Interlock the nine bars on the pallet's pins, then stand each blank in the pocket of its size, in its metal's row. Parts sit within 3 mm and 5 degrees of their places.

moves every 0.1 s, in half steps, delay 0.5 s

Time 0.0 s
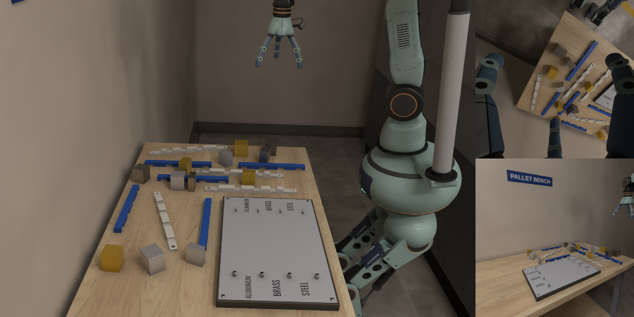C527 R533598630499600500501500400142t500418647i571541647m429541647e615526599

hold
B501502500
B503506500
B505511501
B508517501
B511522501
B513526501
B515530501
B517534502
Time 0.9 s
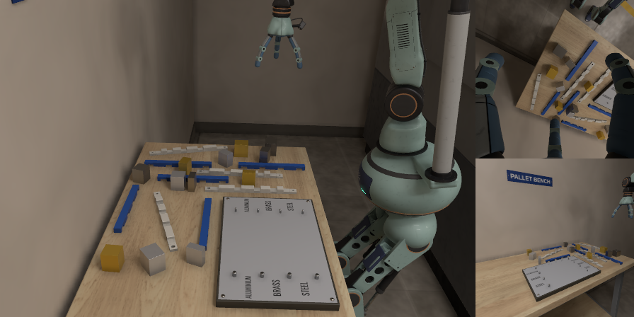C527 R532598628499600500501500400142t500418647i571541647m429541647e614526597

B518536502
B518536502
B517536501
B517534501
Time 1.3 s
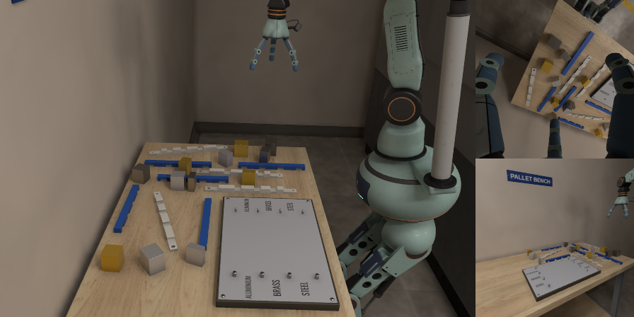C527 R527598617499600500501500400142t500418647i571541647m429541647e608526586

B517533502
B515531502
B513528501
B512524501
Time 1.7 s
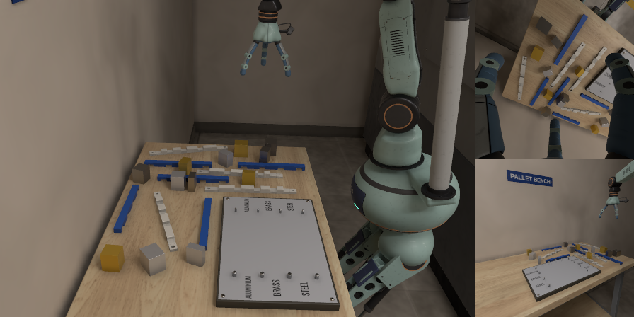C527 R519598600499600500502500400142t500418647i571541647m429541647e601526570

B509518501
B507513501
B504507500
hold
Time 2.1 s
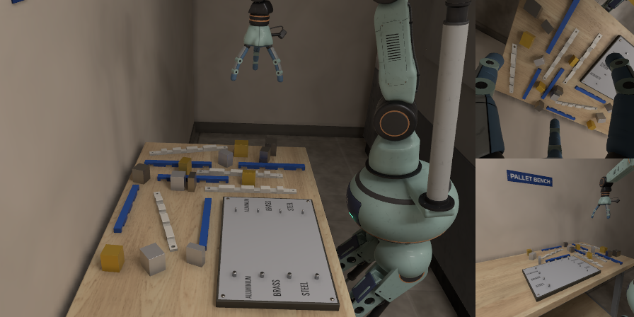C527 R512598586500600500502500400142t500418647i571541647m429541647e594526557

hold
Rt500503500i497498500m503498500
Rt500512500i490494500m510494500
Ri490494500m510494500
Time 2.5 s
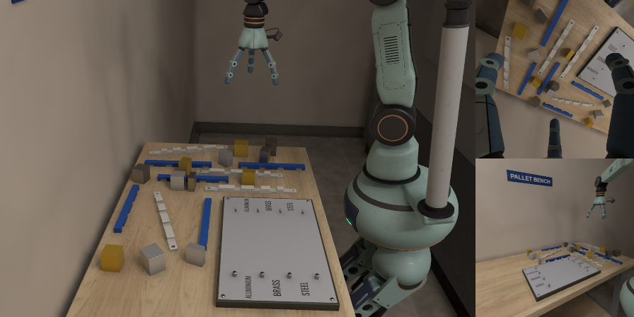C527 R509598580499600500502500400142t500418647i571541647m429541647e591526550

Rt500510499i491495499m509495499
Rt500507499i491495499m509495499
Rt500506500i490495500m510495500
Rt500506500i489494500m511494500
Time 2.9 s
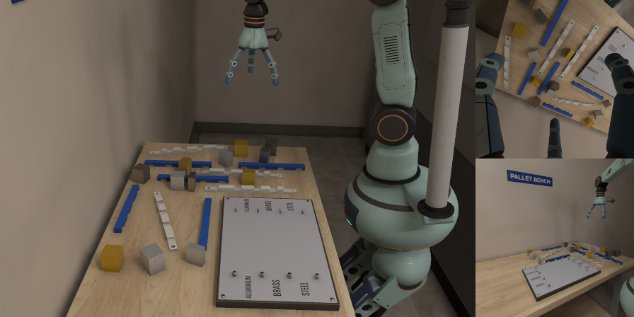C527 R509598580499600500502500400139t500422647i567538647m433538647e591526551

Rt500506500i489494500m511494500
Rt500507500i490494500m510494500
Rt500508500i490494500m510494500
Rt500508500i490494500m510494500
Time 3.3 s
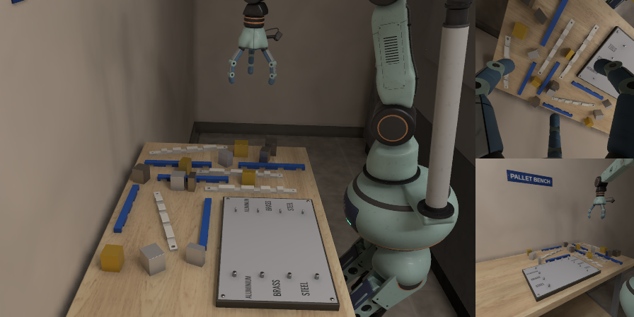C527 R509598580499600500502500400111t500434646i555531646m445531646e591526551

Rt500509500i490494500m510494500
Rt500509500i490494500m510494500
Rt500511500i490494500m510494500
Rt500512500i491495500m509495500
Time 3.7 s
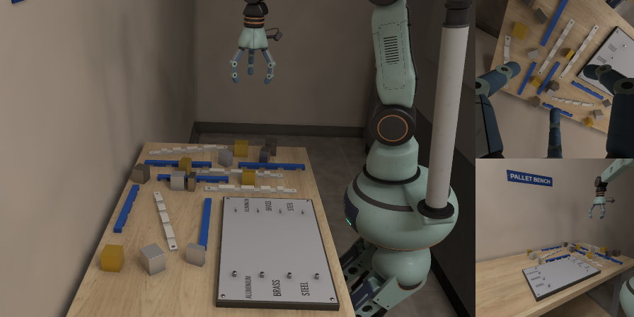C527 R509598580499600500502500400088t500442646i542525647m457525647e591526551

Rt500512500i496497500m504497500
Rt500512500i497498500m503498500
Rt500502500i496498499m504498499
Rt500509497i484491494m516491494
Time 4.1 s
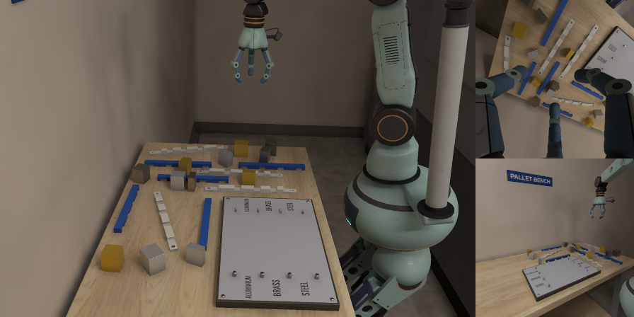C527 R509598580499600500502500400062t500454646i531518647m469518647e591526551

Rt500502499i498499499m502499499
Rt500512497i490494496m510494496
Rt500499502i507504503m493504503
Rt500500502i507504503m493504503
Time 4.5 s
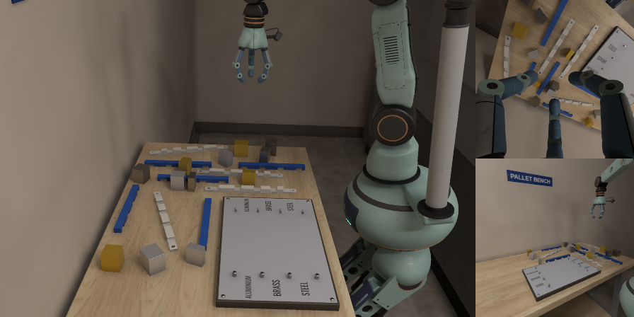C527 R509598580499600500502500400045t500467646i526515647m474515647e591526551

Ri508505503m492505503
R498500500
R498500498
R498500498
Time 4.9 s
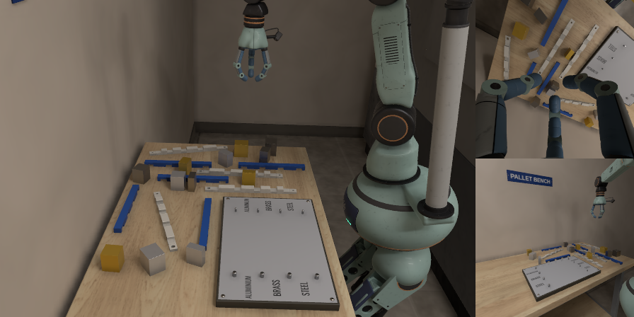C527 R509598580499600500502500400027t500474644i517510644m483510644e591526551

R498500498
R496500499500502500500
hold
R498500500
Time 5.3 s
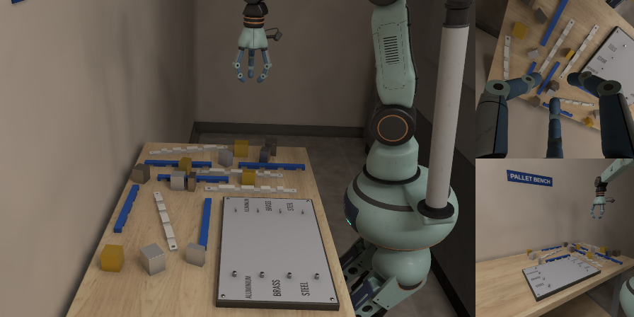C527 R509598580499600500502500400041t500471647i525515647m475515647e591526551

R498500500
R498500498
R496500499
hold
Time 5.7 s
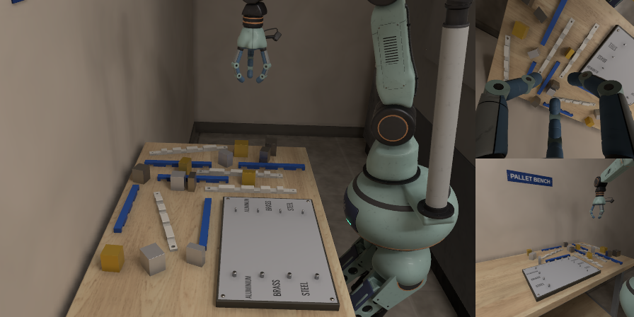C527 R508598580499600500501500400041t500471647i525515647m475515647e590526551

R498500498
R498500498
R498500498500502500500
R498500498
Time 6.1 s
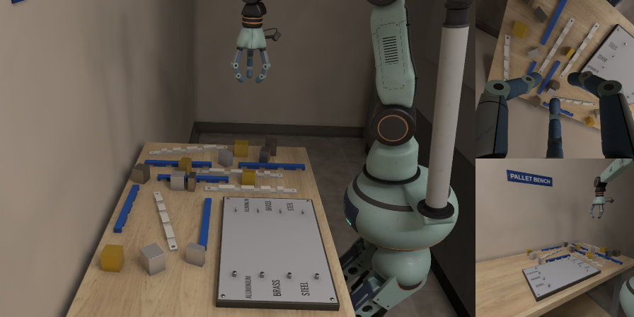C527 R508598580499600500501500400041t500471647i525515647m475515647e590526551

R496500499
hold
hold
R498500500
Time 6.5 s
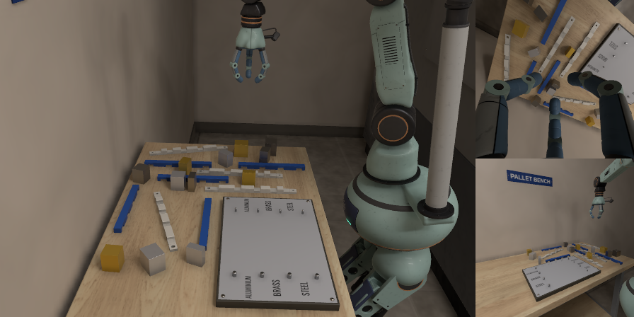C527 R507598579499600500501500400041t500471647i525515647m475515647e589526551

R496500499
hold
R498502498500502500500
R498506498
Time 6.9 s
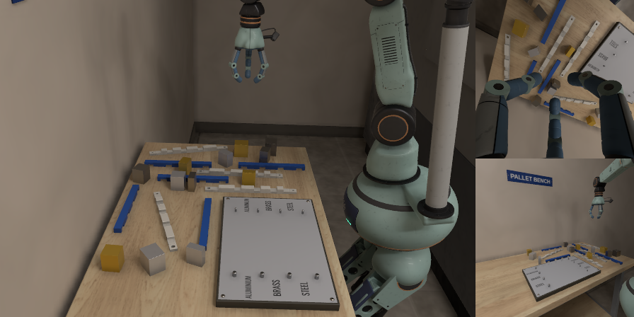C527 R507598579499600500500500400041t500471647i525515647m475515647e589526551

R498520498
R498538500
R498556500
R498570498
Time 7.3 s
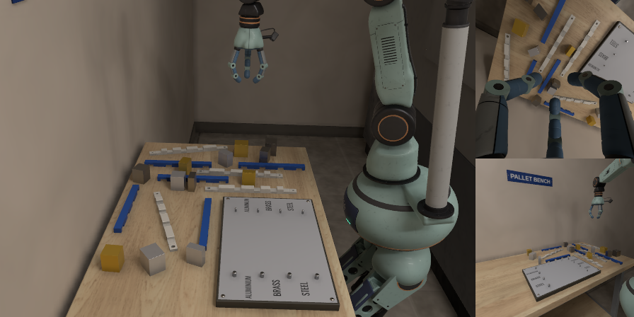C527 R506598579500600500500500400041t500471647i525515647m475515647e588526551

R496578499
R496580499
R498582498500502500500
R498584498
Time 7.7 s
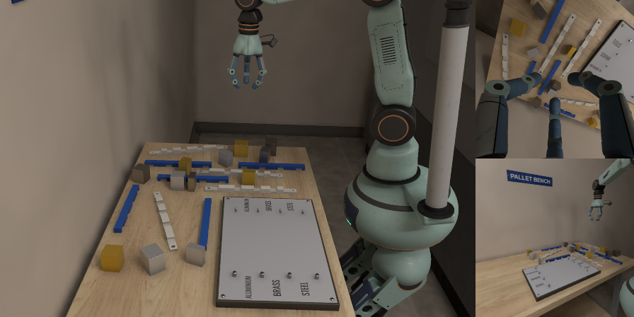C527 R505606579500600500500500400041t500471647i525515647m475515647e587527552

R498582498
R498582498
R498582498
R498580498
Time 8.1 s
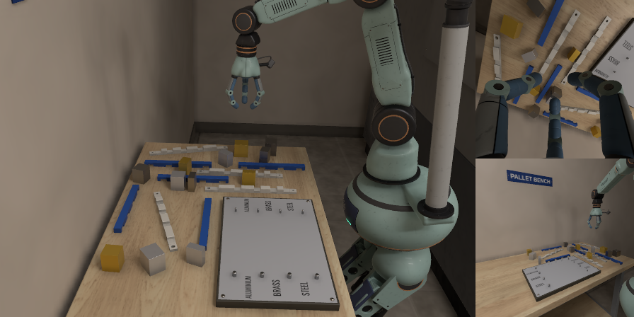C527 R505624578500600500499500400041t500471647i525515647m475515647e582529553

R498580498
R498578500
R498570500
R498556498
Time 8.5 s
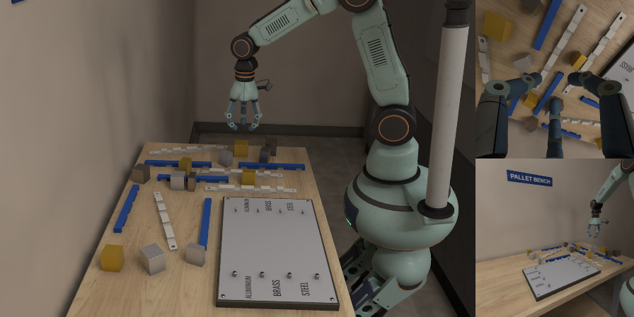C527 R504642578500600500499500400041t500471647i525515647m475515647e574532556

R498538498
R500520500500502500500
R500506500
R500502500
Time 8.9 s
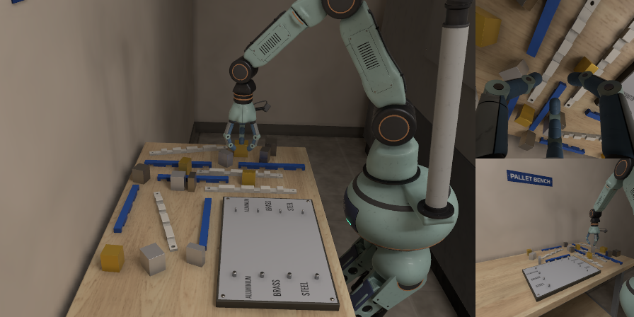C527 R504659578500600500499500400041t500471647i525515647m475515647e565537558

hold
hold
R498500498
R493504497
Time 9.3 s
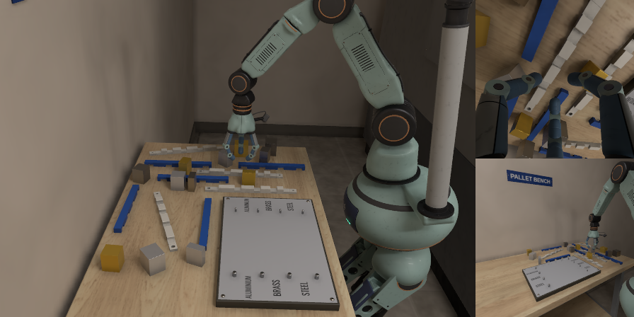C527 R503664578500600500498500400041t500471647i525515647m475515647e561539559

R493514497
R495524497
R498536498
R498546498
R498546498
R498540498
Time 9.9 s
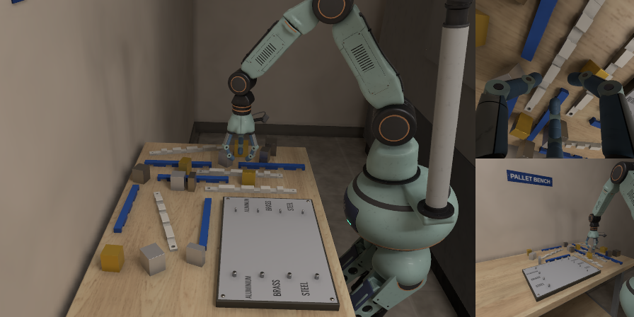C527 R503665577500600500498500400041t500471647i525515647m475515647e560540559

R500530500
R500520500
R502510500
hold
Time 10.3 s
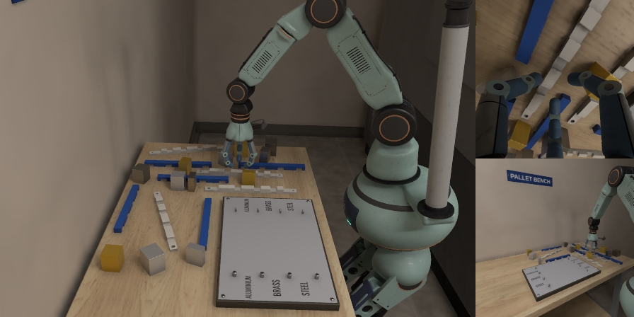C527 R502673577500600500498500400041t500471647i525515647m475515647e555544561

hold
Rt500506500i495497500m505497500
Rt500502499i498499499m502499499
Rt500504498i495497498m505497498
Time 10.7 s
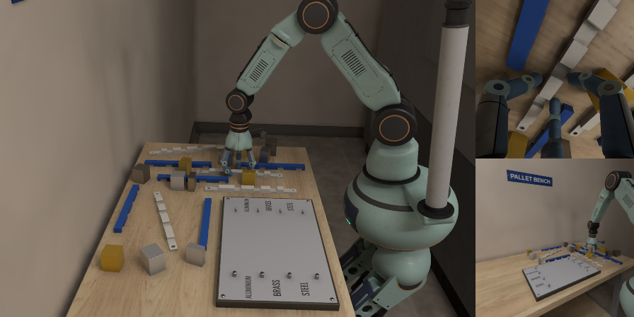C527 R502679577500600500498500400041t500471647i525515647m475515647e552547561

Rt500505500i496497500m504497500
Rt500503501i497498501m503498501
Rt500503501
Rt500499500i496498500m499500500
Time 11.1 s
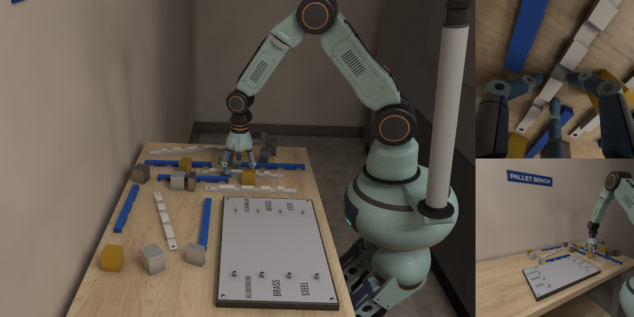C527 R502679577500600500498500400035t500475647i522513647m478513647e552547561

Rt500503499i497498499m503498499
Rt500504498i496497498m505497498
Ri497498498
Rt500504499m503498499
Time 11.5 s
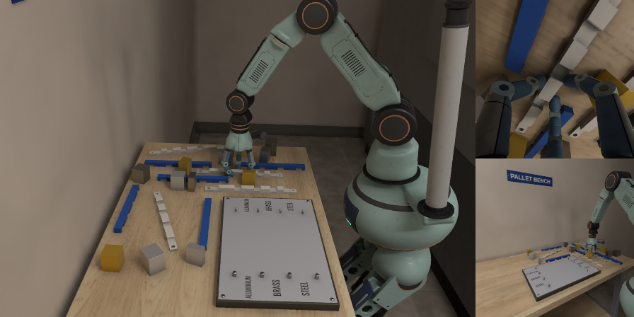C527 R502679577500600500498500400029t500477647i518511647m480512647e552547561

Rt500504499m501498499
hold
Ri498497499m501497499
R500496500
R500488500
R500470500
R500450498500498502500
R499438484500492500500
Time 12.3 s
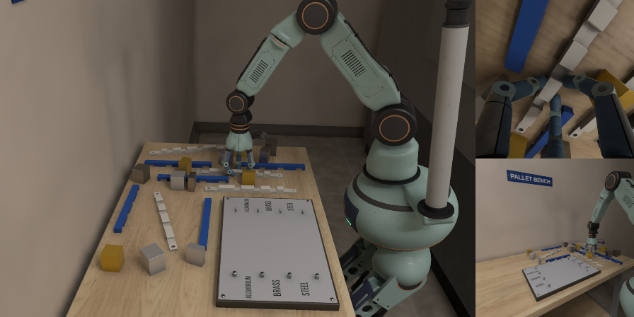C527 R502679577500600500498500400025t500479646i518511646m483511646e552547561

R499440465500484500500
R498454439500470500500
R500470414500458500500
R499484400500452498500
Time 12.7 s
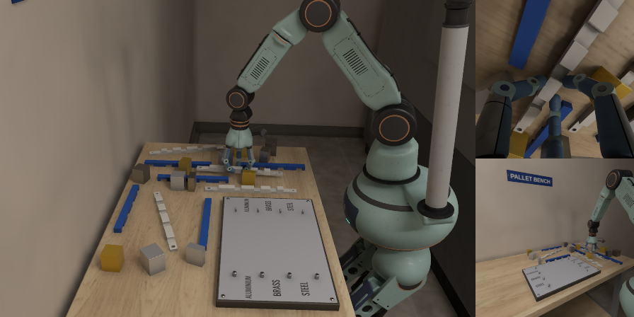C527 R502673577499600500498500400026t500478647i518511646m482511646e556544560

R500494394500450498500
R499500390498446500500
R497500391498446500500t500505498i498496498
R497500391498448500500
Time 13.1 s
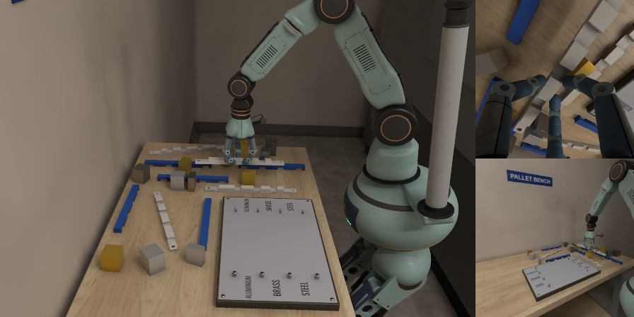C527 R502663564499600500520500402026t500478647i518511646m482510646e563538554

R499500388498446500500
R499500388498446500500
R499500392500448500500
R497500391500448500500
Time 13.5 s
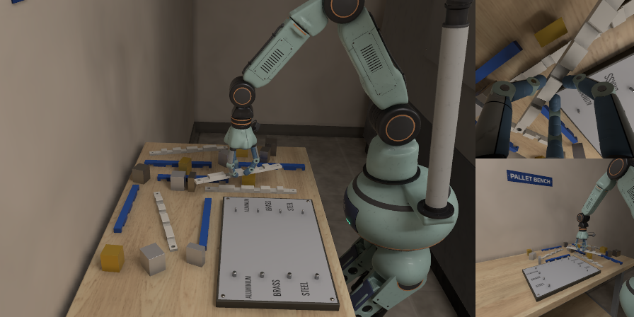C527 R503662541500600500556500417026t500478647i517511646m482510646e563537545

R497502393498448498500
R499512390498448498500
R498522394498450500500
R498528405498454500500i499497500m500497500
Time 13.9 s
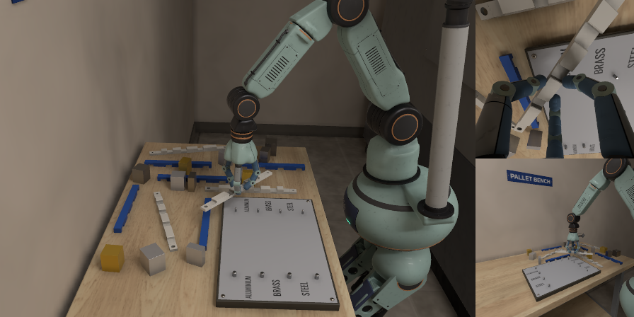C527 R503662516499600501584501446025t500478646i517510645m483510646e562539536

R500526425498464500500
R499518451498476500500
R499510476498488500500
hold
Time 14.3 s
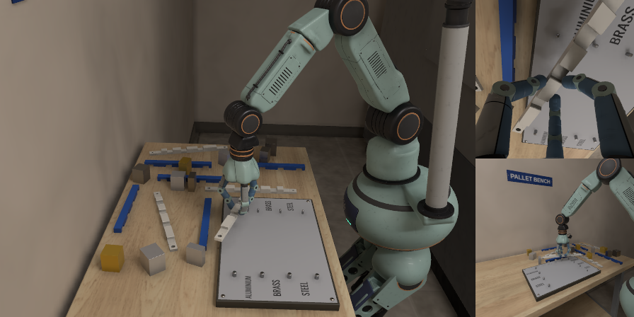C527 R504665493500600501598500482025t500479646i517510645m483510646e559543525

R500502498
hold
hold
hold
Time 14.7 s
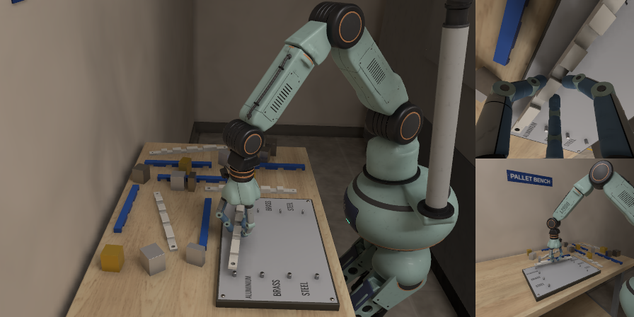C527 R504669481500600500600500502025t500479646i517510646m482510646e556548519

R496498501502496498500
R494500501503492495500
R492502500503492493500
R494502499503494495500
R498504498
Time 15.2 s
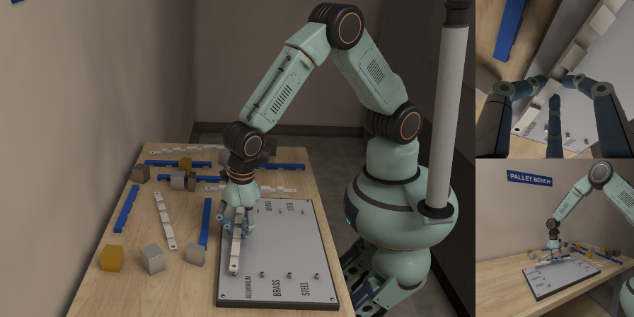C527 R504669480500600500600500502025t500479646i517510646m482510646e556548519

R500506500
R500504500
R500504500
R500502502
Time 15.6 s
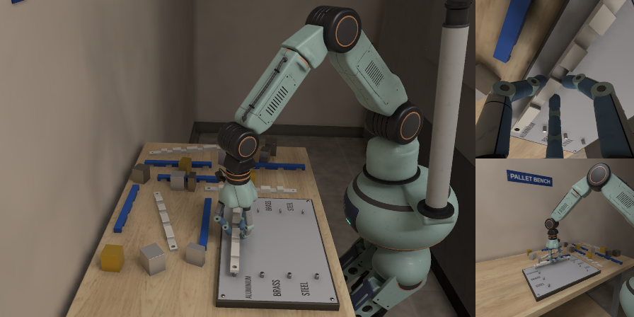C527 R503670480503600502600496507025t500479646i517510646m482510646e554550518

hold
R500500502
R500504500
R500506500
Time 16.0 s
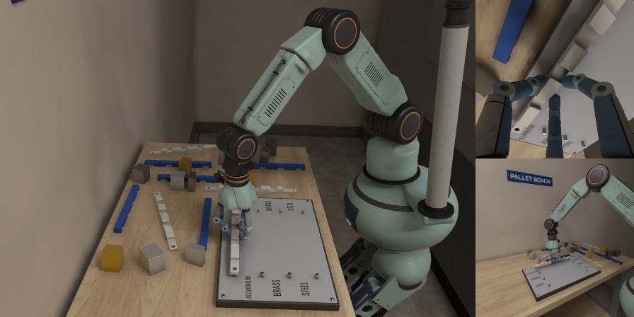C527 R503671480503600503600496507025t500479646i517510646m482510646e554551517

R500506500
R500506500
R500506500
R500506500
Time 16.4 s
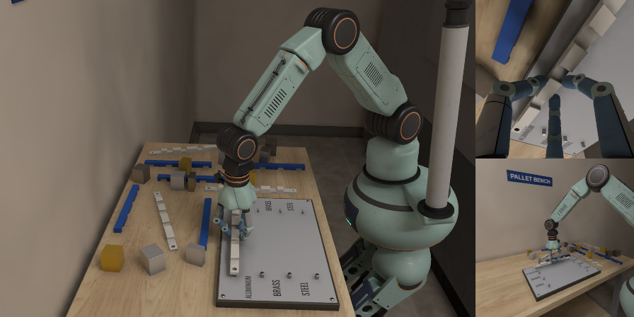C527 R503671481503600502600497507025t500479646i517510646m482510646e553551517

R500506502
hold
hold
R500500500
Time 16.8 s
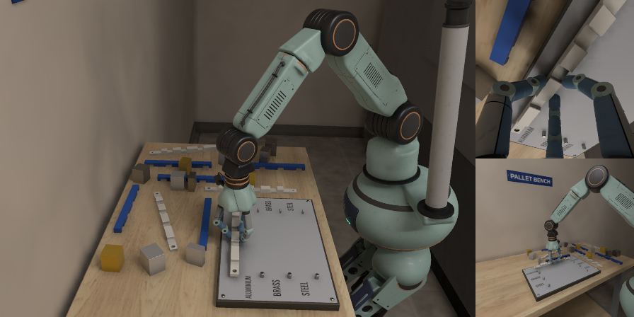C527 R503673480503600503600496507025t500479646i517510646m482510647e553551517

hold
Rt500503499m501498499
Rt500501500i500499500m500499500
Rt500499500i501501500m499501500
Rt500497500i503502500m497502500
Rt500495500i505503500m495502500
Ri504502500m496502500
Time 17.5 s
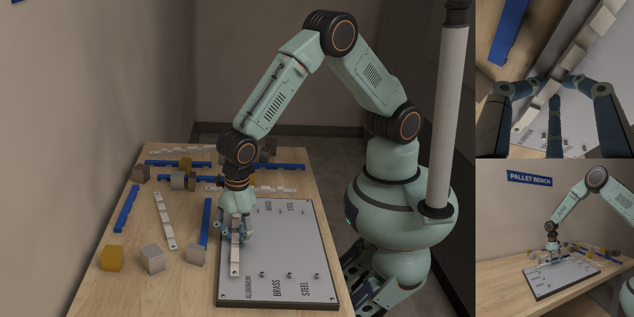C527 R503674481503600503600496507025t500479646i517510646m482510647e553552517

Rt500498500i503502500
Ri502501500
hold
R500498500
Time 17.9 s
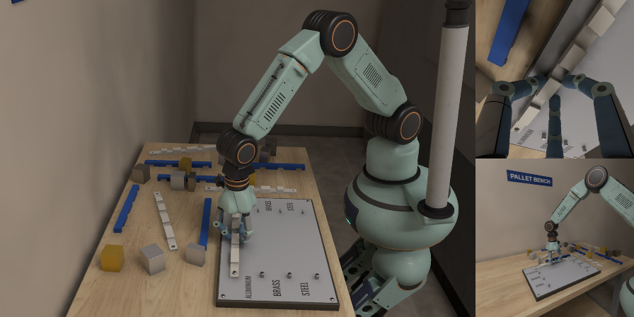C527 R503673481503600503600496507029t500476647i519511646m480511647e553552517

R500494500i501500500
hold
hold
hold
R498494502
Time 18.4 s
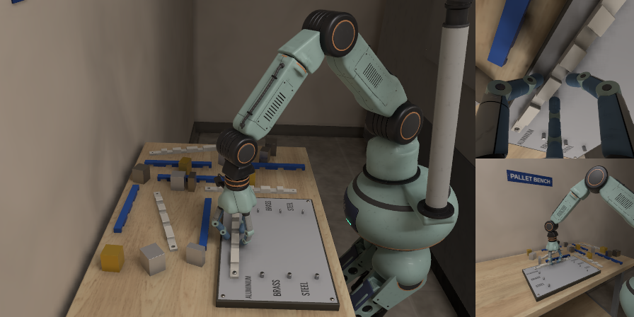C527 R503673481503600503600496507037t500473647i523514646m477513647e553552517

R499486506500502500500t500498500i502501500m498501500
R494470522500506500500
R488460543500512500500t500498500
R479464571500520500500m499501500
R472472595502528500500
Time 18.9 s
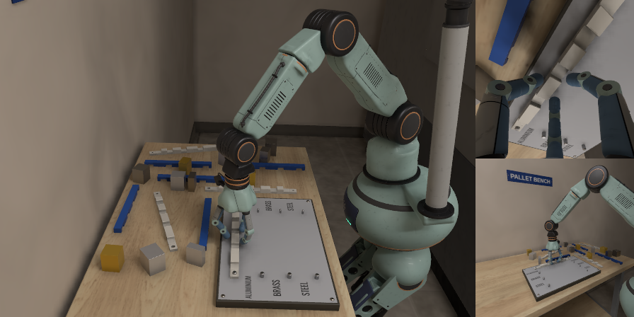C527 R503673481503600503600496507037t500473647i523513646m477513647e553551517

R468484608502532502500
R467496612500532502500
R467500614500532502500
R467500614502532502500
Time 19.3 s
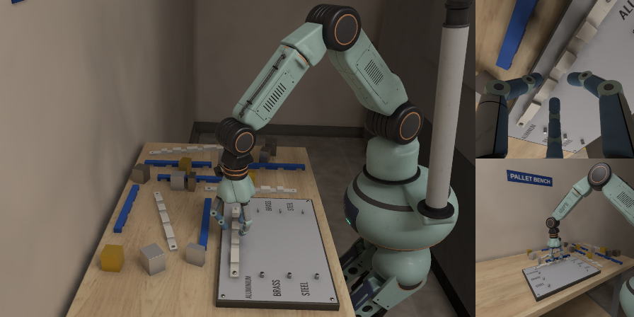C527 R500666487503600502600497501041t500471647i525514646m475514647e555547523

R467500612502532502500
R467500614502532502500
R467500612502532502500
R466500610502532502500
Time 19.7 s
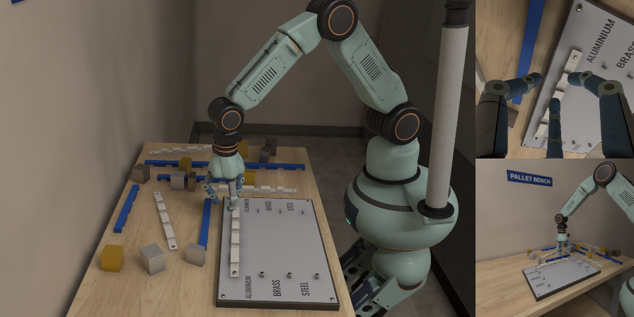C527 R493663510503600501597497477042t500471647i525514646m475514647e554545534

R468500610500532502500
R469500612500532502500
R467500612502532502500
R467500612502532502500
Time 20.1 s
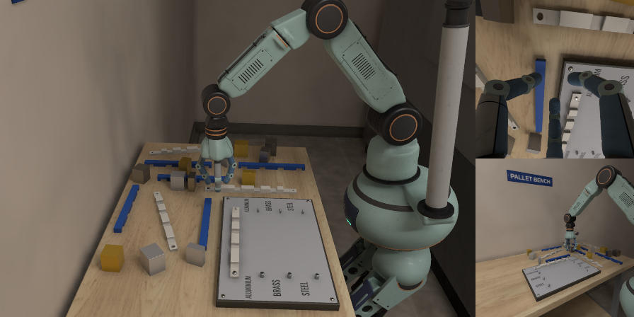C527 R485663535503600501589498454042t500471647i525514646m475514647e551547544

R467500612502532502500
R467500612500532502500
R467500612500532502500
R467500612502532502500
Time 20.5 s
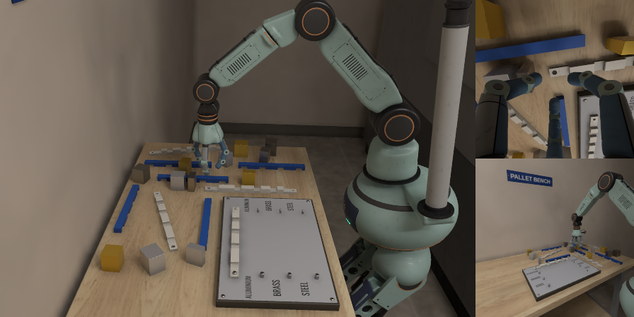C527 R477663559502600500575499434042t500471647i525514646m475515647e546551554

R466502610502532502500
R467502612500532502500
R471504601500528502500
R476506586500524502500
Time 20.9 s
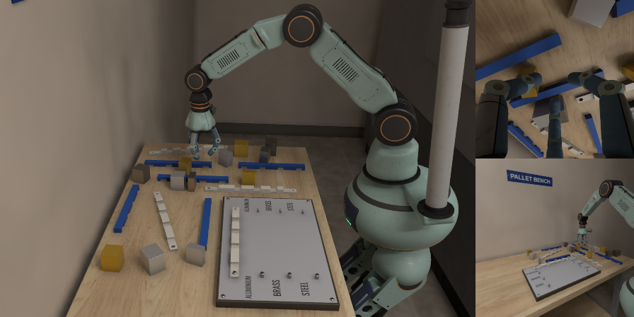C527 R469663584501600500557499418042t500471647i525514646m475515647e541559566

R484504554500516502500
R491502526502508502500
R496502509
R498502502
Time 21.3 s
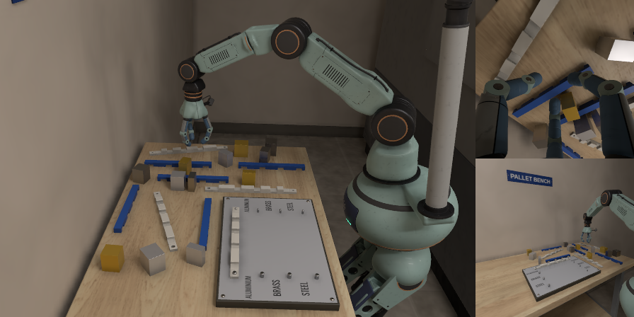C527 R461663608501600500536499407042t500471647i525514646m475515647e536573578

R500500500500500500500
R500500500
R500502500
R500514502
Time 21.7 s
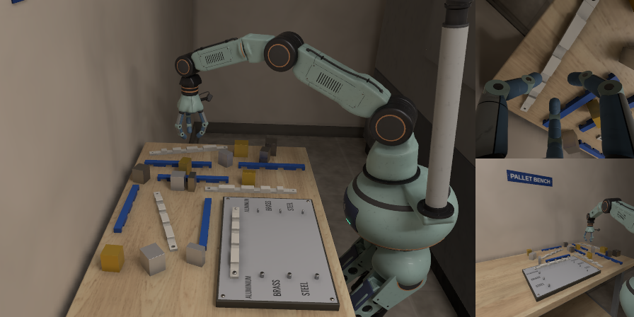C527 R458664618500600500526500404042t500471647i525514646m475515647e534579582

R500526502
R500540502
R500546502
R500546500
R500542500
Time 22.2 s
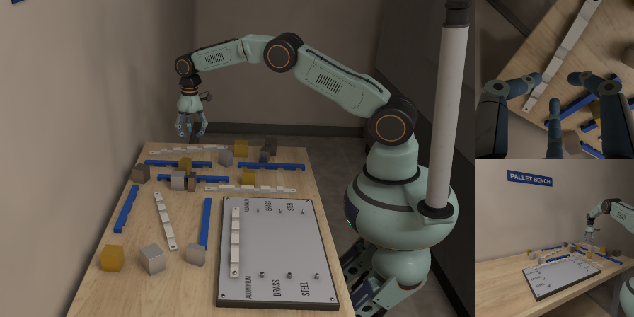C527 R458665618500600500526500403042t500471647i525514646m475515647e534580582

R500530500
R500522500
R500510500
hold
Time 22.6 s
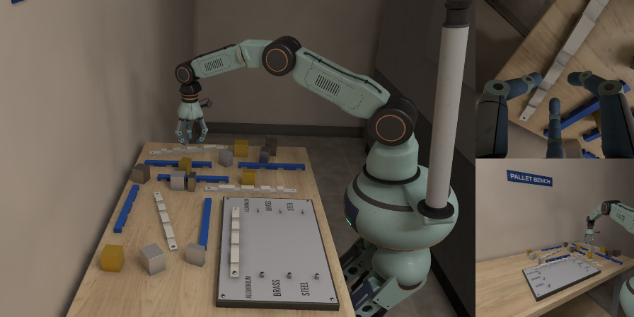C527 R458674619500600500526500403042t500471647i525514646m475515647e532584583

hold
Rt500506500i495497500m506497500
Rt500502499i498499499m502499499
Rt500504499i495497499m506497498
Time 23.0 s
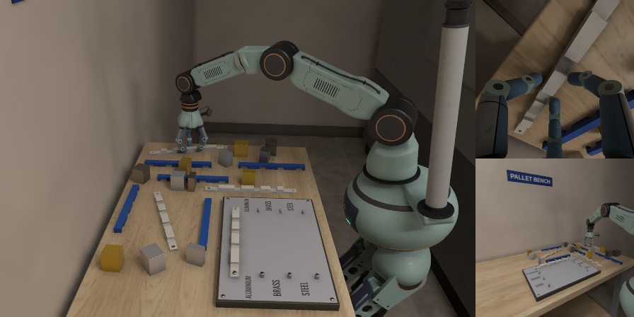C527 R458680618500600500526500403042t500471647i525514646m475515647e531586583

Rt500505500i496498500m505497500
Rt500503501i497498501m503498501
Rt500503501i497498501m502498501
Rt500499500i496497500m503498500
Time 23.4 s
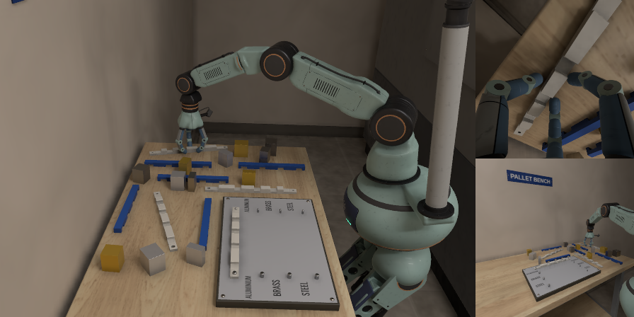C527 R458680619500600500526500403035t500475647i523513646m478513647e532586583

Rt500502499i498498499m503498499
Rt500505498i496497498m505497498
hold
Rt500506498
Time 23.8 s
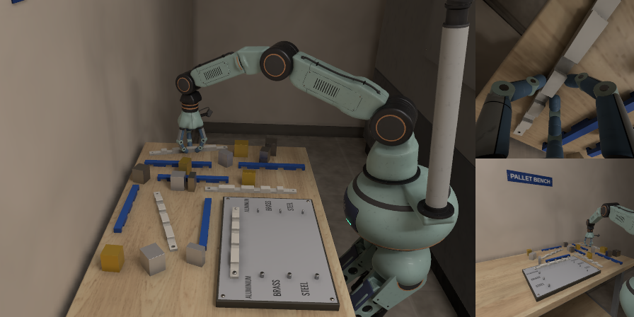C527 R458679619500600500526500403029t500477647i520512647m481511647e532586583

Rm503497498
hold
Rm503496498
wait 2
R500494500
R500484500
R500464500
R502446500
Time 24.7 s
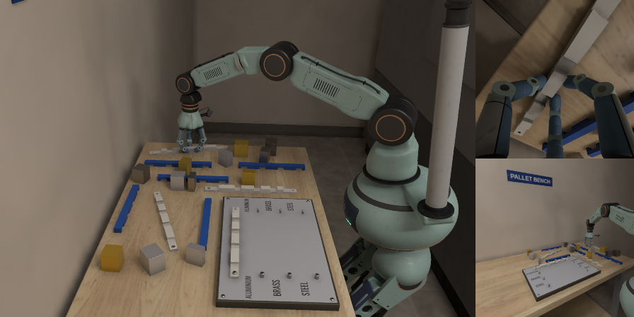C527 R458680619500600500526500403025t500478647i518511646m483510646e532586583

R503436493500502500500
R507438482500506500500
R516454456500516498500
R527476430500526498500i498496499m502496499
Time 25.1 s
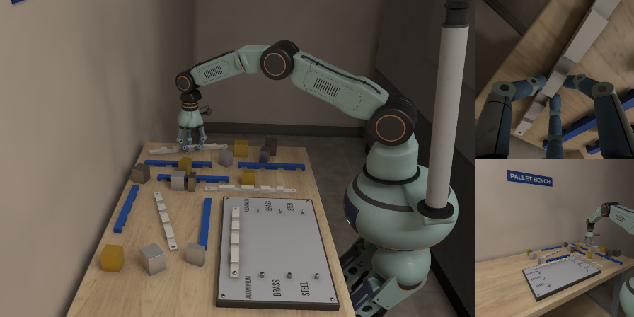C527 R458676619500600500526500403025t500478647i518511646m483510646e532584583

R535488406500534500500
R541496394500540500500
R544498390500542500500
R544500390500542498500
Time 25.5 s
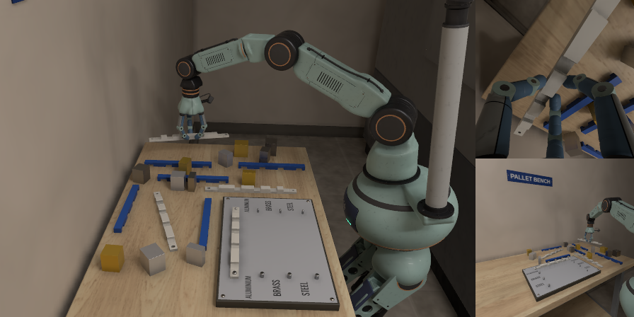C527 R460664614500600500520500402025t500478647i518511646m483510646e535575580

R542500390498540498500
R540498392498540500500
R542498390500542500500
R542500392500540498500
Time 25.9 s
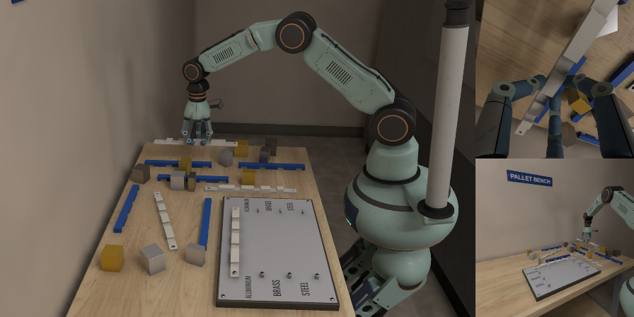C527 R469662593500600501492501400025t500478647i518510646m483510646e542559568

R542500390498540498500
R540498390498540498500
R542498390498542500500
R542500390500542500500
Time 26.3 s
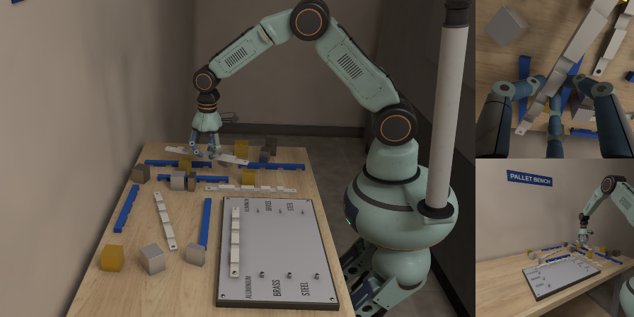C527 R478662569499600501462500407025t500478647i518510646m483510646e549549557

R542500390500542498500
R542498390498542498500
R540500392498540500500i499497499
R540500392498540500500
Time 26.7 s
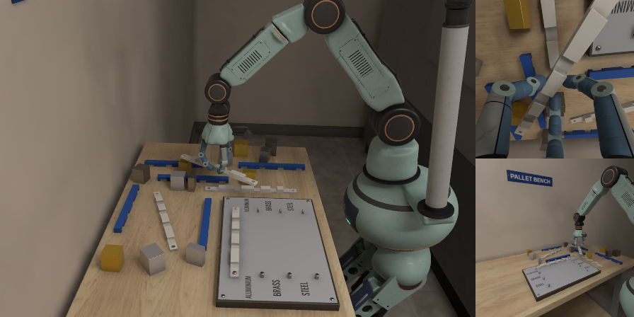C527 R488662545499600500436500423025t500478647i518510646m483510646e555543547

R540500392498540498500
R541502388498542498500
R542510390500542500500
R540518392500542500500
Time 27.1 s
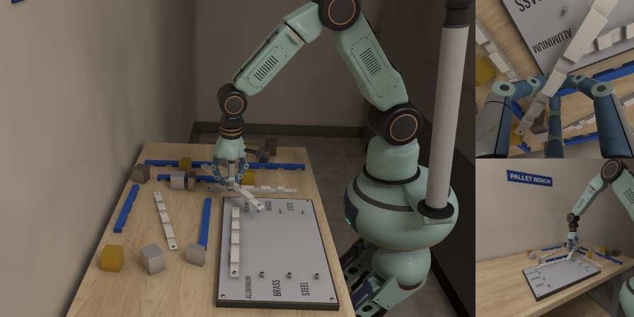C527 R498662522499600500416500446025t500478647i518510646m483510646e560540538

R534526404498536500500
R531530417498532498500
R518522448498520498500
R509512474498510500500
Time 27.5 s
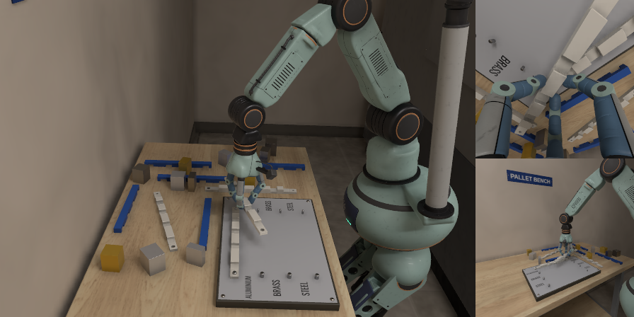C527 R508663498499600500403500475025t500478647i518510646m483510646e563540529

R502504491
hold
R500500500
hold
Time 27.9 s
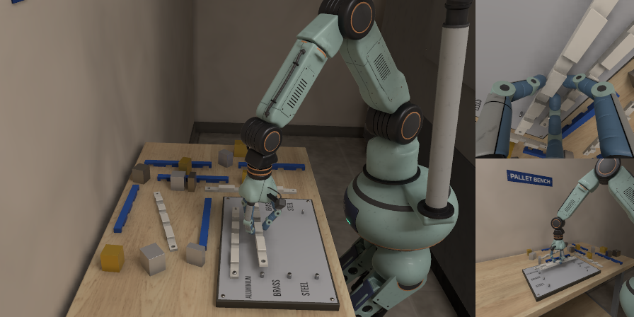C527 R515669481500600500400500497025t500478647i518510646m483510646e562543520

R500500500
R500504500500502500500
R502508498500504500500
R502508498
R500506498
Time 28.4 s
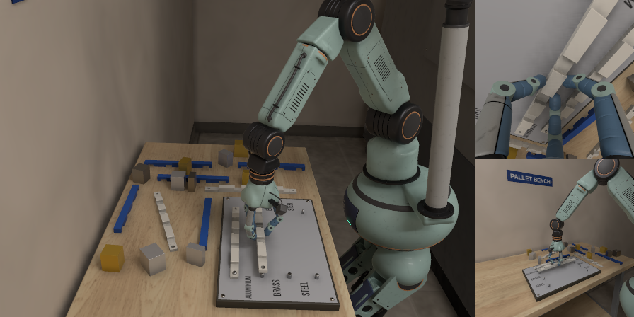C527 R516669480500600500400500499025t500478647i518510646m483510646e562543519

R500504500
R500504500
R500502502
R499502504
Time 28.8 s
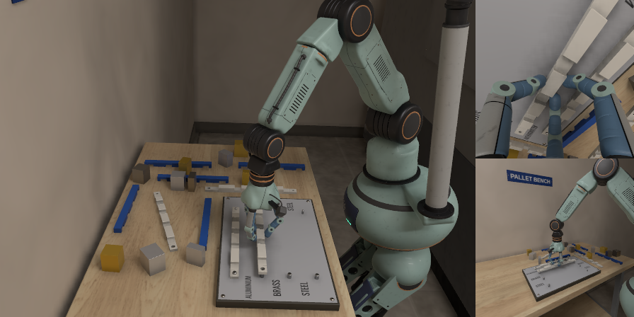C527 R516671479500600500400500500025t500478647i518510646m483510646e561544519

R498502502
R500502498
R500504498
R500506500
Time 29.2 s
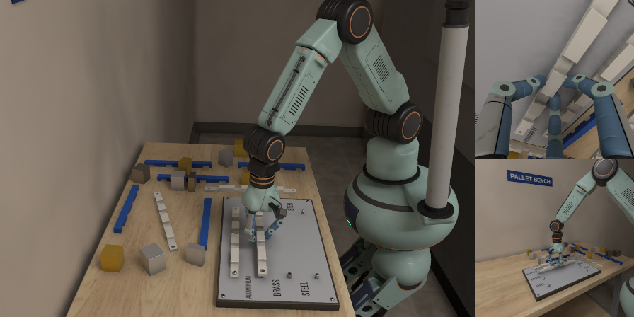C527 R516672480500600500400500500025t500478647i518510646m483510646e561545518

R500506500
R500506500
R500506500
R500506500
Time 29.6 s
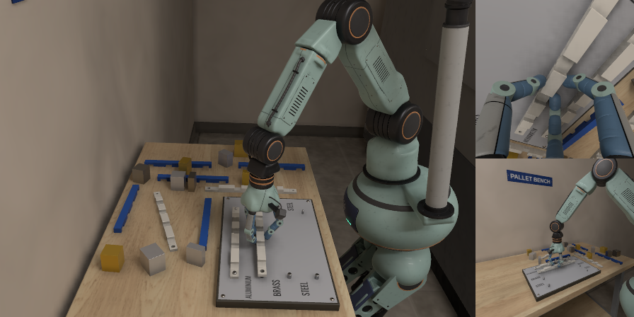C527 R516672480500600500400500500025t500478647i518510646m483510646e560545518

hold
hold
hold
Rt500502499i500498499m501498499
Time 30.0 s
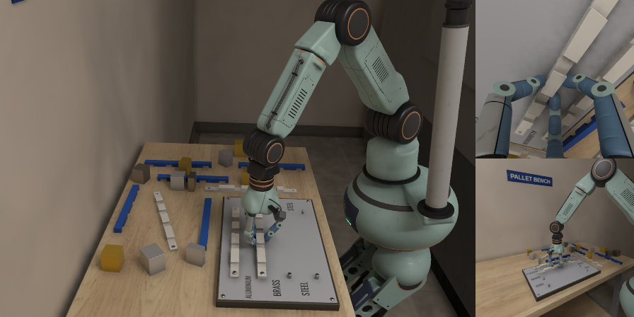C527 R516674480500600500400500500025t500478647i518510646m483510646e560546518

Rt500500499i499500500m500499500
R500498500t500498500i502501500m498501500
Rt500496500i504502500m496502500
Rt500496500i505502500m496503500
Ri504502500m496503500
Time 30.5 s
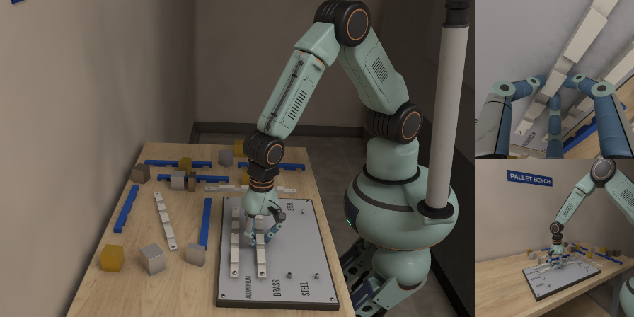C527 R516674480500600500400500500025t500478647i518510646m483510646e559546517

Rt500499500m497502500
hold
Rm498500500
R500496500
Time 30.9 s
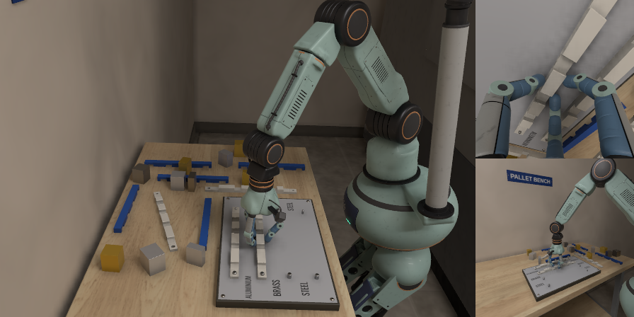C527 R516674480500600499400500500031t500475647i520512646m481511646e559546518

hold
hold
hold
R500494500
R496488503t500498500i502501500m498501500
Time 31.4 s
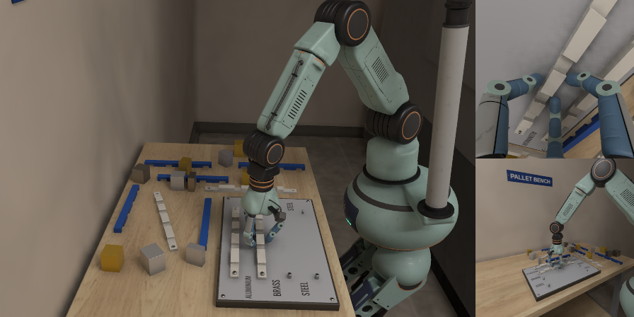C527 R516674480500600500400500500037t500473647i523513646m477514646e560546518

R485474507500498500500
R468462514500496500500
R444464525500492500500i501501500
R423472533500488500500
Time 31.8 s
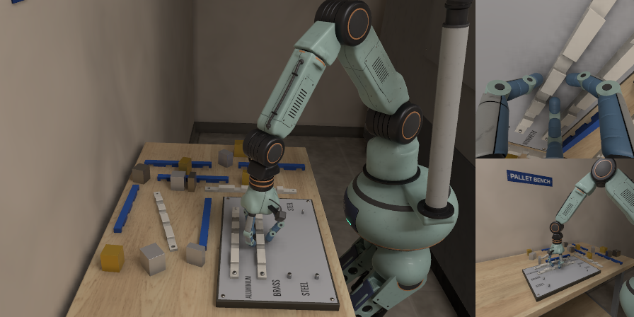C527 R516673480500600500400500500038t500473647i523513646m477514647e560545518

R408484538500486500500
R402494541500486500500
R402500543500486500500
R401500544500486502500
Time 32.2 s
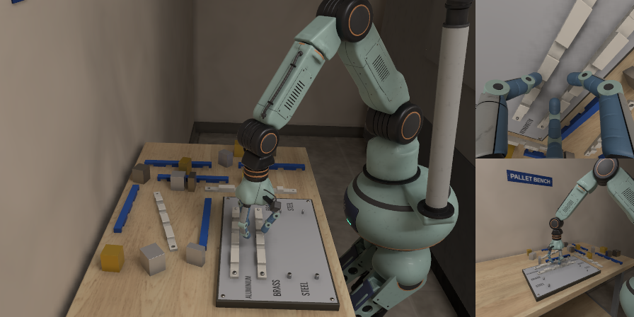C527 R509666483500600499400500497042t500471647i525514646m475514647e560544521

R399500544500486502500
R400500542500484502500
R400500542500484502500
R406500541500486502500
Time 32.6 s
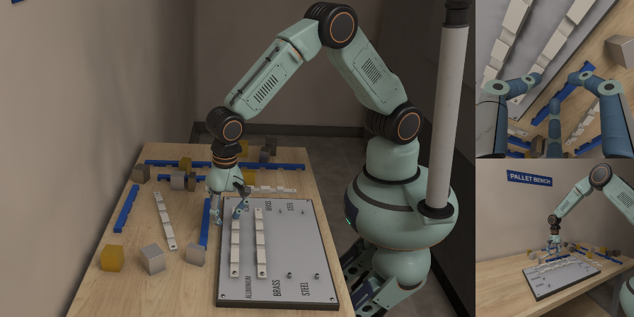C527 R488664491500600499401500486042t500471647i525515646m475515647e551551524

R415502537500488502500
R432502529500490502500
R457500519
R479500508500498502500
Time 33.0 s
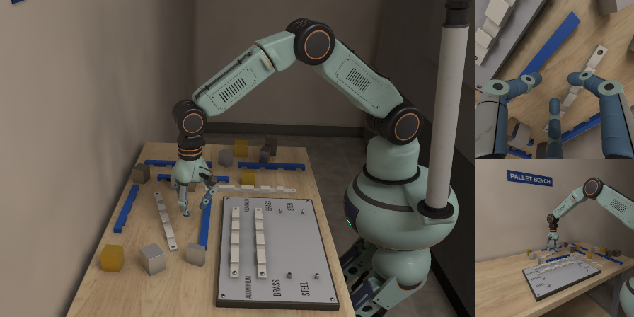C527 R466664499500600499403500475042t500471647i525515646m475515647e539562526

R493500503
hold
R500500500500500500500
hold
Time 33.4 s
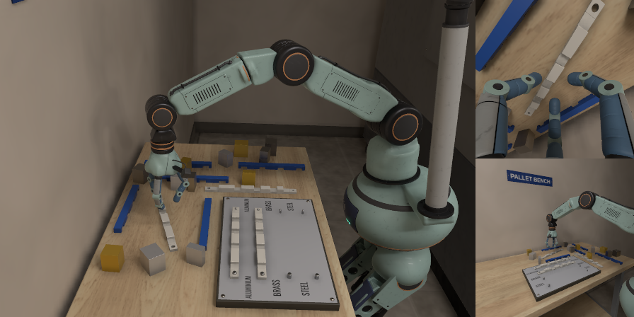C527 R451664506500600499405500468042t500471647i525515646m475515647e531575528

R500502500
R500512502
R500526502
R500540502
R500548502
R500548502
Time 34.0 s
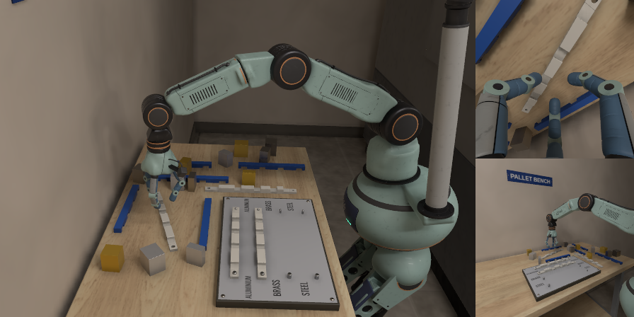C527 R450664506500600499405499467042t500471647i525515646m475515647e531576529

R500542500
R500532500
R500522500
R500510500
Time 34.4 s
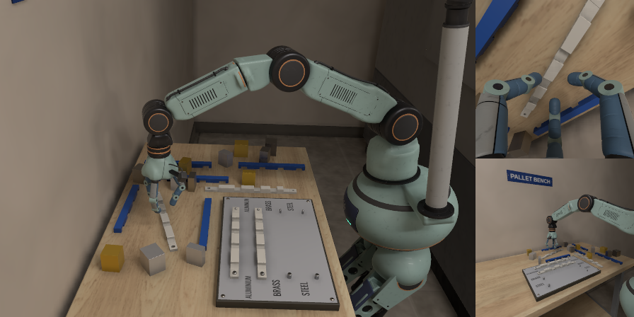C527 R450671506500600499405500467042t500471647i525515646m475515647e529579528

hold
hold
Rt500511500i490494500m510494500
Rt500503499i496498499m504498499
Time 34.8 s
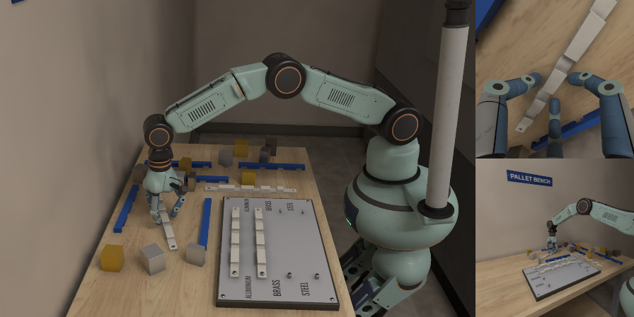C527 R450679506500600499405500467042t500471647i525515646m475515647e528582528

Rt500504500i497498500m503498500
Ri496497500m505497500
Rt500499500i497498500m503498500
Rt500499500i496498500m504498500
Rt500503499i498499499m502499499
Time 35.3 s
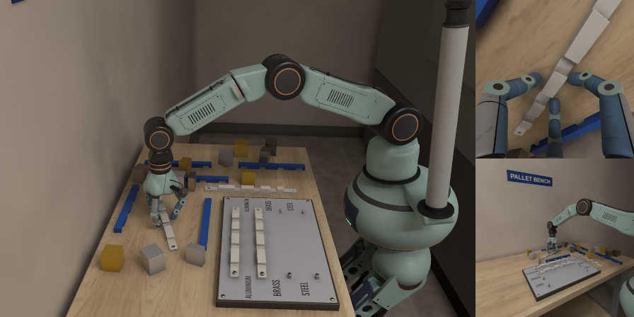C527 R450680506500600499405499467034t500476647i522513647m478513647e528582528

Rt500506499i496498498m504498498
hold
hold
Ri498497499m503497499
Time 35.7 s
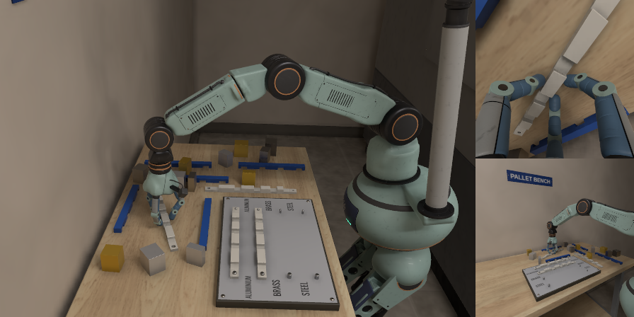C527 R450680506500600499405499467028t500475647i518511647m482510647e528582528

hold
hold
R500494500
R500486500
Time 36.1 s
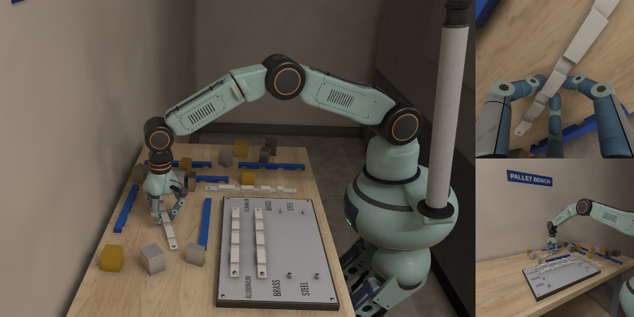C527 R450680506500600499405499467024t500478647i516511646m484510646e528582528

R500468500
R504452499
R517438495
R535438489500504500500
R561452478500508500500
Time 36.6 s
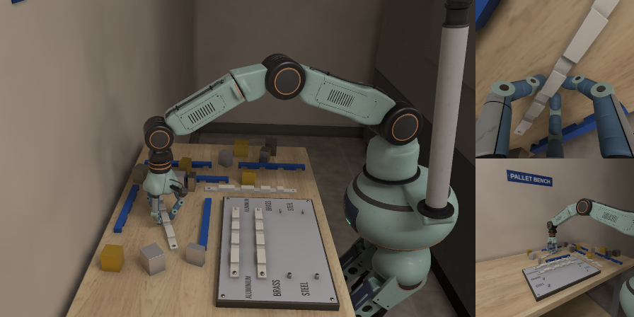C527 R450678506500600499405499467024t500477647i516510646m485510646e528582528

R584472469500510500500
R599486464500510498500
R603496464500512498500
R605500463502512498500
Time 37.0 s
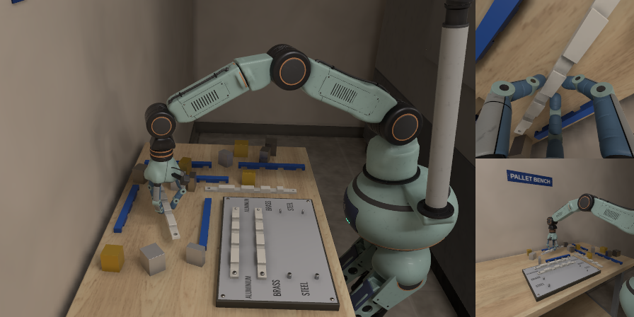C527 R454667505499600499405499469024t500477647i516510646m485510646e533572529

R605500463502512498500
R605500463500512498500
R605500463500512498500
R607500461500512498500
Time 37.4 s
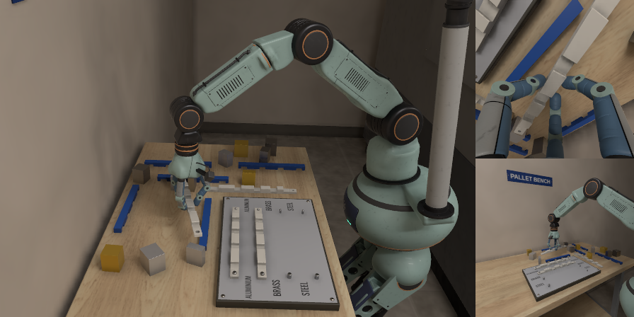C527 R474663499499600499403499477024t500477647i516510646m485510646e545556527

R603502462500512498500
R603510464500512498500
R601518464500512498500
R592524468500510498500
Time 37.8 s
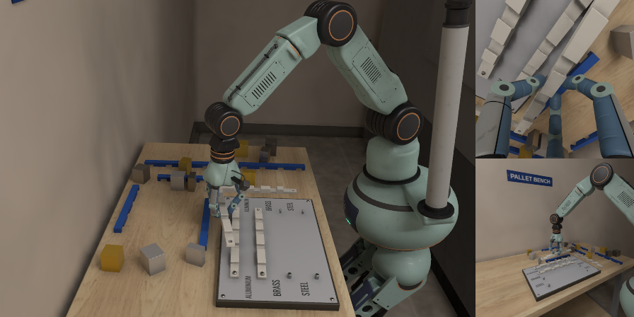C527 R497663491499600499401499485024t500477647i516510646m485510646e557545525

R574526473500508500500
R548520483
R523512491500502498500
R508504498
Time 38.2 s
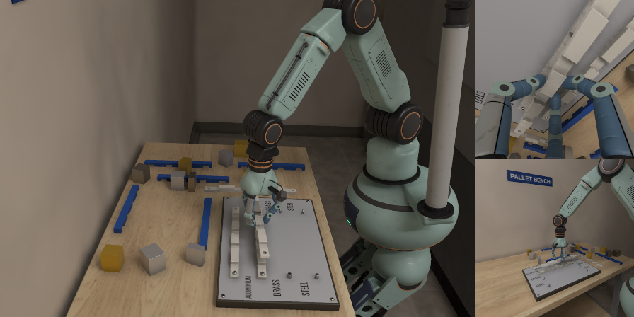C527 R520665484499600500400499495024t500477647i516510646m485510646e566539523

hold
hold
R500500500
hold
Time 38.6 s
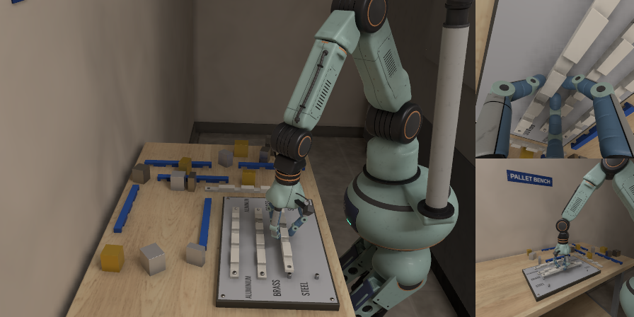C527 R532670480499600500400499499024t500477647i516510646m485510646e569539520

R500500498
hold
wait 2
R500502500
R500504498502502498500
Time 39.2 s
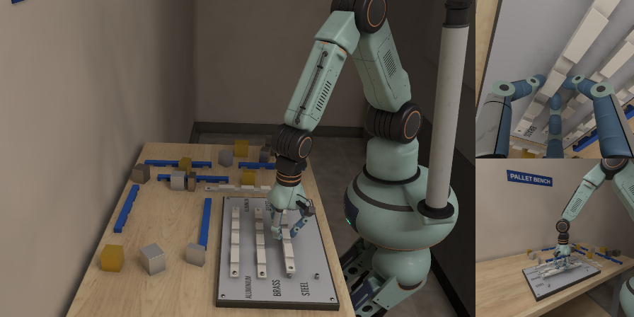C527 R532670480500600500400500499024t500477647i516510646m485510646e569539520

R499506496
R499506496502500500500
R500504498
R500504500
hold
R499502504
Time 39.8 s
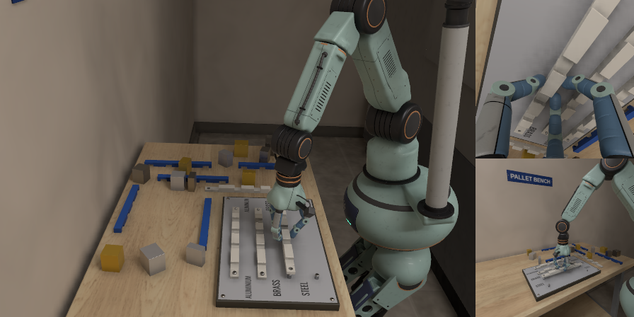C527 R532671480501600500400501500024t500477647i516510646m485510646e568540519

hold
R500504500
hold
R500506498
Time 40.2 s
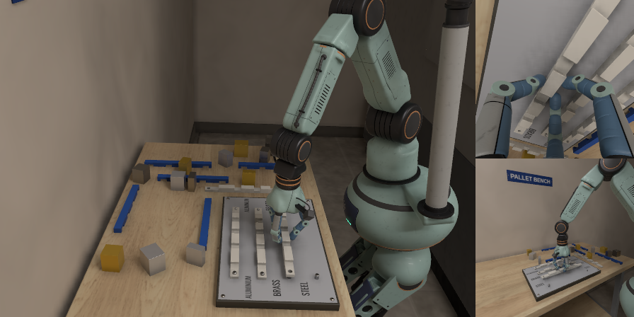C527 R532672479500600501400500499023t500477647i516510646m485510646e568540518

R500506500
R500506500
R500506500
R500506500
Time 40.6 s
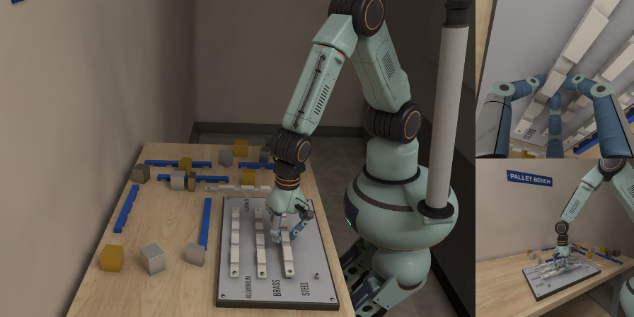C527 R532672480500600501400500499023t500477647i516510646m485510646e567540518

R500504500
hold
hold
Rt500503499i498498499m501498499
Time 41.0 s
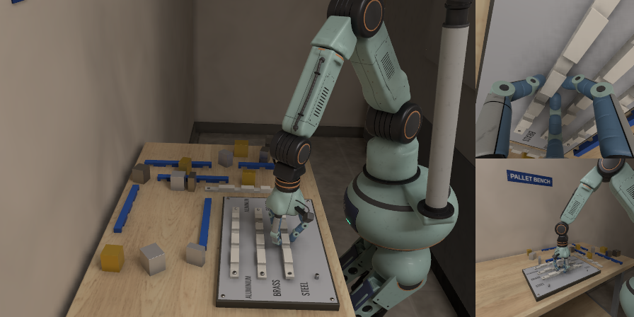C527 R532674480500600501400500499023t500477647i516510646m485510646e566541518

Rt500501500i499499500m500499500
Rt500499500i501501500m499501500
Rt500497500i503502500m497502500
Rt500495500i505503500m495503500
Rm496502500
Rt500498499i504502500m495502500
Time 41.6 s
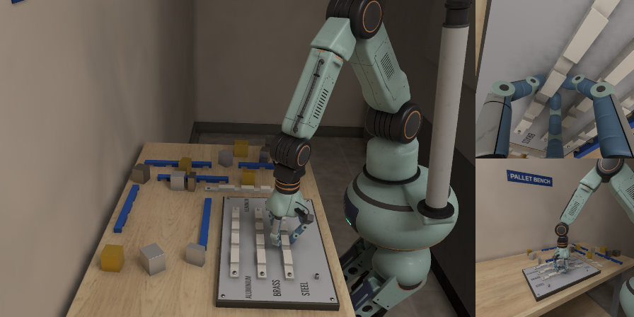C527 R532674480500600501400500499024t500477647i516510646m485510646e566541517

Ri503501500
Rt500501500i503500501
R500496500t500501500m498500500
R500494500
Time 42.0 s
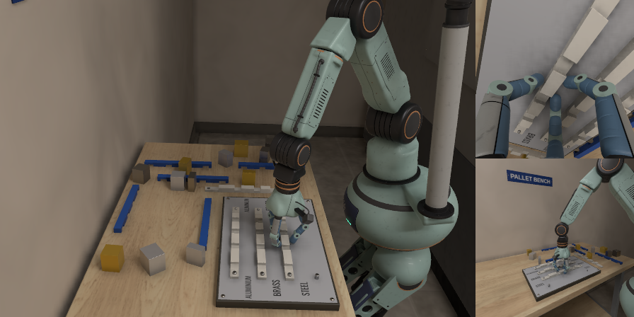C527 R532674480500600501400500499033t500472647i520513646m481513646e566541517

hold
hold
hold
R500494500
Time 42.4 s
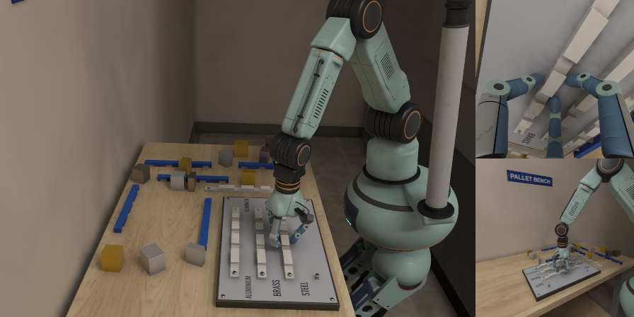C527 R532674480500600501400500499037t500473647i523513647m478514646e566541518

R499486504500502500500t500498500i502501500m498501501
R496472519500512500500
R492462540500524500500m498501500
R485462568500540500500
R479470590500554500500
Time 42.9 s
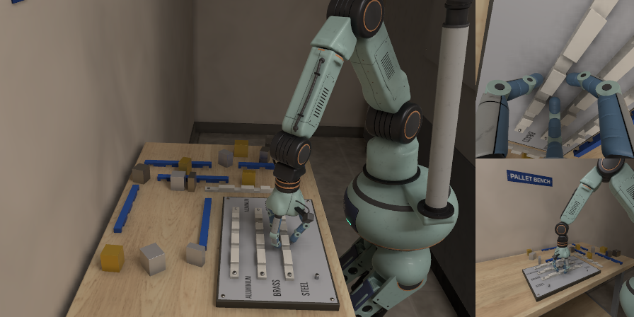C527 R532673480500600501400500499037t500473646i523513647m477513646e567541518

R474484605500562500500
R473494611502566500500
R474500609502566500500
R474502609502566502500
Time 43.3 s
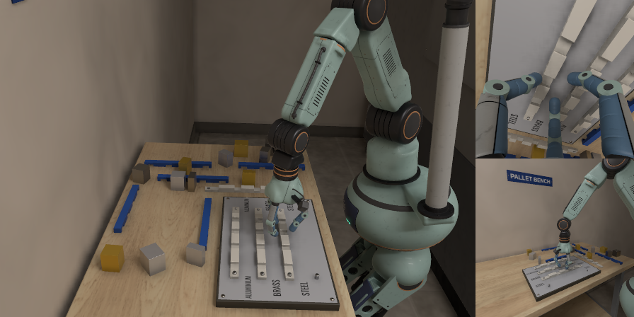C527 R529666488500600500401500517041t500471647i525514647m475514646e570536525

R473502611502568502500
R472502609502566502500
R472502609502566502500
R474502607500564500500
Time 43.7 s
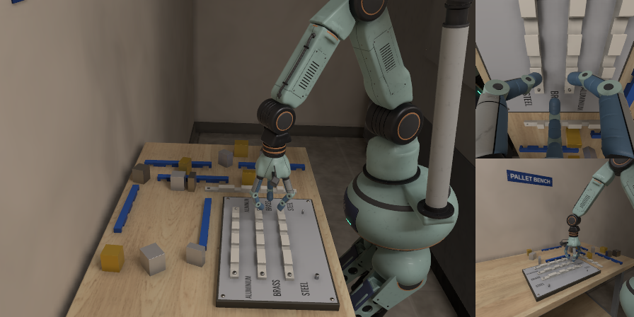C527 R523664511501600499420501561042t500471647i525514647m475514646e572533536

R476500594500556500500
R479500580502548500500
R486500552502532502500
R493502528502516502500
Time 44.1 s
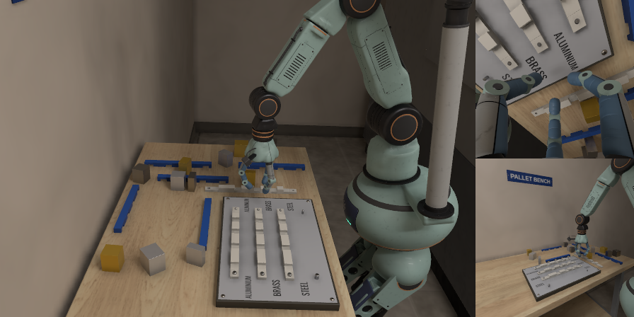C527 R516664535500600499460501592042t500471647i525514647m475514646e570533544

R498502511502506500500
hold
hold
hold
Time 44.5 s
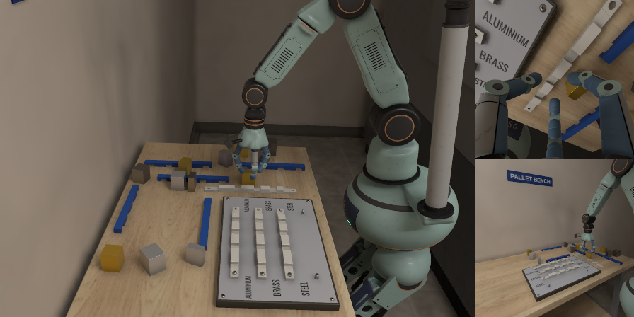C527 R511664552500600498494502600042t500471647i525514647m475514646e568535549

R500512498
R498526498502500502500
R498538498
R498546498
R500546500
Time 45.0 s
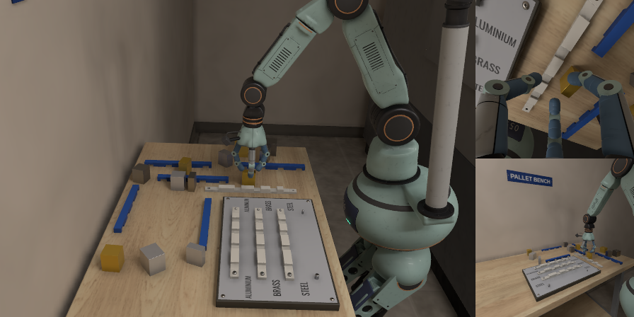C527 R511664553500600499497501600042t500471647i525514647m475514646e567535550

R500540500
R500528500
R500520500
hold
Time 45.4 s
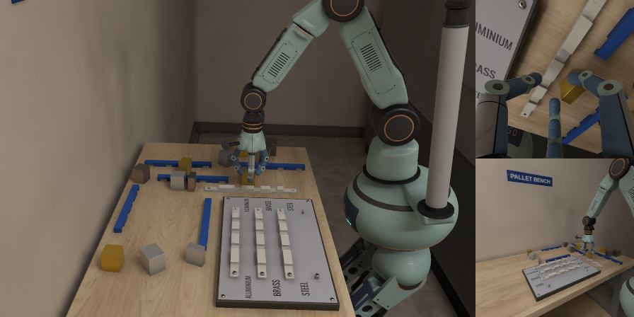C527 R511671553499600500497500600042t500471647i525514647m475514646e562538550

R500504500
hold
Rt500511500i490495500m510495500
Rt500503499i495498498m503498499
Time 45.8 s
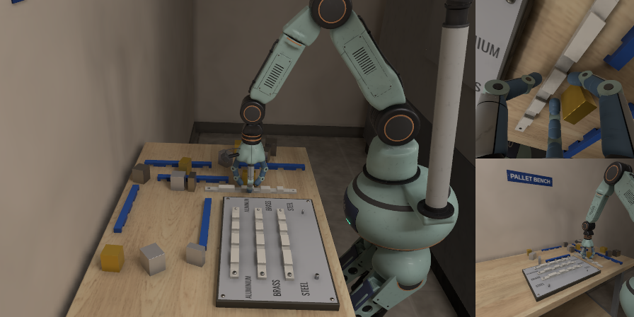C527 R511678553499600500497500600042t500471647i525514647m475514646e557542550

Rt500503500i496498500m503498500
Rt500501500i495497500m504498500
Rt500499501i497498501m503498501
Rt500499500i496497500m504498500
Rt500502499i498498498m501499499
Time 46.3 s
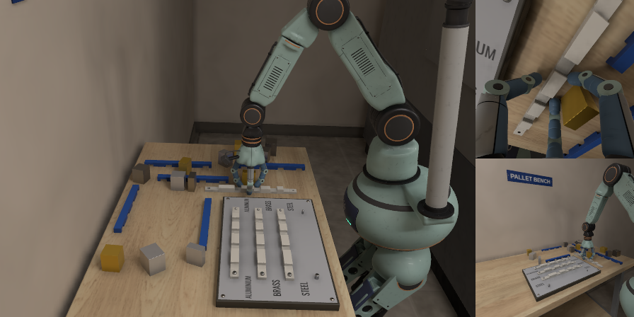C527 R511680553499600500497500600034t500476647i522513647m478513647e556542550

Rt500506498i495496497m504497498
hold
hold
R500494500
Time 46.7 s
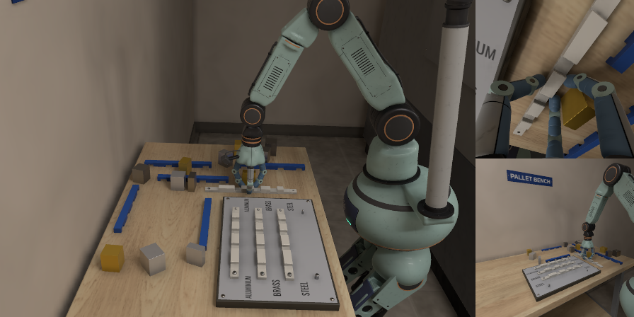C527 R511679553499600500497500600028t500476647i518511647m482511647e556542550

R501486496500496500500
R509468482500488500500
R517452464500478500500
R531448439500464500500
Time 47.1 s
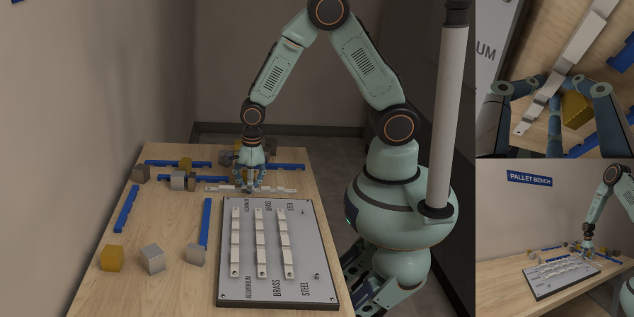C527 R511680553499600500497500600024t500477646i515510646m484510646e556542550

R541454417500450500500
R544470404500442500500
R546486399500440498500
R547496397500438498500
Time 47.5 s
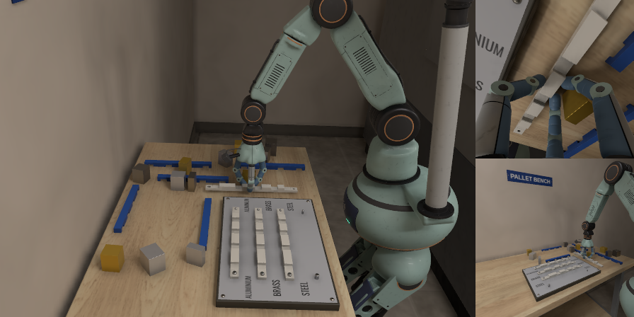C527 R512675550499600500491500600024t500477646i515510646m484510646e562538548

R549500395500436498500
R549502395498436498500
R547500397498438498500
R548500399498438498500
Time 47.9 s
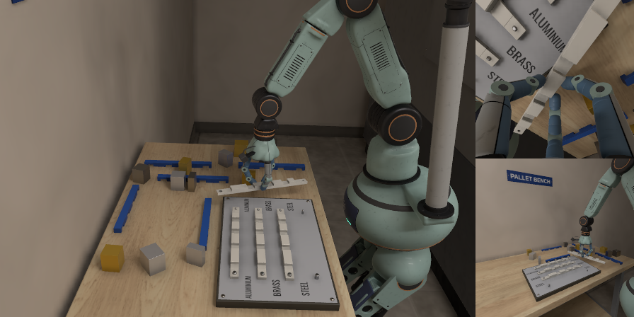C527 R521666532498600501455499589023t500477646i515510646m484510646e572532542

R549502397500438498500
R548506399500440498500
R542510404498444498500
R531514427497458496500
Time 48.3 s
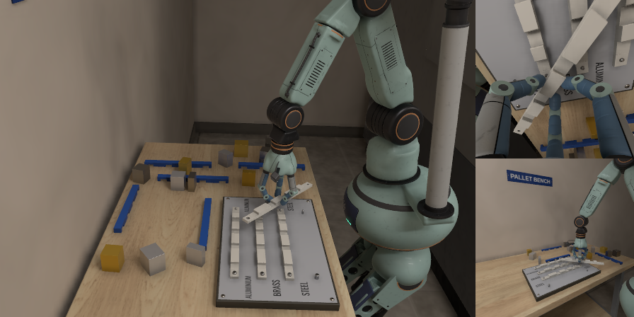C527 R532666510498600501419498559023t500477646i515510646m484510646e576532535

R521516453498470498500
R512512475498484498500i499496499m501498499
R504508491
Ri497497499m502498499
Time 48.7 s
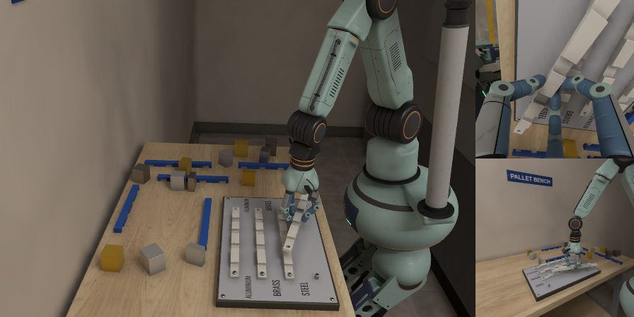C527 R543667489498600501402498517023t500477646i515510646m484510646e577533525

hold
hold
hold
R502502498
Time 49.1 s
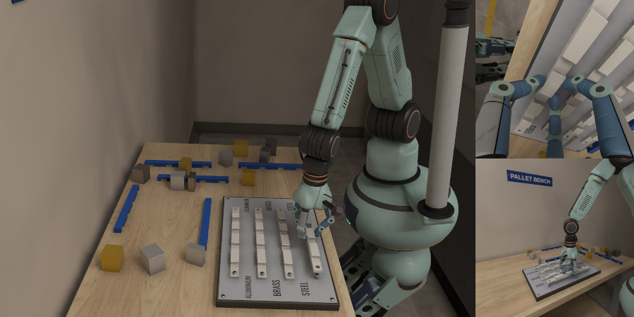C527 R548669480499600500400499499023t500477646i515509646m484510646e576535521

R501506496502502500500
R499506496
R500506498
R500504500
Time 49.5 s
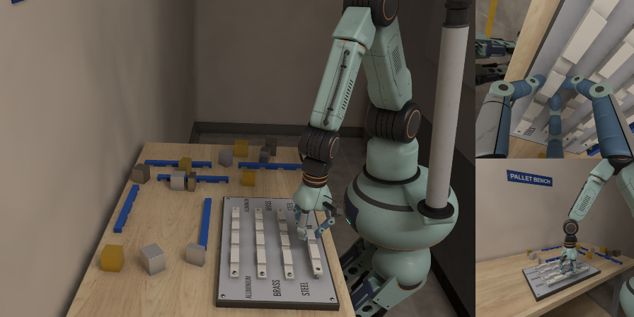C527 R548670480500600500400500499023t500477646i515510646m484510646e576535521

R500502500
R500502502
R500502502
R500502502
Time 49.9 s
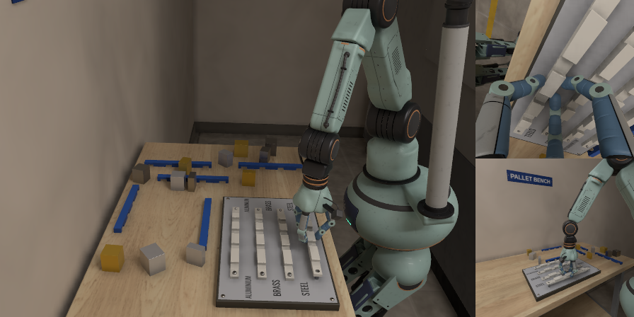C527 R548671479500600500400500500023t500477646i515510646m485510646e575536519

R500502500
R500504500
R500506500
R500506500
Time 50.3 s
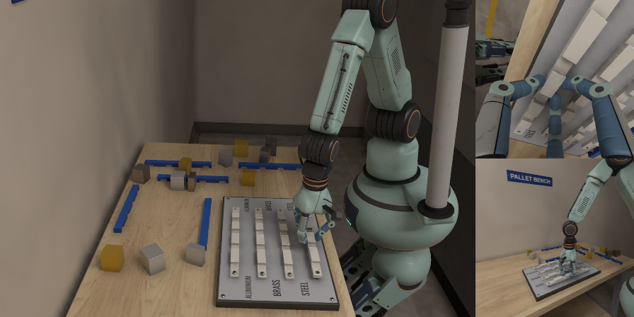C527 R548672479500600500400500500023t500477646i515510646m485510646e574536519

R500506500
R500506500
R500506500
hold
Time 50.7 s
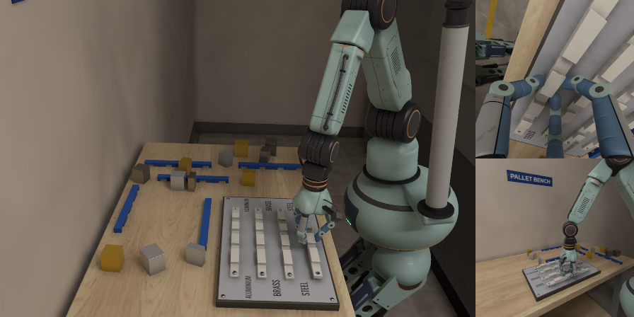C527 R548672479500600500400500500023t500477646i514510646m485510646e574537519

Rm500497499
hold
hold
Rt500502499i499498499m500499500
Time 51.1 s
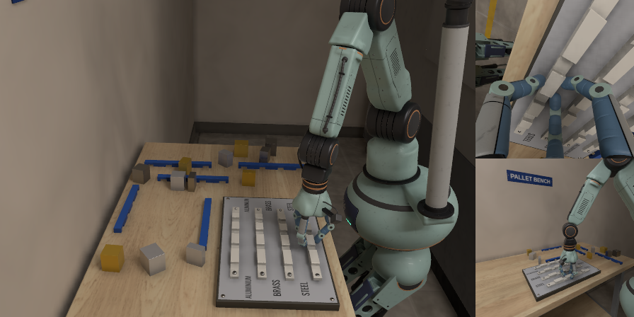C527 R548674479500600500400500500023t500477646i514510646m485510646e573537518

Rt500501500i501500500m501500500
Rt500498500i502501500m498501500
Rt500496500i504502500m496502500
Rt500496500i504502500
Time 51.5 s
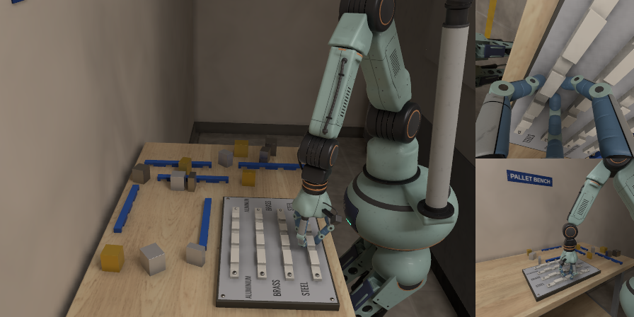C527 R548674479500600500400500500023t500477646i514510646m484510646e573537518

hold
Rt500500499i505502500m497502500
Rt500501500m497501501
R500498500m497501501
R500496500i502501501
R500496500
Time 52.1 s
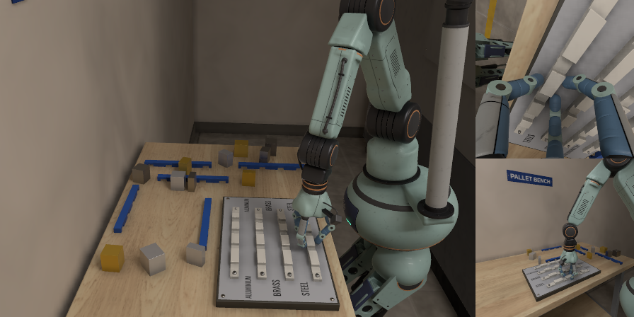C527 R548674479500600500400500500031t500473647i518512646m481512646e573537518

hold
Rm499500500
hold
hold
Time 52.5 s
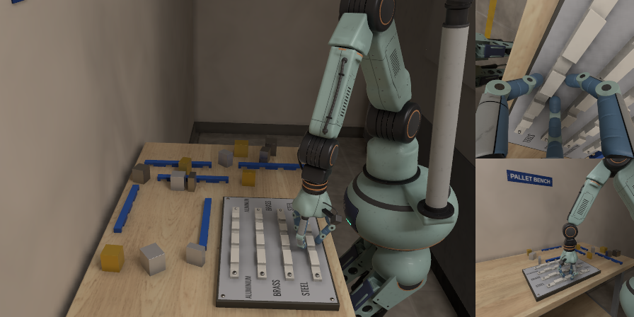C527 R548674479500600500400500500036t500473647i522513646m478513646e573537518

R500494500
R496486501t500498500i502501500m498501500
R483474507
R466464515t500498500
R439464524m499501500
R419472532
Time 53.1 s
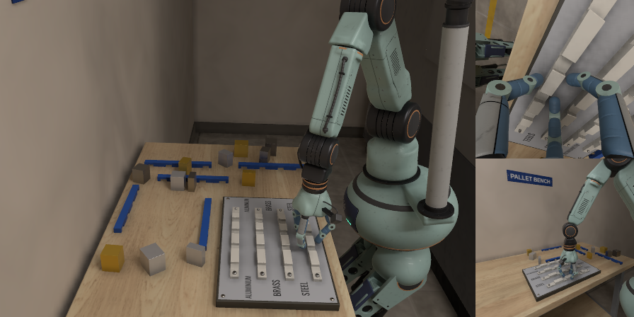C527 R548673479500600500400500500037t500473647i523514647m477513647e574537518

R405484537
R398494540
R396498541500498502500
R396498541
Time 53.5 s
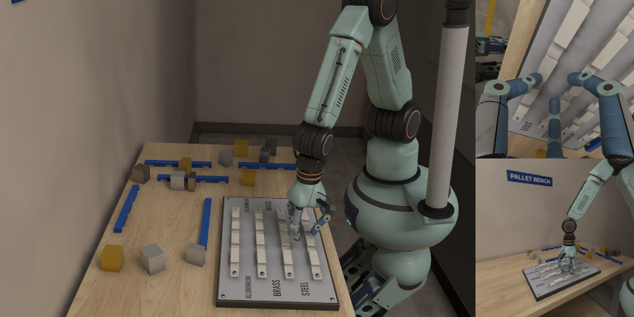C527 R540666482500600500400500500041t500471647i525515647m475514647e574535523

R398500540
R396502541
R396500541
R400500540
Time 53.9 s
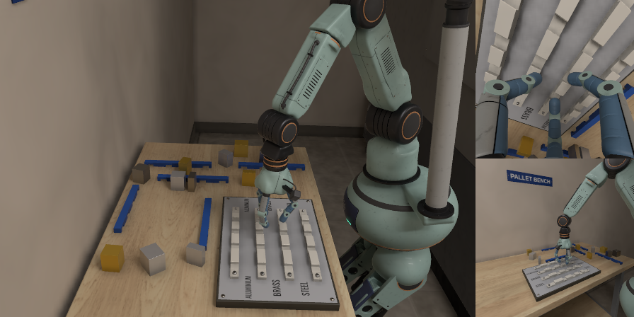C527 R518664490500600500400500499042t500471647i525515647m475515647e567538526

R413500533498498502500
R426500529
R454500517
R477500509
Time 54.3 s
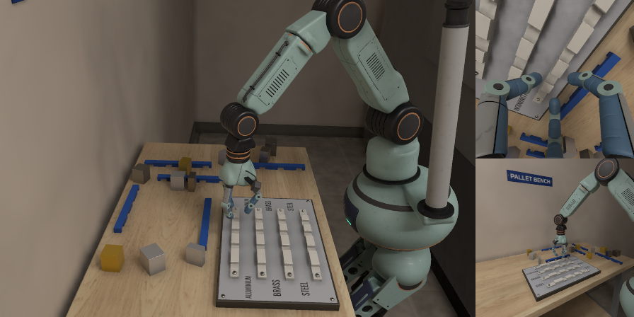C527 R495664498500600500400500499042t500471647i525515647m475515647e556545528

hold
R498500500
hold
hold
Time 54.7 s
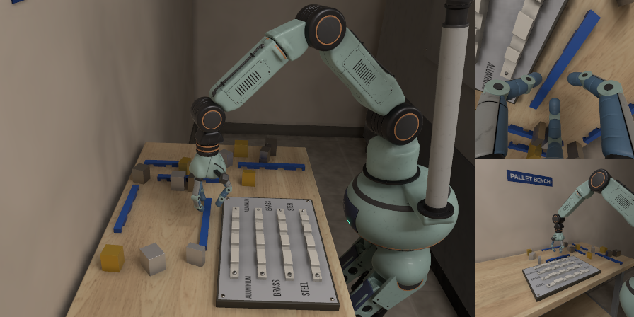C527 R480664504500600499400500498042t500471647i525515647m475515647e548552529

R500514500
R500528500
R500542500
R500548500
R500548500
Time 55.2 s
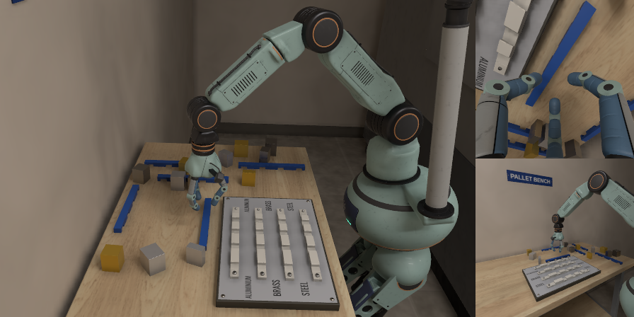C527 R479664504499600499400499498042t500471647i525515647m475515647e547552530

R500542500
R500532500
R500522500
R500512500
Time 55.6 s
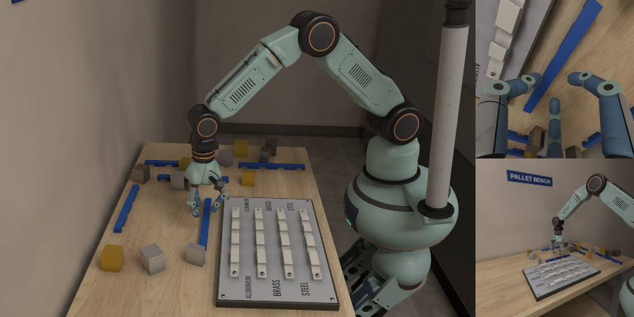C527 R479672504499600499400499498042t500471647i525515647m475515647e544556528

hold
hold
Rt500506500i494496500m505497500
Rt500512500i489493500m510494500
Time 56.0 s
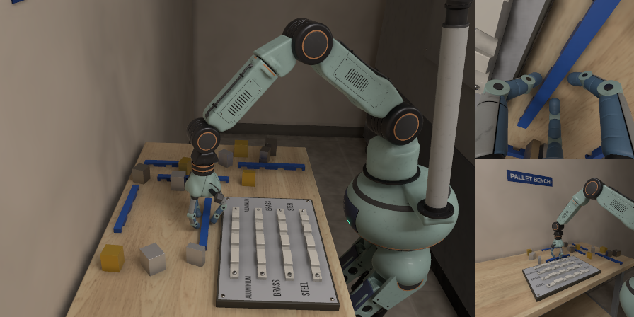C527 R478679504499600499400499498042t500471647i525515647m475515647e541560528

Rt500512500i489493500m510494500
Rt500504500i489494500m511494500
Rt500498499i493496499m499500499
Rt500505498i496496497m502497498
Rt500513495i492494494m507494495
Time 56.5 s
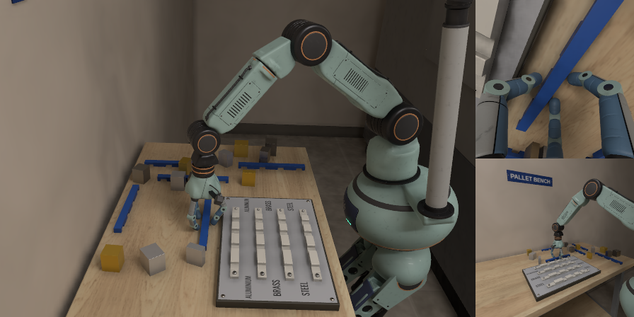C527 R478680504499600499400499498037t500474647i523513647m477513647e541560528

Rt500518493i485490490m516490492
Rt500520491i481487487m519488489
Ri484486489m516488490
Ri491487493m509488493
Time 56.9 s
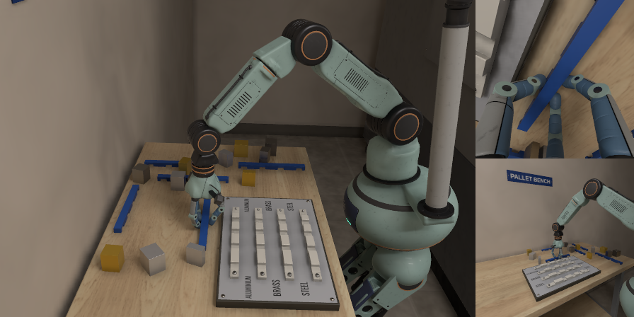C527 R478680504499600499400499498024t500476648i514510648m484510647e541560528

Ri493486494m507488494
Rt500520491i494486494
R500498500
R500494500i495485494m506487494
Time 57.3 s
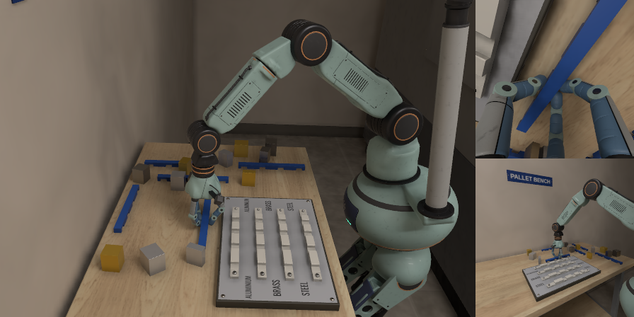C527 R478680504499600499400499498013t500479647i506510644m492509644e541560528

R500486500
R504468499500496500500
R511452496502490500500
R526444489502474500500t500521490i496484494m505487495
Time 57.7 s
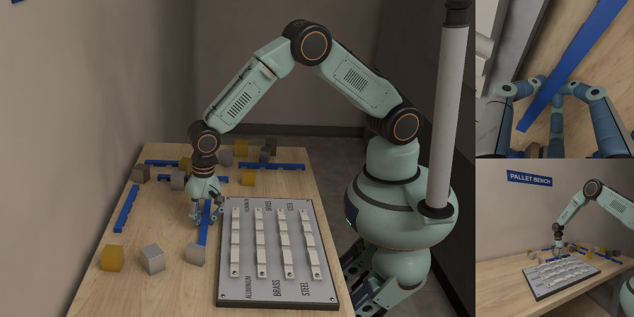C527 R478680504499600499400499498013t500479647i506509644m492509644e541560528

R543450481502458500500
R558468474502446500500i497484495m504486495
R565486469504438497500
R567496467504432497500
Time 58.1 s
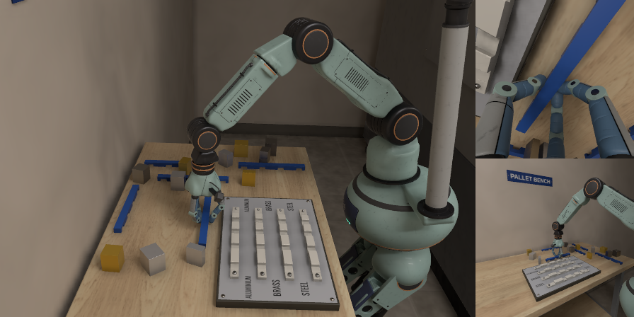C527 R479675504499600499400499496013t500479648i506509644m492509644e544556528

R569500468504432497500t500522489i497484494m503486495
R570500470504434497500
R569498468504432497500m502486495
R569500468503432495500
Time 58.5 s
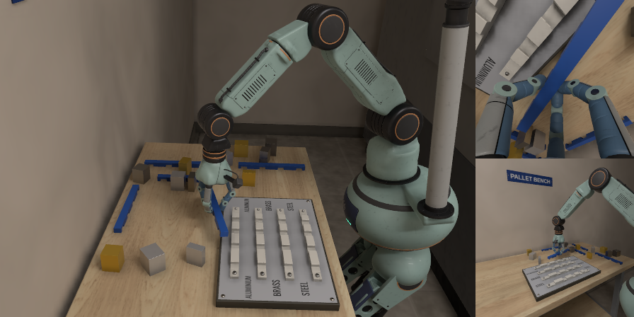C527 R489666500498600501407499463013t500478648i507509644m492509644e553548527

R567502469503434495500i498484495m501485495
R566504471503436495500
R560506472501442496500
R549514478501452496500
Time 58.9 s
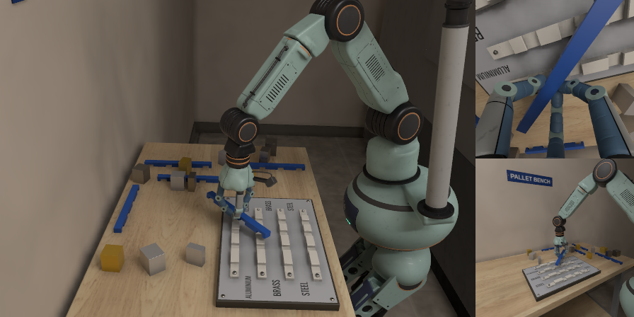C527 R505666493498600503437501422013t500478648i507508644m492509644e560543525

R534518485502468498500
R517514491502482498500
R506508497
hold
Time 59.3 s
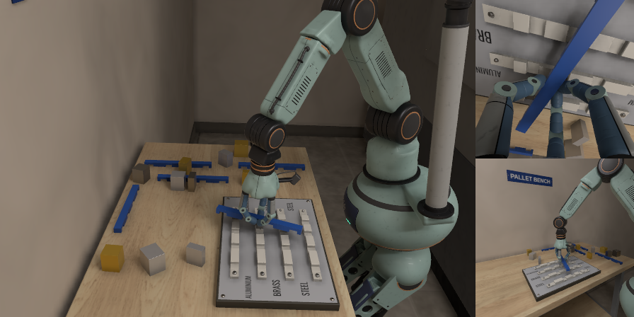C527 R519667487499600505481505402013t500478648i507508644m492508644e566540522

hold
hold
R500500500498500498500
R500504500493502495500
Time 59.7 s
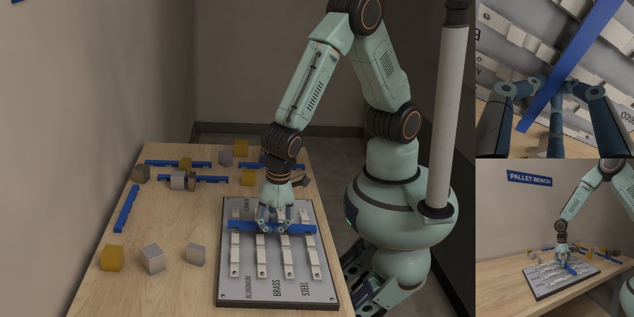C527 R526670484499600506503506400013t500478648i507508645m492508644e566540520

R500508500
R502508500498500498500
R502508500
R502508500
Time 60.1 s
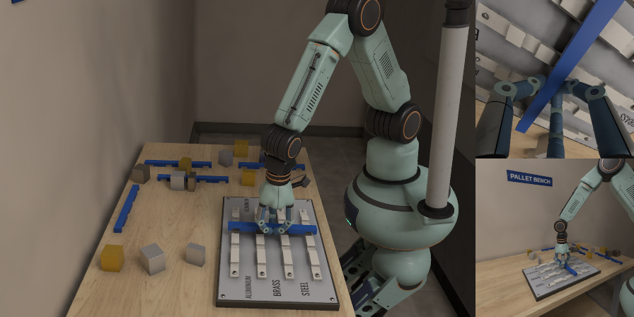C527 R526670484500600505503505400013t500478648i507508645m492508644e566540520

R500506500
R500504500
R498502500
R496502501
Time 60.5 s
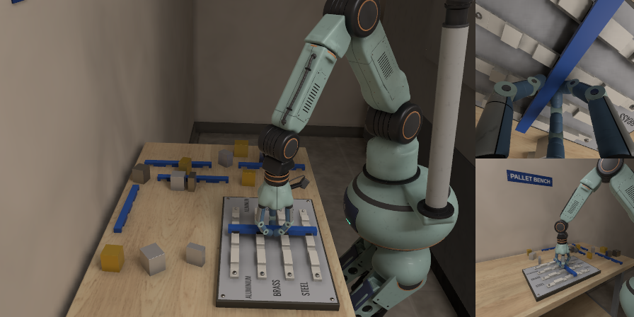C527 R526672484502600503502503400013t500478648i507508645m492508644e565541520

R496504501
R500502500
R502502500
R502504500
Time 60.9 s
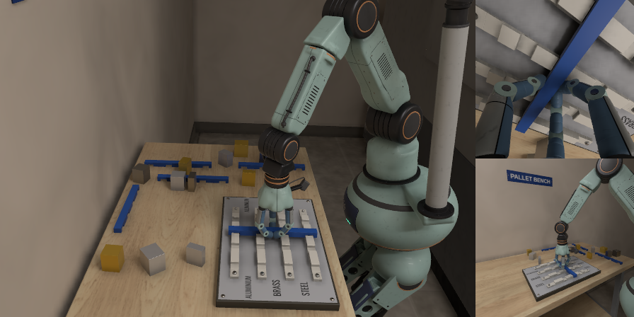C527 R526673484502600503502503400013t500478648i507508645m492508644e564542520

R500504500
R500502500
hold
hold
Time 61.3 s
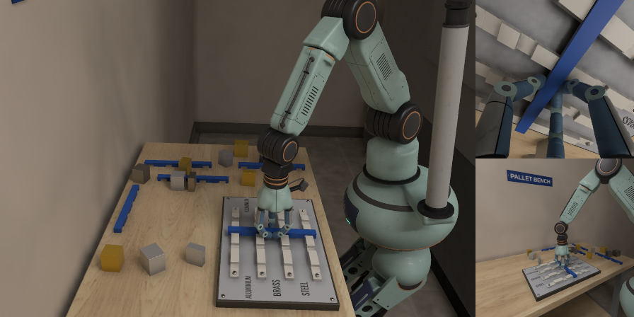C527 R526674484502600503502503400013t500478648i507508645m492508644e564542519

Rt500512495i498495498m502495498
Rt500499500i499500500m501500500
Rt500498500i502501500m498501500
Rt500496500i504502500m496502500
Rt500491499i515506501m487505501
Ri519507502m483506502
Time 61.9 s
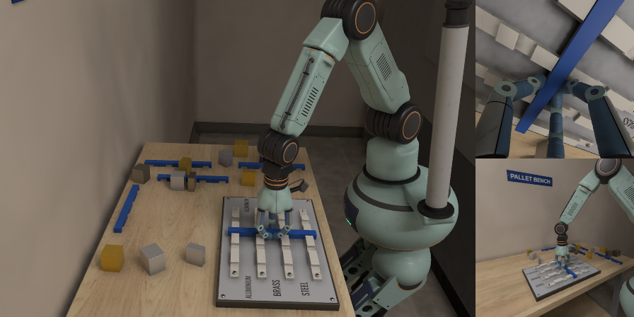C527 R526674484502600503502503400013t500478648i507508645m492508644e563542519

R500500500t500497499i522507502m480506503
Rt500502499i522507503m479506503
Ri523506504m479506504
Rt500502500i523506505m478505505
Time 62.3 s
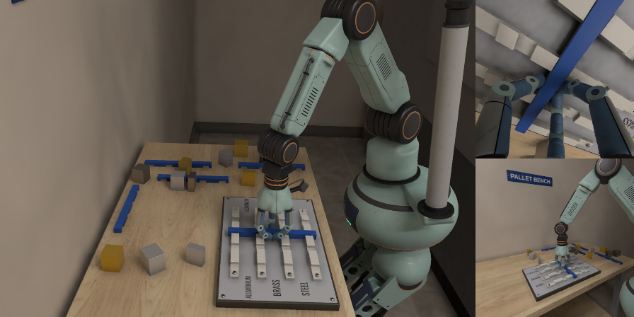C527 R526674484502600503502503400018t500475648i508510644m491510644e563542519

R502504500i525506506m476506506
R502502500i527506506m474506507
R502500500i529507507m473506507
R502498500i531507507m471506507
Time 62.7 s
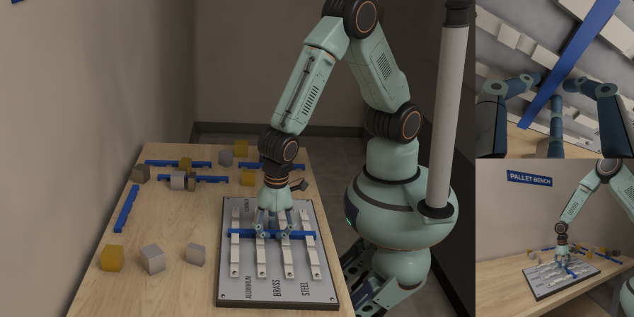C527 R525673484501600502502502400031t500470647i515513642m484513642e564542520

Ri533507507m469506507
Ri535508506m468506506
R502502498i536508506m466507506
Ri538508506m464507506
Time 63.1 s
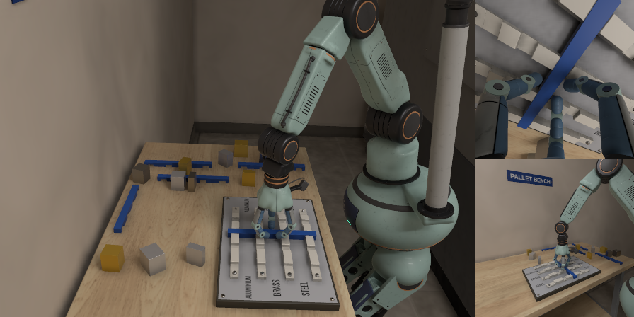C527 R525673485501600502502502400031t500471647i516514642m484513642e564542520

Ri540508506m462507506
R502500500i542509505m460507505
R502496500i544509504m459508504
R504490499t500505500i511497505m491498504
R506478499i504496503m497496502
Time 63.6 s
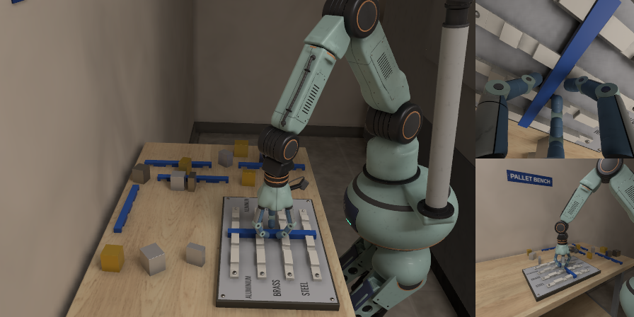C527 R525672485501600503502503400031t500471647i516514644m484514644e564541520

R508476498498500500500t500505500i500496501m501495501
R513488502t500505500i490496498m509496498
R516492501t500505500i491497499m508497499
R519496502t500505500i494497499m506497499
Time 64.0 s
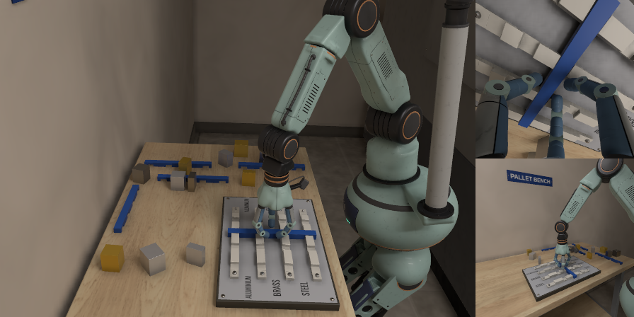C527 R526672485501600503502503400033t500472647i518514646m482514646e565541520

R519500502498500500500t500505500i494497500m505497500
R516500501t500505500i495497500m505497500
R516500501t500505500i495497500m505498500
R519500502t500505500i495497500m505497500
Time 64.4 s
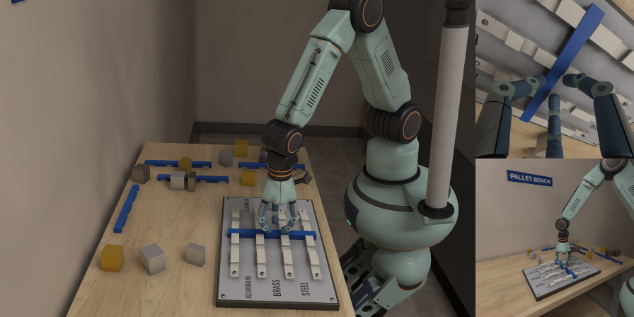C527 R528668485501600502502502400023t500479647i517509647m483509647e568538522

R519500502t500505500i494497500m505497500
R518500500498500500500t500505500i495497500m505497500
R516500501t500505499i496497499m505497499
R517500503t500505500m504498499
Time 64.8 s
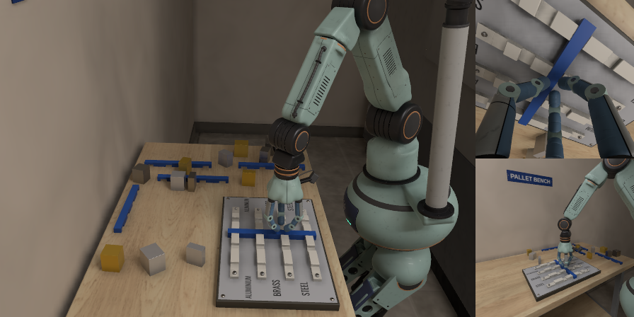C527 R532668485501600501502501400010t500485647i511506647m489506647e570537523

R517502503498500502500t500502499i496498498
R519504502t500504498i492496496m507497496
R518506500t500504497m508496496
R514508499
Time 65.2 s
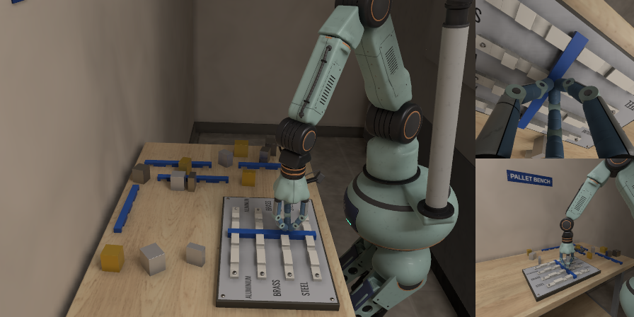C527 R536668486501600500502500400001t500491647i507503648m493503648e572536524

R510508500t500504498
R506506501
R502504502
Ri493497496m506497496
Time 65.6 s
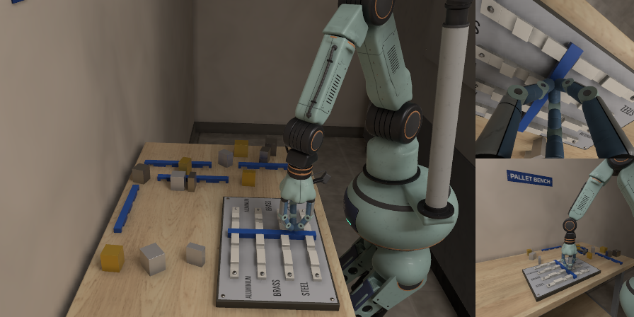C527 R540668486499600500502500400000t500492647i506503648m494503648e574535524

hold
Ri494497496
hold
R500502500
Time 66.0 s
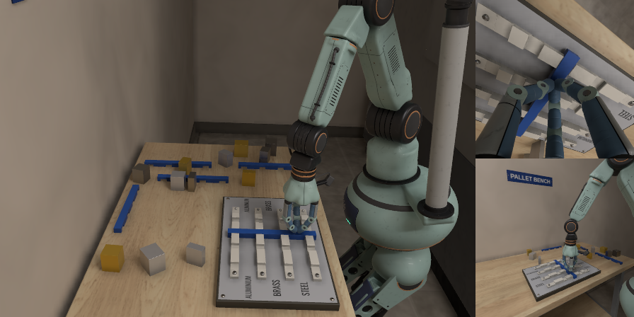C527 R541670486500600500502500400000t500491647i506503648m494503648e574535524

R500504500
R500506500
R500506500m506497497
R500506500
R500508500m505497497
R500510500i495497497
hold
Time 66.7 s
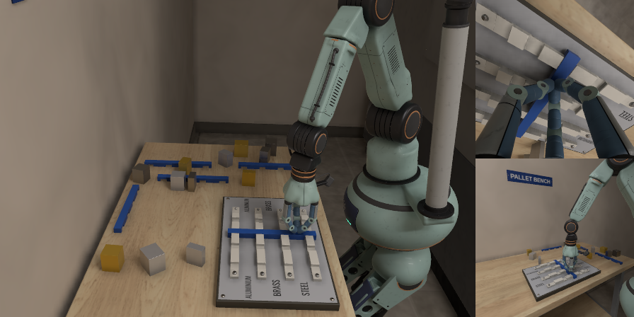C527 R541670486500600500502500400000t500491647i506503647m494503647e573535523

R500500500t500507497i491495495m508495495
Rt500512494i484491490m515492490
Rt500516491i479488485m521488485
hold
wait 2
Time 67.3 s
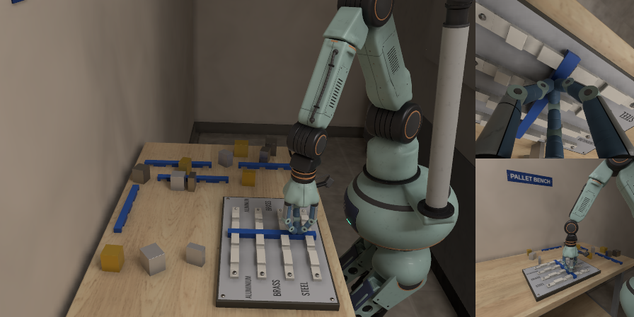C527 R541671486499600499502499400000t500492647i506503647m494503647e573536523

R500496500t500512493i483490489m517491489
R500490500498500500500t500505497i491495495m509495495
Rt500502499i495497498m505497498
Ri495497497m504497497
Rt500503498i495497497
R500500500
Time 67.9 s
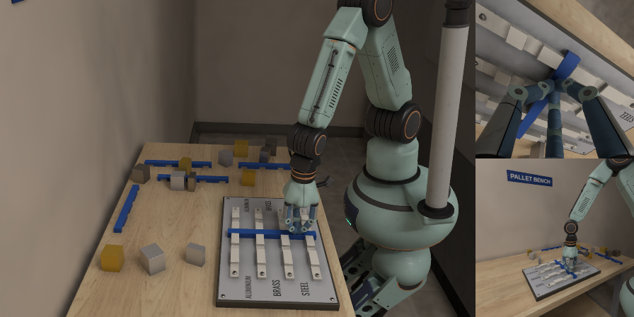C527 R541671486500600500502500400000t500493646i505502646m495502646e573535523

Ri495497497m505497497
hold
hold
R500500502
hold
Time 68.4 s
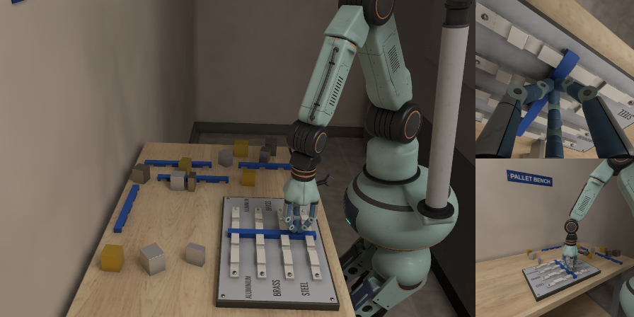C527 R541670486499600499502499400000t500491646i506502647m493502647e574535524

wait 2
R496494503t500499499i499499498m501499498
R491488508t500484501i514508501m486508501
R475478519t500469501i531518501m470518501
R459472532t500467500i535520500m466520500
R445476543t500475499i526515499m475515499
R438484549500502500500t500488499i513508498
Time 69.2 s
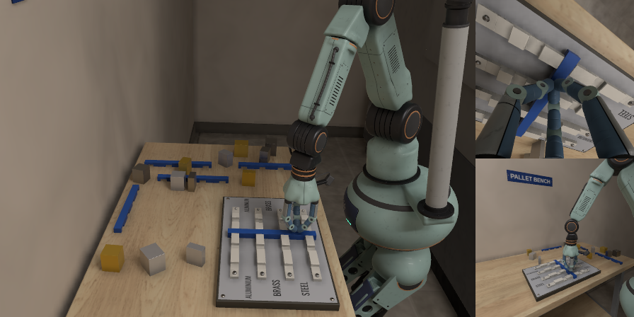C527 R541670487500600499502499400000t500491646i506502647m493502647e574535525

R434494549i504503499
R433500552m499501500
R433500552m500501500
R435500551
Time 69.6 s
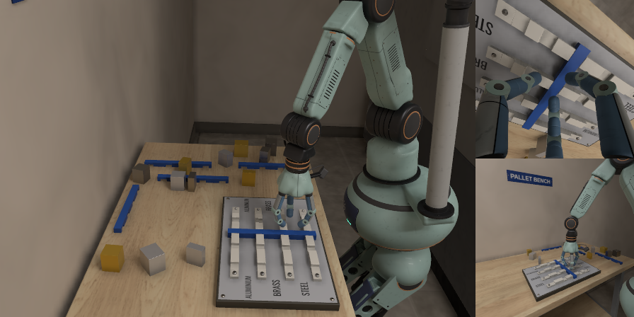C527 R535665492500600499502499400061t500460647i534518648m466518647e574533529

R433500552502502502500t500501500i499500500m501500500
R433500552m501500500
R431500552
R433502552
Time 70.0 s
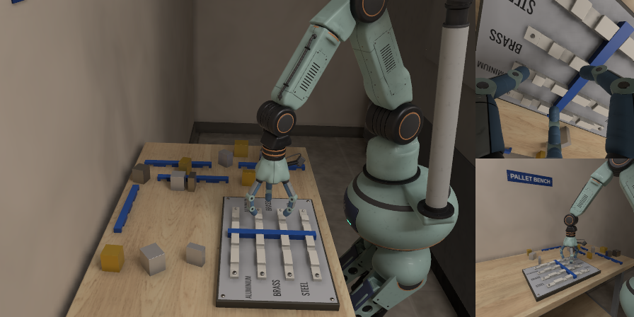C527 R520663502500600498502498400078t500453647i541523646m459523646e569535533

R433500552
R435500551
R434500549500502500500
R432500550
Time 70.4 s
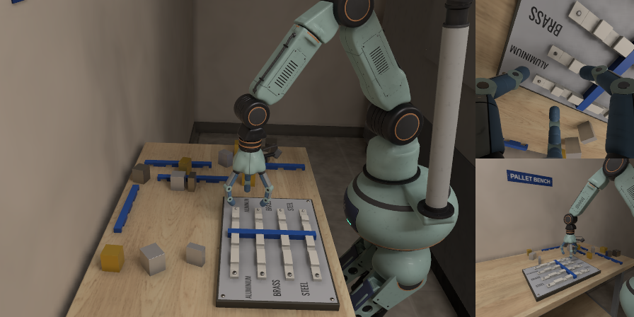C527 R505663513500600499501499400078t500453647i541523647m459523646e562539536

R433500552
R435500551
R433500552
R433502552500502502500
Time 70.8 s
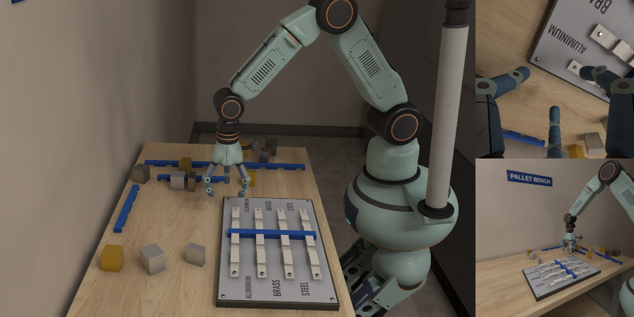C527 R490663524500600499501499400077t500453647i541523647m459523646e554545539

R433502552
R435502551
R442504546
R452504538
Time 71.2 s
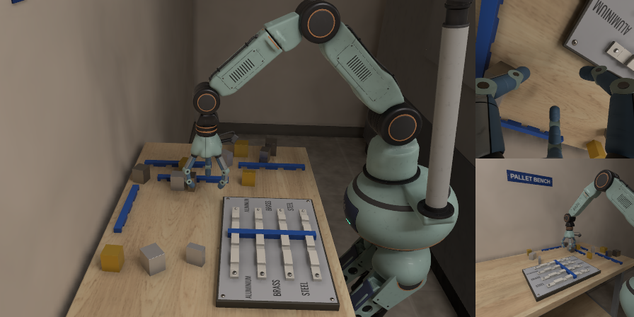C527 R475663535500600499500499400077t500453647i541523647m459523646e545552543

R470502524
R484502511
R494502503
hold
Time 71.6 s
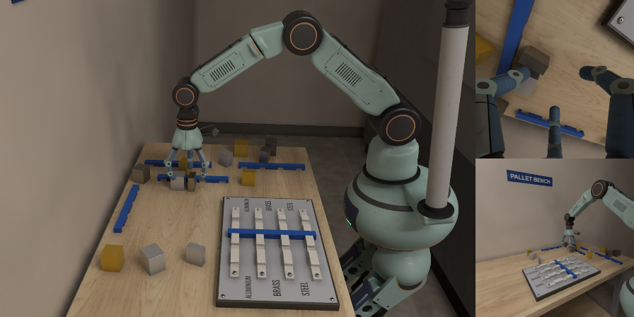C527 R461664545500600499499499400077t500453647i541523647m459523646e537562548

hold
R500508500502502500500
R500518502
R500526500
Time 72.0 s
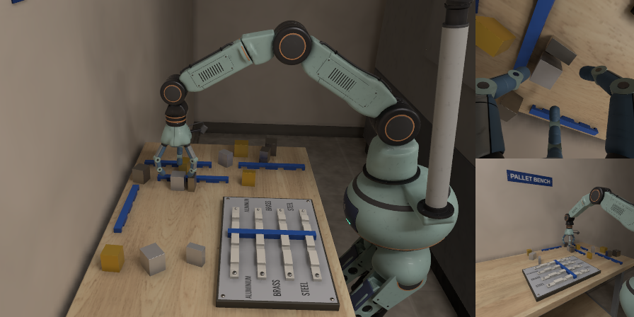C527 R455664550500600499499499400077t500453647i541523647m459523646e534565549

R500528500
R500526500
R502520500
R500510500
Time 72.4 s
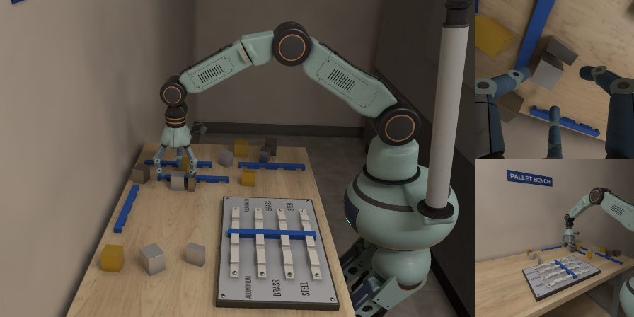C527 R455666550500600500498500400077t500453647i541523647m459523646e534566549

hold
hold
Rt500506500i495497500m505497500
Rt500512500i489494500m510494500
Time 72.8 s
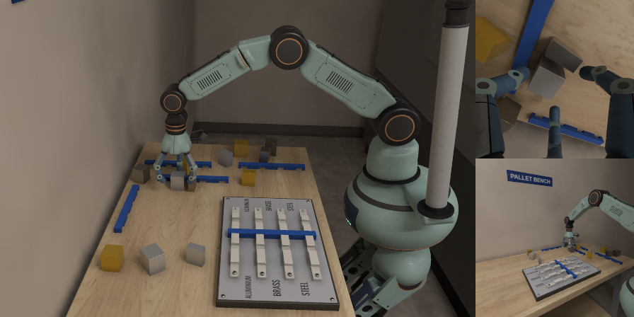C527 R455672550500600500498500400077t500453647i541523647m459523646e532569549

Rt500512500m510494500
Ri489494500m510494500
Rt500496500i489494500m510494500
Rt500494500i489494500m510494500
Rm510494500
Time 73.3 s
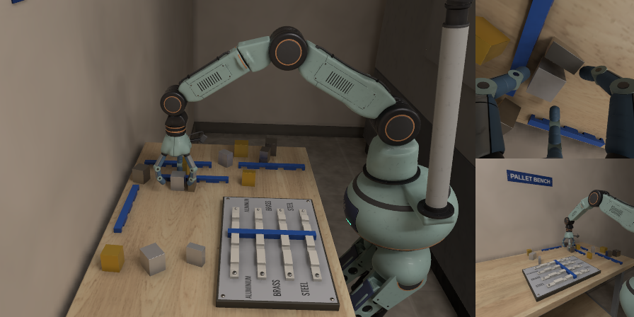C527 R455672550500600500498500400072t500456647i539522647m461522646e532569549

Rt500508499i495498498m505498498
Rt500520495i486492492m514493492
Rt500530489i474485482m524486483
Rt500533486i468482476m532479475
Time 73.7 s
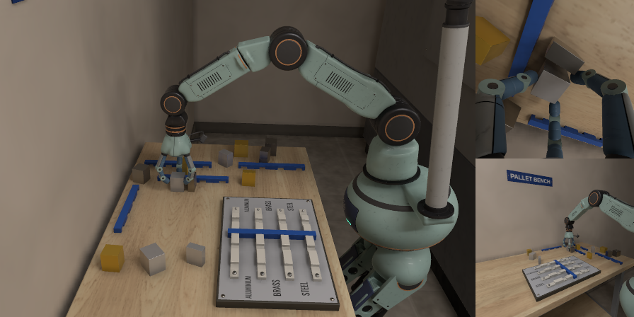C527 R455672550500600500498500400050t500462647i527515647m473515647e532569549

Ri475485482m529477477
Ri480487485m525477479
Ri481487487m524476480
Rt500530486m524475480
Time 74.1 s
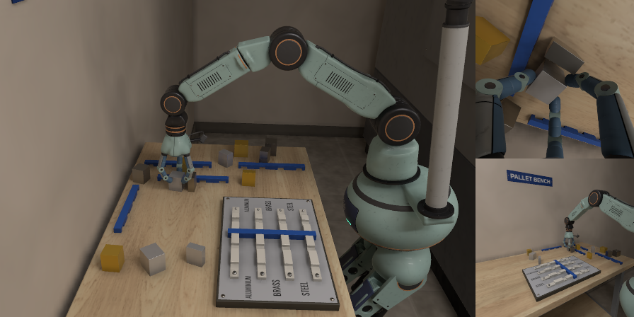C527 R455672550500600500498500400036t500466646i518510644m481514645e532569549

hold
R500494500
R500486500i481488487m523474479
R500468500
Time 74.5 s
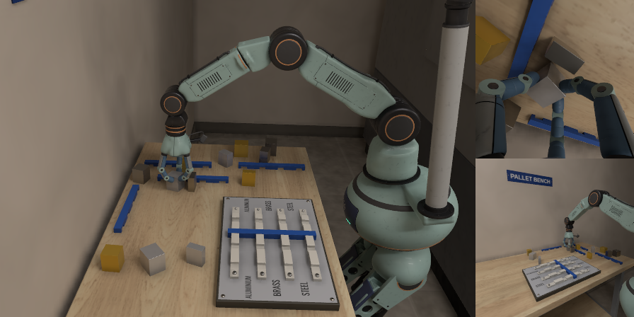C527 R455672550500600500498500400029t500468645i512509641m485515643e532569549

R504450497
R511438486502496500500t500531485i482489488m523473478
R519438470502492502500
R535456448502486502500
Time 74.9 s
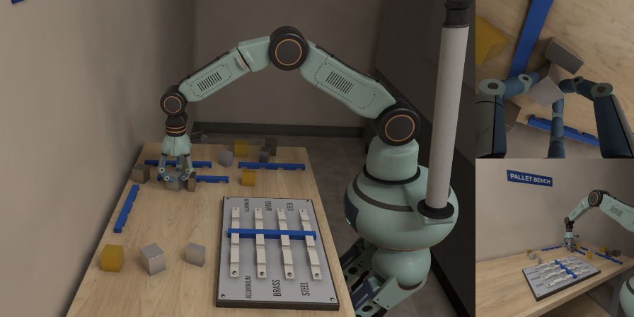C527 R455671550500600500498500400029t500468645i512509641m485515643e533568549

R549478427503482504500t500532484i483490489m523472478
R557504414503480504500
R559528413503478504500i484491490m523471478
R551546425503480504500
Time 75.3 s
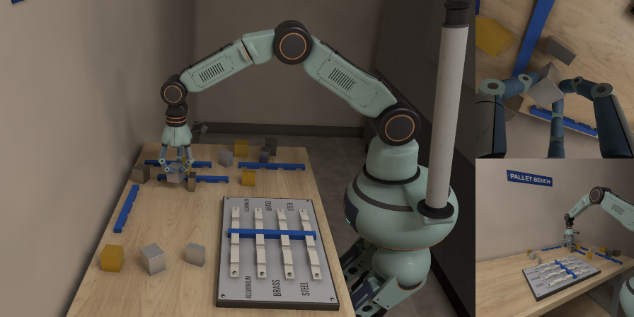C527 R456661548499600500500500400029t500468645i511509641m485514643e537561547

R541554437503484504500
R527552460500490502500t500532484i485491491m523470477
R515544481
R505528495
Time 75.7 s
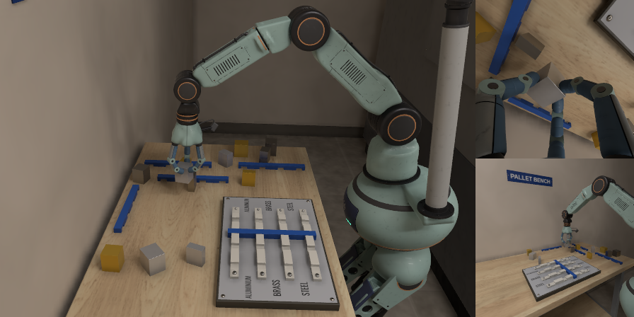C527 R467658532496600502514503401029t500468645i511509641m484515643e545552540

R500514500500500500500i486492492m523469476
R500504500
R500500500t500531485m522469477
Rt500531484i487493493m521469477
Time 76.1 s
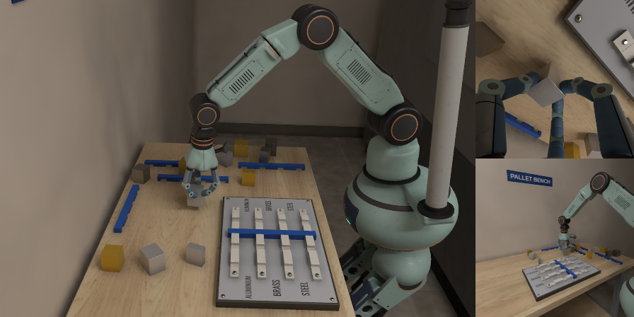C527 R475670521494600503524504403029t500468645i511510642m484515644e545553535

hold
R500502500t500525489i490495495m520476482
Rt500509497i497498498m507492496
R500500500t500499500i501500500m499500500
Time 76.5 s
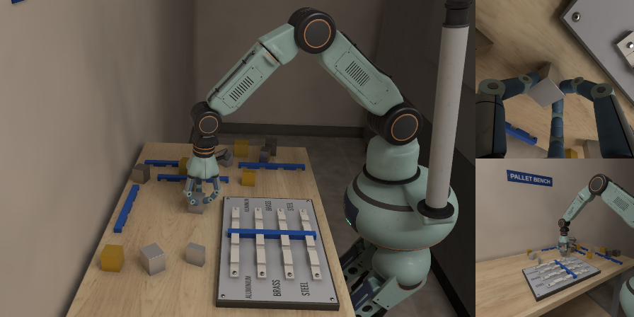C527 R476672520494600503524504403029t500468645i511510642m484514643e544554535

Rt500497500i503501500m497501500
Rt500495500i504502500m496502500
Rt500492501i518509503m486505502
Rt500491501i518508504m484504502
Rt500497501m488503502
Rt500503500i508503502m494501501
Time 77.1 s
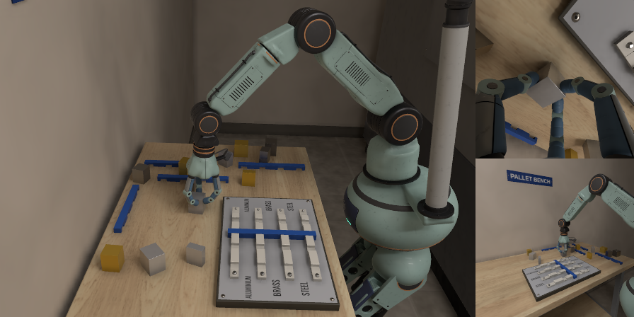C527 R476672520494600503524504403033t500466645i512510642m483516644e544554535

R500498500
R500494500t500503500m499499501
hold
Ri501500500
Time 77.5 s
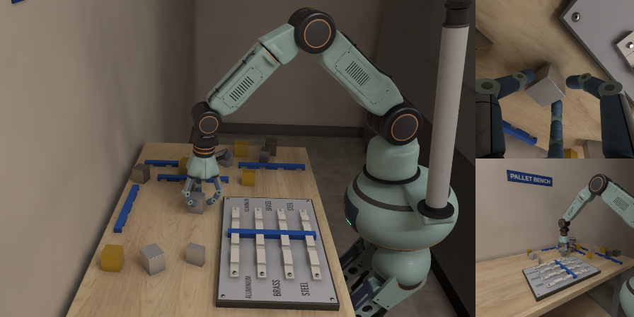C527 R476673520494600503524504403058t500457646i527517645m470519646e544554535

hold
hold
R500494500
R500486502t500505500i496498500m505497499
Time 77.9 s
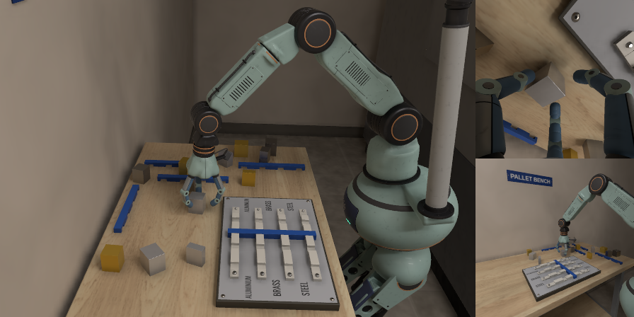C527 R476672520494600503524504403060t500461646i532519646m467520647e545554535

R499472506t500510500
R495464517500502500500t500505500i496498500m505498500
R490466541498506498500t500505500i496498500m504498500
R486476566497510496500i496498500m504498500
R483488589497514496500t500500501i499499500m501499500
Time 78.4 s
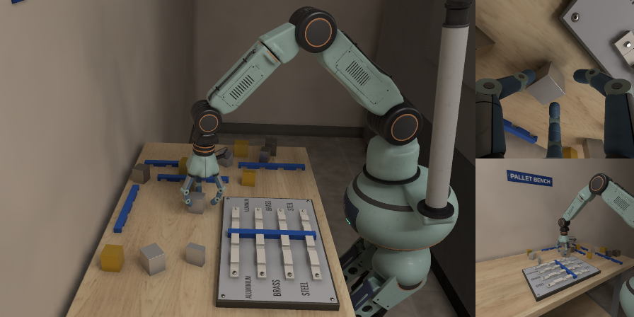C527 R476670520494600503524504403059t500462646i533519646m467519647e545553535

R479496602497516496500t500506499i493496498m507496498
R478502606499516496500t500501500i498499500m501499500
R477502604499516496500t500506498i493496498m507496498
R479504594497514496500t500498500i501501501m499501501
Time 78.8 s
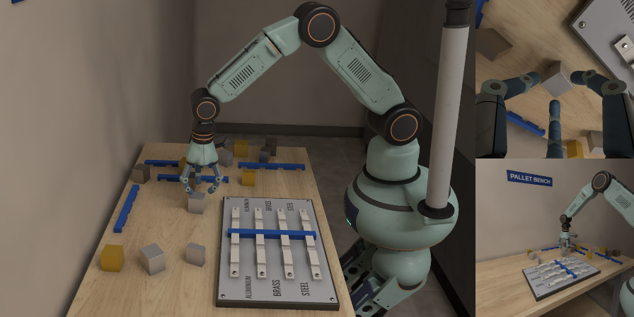C527 R474664529495600502520503402046t500470646i528516646m473516646e547551540

R485506578497512496500
R490504551t500497501
R495502525502504500500
R498502509
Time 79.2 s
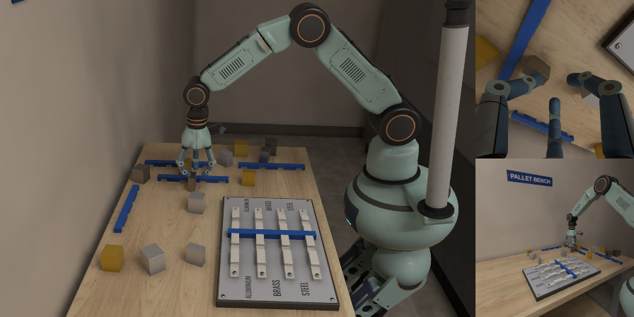C527 R468663551498600501508501400038t500473646i523514646m476514646e543554549

Rm499500500
hold
hold
R500512500
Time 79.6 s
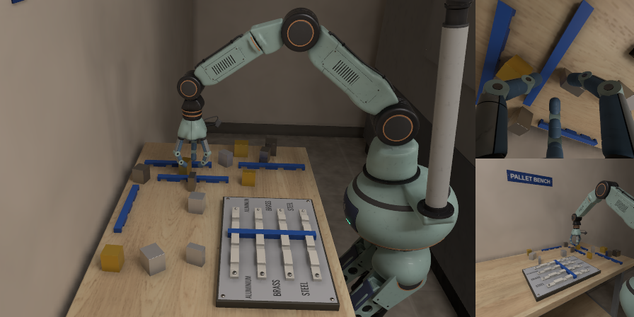C527 R465664563500600500502500400041t500471646i524514646m476514646e540558555

R500528500
R500542500
R500546500
R500546500
R500540500
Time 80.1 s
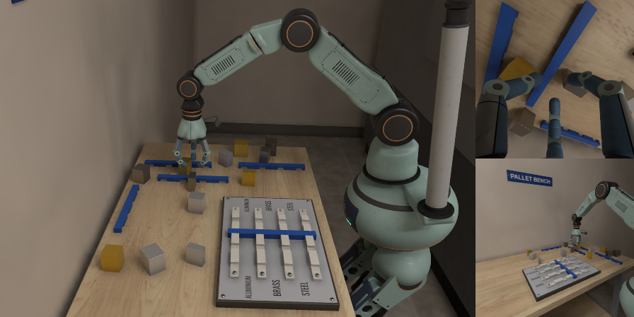C527 R465665563500600500502500400041t500471647i525515646m475514646e540558555

R500532500
R500522500
R500510500
hold
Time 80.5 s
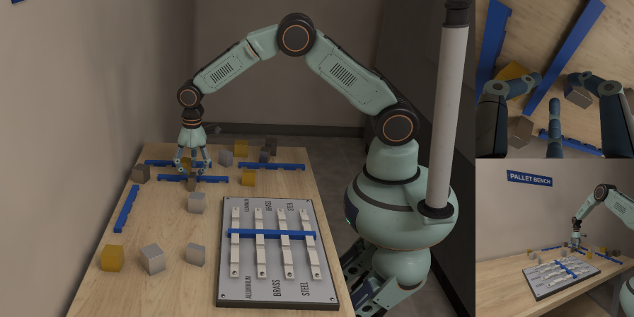C527 R465674563500600500502500400041t500471647i525515646m475514646e537563555

hold
Rt500512500i490494500m510494500
hold
Rt500512500i490494500m510494500
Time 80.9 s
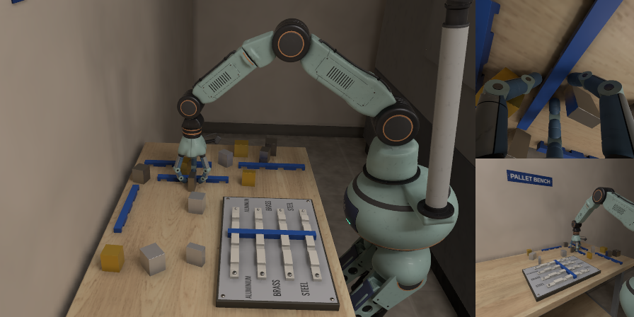C527 R465680563500600500502500400041t500471647i525515646m475514646e535565556

Rt500502499i497498499m501499499
Rt500507496i494495496m507495496
Rt500513493i488490492m513491492
Rt500517492i484488490m517488490
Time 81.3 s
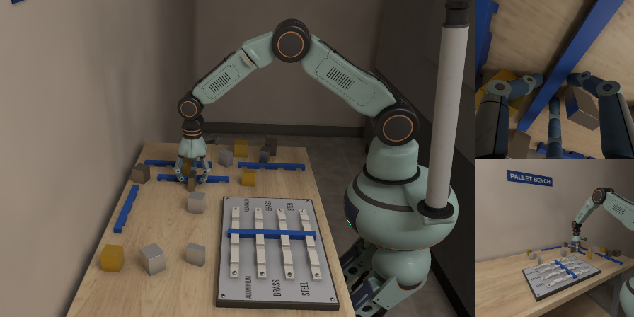C527 R465680563500600500502500400028t500478647i519512647m480511647e535565556

Rt500516492i487489491m513489491
Rt500518491i491489494m508489494
Rt500517492i490490493m510490493
hold
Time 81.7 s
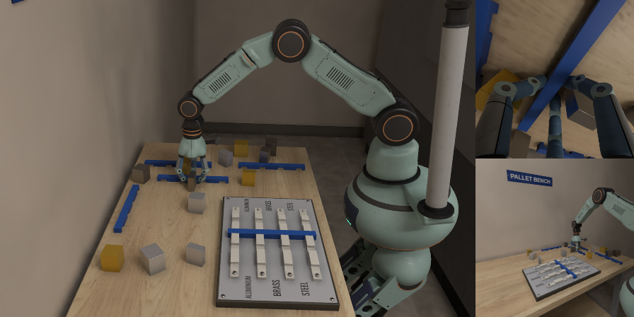C527 R465680563500600500502500400022t500479647i515511646m485510646e535565556

hold
R500494500
R500486500
R500466498
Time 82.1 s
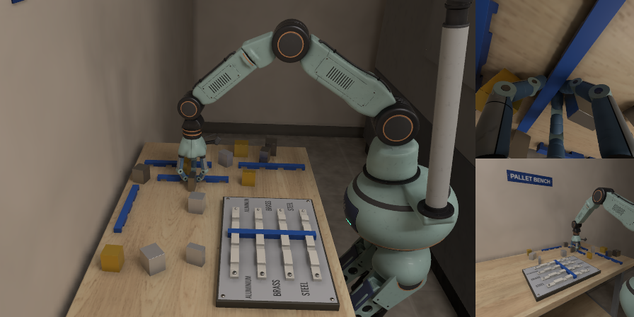C527 R465680563500600500502500400016t500479647i509510643m491510643e535565556

R503448495
R513438485
R527440470
R545454447
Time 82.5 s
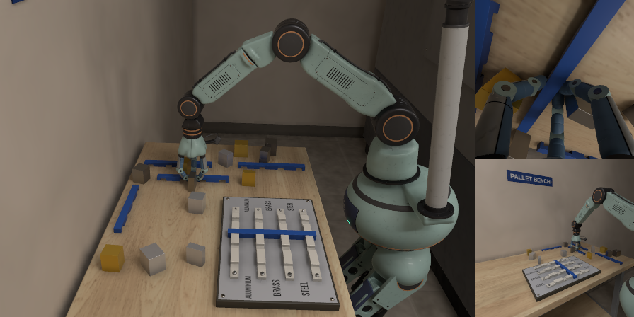C527 R465679563500600500502500400014t500479647i508510643m492510643e535564556

R562472429
R571488417502500500500
R573496415
R575500412
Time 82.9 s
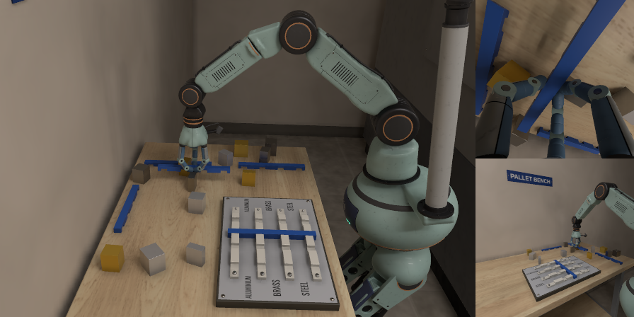C527 R468667560499600500502500400014t500479647i507510643m493510643e541556554

R575500414
R575500414502500498500
R573500415
R573500415
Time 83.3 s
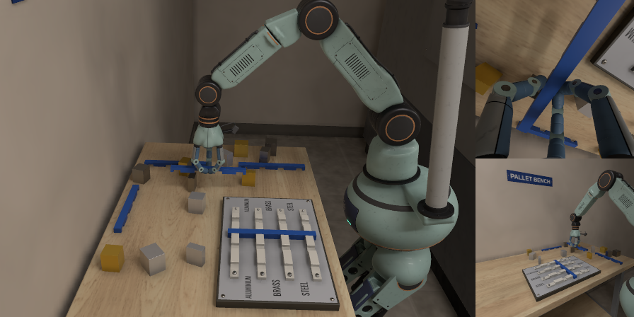C527 R483663544499600501502501400014t500479647i507510643m493510643e552546546

R573502415
R573510413500502500500
R571518415
R563524425500500498500
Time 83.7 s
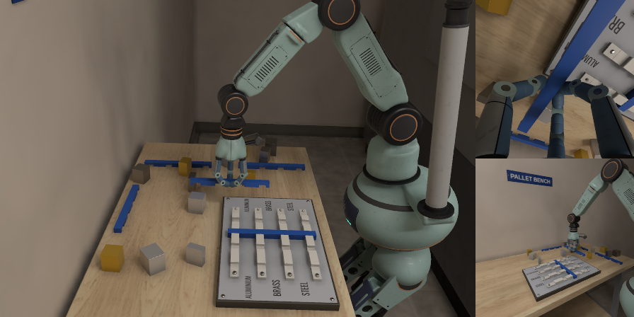C527 R500663525499600502502502400014t500479647i507510643m493510643e561539539

R553528439
R535522459
R518512478
hold
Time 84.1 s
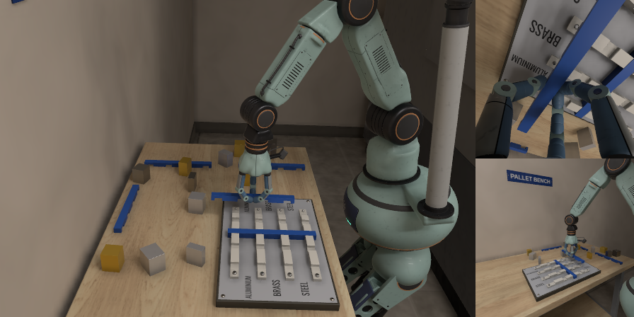C527 R517665507499600503501503400014t500479647i507510643m493510643e567536532

hold
hold
R500502500
R500506500502500500500
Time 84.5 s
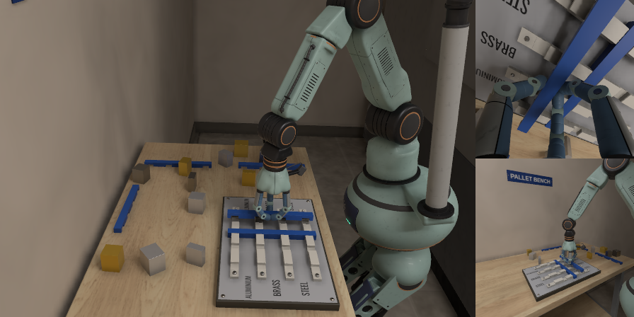C527 R525670498500600503501503400014t500479647i507510643m493510643e567537527

R500510500
R500510500
R500508500
R500508500
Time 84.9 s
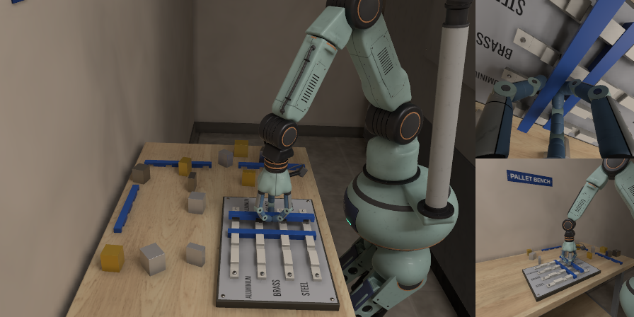C527 R525670497500600503501503400014t500479647i507510643m493510643e567537527

R500508500
hold
R500502500
R496502501
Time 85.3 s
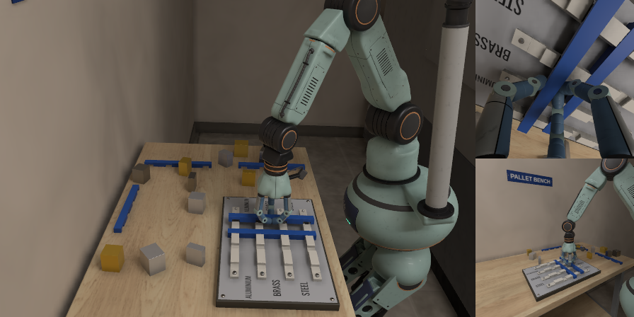C527 R525672498500600504501504400014t500479647i507510643m493510642e566539526

hold
R500502500
R502504500
R502504500
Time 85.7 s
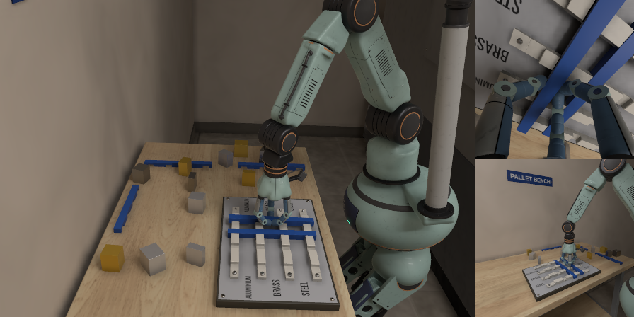C527 R525673498500600504501504400014t500479647i507510643m493510642e565539526

R500502500
hold
R500500500
hold
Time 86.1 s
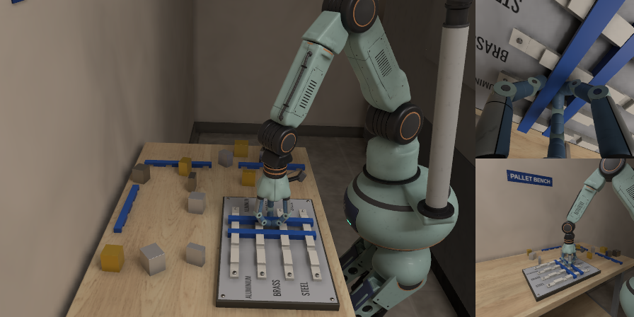C527 R525674498500600504501504400014t500479647i507510643m493510642e565540525

hold
Rt500509496i496495497m504495497
R500498500t500499500i499500500m501500500
R500496500t500498500i502501500m498501500
R500494500t500496500i504502500m496502500
R500492500t500493499i511504501m489504501
R500494500t500493500i514504503m486504503
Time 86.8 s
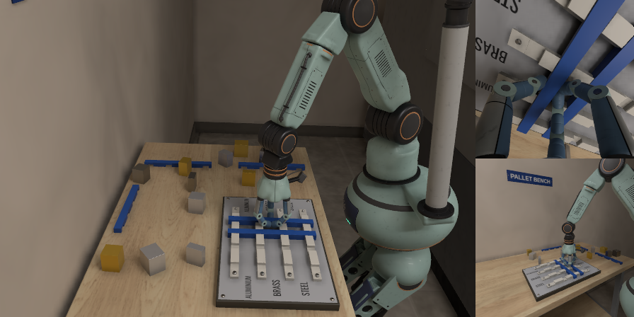C527 R525674498500600504501504400014t500479647i507510642m493510642e564540525

Rt500497500i512502503m488502503
R500500500i509501503m491501503
Ri511501503m489502503
Ri513502504m487502504
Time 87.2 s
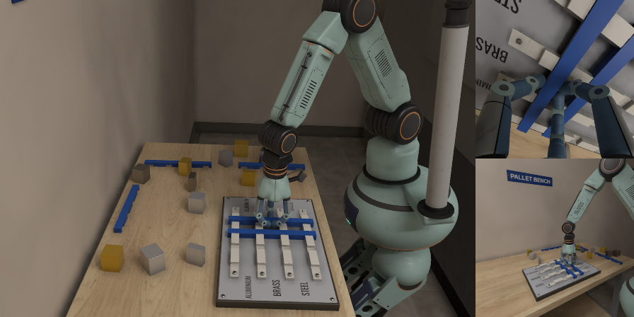C527 R525673498500600504501504400020t500476647i509512643m491511643e565539526

R500500500i515502504m485502504
R500494500i516502505m484503505
R500488500t500495500i523505504m477505504
R501472506500504500500t500492500i529508504m471508504
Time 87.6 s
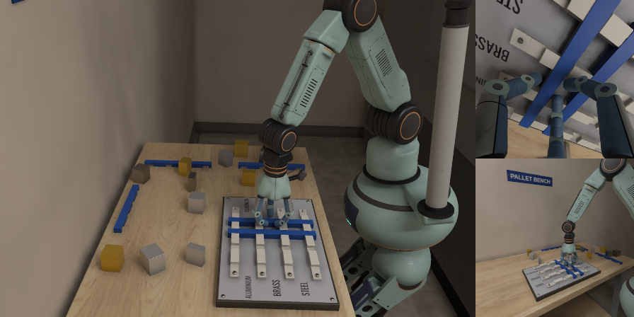C527 R525673498500600504501504400030t500471647i516513644m485513644e565539526

R499458516500508500500i529508502m473507503
R500464543500522500500i507504500m493503500
R501474569500536502500i493499499m506499499
R502486593500546502500i489498499m510498499
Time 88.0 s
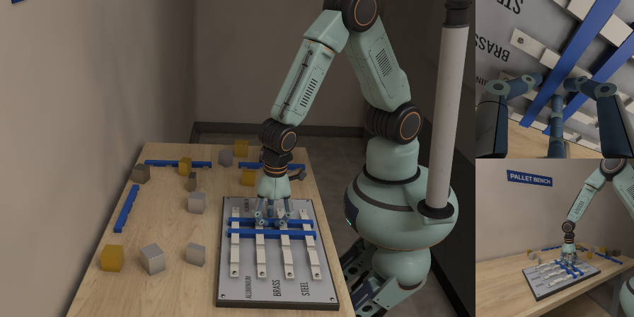C527 R525672498500600504501504400031t500471647i516514644m484514644e566538526

R502494606500552502500i492498499
R501498612500556502500
R502500614500556502500
R502502614500558502500
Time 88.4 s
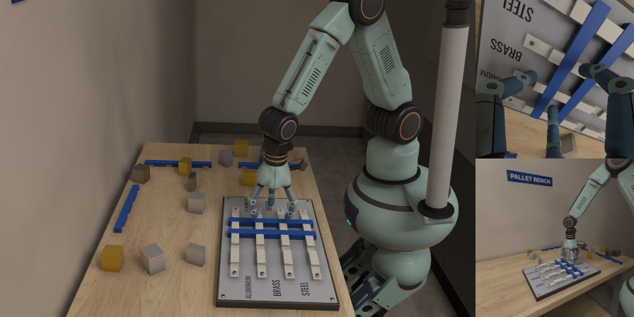C527 R525665504500600503489503401070t500464647i542521648m459520648e572534533

R502502614500558502500
R500500616500558500500
R500500614500556500500
R500500614502556502500
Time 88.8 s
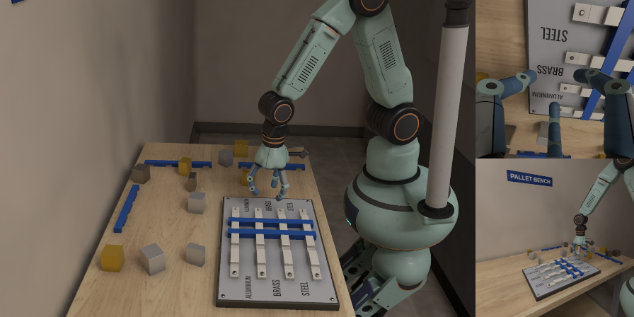C527 R525663527500600502451502413058t500464647i533519647m467518647e575531542

R501500612502556502500
R502502614500558500500
R500502616500558500500
R500502614502556500500
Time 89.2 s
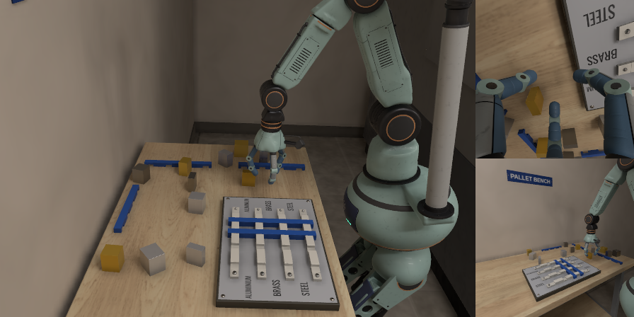C527 R524664552500600501419501441058t500464647i532519647m467518647e575531550

R501500612502556500500
R501502602500550500500
R500502584500540500500
R499502557502528500500
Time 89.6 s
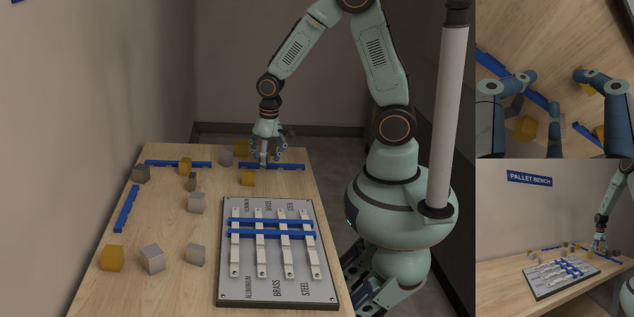C527 R524664577500600500402500480058t500464647i532519647m467518647e573533558

R499502527502514500500
hold
R500500502
hold
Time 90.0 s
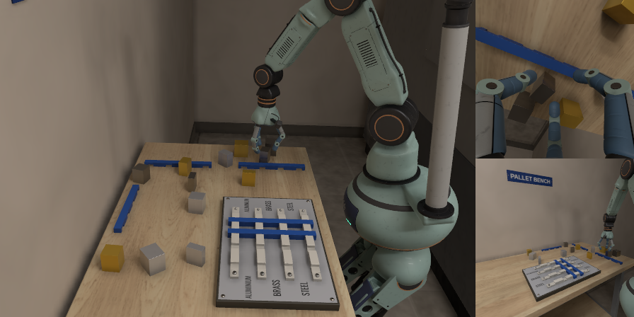C527 R523664600500600499402500519058t500464647i532519647m467518647e570536568

hold
R500510500
R500520502
R502528502500502500500
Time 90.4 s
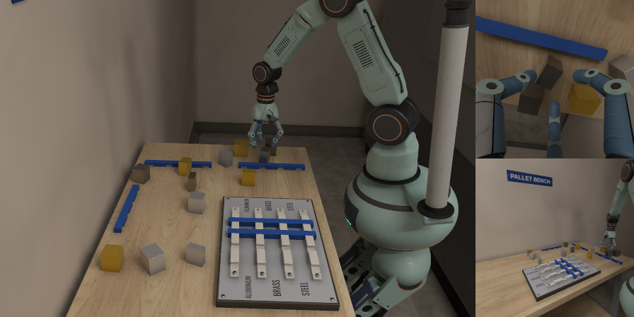C527 R523664605500600499404500528058t500464647i532519647m467518647e569537569

R500530500
R500526500
R500518500
R500508500
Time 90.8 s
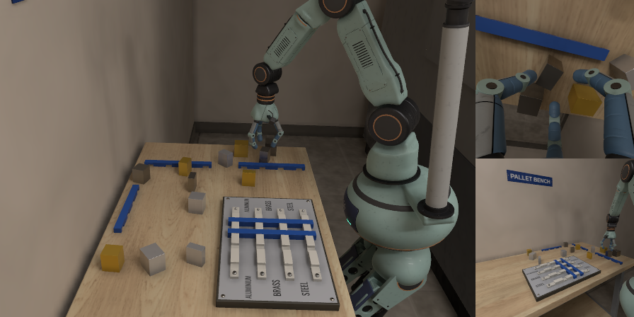C527 R523666605500600500404500528058t500464647i532519647m467518647e568538570

hold
hold
Rt500512500i490494500m511494500
hold
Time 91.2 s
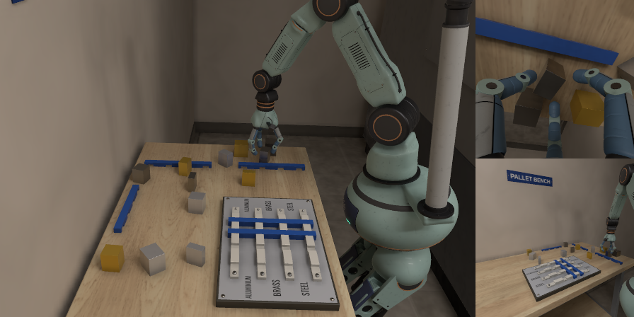C527 R523672606500600500404500529058t500464647i532519647m467518647e565540572

Rt500512500i489494500m512494500
Rt500499499i489494499m512493499
Rt500507497i492496497m508495496
R500502500t500521491i479487488m521486487
Rt500534483i472481478m529481477
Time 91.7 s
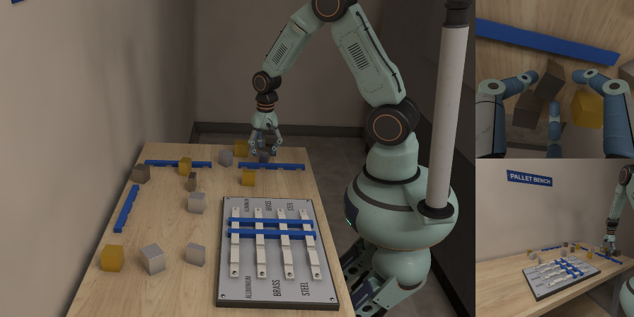C527 R523672606500600500404500529044t500470647i526515647m474515647e565540572

Rt500536481i473479478m528479477
Rt500537480i481479484m520478483
Rt500535481i481481483m519480482
hold
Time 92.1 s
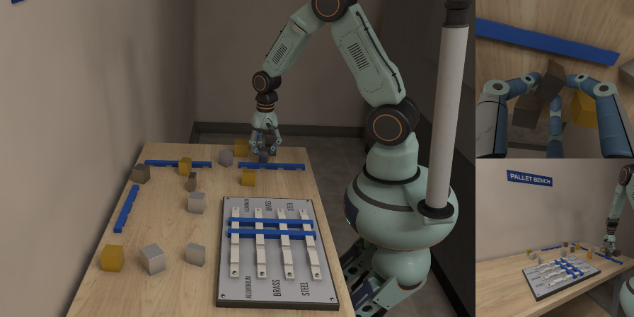C527 R523672606500600500404500529031t500471647i517513645m484512645e565540572

hold
R498494500
R500488500
R501474496500498500500
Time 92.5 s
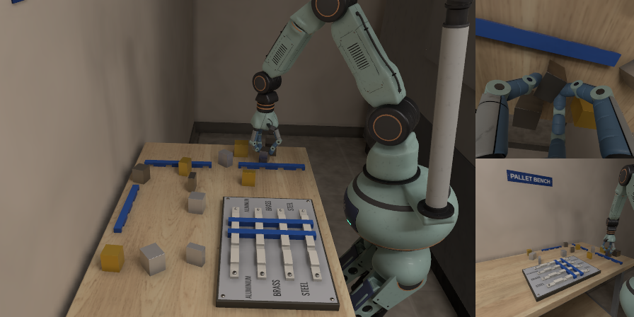C527 R523672606500600500404500529020t500472647i507512641m495512641e565540572

R501462485500494500500
R503458463502486500500
R506468438502478500500
R510482415500470498500
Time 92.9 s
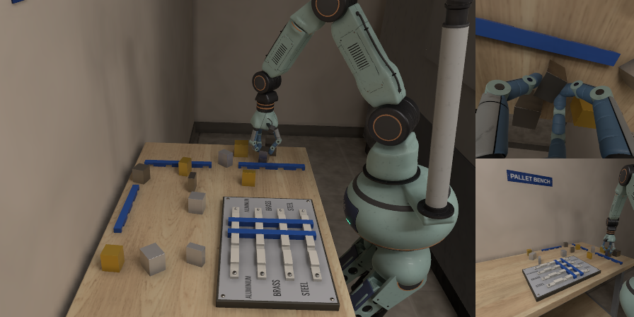C527 R523671606500600500404500529020t500473647i506512640m495512641e565540572

R511494398500464498500
R510500394500462498500
R508504396499462496500
R507514409499466496500
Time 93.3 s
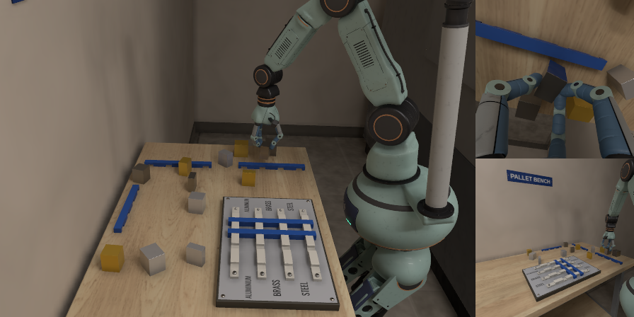C527 R524664598500600501402499519020t500473647i506512640m495512641e571535565

R506526427498474498500
R505532454498482498500
R502530477
R498520492498496500500
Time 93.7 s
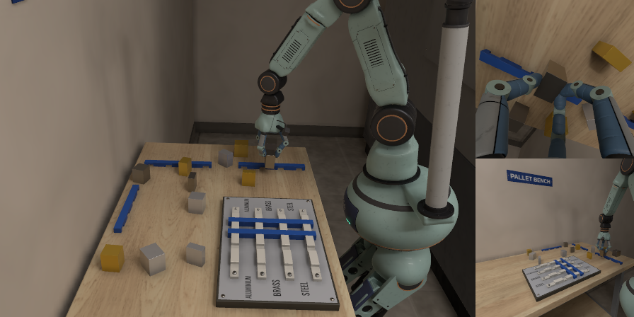C527 R527664575501600502400501491020t500473647i506512640m495512641e575532556

R500510498
hold
hold
hold
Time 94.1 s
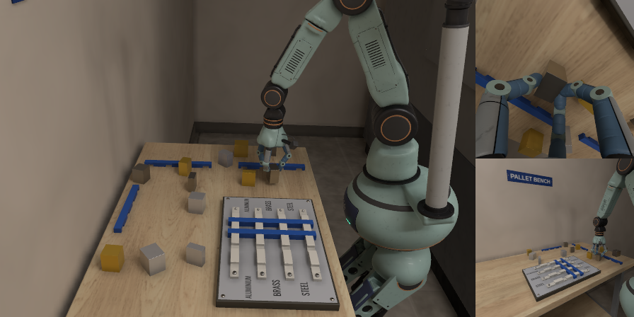C527 R528671564502600502403503478020t500473647i506512640m495512641e570533553

R500502502t500518493i489490492m511490492
R500500500t500500499i499500500m501500500
R500498500t500498500i502501500m498501500
R500496500t500496500i504502500m496502500
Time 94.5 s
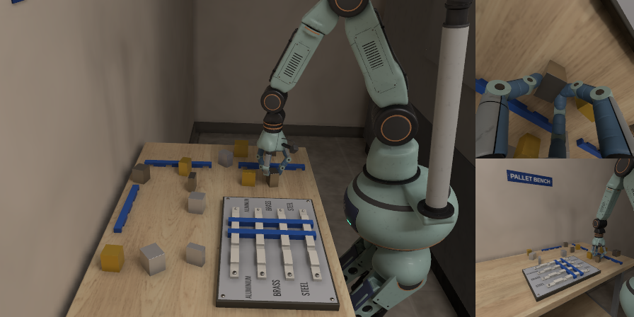C527 R528672564502600501403502477020t500473647i506512640m495513641e569534554

Rt500491500i513505502m486505502
Rt500490500i518506504m481507504
Rt500495500i518503505m481503505
Rt500501500i512501503m487500503
R500498500i507499502
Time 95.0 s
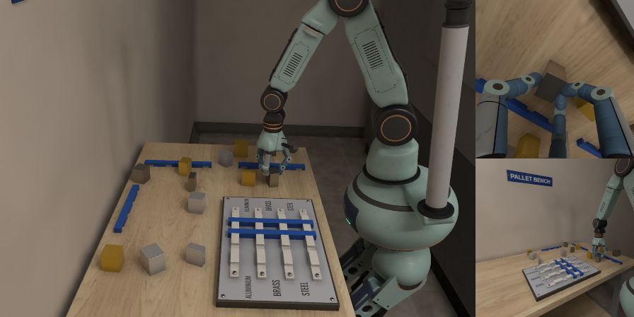C527 R528672564502600501403502477026t500470647i508514641m493515641e570534554

R500494500m497499501
R500488502500502500500t500505500i498497501m503497501
R501476504500506500500t500505500m503497501
R501466506500512500500t500505500i496497500m504497500
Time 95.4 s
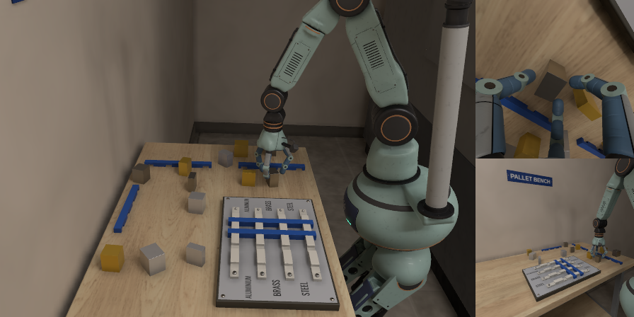C527 R528672564502600501403502477052t500462647i526518646m473518646e570534554

R503468516500528500500t500504499i496497499m504497499
R503476528502548502500t500509497i489494496m511494496
R504488540502566502500t500501500i499500500m501500500
R505496546500578500500i502501501m498501501
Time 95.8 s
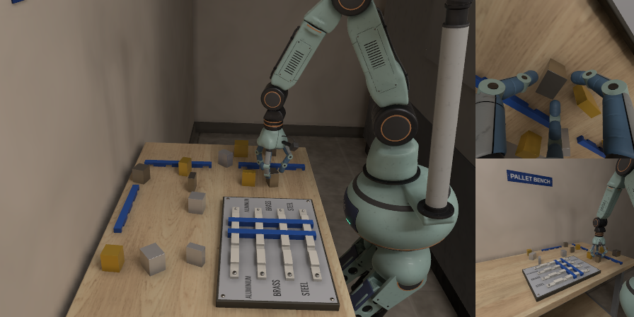C527 R528669565502600501402502479048t500468647i527516647m473516647e573532553

R507500548500582500500
R507500548502582502500
R506500550502584502500
R506500550500584502500
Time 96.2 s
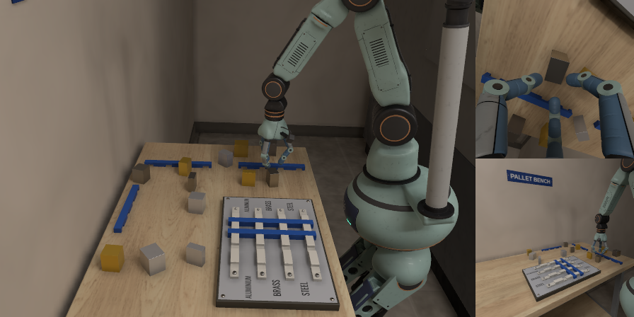C527 R529663570501600501401501512031t500475645i520512645m480511645e577530554

R506502550500584502500
R507502548500582500500
R506502540500572500500
R505504534502560500500
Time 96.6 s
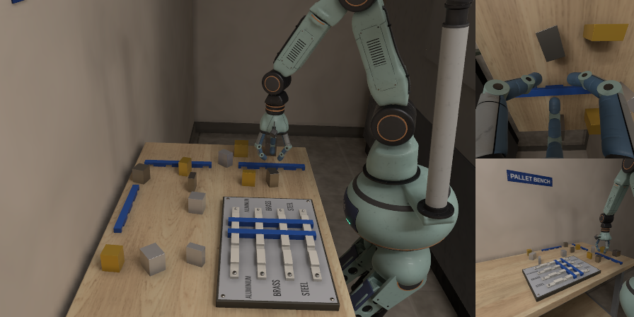C527 R530663581501600500427500568041t500471647i525514647m476514647e576531558

R502504522502538500500
R500502512500520500500
R501500504500508500500
hold
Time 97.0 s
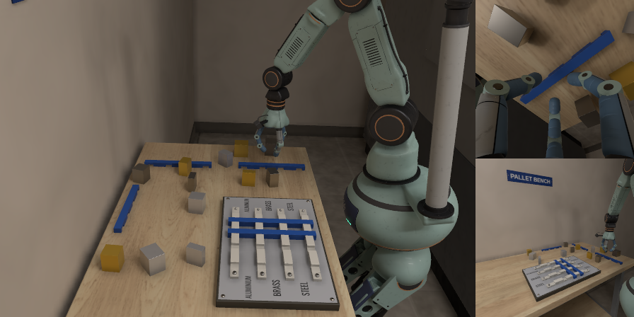C527 R531664591500600499479501598041t500471647i525514647m476514647e575532562

hold
R500514500502498502500
R500528500
R500542500
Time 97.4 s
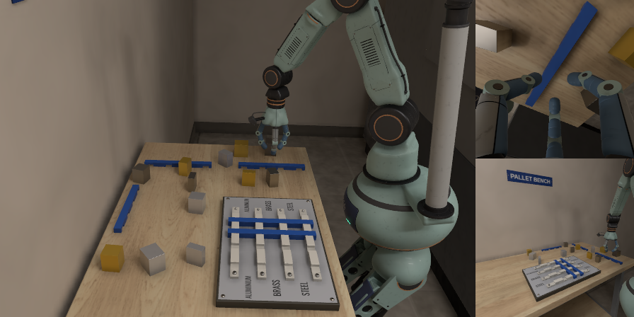C527 R531664595500600499499501600041t500471647i525514647m476514647e574533563

R498546500
R500546500
R500542500
R500532500
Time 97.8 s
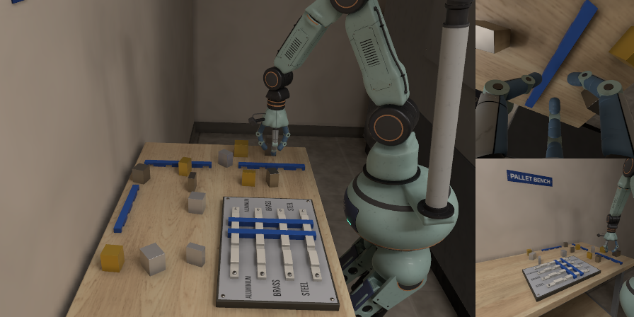C527 R531667594499600500498500600041t500471647i525514647m475514647e573534564

R500522500
hold
hold
hold
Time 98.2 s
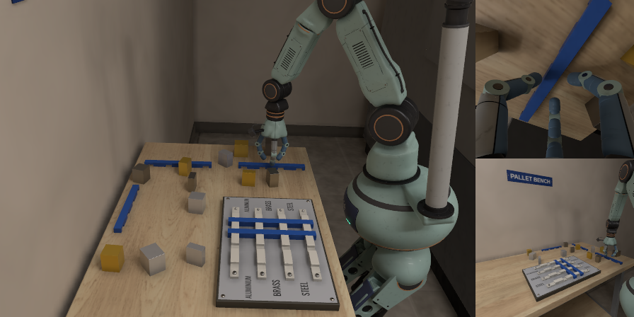C527 R531677594499600500498500600041t500471647i525514647m475514647e566538568

Rt500512500i490494500m511494500
hold
Rt500512500i489494500m511494500
Rt500503498i497498498m503498498
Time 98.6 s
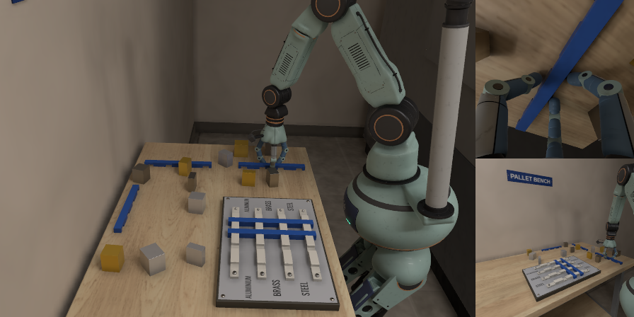C527 R531680594499600500498500600041t500471647i525514647m475514647e564540570

R500502500t500508495i492493494m508493494
Rt500514492i486489490m514489490
Rt500516492i485488490m515488490
Rt500517492i488489493
Ri493490495m508489494
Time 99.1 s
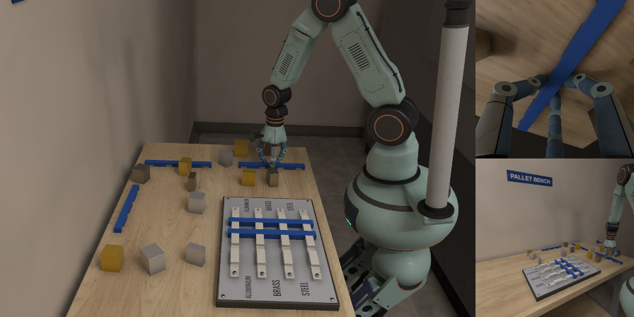C527 R531680594499600500498500600025t500479648i517511648m484511648e564540570

Rt500516493i490491494m510490493
hold
R500496500
R500492500
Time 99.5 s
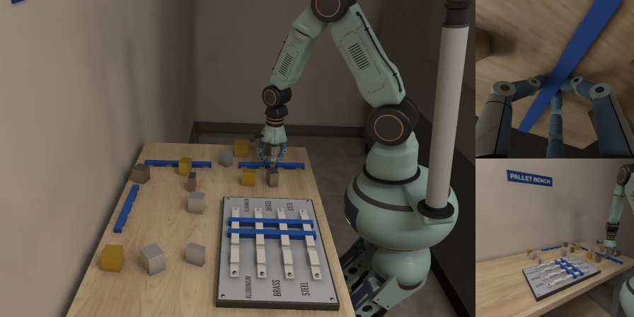C527 R531680594499600500498500600016t500479646i510509643m490509644e564540570

R499476496
R500456490
R499444472
R495438444
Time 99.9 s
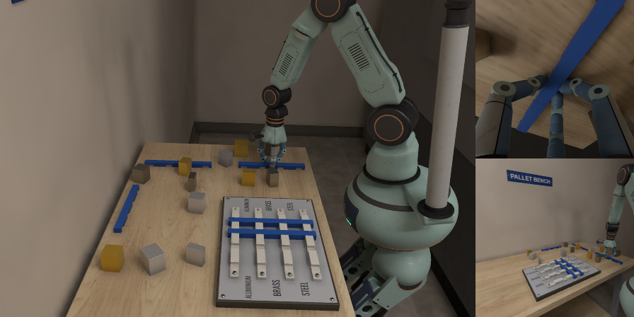C527 R531680594499600500498500600014t500479646i507509643m492510643e564540570

R492448418498502500500
R491466400496502499500
R489482390
R486494389496500499500
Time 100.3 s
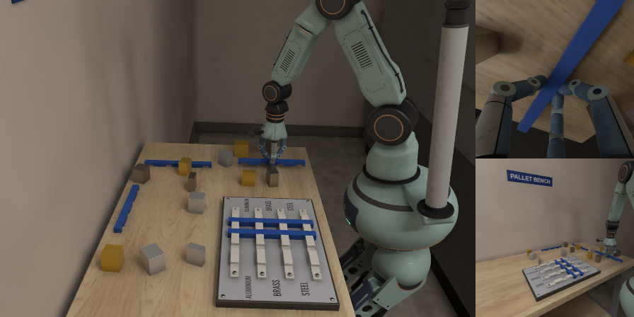C527 R531673593499600500498499600014t500479646i507510643m493509643e570535565

R486500385
R488502386496502501500
R488502386494502501500
R488502386
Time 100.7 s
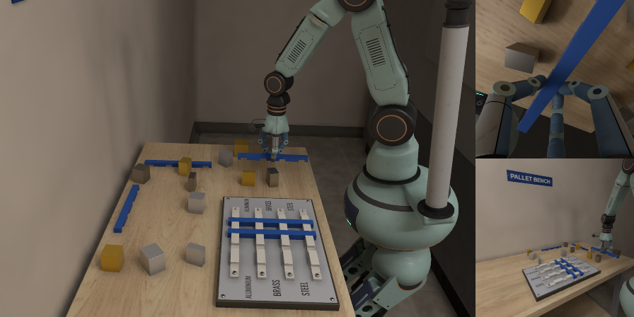C527 R530663574499600500499500600014t500479646i507510643m493509643e578530554

R488506384
R488516384496500499500
R488524394494500499500
R488530409
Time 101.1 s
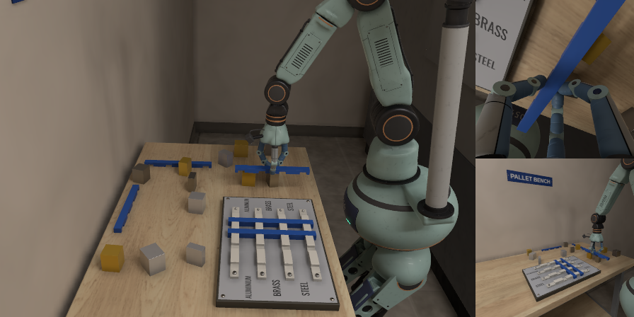C527 R528663549499600498500502600014t500479646i507510642m493509643e579530548

R491526431496502501500
R496516458
R499508482
R499504494
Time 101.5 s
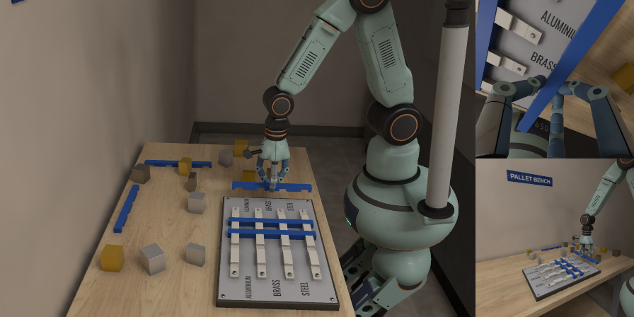C527 R526665525500600497499503600014t500479646i507510642m493509643e574532540

R500502498498500500500
R500500500
hold
R500502500498498500500
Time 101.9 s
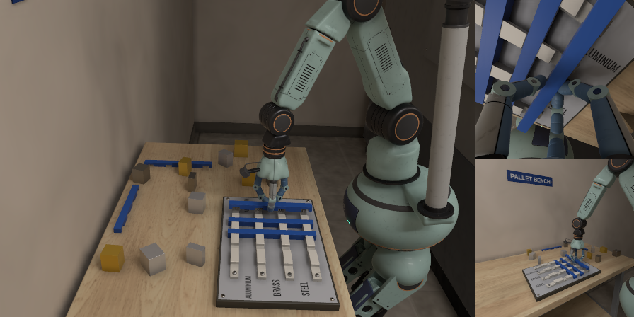C527 R525670512500600495500505600014t500479646i507510642m493509643e569535536

R500506500
R500508500498498500500
R502510500
R502508500
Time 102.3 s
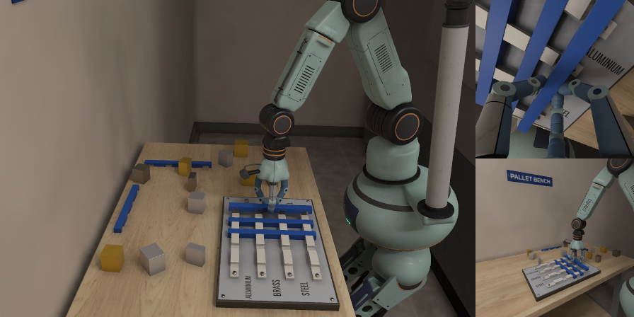C527 R525670511500600494500506600014t500479646i507510642m493509643e569535536

R500508500
R500506500
R500504500
R498502500
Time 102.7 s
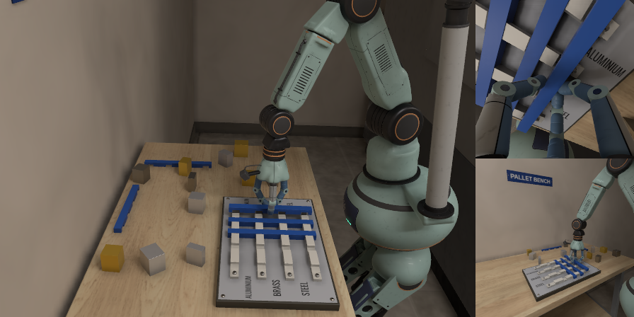C527 R525671511499600493499507600014t500479646i507510642m493509643e568536535

R496502501
R496502501
R500502500
R502504500
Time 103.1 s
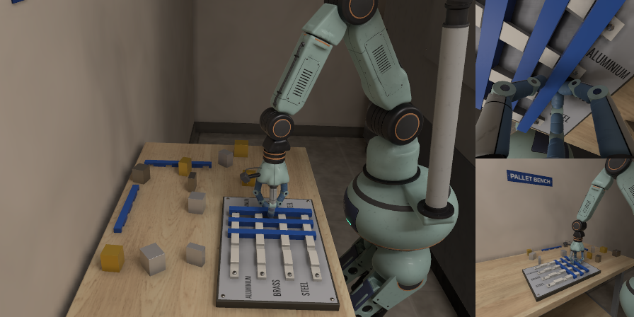C527 R525673511499600493499507600014t500479646i507510642m493509643e567536535

R502504500
R500504500
R500504500
R500504500
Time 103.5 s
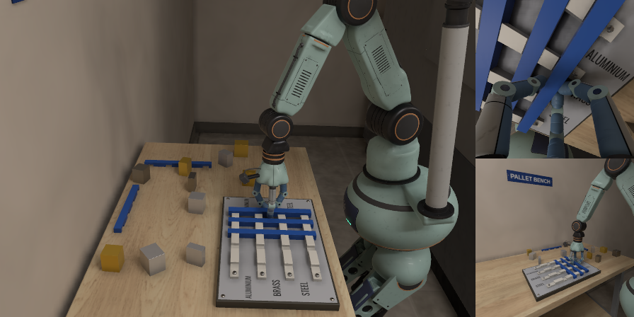C527 R525674511499600493499507600014t500479646i507509642m493509643e566537535

hold
Ri494490495
hold
hold
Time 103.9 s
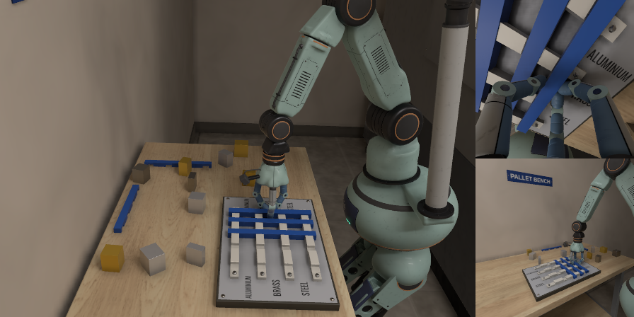C527 R525675511499600493499507600014t500479646i507510642m493509643e565537535

Rt500508497i497495497m504495497
R500498500t500501500i499500500m500500501
R500496500t500498500i502501500m498501500
R500494500t500496499i504502500m496502500
R500492500t500492499i511504501m489504501
R500492500i514504503m485504503
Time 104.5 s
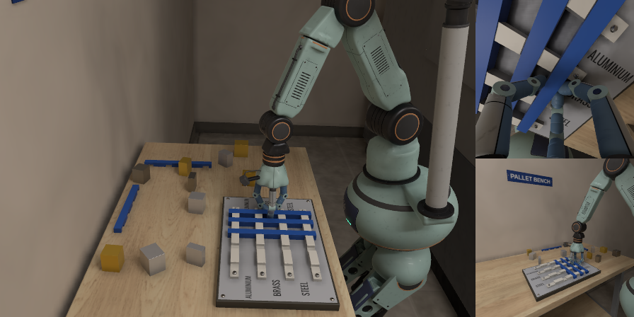C527 R525675511499600493499507600014t500479646i507509643m493509643e565537534

Rt500497500i512503503
Ri508501502
Rt500502500i504500501m496501501
Ri504500501m495501501
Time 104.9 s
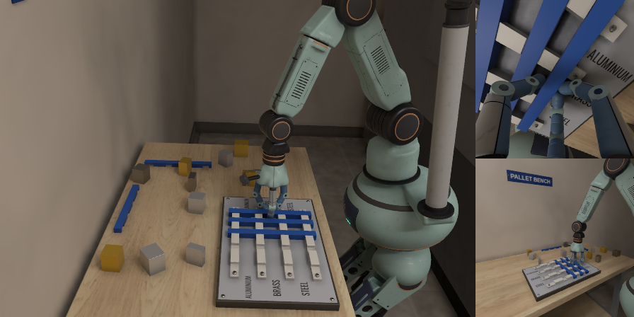C527 R525674511499600493499507600020t500475646i509511643m490511643e566537535

Ri504501502
R500496500i505501502m494501502
R500488502t500499500m494501502
R497472505m497500501
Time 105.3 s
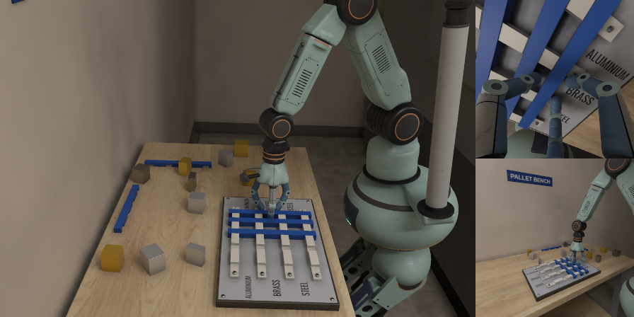C527 R525673511499600493499507600037t500471646i521514645m479514645e567536535

R488458512i500501500m501500500
R470460534
R453470554502500500500i499500499
R436482571
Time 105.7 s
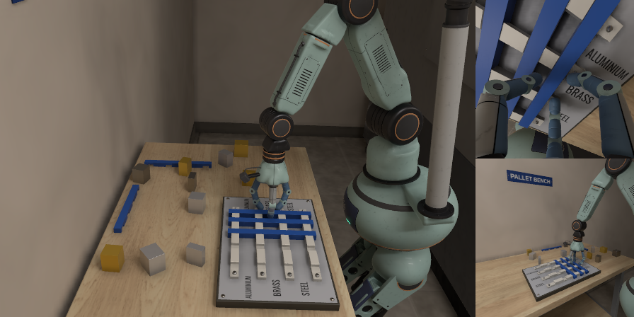C527 R525672511499600493499507600042t500472646i526514647m474515647e568536535

R426494582502500500500
R421498589504498499500
R421500589
R423500588504500501500
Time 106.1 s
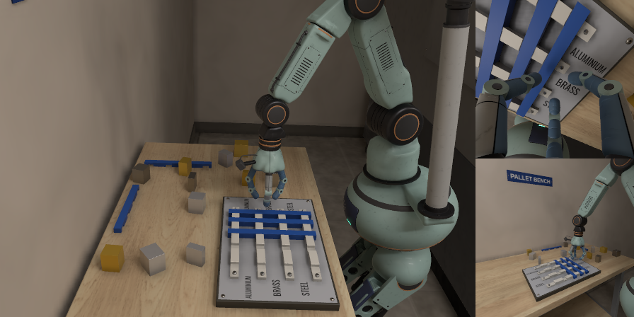C527 R519664518499600493499507600043t500471646i526515647m474515647e571533540

R423500586
R423498586
R423498586504500501500
R423500586
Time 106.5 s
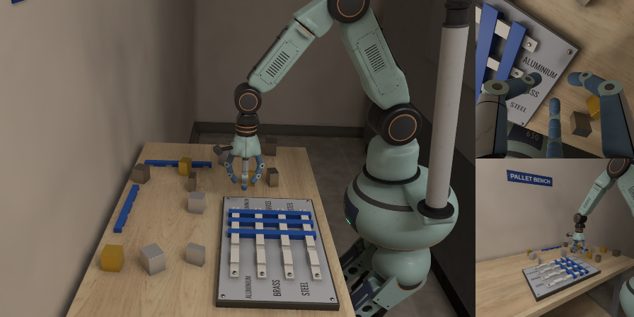C527 R502663536500600494498506600042t500471646i525514646m475515647e562538545

R423500586
R423500588504500501500
R423500586
R425500584
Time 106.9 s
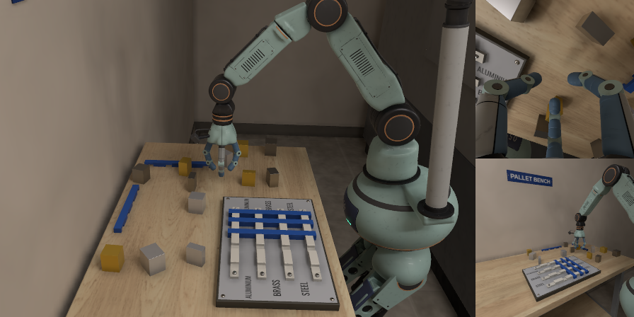C527 R485663555500600496498504600042t500471646i525514646m475515647e552545552

R425502586502498502500
R433506576
R441510564502500502500
R461508540
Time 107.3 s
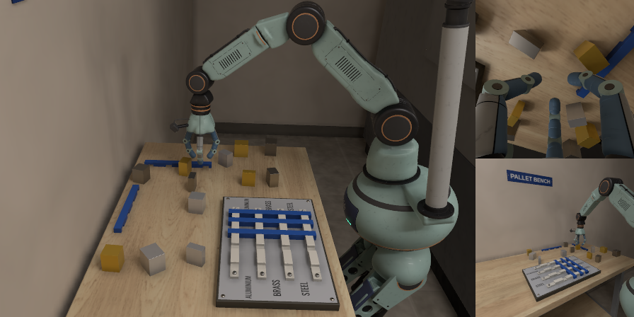C527 R467662573500600498498502600042t500471646i525514646m475515647e542557560

R479504520502500502500
R493500507
hold
hold
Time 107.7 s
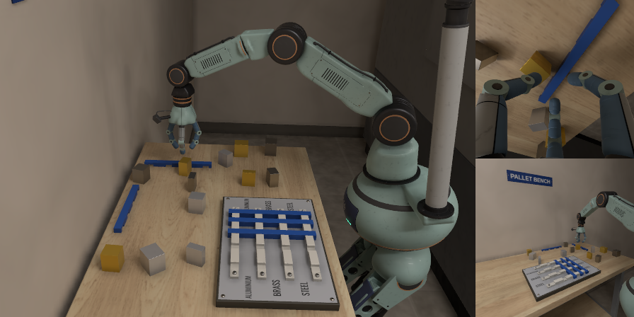C527 R452664589500600499497501600042t500471646i525514646m475515647e532573568

hold
R500514500
R500528500
R500540500
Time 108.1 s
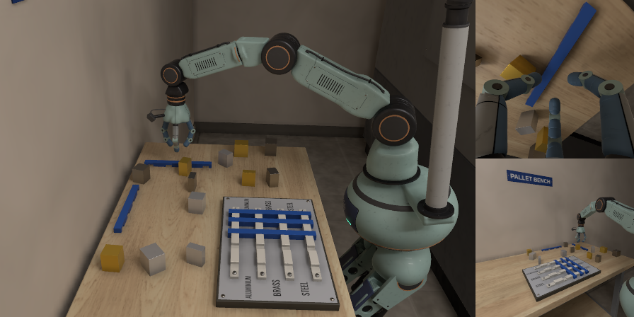C527 R450664592499600499497501600042t500471646i525514646m475515647e530577570

R500546500
R500546500
R500542500
R500532498502500502500
R500522498
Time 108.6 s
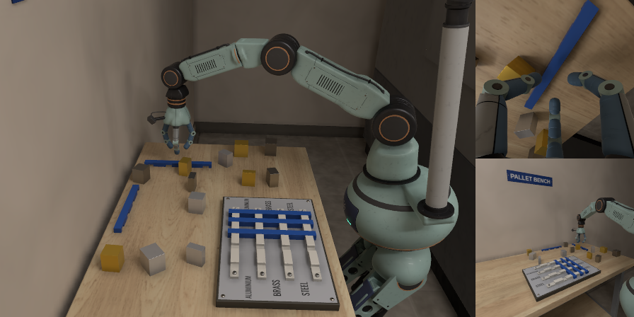C527 R450668592499600500497500600042t500471646i525514646m475515647e530579570

R500510500
hold
hold
Rt500505500i496498500m506496499
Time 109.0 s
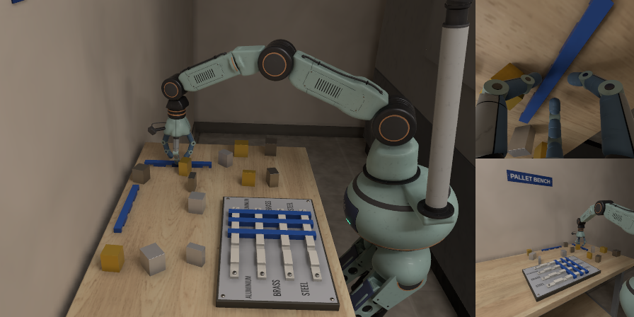C527 R450678592499600500497500600042t500471646i525514646m475515647e528583570

Rt500511500i490495500m511493499
Rt500511500i490495500m511494499
Rt500509500i490494500m510494500
Rt500502499i498498499m502498499
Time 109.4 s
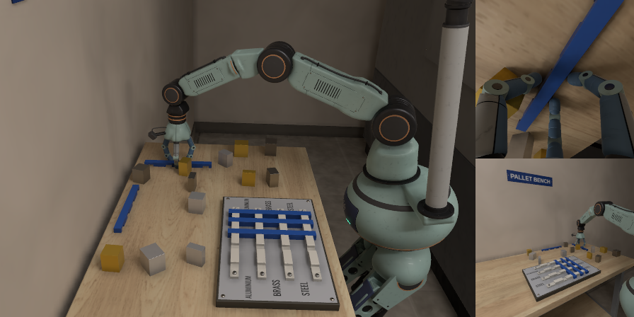C527 R450680592499600501497499600042t500471646i525514646m475515647e528584570

Rt500508496i493494495m508493495
Rt500514493i487490491m514489490
Rt500516492i485489490m516488489
Rt500518492i488489493m514488491
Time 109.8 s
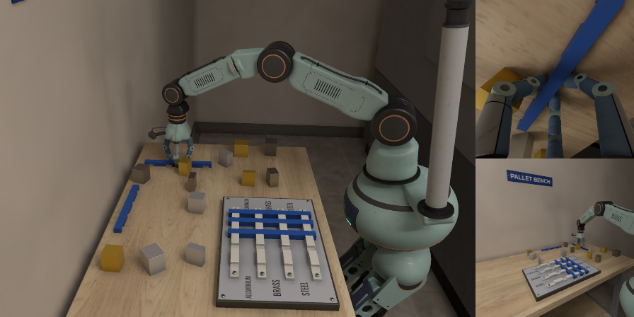C527 R450679592499600501497499600025t500478647i517511647m483511647e528584570

Ri493490495m509488493
Rt500517493i491490494m510490493
hold
hold
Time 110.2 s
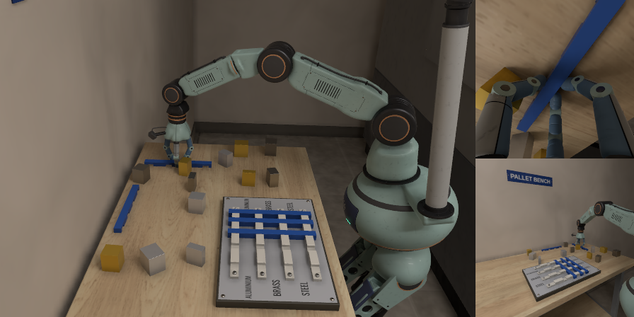C527 R450680592499600500497499600017t500479647i511509643m490509644e528584570

R500494500
R500486500
R502466500
R503448495m507489494
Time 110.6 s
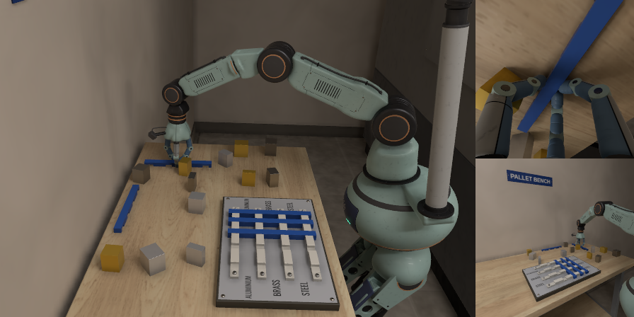C527 R450680592499600501497499600014t500479647i508509643m493510643e528584570

R511438482498500500500
R523438463
R537454438
R549474417
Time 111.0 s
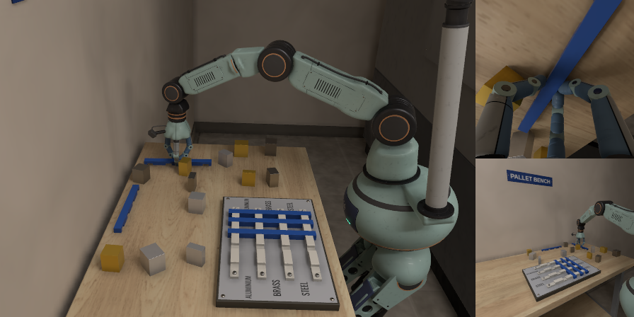C527 R450676592499600501497499600014t500479647i508509643m493510643e529582570

R557488405498500498500
R560496401
R560500399498502498500
R558500401498502498500
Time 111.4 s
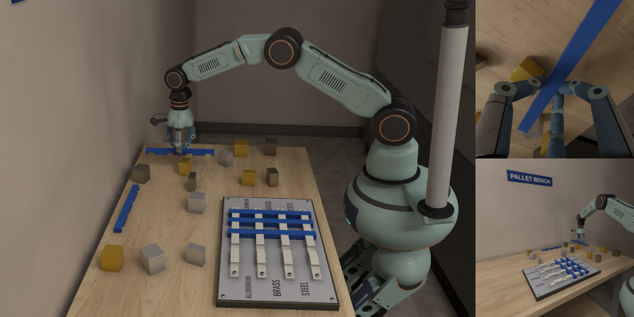C527 R455664584498600500497500600014t500479647i508509643m493510643e534569565

R558500401t500517492i493489494m506488494
R559500403498500498500
R560500401496500499500
R560500401
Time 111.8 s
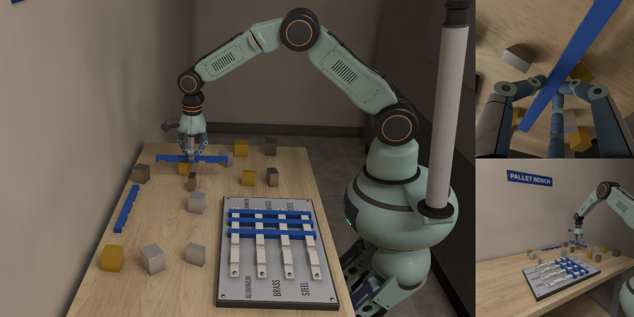C527 R468663564498600499498501600014t500479647i508509643m493509643e543555555

R558500401i492491494m508490493
R558500401
R558500401498502498500
R560500399496502499500
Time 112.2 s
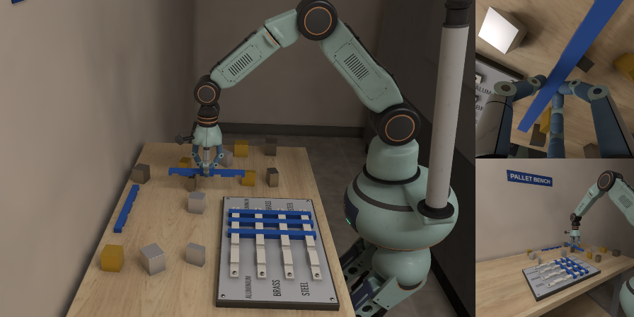C527 R481663542499600498498502600014t500479647i508509643m493509643e551547546

R558500401
R559500403
R558500401496500499500
R558502401
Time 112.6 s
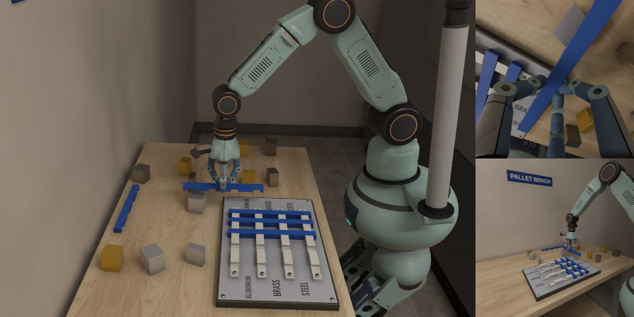C527 R495663521499600497499503600014t500479647i507510643m494510643e558541538

R558508401
R556516401
R551524415498500498500
R543526426
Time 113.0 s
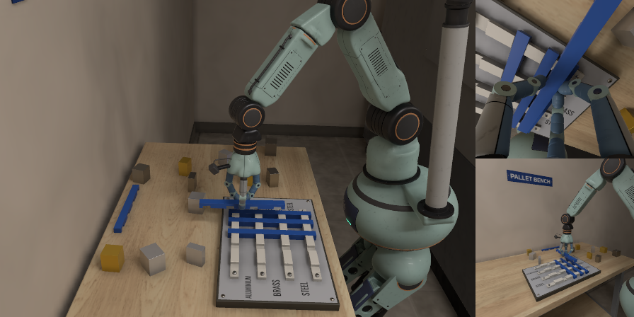C527 R508663500499600495499505600014t500479647i507510643m494510643e564539531

R527520452
R514512477498500500500
R504504491
R502500498
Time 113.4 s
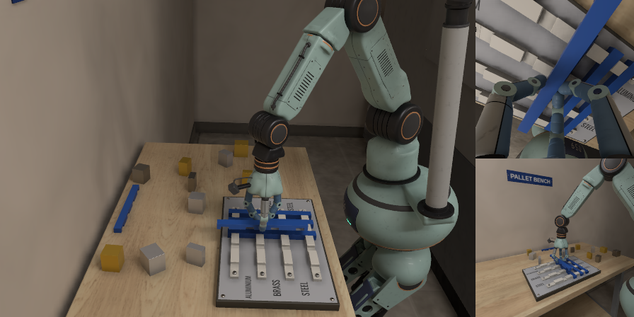C527 R521667480499600494499506600014t500479647i507510643m494510643e566540522

hold
R500500500498500500500
hold
hold
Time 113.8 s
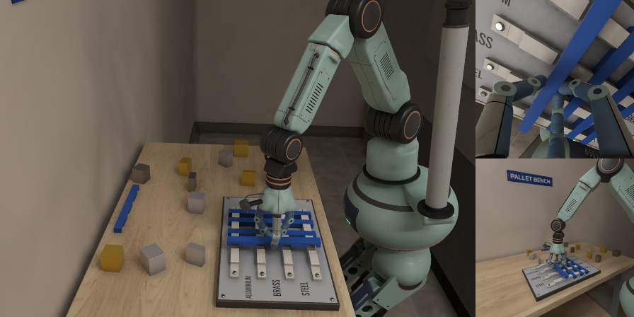C527 R525670473499600494499506600014t500479647i507510643m494510643e566541518

hold
R500504500498502500500
R500508500498502502500
R500508500
R500508500
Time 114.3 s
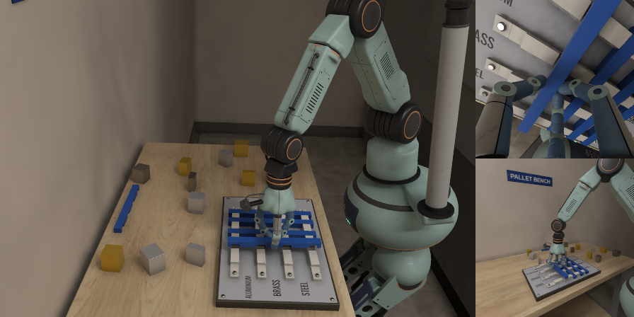C527 R525670473499600493499507600014t500479647i507510643m494510643e566541518

R500510500498500500500i493490494m507489494
R500508500
R500506500
hold
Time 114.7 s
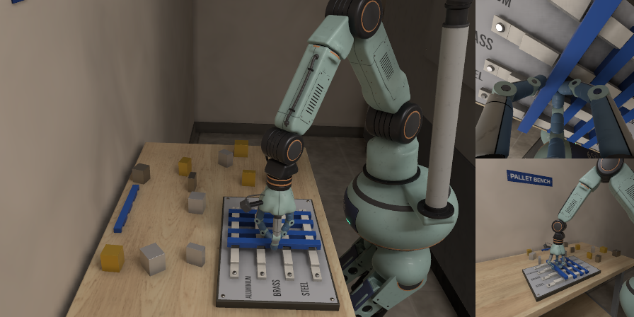C527 R525671473498600492500508600014t500479647i507510643m494510643e566541518

R498502500
R496502501
R498502500
R500502500
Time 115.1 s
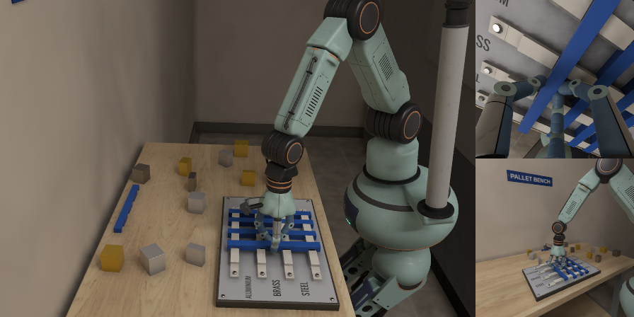C527 R525673472498600491500509600013t500479647i507509642m494510642e565542517

hold
R500504500
R500504500
R500504500
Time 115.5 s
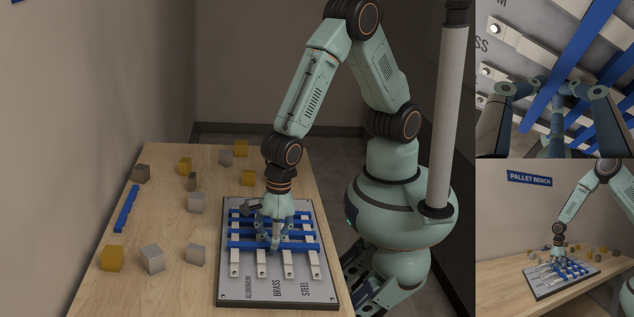C527 R525673473498600491500509600013t500479647i507509642m494509643e564543517

hold
hold
Rt500513494i494493496m506493496
R500498500t500504499i498497499m502497499
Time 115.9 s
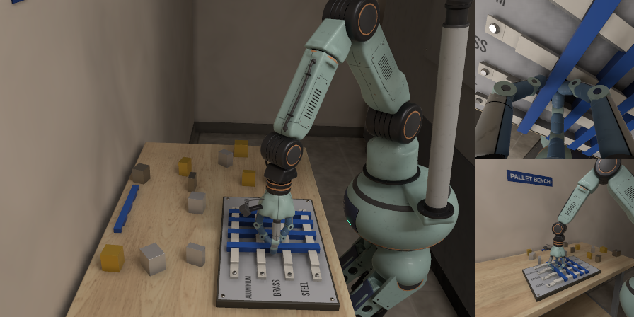C527 R525674473498600491500509600013t500479647i507509642m494510643e564543517

R500496500t500499500i501501500m499500500
R500494500t500497500i503501500m497501500
R500494500t500495499i505502500m496502500
R500492500t500492499i513504502m486505502
R500490500t500495499i513504503m485504503
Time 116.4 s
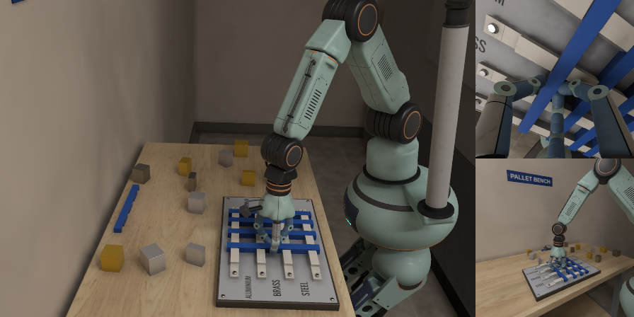C527 R525674472498600491500509600014t500479647i507510643m494510643e564543517

R500486500t500498500i511503503
R500480500t500501500i509502503m492501502
R502476500
R500480500i502500501m498500501
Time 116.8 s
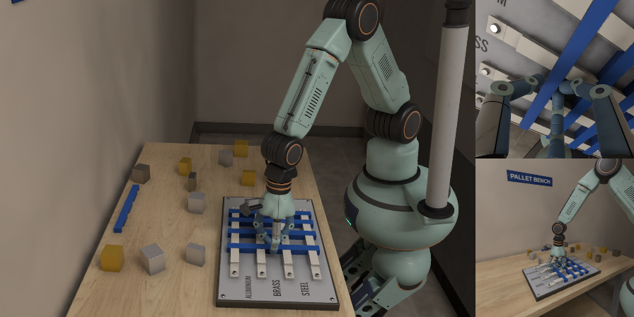C527 R525673473498600491500509600024t500473647i512512643m489512643e565542517

R500486500
R500492500
hold
hold
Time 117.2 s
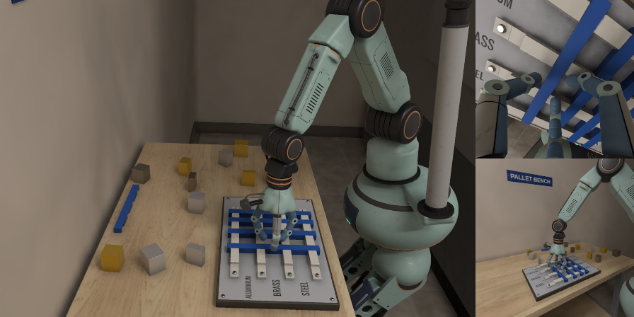C527 R525669472498600491500509600040t500471647i524514646m476514646e567540519

hold
B501502500
B502506500
B505513500
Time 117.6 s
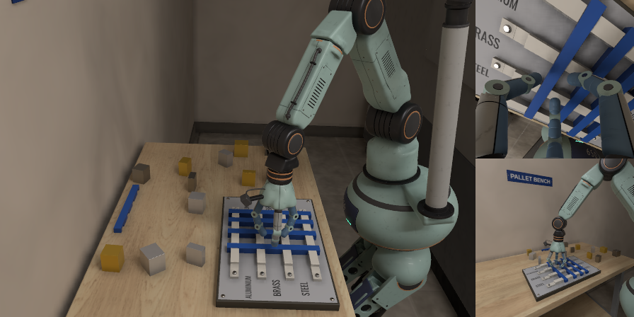C527 R525667473498600491500509600041t500471647i524514647m475515647e568539520

B508519500
B510525500
B512529500
B513532500
B513534500
B513534500
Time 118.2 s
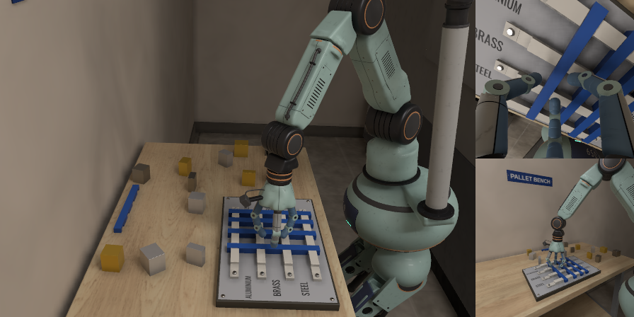C527 R524666469498600491500509600041t500471647i524514647m475515647e566539515

B513533500
B512530500
B511526500
B509521500
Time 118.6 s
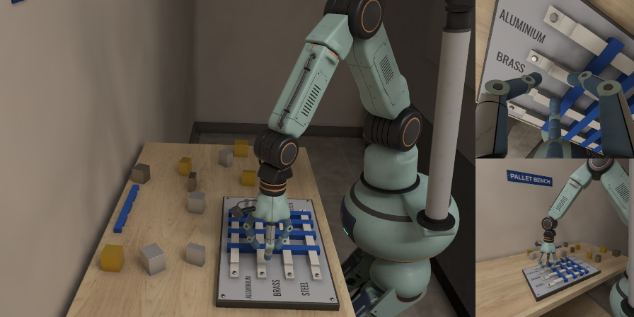C527 R519667456498600491500509600041t500471647i524514647m475515647e561539501

B506515500
B503508500
hold
hold
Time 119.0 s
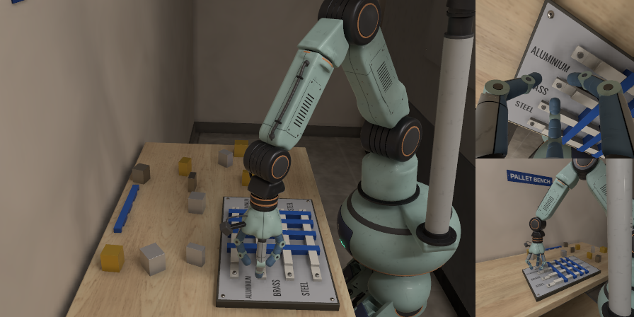C527 R514667442498600491500509600041t500471647i524514647m475515647e555539488

hold
hold
hold
R495494505500498500500i501500500
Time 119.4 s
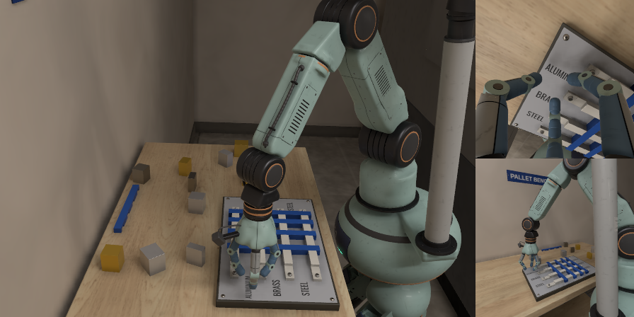C527 R511667436498600491500509600041t500471647i524514647m475515647e554540483

R487488515500494500500
R468478533500482502500
R448472549503472504500
R433476566503466504500
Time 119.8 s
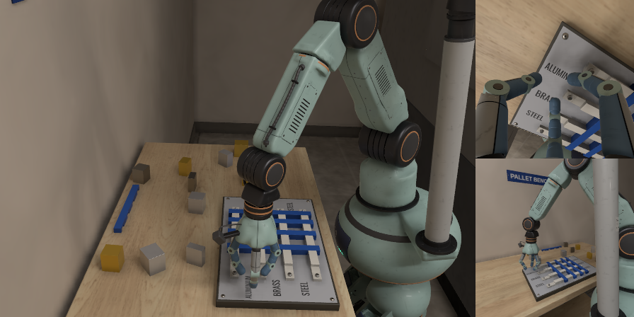C527 R511667436498600491500509600041t500471647i524514647m475515647e554539484

R421484576503460506500
R418494579505458505500
R416498582505456505500
R416500582505456505500
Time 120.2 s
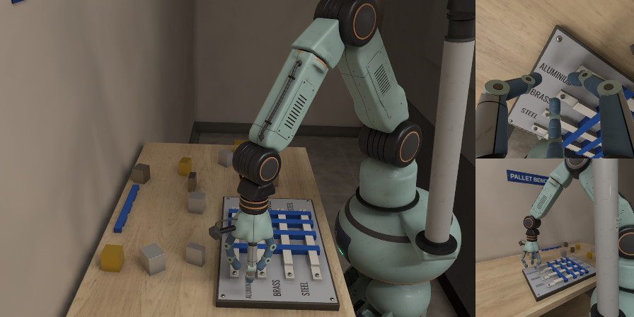C527 R506663441498600491491509599041t500471647i525514647m475515647e553538488

R418500581505456505500
R418502581505456505500
R416500582505458505500
R416500582505458503500
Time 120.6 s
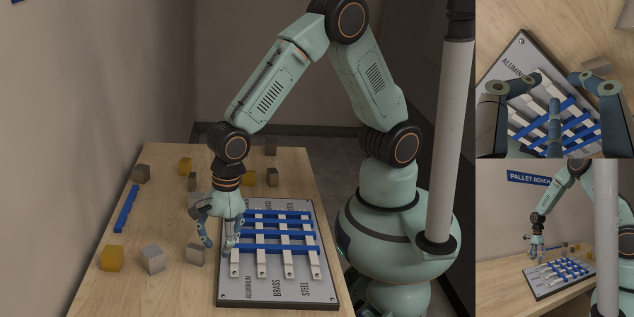C527 R489660457497600493462506592041t500471647i525514647m475515647e547541494

R418500581507456503500
R418500581507456505500
R416500580505456505500
R416500580505458503500
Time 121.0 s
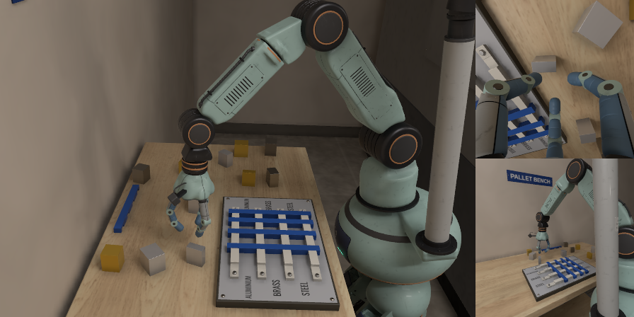C527 R470660474496600494434502575041t500471647i525514647m475515647e538546499

R418500579505458503500
R416504582505456505500
R418508579505458505500
R428516571507464503500
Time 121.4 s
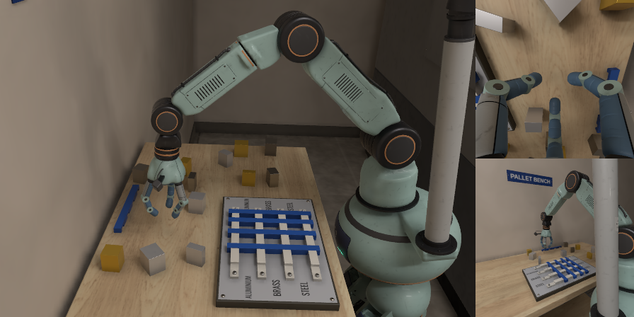C527 R451660492495600496413497550041t500471647i525514647m475515647e528556505

R438520561505468503500
R461516538502478502500
R479508520502490502500
R491502506
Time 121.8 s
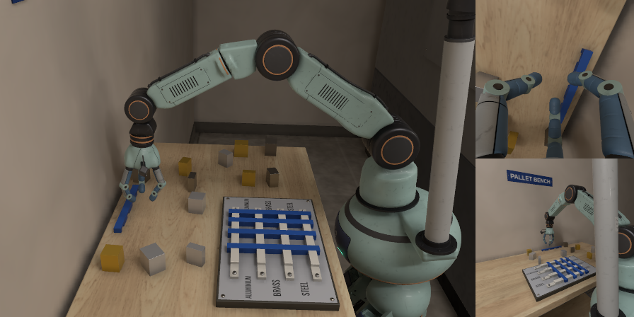C527 R433660508494600498402494520041t500471647i525514647m475515647e517570512

hold
hold
hold
R498514500
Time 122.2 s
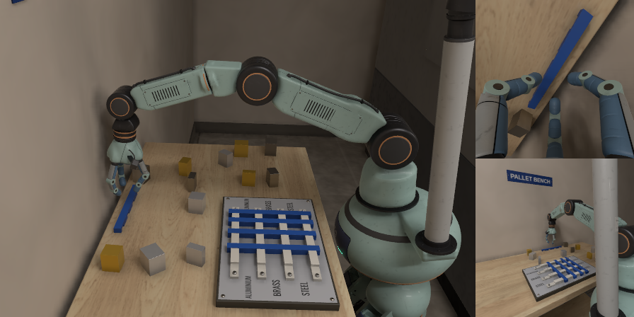C527 R422664519494600499400494500041t500471647i525514647m475515647e511584516

R496528501
R496542501
R498548500500498502500
R498546500
R500542500500500500500
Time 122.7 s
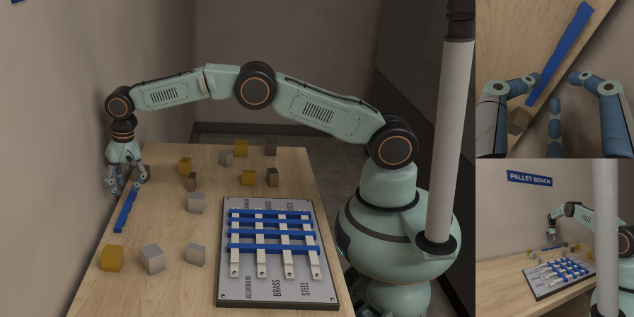C527 R421664520493600499400493499041t500471647i525514647m475515647e511585516

R500532500
R500522500
R500512500
hold
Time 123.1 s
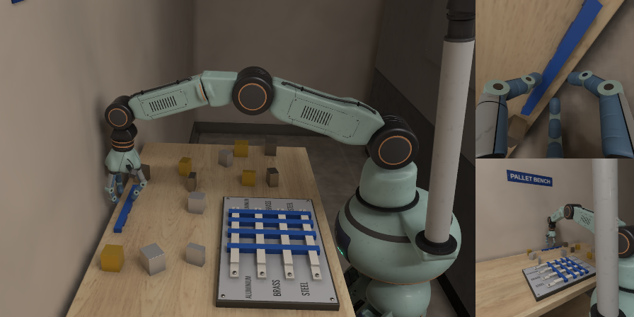C527 R420673520492600499400492498041t500471647i525514647m475515647e509590516

Rt500506500i494497500m505497500
Rt500512500i489494500m510494500
Rt500512500i489494500m510494500
Rt500499500i489494500m511494500
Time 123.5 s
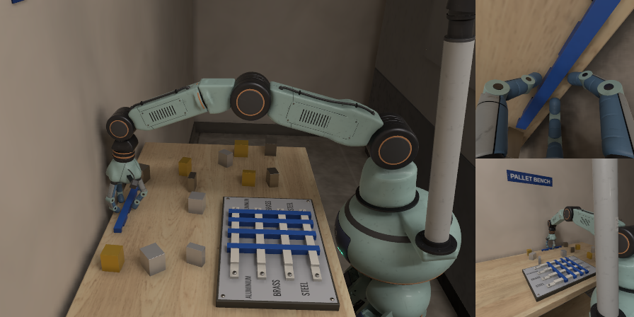C527 R420680520492600499400492499041t500471647i525514647m475515647e508593517

Rt500503498i496497497m503497497
Rt500510495i491492493m509493493
Rt500518492i488490490m512491490
Rt500518492m512490492
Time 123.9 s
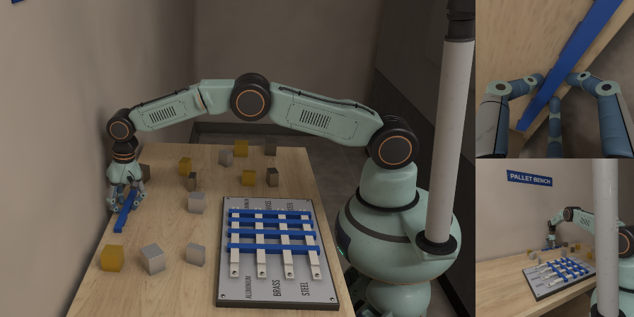C527 R420680520492600499400492499029t500478647i519512647m481512647e508592517

Rt500518491i490489493m509490494
Rt500517493i489490493m510490494
Rt500516493
hold
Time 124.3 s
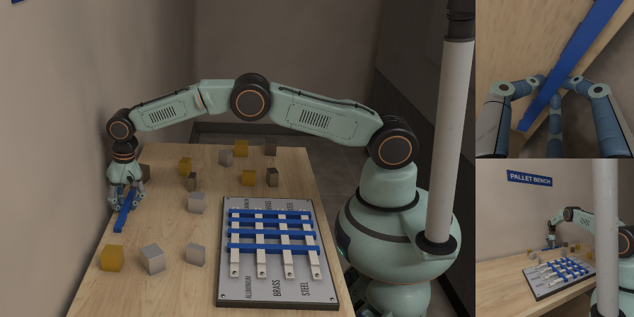C527 R420680520492600499400492499020t500478647i513509645m487509645e508593517

hold
R500494500i493490494m507490494
R504486497500498500500
R518468488500492500500
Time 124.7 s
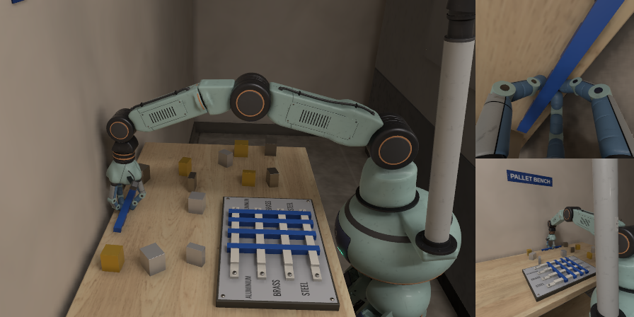C527 R420680520492600499400492499015t500479646i509509643m491509643e508593517

R534448477502486500500
R559434460504476499500i494489494
R580438448504466497500
R590452440504462497500
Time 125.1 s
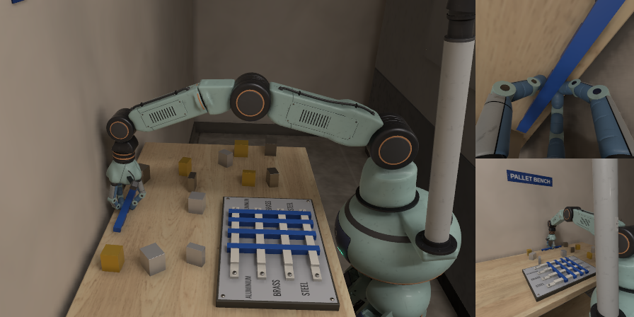C527 R420679520492600499400492499014t500479647i507509643m493509643e509591516

R594474437503460495500i492490494m508491494
R597488434503458495500
R597496434503458495500
R595498435503458495500
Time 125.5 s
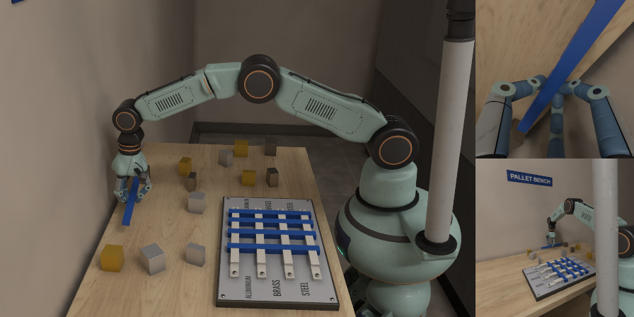C527 R430668514492600500402492484014t500479647i507509643m493509643e518570512

R595500435503458495500
R593500435503460495500
R595500435503460495500
R592500437503460495500
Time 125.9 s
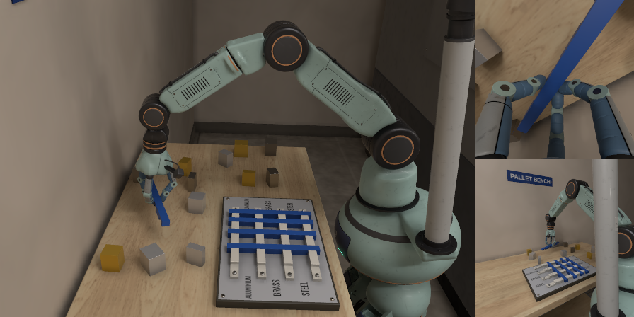C527 R450663501493600501411494456014t500479647i507509643m493509643e530553506

R593500435503460495500
R593500435503460495500
R595500435503458495500
R594502437501458494500
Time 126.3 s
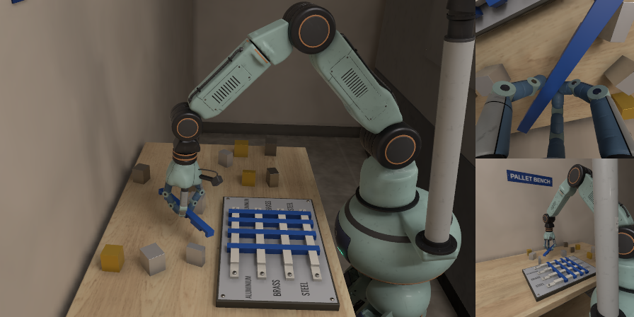C527 R471663487494600502428497430014t500479647i507509643m493509643e542543501

R592504437501460494500
R591510435501460496500
R590518438501460496500
R581526444501464496500
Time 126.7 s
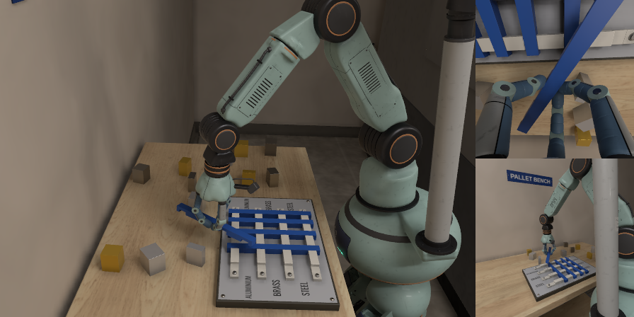C527 R493663474496600504453501412014t500479647i507509643m493509643e552537497

R566528453501472496500
R545522469501482496500
R523512483499490496500
hold
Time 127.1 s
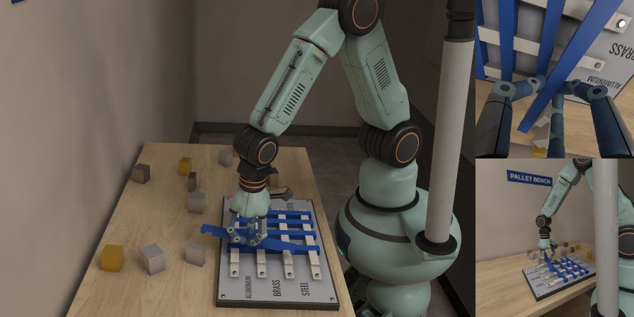C527 R513665461497600504482504402014t500479647i507509643m493509643e559534492

hold
R500500500
hold
hold
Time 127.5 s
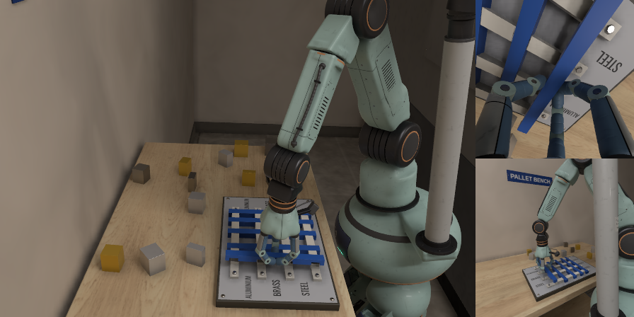C527 R526670452498600506501506400014t500479647i507509643m493509643e559535487

R496502499
R493502497498502498500
R495504497498504498500
R497506496m507490495
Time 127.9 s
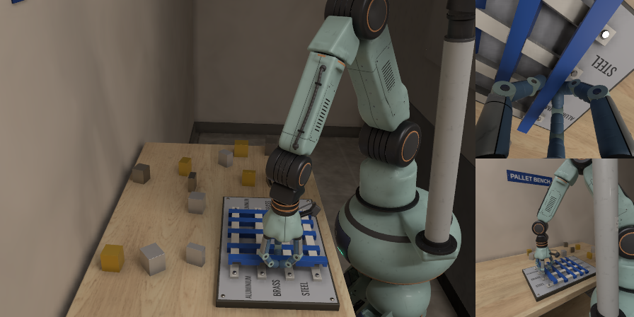C527 R527670452499600505502505400014t500479647i507509643m493509643e559536487

R500508498
R500508500
R500508500
R500508500
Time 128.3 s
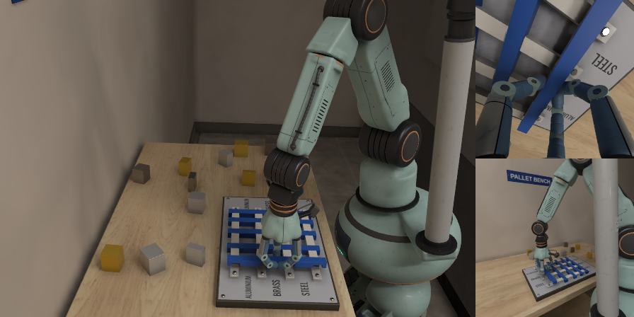C527 R526671452500600504500504400014t500479647i507509643m493509643e558536486

R500506500
R500504500
R498502500
R496502501
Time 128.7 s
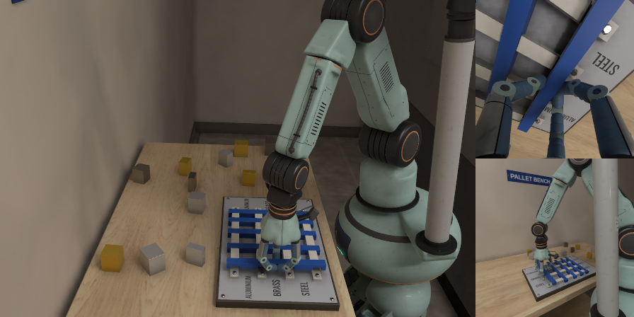C527 R526672451500600504500504400013t500479647i507509643m493509643e557537485

R498502500
R502502500
R502502500
R500504500
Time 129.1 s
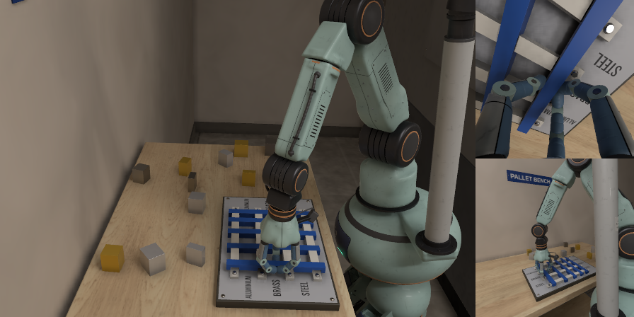C527 R526674451500600504500504400013t500479647i507509643m493509643e556538485

R500506500
hold
R500502500
hold
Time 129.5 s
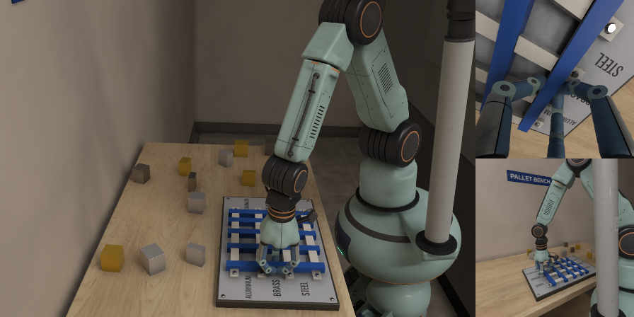C527 R526674451500600504500504400013t500479647i507509643m493509643e556538484

hold
hold
Rt500508497i496495497m503495497
R500498500t500501500i499500500m501500500
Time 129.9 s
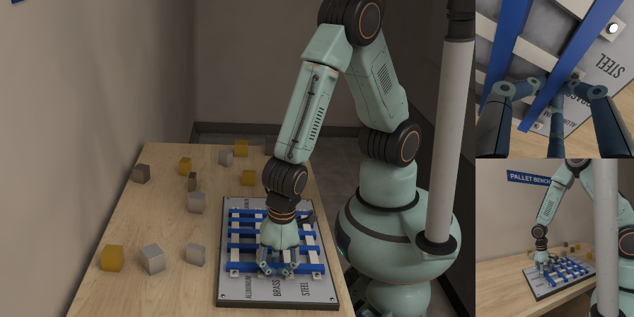C527 R526675451500600504500504400013t500479647i507509643m493509643e556538484

R500496500t500498500i502501500m498501500
R500494500t500496499i504502500m496502500
R500492500t500492499i511505501m488505501
R500494500t500492499i514504502m485504502
Rt500497500i512503503m488503503
R500498500t500501500i508501502m492501502
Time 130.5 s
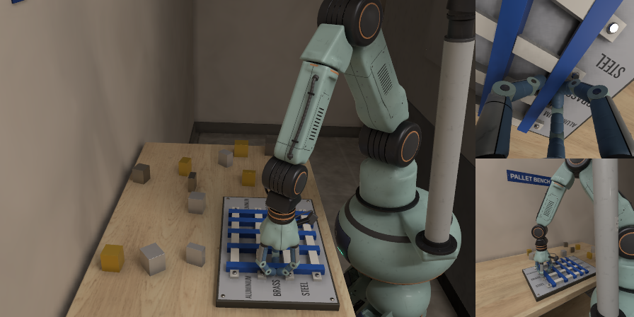C527 R525675451500600504500504400015t500477647i507510643m493510643e556538484

Ri505501502
Ri505501502m496501502
Ri506501502m495501502
R500496500i507501502
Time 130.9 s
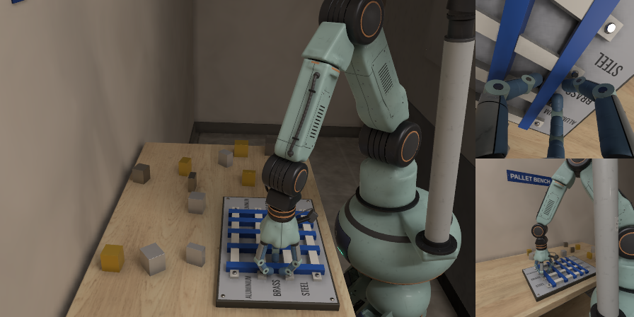C527 R525674451500600504500504400035t500469646i518514644m481514644e556538485

R500490500t500494500i513505502m488504502
R496474501500498500500t500482500i524513500m477512500
R486462501500494500500t500480500i523513499m481511499
R460460504500482498500t500486500i513508499m489508499
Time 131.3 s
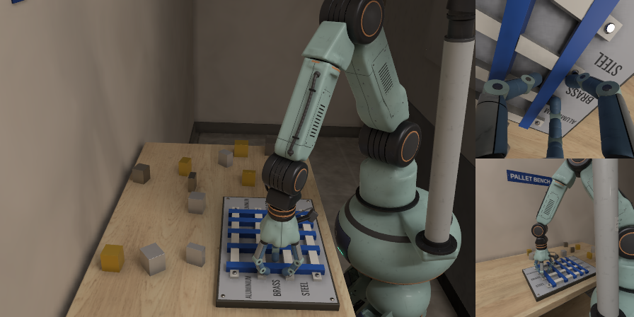C527 R525673451500600504500504400037t500471646i521513645m478514646e557537485

R434468507500468498500i502503499m497503499
R410482509500458498500i497500500
R396494510500452498500
R388500510498448498500
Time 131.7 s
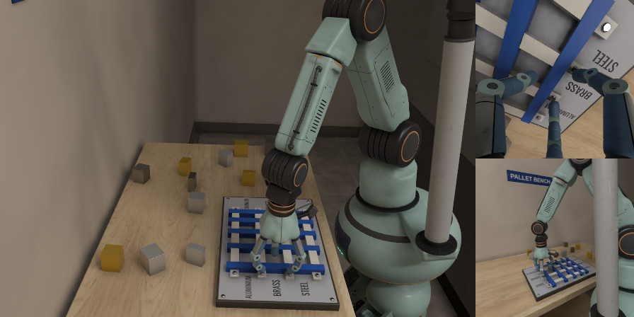C527 R524668451500600504502504400074t500457647i541522647m460522647e559535488

R390502509498448500500
R390500511498448500500
R386500512498448500500
R388502512498448500500
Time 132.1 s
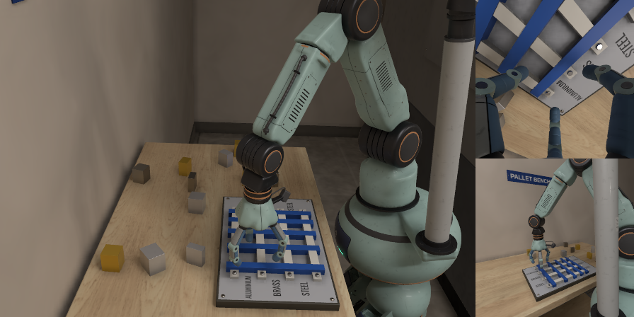C527 R506663453501600503531503405083t500451646i543525646m457525646e553538489

R386502512498446502500
R390500509498448502500
R390500509498448502500
R390502511498448502500
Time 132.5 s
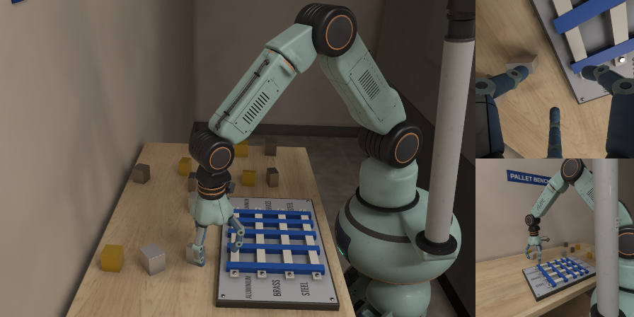C527 R482663454501600502565501424082t500451646i543525646m457525646e541547488

R390502511498448502500
R404502508498456502500
R420504507498464502500
R448504504498476502500
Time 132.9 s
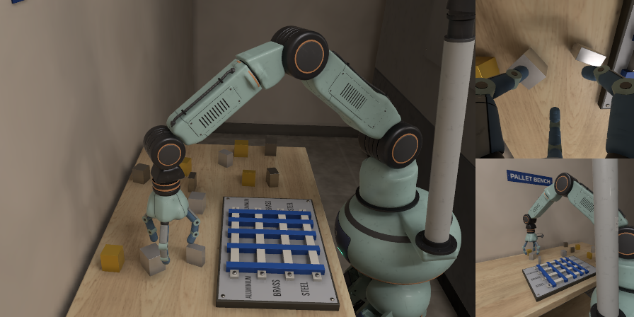C527 R457663456501600501589500455082t500451646i543525646m457525646e528561487

R474502501500488502500
R490500500500496502500
hold
R500502500500500500500
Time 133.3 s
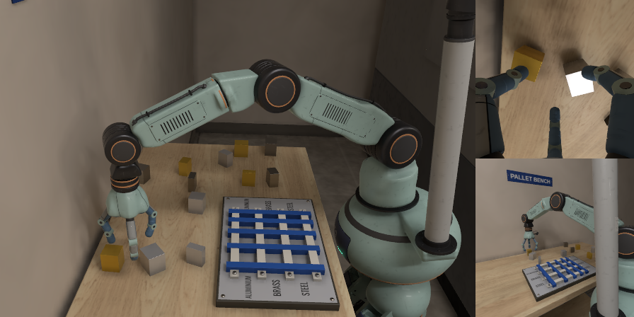C527 R436664457500600500599500488082t500451646i543525646m457525646e516580486

hold
hold
R498508500
R494518503
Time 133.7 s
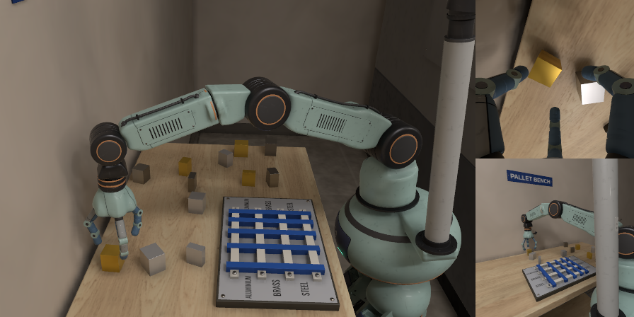C527 R433664457500600500600500493082t500451646i543525646m457525646e514586486

R494528503
R496530501500498500500
R500526500
R500520500
hold
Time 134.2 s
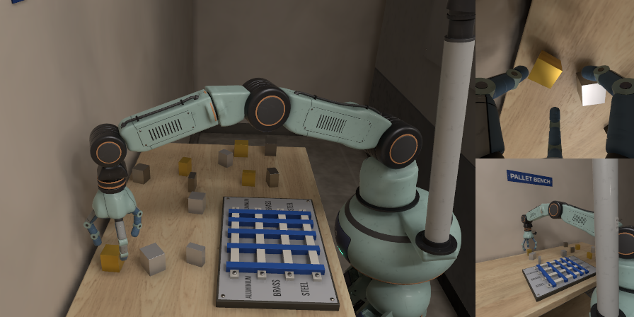C527 R432666458500600500600500493082t500451646i543525646m457525646e514587486

hold
R500500500t500506500i495497500m505497500
Rt500512500i490494500m510494500
Rt500512500i490494500m510494500
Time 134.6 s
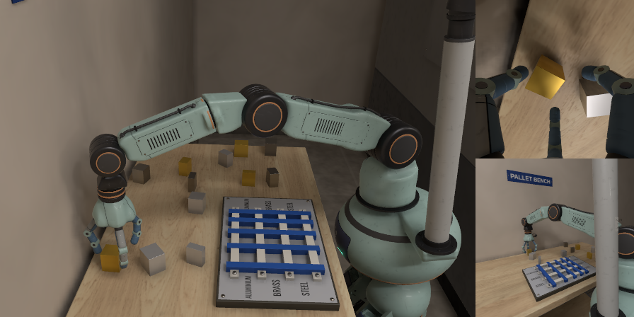C527 R432672458500600500600500494082t500451646i543525646m457525646e513590485

Rt500504500i490494500m510494500
Rt500497499i490494500m510494500
Ri490494500m510494500
Rt500497500i490494500m510494500
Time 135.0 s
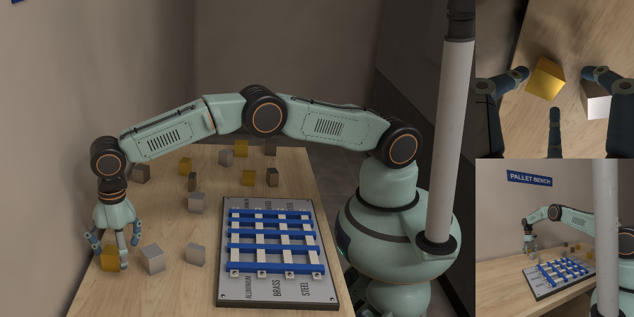C527 R432672458500600500600500494074t500456647i539523646m461523646e513590485

Ri490494500m510494500
Ri490494500m510494500
Rt500504499i496497498m504498498
Rt500515497i486491491m514492492
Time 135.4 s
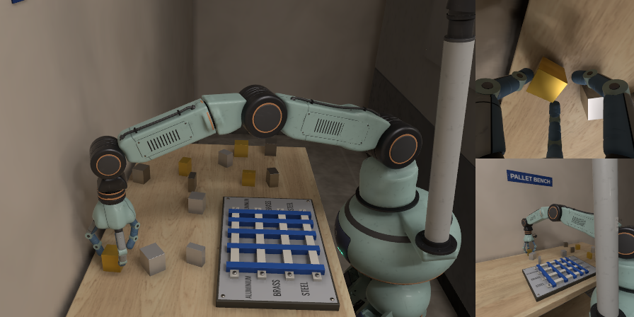C527 R432672458500600500600500494055t500457646i527516646m473516646e513590485

Rt500527492i475484481m524485482
Rt500534488i469480475m530480476
Ri477480481m523481481
Rt500538485i485481487m516480486
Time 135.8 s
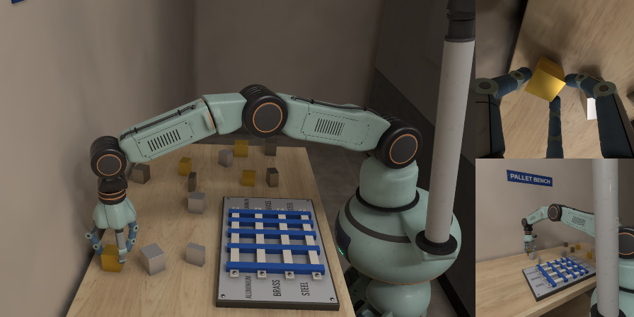C527 R432672458500600500600500494042t500456647i519512647m482511647e513590485

Ri486480488
Rt500536486i486479487m515479485
R500498500
R500494500i487478485m515477484
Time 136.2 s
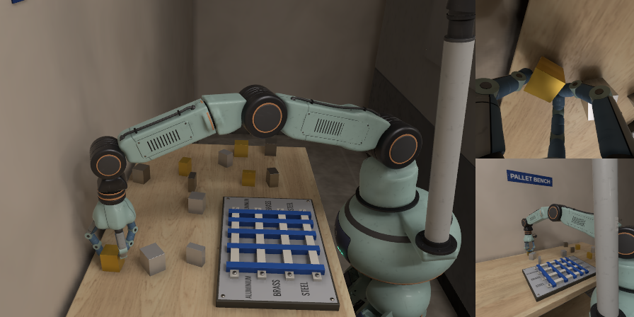C527 R432672458500600500600500494027t500458646i505510640m494510640e513590485

R500484500
R500462500500502500500i488477487m513477485
R504438501500504500500
R517424503500516500500i489477487m512477485
R534426508500534500500
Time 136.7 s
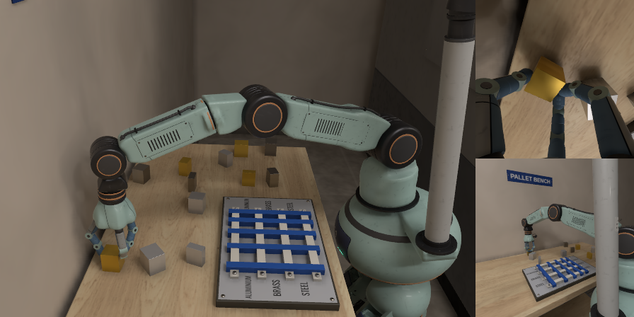C527 R432672458500600500600500494027t500458646i505511641m494510641e513590485

R557448511498554500500t500536485i491477487m511476485
R576470516498572498500
R587482518499584494500i492477488m510476486
R589490519499588494500
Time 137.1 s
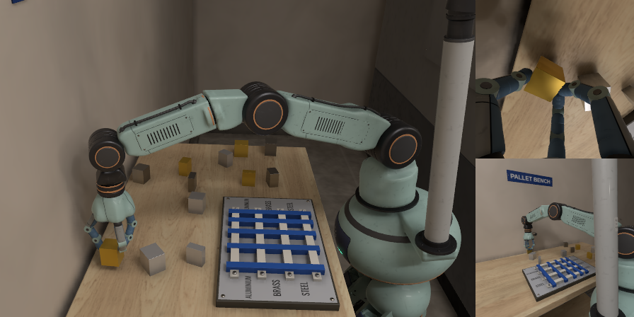C527 R433664458500600500600500491027t500458646i505510642m494510642e515584486

R589496519501588494500t500537485i494477489m509476487
R587496520501586494500
R587494518501586494500i495476490m508476488
R587494520502588491500
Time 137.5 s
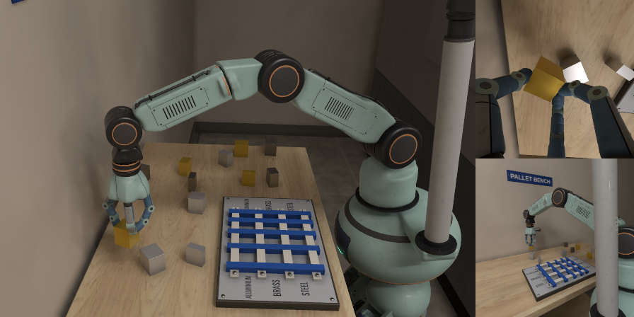C527 R446655461501600498586498449027t500458646i505509642m493509642e525563490

R587496520502588491500i496476490m507475488
R587496520502588491500
R587496518504586491500i497476490m505475488
R589496517504586491500
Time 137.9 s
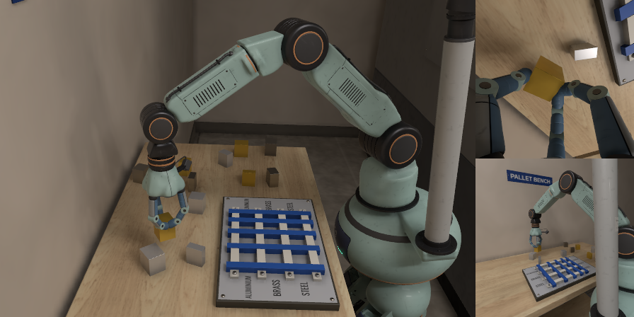C527 R465655466503600496537495407027t500457646i506509642m493509642e537549495

R589496519504588489500
R587496520504588489500
R587502520506588489500
R585510518506584487500
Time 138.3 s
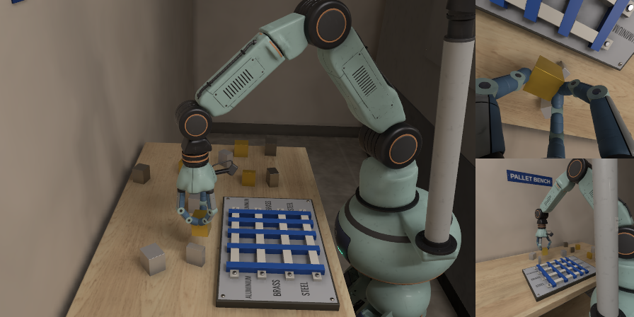C527 R484655470506600494472496404027t500457646i506509642m494508642e548539499

R578516515506576487500
R564520514506564491500
R543516510505544493500t500539484i497477491m505476489
R521506504501522496500
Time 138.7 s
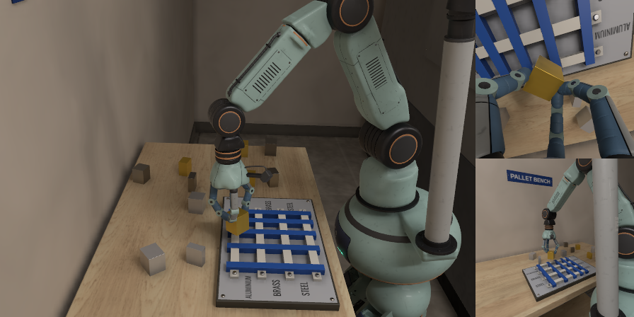C527 R503655475508599492419501442027t500456646i506508642m494508642e559532503

R507500503
hold
hold
R500496500500500498500
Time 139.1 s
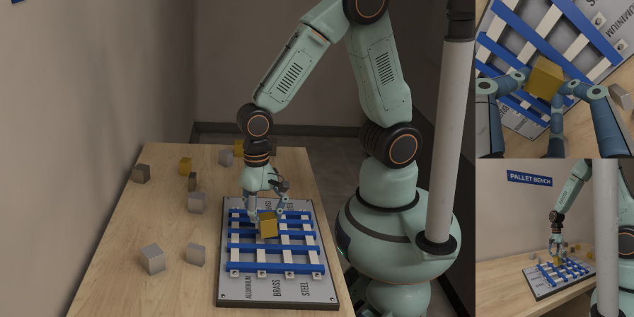C527 R518660479510599491401509491027t500456646i506508642m494508642e564530504

hold
hold
R498500502498502500500
R498504502496504503500
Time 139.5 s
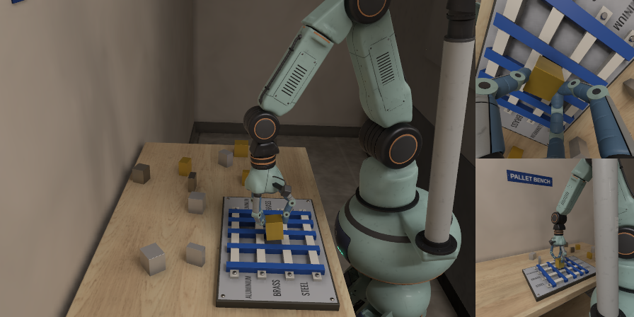C527 R520660479511599491401510497027t500457646i506508642m494508642e564530504

R500504502
R500504500
R498502500500500500500
R496500503
R497498505
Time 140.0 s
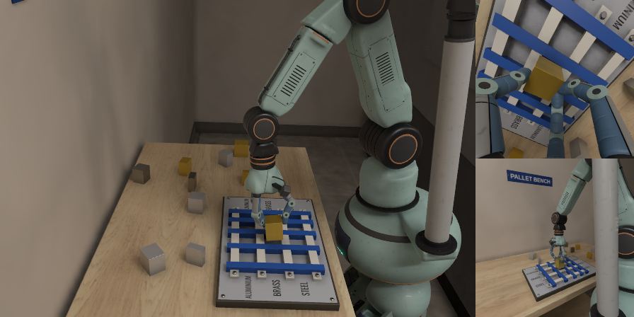C527 R520661479509599489400509498027t500457646i506508642m494508642e564530505

R497500505
R500502502503500504500
R504502497507500507500
R505502495509500506500
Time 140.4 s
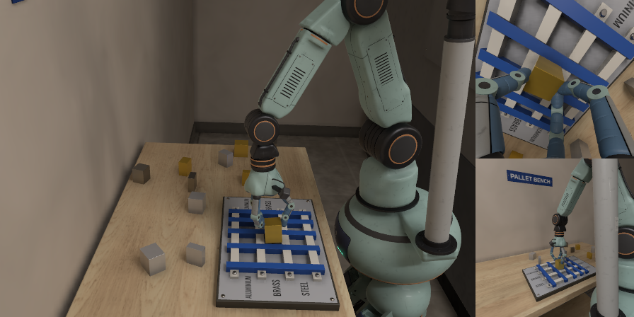C527 R519663479509599489400509499027t500457646i506508642m494508642e563531504

R505504495507500507500
R503506495507500507500
R504506497507500505500
R505506495505500505500
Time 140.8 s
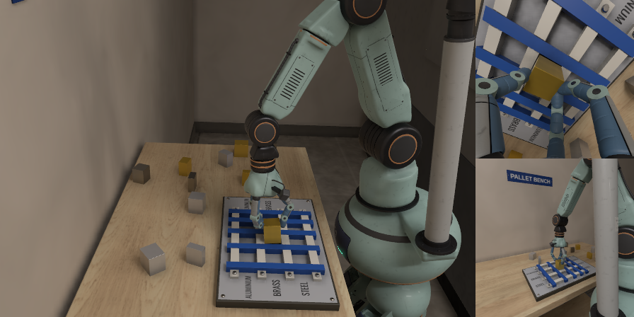C527 R519664480506599491400506499027t500457646i506508642m494508642e563531504

R504504497503500504500
hold
R500496500
hold
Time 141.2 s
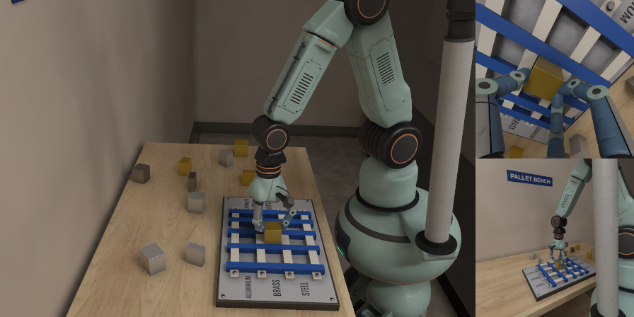C527 R520666479501600497400501499027t500457646i506508642m493508642e563531502

Rt500537485i496479491m505478489
R500500500500500500500t500519496i498490497m503489496
Rt500499500i501500500m499500500
Rt500498500i502501500m498501500
Rt500496500i504502500m496502500
Rt500494500i516507502m484507502
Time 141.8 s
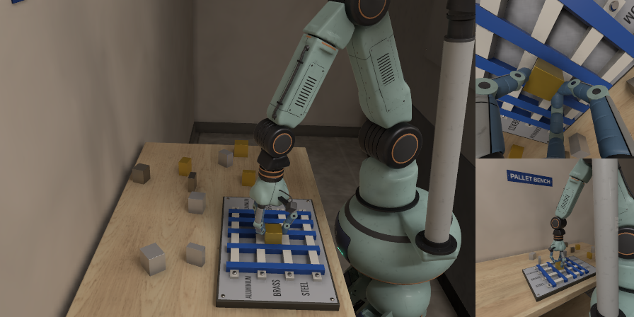C527 R520667479499600498400499499027t500457646i506508642m494508642e563531502

Rt500494500i527511503m473511503
Rt500498500i523509503m477509503
Rt500504500i514505502m486505502
R500498500t500508500
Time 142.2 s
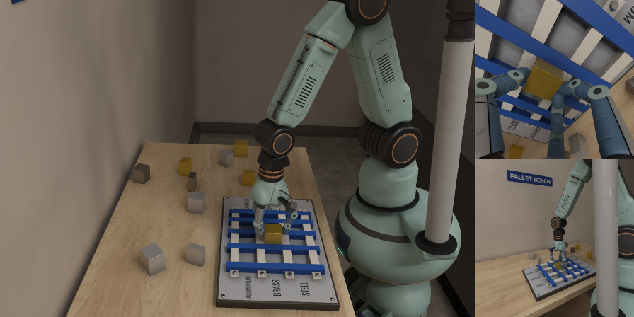C527 R520667479499600498400499499032t500453646i508510642m492510642e563531502

R500496500t500509500i501500501m499500501
R500494500t500509501
Rt500508500
Rt500509500
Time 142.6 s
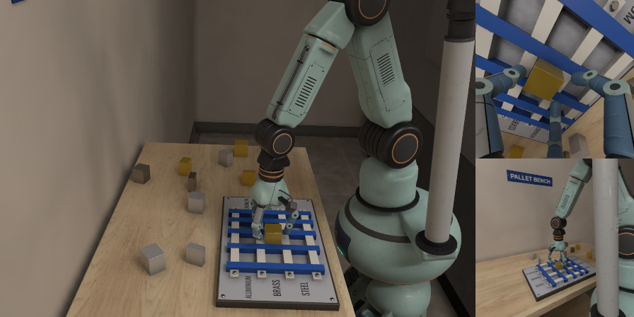C527 R520667479499600498400499499067t500449646i532519645m468519646e563531502

Rt500508499
Rt500509499
R498498498
R496492499t500506499m501499500
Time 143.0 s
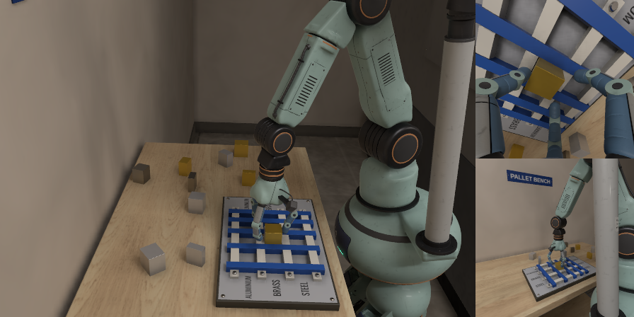C527 R521666479499600498400499499064t500457647i533519646m467519646e564530502

R494480503t500503499i494496500m506497500
R494468511500502500500t500511497i489493497m511493497
R492470532500506500500t500522493i476486490m524486490
R487478558500510500500t500527491i472484486m528484486
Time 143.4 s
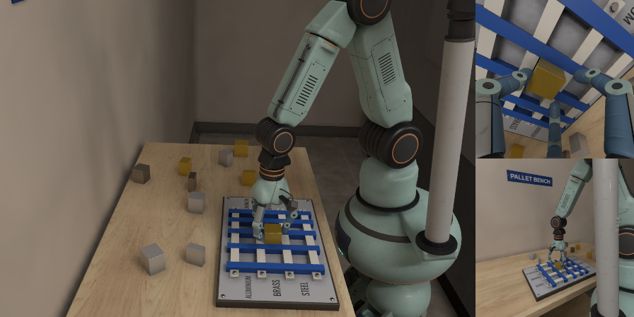C527 R521666479499600498400499499062t500459647i533519646m467519647e564530502

R482488583502514500500t500522492i476486487m524486487
R477496600502518500500t500493505i512507507m488507507
R474500609502520500500i518511511
R475502611502518500500
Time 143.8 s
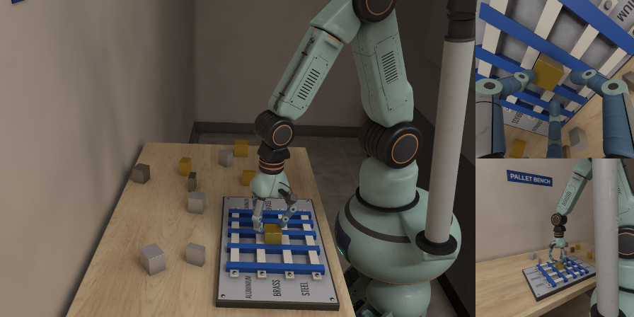C527 R520661482499600498400499501038t500469645i522513644m478513644e568528505

R477502612502520500500
R475500615502520500500t500499500i503502501m497502501
R475500615502520500500
R475500613502520500500t500499500
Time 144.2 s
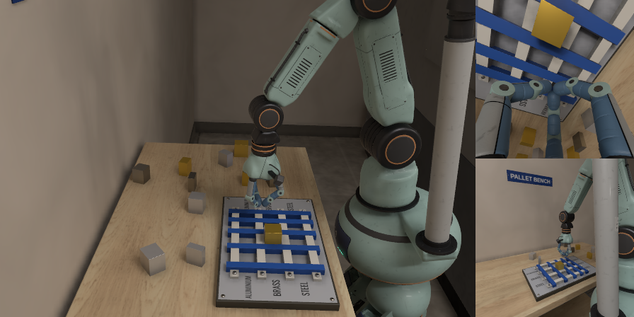C527 R514659502499600498401499513023t500477645i516509643m484509643e569528510

R475502611504520499500
R473502613504520499500
R475502613502520500500
R475500615502520500500
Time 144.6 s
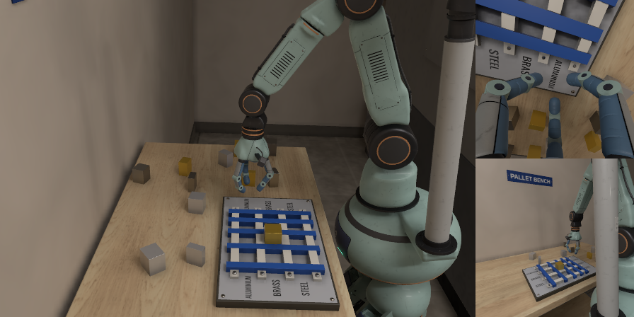C527 R508659526499600498404500527039t500472646i524514646m476514646e564530516

R475500613502518500500
R473502611502518500500
R473506613502520500500
R475510611504520499500
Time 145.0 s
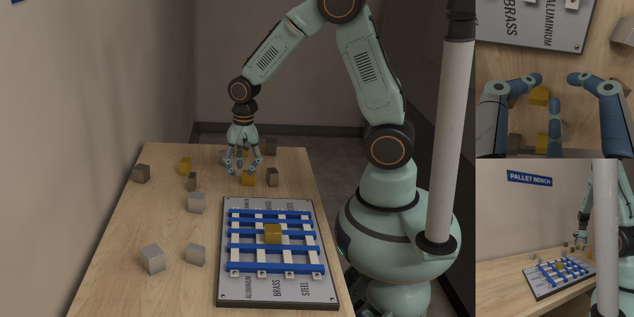C527 R502659550499600498409500541040t500472647i524514646m476514646e557534524

R477516602504518499500
R479522590502516500500
R484520566502512502500
R491512536502506502500
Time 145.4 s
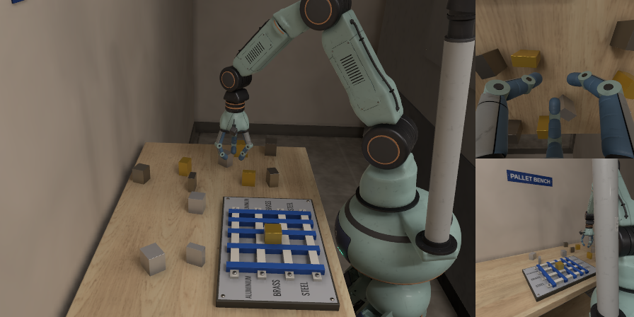C527 R496660575500600498416501554040t500471647i524514646m476514646e550541536

R497506515
hold
hold
hold
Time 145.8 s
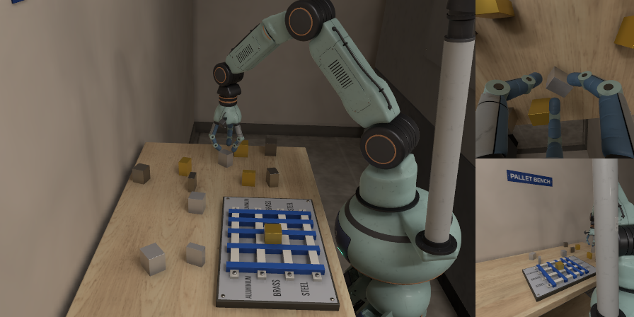C527 R491664594500600499423501563040t500471647i524514646m476514646e544550547

R502508500
R502516500500502500500
R502524500
R500526500
R500522500
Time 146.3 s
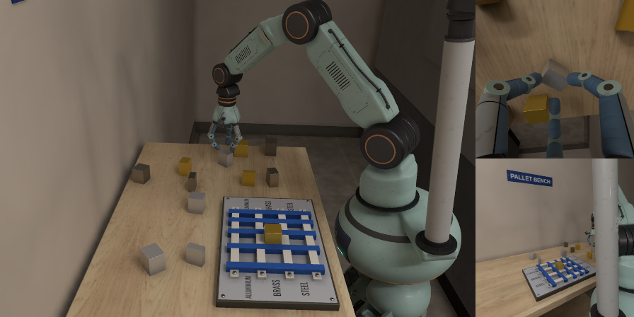C527 R490664596500600500423500564040t500471647i524514646m476514646e544551548

R500516500
hold
R500504500
Rt500505500i496498500m504498500
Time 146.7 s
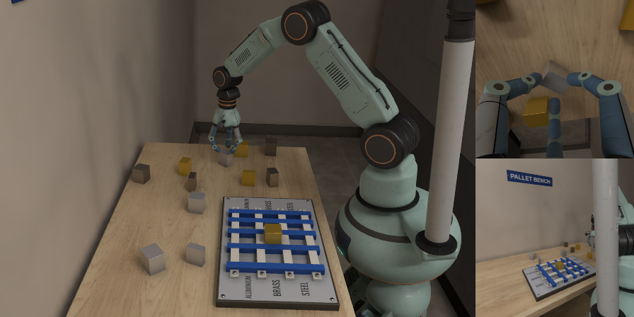C527 R491668596500600500424500565040t500471647i524514646m476514646e542553550

hold
Rt500505500i496498500
Rt500500499i496498500m499500500
Rt500508497i491495496m509495496
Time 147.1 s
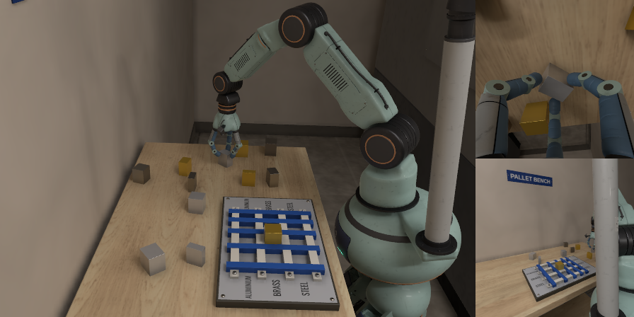C527 R491671596500600500424500565040t500471647i524514646m476514646e541554550

Rt500516493i481489490m519489490
Rt500517493i481489490m521489490
Rt500513494i482491491m519490491
Rm518491491
Rt500511495m518492491
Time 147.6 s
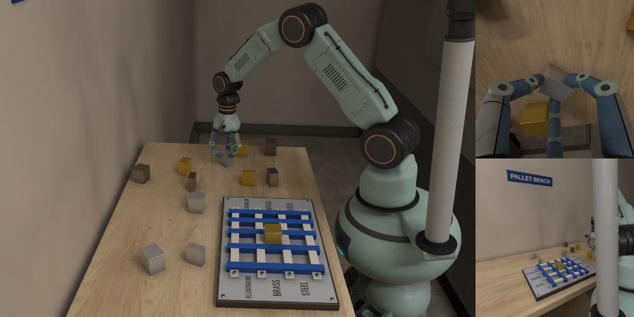C527 R491671596500600500424500565035t500475647i521512647m477513647e541554550

hold
R500498500m519492491
R500492498
R501484494500498500500
R504466479498494500500i481493490m519492491
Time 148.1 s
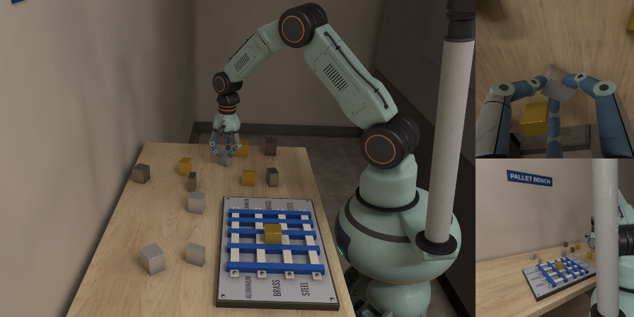C527 R491671596500600500424500565028t500479645i520510646m479511645e541554550

R506446458498492498500
R511434429498486498500t500513494i478491488m522491489
R516438405496482499500t500515493i476490487m524490487
R518456393496478499500t500517492i474488485m527489485
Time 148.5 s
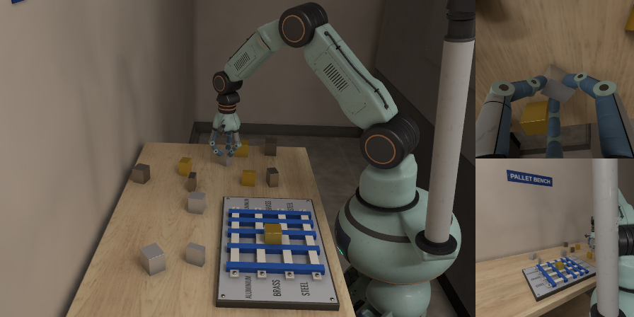C527 R491670595500600500423500564028t500479645i520510646m480511645e542553550

R517476389495478497500
R517490387493478497500
R516496385493476497500i474489485
R518498384494476499500
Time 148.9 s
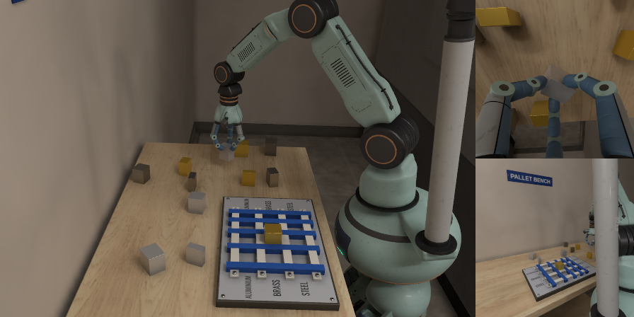C527 R493657581500600498417501556028t500480645i520511645m480511645e549543539

R518498384494478499500
R517498387494478499500
R516500385494476499500
R517500387492476500500t500515493i473489485m527489485
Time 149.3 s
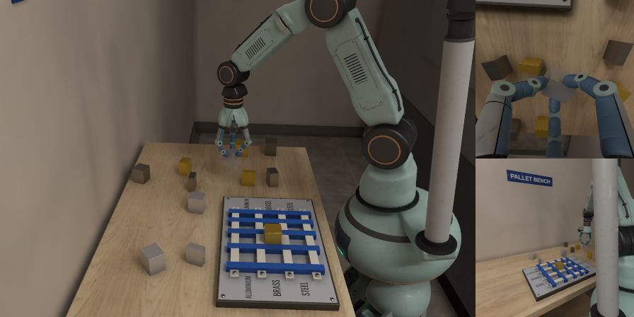C527 R498654557502600495409504541027t500481645i520511645m480511645e555535527

R517500387492478500500
R517506387494478499500
R517512387494478499500
R515518399492480500500
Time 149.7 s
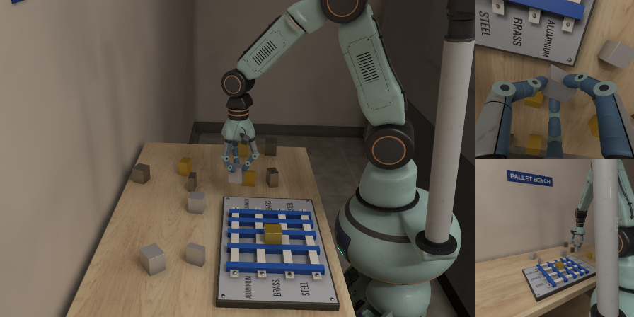C527 R502654532504600493403505525027t500481645i519511645m480511645e561531518

R514522414492484500500
R507518444496488501500t500514493i472489484m528489484
R504510471498494500500
R502504487
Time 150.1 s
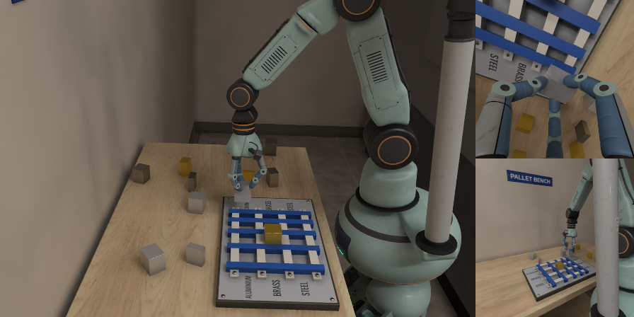C527 R507655507505599490401506508027t500481645i519511646m480511645e564530512

hold
R498500500498500500500
hold
hold
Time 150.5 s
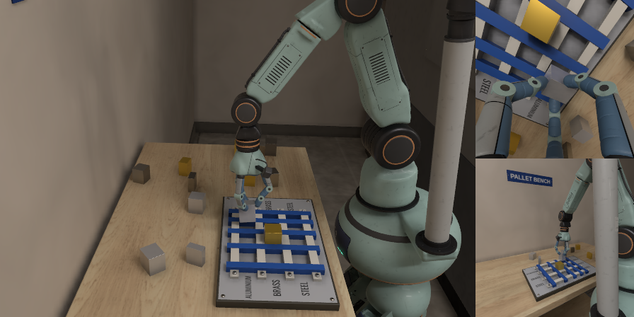C527 R510659494507599488400506499027t500481645i519511646m480511645e562531509

hold
R502504500t500513494m529490484
R502508502500500502500
R502510502i471490483
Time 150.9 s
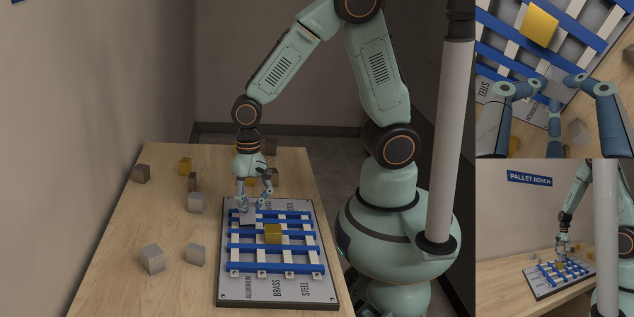C527 R509659494506599487400506499027t500481645i519511646m480511645e562531509

R500508502
R498506502
R498504502
R496502503
R496502503
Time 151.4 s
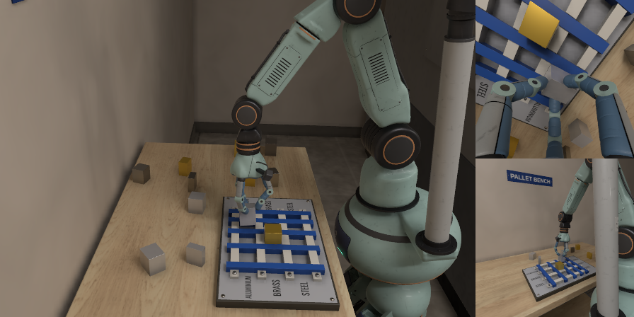C527 R510660494506599487400506499027t500481645i519511646m480512645e561531509

R498504502504500501500
R502506498507500505500
R503506495509500506500t500512495i472491484m529490484
R505508495512500508500
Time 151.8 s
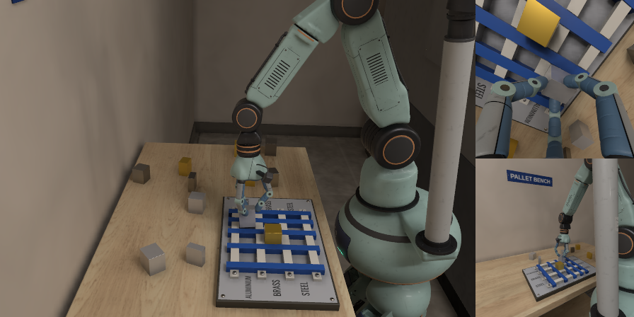C527 R510662494506599487400506499027t500481645i519512645m480512645e560532509

R503508495510500508500
R503508493507500507500
R503510495507500505500i471490483m529491484
R503510495507500505500
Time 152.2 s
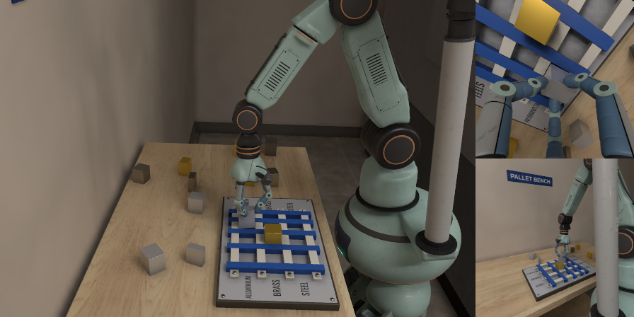C527 R509663494504599490400504499027t500481645i519512645m480512645e560532508

R501508496507500505500
hold
hold
hold
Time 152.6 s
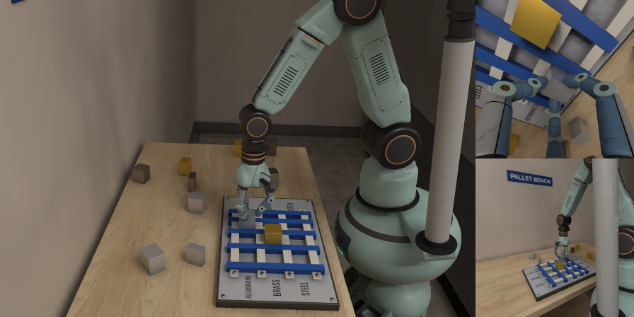C527 R510665493498600497400498499027t500481645i519512646m480512645e561531506

Rt500509496i478490488m522490488
Rt500503499i490497497m510497497
Rt500499500i501500500m499500500
R502500500t500498500i502502500m498502500
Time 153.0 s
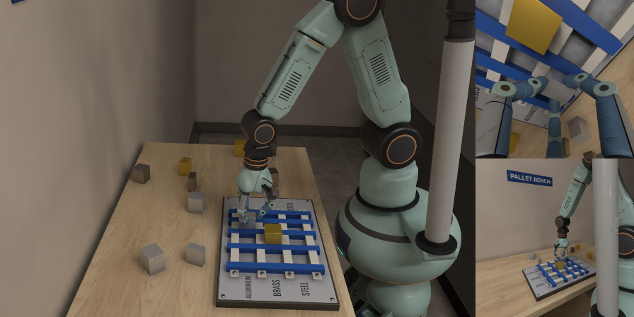C527 R510666493496600501400496499027t500481645i519512645m480512645e560532505

hold
R500500500
hold
R500498500m501500500
R500494500
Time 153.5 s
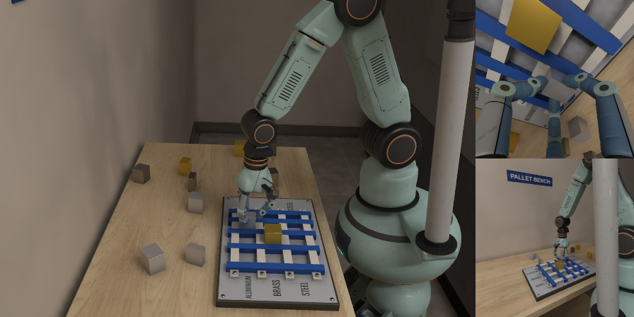C527 R510666493496600501400496499030t500479646i521512646m478512646e561532506

hold
hold
hold
R500496500m502499499
R500488500t500497500i502501500m499501499
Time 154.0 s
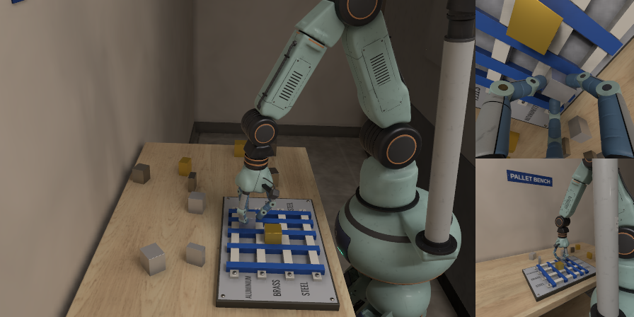C527 R510666493496600501400496499033t500478645i522513646m477513646e561531506

R495476497500494500500
R488468490500486500500t500496500i501501500m498501500
R468472474500468498500t500496500i501500500m499500501
R447482455502448498500t500496501i501500501
R427492439502432498500m499500501
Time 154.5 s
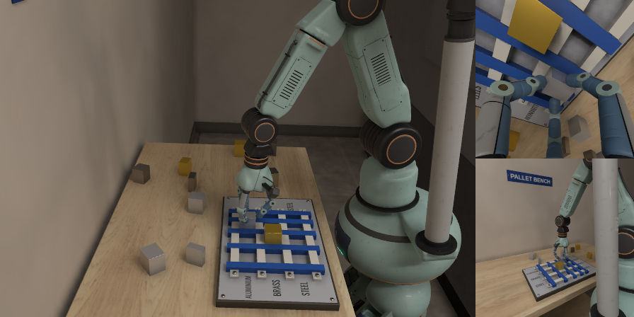C527 R510665493496600501400496499033t500478645i522513646m477513646e562531506

R417498431502420498500i501501501
R415508427500414498500
R417516429500416498500
R425522437500426498500m500501500
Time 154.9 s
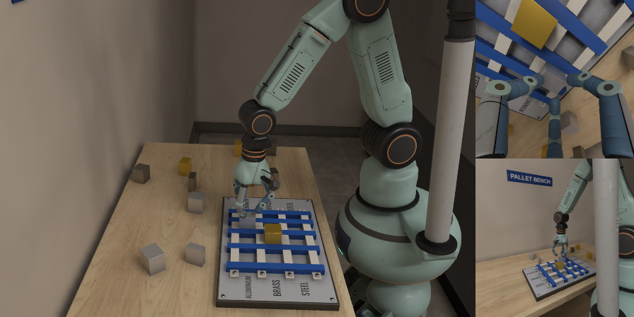C527 R506659489496600500402497481038t500473646i524514646m476514646e562531505

R434526446498436498500
R459520465498458500500
R479512484498478502500
R493504493
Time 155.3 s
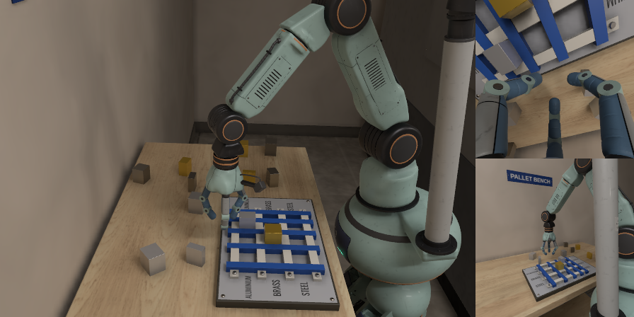C527 R489659473499600500429499429041t500471646i525515647m475514646e548540497

hold
R500500500500500500500
hold
hold
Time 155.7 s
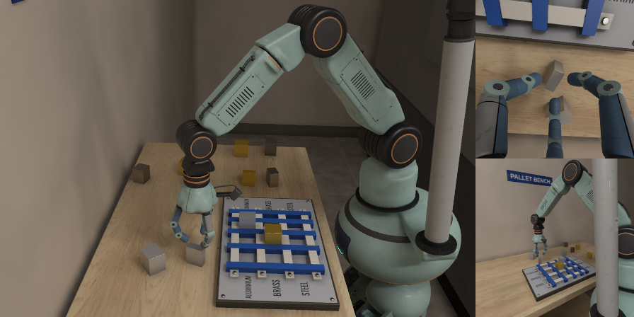C527 R477664463500600500463500407041t500471646i525515647m475515646e539547492

R500508502
R500518502
R500528502
R500532500
R500526500
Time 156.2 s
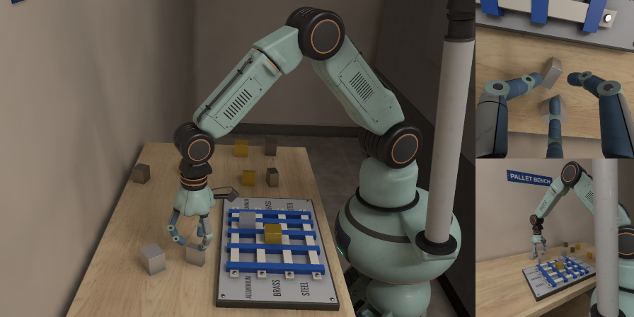C527 R477664462500600499465499406041t500471646i525515647m475515646e539547492

R500518500
R500510500
hold
hold
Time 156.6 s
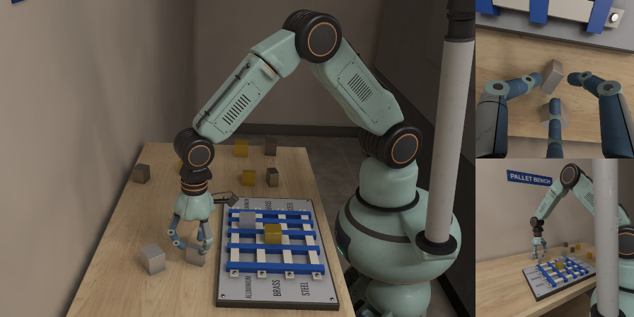C527 R477670463500600499464499407041t500471646i525515647m475515646e537550491

Rt500505500i495496499m504497500
Rt500512500i489493499m509494500
Ri489493500m509494500
Rt500512500i490494500m510494500
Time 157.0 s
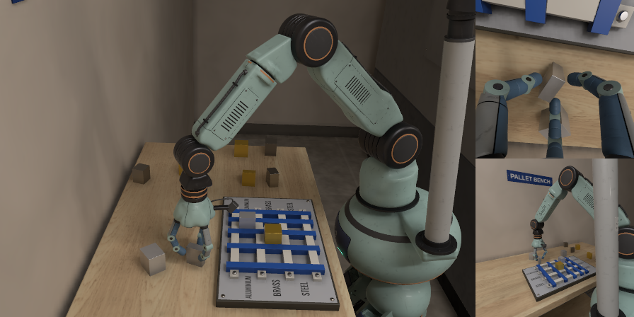C527 R477672462500600499464499407041t500471646i525515647m475515646e536551490

Rt500502499i499499499m503498500
Rt500514493i487490491m514491492
R500502500t500525485i474482479m526483480
Rt500533479i467478471m532478471
Rt500532479i475478477m523479478
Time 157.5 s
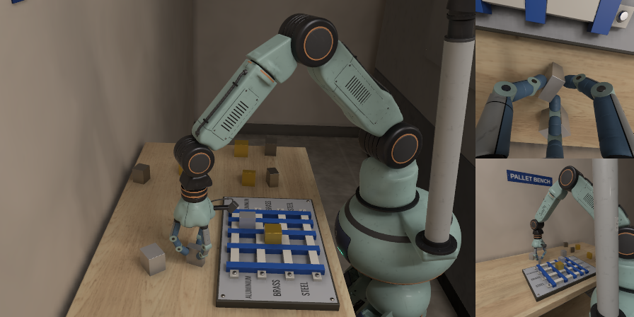C527 R477672463500600499464499407025t500479648i516511648m482511647e536551490

Rt500533480i476479477m523480478
Rt500532480
hold
hold
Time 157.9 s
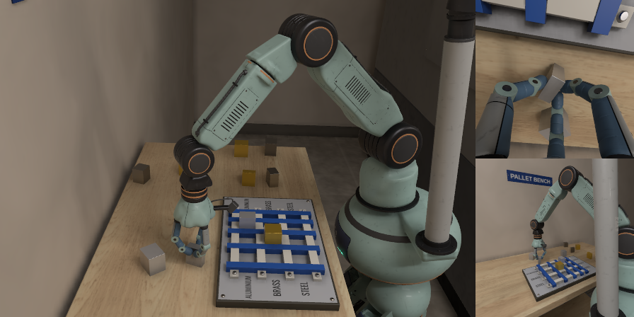C527 R477672463500600499464499407012t500480647i506510642m494510642e536551490

R500492500
R503482504
R516462519504494499500
R532442537507488497500
R552428559509482494500
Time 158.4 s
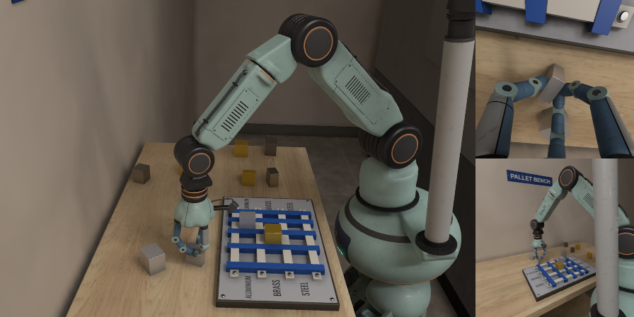C527 R477672463500600499464499407012t500481646i505510642m494510642e536551490

R566426577513478493500
R574438586515476493500
R578456589517474491500
R576480587516474489500
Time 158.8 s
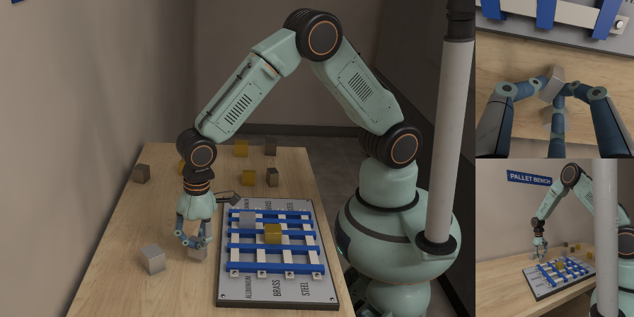C527 R480664467500600502469502405012t500481646i505510642m494510642e541545493

R573498584516476487500
R558518568512480489500
R542530549509486492500
R523538524505492495500
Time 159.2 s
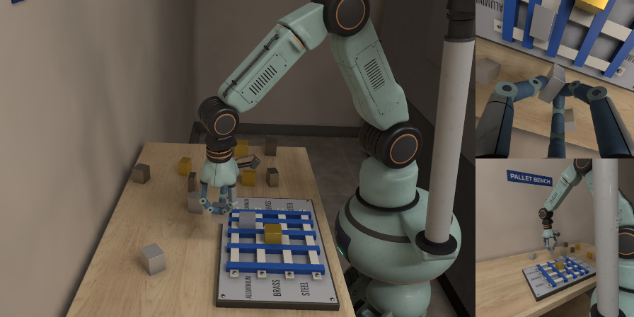C527 R495651485503599512486512402012t500481646i505510642m494510642e556534501

R508540509
R502530502
R500514500
R500506500
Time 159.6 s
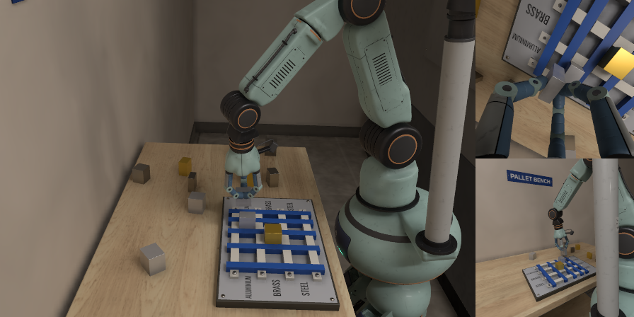C527 R507654501507598521502521402012t500481646i505510642m494510642e562531505

hold
hold
hold
R500500500
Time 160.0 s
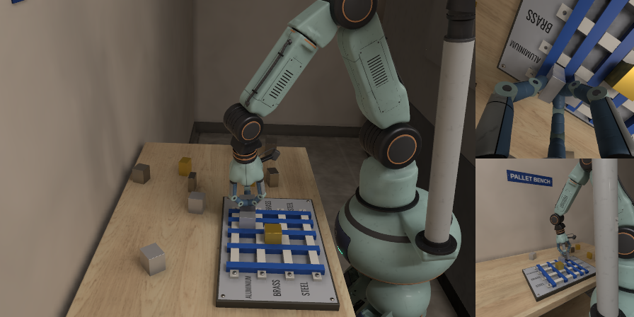C527 R508661502508597522503522402012t500481646i505510642m494510642e557533504

R500506500
R500510500500498498500
R500510500
R500506500500500500500
R498504498
R497502496
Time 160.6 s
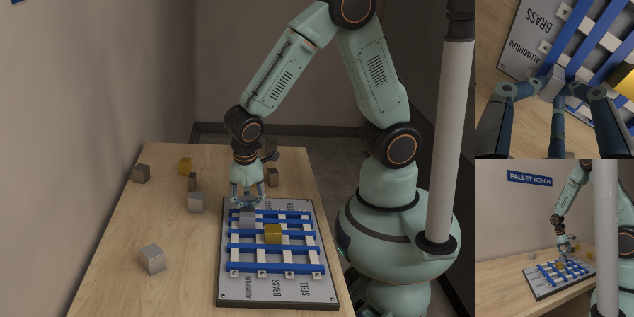C527 R508661502508597522503522402012t500481646i505510642m494510642e557533504

R495502495
R498504498498500502500
R500506502493500505500
R503506506487500507500
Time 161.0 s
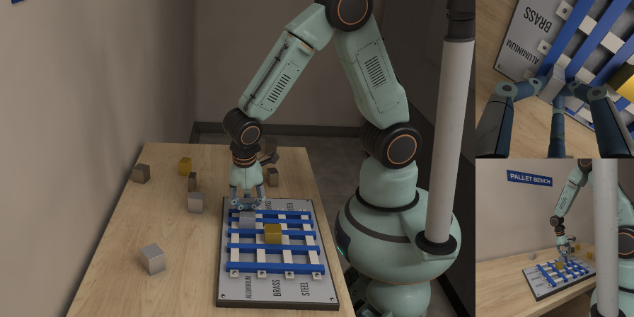C527 R508663502508597522504522402012t500481646i505510642m494510642e555534504

R505508507485500507500
R505508507485500509500
R505510505487500507500
R505510505489500506500
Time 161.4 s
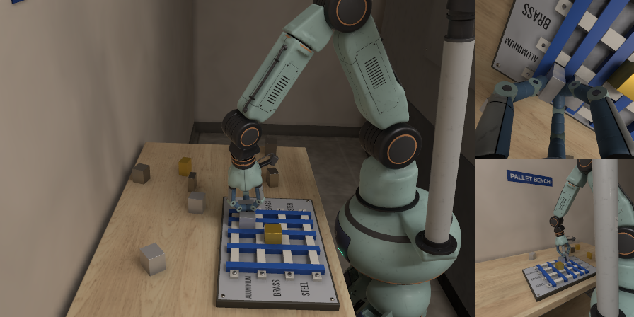C527 R508664501507598521504521402012t500481646i505510642m494510642e555534504

R503508506491500506500
R503508504494500503500
hold
hold
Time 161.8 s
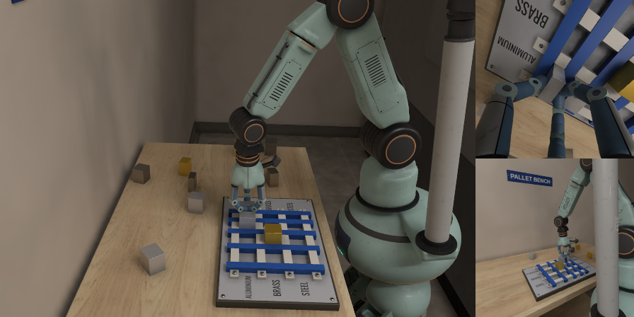C527 R509666502502599510503510401012t500481646i505510642m494510642e557533507

Rt500528484i478483481m521483482
Rt500512495i491492494m509492494
R500500500t500499500i501500500m499500500
Rt500497500i502501500m498501500
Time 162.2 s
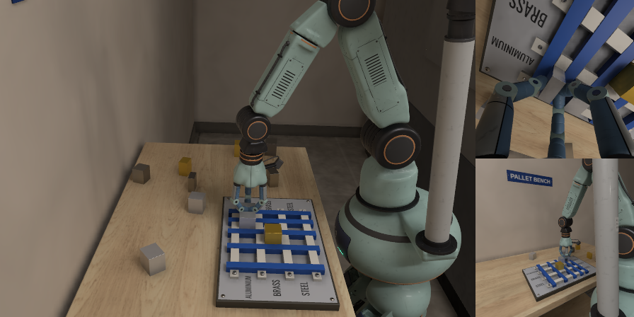C527 R509667503499600505502505400012t500481646i505510642m494510642e558533508

Rt500496500i504502500m496502500
Rt500488499i514505502m485506502
Rt500487499i516506503m479507504
Rt500493499i516503503m477508504
Rt500499500i510501502m487503502
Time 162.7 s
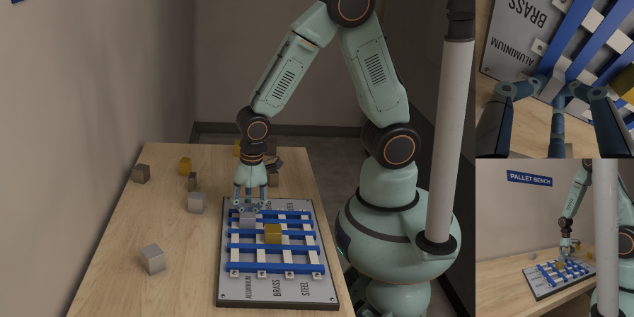C527 R509667503499600505502505400016t500478647i506511643m493511642e558533508

Ri506500501m497500501
Ri503500501m502498501
Ri502500501
hold
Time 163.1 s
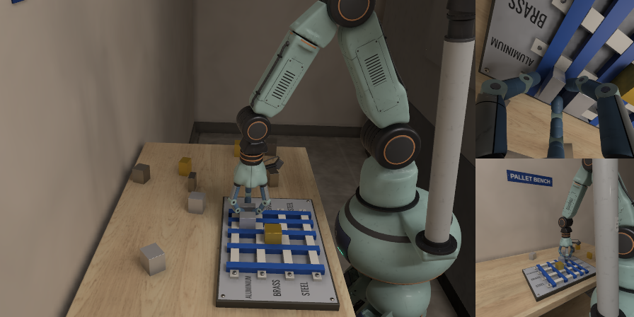C527 R509667503499600505502505400044t500466646i521516645m475517645e558533508

R500498500
R500494500
hold
hold
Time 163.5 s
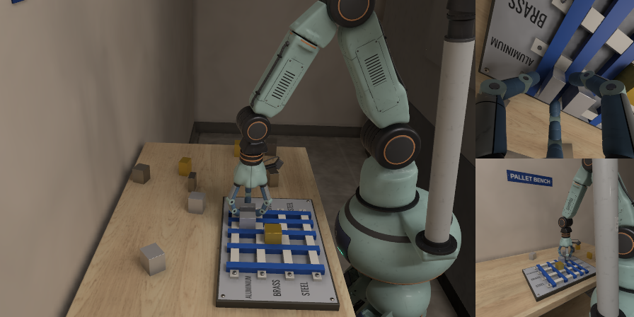C527 R509667503499600505503505400048t500468646i527516647m472516647e558533508

hold
R500494500
R500488502t500494500i506503500m494503500
R501474506500504500500t500486500i513507500m487507500
R499462516500514500500
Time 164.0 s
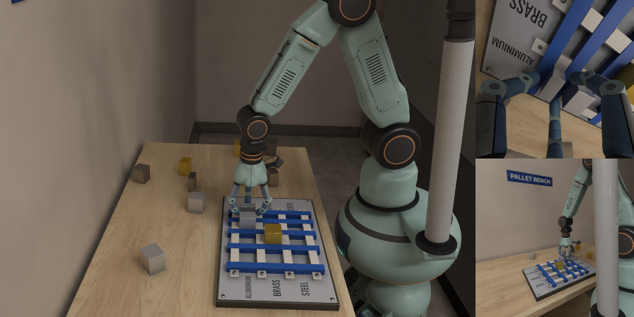C527 R509667503499600505502505400047t500468646i527516647m473516647e559532508

R500464541500532502500
R499476567498552502500
R499488590498570502500
R498496606498582502500
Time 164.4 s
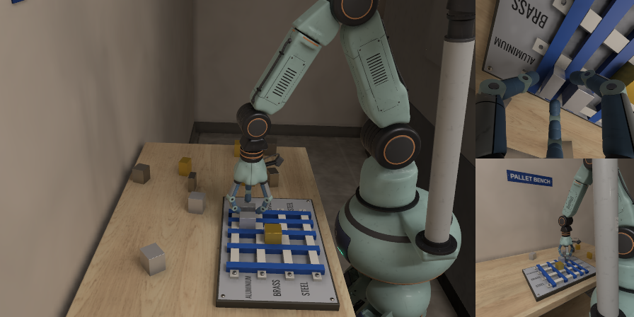C527 R509664504499600505501505400058t500462646i532518647m468518647e561531508

R497500611498584502500
R497500611501586504500
R499500610500586502500
R499502612500588502500
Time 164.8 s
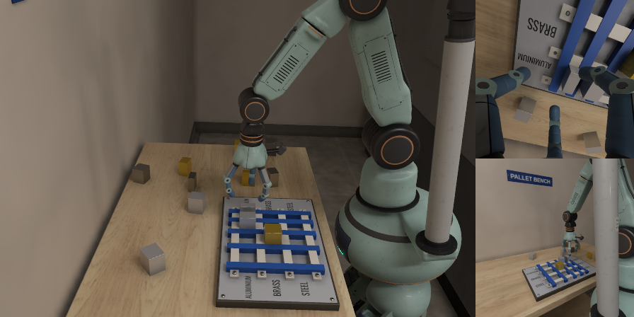C527 R508658517499600504465503406076t500454646i540523647m460523647e566529512

R498502615500588502500
R497500611500584502500
R497500611500584502500
R497502613500588502500
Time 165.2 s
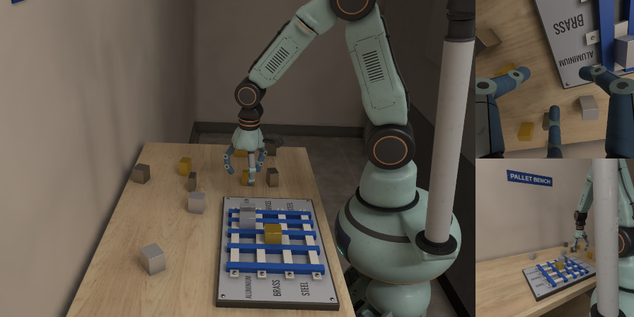C527 R507658541499600502416501445076t500454646i540523647m460523647e563531519

R497502613500588500500
R497500613500586500500
R499500612502586500500
R499502610502584500500
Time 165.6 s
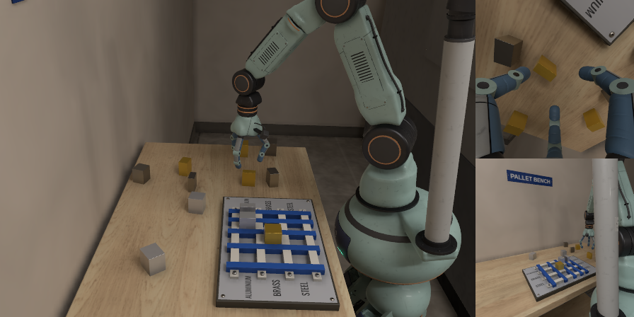C527 R506658566499600501400499507076t500454646i540523647m460523647e558534529

R499510610500584500500
R497518609500584502500
R499524598500576500500
R499526580502562500500
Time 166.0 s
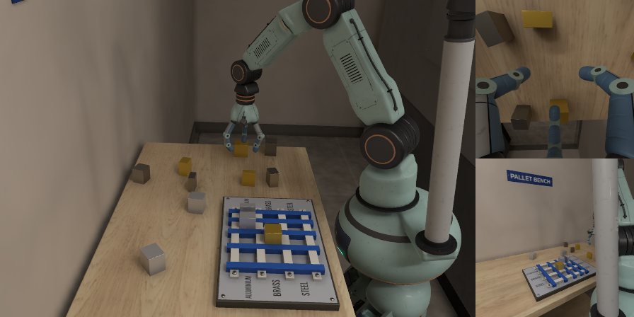C527 R505658590500600500426500567076t500454646i540523647m460523647e553541542

R498520551502540500500
R499512525502520502500
R500504510
hold
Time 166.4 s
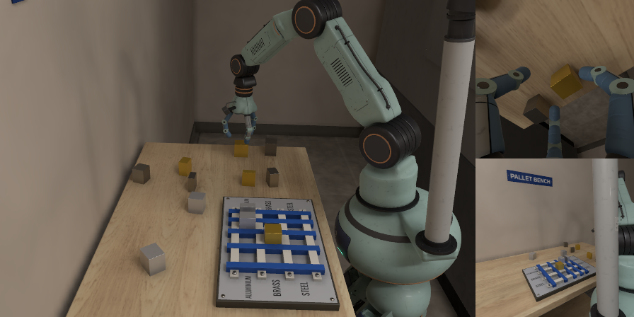C527 R504661613500600499478501598076t500454646i540523647m460523647e549551557

R500500500500500500500
hold
hold
R502510498
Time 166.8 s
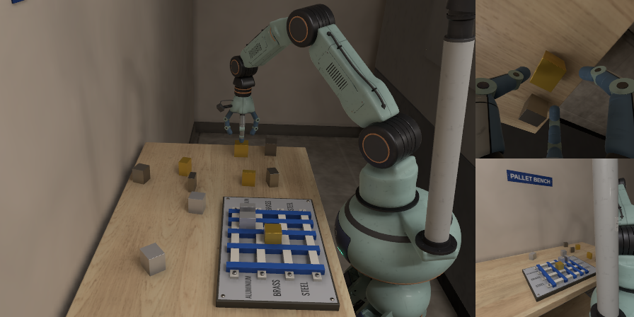C527 R504664621500600500498500600076t500454646i540523647m460523647e548556562

R504518497
R502528500
R500532500
R500528500
R500518500
hold
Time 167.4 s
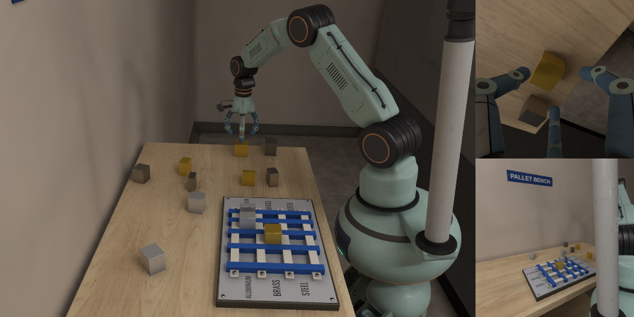C527 R504666621500600500498500600076t500454646i540523647m460523647e548556562

hold
R500500500t500506500i495497500m505497500
Rt500512500i489494500m511494500
Rt500512500
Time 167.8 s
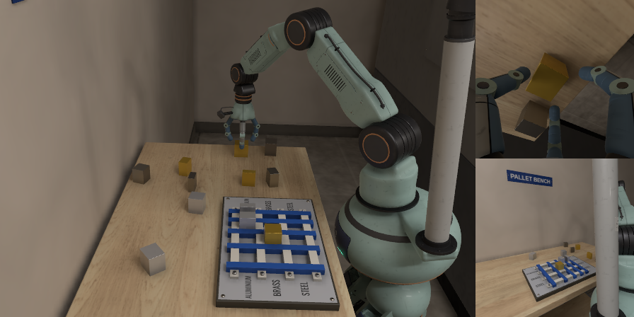C527 R504672621500600499498500600076t500454646i540523647m460523647e547559564

Rt500499500i489494500m511494500
Ri489494500m511494500
Ri489494500m511494500
Rt500501500i499499500m506497500
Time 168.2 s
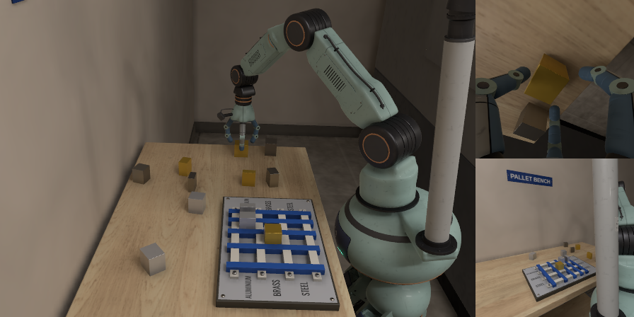C527 R504672621500600500498500600071t500457646i538522647m462522647e547559564

Rt500514497i487492493m513492493
Rt500527492i474484483m525484483
Rt500534486i465478473m533479473
Rt500534486i474479480m526479479
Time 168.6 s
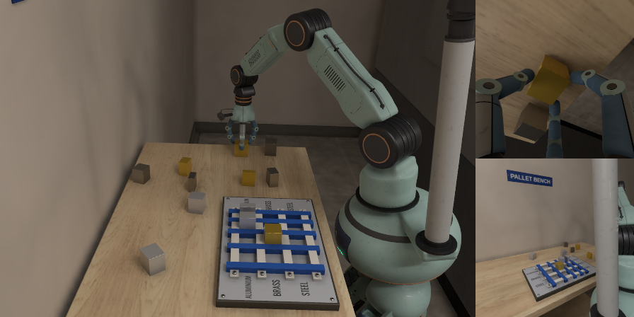C527 R504672621500600500498500600052t500458647i526515647m474515647e547559564

Rt500538484i486479488m516479487
Rt500536485i489479490m511478489
Ri490478490
Rm510477488
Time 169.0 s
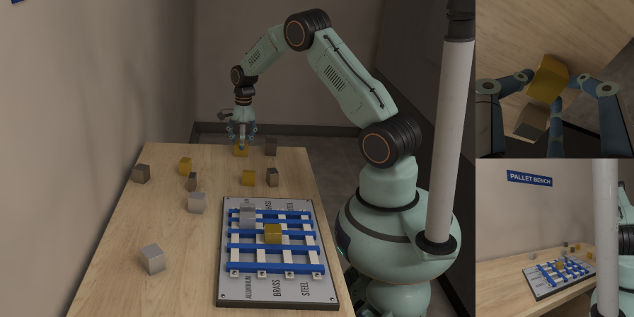C527 R504672621500600500498500600034t500461646i512514642m488513642e547559564

R500498498
R500494498i491477488m509476487
R501484494500498500500
R502462477500494502500t500537484i493476489m508475488
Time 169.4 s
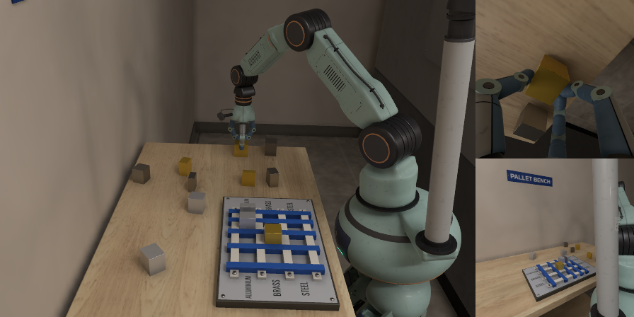C527 R504672621500600499498501600029t500461646i506513641m494513640e547559564

R504438456500488502500
R506418427500480500500i494476490m507475489
R510414404498472500500i495475490m506475489
R511424390496468501500
R510440384496468501500t500537483i496475490m504474489
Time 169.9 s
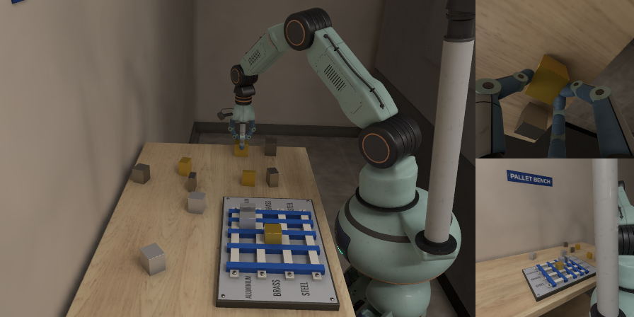C527 R504670619499600500496500600028t500460646i506512641m494512641e548556562

R510464386498468502500
R510480386496468503500t500538483i498475491m503474490
R510490386496468501500m502474491
R510494384496466501500i500475492m501474491
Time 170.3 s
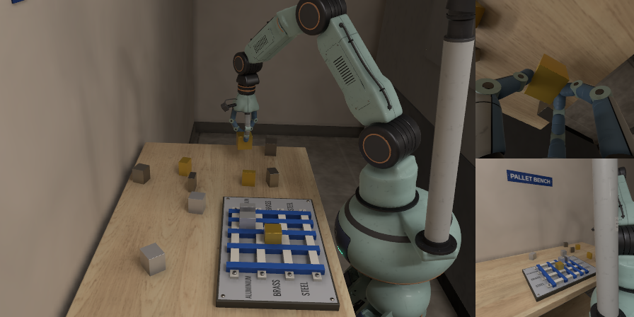C527 R507654600498600499477500597028t500460646i507512641m494512641e555542546

R510494386496466501500
R510494386496468501500
R510496384498468500500
R510496384498466502500
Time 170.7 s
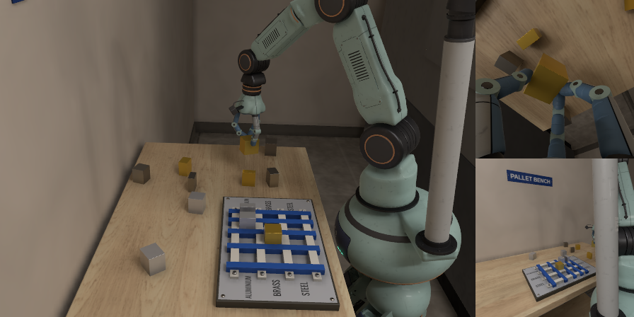C527 R509649575497600499455500589028t500459646i507511641m493511641e563533530

R510494386496466503500
R510494386496468503500
R508494386496468503500
R510494384498466500500
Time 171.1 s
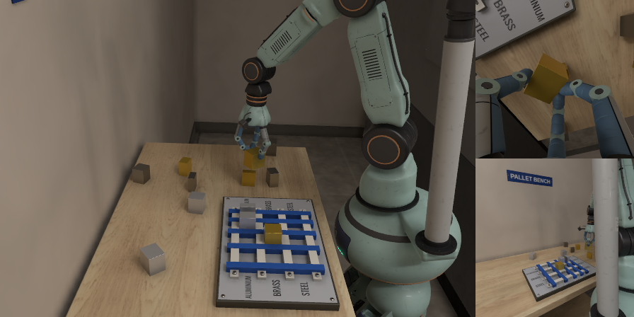C527 R512649550496600498434499575028t500459646i507511642m493511642e570528519

R510494384498466500500
R508496386496468503500
R508496384496466503500
R510494384498466502500
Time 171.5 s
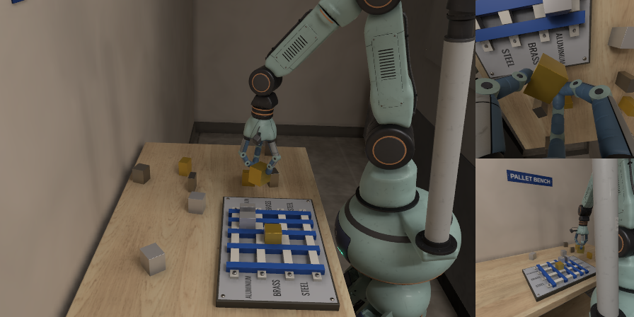C527 R515649525495600496418498557028t500459646i507511642m493511642e579525513

R508494386498468502500t500539482i501475492m500475491
R508496384496468503500
R507498389496468503500
R508504395498470500500
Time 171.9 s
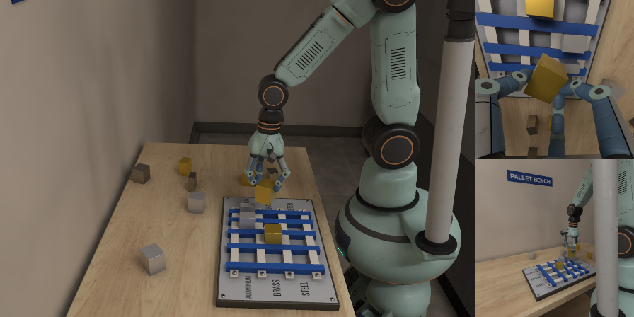C527 R518649500494600495406496535028t500459646i507511642m493511642e583525511

R506518417498476500500
R503530444498484500500
R501536471498492500500
R498534490
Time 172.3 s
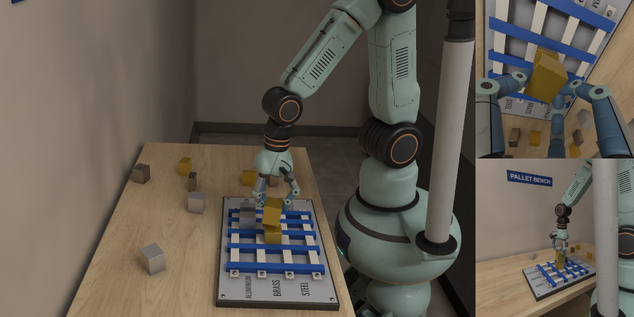C527 R521649476493600494401493512028t500459646i507510642m493510642e580525509

R500524498
R500510500
hold
hold
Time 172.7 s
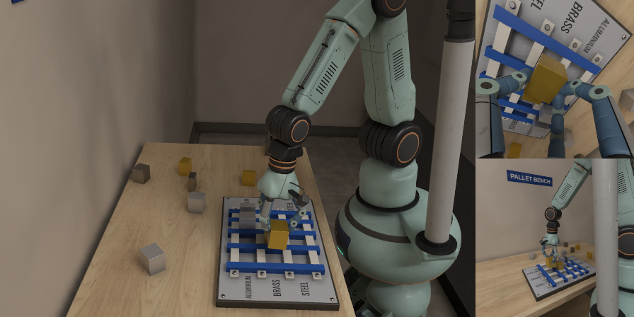C527 R522656463493599493400492499028t500459646i508510642m493510642e572528502

hold
R500498500
R498500500498500500500
R498502500496502503500
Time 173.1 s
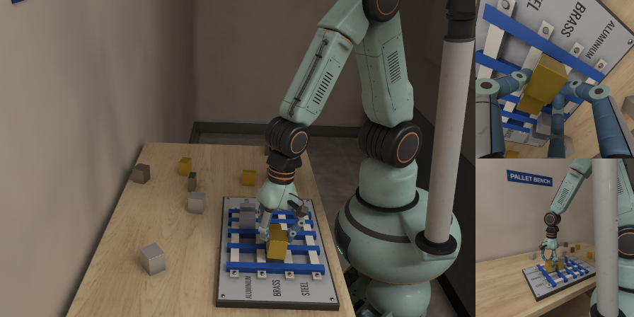C527 R522660462492599492400492499028t500459646i508510642m493510642e569529500

R500504500
R502502502500500500500
R503500504
R503498504
R505498503
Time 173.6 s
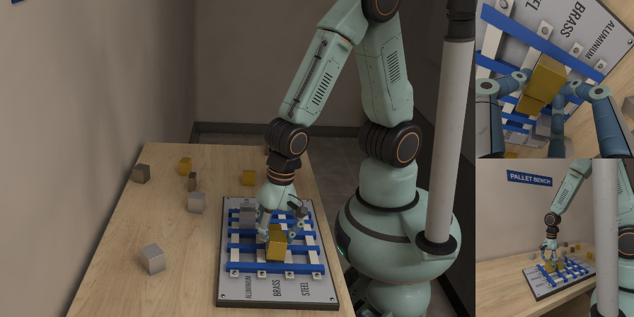C527 R522661462491599491400491500028t500459646i508510642m493510642e568529500

R503498504502500498500
R500502500503500493500
R498504498506500491500
R497506496506500491500
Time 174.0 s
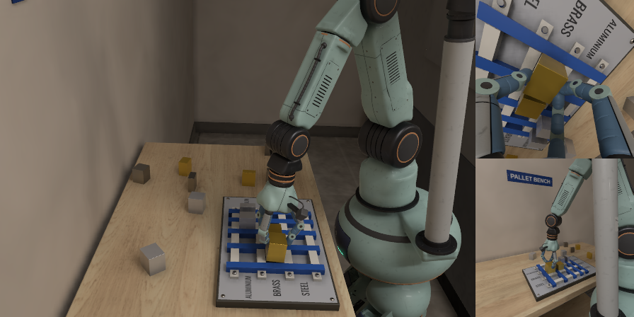C527 R522662463491599491400491500028t500459646i508510642m493510642e568529500

R497506496505500493500
R497506496505500493500
R497504496505500493500
R497504496505500493500
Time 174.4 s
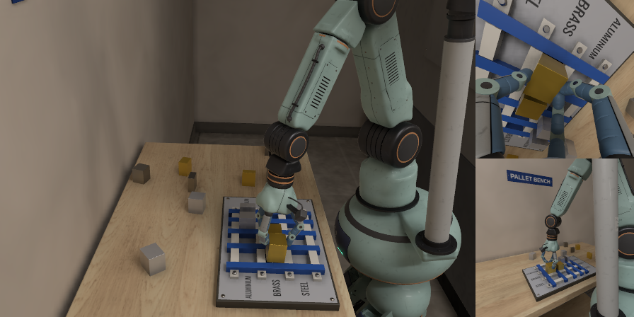C527 R522664463494600494400494499028t500459646i508510642m493510641e566530498

R498504498
hold
R500496500
hold
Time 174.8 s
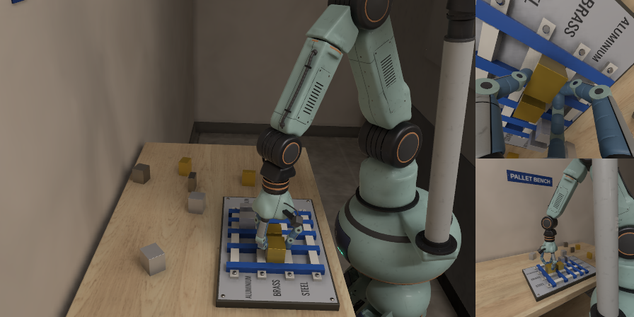C527 R521666462499600498400499499028t500459646i508510642m493510641e562532495

hold
R500500500t500524493i498488496m502488496
Rt500502500i500499500m500499500
Rt500498500i502501500m498501500
Rt500496500i504502501m496502501
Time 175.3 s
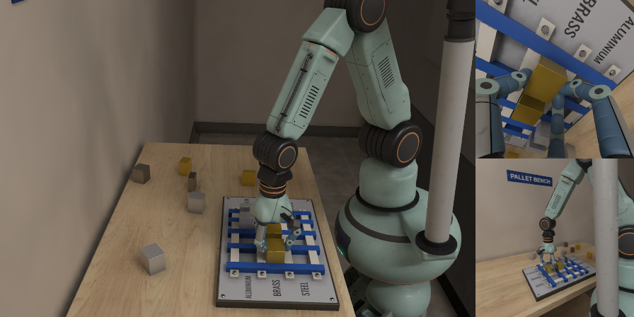C527 R521667462501600499400500499028t500458646i508510641m493510641e560533494

Rt500492500i515507502m485506502
Rt500491500i527511504m472512504
Rt500495500i524509504m476509504
Rt500502500i516505502m484505502
R500498500t500507500i506501501m493501501
R500496500t500510500
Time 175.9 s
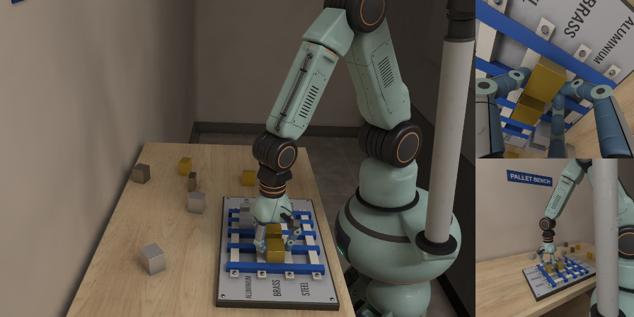C527 R521667462501600499400501499038t500453646i512513642m489513642e560533494

R500496500
Ri501500500
Rt500503500
Rt500503500
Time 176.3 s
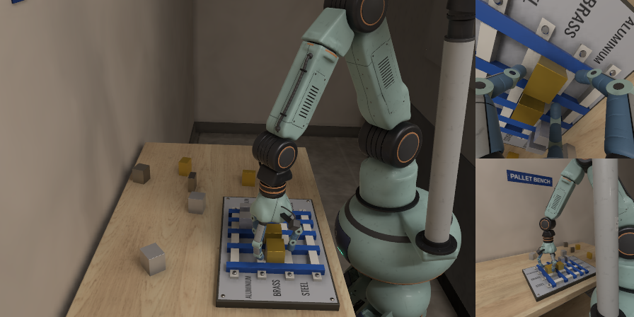C527 R521667462501600499400501499070t500451646i535521646m466521646e560533494

Rt500504500
R500496500
R500492500
R498484500500502500500t500501499i496498500m504497500
R495472505500504500500
R485466517500514500500i496497500
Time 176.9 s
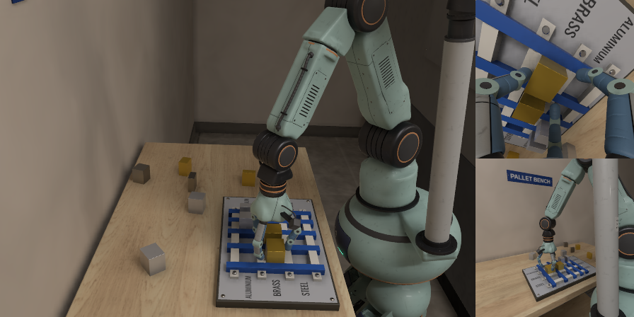C527 R521666462501600499400501499068t500457647i536521646m465521646e560533495

R473472538502530500500t500503500m503499500
R456482557502546500500t500513498i486491496m514492496
R443492572502558500500t500504500i499499500m501499500
R437498584502566500500t500503501
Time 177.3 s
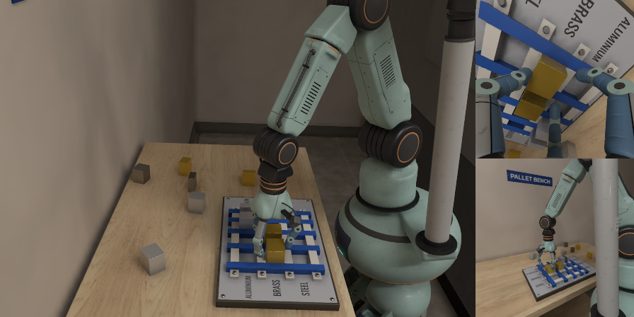C527 R521663462501600499400501500064t500457646i534520646m467519646e563532496

R435500586502568502500
R435502586502570502500m497502501
R434502588502570502500
R433502586502570502500
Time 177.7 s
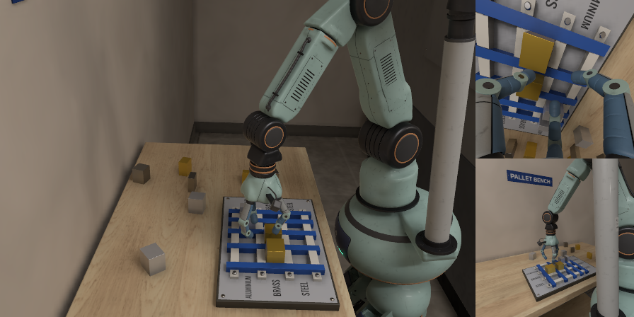C527 R512658474501600499405501532045t500466645i525514645m475514645e563531501

R433502586502570502500
R435504586502568500500
R435512584502568500500
R436520582502566502500
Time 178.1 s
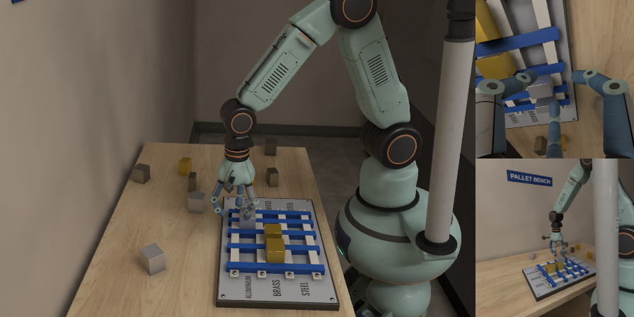C527 R497659492501600499433501575054t500464647i531517646m470517646e556534506

R444524570502558502500
R461522552500542502500
R476516531500524502500
R488506512502510502500
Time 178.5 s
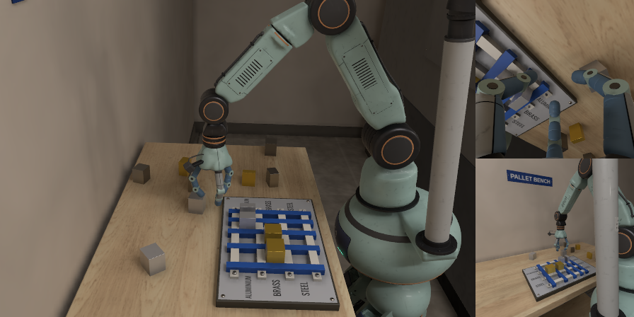C527 R482660510501600499480501598054t500464647i531517646m470517647e546539511

hold
R500500500
hold
hold
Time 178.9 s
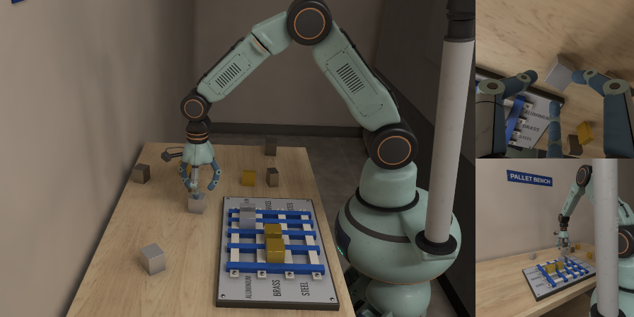C527 R472664522500600499512501599054t500464647i531517646m470517647e539545516

R500508500500502500500
R502518500500502502500
R502524500
R500524500
R500522500
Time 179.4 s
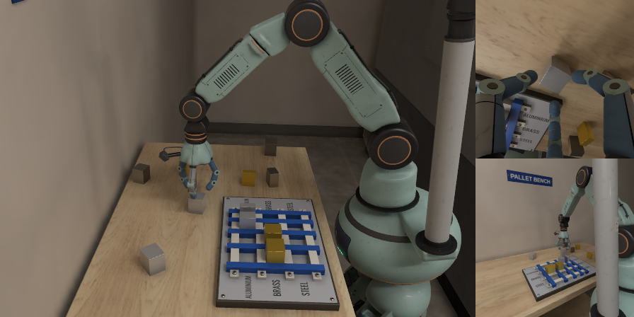C527 R472664522500600500514500599054t500464647i531517646m470517647e538545516

R500518500
hold
hold
Rt500506500i496498500m504498500
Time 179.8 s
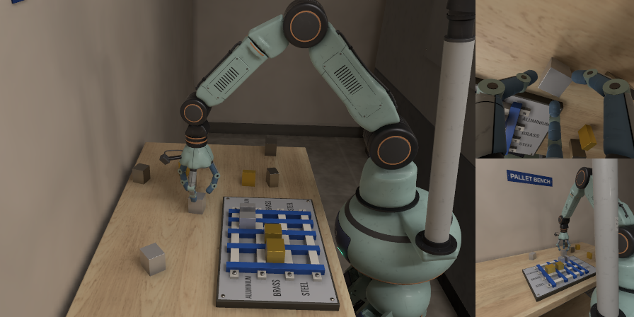C527 R472668522499600500515500599054t500464647i531517646m470517647e536547516

hold
Rt500506500m504498500
Rt500506500i496498501m500500499
Rt500506500i500501500m500500499
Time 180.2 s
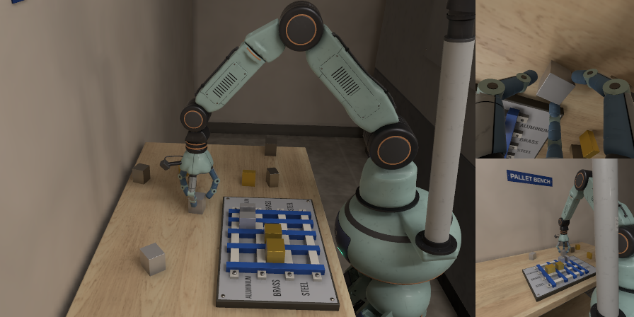C527 R472671522499600500515500599054t500464647i531517646m470517647e535548516

Rt500506500
hold
Rt500508497i488493496m510494497
Rt500515493i478487491m521488492
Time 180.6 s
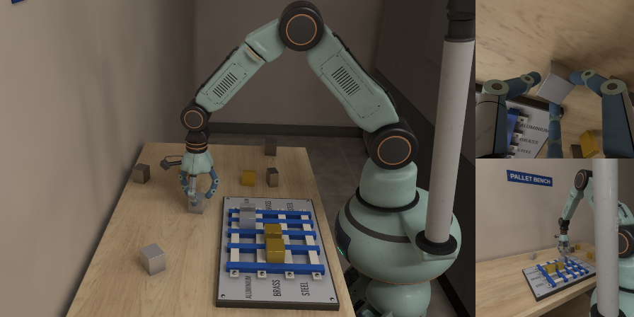C527 R472671522499600500515500599047t500471647i528516646m472516647e535548516

Rt500520489i471483485m528484486
Ri472485486m527486487
Rt500517491i473487486m527488487
hold
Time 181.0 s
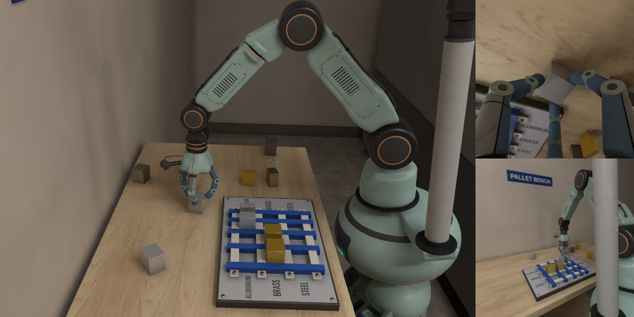C527 R472671522499600500515500599044t500476647i528517647m471516646e535548516

Rt500516492i472487486
Ri472488486
hold
R500494500
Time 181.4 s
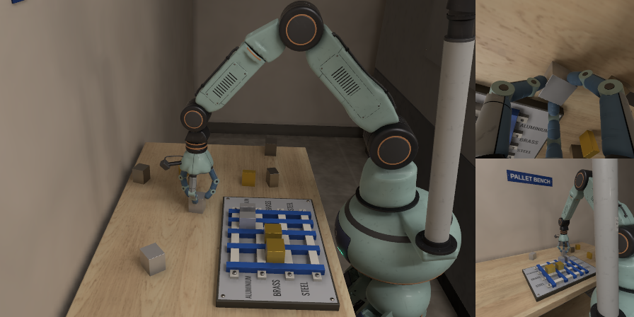C527 R472671522499600500515500599036t500480645i526513646m473513645e535548516

R504488497
R510470488502500500500
R521452471504498497500
R537434448506494497500t500515493i471489486m528489487
R552430431505492495500
R560436419505492493500
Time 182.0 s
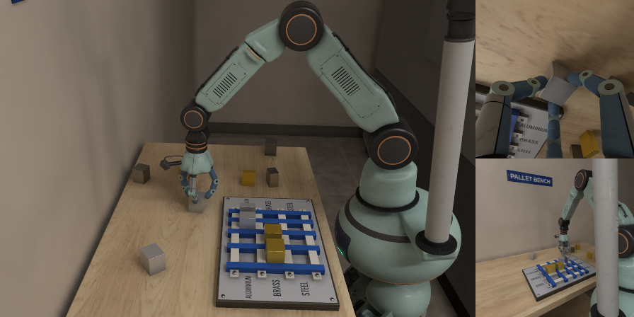C527 R472671522499600500515500599036t500480645i525514646m473513645e536547516

R563448414507492493500
R564466412507490493500
R562484412505490493500
R560498413505492493500m529490486
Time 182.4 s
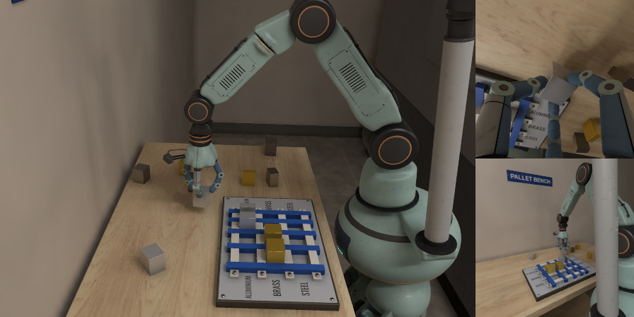C527 R478659514500600503512497599036t500480645i525514646m473514645e547539511

R559508417505492493500
R553522427505492493500
R542532443503494493500
R526536464t500514494i470489485
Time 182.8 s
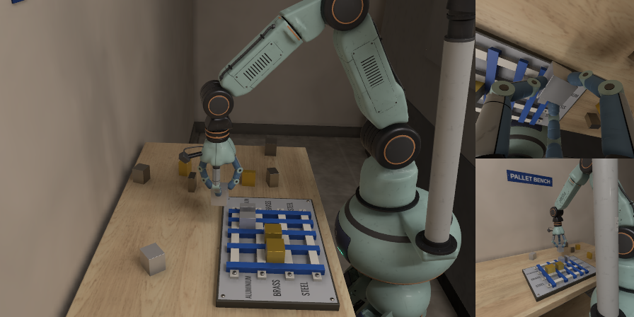C527 R493650496504600508505492600036t500480645i525514646m473514645e558533505

R513532483500498498500
R505522495
R500510498
R500504500
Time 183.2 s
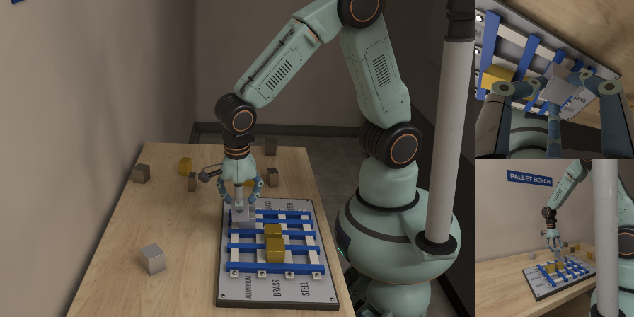C527 R506653480508599513498487599036t500480645i525514646m473514645e559533499

hold
hold
Rt500513494
hold
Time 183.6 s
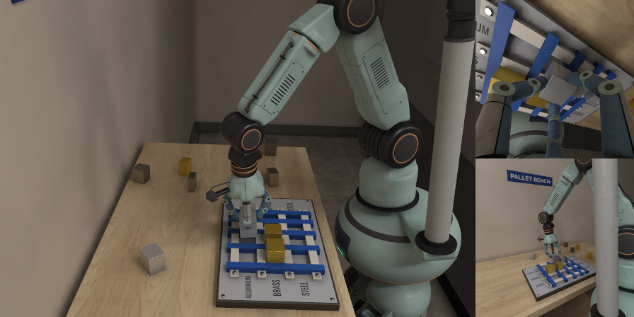C527 R508659477509599513497487599036t500480645i525514646m473514645e556535497

R500502498
R499508496
R500510498t500512495i469490485m530491486
R500508498
R498504498
R498502498
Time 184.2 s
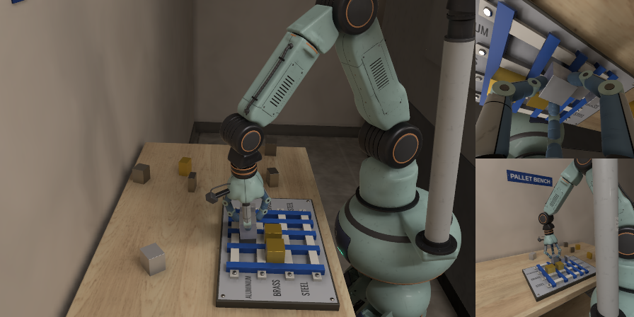C527 R508660477509599513497487599036t500480645i525514646m473514645e556535497

R497502496
R497502496
R500504500498500502500
R503506504495500505500t499511495m529492487
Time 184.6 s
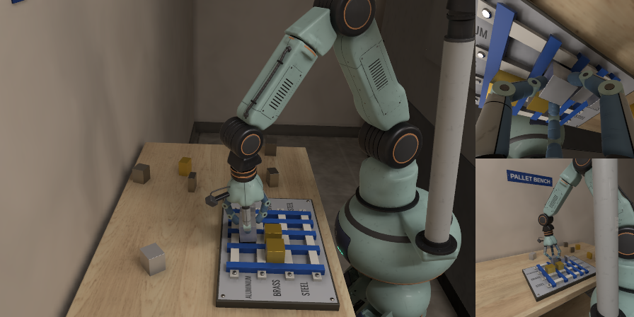C527 R508662476509599513497487599036t500480645i525514646m473514645e554536496

R503508504493500507500
R505508505491500508500
R505508505491500508500
R505508505493500507500
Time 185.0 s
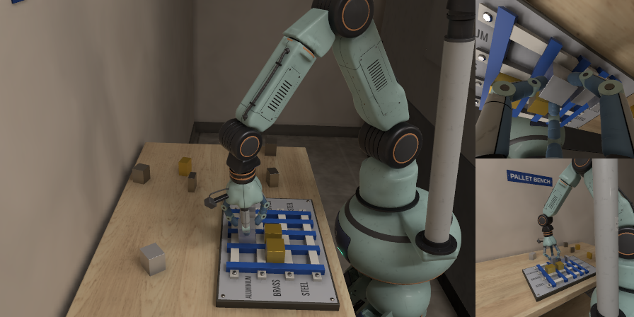C527 R507663476509599513497487599036t500480645i525514646m473514645e554536496

R505508503495500505500
R503506504497500505500
Rt499510495i469491484m530492486
R500500500
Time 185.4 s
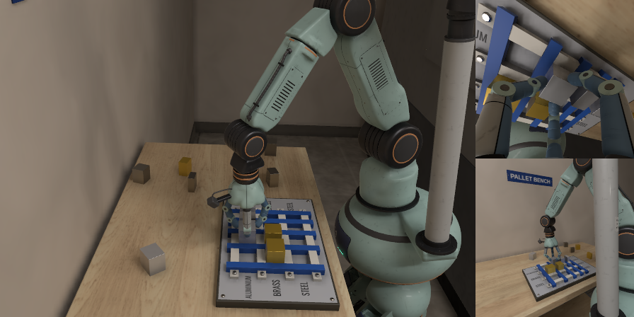C527 R508665476504600507497493600037t500480645i525514646m473514646e555535498

hold
hold
R500500500t500506497i481493492m518493493
Rt500501499i496499499m503499499
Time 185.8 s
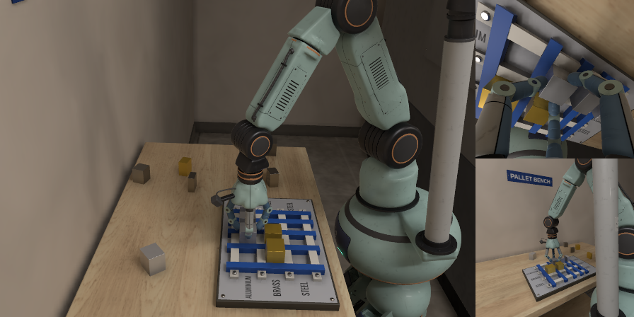C527 R509666477500600504498496600037t500480645i525514646m473514646e556534499

Rt500498500i501501500m499501500
Rt500496500i503502500m497502500
Rt500496500i504502500m497503500
Ri503502500
Rt500498500i501501500m497502500
Ri498499500
hold
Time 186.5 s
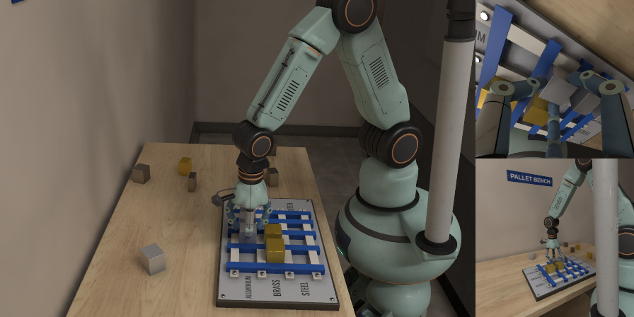C527 R509666477500600504498496600040t500478645i527515646m471515646e556534499

R502496500m497502501
hold
Rm497502501
R500498500
hold
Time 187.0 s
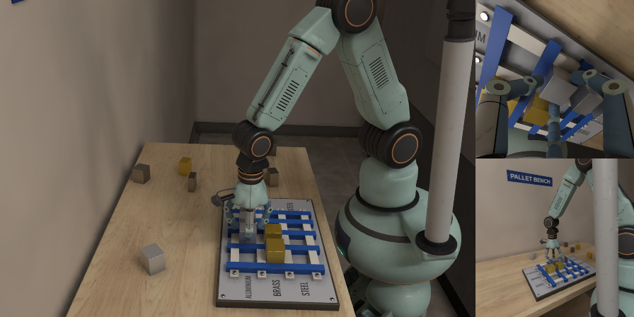C527 R509666477500600504498496600045t500474645i528516646m470516645e556534499

R500500500498500500500m497500500
hold
hold
R500496500
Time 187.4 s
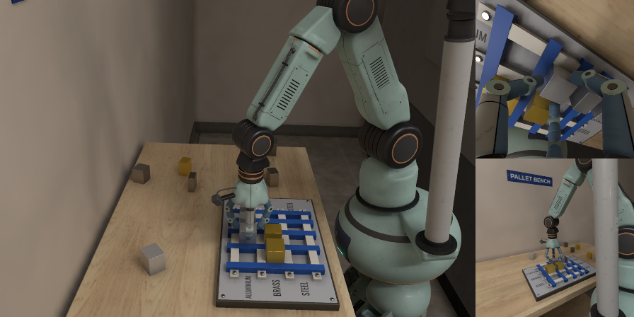C527 R509666477500600504498496600047t500474645i528516646m469518646e557534499

R500488500t500493501i502501500m496501501
R494474499500498500500t500492501m496502501
R483466495500494500500t500492501m502500500
R457472488500486500500m505499500
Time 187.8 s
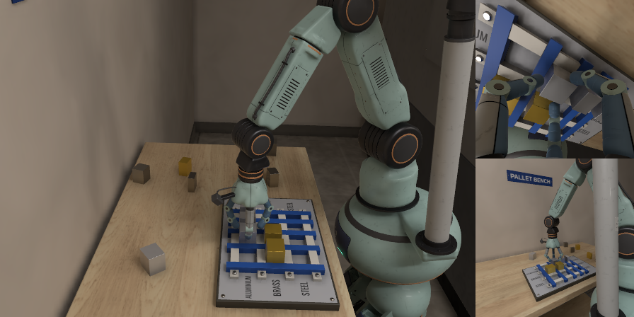C527 R509666477500600503497497600047t500474645i528516646m468518646e557534499

R429482479500478498500i501501500
R407494471498470498500m503499500
R394498468498466500500
R390500468498466500500
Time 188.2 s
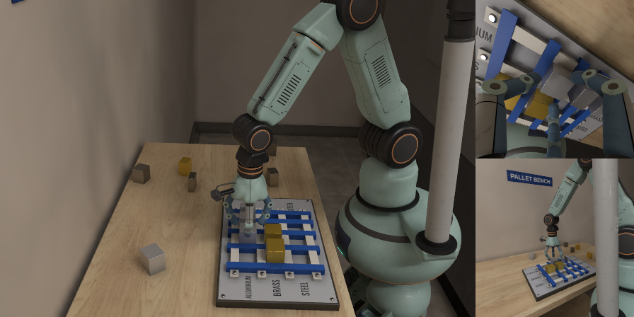C527 R507661477500600503495497600055t500467646i530517646m465519647e559533500

R390502468498466500500t500499500
R388508467496464501500
R388516467496464501500
R399524471498468502500
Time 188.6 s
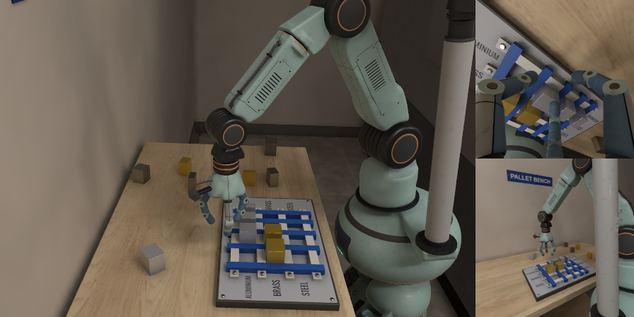C527 R488658470500600502475498597054t500466646i530518646m469518646e549539496

R418526475498474502500
R448520484498484502500
R474512493498492502500
R489504498
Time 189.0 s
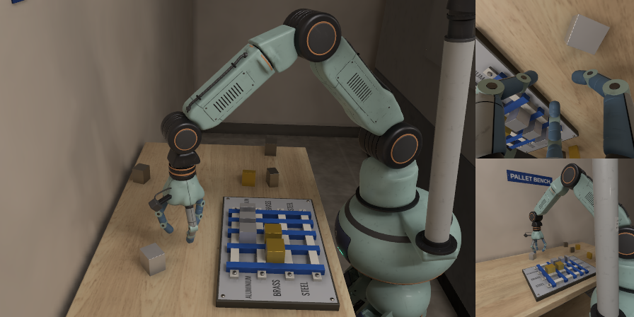C527 R465660463501600501450500587054t500465646i530518646m469518646e534553491

hold
hold
hold
R502508500
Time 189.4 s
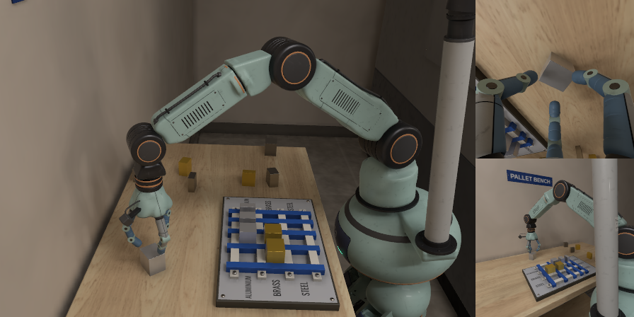C527 R452664458500600500439500579054t500465646i530518646m469518646e525564488

R502516500
R500524500
R500528500
R500524502500500502500
R500516500
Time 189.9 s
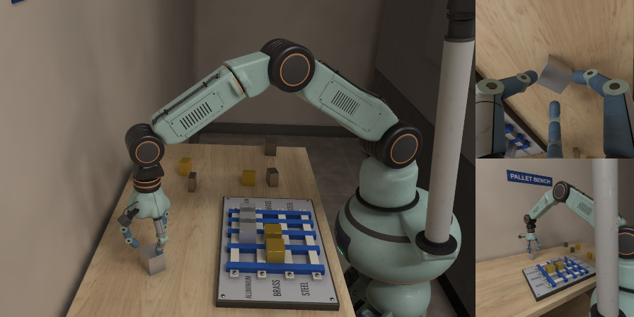C527 R452665458500600500439500579054t500465646i530518646m469518646e525564488

hold
hold
R500500500t500504500i496498500m504498500
hold
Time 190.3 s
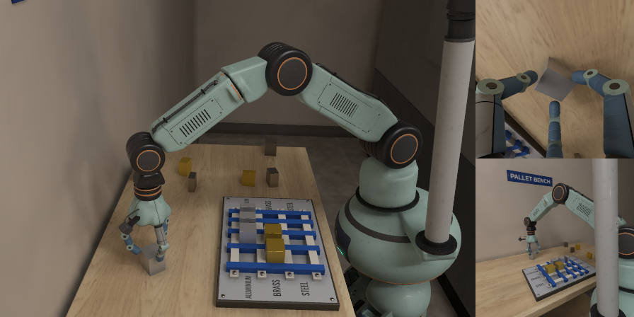C527 R452670458499600500439500579054t500465646i530518646m469518646e524566487

Rt500504500i496498500m504498500
Rt500504500i501500500m501499500
Rt500503500i496497499m505497499
Rt500511496i485491494m515491494
Rt500518492i475486488m525486488
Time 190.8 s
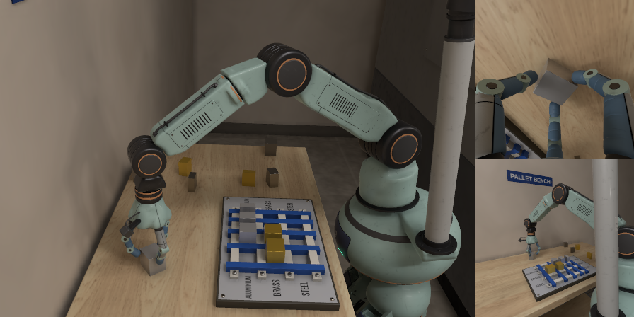C527 R452671458499600500439499579051t500466646i529517646m471517646e524566487

Rt500521491i473485486m527485486
Rt500519492m526487487
Ri474487487m526488487
Rt500517493
Ri473488487
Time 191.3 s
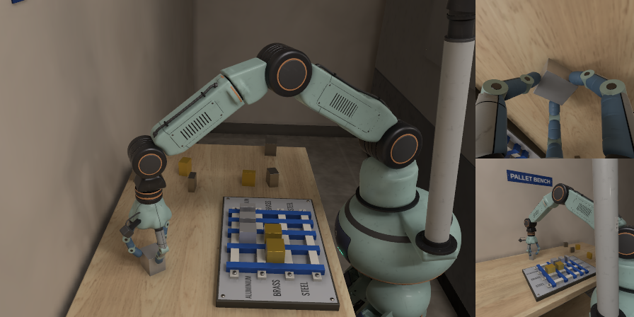C527 R452671458499600500439499579043t500471646i527514646m474514646e524566487

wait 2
R502492500
R506484501500502500500m527489487
R525464501498508498500
R547446503497516496500
R580440503497526494500
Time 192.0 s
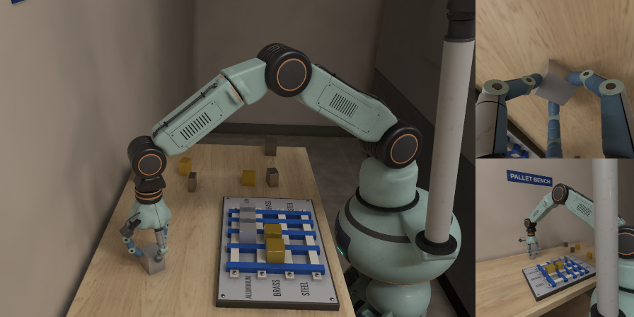C527 R452671458499600500439499579041t500473645i526514645m474513646e524566487

R604450502499534494500
R617468504498538492500
R619488503498538490500i472489487m528489487
R619498503498538490500
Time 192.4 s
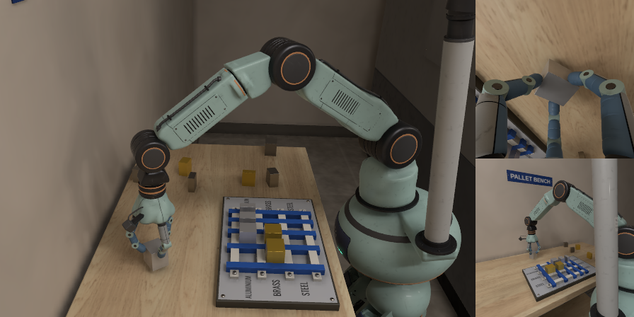C527 R457665459500600499444501583041t500473645i526514645m474514646e528560489

R617500504498538490500
R611504505500536490500
R592506502500530492500
R559504501501520494500
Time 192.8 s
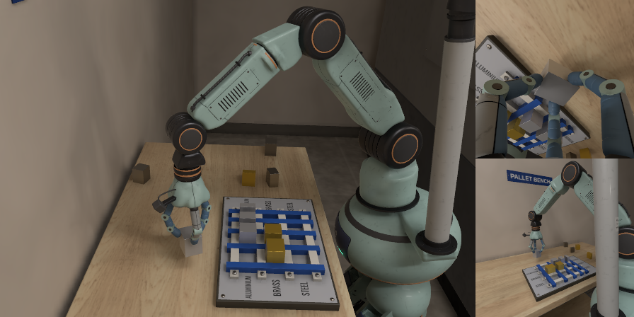C527 R481658460504600496468505595041t500473645i526514645m474514646e543544493

R529502503501510496500i472489487m528490487
R511500502500504498500
hold
R500498500500500498500
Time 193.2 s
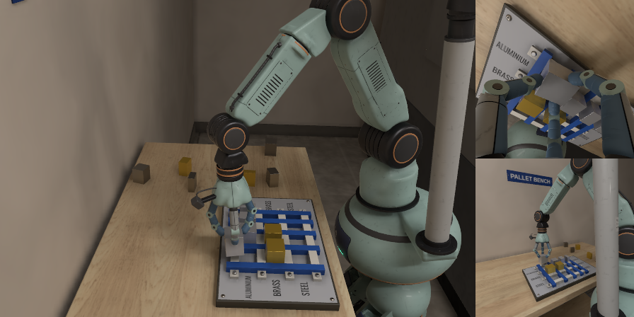C527 R505659461508599494494506600041t500473645i526515646m474514646e554536496

Rt500515494i471489486m529489486
hold
R500500500
R500504498
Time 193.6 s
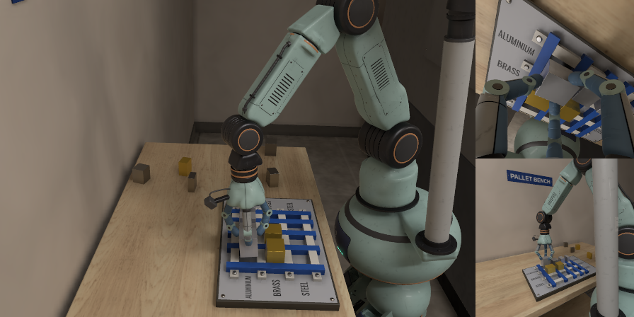C527 R508659462509599494499506600041t500474645i526515646m474515646e556535496

R500508498502500502500
R500508498
R500508500
R500506500
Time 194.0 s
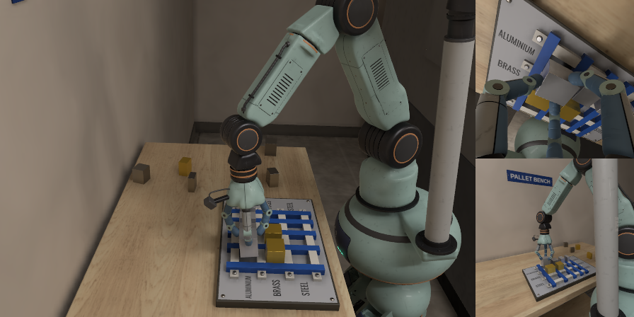C527 R508659462510599494499506600041t500474645i526515646m474515646e556535496

R498504502
R497502505t500514495i470489486
R495502505
R496502503500500502500m530490485
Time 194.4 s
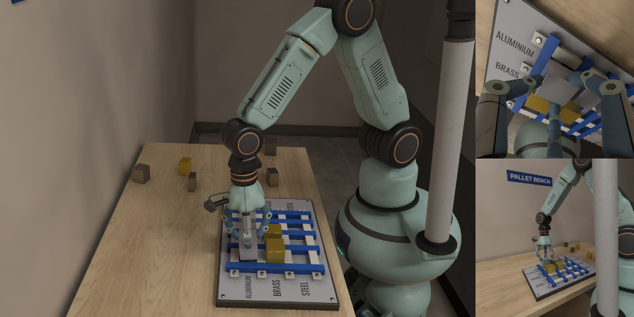C527 R508661461509599495499505600041t500474645i526515646m474515646e555536495

R502504498503500506500
R504508497505500507500t500514494i470489485m529491486
R504510497507500507500
R504508497507500507500t500513494i470490486
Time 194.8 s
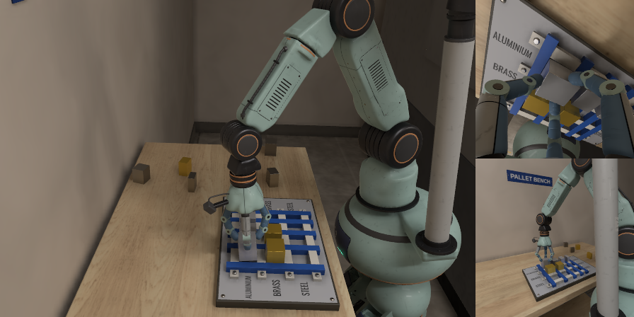C527 R508662462509599495499505600041t500474645i526515646m474515646e554536495

R504508497505500507500
R504510497505500507500
R504508497505500505500
R504504497503500504500
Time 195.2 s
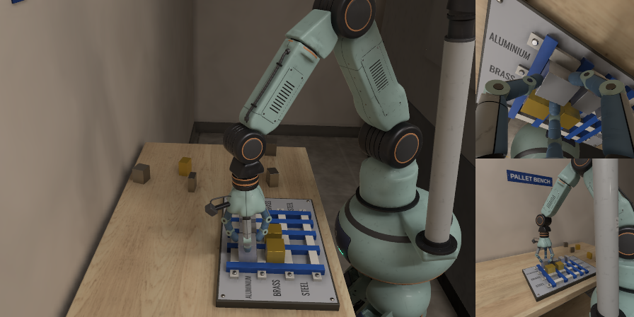C527 R508664462505600498499502600041t500474645i526515646m474515646e554536494

hold
R500500500t500512495i471490487
hold
R500502500t500511496i475489488m525489488
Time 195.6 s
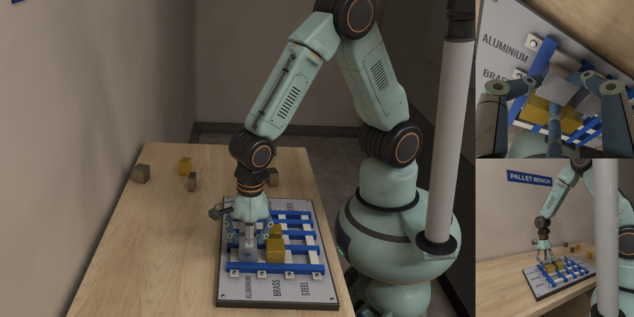C527 R509666461501600502499498600041t500474645i526515646m474515646e554537492

Rt500505498i487496496m513496496
Rt500499500i500500501m500500501
R500500500t500498500i502501500m498501500
Rt500498500
hold
Ri500501500m500501500
R500498500
R500496500
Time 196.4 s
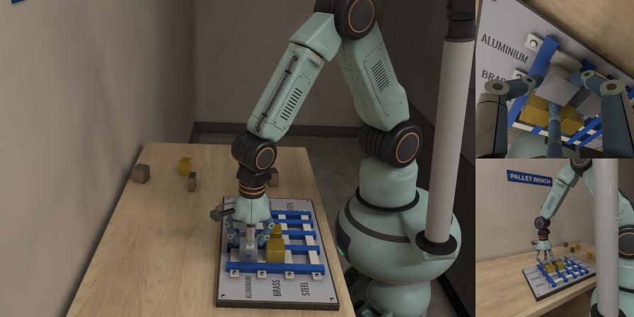C527 R509666461500600502499498600044t500473645i527516646m473515647e555536492

R500496500
hold
hold
R500494500
R500488500t500497500i502501500m498501500
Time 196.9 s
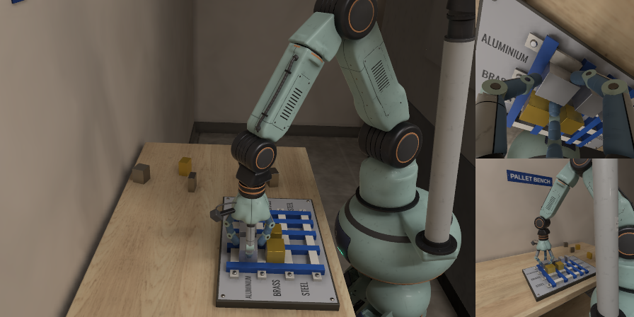C527 R509666461500600502499498600047t500471645i529517646m471516646e555536492

R501476506500502500500
R505468515500506500500t500497500i501501500
R510470541500516500500t500497501i501500500
R517480566500524500500t500496501i501500500m499501500
R523490587500532500500m499501500
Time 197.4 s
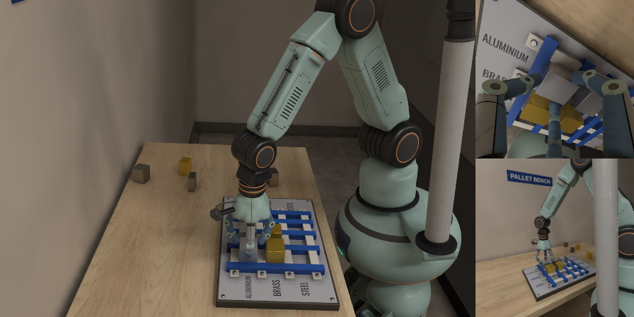C527 R509665461500600502499498600047t500471645i529517646m471516646e556536493

R526496603500538500500t500497501
R527500609500540502500
R530502610500542502500
R530500610500542500500
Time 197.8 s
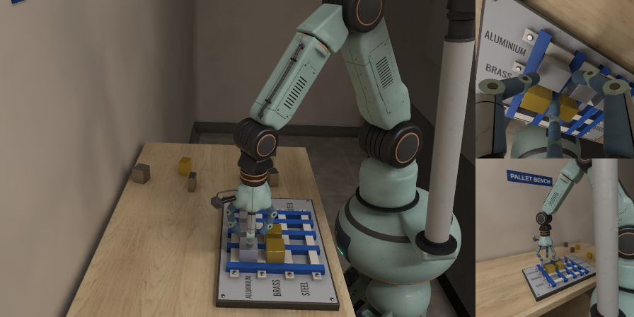C527 R510659467500600502507498600053t500467645i530518646m470517646e562532499

R527500609502540500500
R527500609502540500500
R527502609502540500500
R527502609502540500500
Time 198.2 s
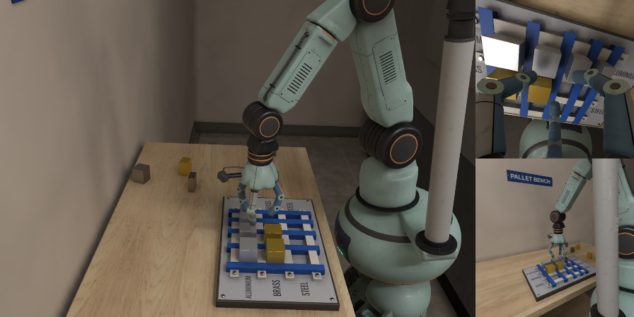C527 R515658490499600501535500594056t500464647i531518646m469518646e570528507

R528500611502540500500
R527500609502540500500
R528504613502542500500
R527510609502540500500
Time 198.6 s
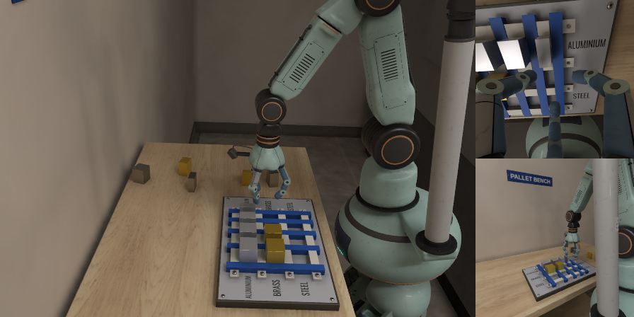C527 R521658514499600500562501579056t500463647i531518646m469518646e574526512

R525516609502540500500
R523524597502536498500
R520526584502530498500
R512520553502520500500
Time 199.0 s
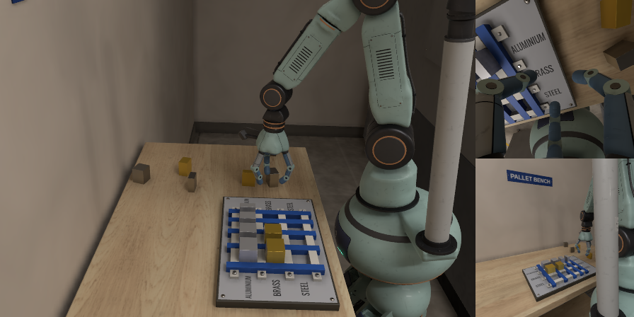C527 R526658538499600499582501557056t500463647i531518646m469518646e574527517

R505512527502510500500
R502506510
hold
hold
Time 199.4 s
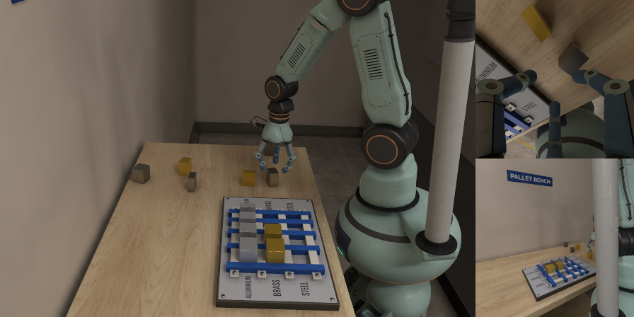C527 R531662560499600499595501531056t500463647i531518646m469518646e568530526

R500508502
R502518502502500500500
R502526500
R500530500
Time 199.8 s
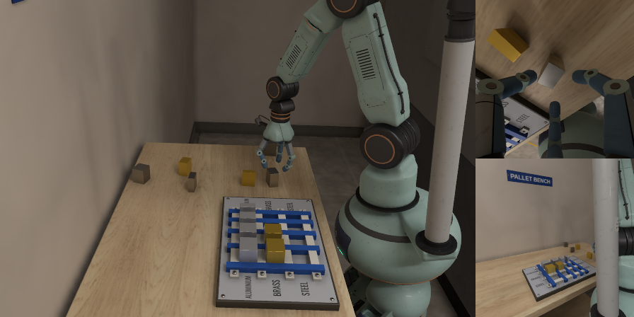C527 R532665565499600499597501524056t500463647i531518646m469518646e566531529

R500526500
R500518500
R500510500
hold
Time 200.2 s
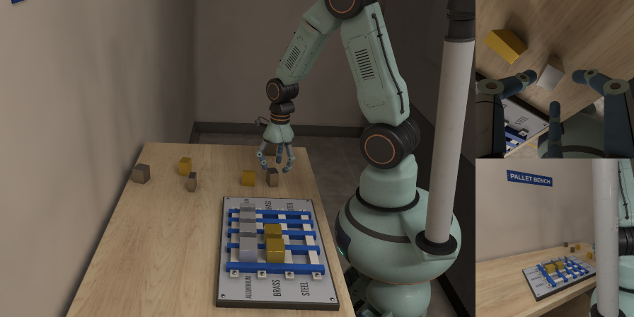C527 R532667566500600500597500524056t500463647i531518646m469518646e564532530

R500500500
Rt500506500i495497500m505497500
Rt500512500i490494500m510494500
Rt500512500m510494500
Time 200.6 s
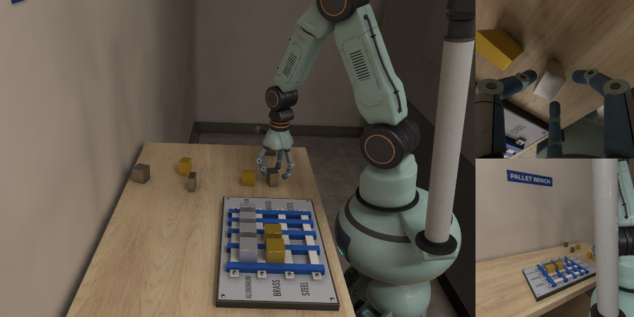C527 R532672566500600500597500525056t500463647i531518646m469518646e561534533

Rt500506500i490494500m510494500
Rt500497499i498499500m507496500
Rt500514494i486491493m514492493
Rt500527488i474483483m525484483
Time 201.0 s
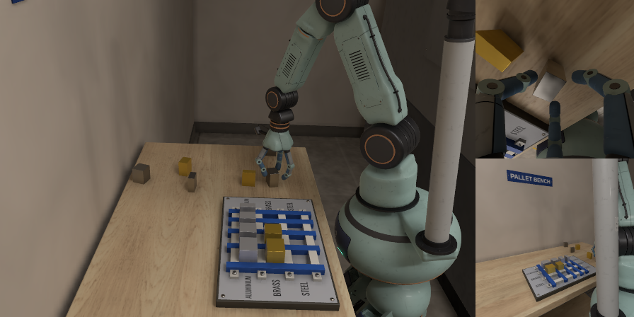C527 R532672566500600500597500524047t500468647i528516646m472516647e561534533

Rt500536481i466479474m531479474
Rt500535481i475479480m523479480
Rt500537480i486479487m514479487
Rt500534482i489478488m511478488
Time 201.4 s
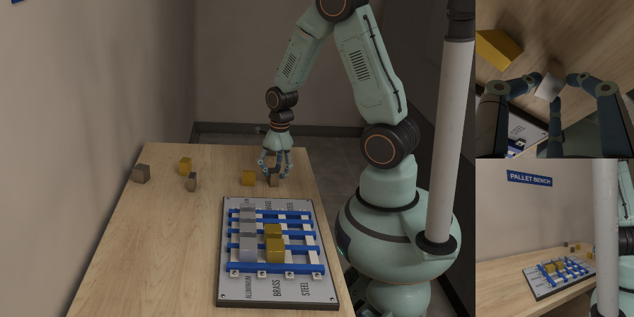C527 R532672566500600500597500524035t500470647i521513646m481513647e561534533

Ri490477488m511477488
hold
R500498500t500535481i491476488m509476488
R500492500
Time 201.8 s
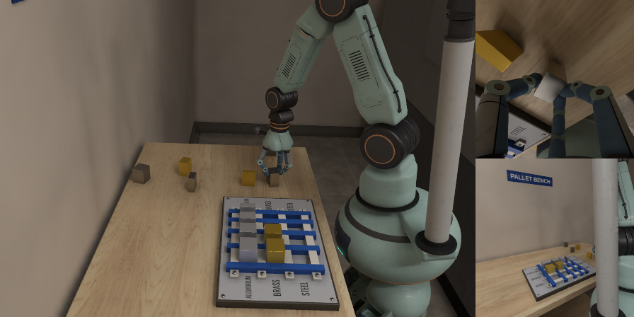C527 R532672566499600500597500525020t500472646i506512640m494512640e561534533

R500480500t500535480i492476488m508476488
R500462500t500536480i493475488m507475488
R500446500i494475489m506475489
R500436500
R500438498i496474489m504474489
R500454498
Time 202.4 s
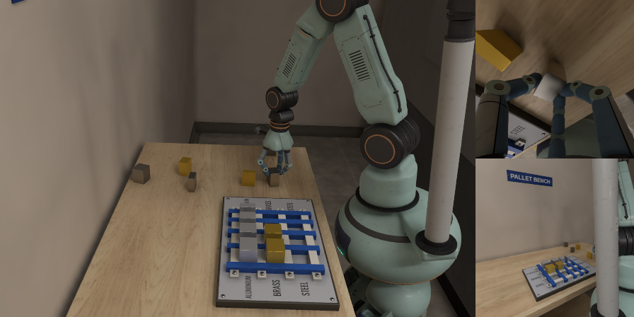C527 R532671566500600500597500525020t500472647i506511641m494511641e562533532

R500472500t500537479i498474490m503474490
R500486500i498474490m502474490
hold
hold
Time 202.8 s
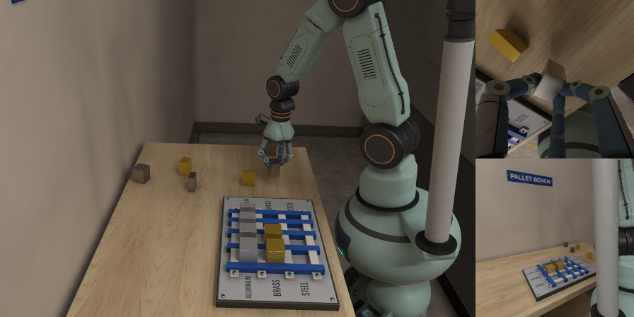C527 R532660565500600500597500524020t500472647i506511641m494511641e571528525

R500498500 B500499500
B499497500
Rt500537478i499474491m501474491 B499492500
B498485501
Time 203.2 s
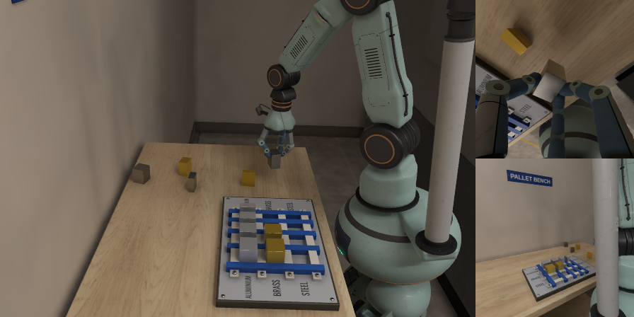C527 R532655565500600500597500525020t500471647i507511641m493511641e573528523

B497480501
B496475501
B496471501
B496468501
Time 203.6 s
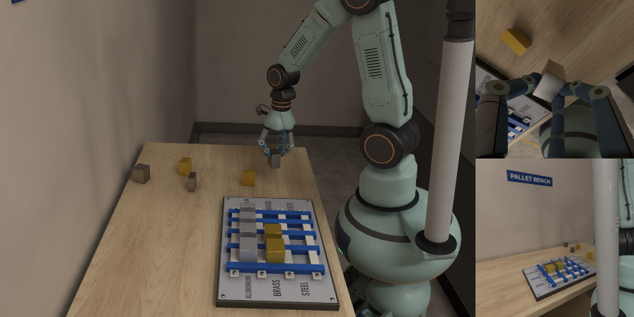C527 R532655567500600501597500525020t500471647i507510641m493511641e573528524

B495465501
B495464501
B495465501
B495465501
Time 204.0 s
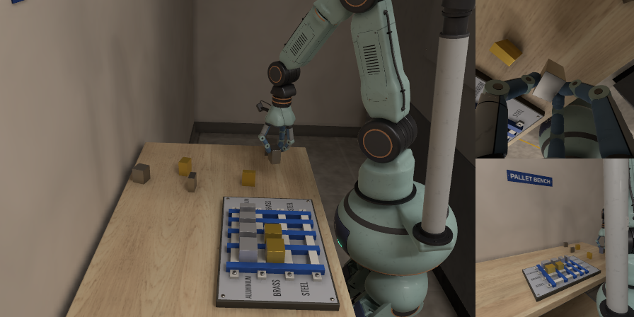C527 R534655577500600500597500525019t500471647i507510641m493510641e574528535

Rt500539477i500475491 B495467501
B496471501
B496475501
B497479501
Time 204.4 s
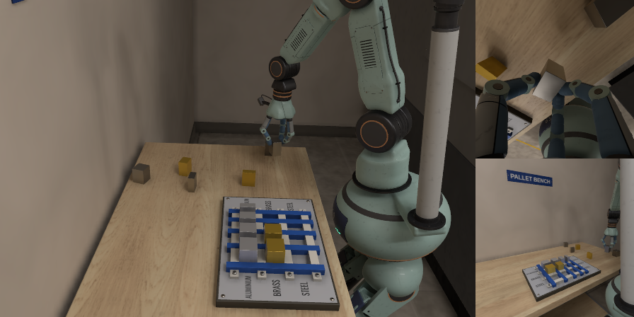C527 R535655592500600500597500525019t500471647i507510641m493510641e576528550

B498484500
B499490500
Ri500475492m500475492
hold
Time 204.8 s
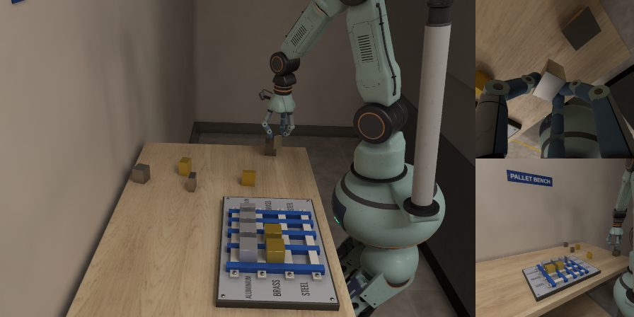C527 R537655605500600500597500525019t500471647i507510641m493510641e578528563

hold
hold
hold
hold
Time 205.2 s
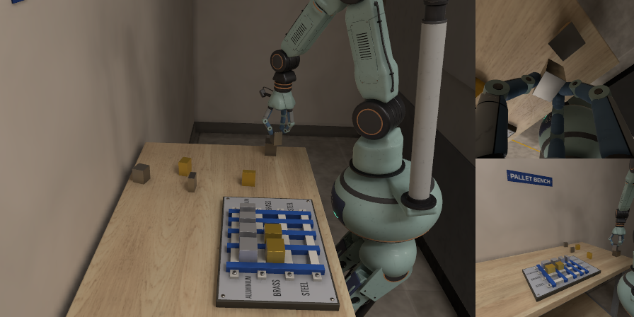C527 R537655610500600500597500525019t500471647i507510641m493510641e578528568

hold
R497494493500498500500
R493492483500494500500
R484490458502486500500
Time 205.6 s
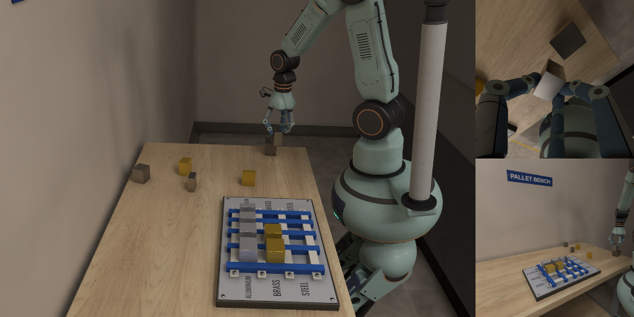C527 R537655610500600500597500525020t500471647i507510642m493510642e578528567

R476488431502478498500
R470490408502472498500
R467494394502466498500
R468496390502464498500
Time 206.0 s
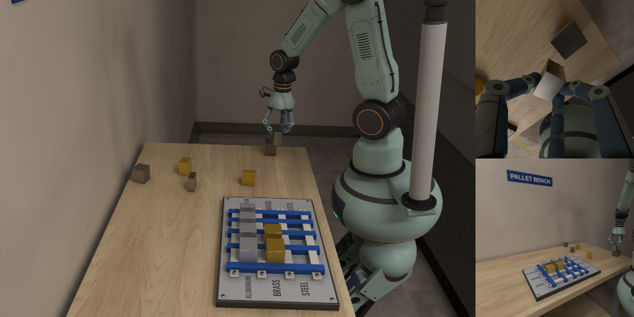C527 R536654608500600500596500527020t500471647i507510642m493510642e579527567

R473498391502464498500
R478498388499464496500
R485498389499464496500
R489498390499464496500
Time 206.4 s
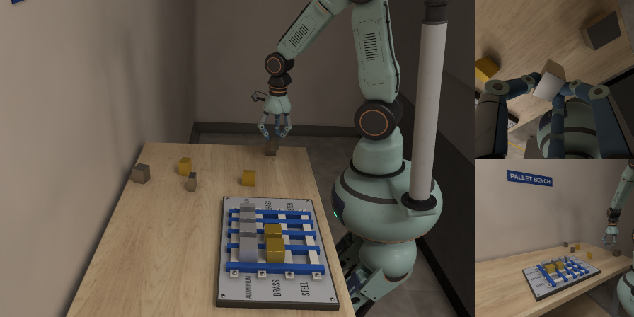C527 R531653589502600503589497546020t500471647i507510642m493510642e582526560

R493498389499464496500
R497498389497464496500
R503498387497464494500
R507498391499464494500
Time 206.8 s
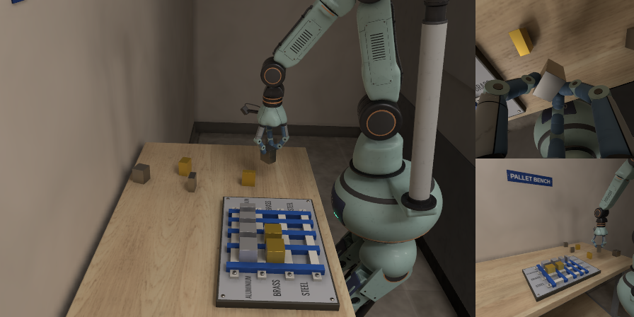C527 R527653565504600506573493568020t500471647i507510642m493510642e582526557

R511500390499462494500
R517500391497464494500
R523502390497464493500
R528508391498464492500
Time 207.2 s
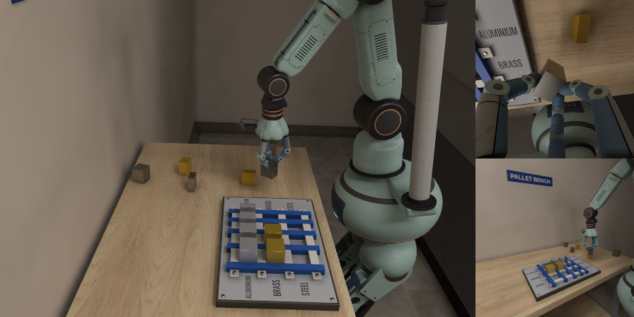C527 R527653541505600508552491585020t500471647i507510642m493510642e580526553

R528514393497464494500
R530522404497468494500
R529524421497474494500
R520518447497484494500
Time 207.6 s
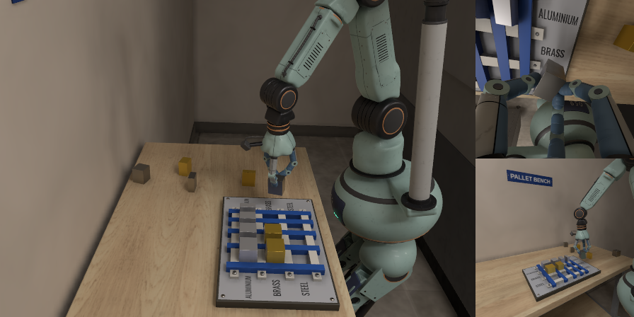C527 R532654517507599510526488596020t500471647i507510642m493510642e576528546

R509510474497492496500
hold
hold
hold
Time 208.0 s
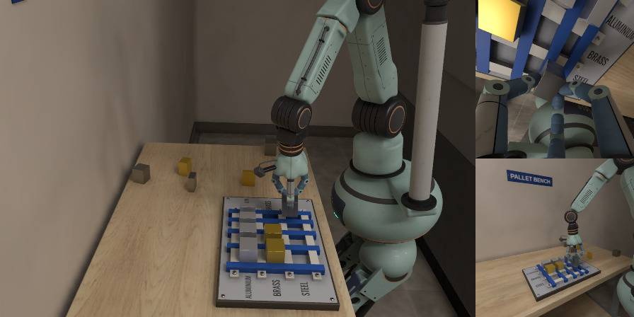C527 R539658497509599512502488599020t500471647i507510642m493510642e571532535

hold
R502500500
R504502501
R505504503502500502500
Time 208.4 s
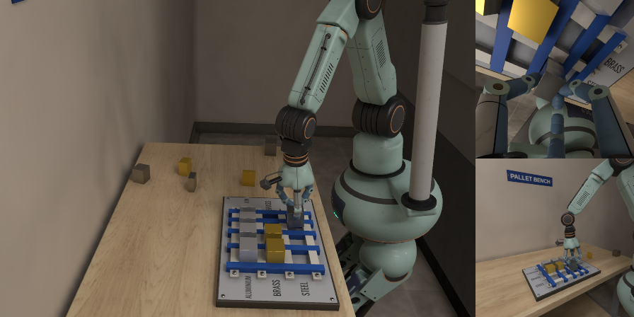C527 R540660494510599512499489599020t500471647i507510642m493510642e570533533

R502506502
R500506498500500500500
R497502496
R497500496
R497500496
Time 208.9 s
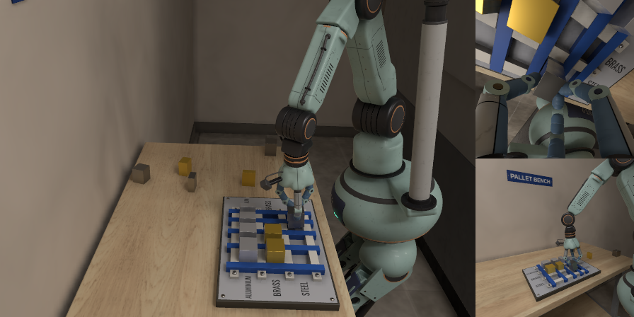C527 R541661494510599512499489599020t500471647i507510642m493510642e569533532

R498502498498500502500
R500504502493500505500
R503506506489500506500
R505506505489500506500
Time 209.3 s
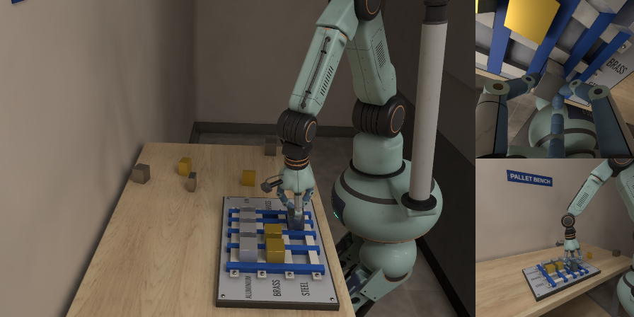C527 R541662494509599512499488599020t500471647i507510642m493510642e569534531

R505508505491500508500
R503508506491500508500
R505506505491500506500
R503506506493500503500t500536481i480482480m520482480
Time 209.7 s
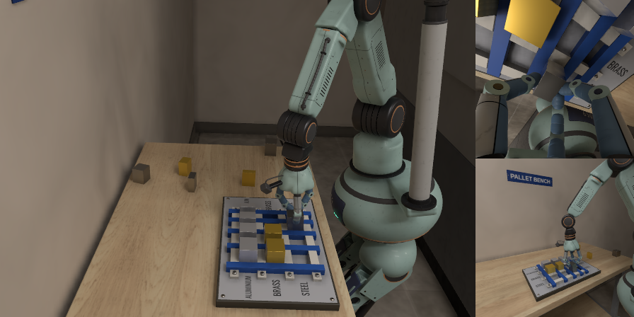C527 R540663494507599509499491600020t500471647i507510642m493510642e569533533

R503506504494500503500
R502502502496500503500
Rt500535482i482481482m518481482
hold
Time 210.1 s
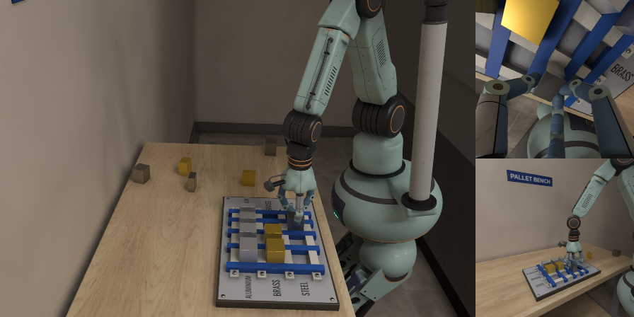C527 R541666495502600502499498600020t500471647i507510642m493510642e570532534

R500498500
R500500500t500522491i488489490m512489490
Rt500504499i498498499m502498499
Rt500498500i501501500m499501500
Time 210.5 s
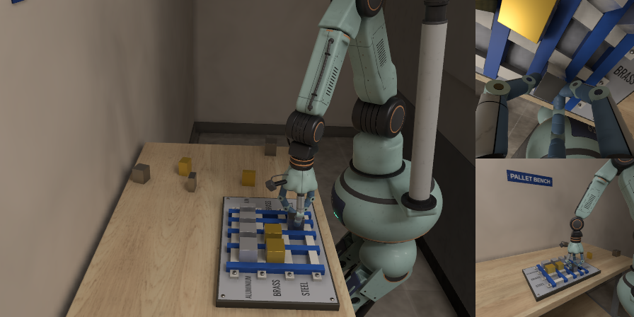C527 R542667495500600499499501600019t500472647i506511641m494511641e571532535

Rt500496500i503501500m497501500
Rt500492500i512504502m488504502
Rt500490500i520507504m480507504
Rt500494499i522506504m478505504
Rt500501500i514502503m486502503
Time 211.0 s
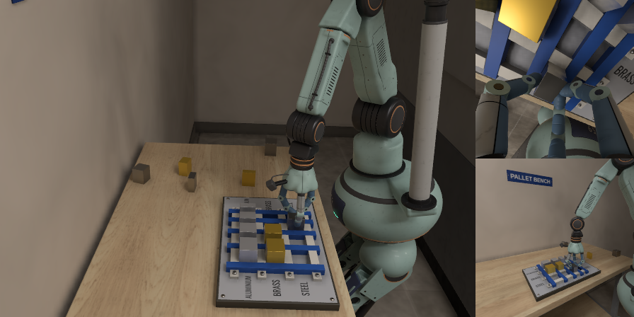C527 R542667495500600498499502600023t500470647i506513641m493513642e571532535

Rt500504500
Ri502499501
hold
R500496500
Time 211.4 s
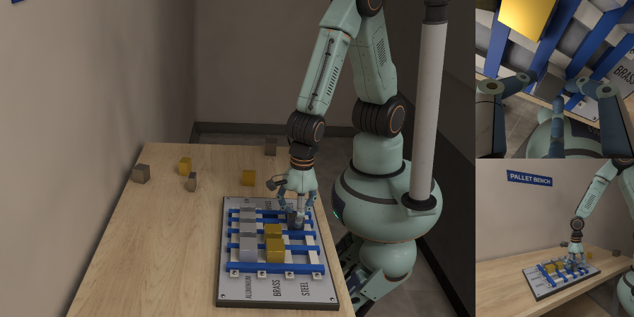C527 R542667495500600499499501600049t500461647i523518645m477518645e571532535

R500494500
Rm499500500
Ri501500500
hold
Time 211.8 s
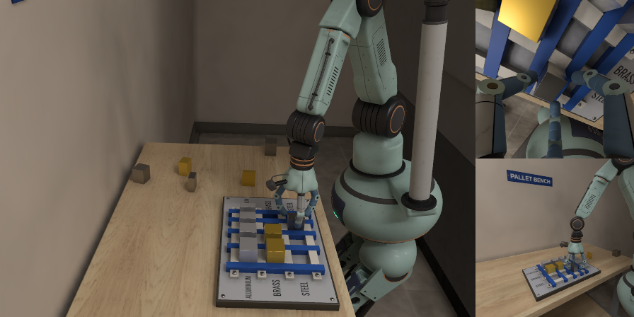C527 R542667495500600499499501600053t500465647i530518646m470518646e571532535

hold
R500494500
R500488500t500505500i496498500m503498500
R495476505500496500500
R488466511500492500500t500505500i496498500m503498500
R466466525500482500500i497498500m503498500
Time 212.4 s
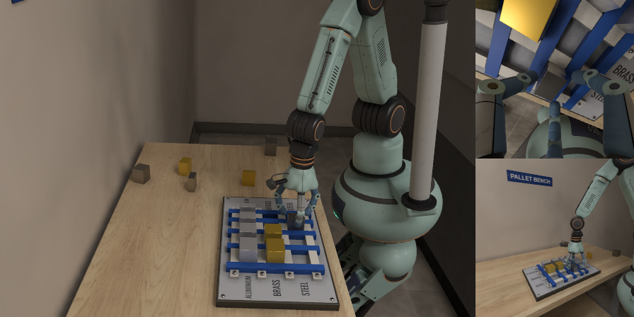C527 R542666495500600499499501600054t500465647i531518646m470518646e571532536

R445478543502468500500t500505498i494496498m506497498
R428490557502458500500t500501500i499499500m502499500
R415496565500452500500t500505499i495497499m505497499
R409500569500450502500t500498501i502501501m499500501
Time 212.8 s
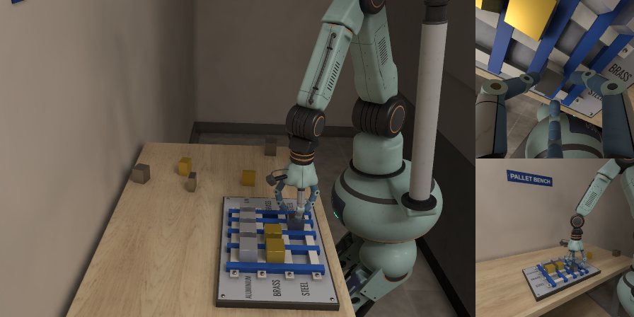C527 R540661496500600498496502600046t500470647i527516646m472516646e574530539

R407500569500448502500
R409500569502448502500m498501501
R409500569502448502500
R410500571502446502500
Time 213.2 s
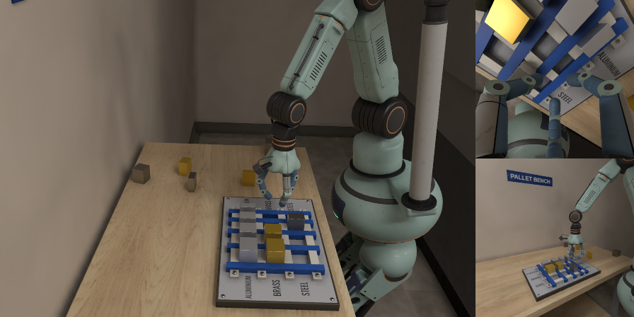C527 R525658507501600498468502595039t500473646i524514646m476514646e571530543

R408500571500446502500
R407500569500448502500
R407502569502448502500
R408510571502446502500
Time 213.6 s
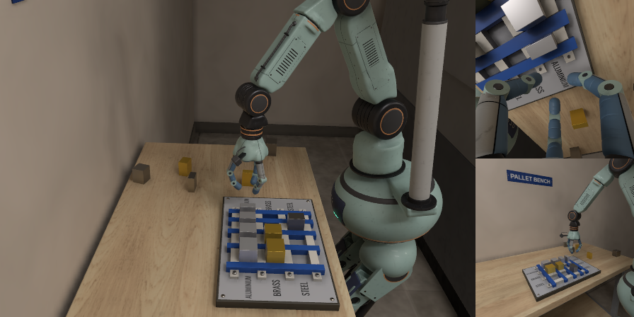C527 R505658521500600499435501576041t500471647i525514646m475514646e562534546

R413518568500450502500
R422524560500454502500
R432526550502462502500
R455520533502474502500
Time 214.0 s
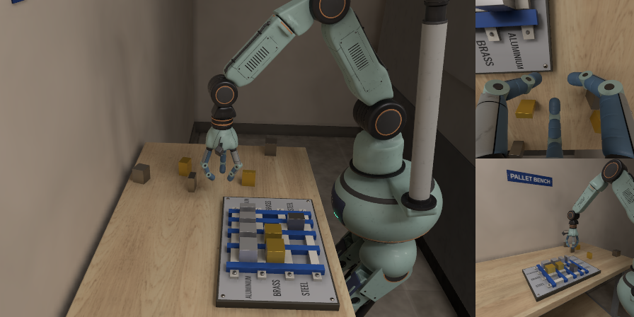C527 R484658536500600499410501544042t500471647i525514646m475514646e551540549

R477512517500486502500
R493506505
hold
hold
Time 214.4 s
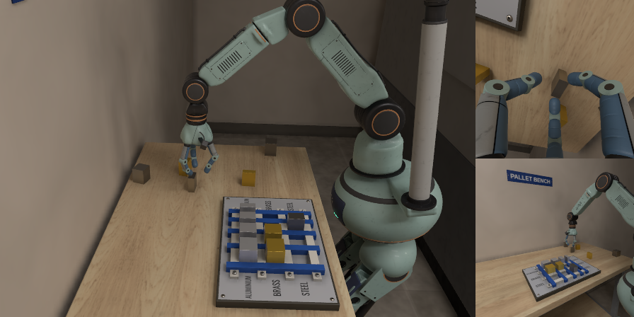C527 R467663549501600499401501512042t500471647i525515646m475514646e538550554

hold
hold
R503508504
R505518507
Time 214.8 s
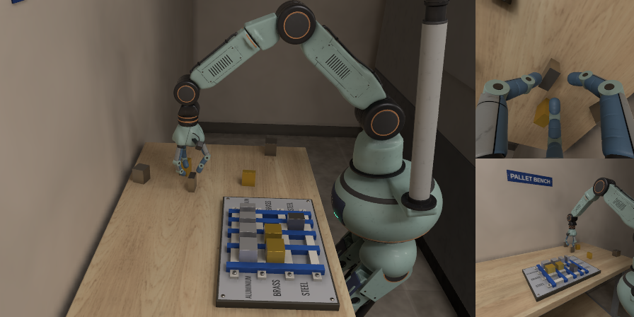C527 R464664551500600500400500506042t500471647i525514646m475514646e536553554

R505526507
R503530504
R500526502
R500518500
R500510500
hold
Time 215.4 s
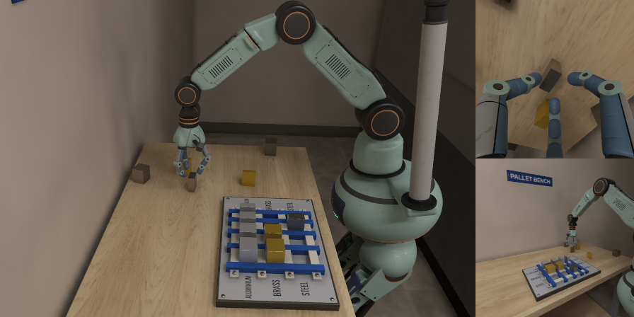C527 R465667552500600500400500506042t500471647i525515646m475514646e535553555

hold
Rt500506500i495497500m505498500
Rt500512500i490494500m510494500
Rt500512500i490494500
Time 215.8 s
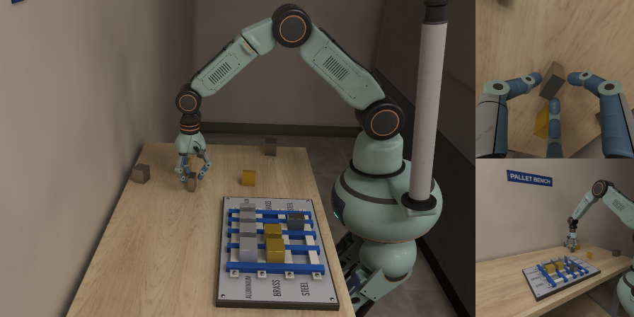C527 R465672552500600500400500506042t500471647i525514646m475514646e534555555

Rt500512500m510494500
Rt500506497i494495497m506496497
Rt500518490i480487487m519487487
Rt500528481i469479474m530480474
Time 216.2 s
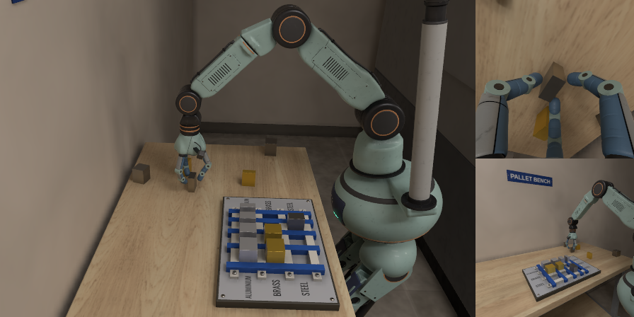C527 R465672552500600500400500506033t500476647i522513647m479513647e534555555

Rt500531479i470478474m529479474
Rt500534478i480479482m520478481
Ri482478483m518478483
Rt500532480i483477483m517477483
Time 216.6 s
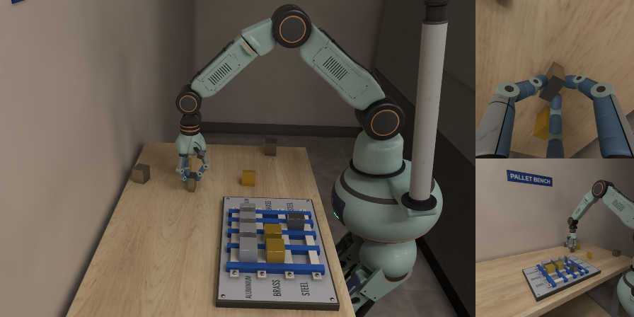C527 R465672552500600500400500506021t500480647i515511646m487511646e534555555

Rm517476482
hold
Rt500533479i484476483m516476482
hold
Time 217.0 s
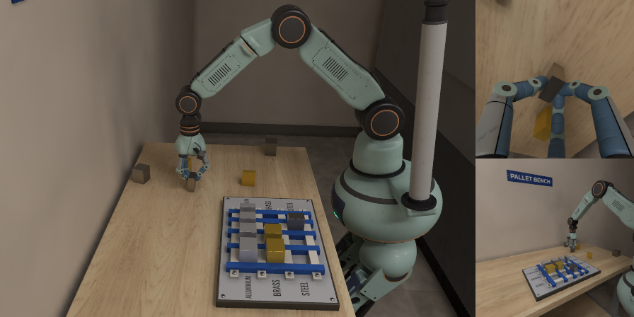C527 R465672552500600500400500506012t500480646i506510642m495510642e533555555

Ri486476484m515476483
R500496498
Rt500534478i487475484m514475483
R500498500i488475485m513475484
hold
Ri489475485m512474484
R502494500t500534477i490474485m511474485
R502488500
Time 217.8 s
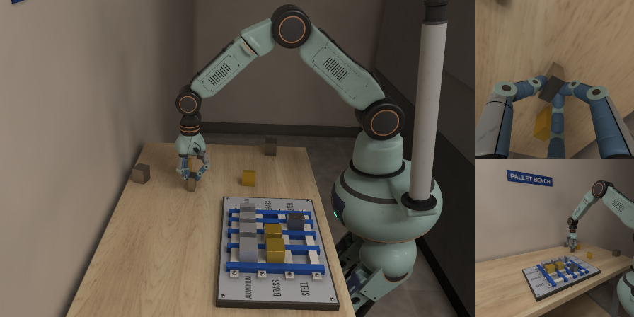C527 R465672552500600500400500506012t500480646i506509642m495509642e534555555

R511476492500494500500t500535477i491474486m509474486
R525456481502484500500
R548442466504470499500i492474487m508474486
R572444449506456497500
R587460436507446495500t500536476i493474487m507474487
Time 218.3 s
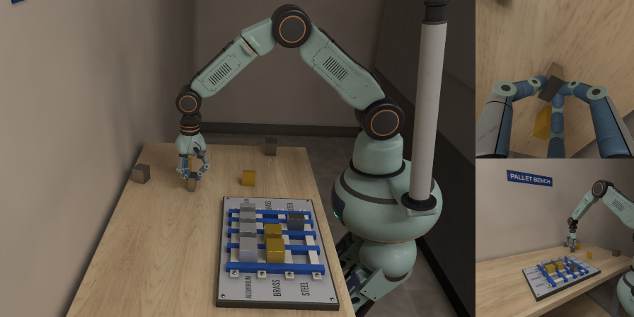C527 R465671552500600500400500506011t500479647i506508642m495508642e534555555

R593478433507440493500
R595492431506440491500
R593498431504440491500
R593498431504440489500
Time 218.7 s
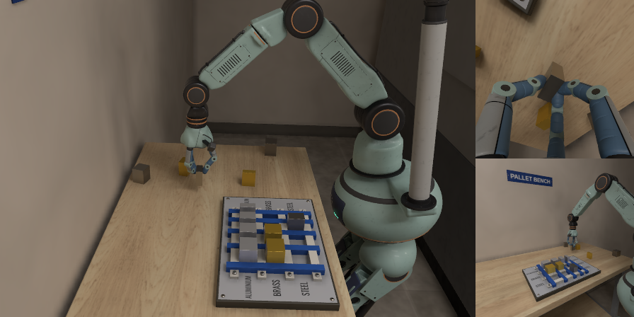C527 R475661545500600502401500485011t500479647i506508642m494508642e544545552

R595498433506440489500
R595500431506440487500
R595500431504440487500
R596500430503440485500
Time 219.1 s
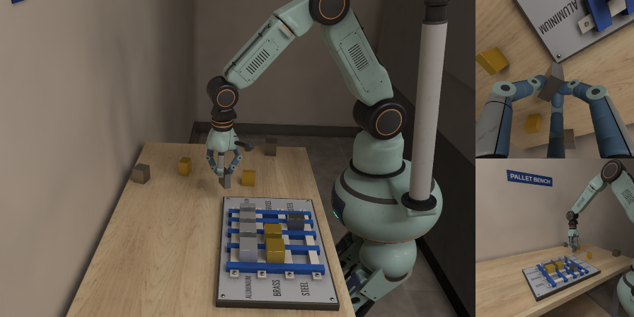C527 R495658531502600508418506444011t500479647i506508642m494508642e556537546

R593500433503442485500
R587504436501446485500t500537475i494474488m507474487
R576508442501452485500
R559510456500462490500
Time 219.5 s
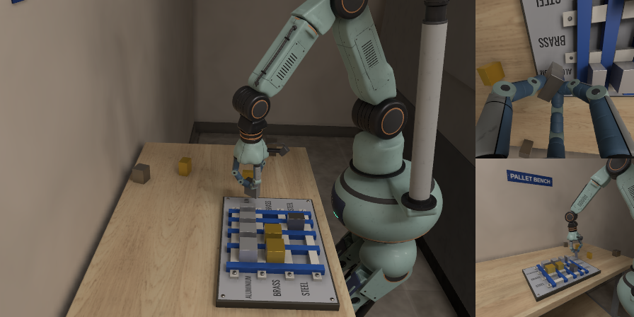C527 R517659517505599514451514414011t500479647i506508642m494508642e564533541

R534508475500478492500
R514504489499492496500
R503500495500498498500
hold
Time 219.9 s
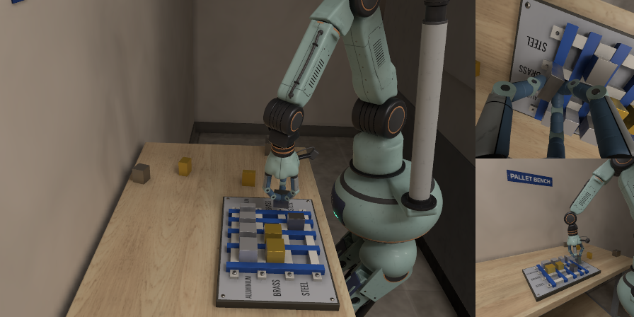C527 R536659504507598519491520402011t500479647i506508643m494508642e569532535

hold
hold
hold
Rt500537474m506474488
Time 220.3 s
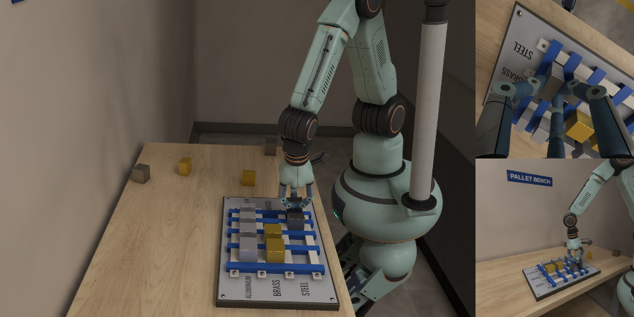C527 R541661501508598520502520402011t500479647i506508643m494508642e570533533

R500500500
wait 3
R500500500498500500500
R500504502496500501500
R500506502496500501500
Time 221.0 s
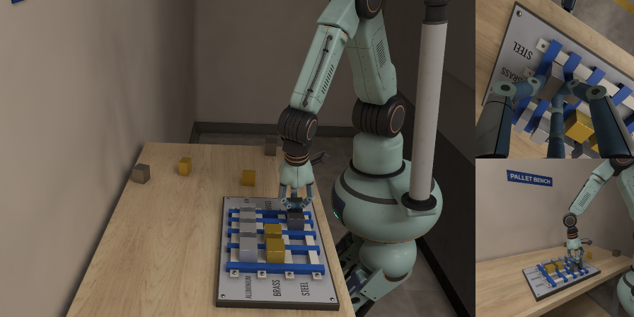C527 R541661501508598520502520402011t500479647i506508643m494508643e570533533

R500508500
R498506500
R498504498
R497502496
R497500494
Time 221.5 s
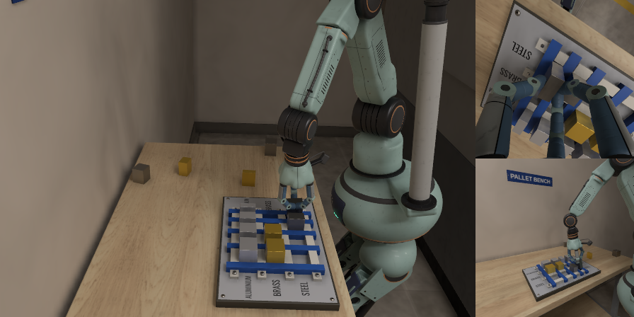C527 R541662501508598518502518402011t500479647i506508643m494508643e569533533

R498502498496500501500
R500504502491500506500
R503504506487500509500
R505506507487500509500
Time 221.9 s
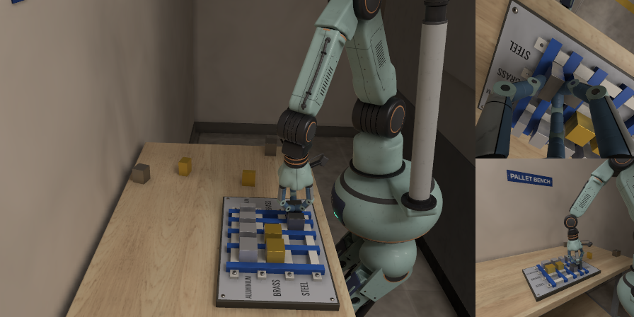C527 R540663501508598518502518402011t500479647i506508643m494508643e568534532

R503508507487500507500
R503508507487500507500
R503508506489500506500
R505508505491500506500
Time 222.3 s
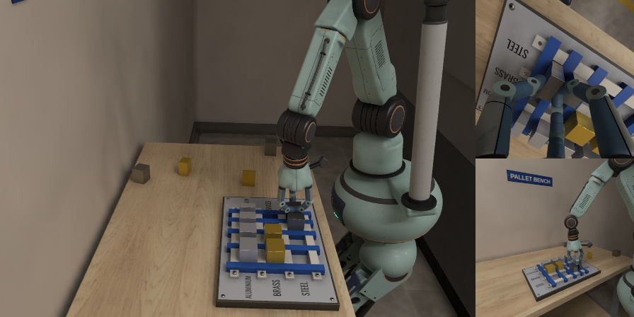C527 R540664501506599514501514401011t500479647i506508643m494508643e570533534

R503504504494500503500
Ri495475489
hold
hold
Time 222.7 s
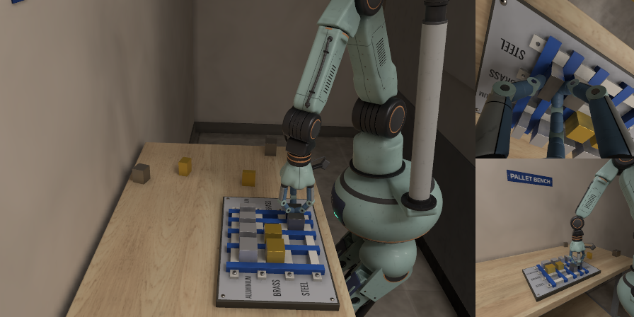C527 R541666502501600504501504400011t500479647i506508643m494508643e571531537

R500498500
hold
hold
hold
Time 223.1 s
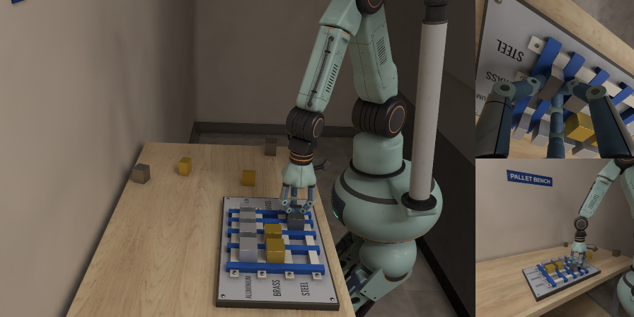C527 R541667503499600500501500400011t500479647i506508643m494508643e572531538

R500500500t500528483i493484492m508484491
R500502500t500509496i498495498m502495498
Rt500499500i501501500m499501500
Rt500497500i503502500m497502500
Rt500495500i506503501m494503501
Rt500488499i519508502m481508502
Ri523509503m477509503
Rt500496500i524509503m476508503
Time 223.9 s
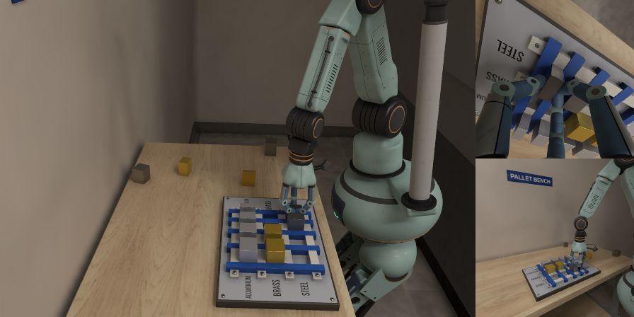C527 R541667503499600500501500400013t500477647i507509643m494509643e572531538

Ri509503502m491503502
Ri500499501m500499501
Rt500502500
Rt500501500
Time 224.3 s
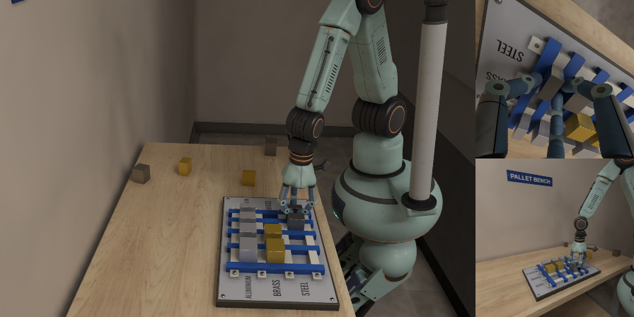C527 R541667503499600500501500400040t500467646i521514645m479515645e572531538

hold
R500496500
hold
R500496500
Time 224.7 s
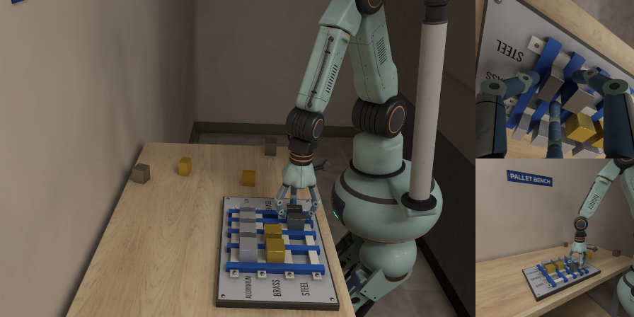C527 R541667502499600501501501400050t500468647i529517647m471517647e572531538

hold
hold
hold
R500496500
R500490502t500495500i504502500m496502500
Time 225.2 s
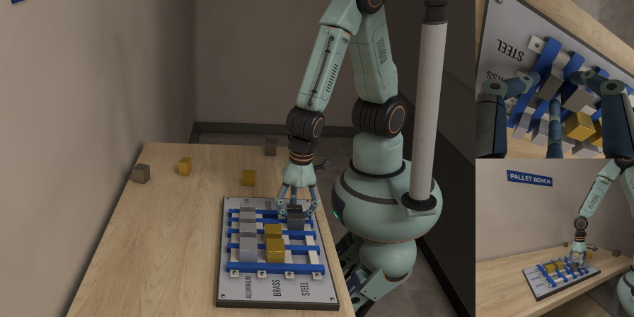C527 R541667502499600500501500400048t500468647i528516647m472516647e572531539

R497476505500502500500
R490466510500506500500
R474468525500516500500
R455476541500528500500
R436488557498540500500
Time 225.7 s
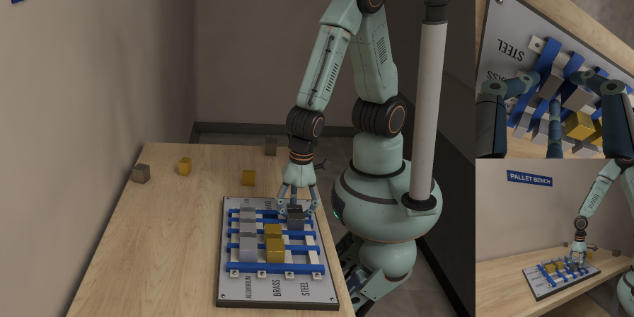C527 R541666502499600501501501400048t500468647i528516647m472516647e573530539

R424496568500546500500
R420500573500550500500
R420500573500550500500
R419500575502550502500
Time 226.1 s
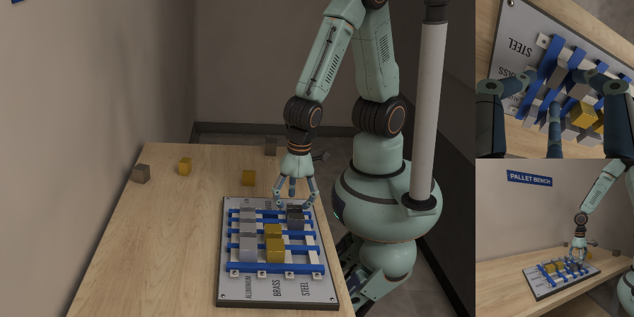C527 R537659506499600500492500400057t500463647i532518647m468518647e576528545

R419502575502550502500
R421502574500550502500
R417502575500552502500
R419502575502550500500
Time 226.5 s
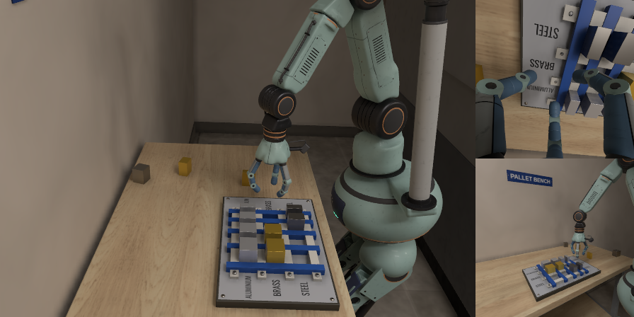C527 R520658521500600499458499409057t500463647i532518647m468518647e570530548

R417502575502550500500
R417500575500552502500
R418500573500550502500
R421502574502550502500
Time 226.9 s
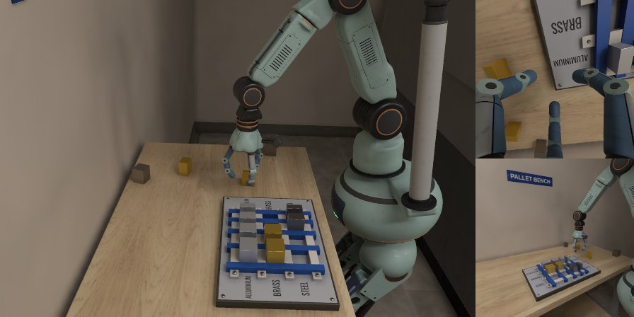C527 R502659536499600499428499431057t500463647i532518647m468518647e561534551

R421504574502550502500
R420508573500548500500
R418516573500548500500
R427522565500544502500
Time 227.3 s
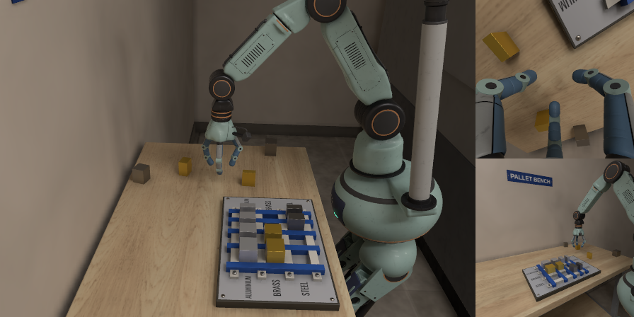C527 R484659552500600499407499463057t500463647i532518647m468518647e549541556

R441524552500536502500
R464518534500524502500
R483510516502512502500
R495504505
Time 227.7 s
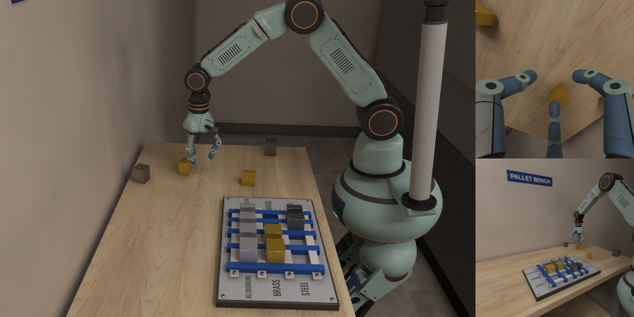C527 R466660568500600499400500499057t500463647i532518647m468518647e537552562

R498502500
hold
R500500500
hold
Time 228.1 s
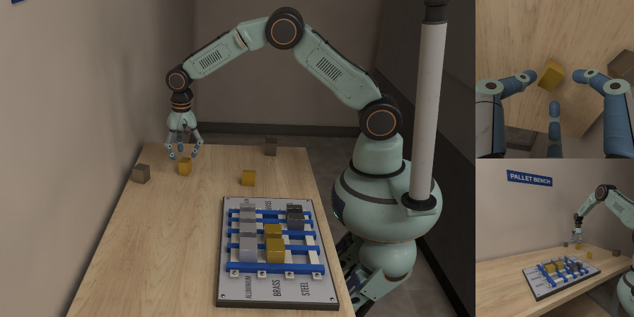C527 R455664577500600499403500523057t500463647i532518647m468518647e531560566

R502508502
R505518505498500500500
R503528504
R500530502
R500526500
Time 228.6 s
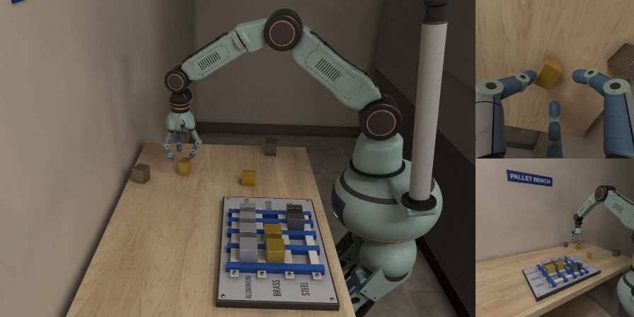C527 R454664578499600500403500523057t500463647i532518647m468518647e530560566

R500518500
R500510500
hold
hold
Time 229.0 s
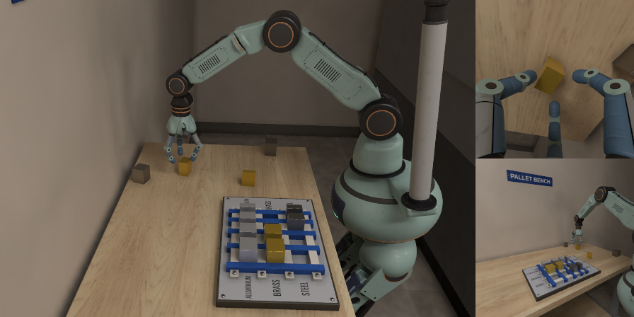C527 R455670578499600499403500523057t500463647i532518647m468518647e529562567

Rt500512500i490494500m511494500
hold
Rt500512500i489494500m511494500
Rt500498500i489494500m512494500
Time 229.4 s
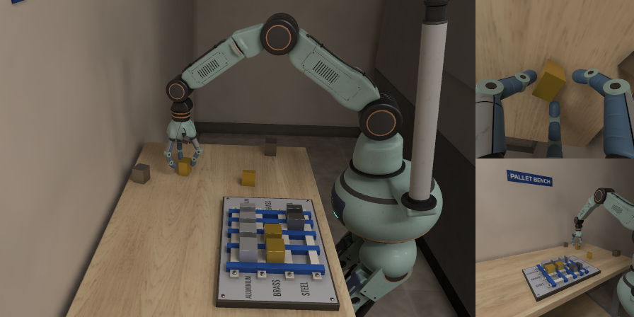C527 R455672578499600499403500523057t500463647i532518647m468518647e528563567

Rt500507497i492495496m508495496
Rt500521491i479487487m521486487
Rt500534483i471481477m528481477
Rt500536481i473480478m527479477
Rt500537479i482479484m519479483
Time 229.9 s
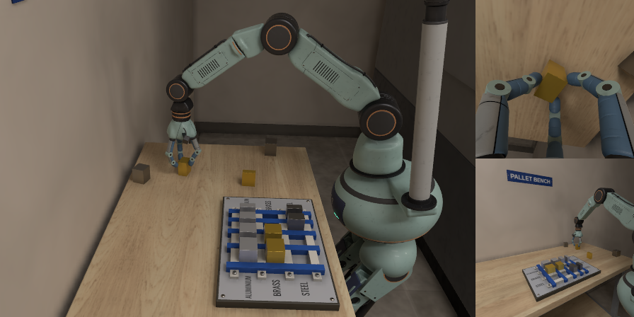C527 R455672578499600499403500523038t500471648i523514648m478514648e528563567

Rt500535482i481481483m520481482
hold
hold
hold
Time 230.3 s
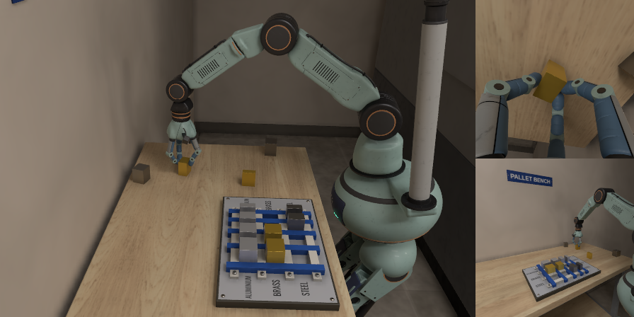C527 R455672578500600499403500523020t500472647i506511640m494511640e528563567

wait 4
R500490500
R504482497500498500500
R515460483500490500500
R528440464500480500500i481480482m519479481
R543422441498466498500
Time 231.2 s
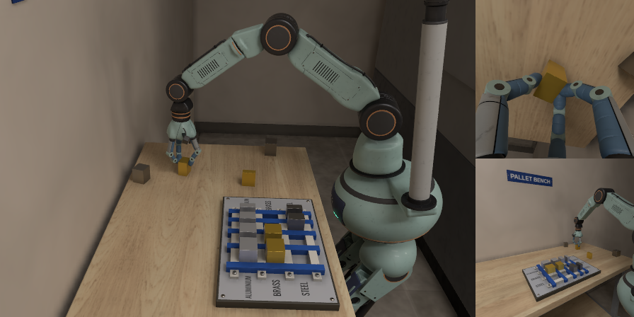C527 R455672578500600499403500523020t500472647i506512640m495512641e528563567

R560420421496454499500
R568430411496448499500
R572446407495444497500
R571466405495444497500
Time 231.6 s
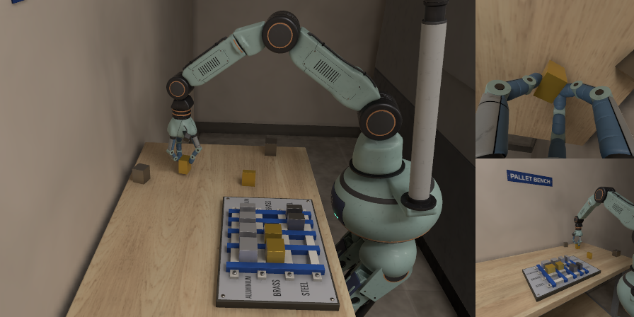C527 R457667576499600499402500518020t500473647i506512640m495512641e533557565

R570486407495446497500
R570494407493444497500
R570496407494446499500
R571498405494444499500
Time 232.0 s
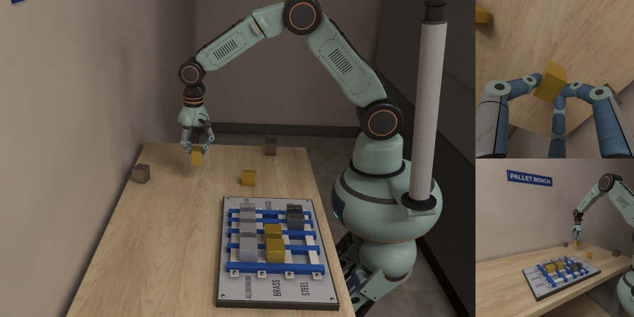C527 R471652559500600497401500484020t500473647i506512640m495512641e547543557

R571498405494444499500
R570498407492446500500
R570496407492446500500
R570498407492446500500
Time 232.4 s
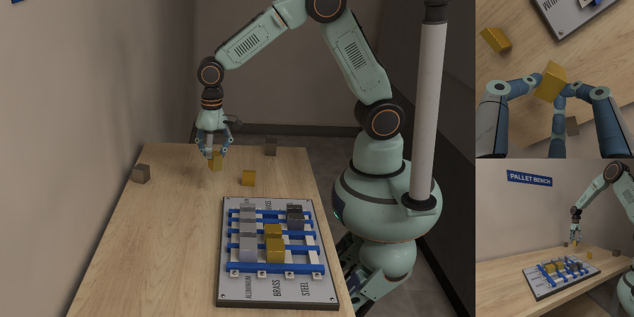C527 R486649539503600494416499445020t500473647i506512640m495512641e557536551

R569498405492446502500
R570500407492446502500
R563504416492450502500
R550518431494460501500
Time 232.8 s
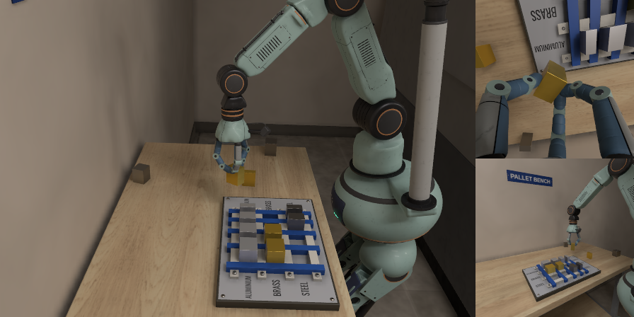C527 R502649519505600492445496416020t500472647i506512640m495512641e565532547

R534532453494472499500
R517538474496484499500
R506538491
R500526498
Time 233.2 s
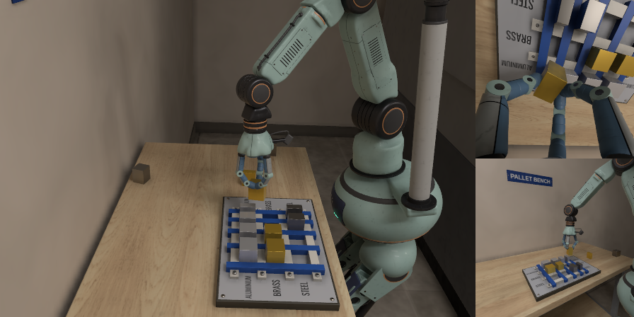C527 R518649500507599490482491402020t500472647i506512640m495512641e569531542

R498514500
hold
hold
hold
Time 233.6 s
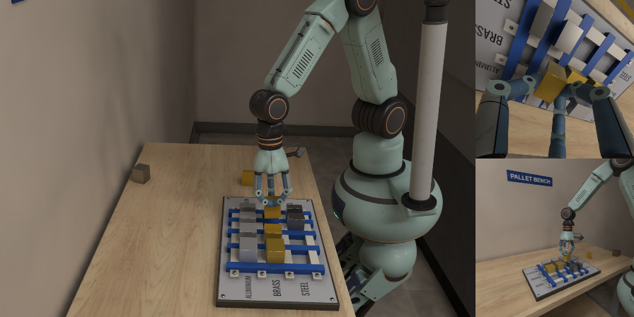C527 R525657491509599488500488401020t500472647i506512640m495512641e566533538

R500500502
R501504504502498500500
R501506506
R501506504
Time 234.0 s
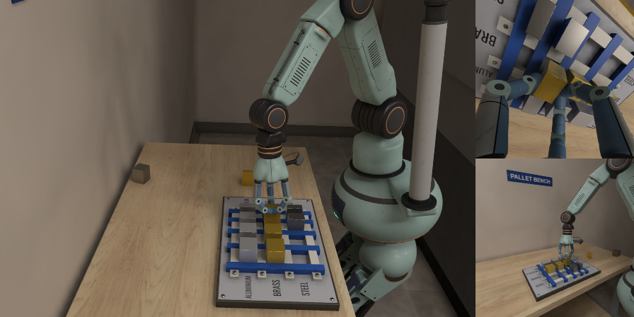C527 R524660491509599488500488401020t500472647i506512640m495512641e565534537

R500504502
R498502502
R496502503
R496500503
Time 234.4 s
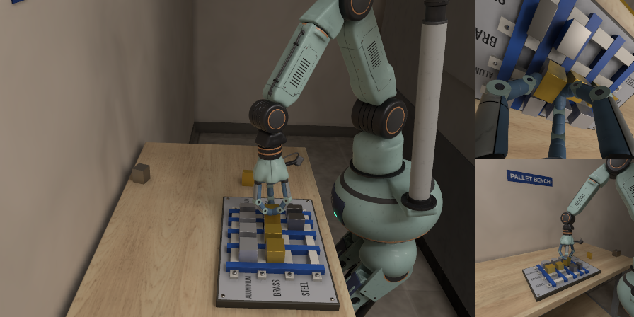C527 R525661492509599489501489401020t500472647i506512640m495512641e564535536

R496500503502500500500
R498502502504500501500
R502504498509500504500
R505506495512500508500
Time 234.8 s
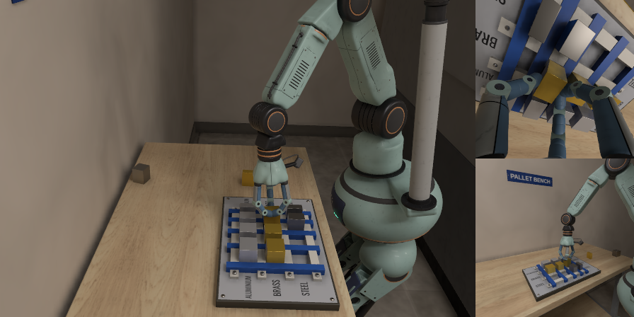C527 R524663492509599489501489401020t500472647i506512640m495512641e563535536

R505508495510500508500
R503508495509500506500
R503506495509500506500
R503506495507500507500
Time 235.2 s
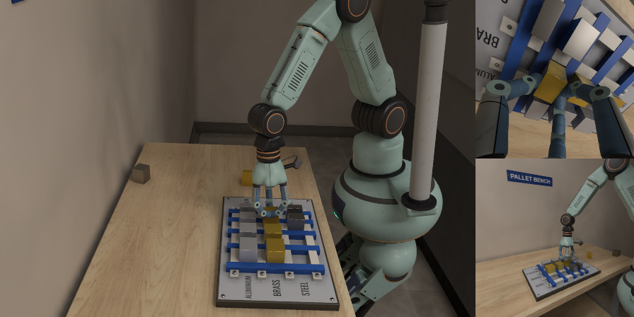C527 R524664492508599492501492400020t500473647i506512640m495512641e563536535

R503506495507500505500
R502504498505500503500
hold
hold
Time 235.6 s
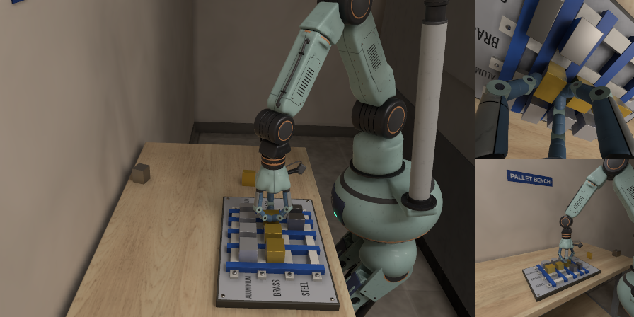C527 R525666491502600499501499400020t500473647i505512640m495512641e563537532

hold
hold
R502500500t500522491i488489491m513488490
Rt500504499i498498499m502498499
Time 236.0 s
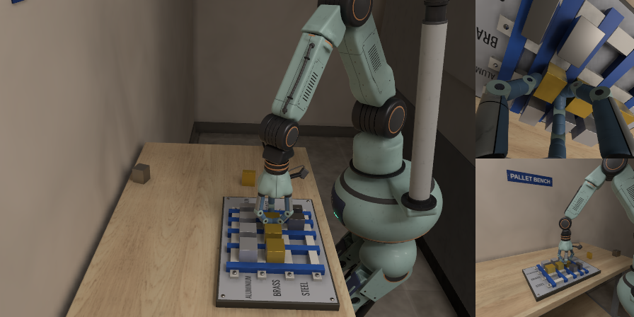C527 R525667491500600502501502400020t500473647i505512640m495512641e563537530

Rt500498500i501501500m499501500
Rt500496500i503502500m497502500
Rt500493500i510504502m489505502
Rt500490499i516506504m481507504
Rt500495500i519503505m477508505
Rt500500499i515502504m478504504
Rt500503500m491501502
R498500500i505500501m492499501
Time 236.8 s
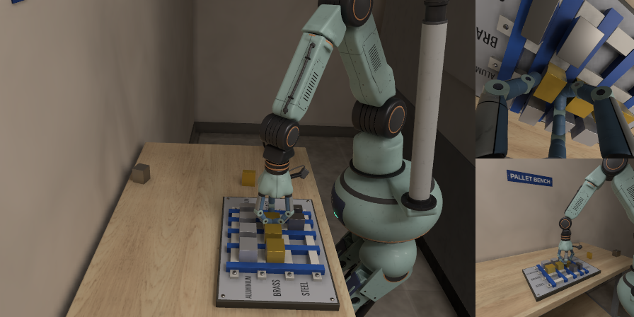C527 R525667491500600502501502400026t500469647i508514641m493514641e563537530

R496500501m492499501
R496498501m492498501
R496496501i501500500m491498501
Rm491499501
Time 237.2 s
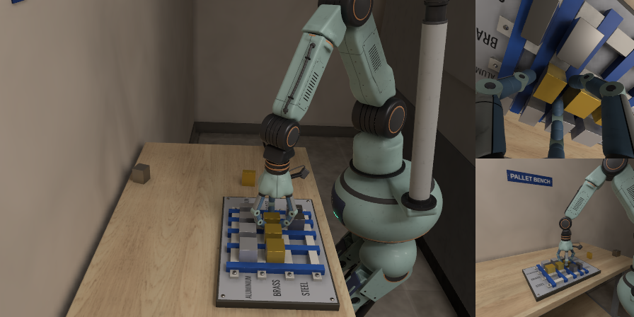C527 R526667491500600502502502400051t500463646i527518646m474519646e563537530

Rm498500500
Rm503501500
Rm505501500
Rm505501500
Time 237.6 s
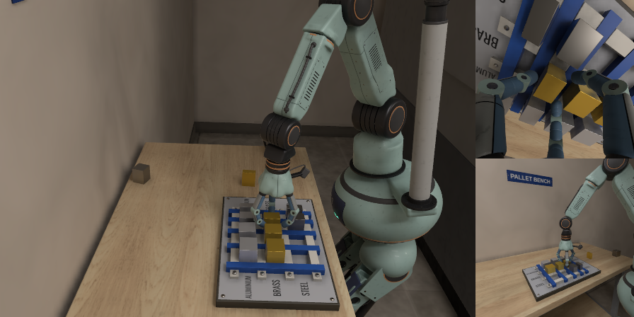C527 R526667491499600502502502400053t500465647i530517646m471518646e563537531

Rm504501500
R502502498m502500500
Rm500500499
Rm499500500
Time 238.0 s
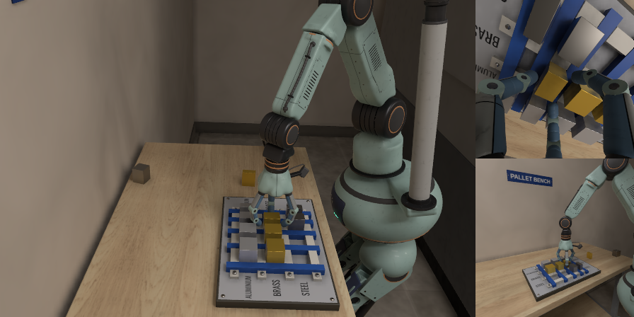C527 R525666491500600502501502400056t500465647i530518646m466517647e563537531

hold
hold
R500494500m499501500
R498488502
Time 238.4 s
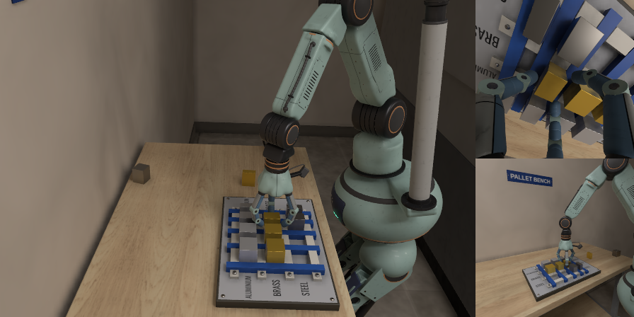C527 R525667491500600502501502400053t500465647i530518646m471517647e563537530

R495474505500504500500m499500500
R486462511500508500500
R465466527500520502500
R439478544498532502500
R420490558499544504500
R411498568499550504500
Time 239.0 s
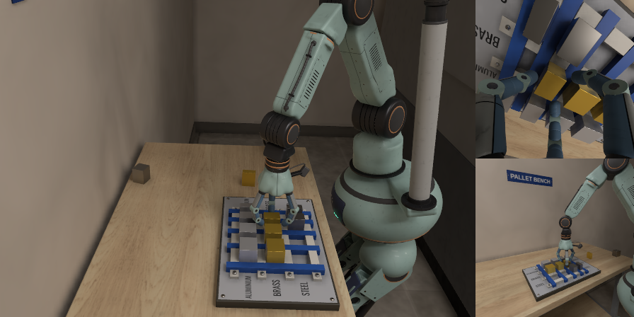C527 R525665491500600502501502400054t500465647i530518646m470518646e565536532

R410500571499550504500
R406500571499552504500
R405500569499552506500
R406502571499552506500
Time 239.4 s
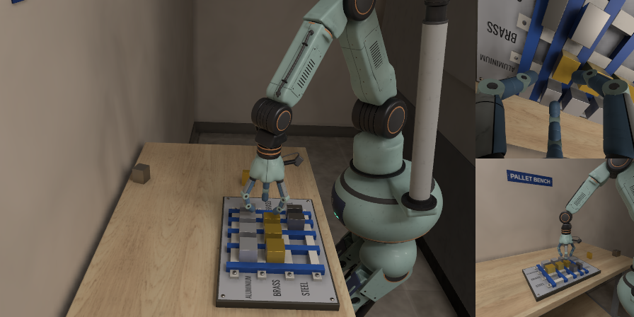C527 R515658498499600501483501402054t500465647i530518646m469517646e563535537

R408502571499550506500
R407500569499550504500
R408500571497552505500
R407502569497550507500
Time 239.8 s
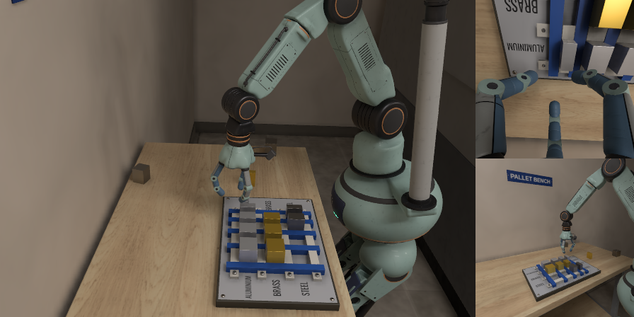C527 R495658512497600501447499415054t500465647i530518646m469517646e555539541

R406502571497552507500
R408502571497552505500
R406500571495550505500
R405502569495550507500
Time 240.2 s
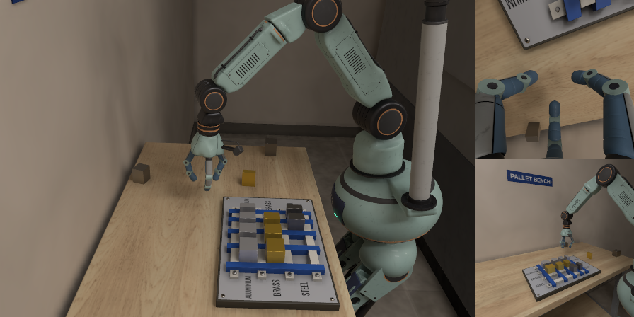C527 R474658527495600501419496442054t500465647i530518646m469517646e544546546

R407508569495552507500
R409514569495550505500
R418520561495544505500
R429526553497538505500
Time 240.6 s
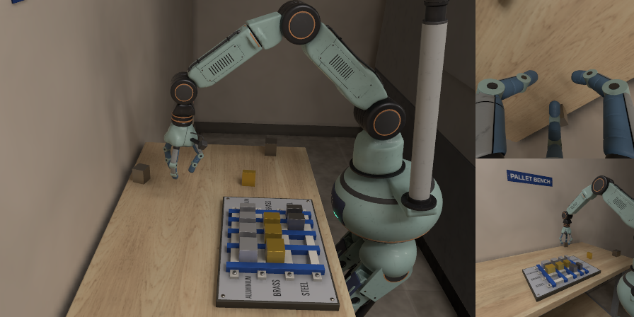C527 R453659542492600500403492477054t500465647i530518646m469517646e533556551

R454520533499524504500
R477512517498512502500
R493504503
R498502500500502502500
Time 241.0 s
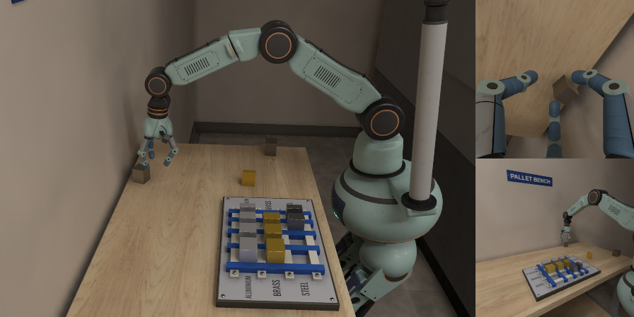C527 R433660556489599499402489515054t500465647i530518646m469517646e521574558

hold
hold
R500508500
R500518502
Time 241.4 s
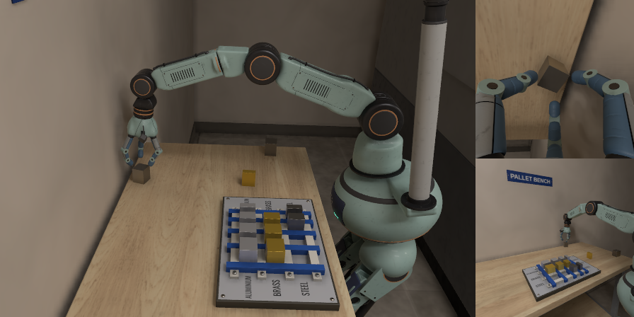C527 R424664563488599499406489531054t500465647i530518646m469517646e517584560

R500526502
R500528502
R500522500
R500516500
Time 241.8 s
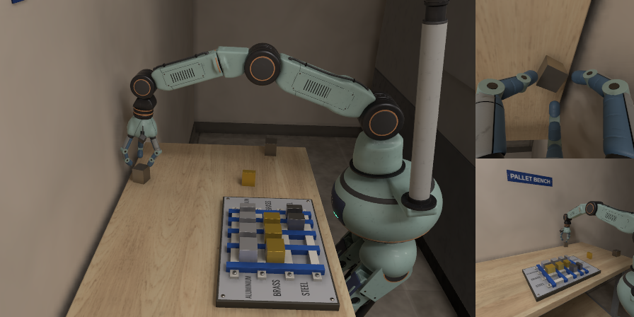C527 R424664563487599500406488531054t500465647i530518646m469517646e517583560

R500510500
hold
hold
Rt500505500i496497500m504498500
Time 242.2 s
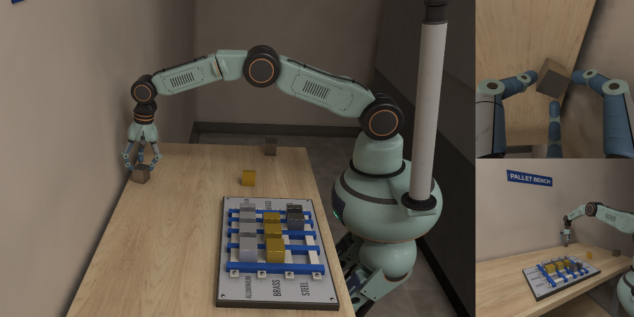C527 R424670563487599500406488531054t500465647i530518646m469517646e516585560

hold
Rt500505500m504498500
Rt500505500i499500500m500501500
Rt500505500i500501500
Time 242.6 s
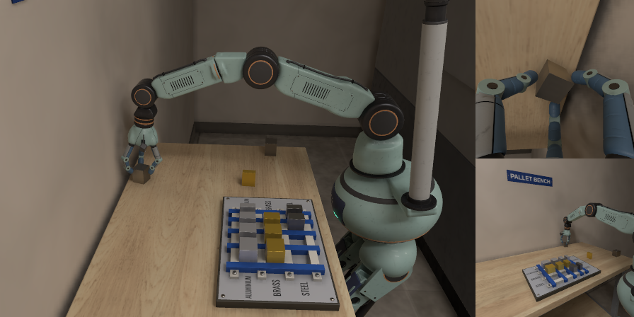C527 R424671563487599500406488531054t500465647i530518646m469517646e516586560

Rt500505500
Rt500503499i494497499m506497499
Rt500511495i483490493m516490494
Rt500518491i474485487m526485488
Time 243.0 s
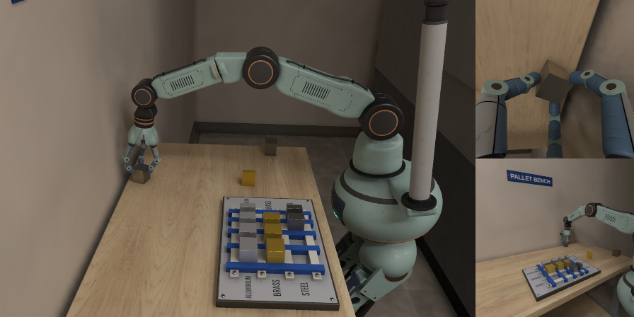C527 R424671563487599500406488531046t500471647i528516647m471516647e516586560

Rt500521490i472484485m527485486
R500498500t500520491i473486486
Rm526488488
hold
hold
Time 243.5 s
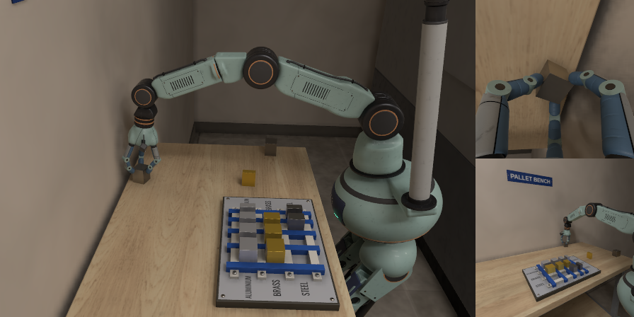C527 R424672563487599500406488531041t500474646i526514646m473514646e516586560

hold
Rt500518492m527489488
R500496500
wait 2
R502490500
R504480497500498500500
R516460489500492500500
R534442475502484498500m528489487
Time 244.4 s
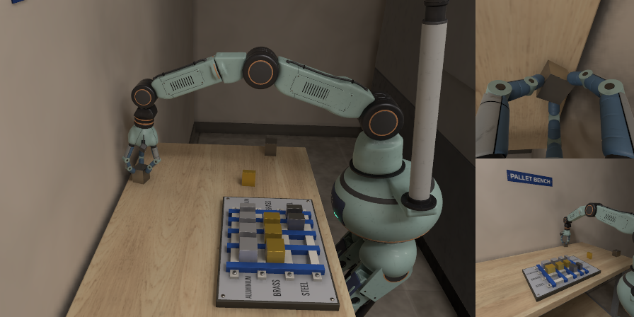C527 R424672563487599500406488531039t500476645i526513646m474514646e516586560

R559422456503474495500
R576418442503464495500
R585428437503460495500i472488486
R591442431503458493500
R590462429502458491500
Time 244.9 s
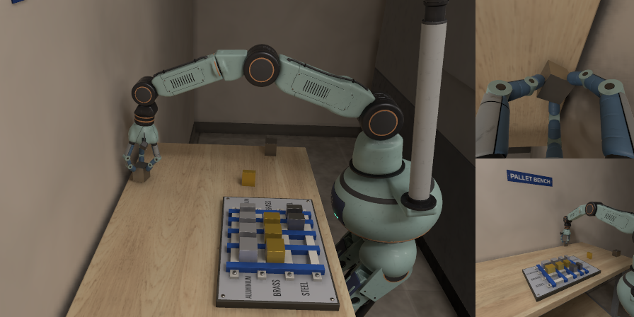C527 R426667561487599499405488527039t500476645i526513646m474515646e519578559

R591480431502458491500
R591492431502456491500
R592496429501456494500
R592496429501456494500i472489486
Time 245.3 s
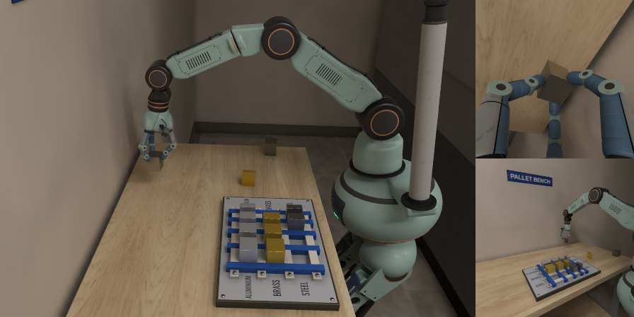C527 R443651549490600499400490501039t500476645i526513646m474515646e533556553

R591496431500458492500
R590496429498456492500
R590498429498456492500
R590496429498456492500
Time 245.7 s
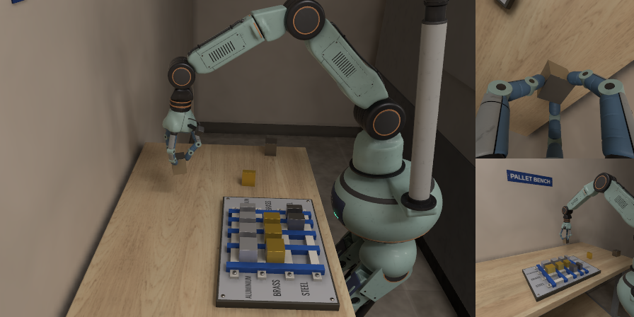C527 R463648535495600499405495469039t500476645i526513646m474515646e545545548

R589496432499458494500
R589496432497458494500
R591498431497458493500t500516493i471489486m529489486
R590496429497456493500
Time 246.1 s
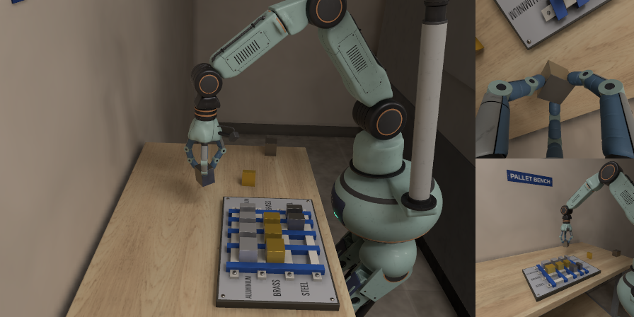C527 R483648520499600499420499440039t500477645i526514646m474515646e555538544

R590496429497456493500
R588496430495458493500
R588498430495458493500
R585500433495458493500
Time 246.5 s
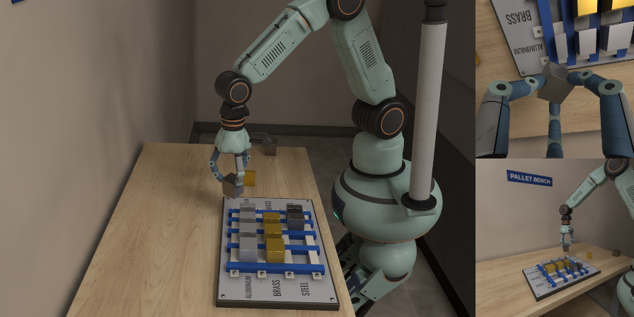C527 R503648506503600498443501418039t500477645i526514646m474515646e564534541

R580506438495462495500
R562518451495470495500
R541530468497480496500
R519536482497490496500t500515493i470489485
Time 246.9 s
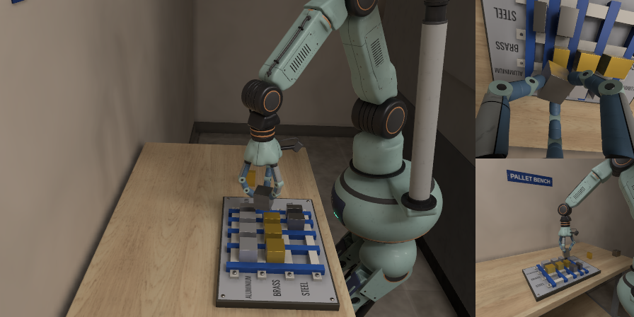C527 R524648491508600498472501404039t500477645i526514646m474515646e570532538

R507536493
R500522500
R500510502
R500502500
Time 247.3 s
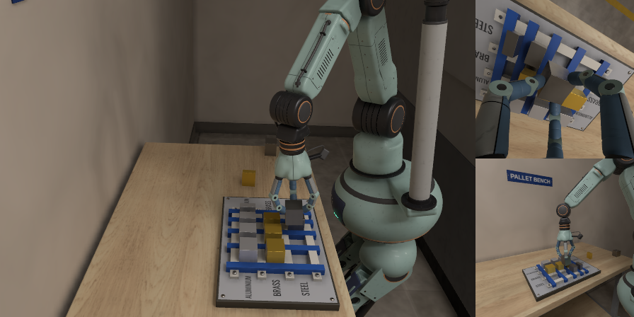C527 R539652480512599498498499400039t500477645i526514646m474516646e571532533

hold
hold
Rt500514493i470490485m529488485
hold
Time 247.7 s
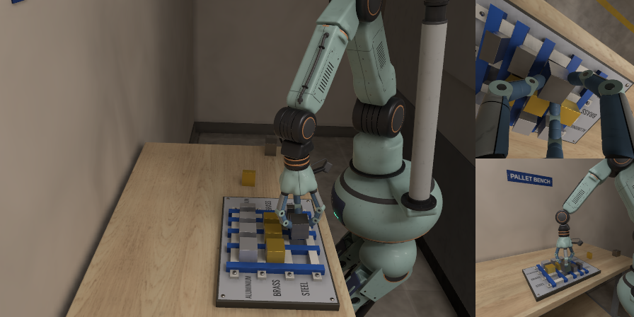C527 R541659478513599498500498400039t500477645i526514646m474516646e569534530

hold
hold
R500498500
hold
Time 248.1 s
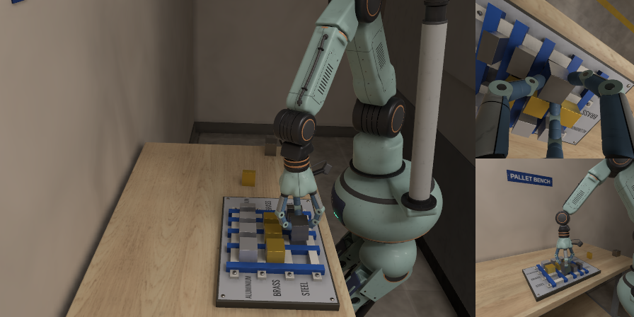C527 R541659478513599498500498400039t500477645i526514646m474515646e568535529

hold
hold
R500498502
R501502504498500502500
R501504504496500503500t500513494m530489485
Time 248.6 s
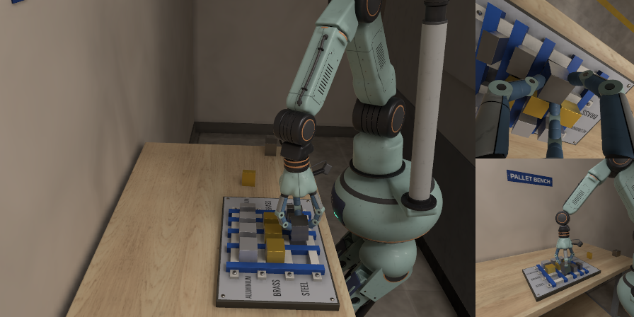C527 R541659478513599498500498400039t500477645i526514646m474515646e568535529

R501504504
R500504500
R498502498
R497500496
R495498497
R498500498498500502500
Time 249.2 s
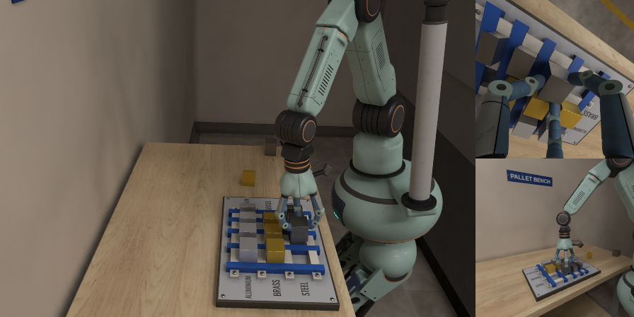C527 R541661479512599496500496400039t500477645i526514646m474515646e568535529

R502502502495500505500
R505504503493500507500
R505506505493500507500
R505506505493500507500
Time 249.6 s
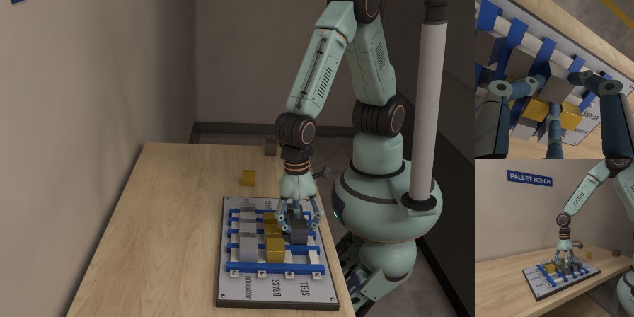C527 R541662478512599496500496400039t500477645i526514646m474515646e567535529

R505506505493500505500t501512495i470491486m530490485
R505506505493500505500
R503506506493500505500
R503502504
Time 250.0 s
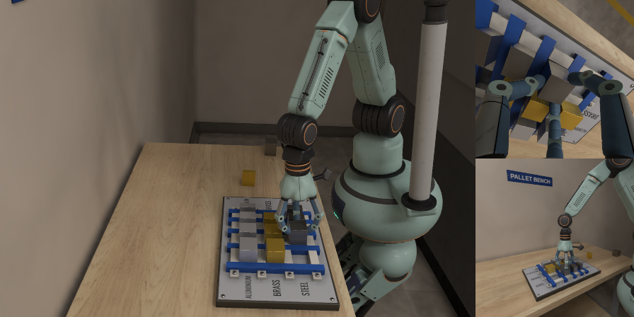C527 R541663478508599493501493400039t500477645i526514646m474515646e568535530

R502500502498500502500
hold
R500496502
Ri471489486m529489486
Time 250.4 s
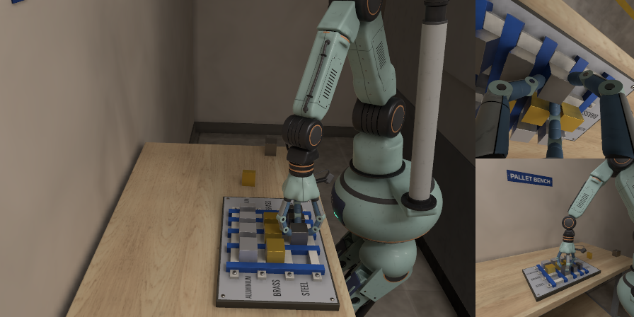C527 R542666479504599488501487401039t500477645i526514646m474515646e569534531

R500500500t500506498i485495495m515495495
R500498500t500499500i500500501m500500501
R500496502t500497500i502501500m498501500
R500494502t500496500i503502500m497502500
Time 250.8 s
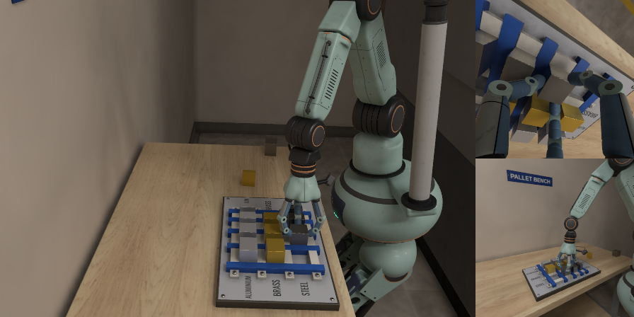C527 R542666479502599486501486401039t500477645i526514646m474515646e569534531

Rm498502499
hold
Rt500497501i499500500m501500500
Rm502499500
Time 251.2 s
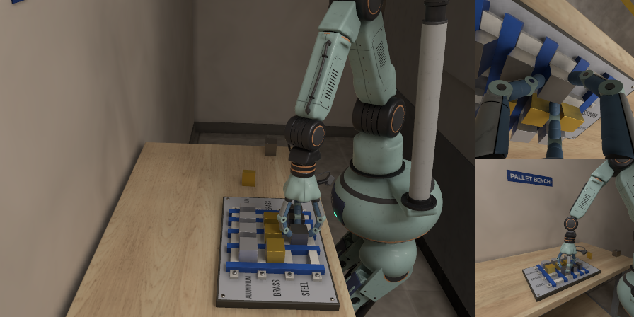C527 R542666479502599486501486401043t500476646i527515647m472516647e569534531

Rt500496501
R500496500
R500490500t500495501i499500500m499500500
R499480504500504500500t500500501i497499499m503498499
R498466509500508498500t500508498i490494497m510494497
R492464524501524496500t500516495i482490493m519489493
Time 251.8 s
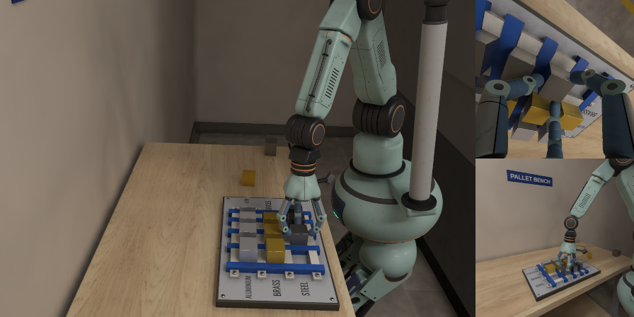C527 R542665479502599486501486401045t500474645i528516646m471517646e570533531

R486472541503546495500t500518493i479488490m522487490
R479486559505566493500t500493503i505503503m496503503
R475496572506578491500t500487505
R474500578506586491500
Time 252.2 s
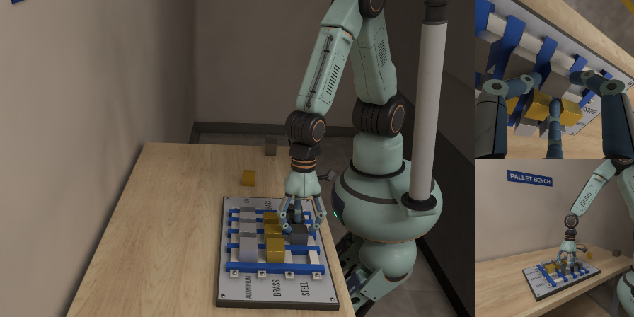C527 R542661480502599486498486401042t500473646i525515646m474515646e572532534

R474500578506586491500i507504502
R473500579507586493500t500498500
R473500579507588493500m499500500
R473500579507588493500
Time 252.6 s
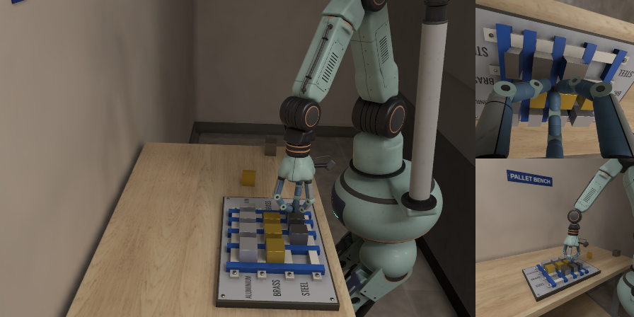C527 R537657492502599488454490412028t500477646i518511644m482511645e575529542

R473500579507588495500
R473500579507588497500
R474500578506586497500
R474502578506584497500
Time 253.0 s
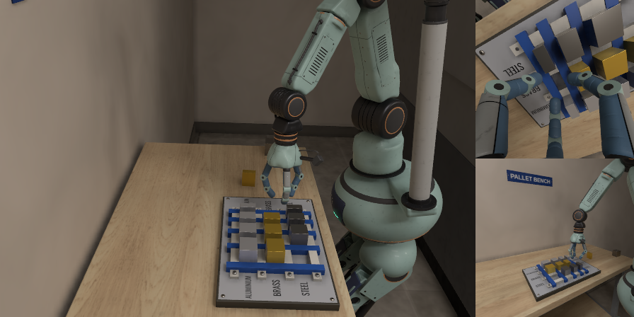C527 R531657509502600490409498458041t500471647i525514647m475515647e576528547

R472502577506586497500
R471500579506588497500
R473500579506586497500
R472506577506586497500
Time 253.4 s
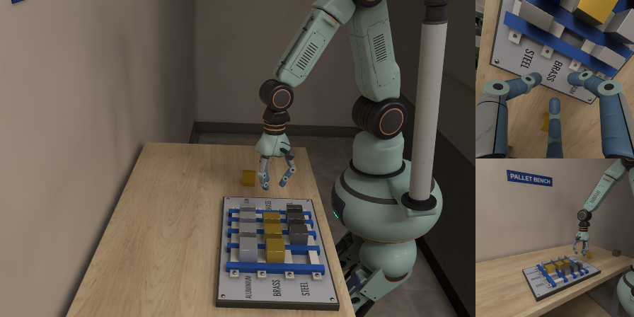C527 R524657527501600493403502523042t500471647i525515647m475514647e576528551

R473514579506588499500
R473524572506580499500
R476530564506570499500
R482526546504552499500
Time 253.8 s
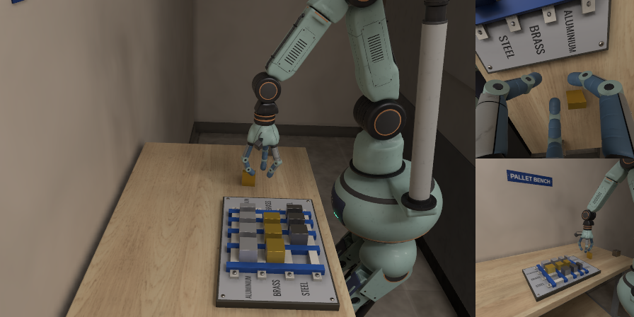C527 R518657544500600495436504577042t500471647i525515647m475514647e574528554

R491516526502530502500
R496506511502512502500
hold
R498502500
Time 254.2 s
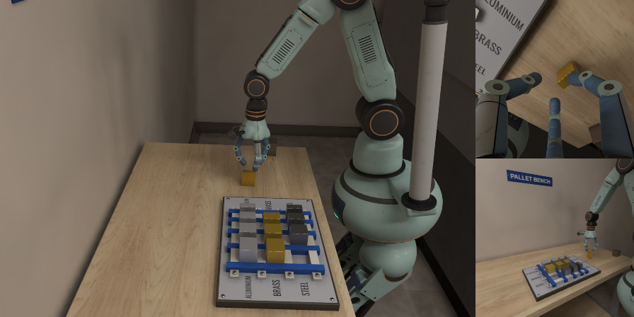C527 R512662559500600498491502600042t500471647i525515647m475514647e566531557

hold
R500500500
hold
R500502500
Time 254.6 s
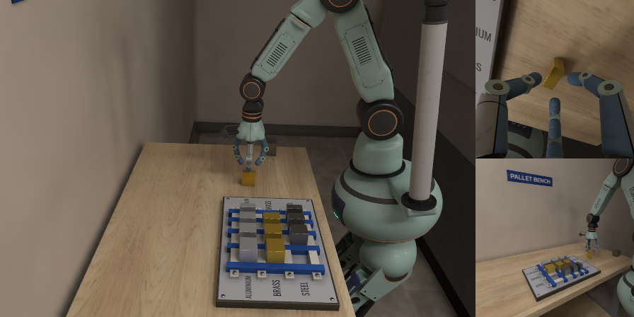C527 R510664563500600499506501600042t500471647i525515647m475514647e564532559

R500510502
R502518502
R502526502
R502530502
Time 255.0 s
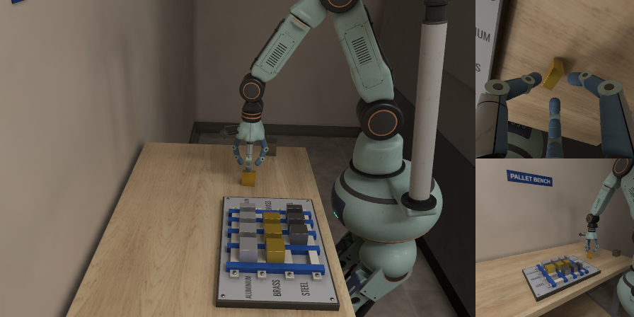C527 R510664563500600499505501600042t500471647i525515647m475514647e564532558

R500526500
R500516500
R500508500
hold
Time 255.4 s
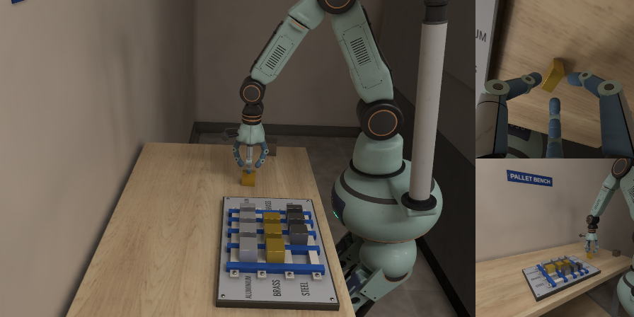C527 R511668563500600499505501600042t500471647i525515647m475514647e561534559

R500500500t500501500i499499500m501499500
Rt500512500i490494500m511494500
hold
Rt500513500i489494500m511494500
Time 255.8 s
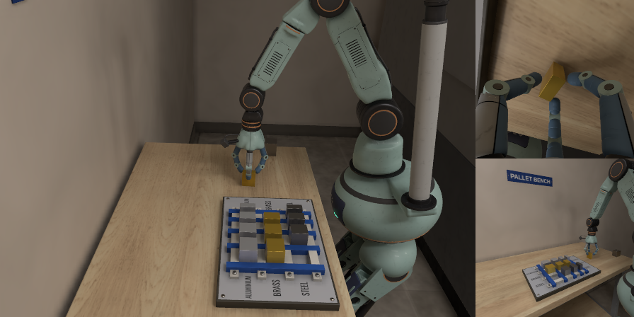C527 R511672563500600499505501600042t500471647i525515647m475514647e558536559

Rt500503499i498498499m502498499
Rt500514492i485489490m515489490
Rt500525484i473482479m527481478
Rt500531480i468478472m533478471
Rt500532479i478480479m523479478
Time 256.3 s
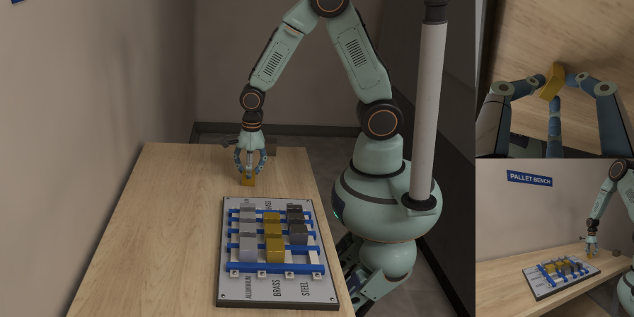C527 R511672563500600499505501600026t500479648i519512647m483511648e558536559

Rt500532480i477480478m524480477
hold
Rt500531481
hold
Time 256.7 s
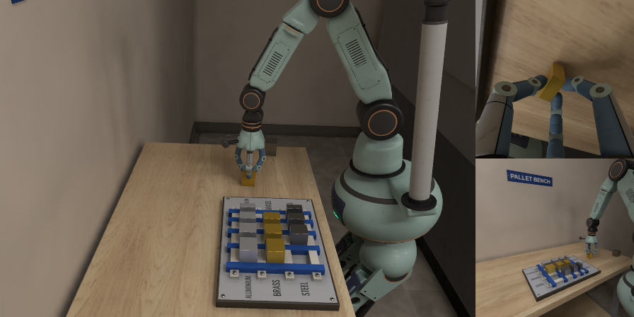C527 R511672563500600499505501600013t500480647i506510642m494510642e558536559

hold
R500496500
R500490498
R504476489502500502500
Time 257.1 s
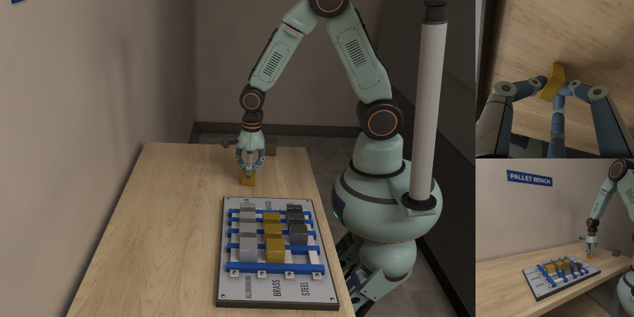C527 R511672563500600499505501600012t500480646i506510642m495510642e557536559

R507458474
R512444449502498502500
R518442423505498503500
R522456404507498503500
R524474395507496503500
R524488393505496505500
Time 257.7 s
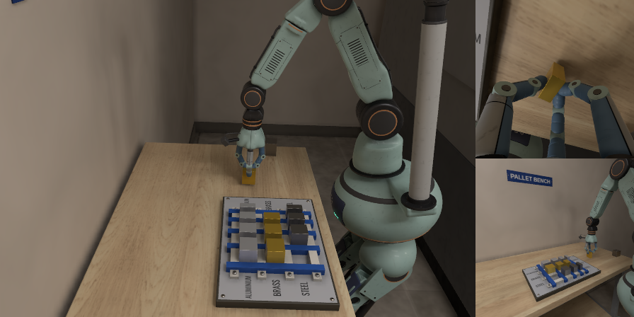C527 R511667561499600500505500600012t500480646i506510642m495510642e562533558

R524496391505498505500
R524500393505498503500
R522502394505496503500
R519506400505496503500
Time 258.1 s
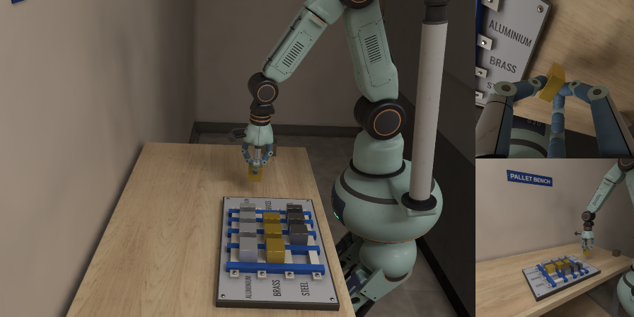C527 R516658542496600505503495600012t500480646i506510642m495510642e573529552

R518510413505498503500
R514512438
R510508466500500500500
R504502487
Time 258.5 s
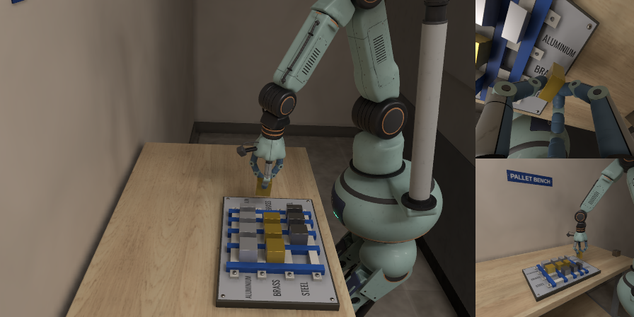C527 R522658519492599510501490599012t500480646i506510642m495510642e573529545

hold
R500498500
hold
hold
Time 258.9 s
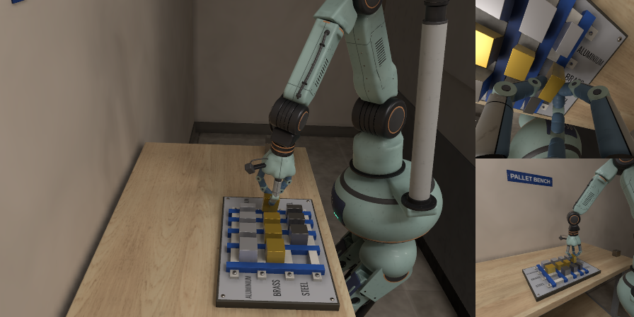C527 R526660505490599513501487599012t500480646i506510642m495510642e571531538

R500502500
R500506498
R500508498
R500508498
R502506500
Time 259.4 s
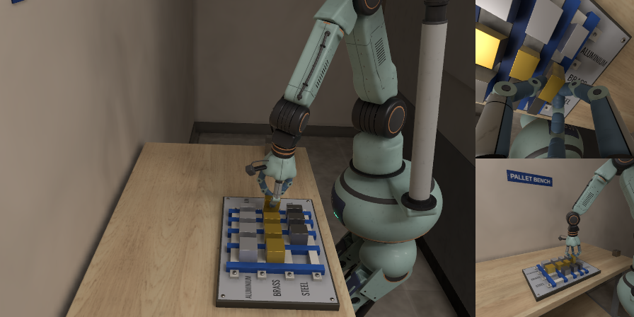C527 R526660505491599512501488599012t500480646i506510642m495510642e570531538

R504504497
R504502497500500502500
R504502497
R504502497500500498500
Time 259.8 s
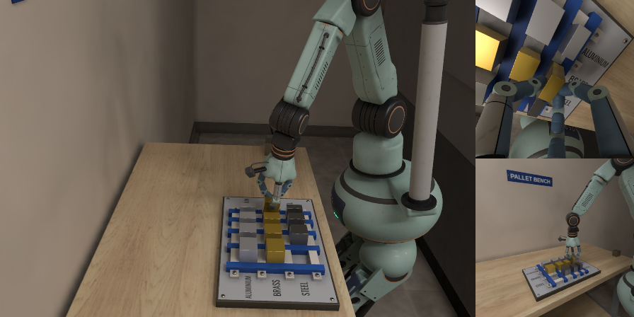C527 R526662504491599512500488599012t500480646i506510642m495510642e569532537

R502504500493500495500
R497506505489500494500
R495506507487500494500
R497506507486500492500
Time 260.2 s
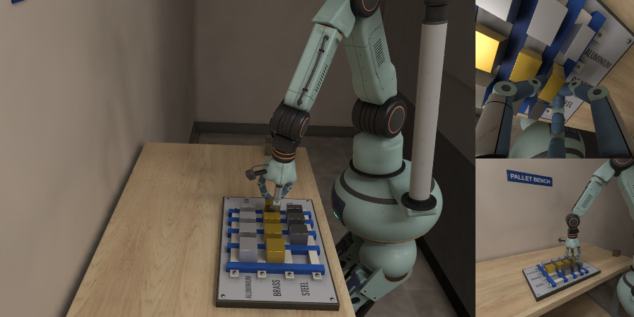C527 R526663504490599513501487599012t500480646i506510642m495510642e569533536

R497506507488500492500
R497508507489500494500
R497508505491500496500
R497508505491500496500
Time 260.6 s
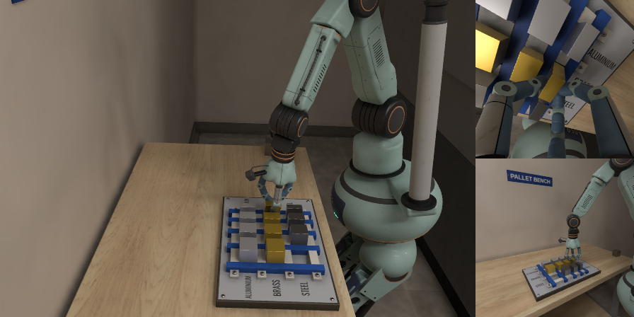C527 R526664504493599508500492600012t500480646i506510642m495510642e568533537

hold
hold
R500500500
hold
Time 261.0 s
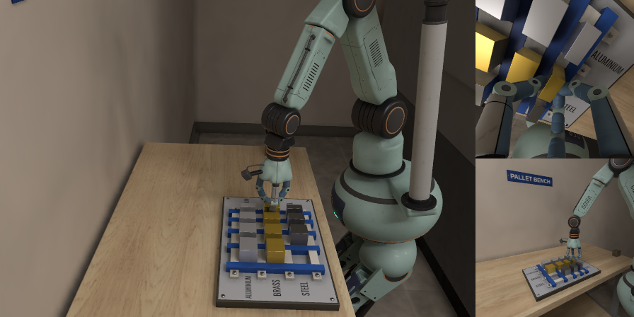C527 R526666505498600499500501600012t500480646i506510642m495510642e566533539

R500502500t500527485i479484483m521484482
Rt500512495i491492494m509492494
R500500500t500499500i501500500m499500500
R500498500t500497500i502501500m498501500
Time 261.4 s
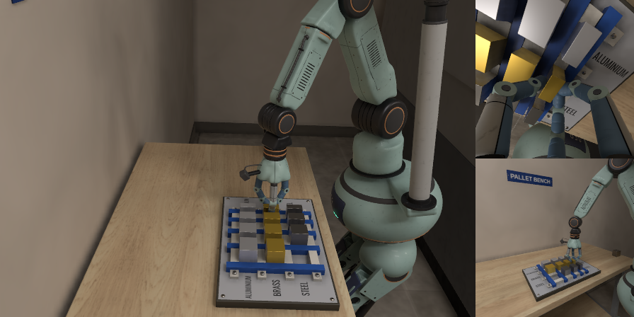C527 R525667506500600496500504600012t500480646i506510642m495510642e565533539

R500496500t500495500i504502500m496502500
Rt500489499i513505502m486505502
R500498500t500489500i516506504m482506504
Rt500492501i515504504m482504504
Rt500494501i510501502m489502502
Ri506500501m495500501
R500496498t500495501
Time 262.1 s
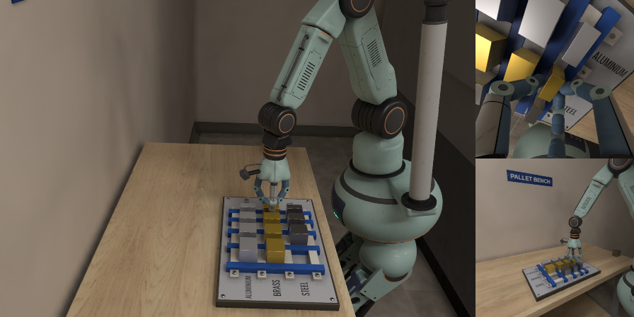C527 R525667506500600496500504600022t500475646i511512642m490513643e566533540

R500492498t500491501i505502500m496501500
R500480502500498500500t500478500i513507500m487507500
R500468510500496500500t500476500
R502468532500488500500t500477499
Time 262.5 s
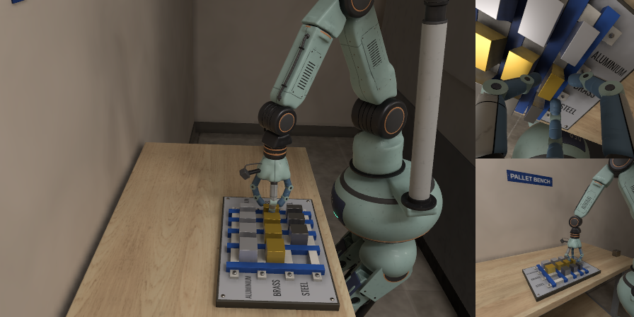C527 R525666506500600496500504600044t500470646i526516646m473516646e566533540

R503476558500478500500t500485499
R504486585500470502500t500503500
R506494603502462502500t500510501
R507498611502458502500t500511501
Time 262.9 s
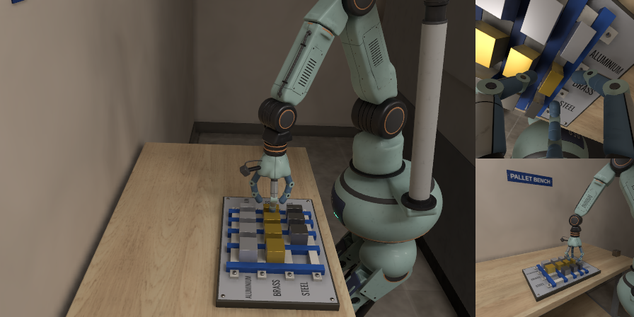C527 R525662507500600496499504600068t500455646i535521646m464521647e569531542

R505500611502458502500
R505500611502460502500
R506500613502458502500
R505500611504458501500
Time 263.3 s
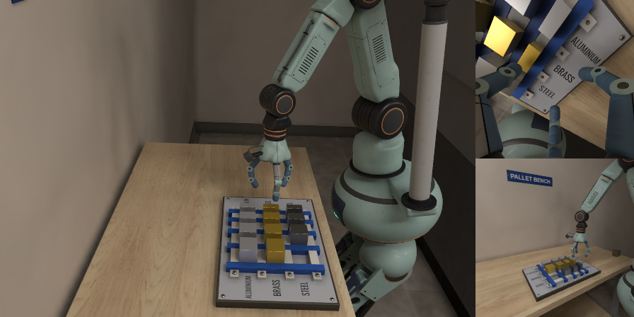C527 R526659524500600496477504597079t500448646i539523646m460523646e575528550

R505500611504460501500
R505500611504458501500
R505500611504458501500
R504502613504458499500
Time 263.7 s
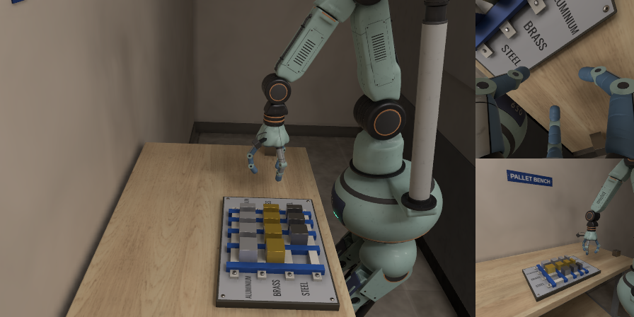C527 R526659548500600496448503585076t500453646i539523646m460523646e579527555

R504502613504458499500
R504500613504458501500
R506502613504460501500
R506508613504460499500
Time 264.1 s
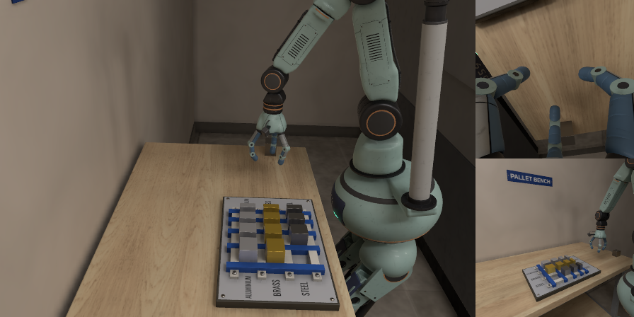C527 R526659572499600497424501565076t500453646i539523646m460523646e578527559

R504516613502458500500
R503522601502462502500
R502524585504470501500
R501520559504478499500
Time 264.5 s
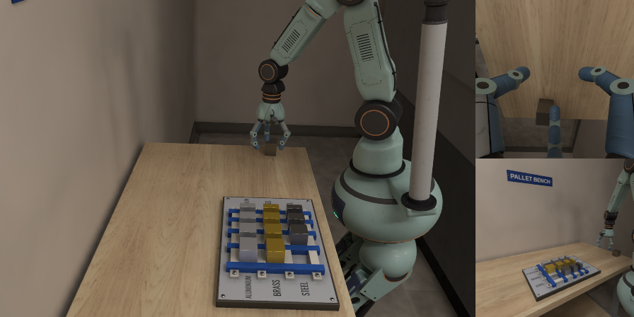C527 R527659597499600498408500539076t500453646i539523646m460523646e573529567

R500512531504488499500
R500506512
hold
R500500500500500500500
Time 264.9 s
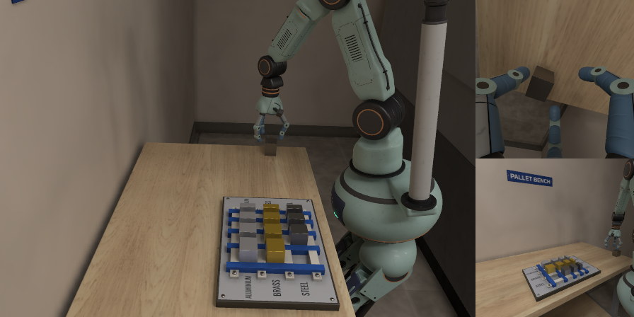C527 R527663618499600498401499513076t500453646i539523646m460523646e567534578

hold
hold
R503508504
R507518505500498500500
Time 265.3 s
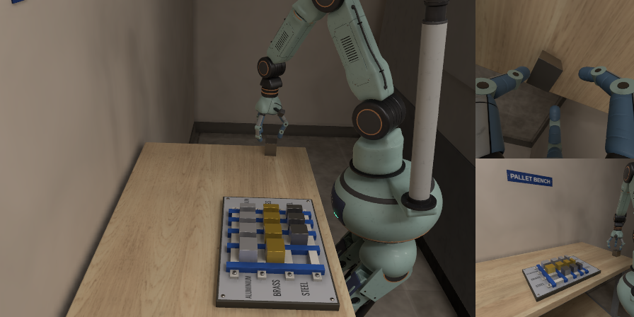C527 R527665622499600500400499507076t500453646i539523646m460523646e565535581

R507526503
R502528502
R500524500
R500518500
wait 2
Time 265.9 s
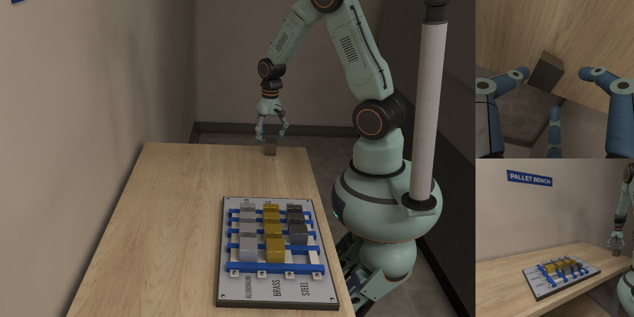C527 R528667623500600499400500506076t500453646i539523646m460523646e564537583

hold
Rt500512500i490494500m510494500
hold
Rt500512500i490494500m510494500
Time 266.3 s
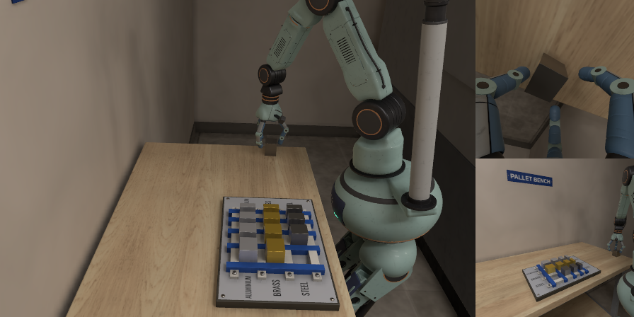C527 R528672623500600500400500506076t500453646i539523646m460523646e562538585

Rt500498500i490494500m510494500
Ri490494501m510494500
Rt500502499i499500500m502499500
Rt500517496i486492494m514492494
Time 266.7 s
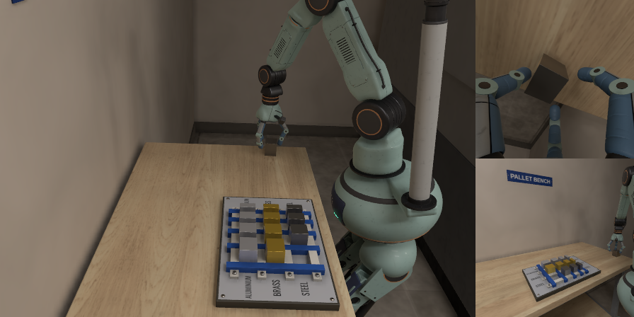C527 R528672623500600500400500506063t500459647i533519646m466520647e562538585

Rt500530490i474484484m526484484
Rt500536485i465478475m535478475
Ri473478480m527478480
Rt500538483i484478487m516478486
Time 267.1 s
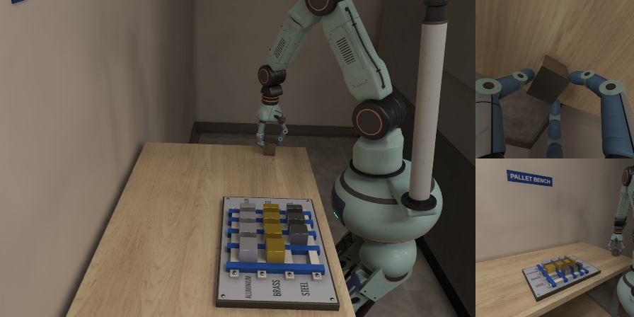C527 R528672623499600500400499506051t500459647i526516648m475515647e562538585

Rt500537484i493479492m508478491
Ri493478492m508477491
Rt500537483i494477491m507476490
hold
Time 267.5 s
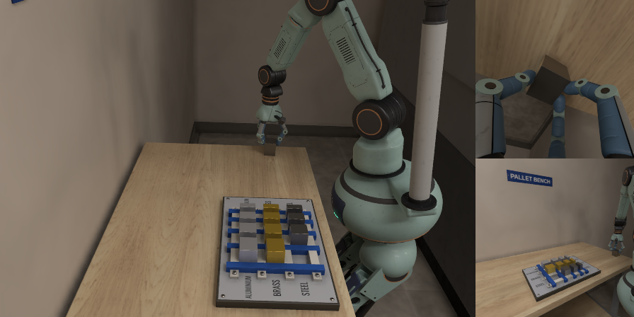C527 R528672623500600500400500506030t500463646i507515639m494514639e562538585

R500496500i495476491m506475490
R500490500
R500474488498492500500t500538482i497475492m505475490
R498450468498482500500i497475492m504474490
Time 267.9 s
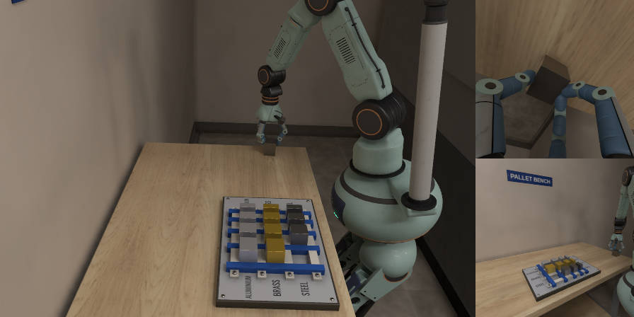C527 R528672623500600500400500506030t500463646i507515640m493514640e562538585

R494430438500466500500i498474492m503474491
R491414410500450500500
R489418392498440498500i500474492m501473491
R490432384498434498500
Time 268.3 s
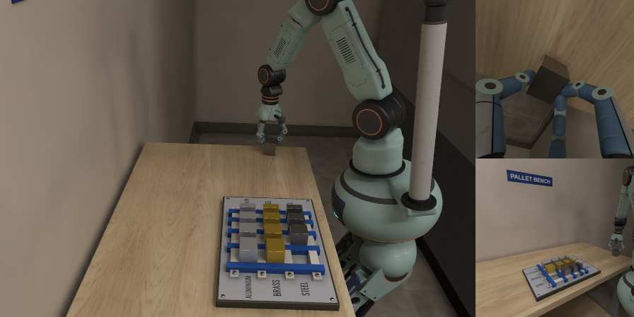C527 R528670622500600499400500504030t500463646i507514641m493514641e563537583

R492454383496434499500i502474493m500473492
R494474383496434499500t500540481i503474493m499473492
R494488383496432499500
R495492381496432499500
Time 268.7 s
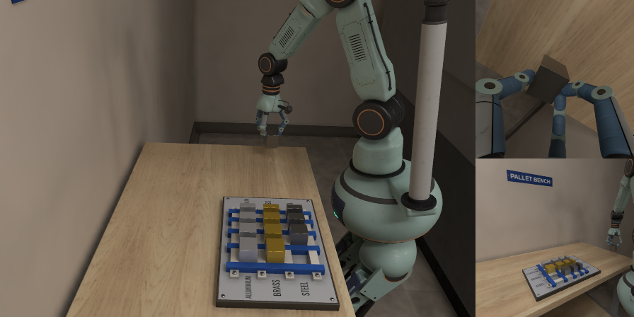C527 R527654604500600499404499470030t500462646i508514641m493513641e575529568

R499494382494432499500
R501494382494432501500
R502496385494434501500
R504496383494432501500
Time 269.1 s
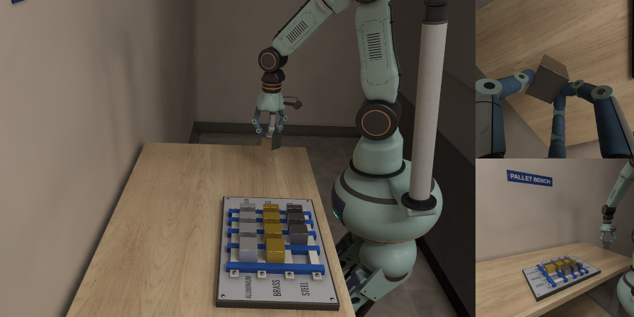C527 R526648579501600498430499428030t500461646i508513641m493513641e585525558

R506496383494432501500
R508494382494432501500
R508494384494432501500
R510496384494434501500i503474494m498473492
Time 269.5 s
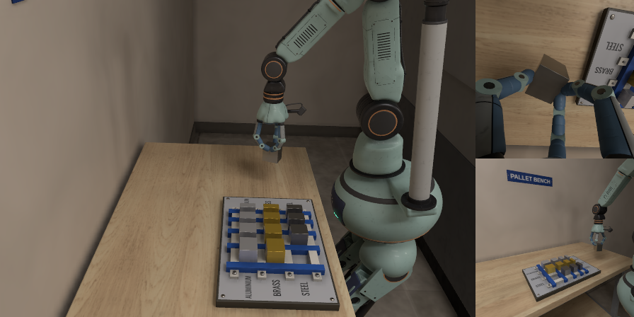C527 R527648554502600496474497404030t500461646i508513641m492513641e588525556

R514496383492434502500
R514494385492434502500
R516494385493432503500
R518496384493432503500
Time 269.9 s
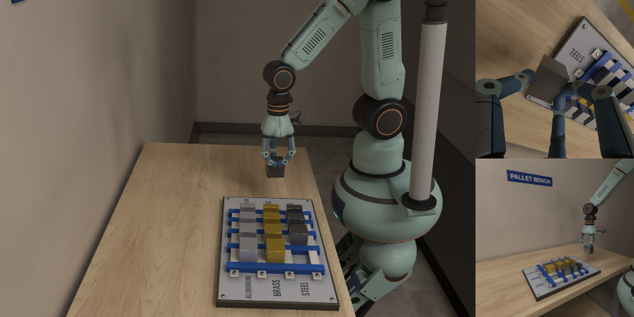C527 R530647528504600495524495403030t500461646i508513641m492513641e586525554

R522496384493432503500
R522496384493434503500
R523498388493436503500
R526502391493436503500
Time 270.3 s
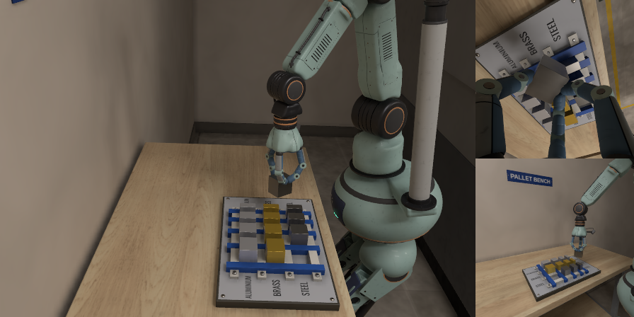C527 R534647504505600494568492427030t500461646i508513642m492513641e581526549

R524512406493444503500
R518528427494458501500
R510538455496474501500
R502542481
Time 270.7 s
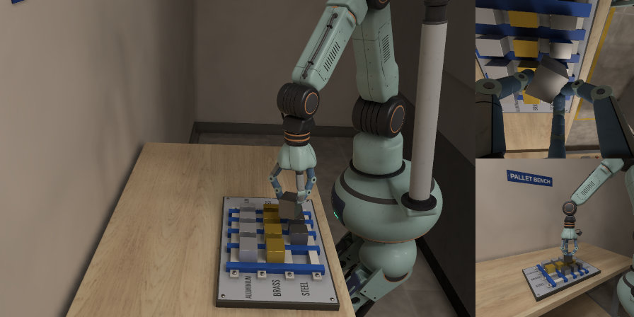C527 R540647479506600492595492468030t500461646i508513642m492513641e576529538

R501532496
R500518500498500500500
R500506500
hold
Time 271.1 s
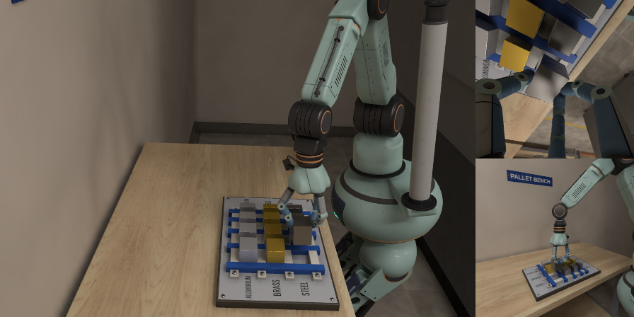C527 R544654463508599492600492501030t500461646i508513642m492513641e572534527

R500496500500500502500
hold
hold
hold
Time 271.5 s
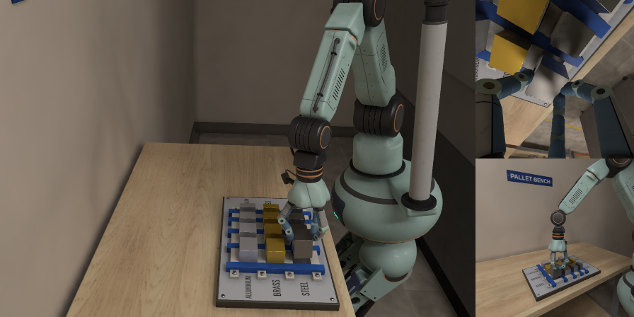C527 R544659463508599491600492502030t500461646i508513642m492513642e570536524

hold
hold
hold
hold
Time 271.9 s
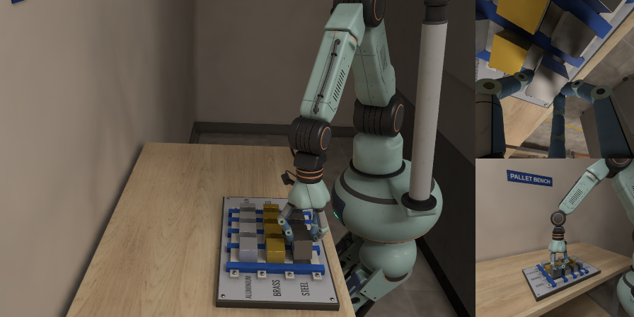C527 R544659463507599491600493502030t500461646i508513642m492513642e570536523

R500496500500500500500
R500500500502500498500
R500504500503498495500
R500504500
R498504500
R499502504
R497498505
R497496505
R496498503501500504500
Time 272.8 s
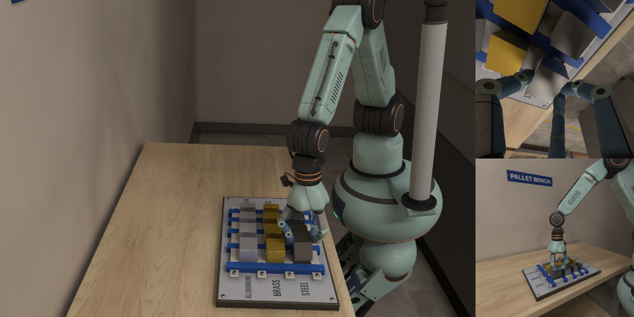C527 R545661462510599493600490503030t500461646i508513642m492512642e568537522

R500502500503500506500
R504504497505500507500
R504504497508500509500
R506504497506500509500
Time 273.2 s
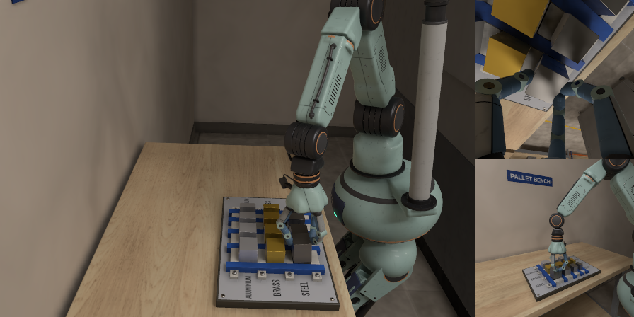C527 R544662463510599493600490503030t500461646i508513642m492512642e568538522

R506506497505500507500
R504506497505500505500
R503506495503500506500
R504504497503500506500
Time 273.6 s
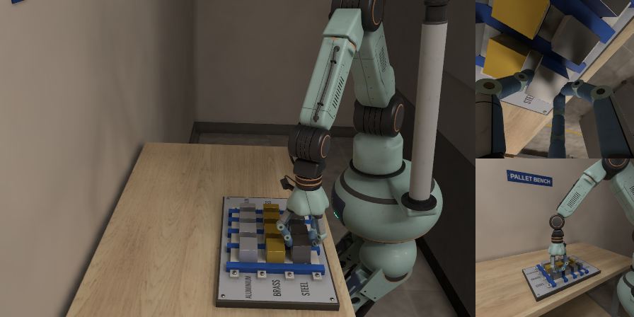C527 R544663463505600496600495502030t500461646i508513642m492513642e568538520

hold
hold
hold
hold
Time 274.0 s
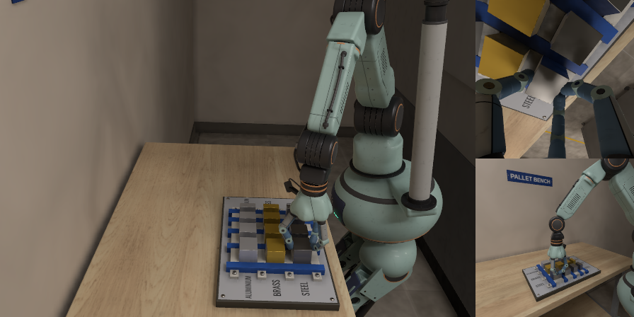C527 R545666462501600500600499502030t500461646i508513642m492513642e569540517

hold
R500496502
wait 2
R500502500t500536485i500481495m501480494
Rt500516496i500492498m500491498
R500500502t500499500i501500500m499500500
Rt500497500i503501500m497501500
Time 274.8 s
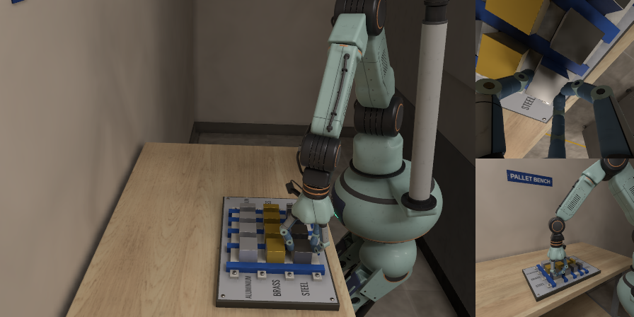C527 R545666462500600501600500502030t500461646i508513642m492513642e569540516

Rt500496500i505502501m495502501
R500500500t500491500i523509504m478509504
Rt500490500i528511504m472511504
Rt500496500i523506504m477506504
Rt500499500i511501502m489501502
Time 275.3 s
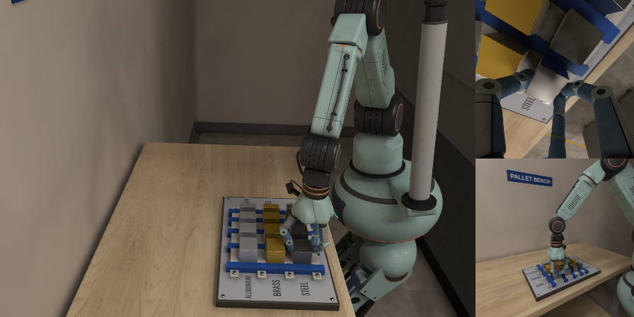C527 R545667462500600501600500502032t500459647i508514641m492514642e569540516

R498496500t500501500
R498494500
Rm500499500
hold
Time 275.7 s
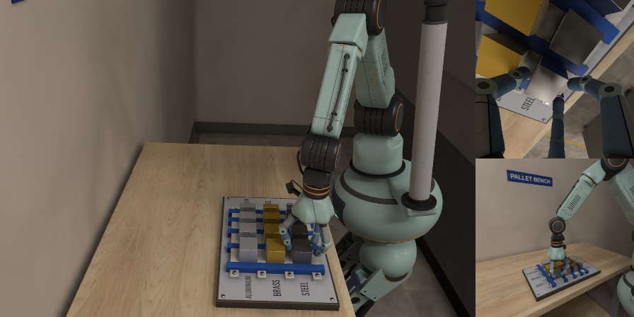C527 R546667462500600501600500502064t500452647i529522645m471522645e569540516

Rt500502500
Rt500505500
Rt500505500
R500496500
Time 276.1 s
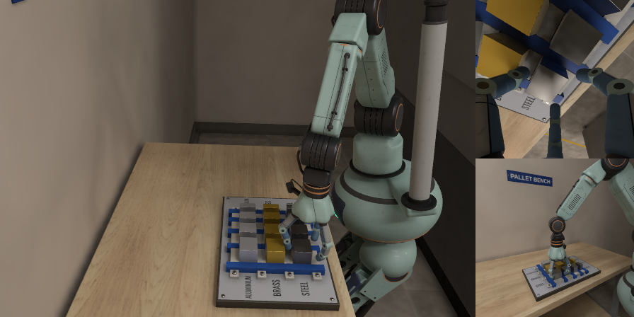C527 R545666462499600501600501502070t500453647i536521647m465521647e569539517

R500488500
R500472500
R500454500
R492438500
R477428498
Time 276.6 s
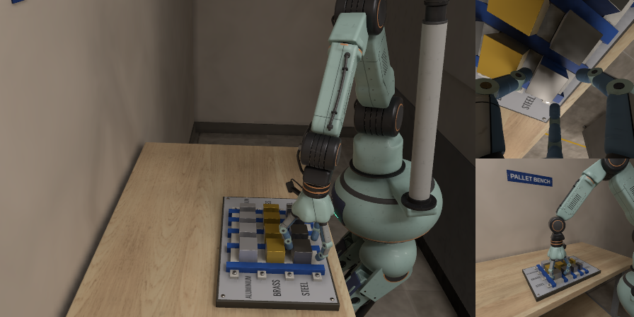C527 R545666462499600501600501502067t500458647i536521647m465521647e569539517

R459426500
R449428500
R443432501
R443442501
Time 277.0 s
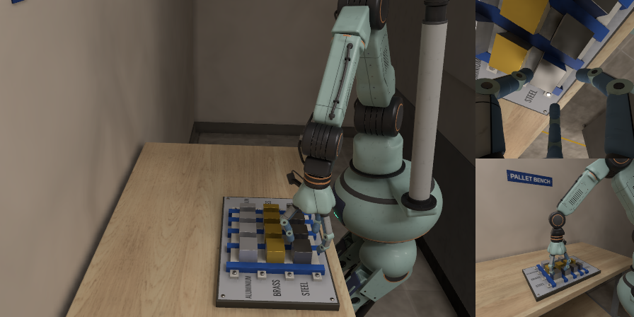C527 R545656462499600500600501502067t500458647i535521647m464521647e572536522

R455458501
R475478499
R490490500
hold
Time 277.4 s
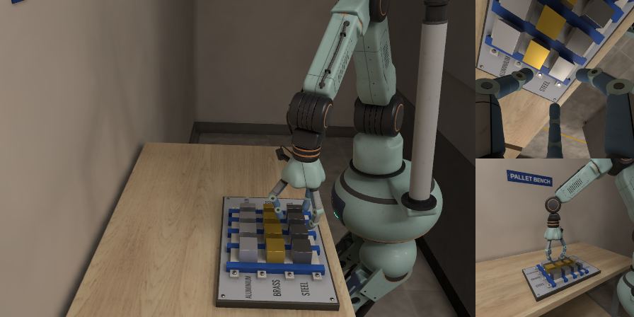C527 R535640462500600500600500502067t500458647i535521647m464521647e572534527

hold
hold
hold
hold
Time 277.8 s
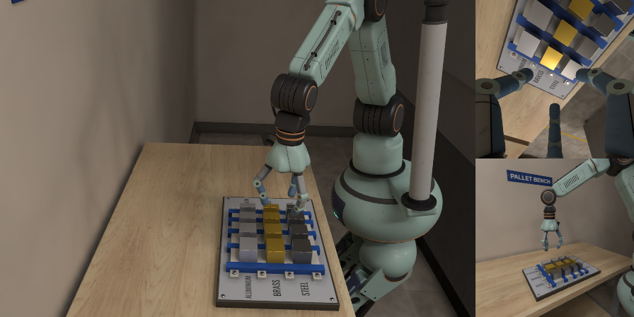C527 R528634462500600501600500502067t500458647i535521647m464521647e571534527

R500500498
hold
hold
hold
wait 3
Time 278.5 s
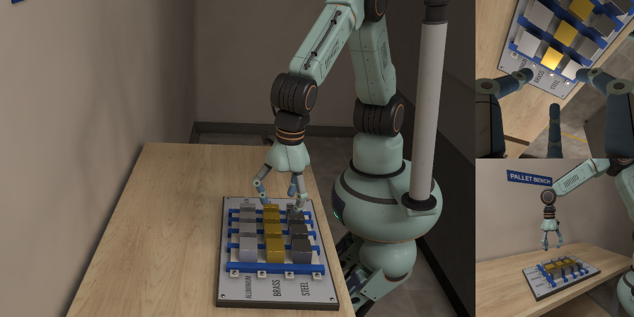C527 R528634462499600501600501502067t500458647i535521647m464521647e571534527

hold
hold
hold
hold
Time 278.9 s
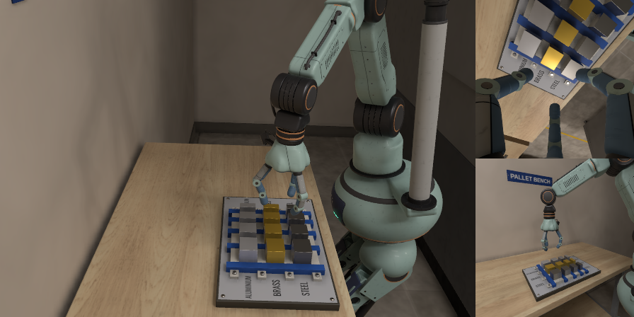C527 R528634462499600501600501502067t500458647i535521647m464521647e571534527

hold
hold
hold
hold
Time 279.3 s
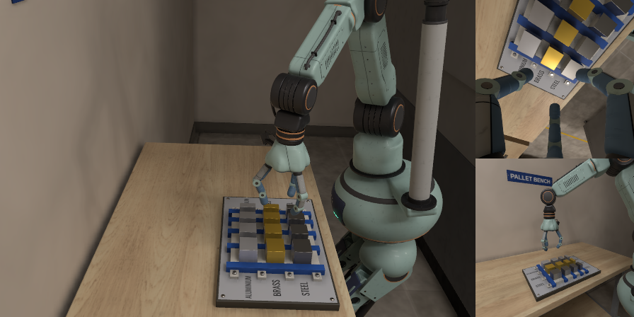C527 R528634462499600501600501502067t500458647i535521647m464521647e571534527

done
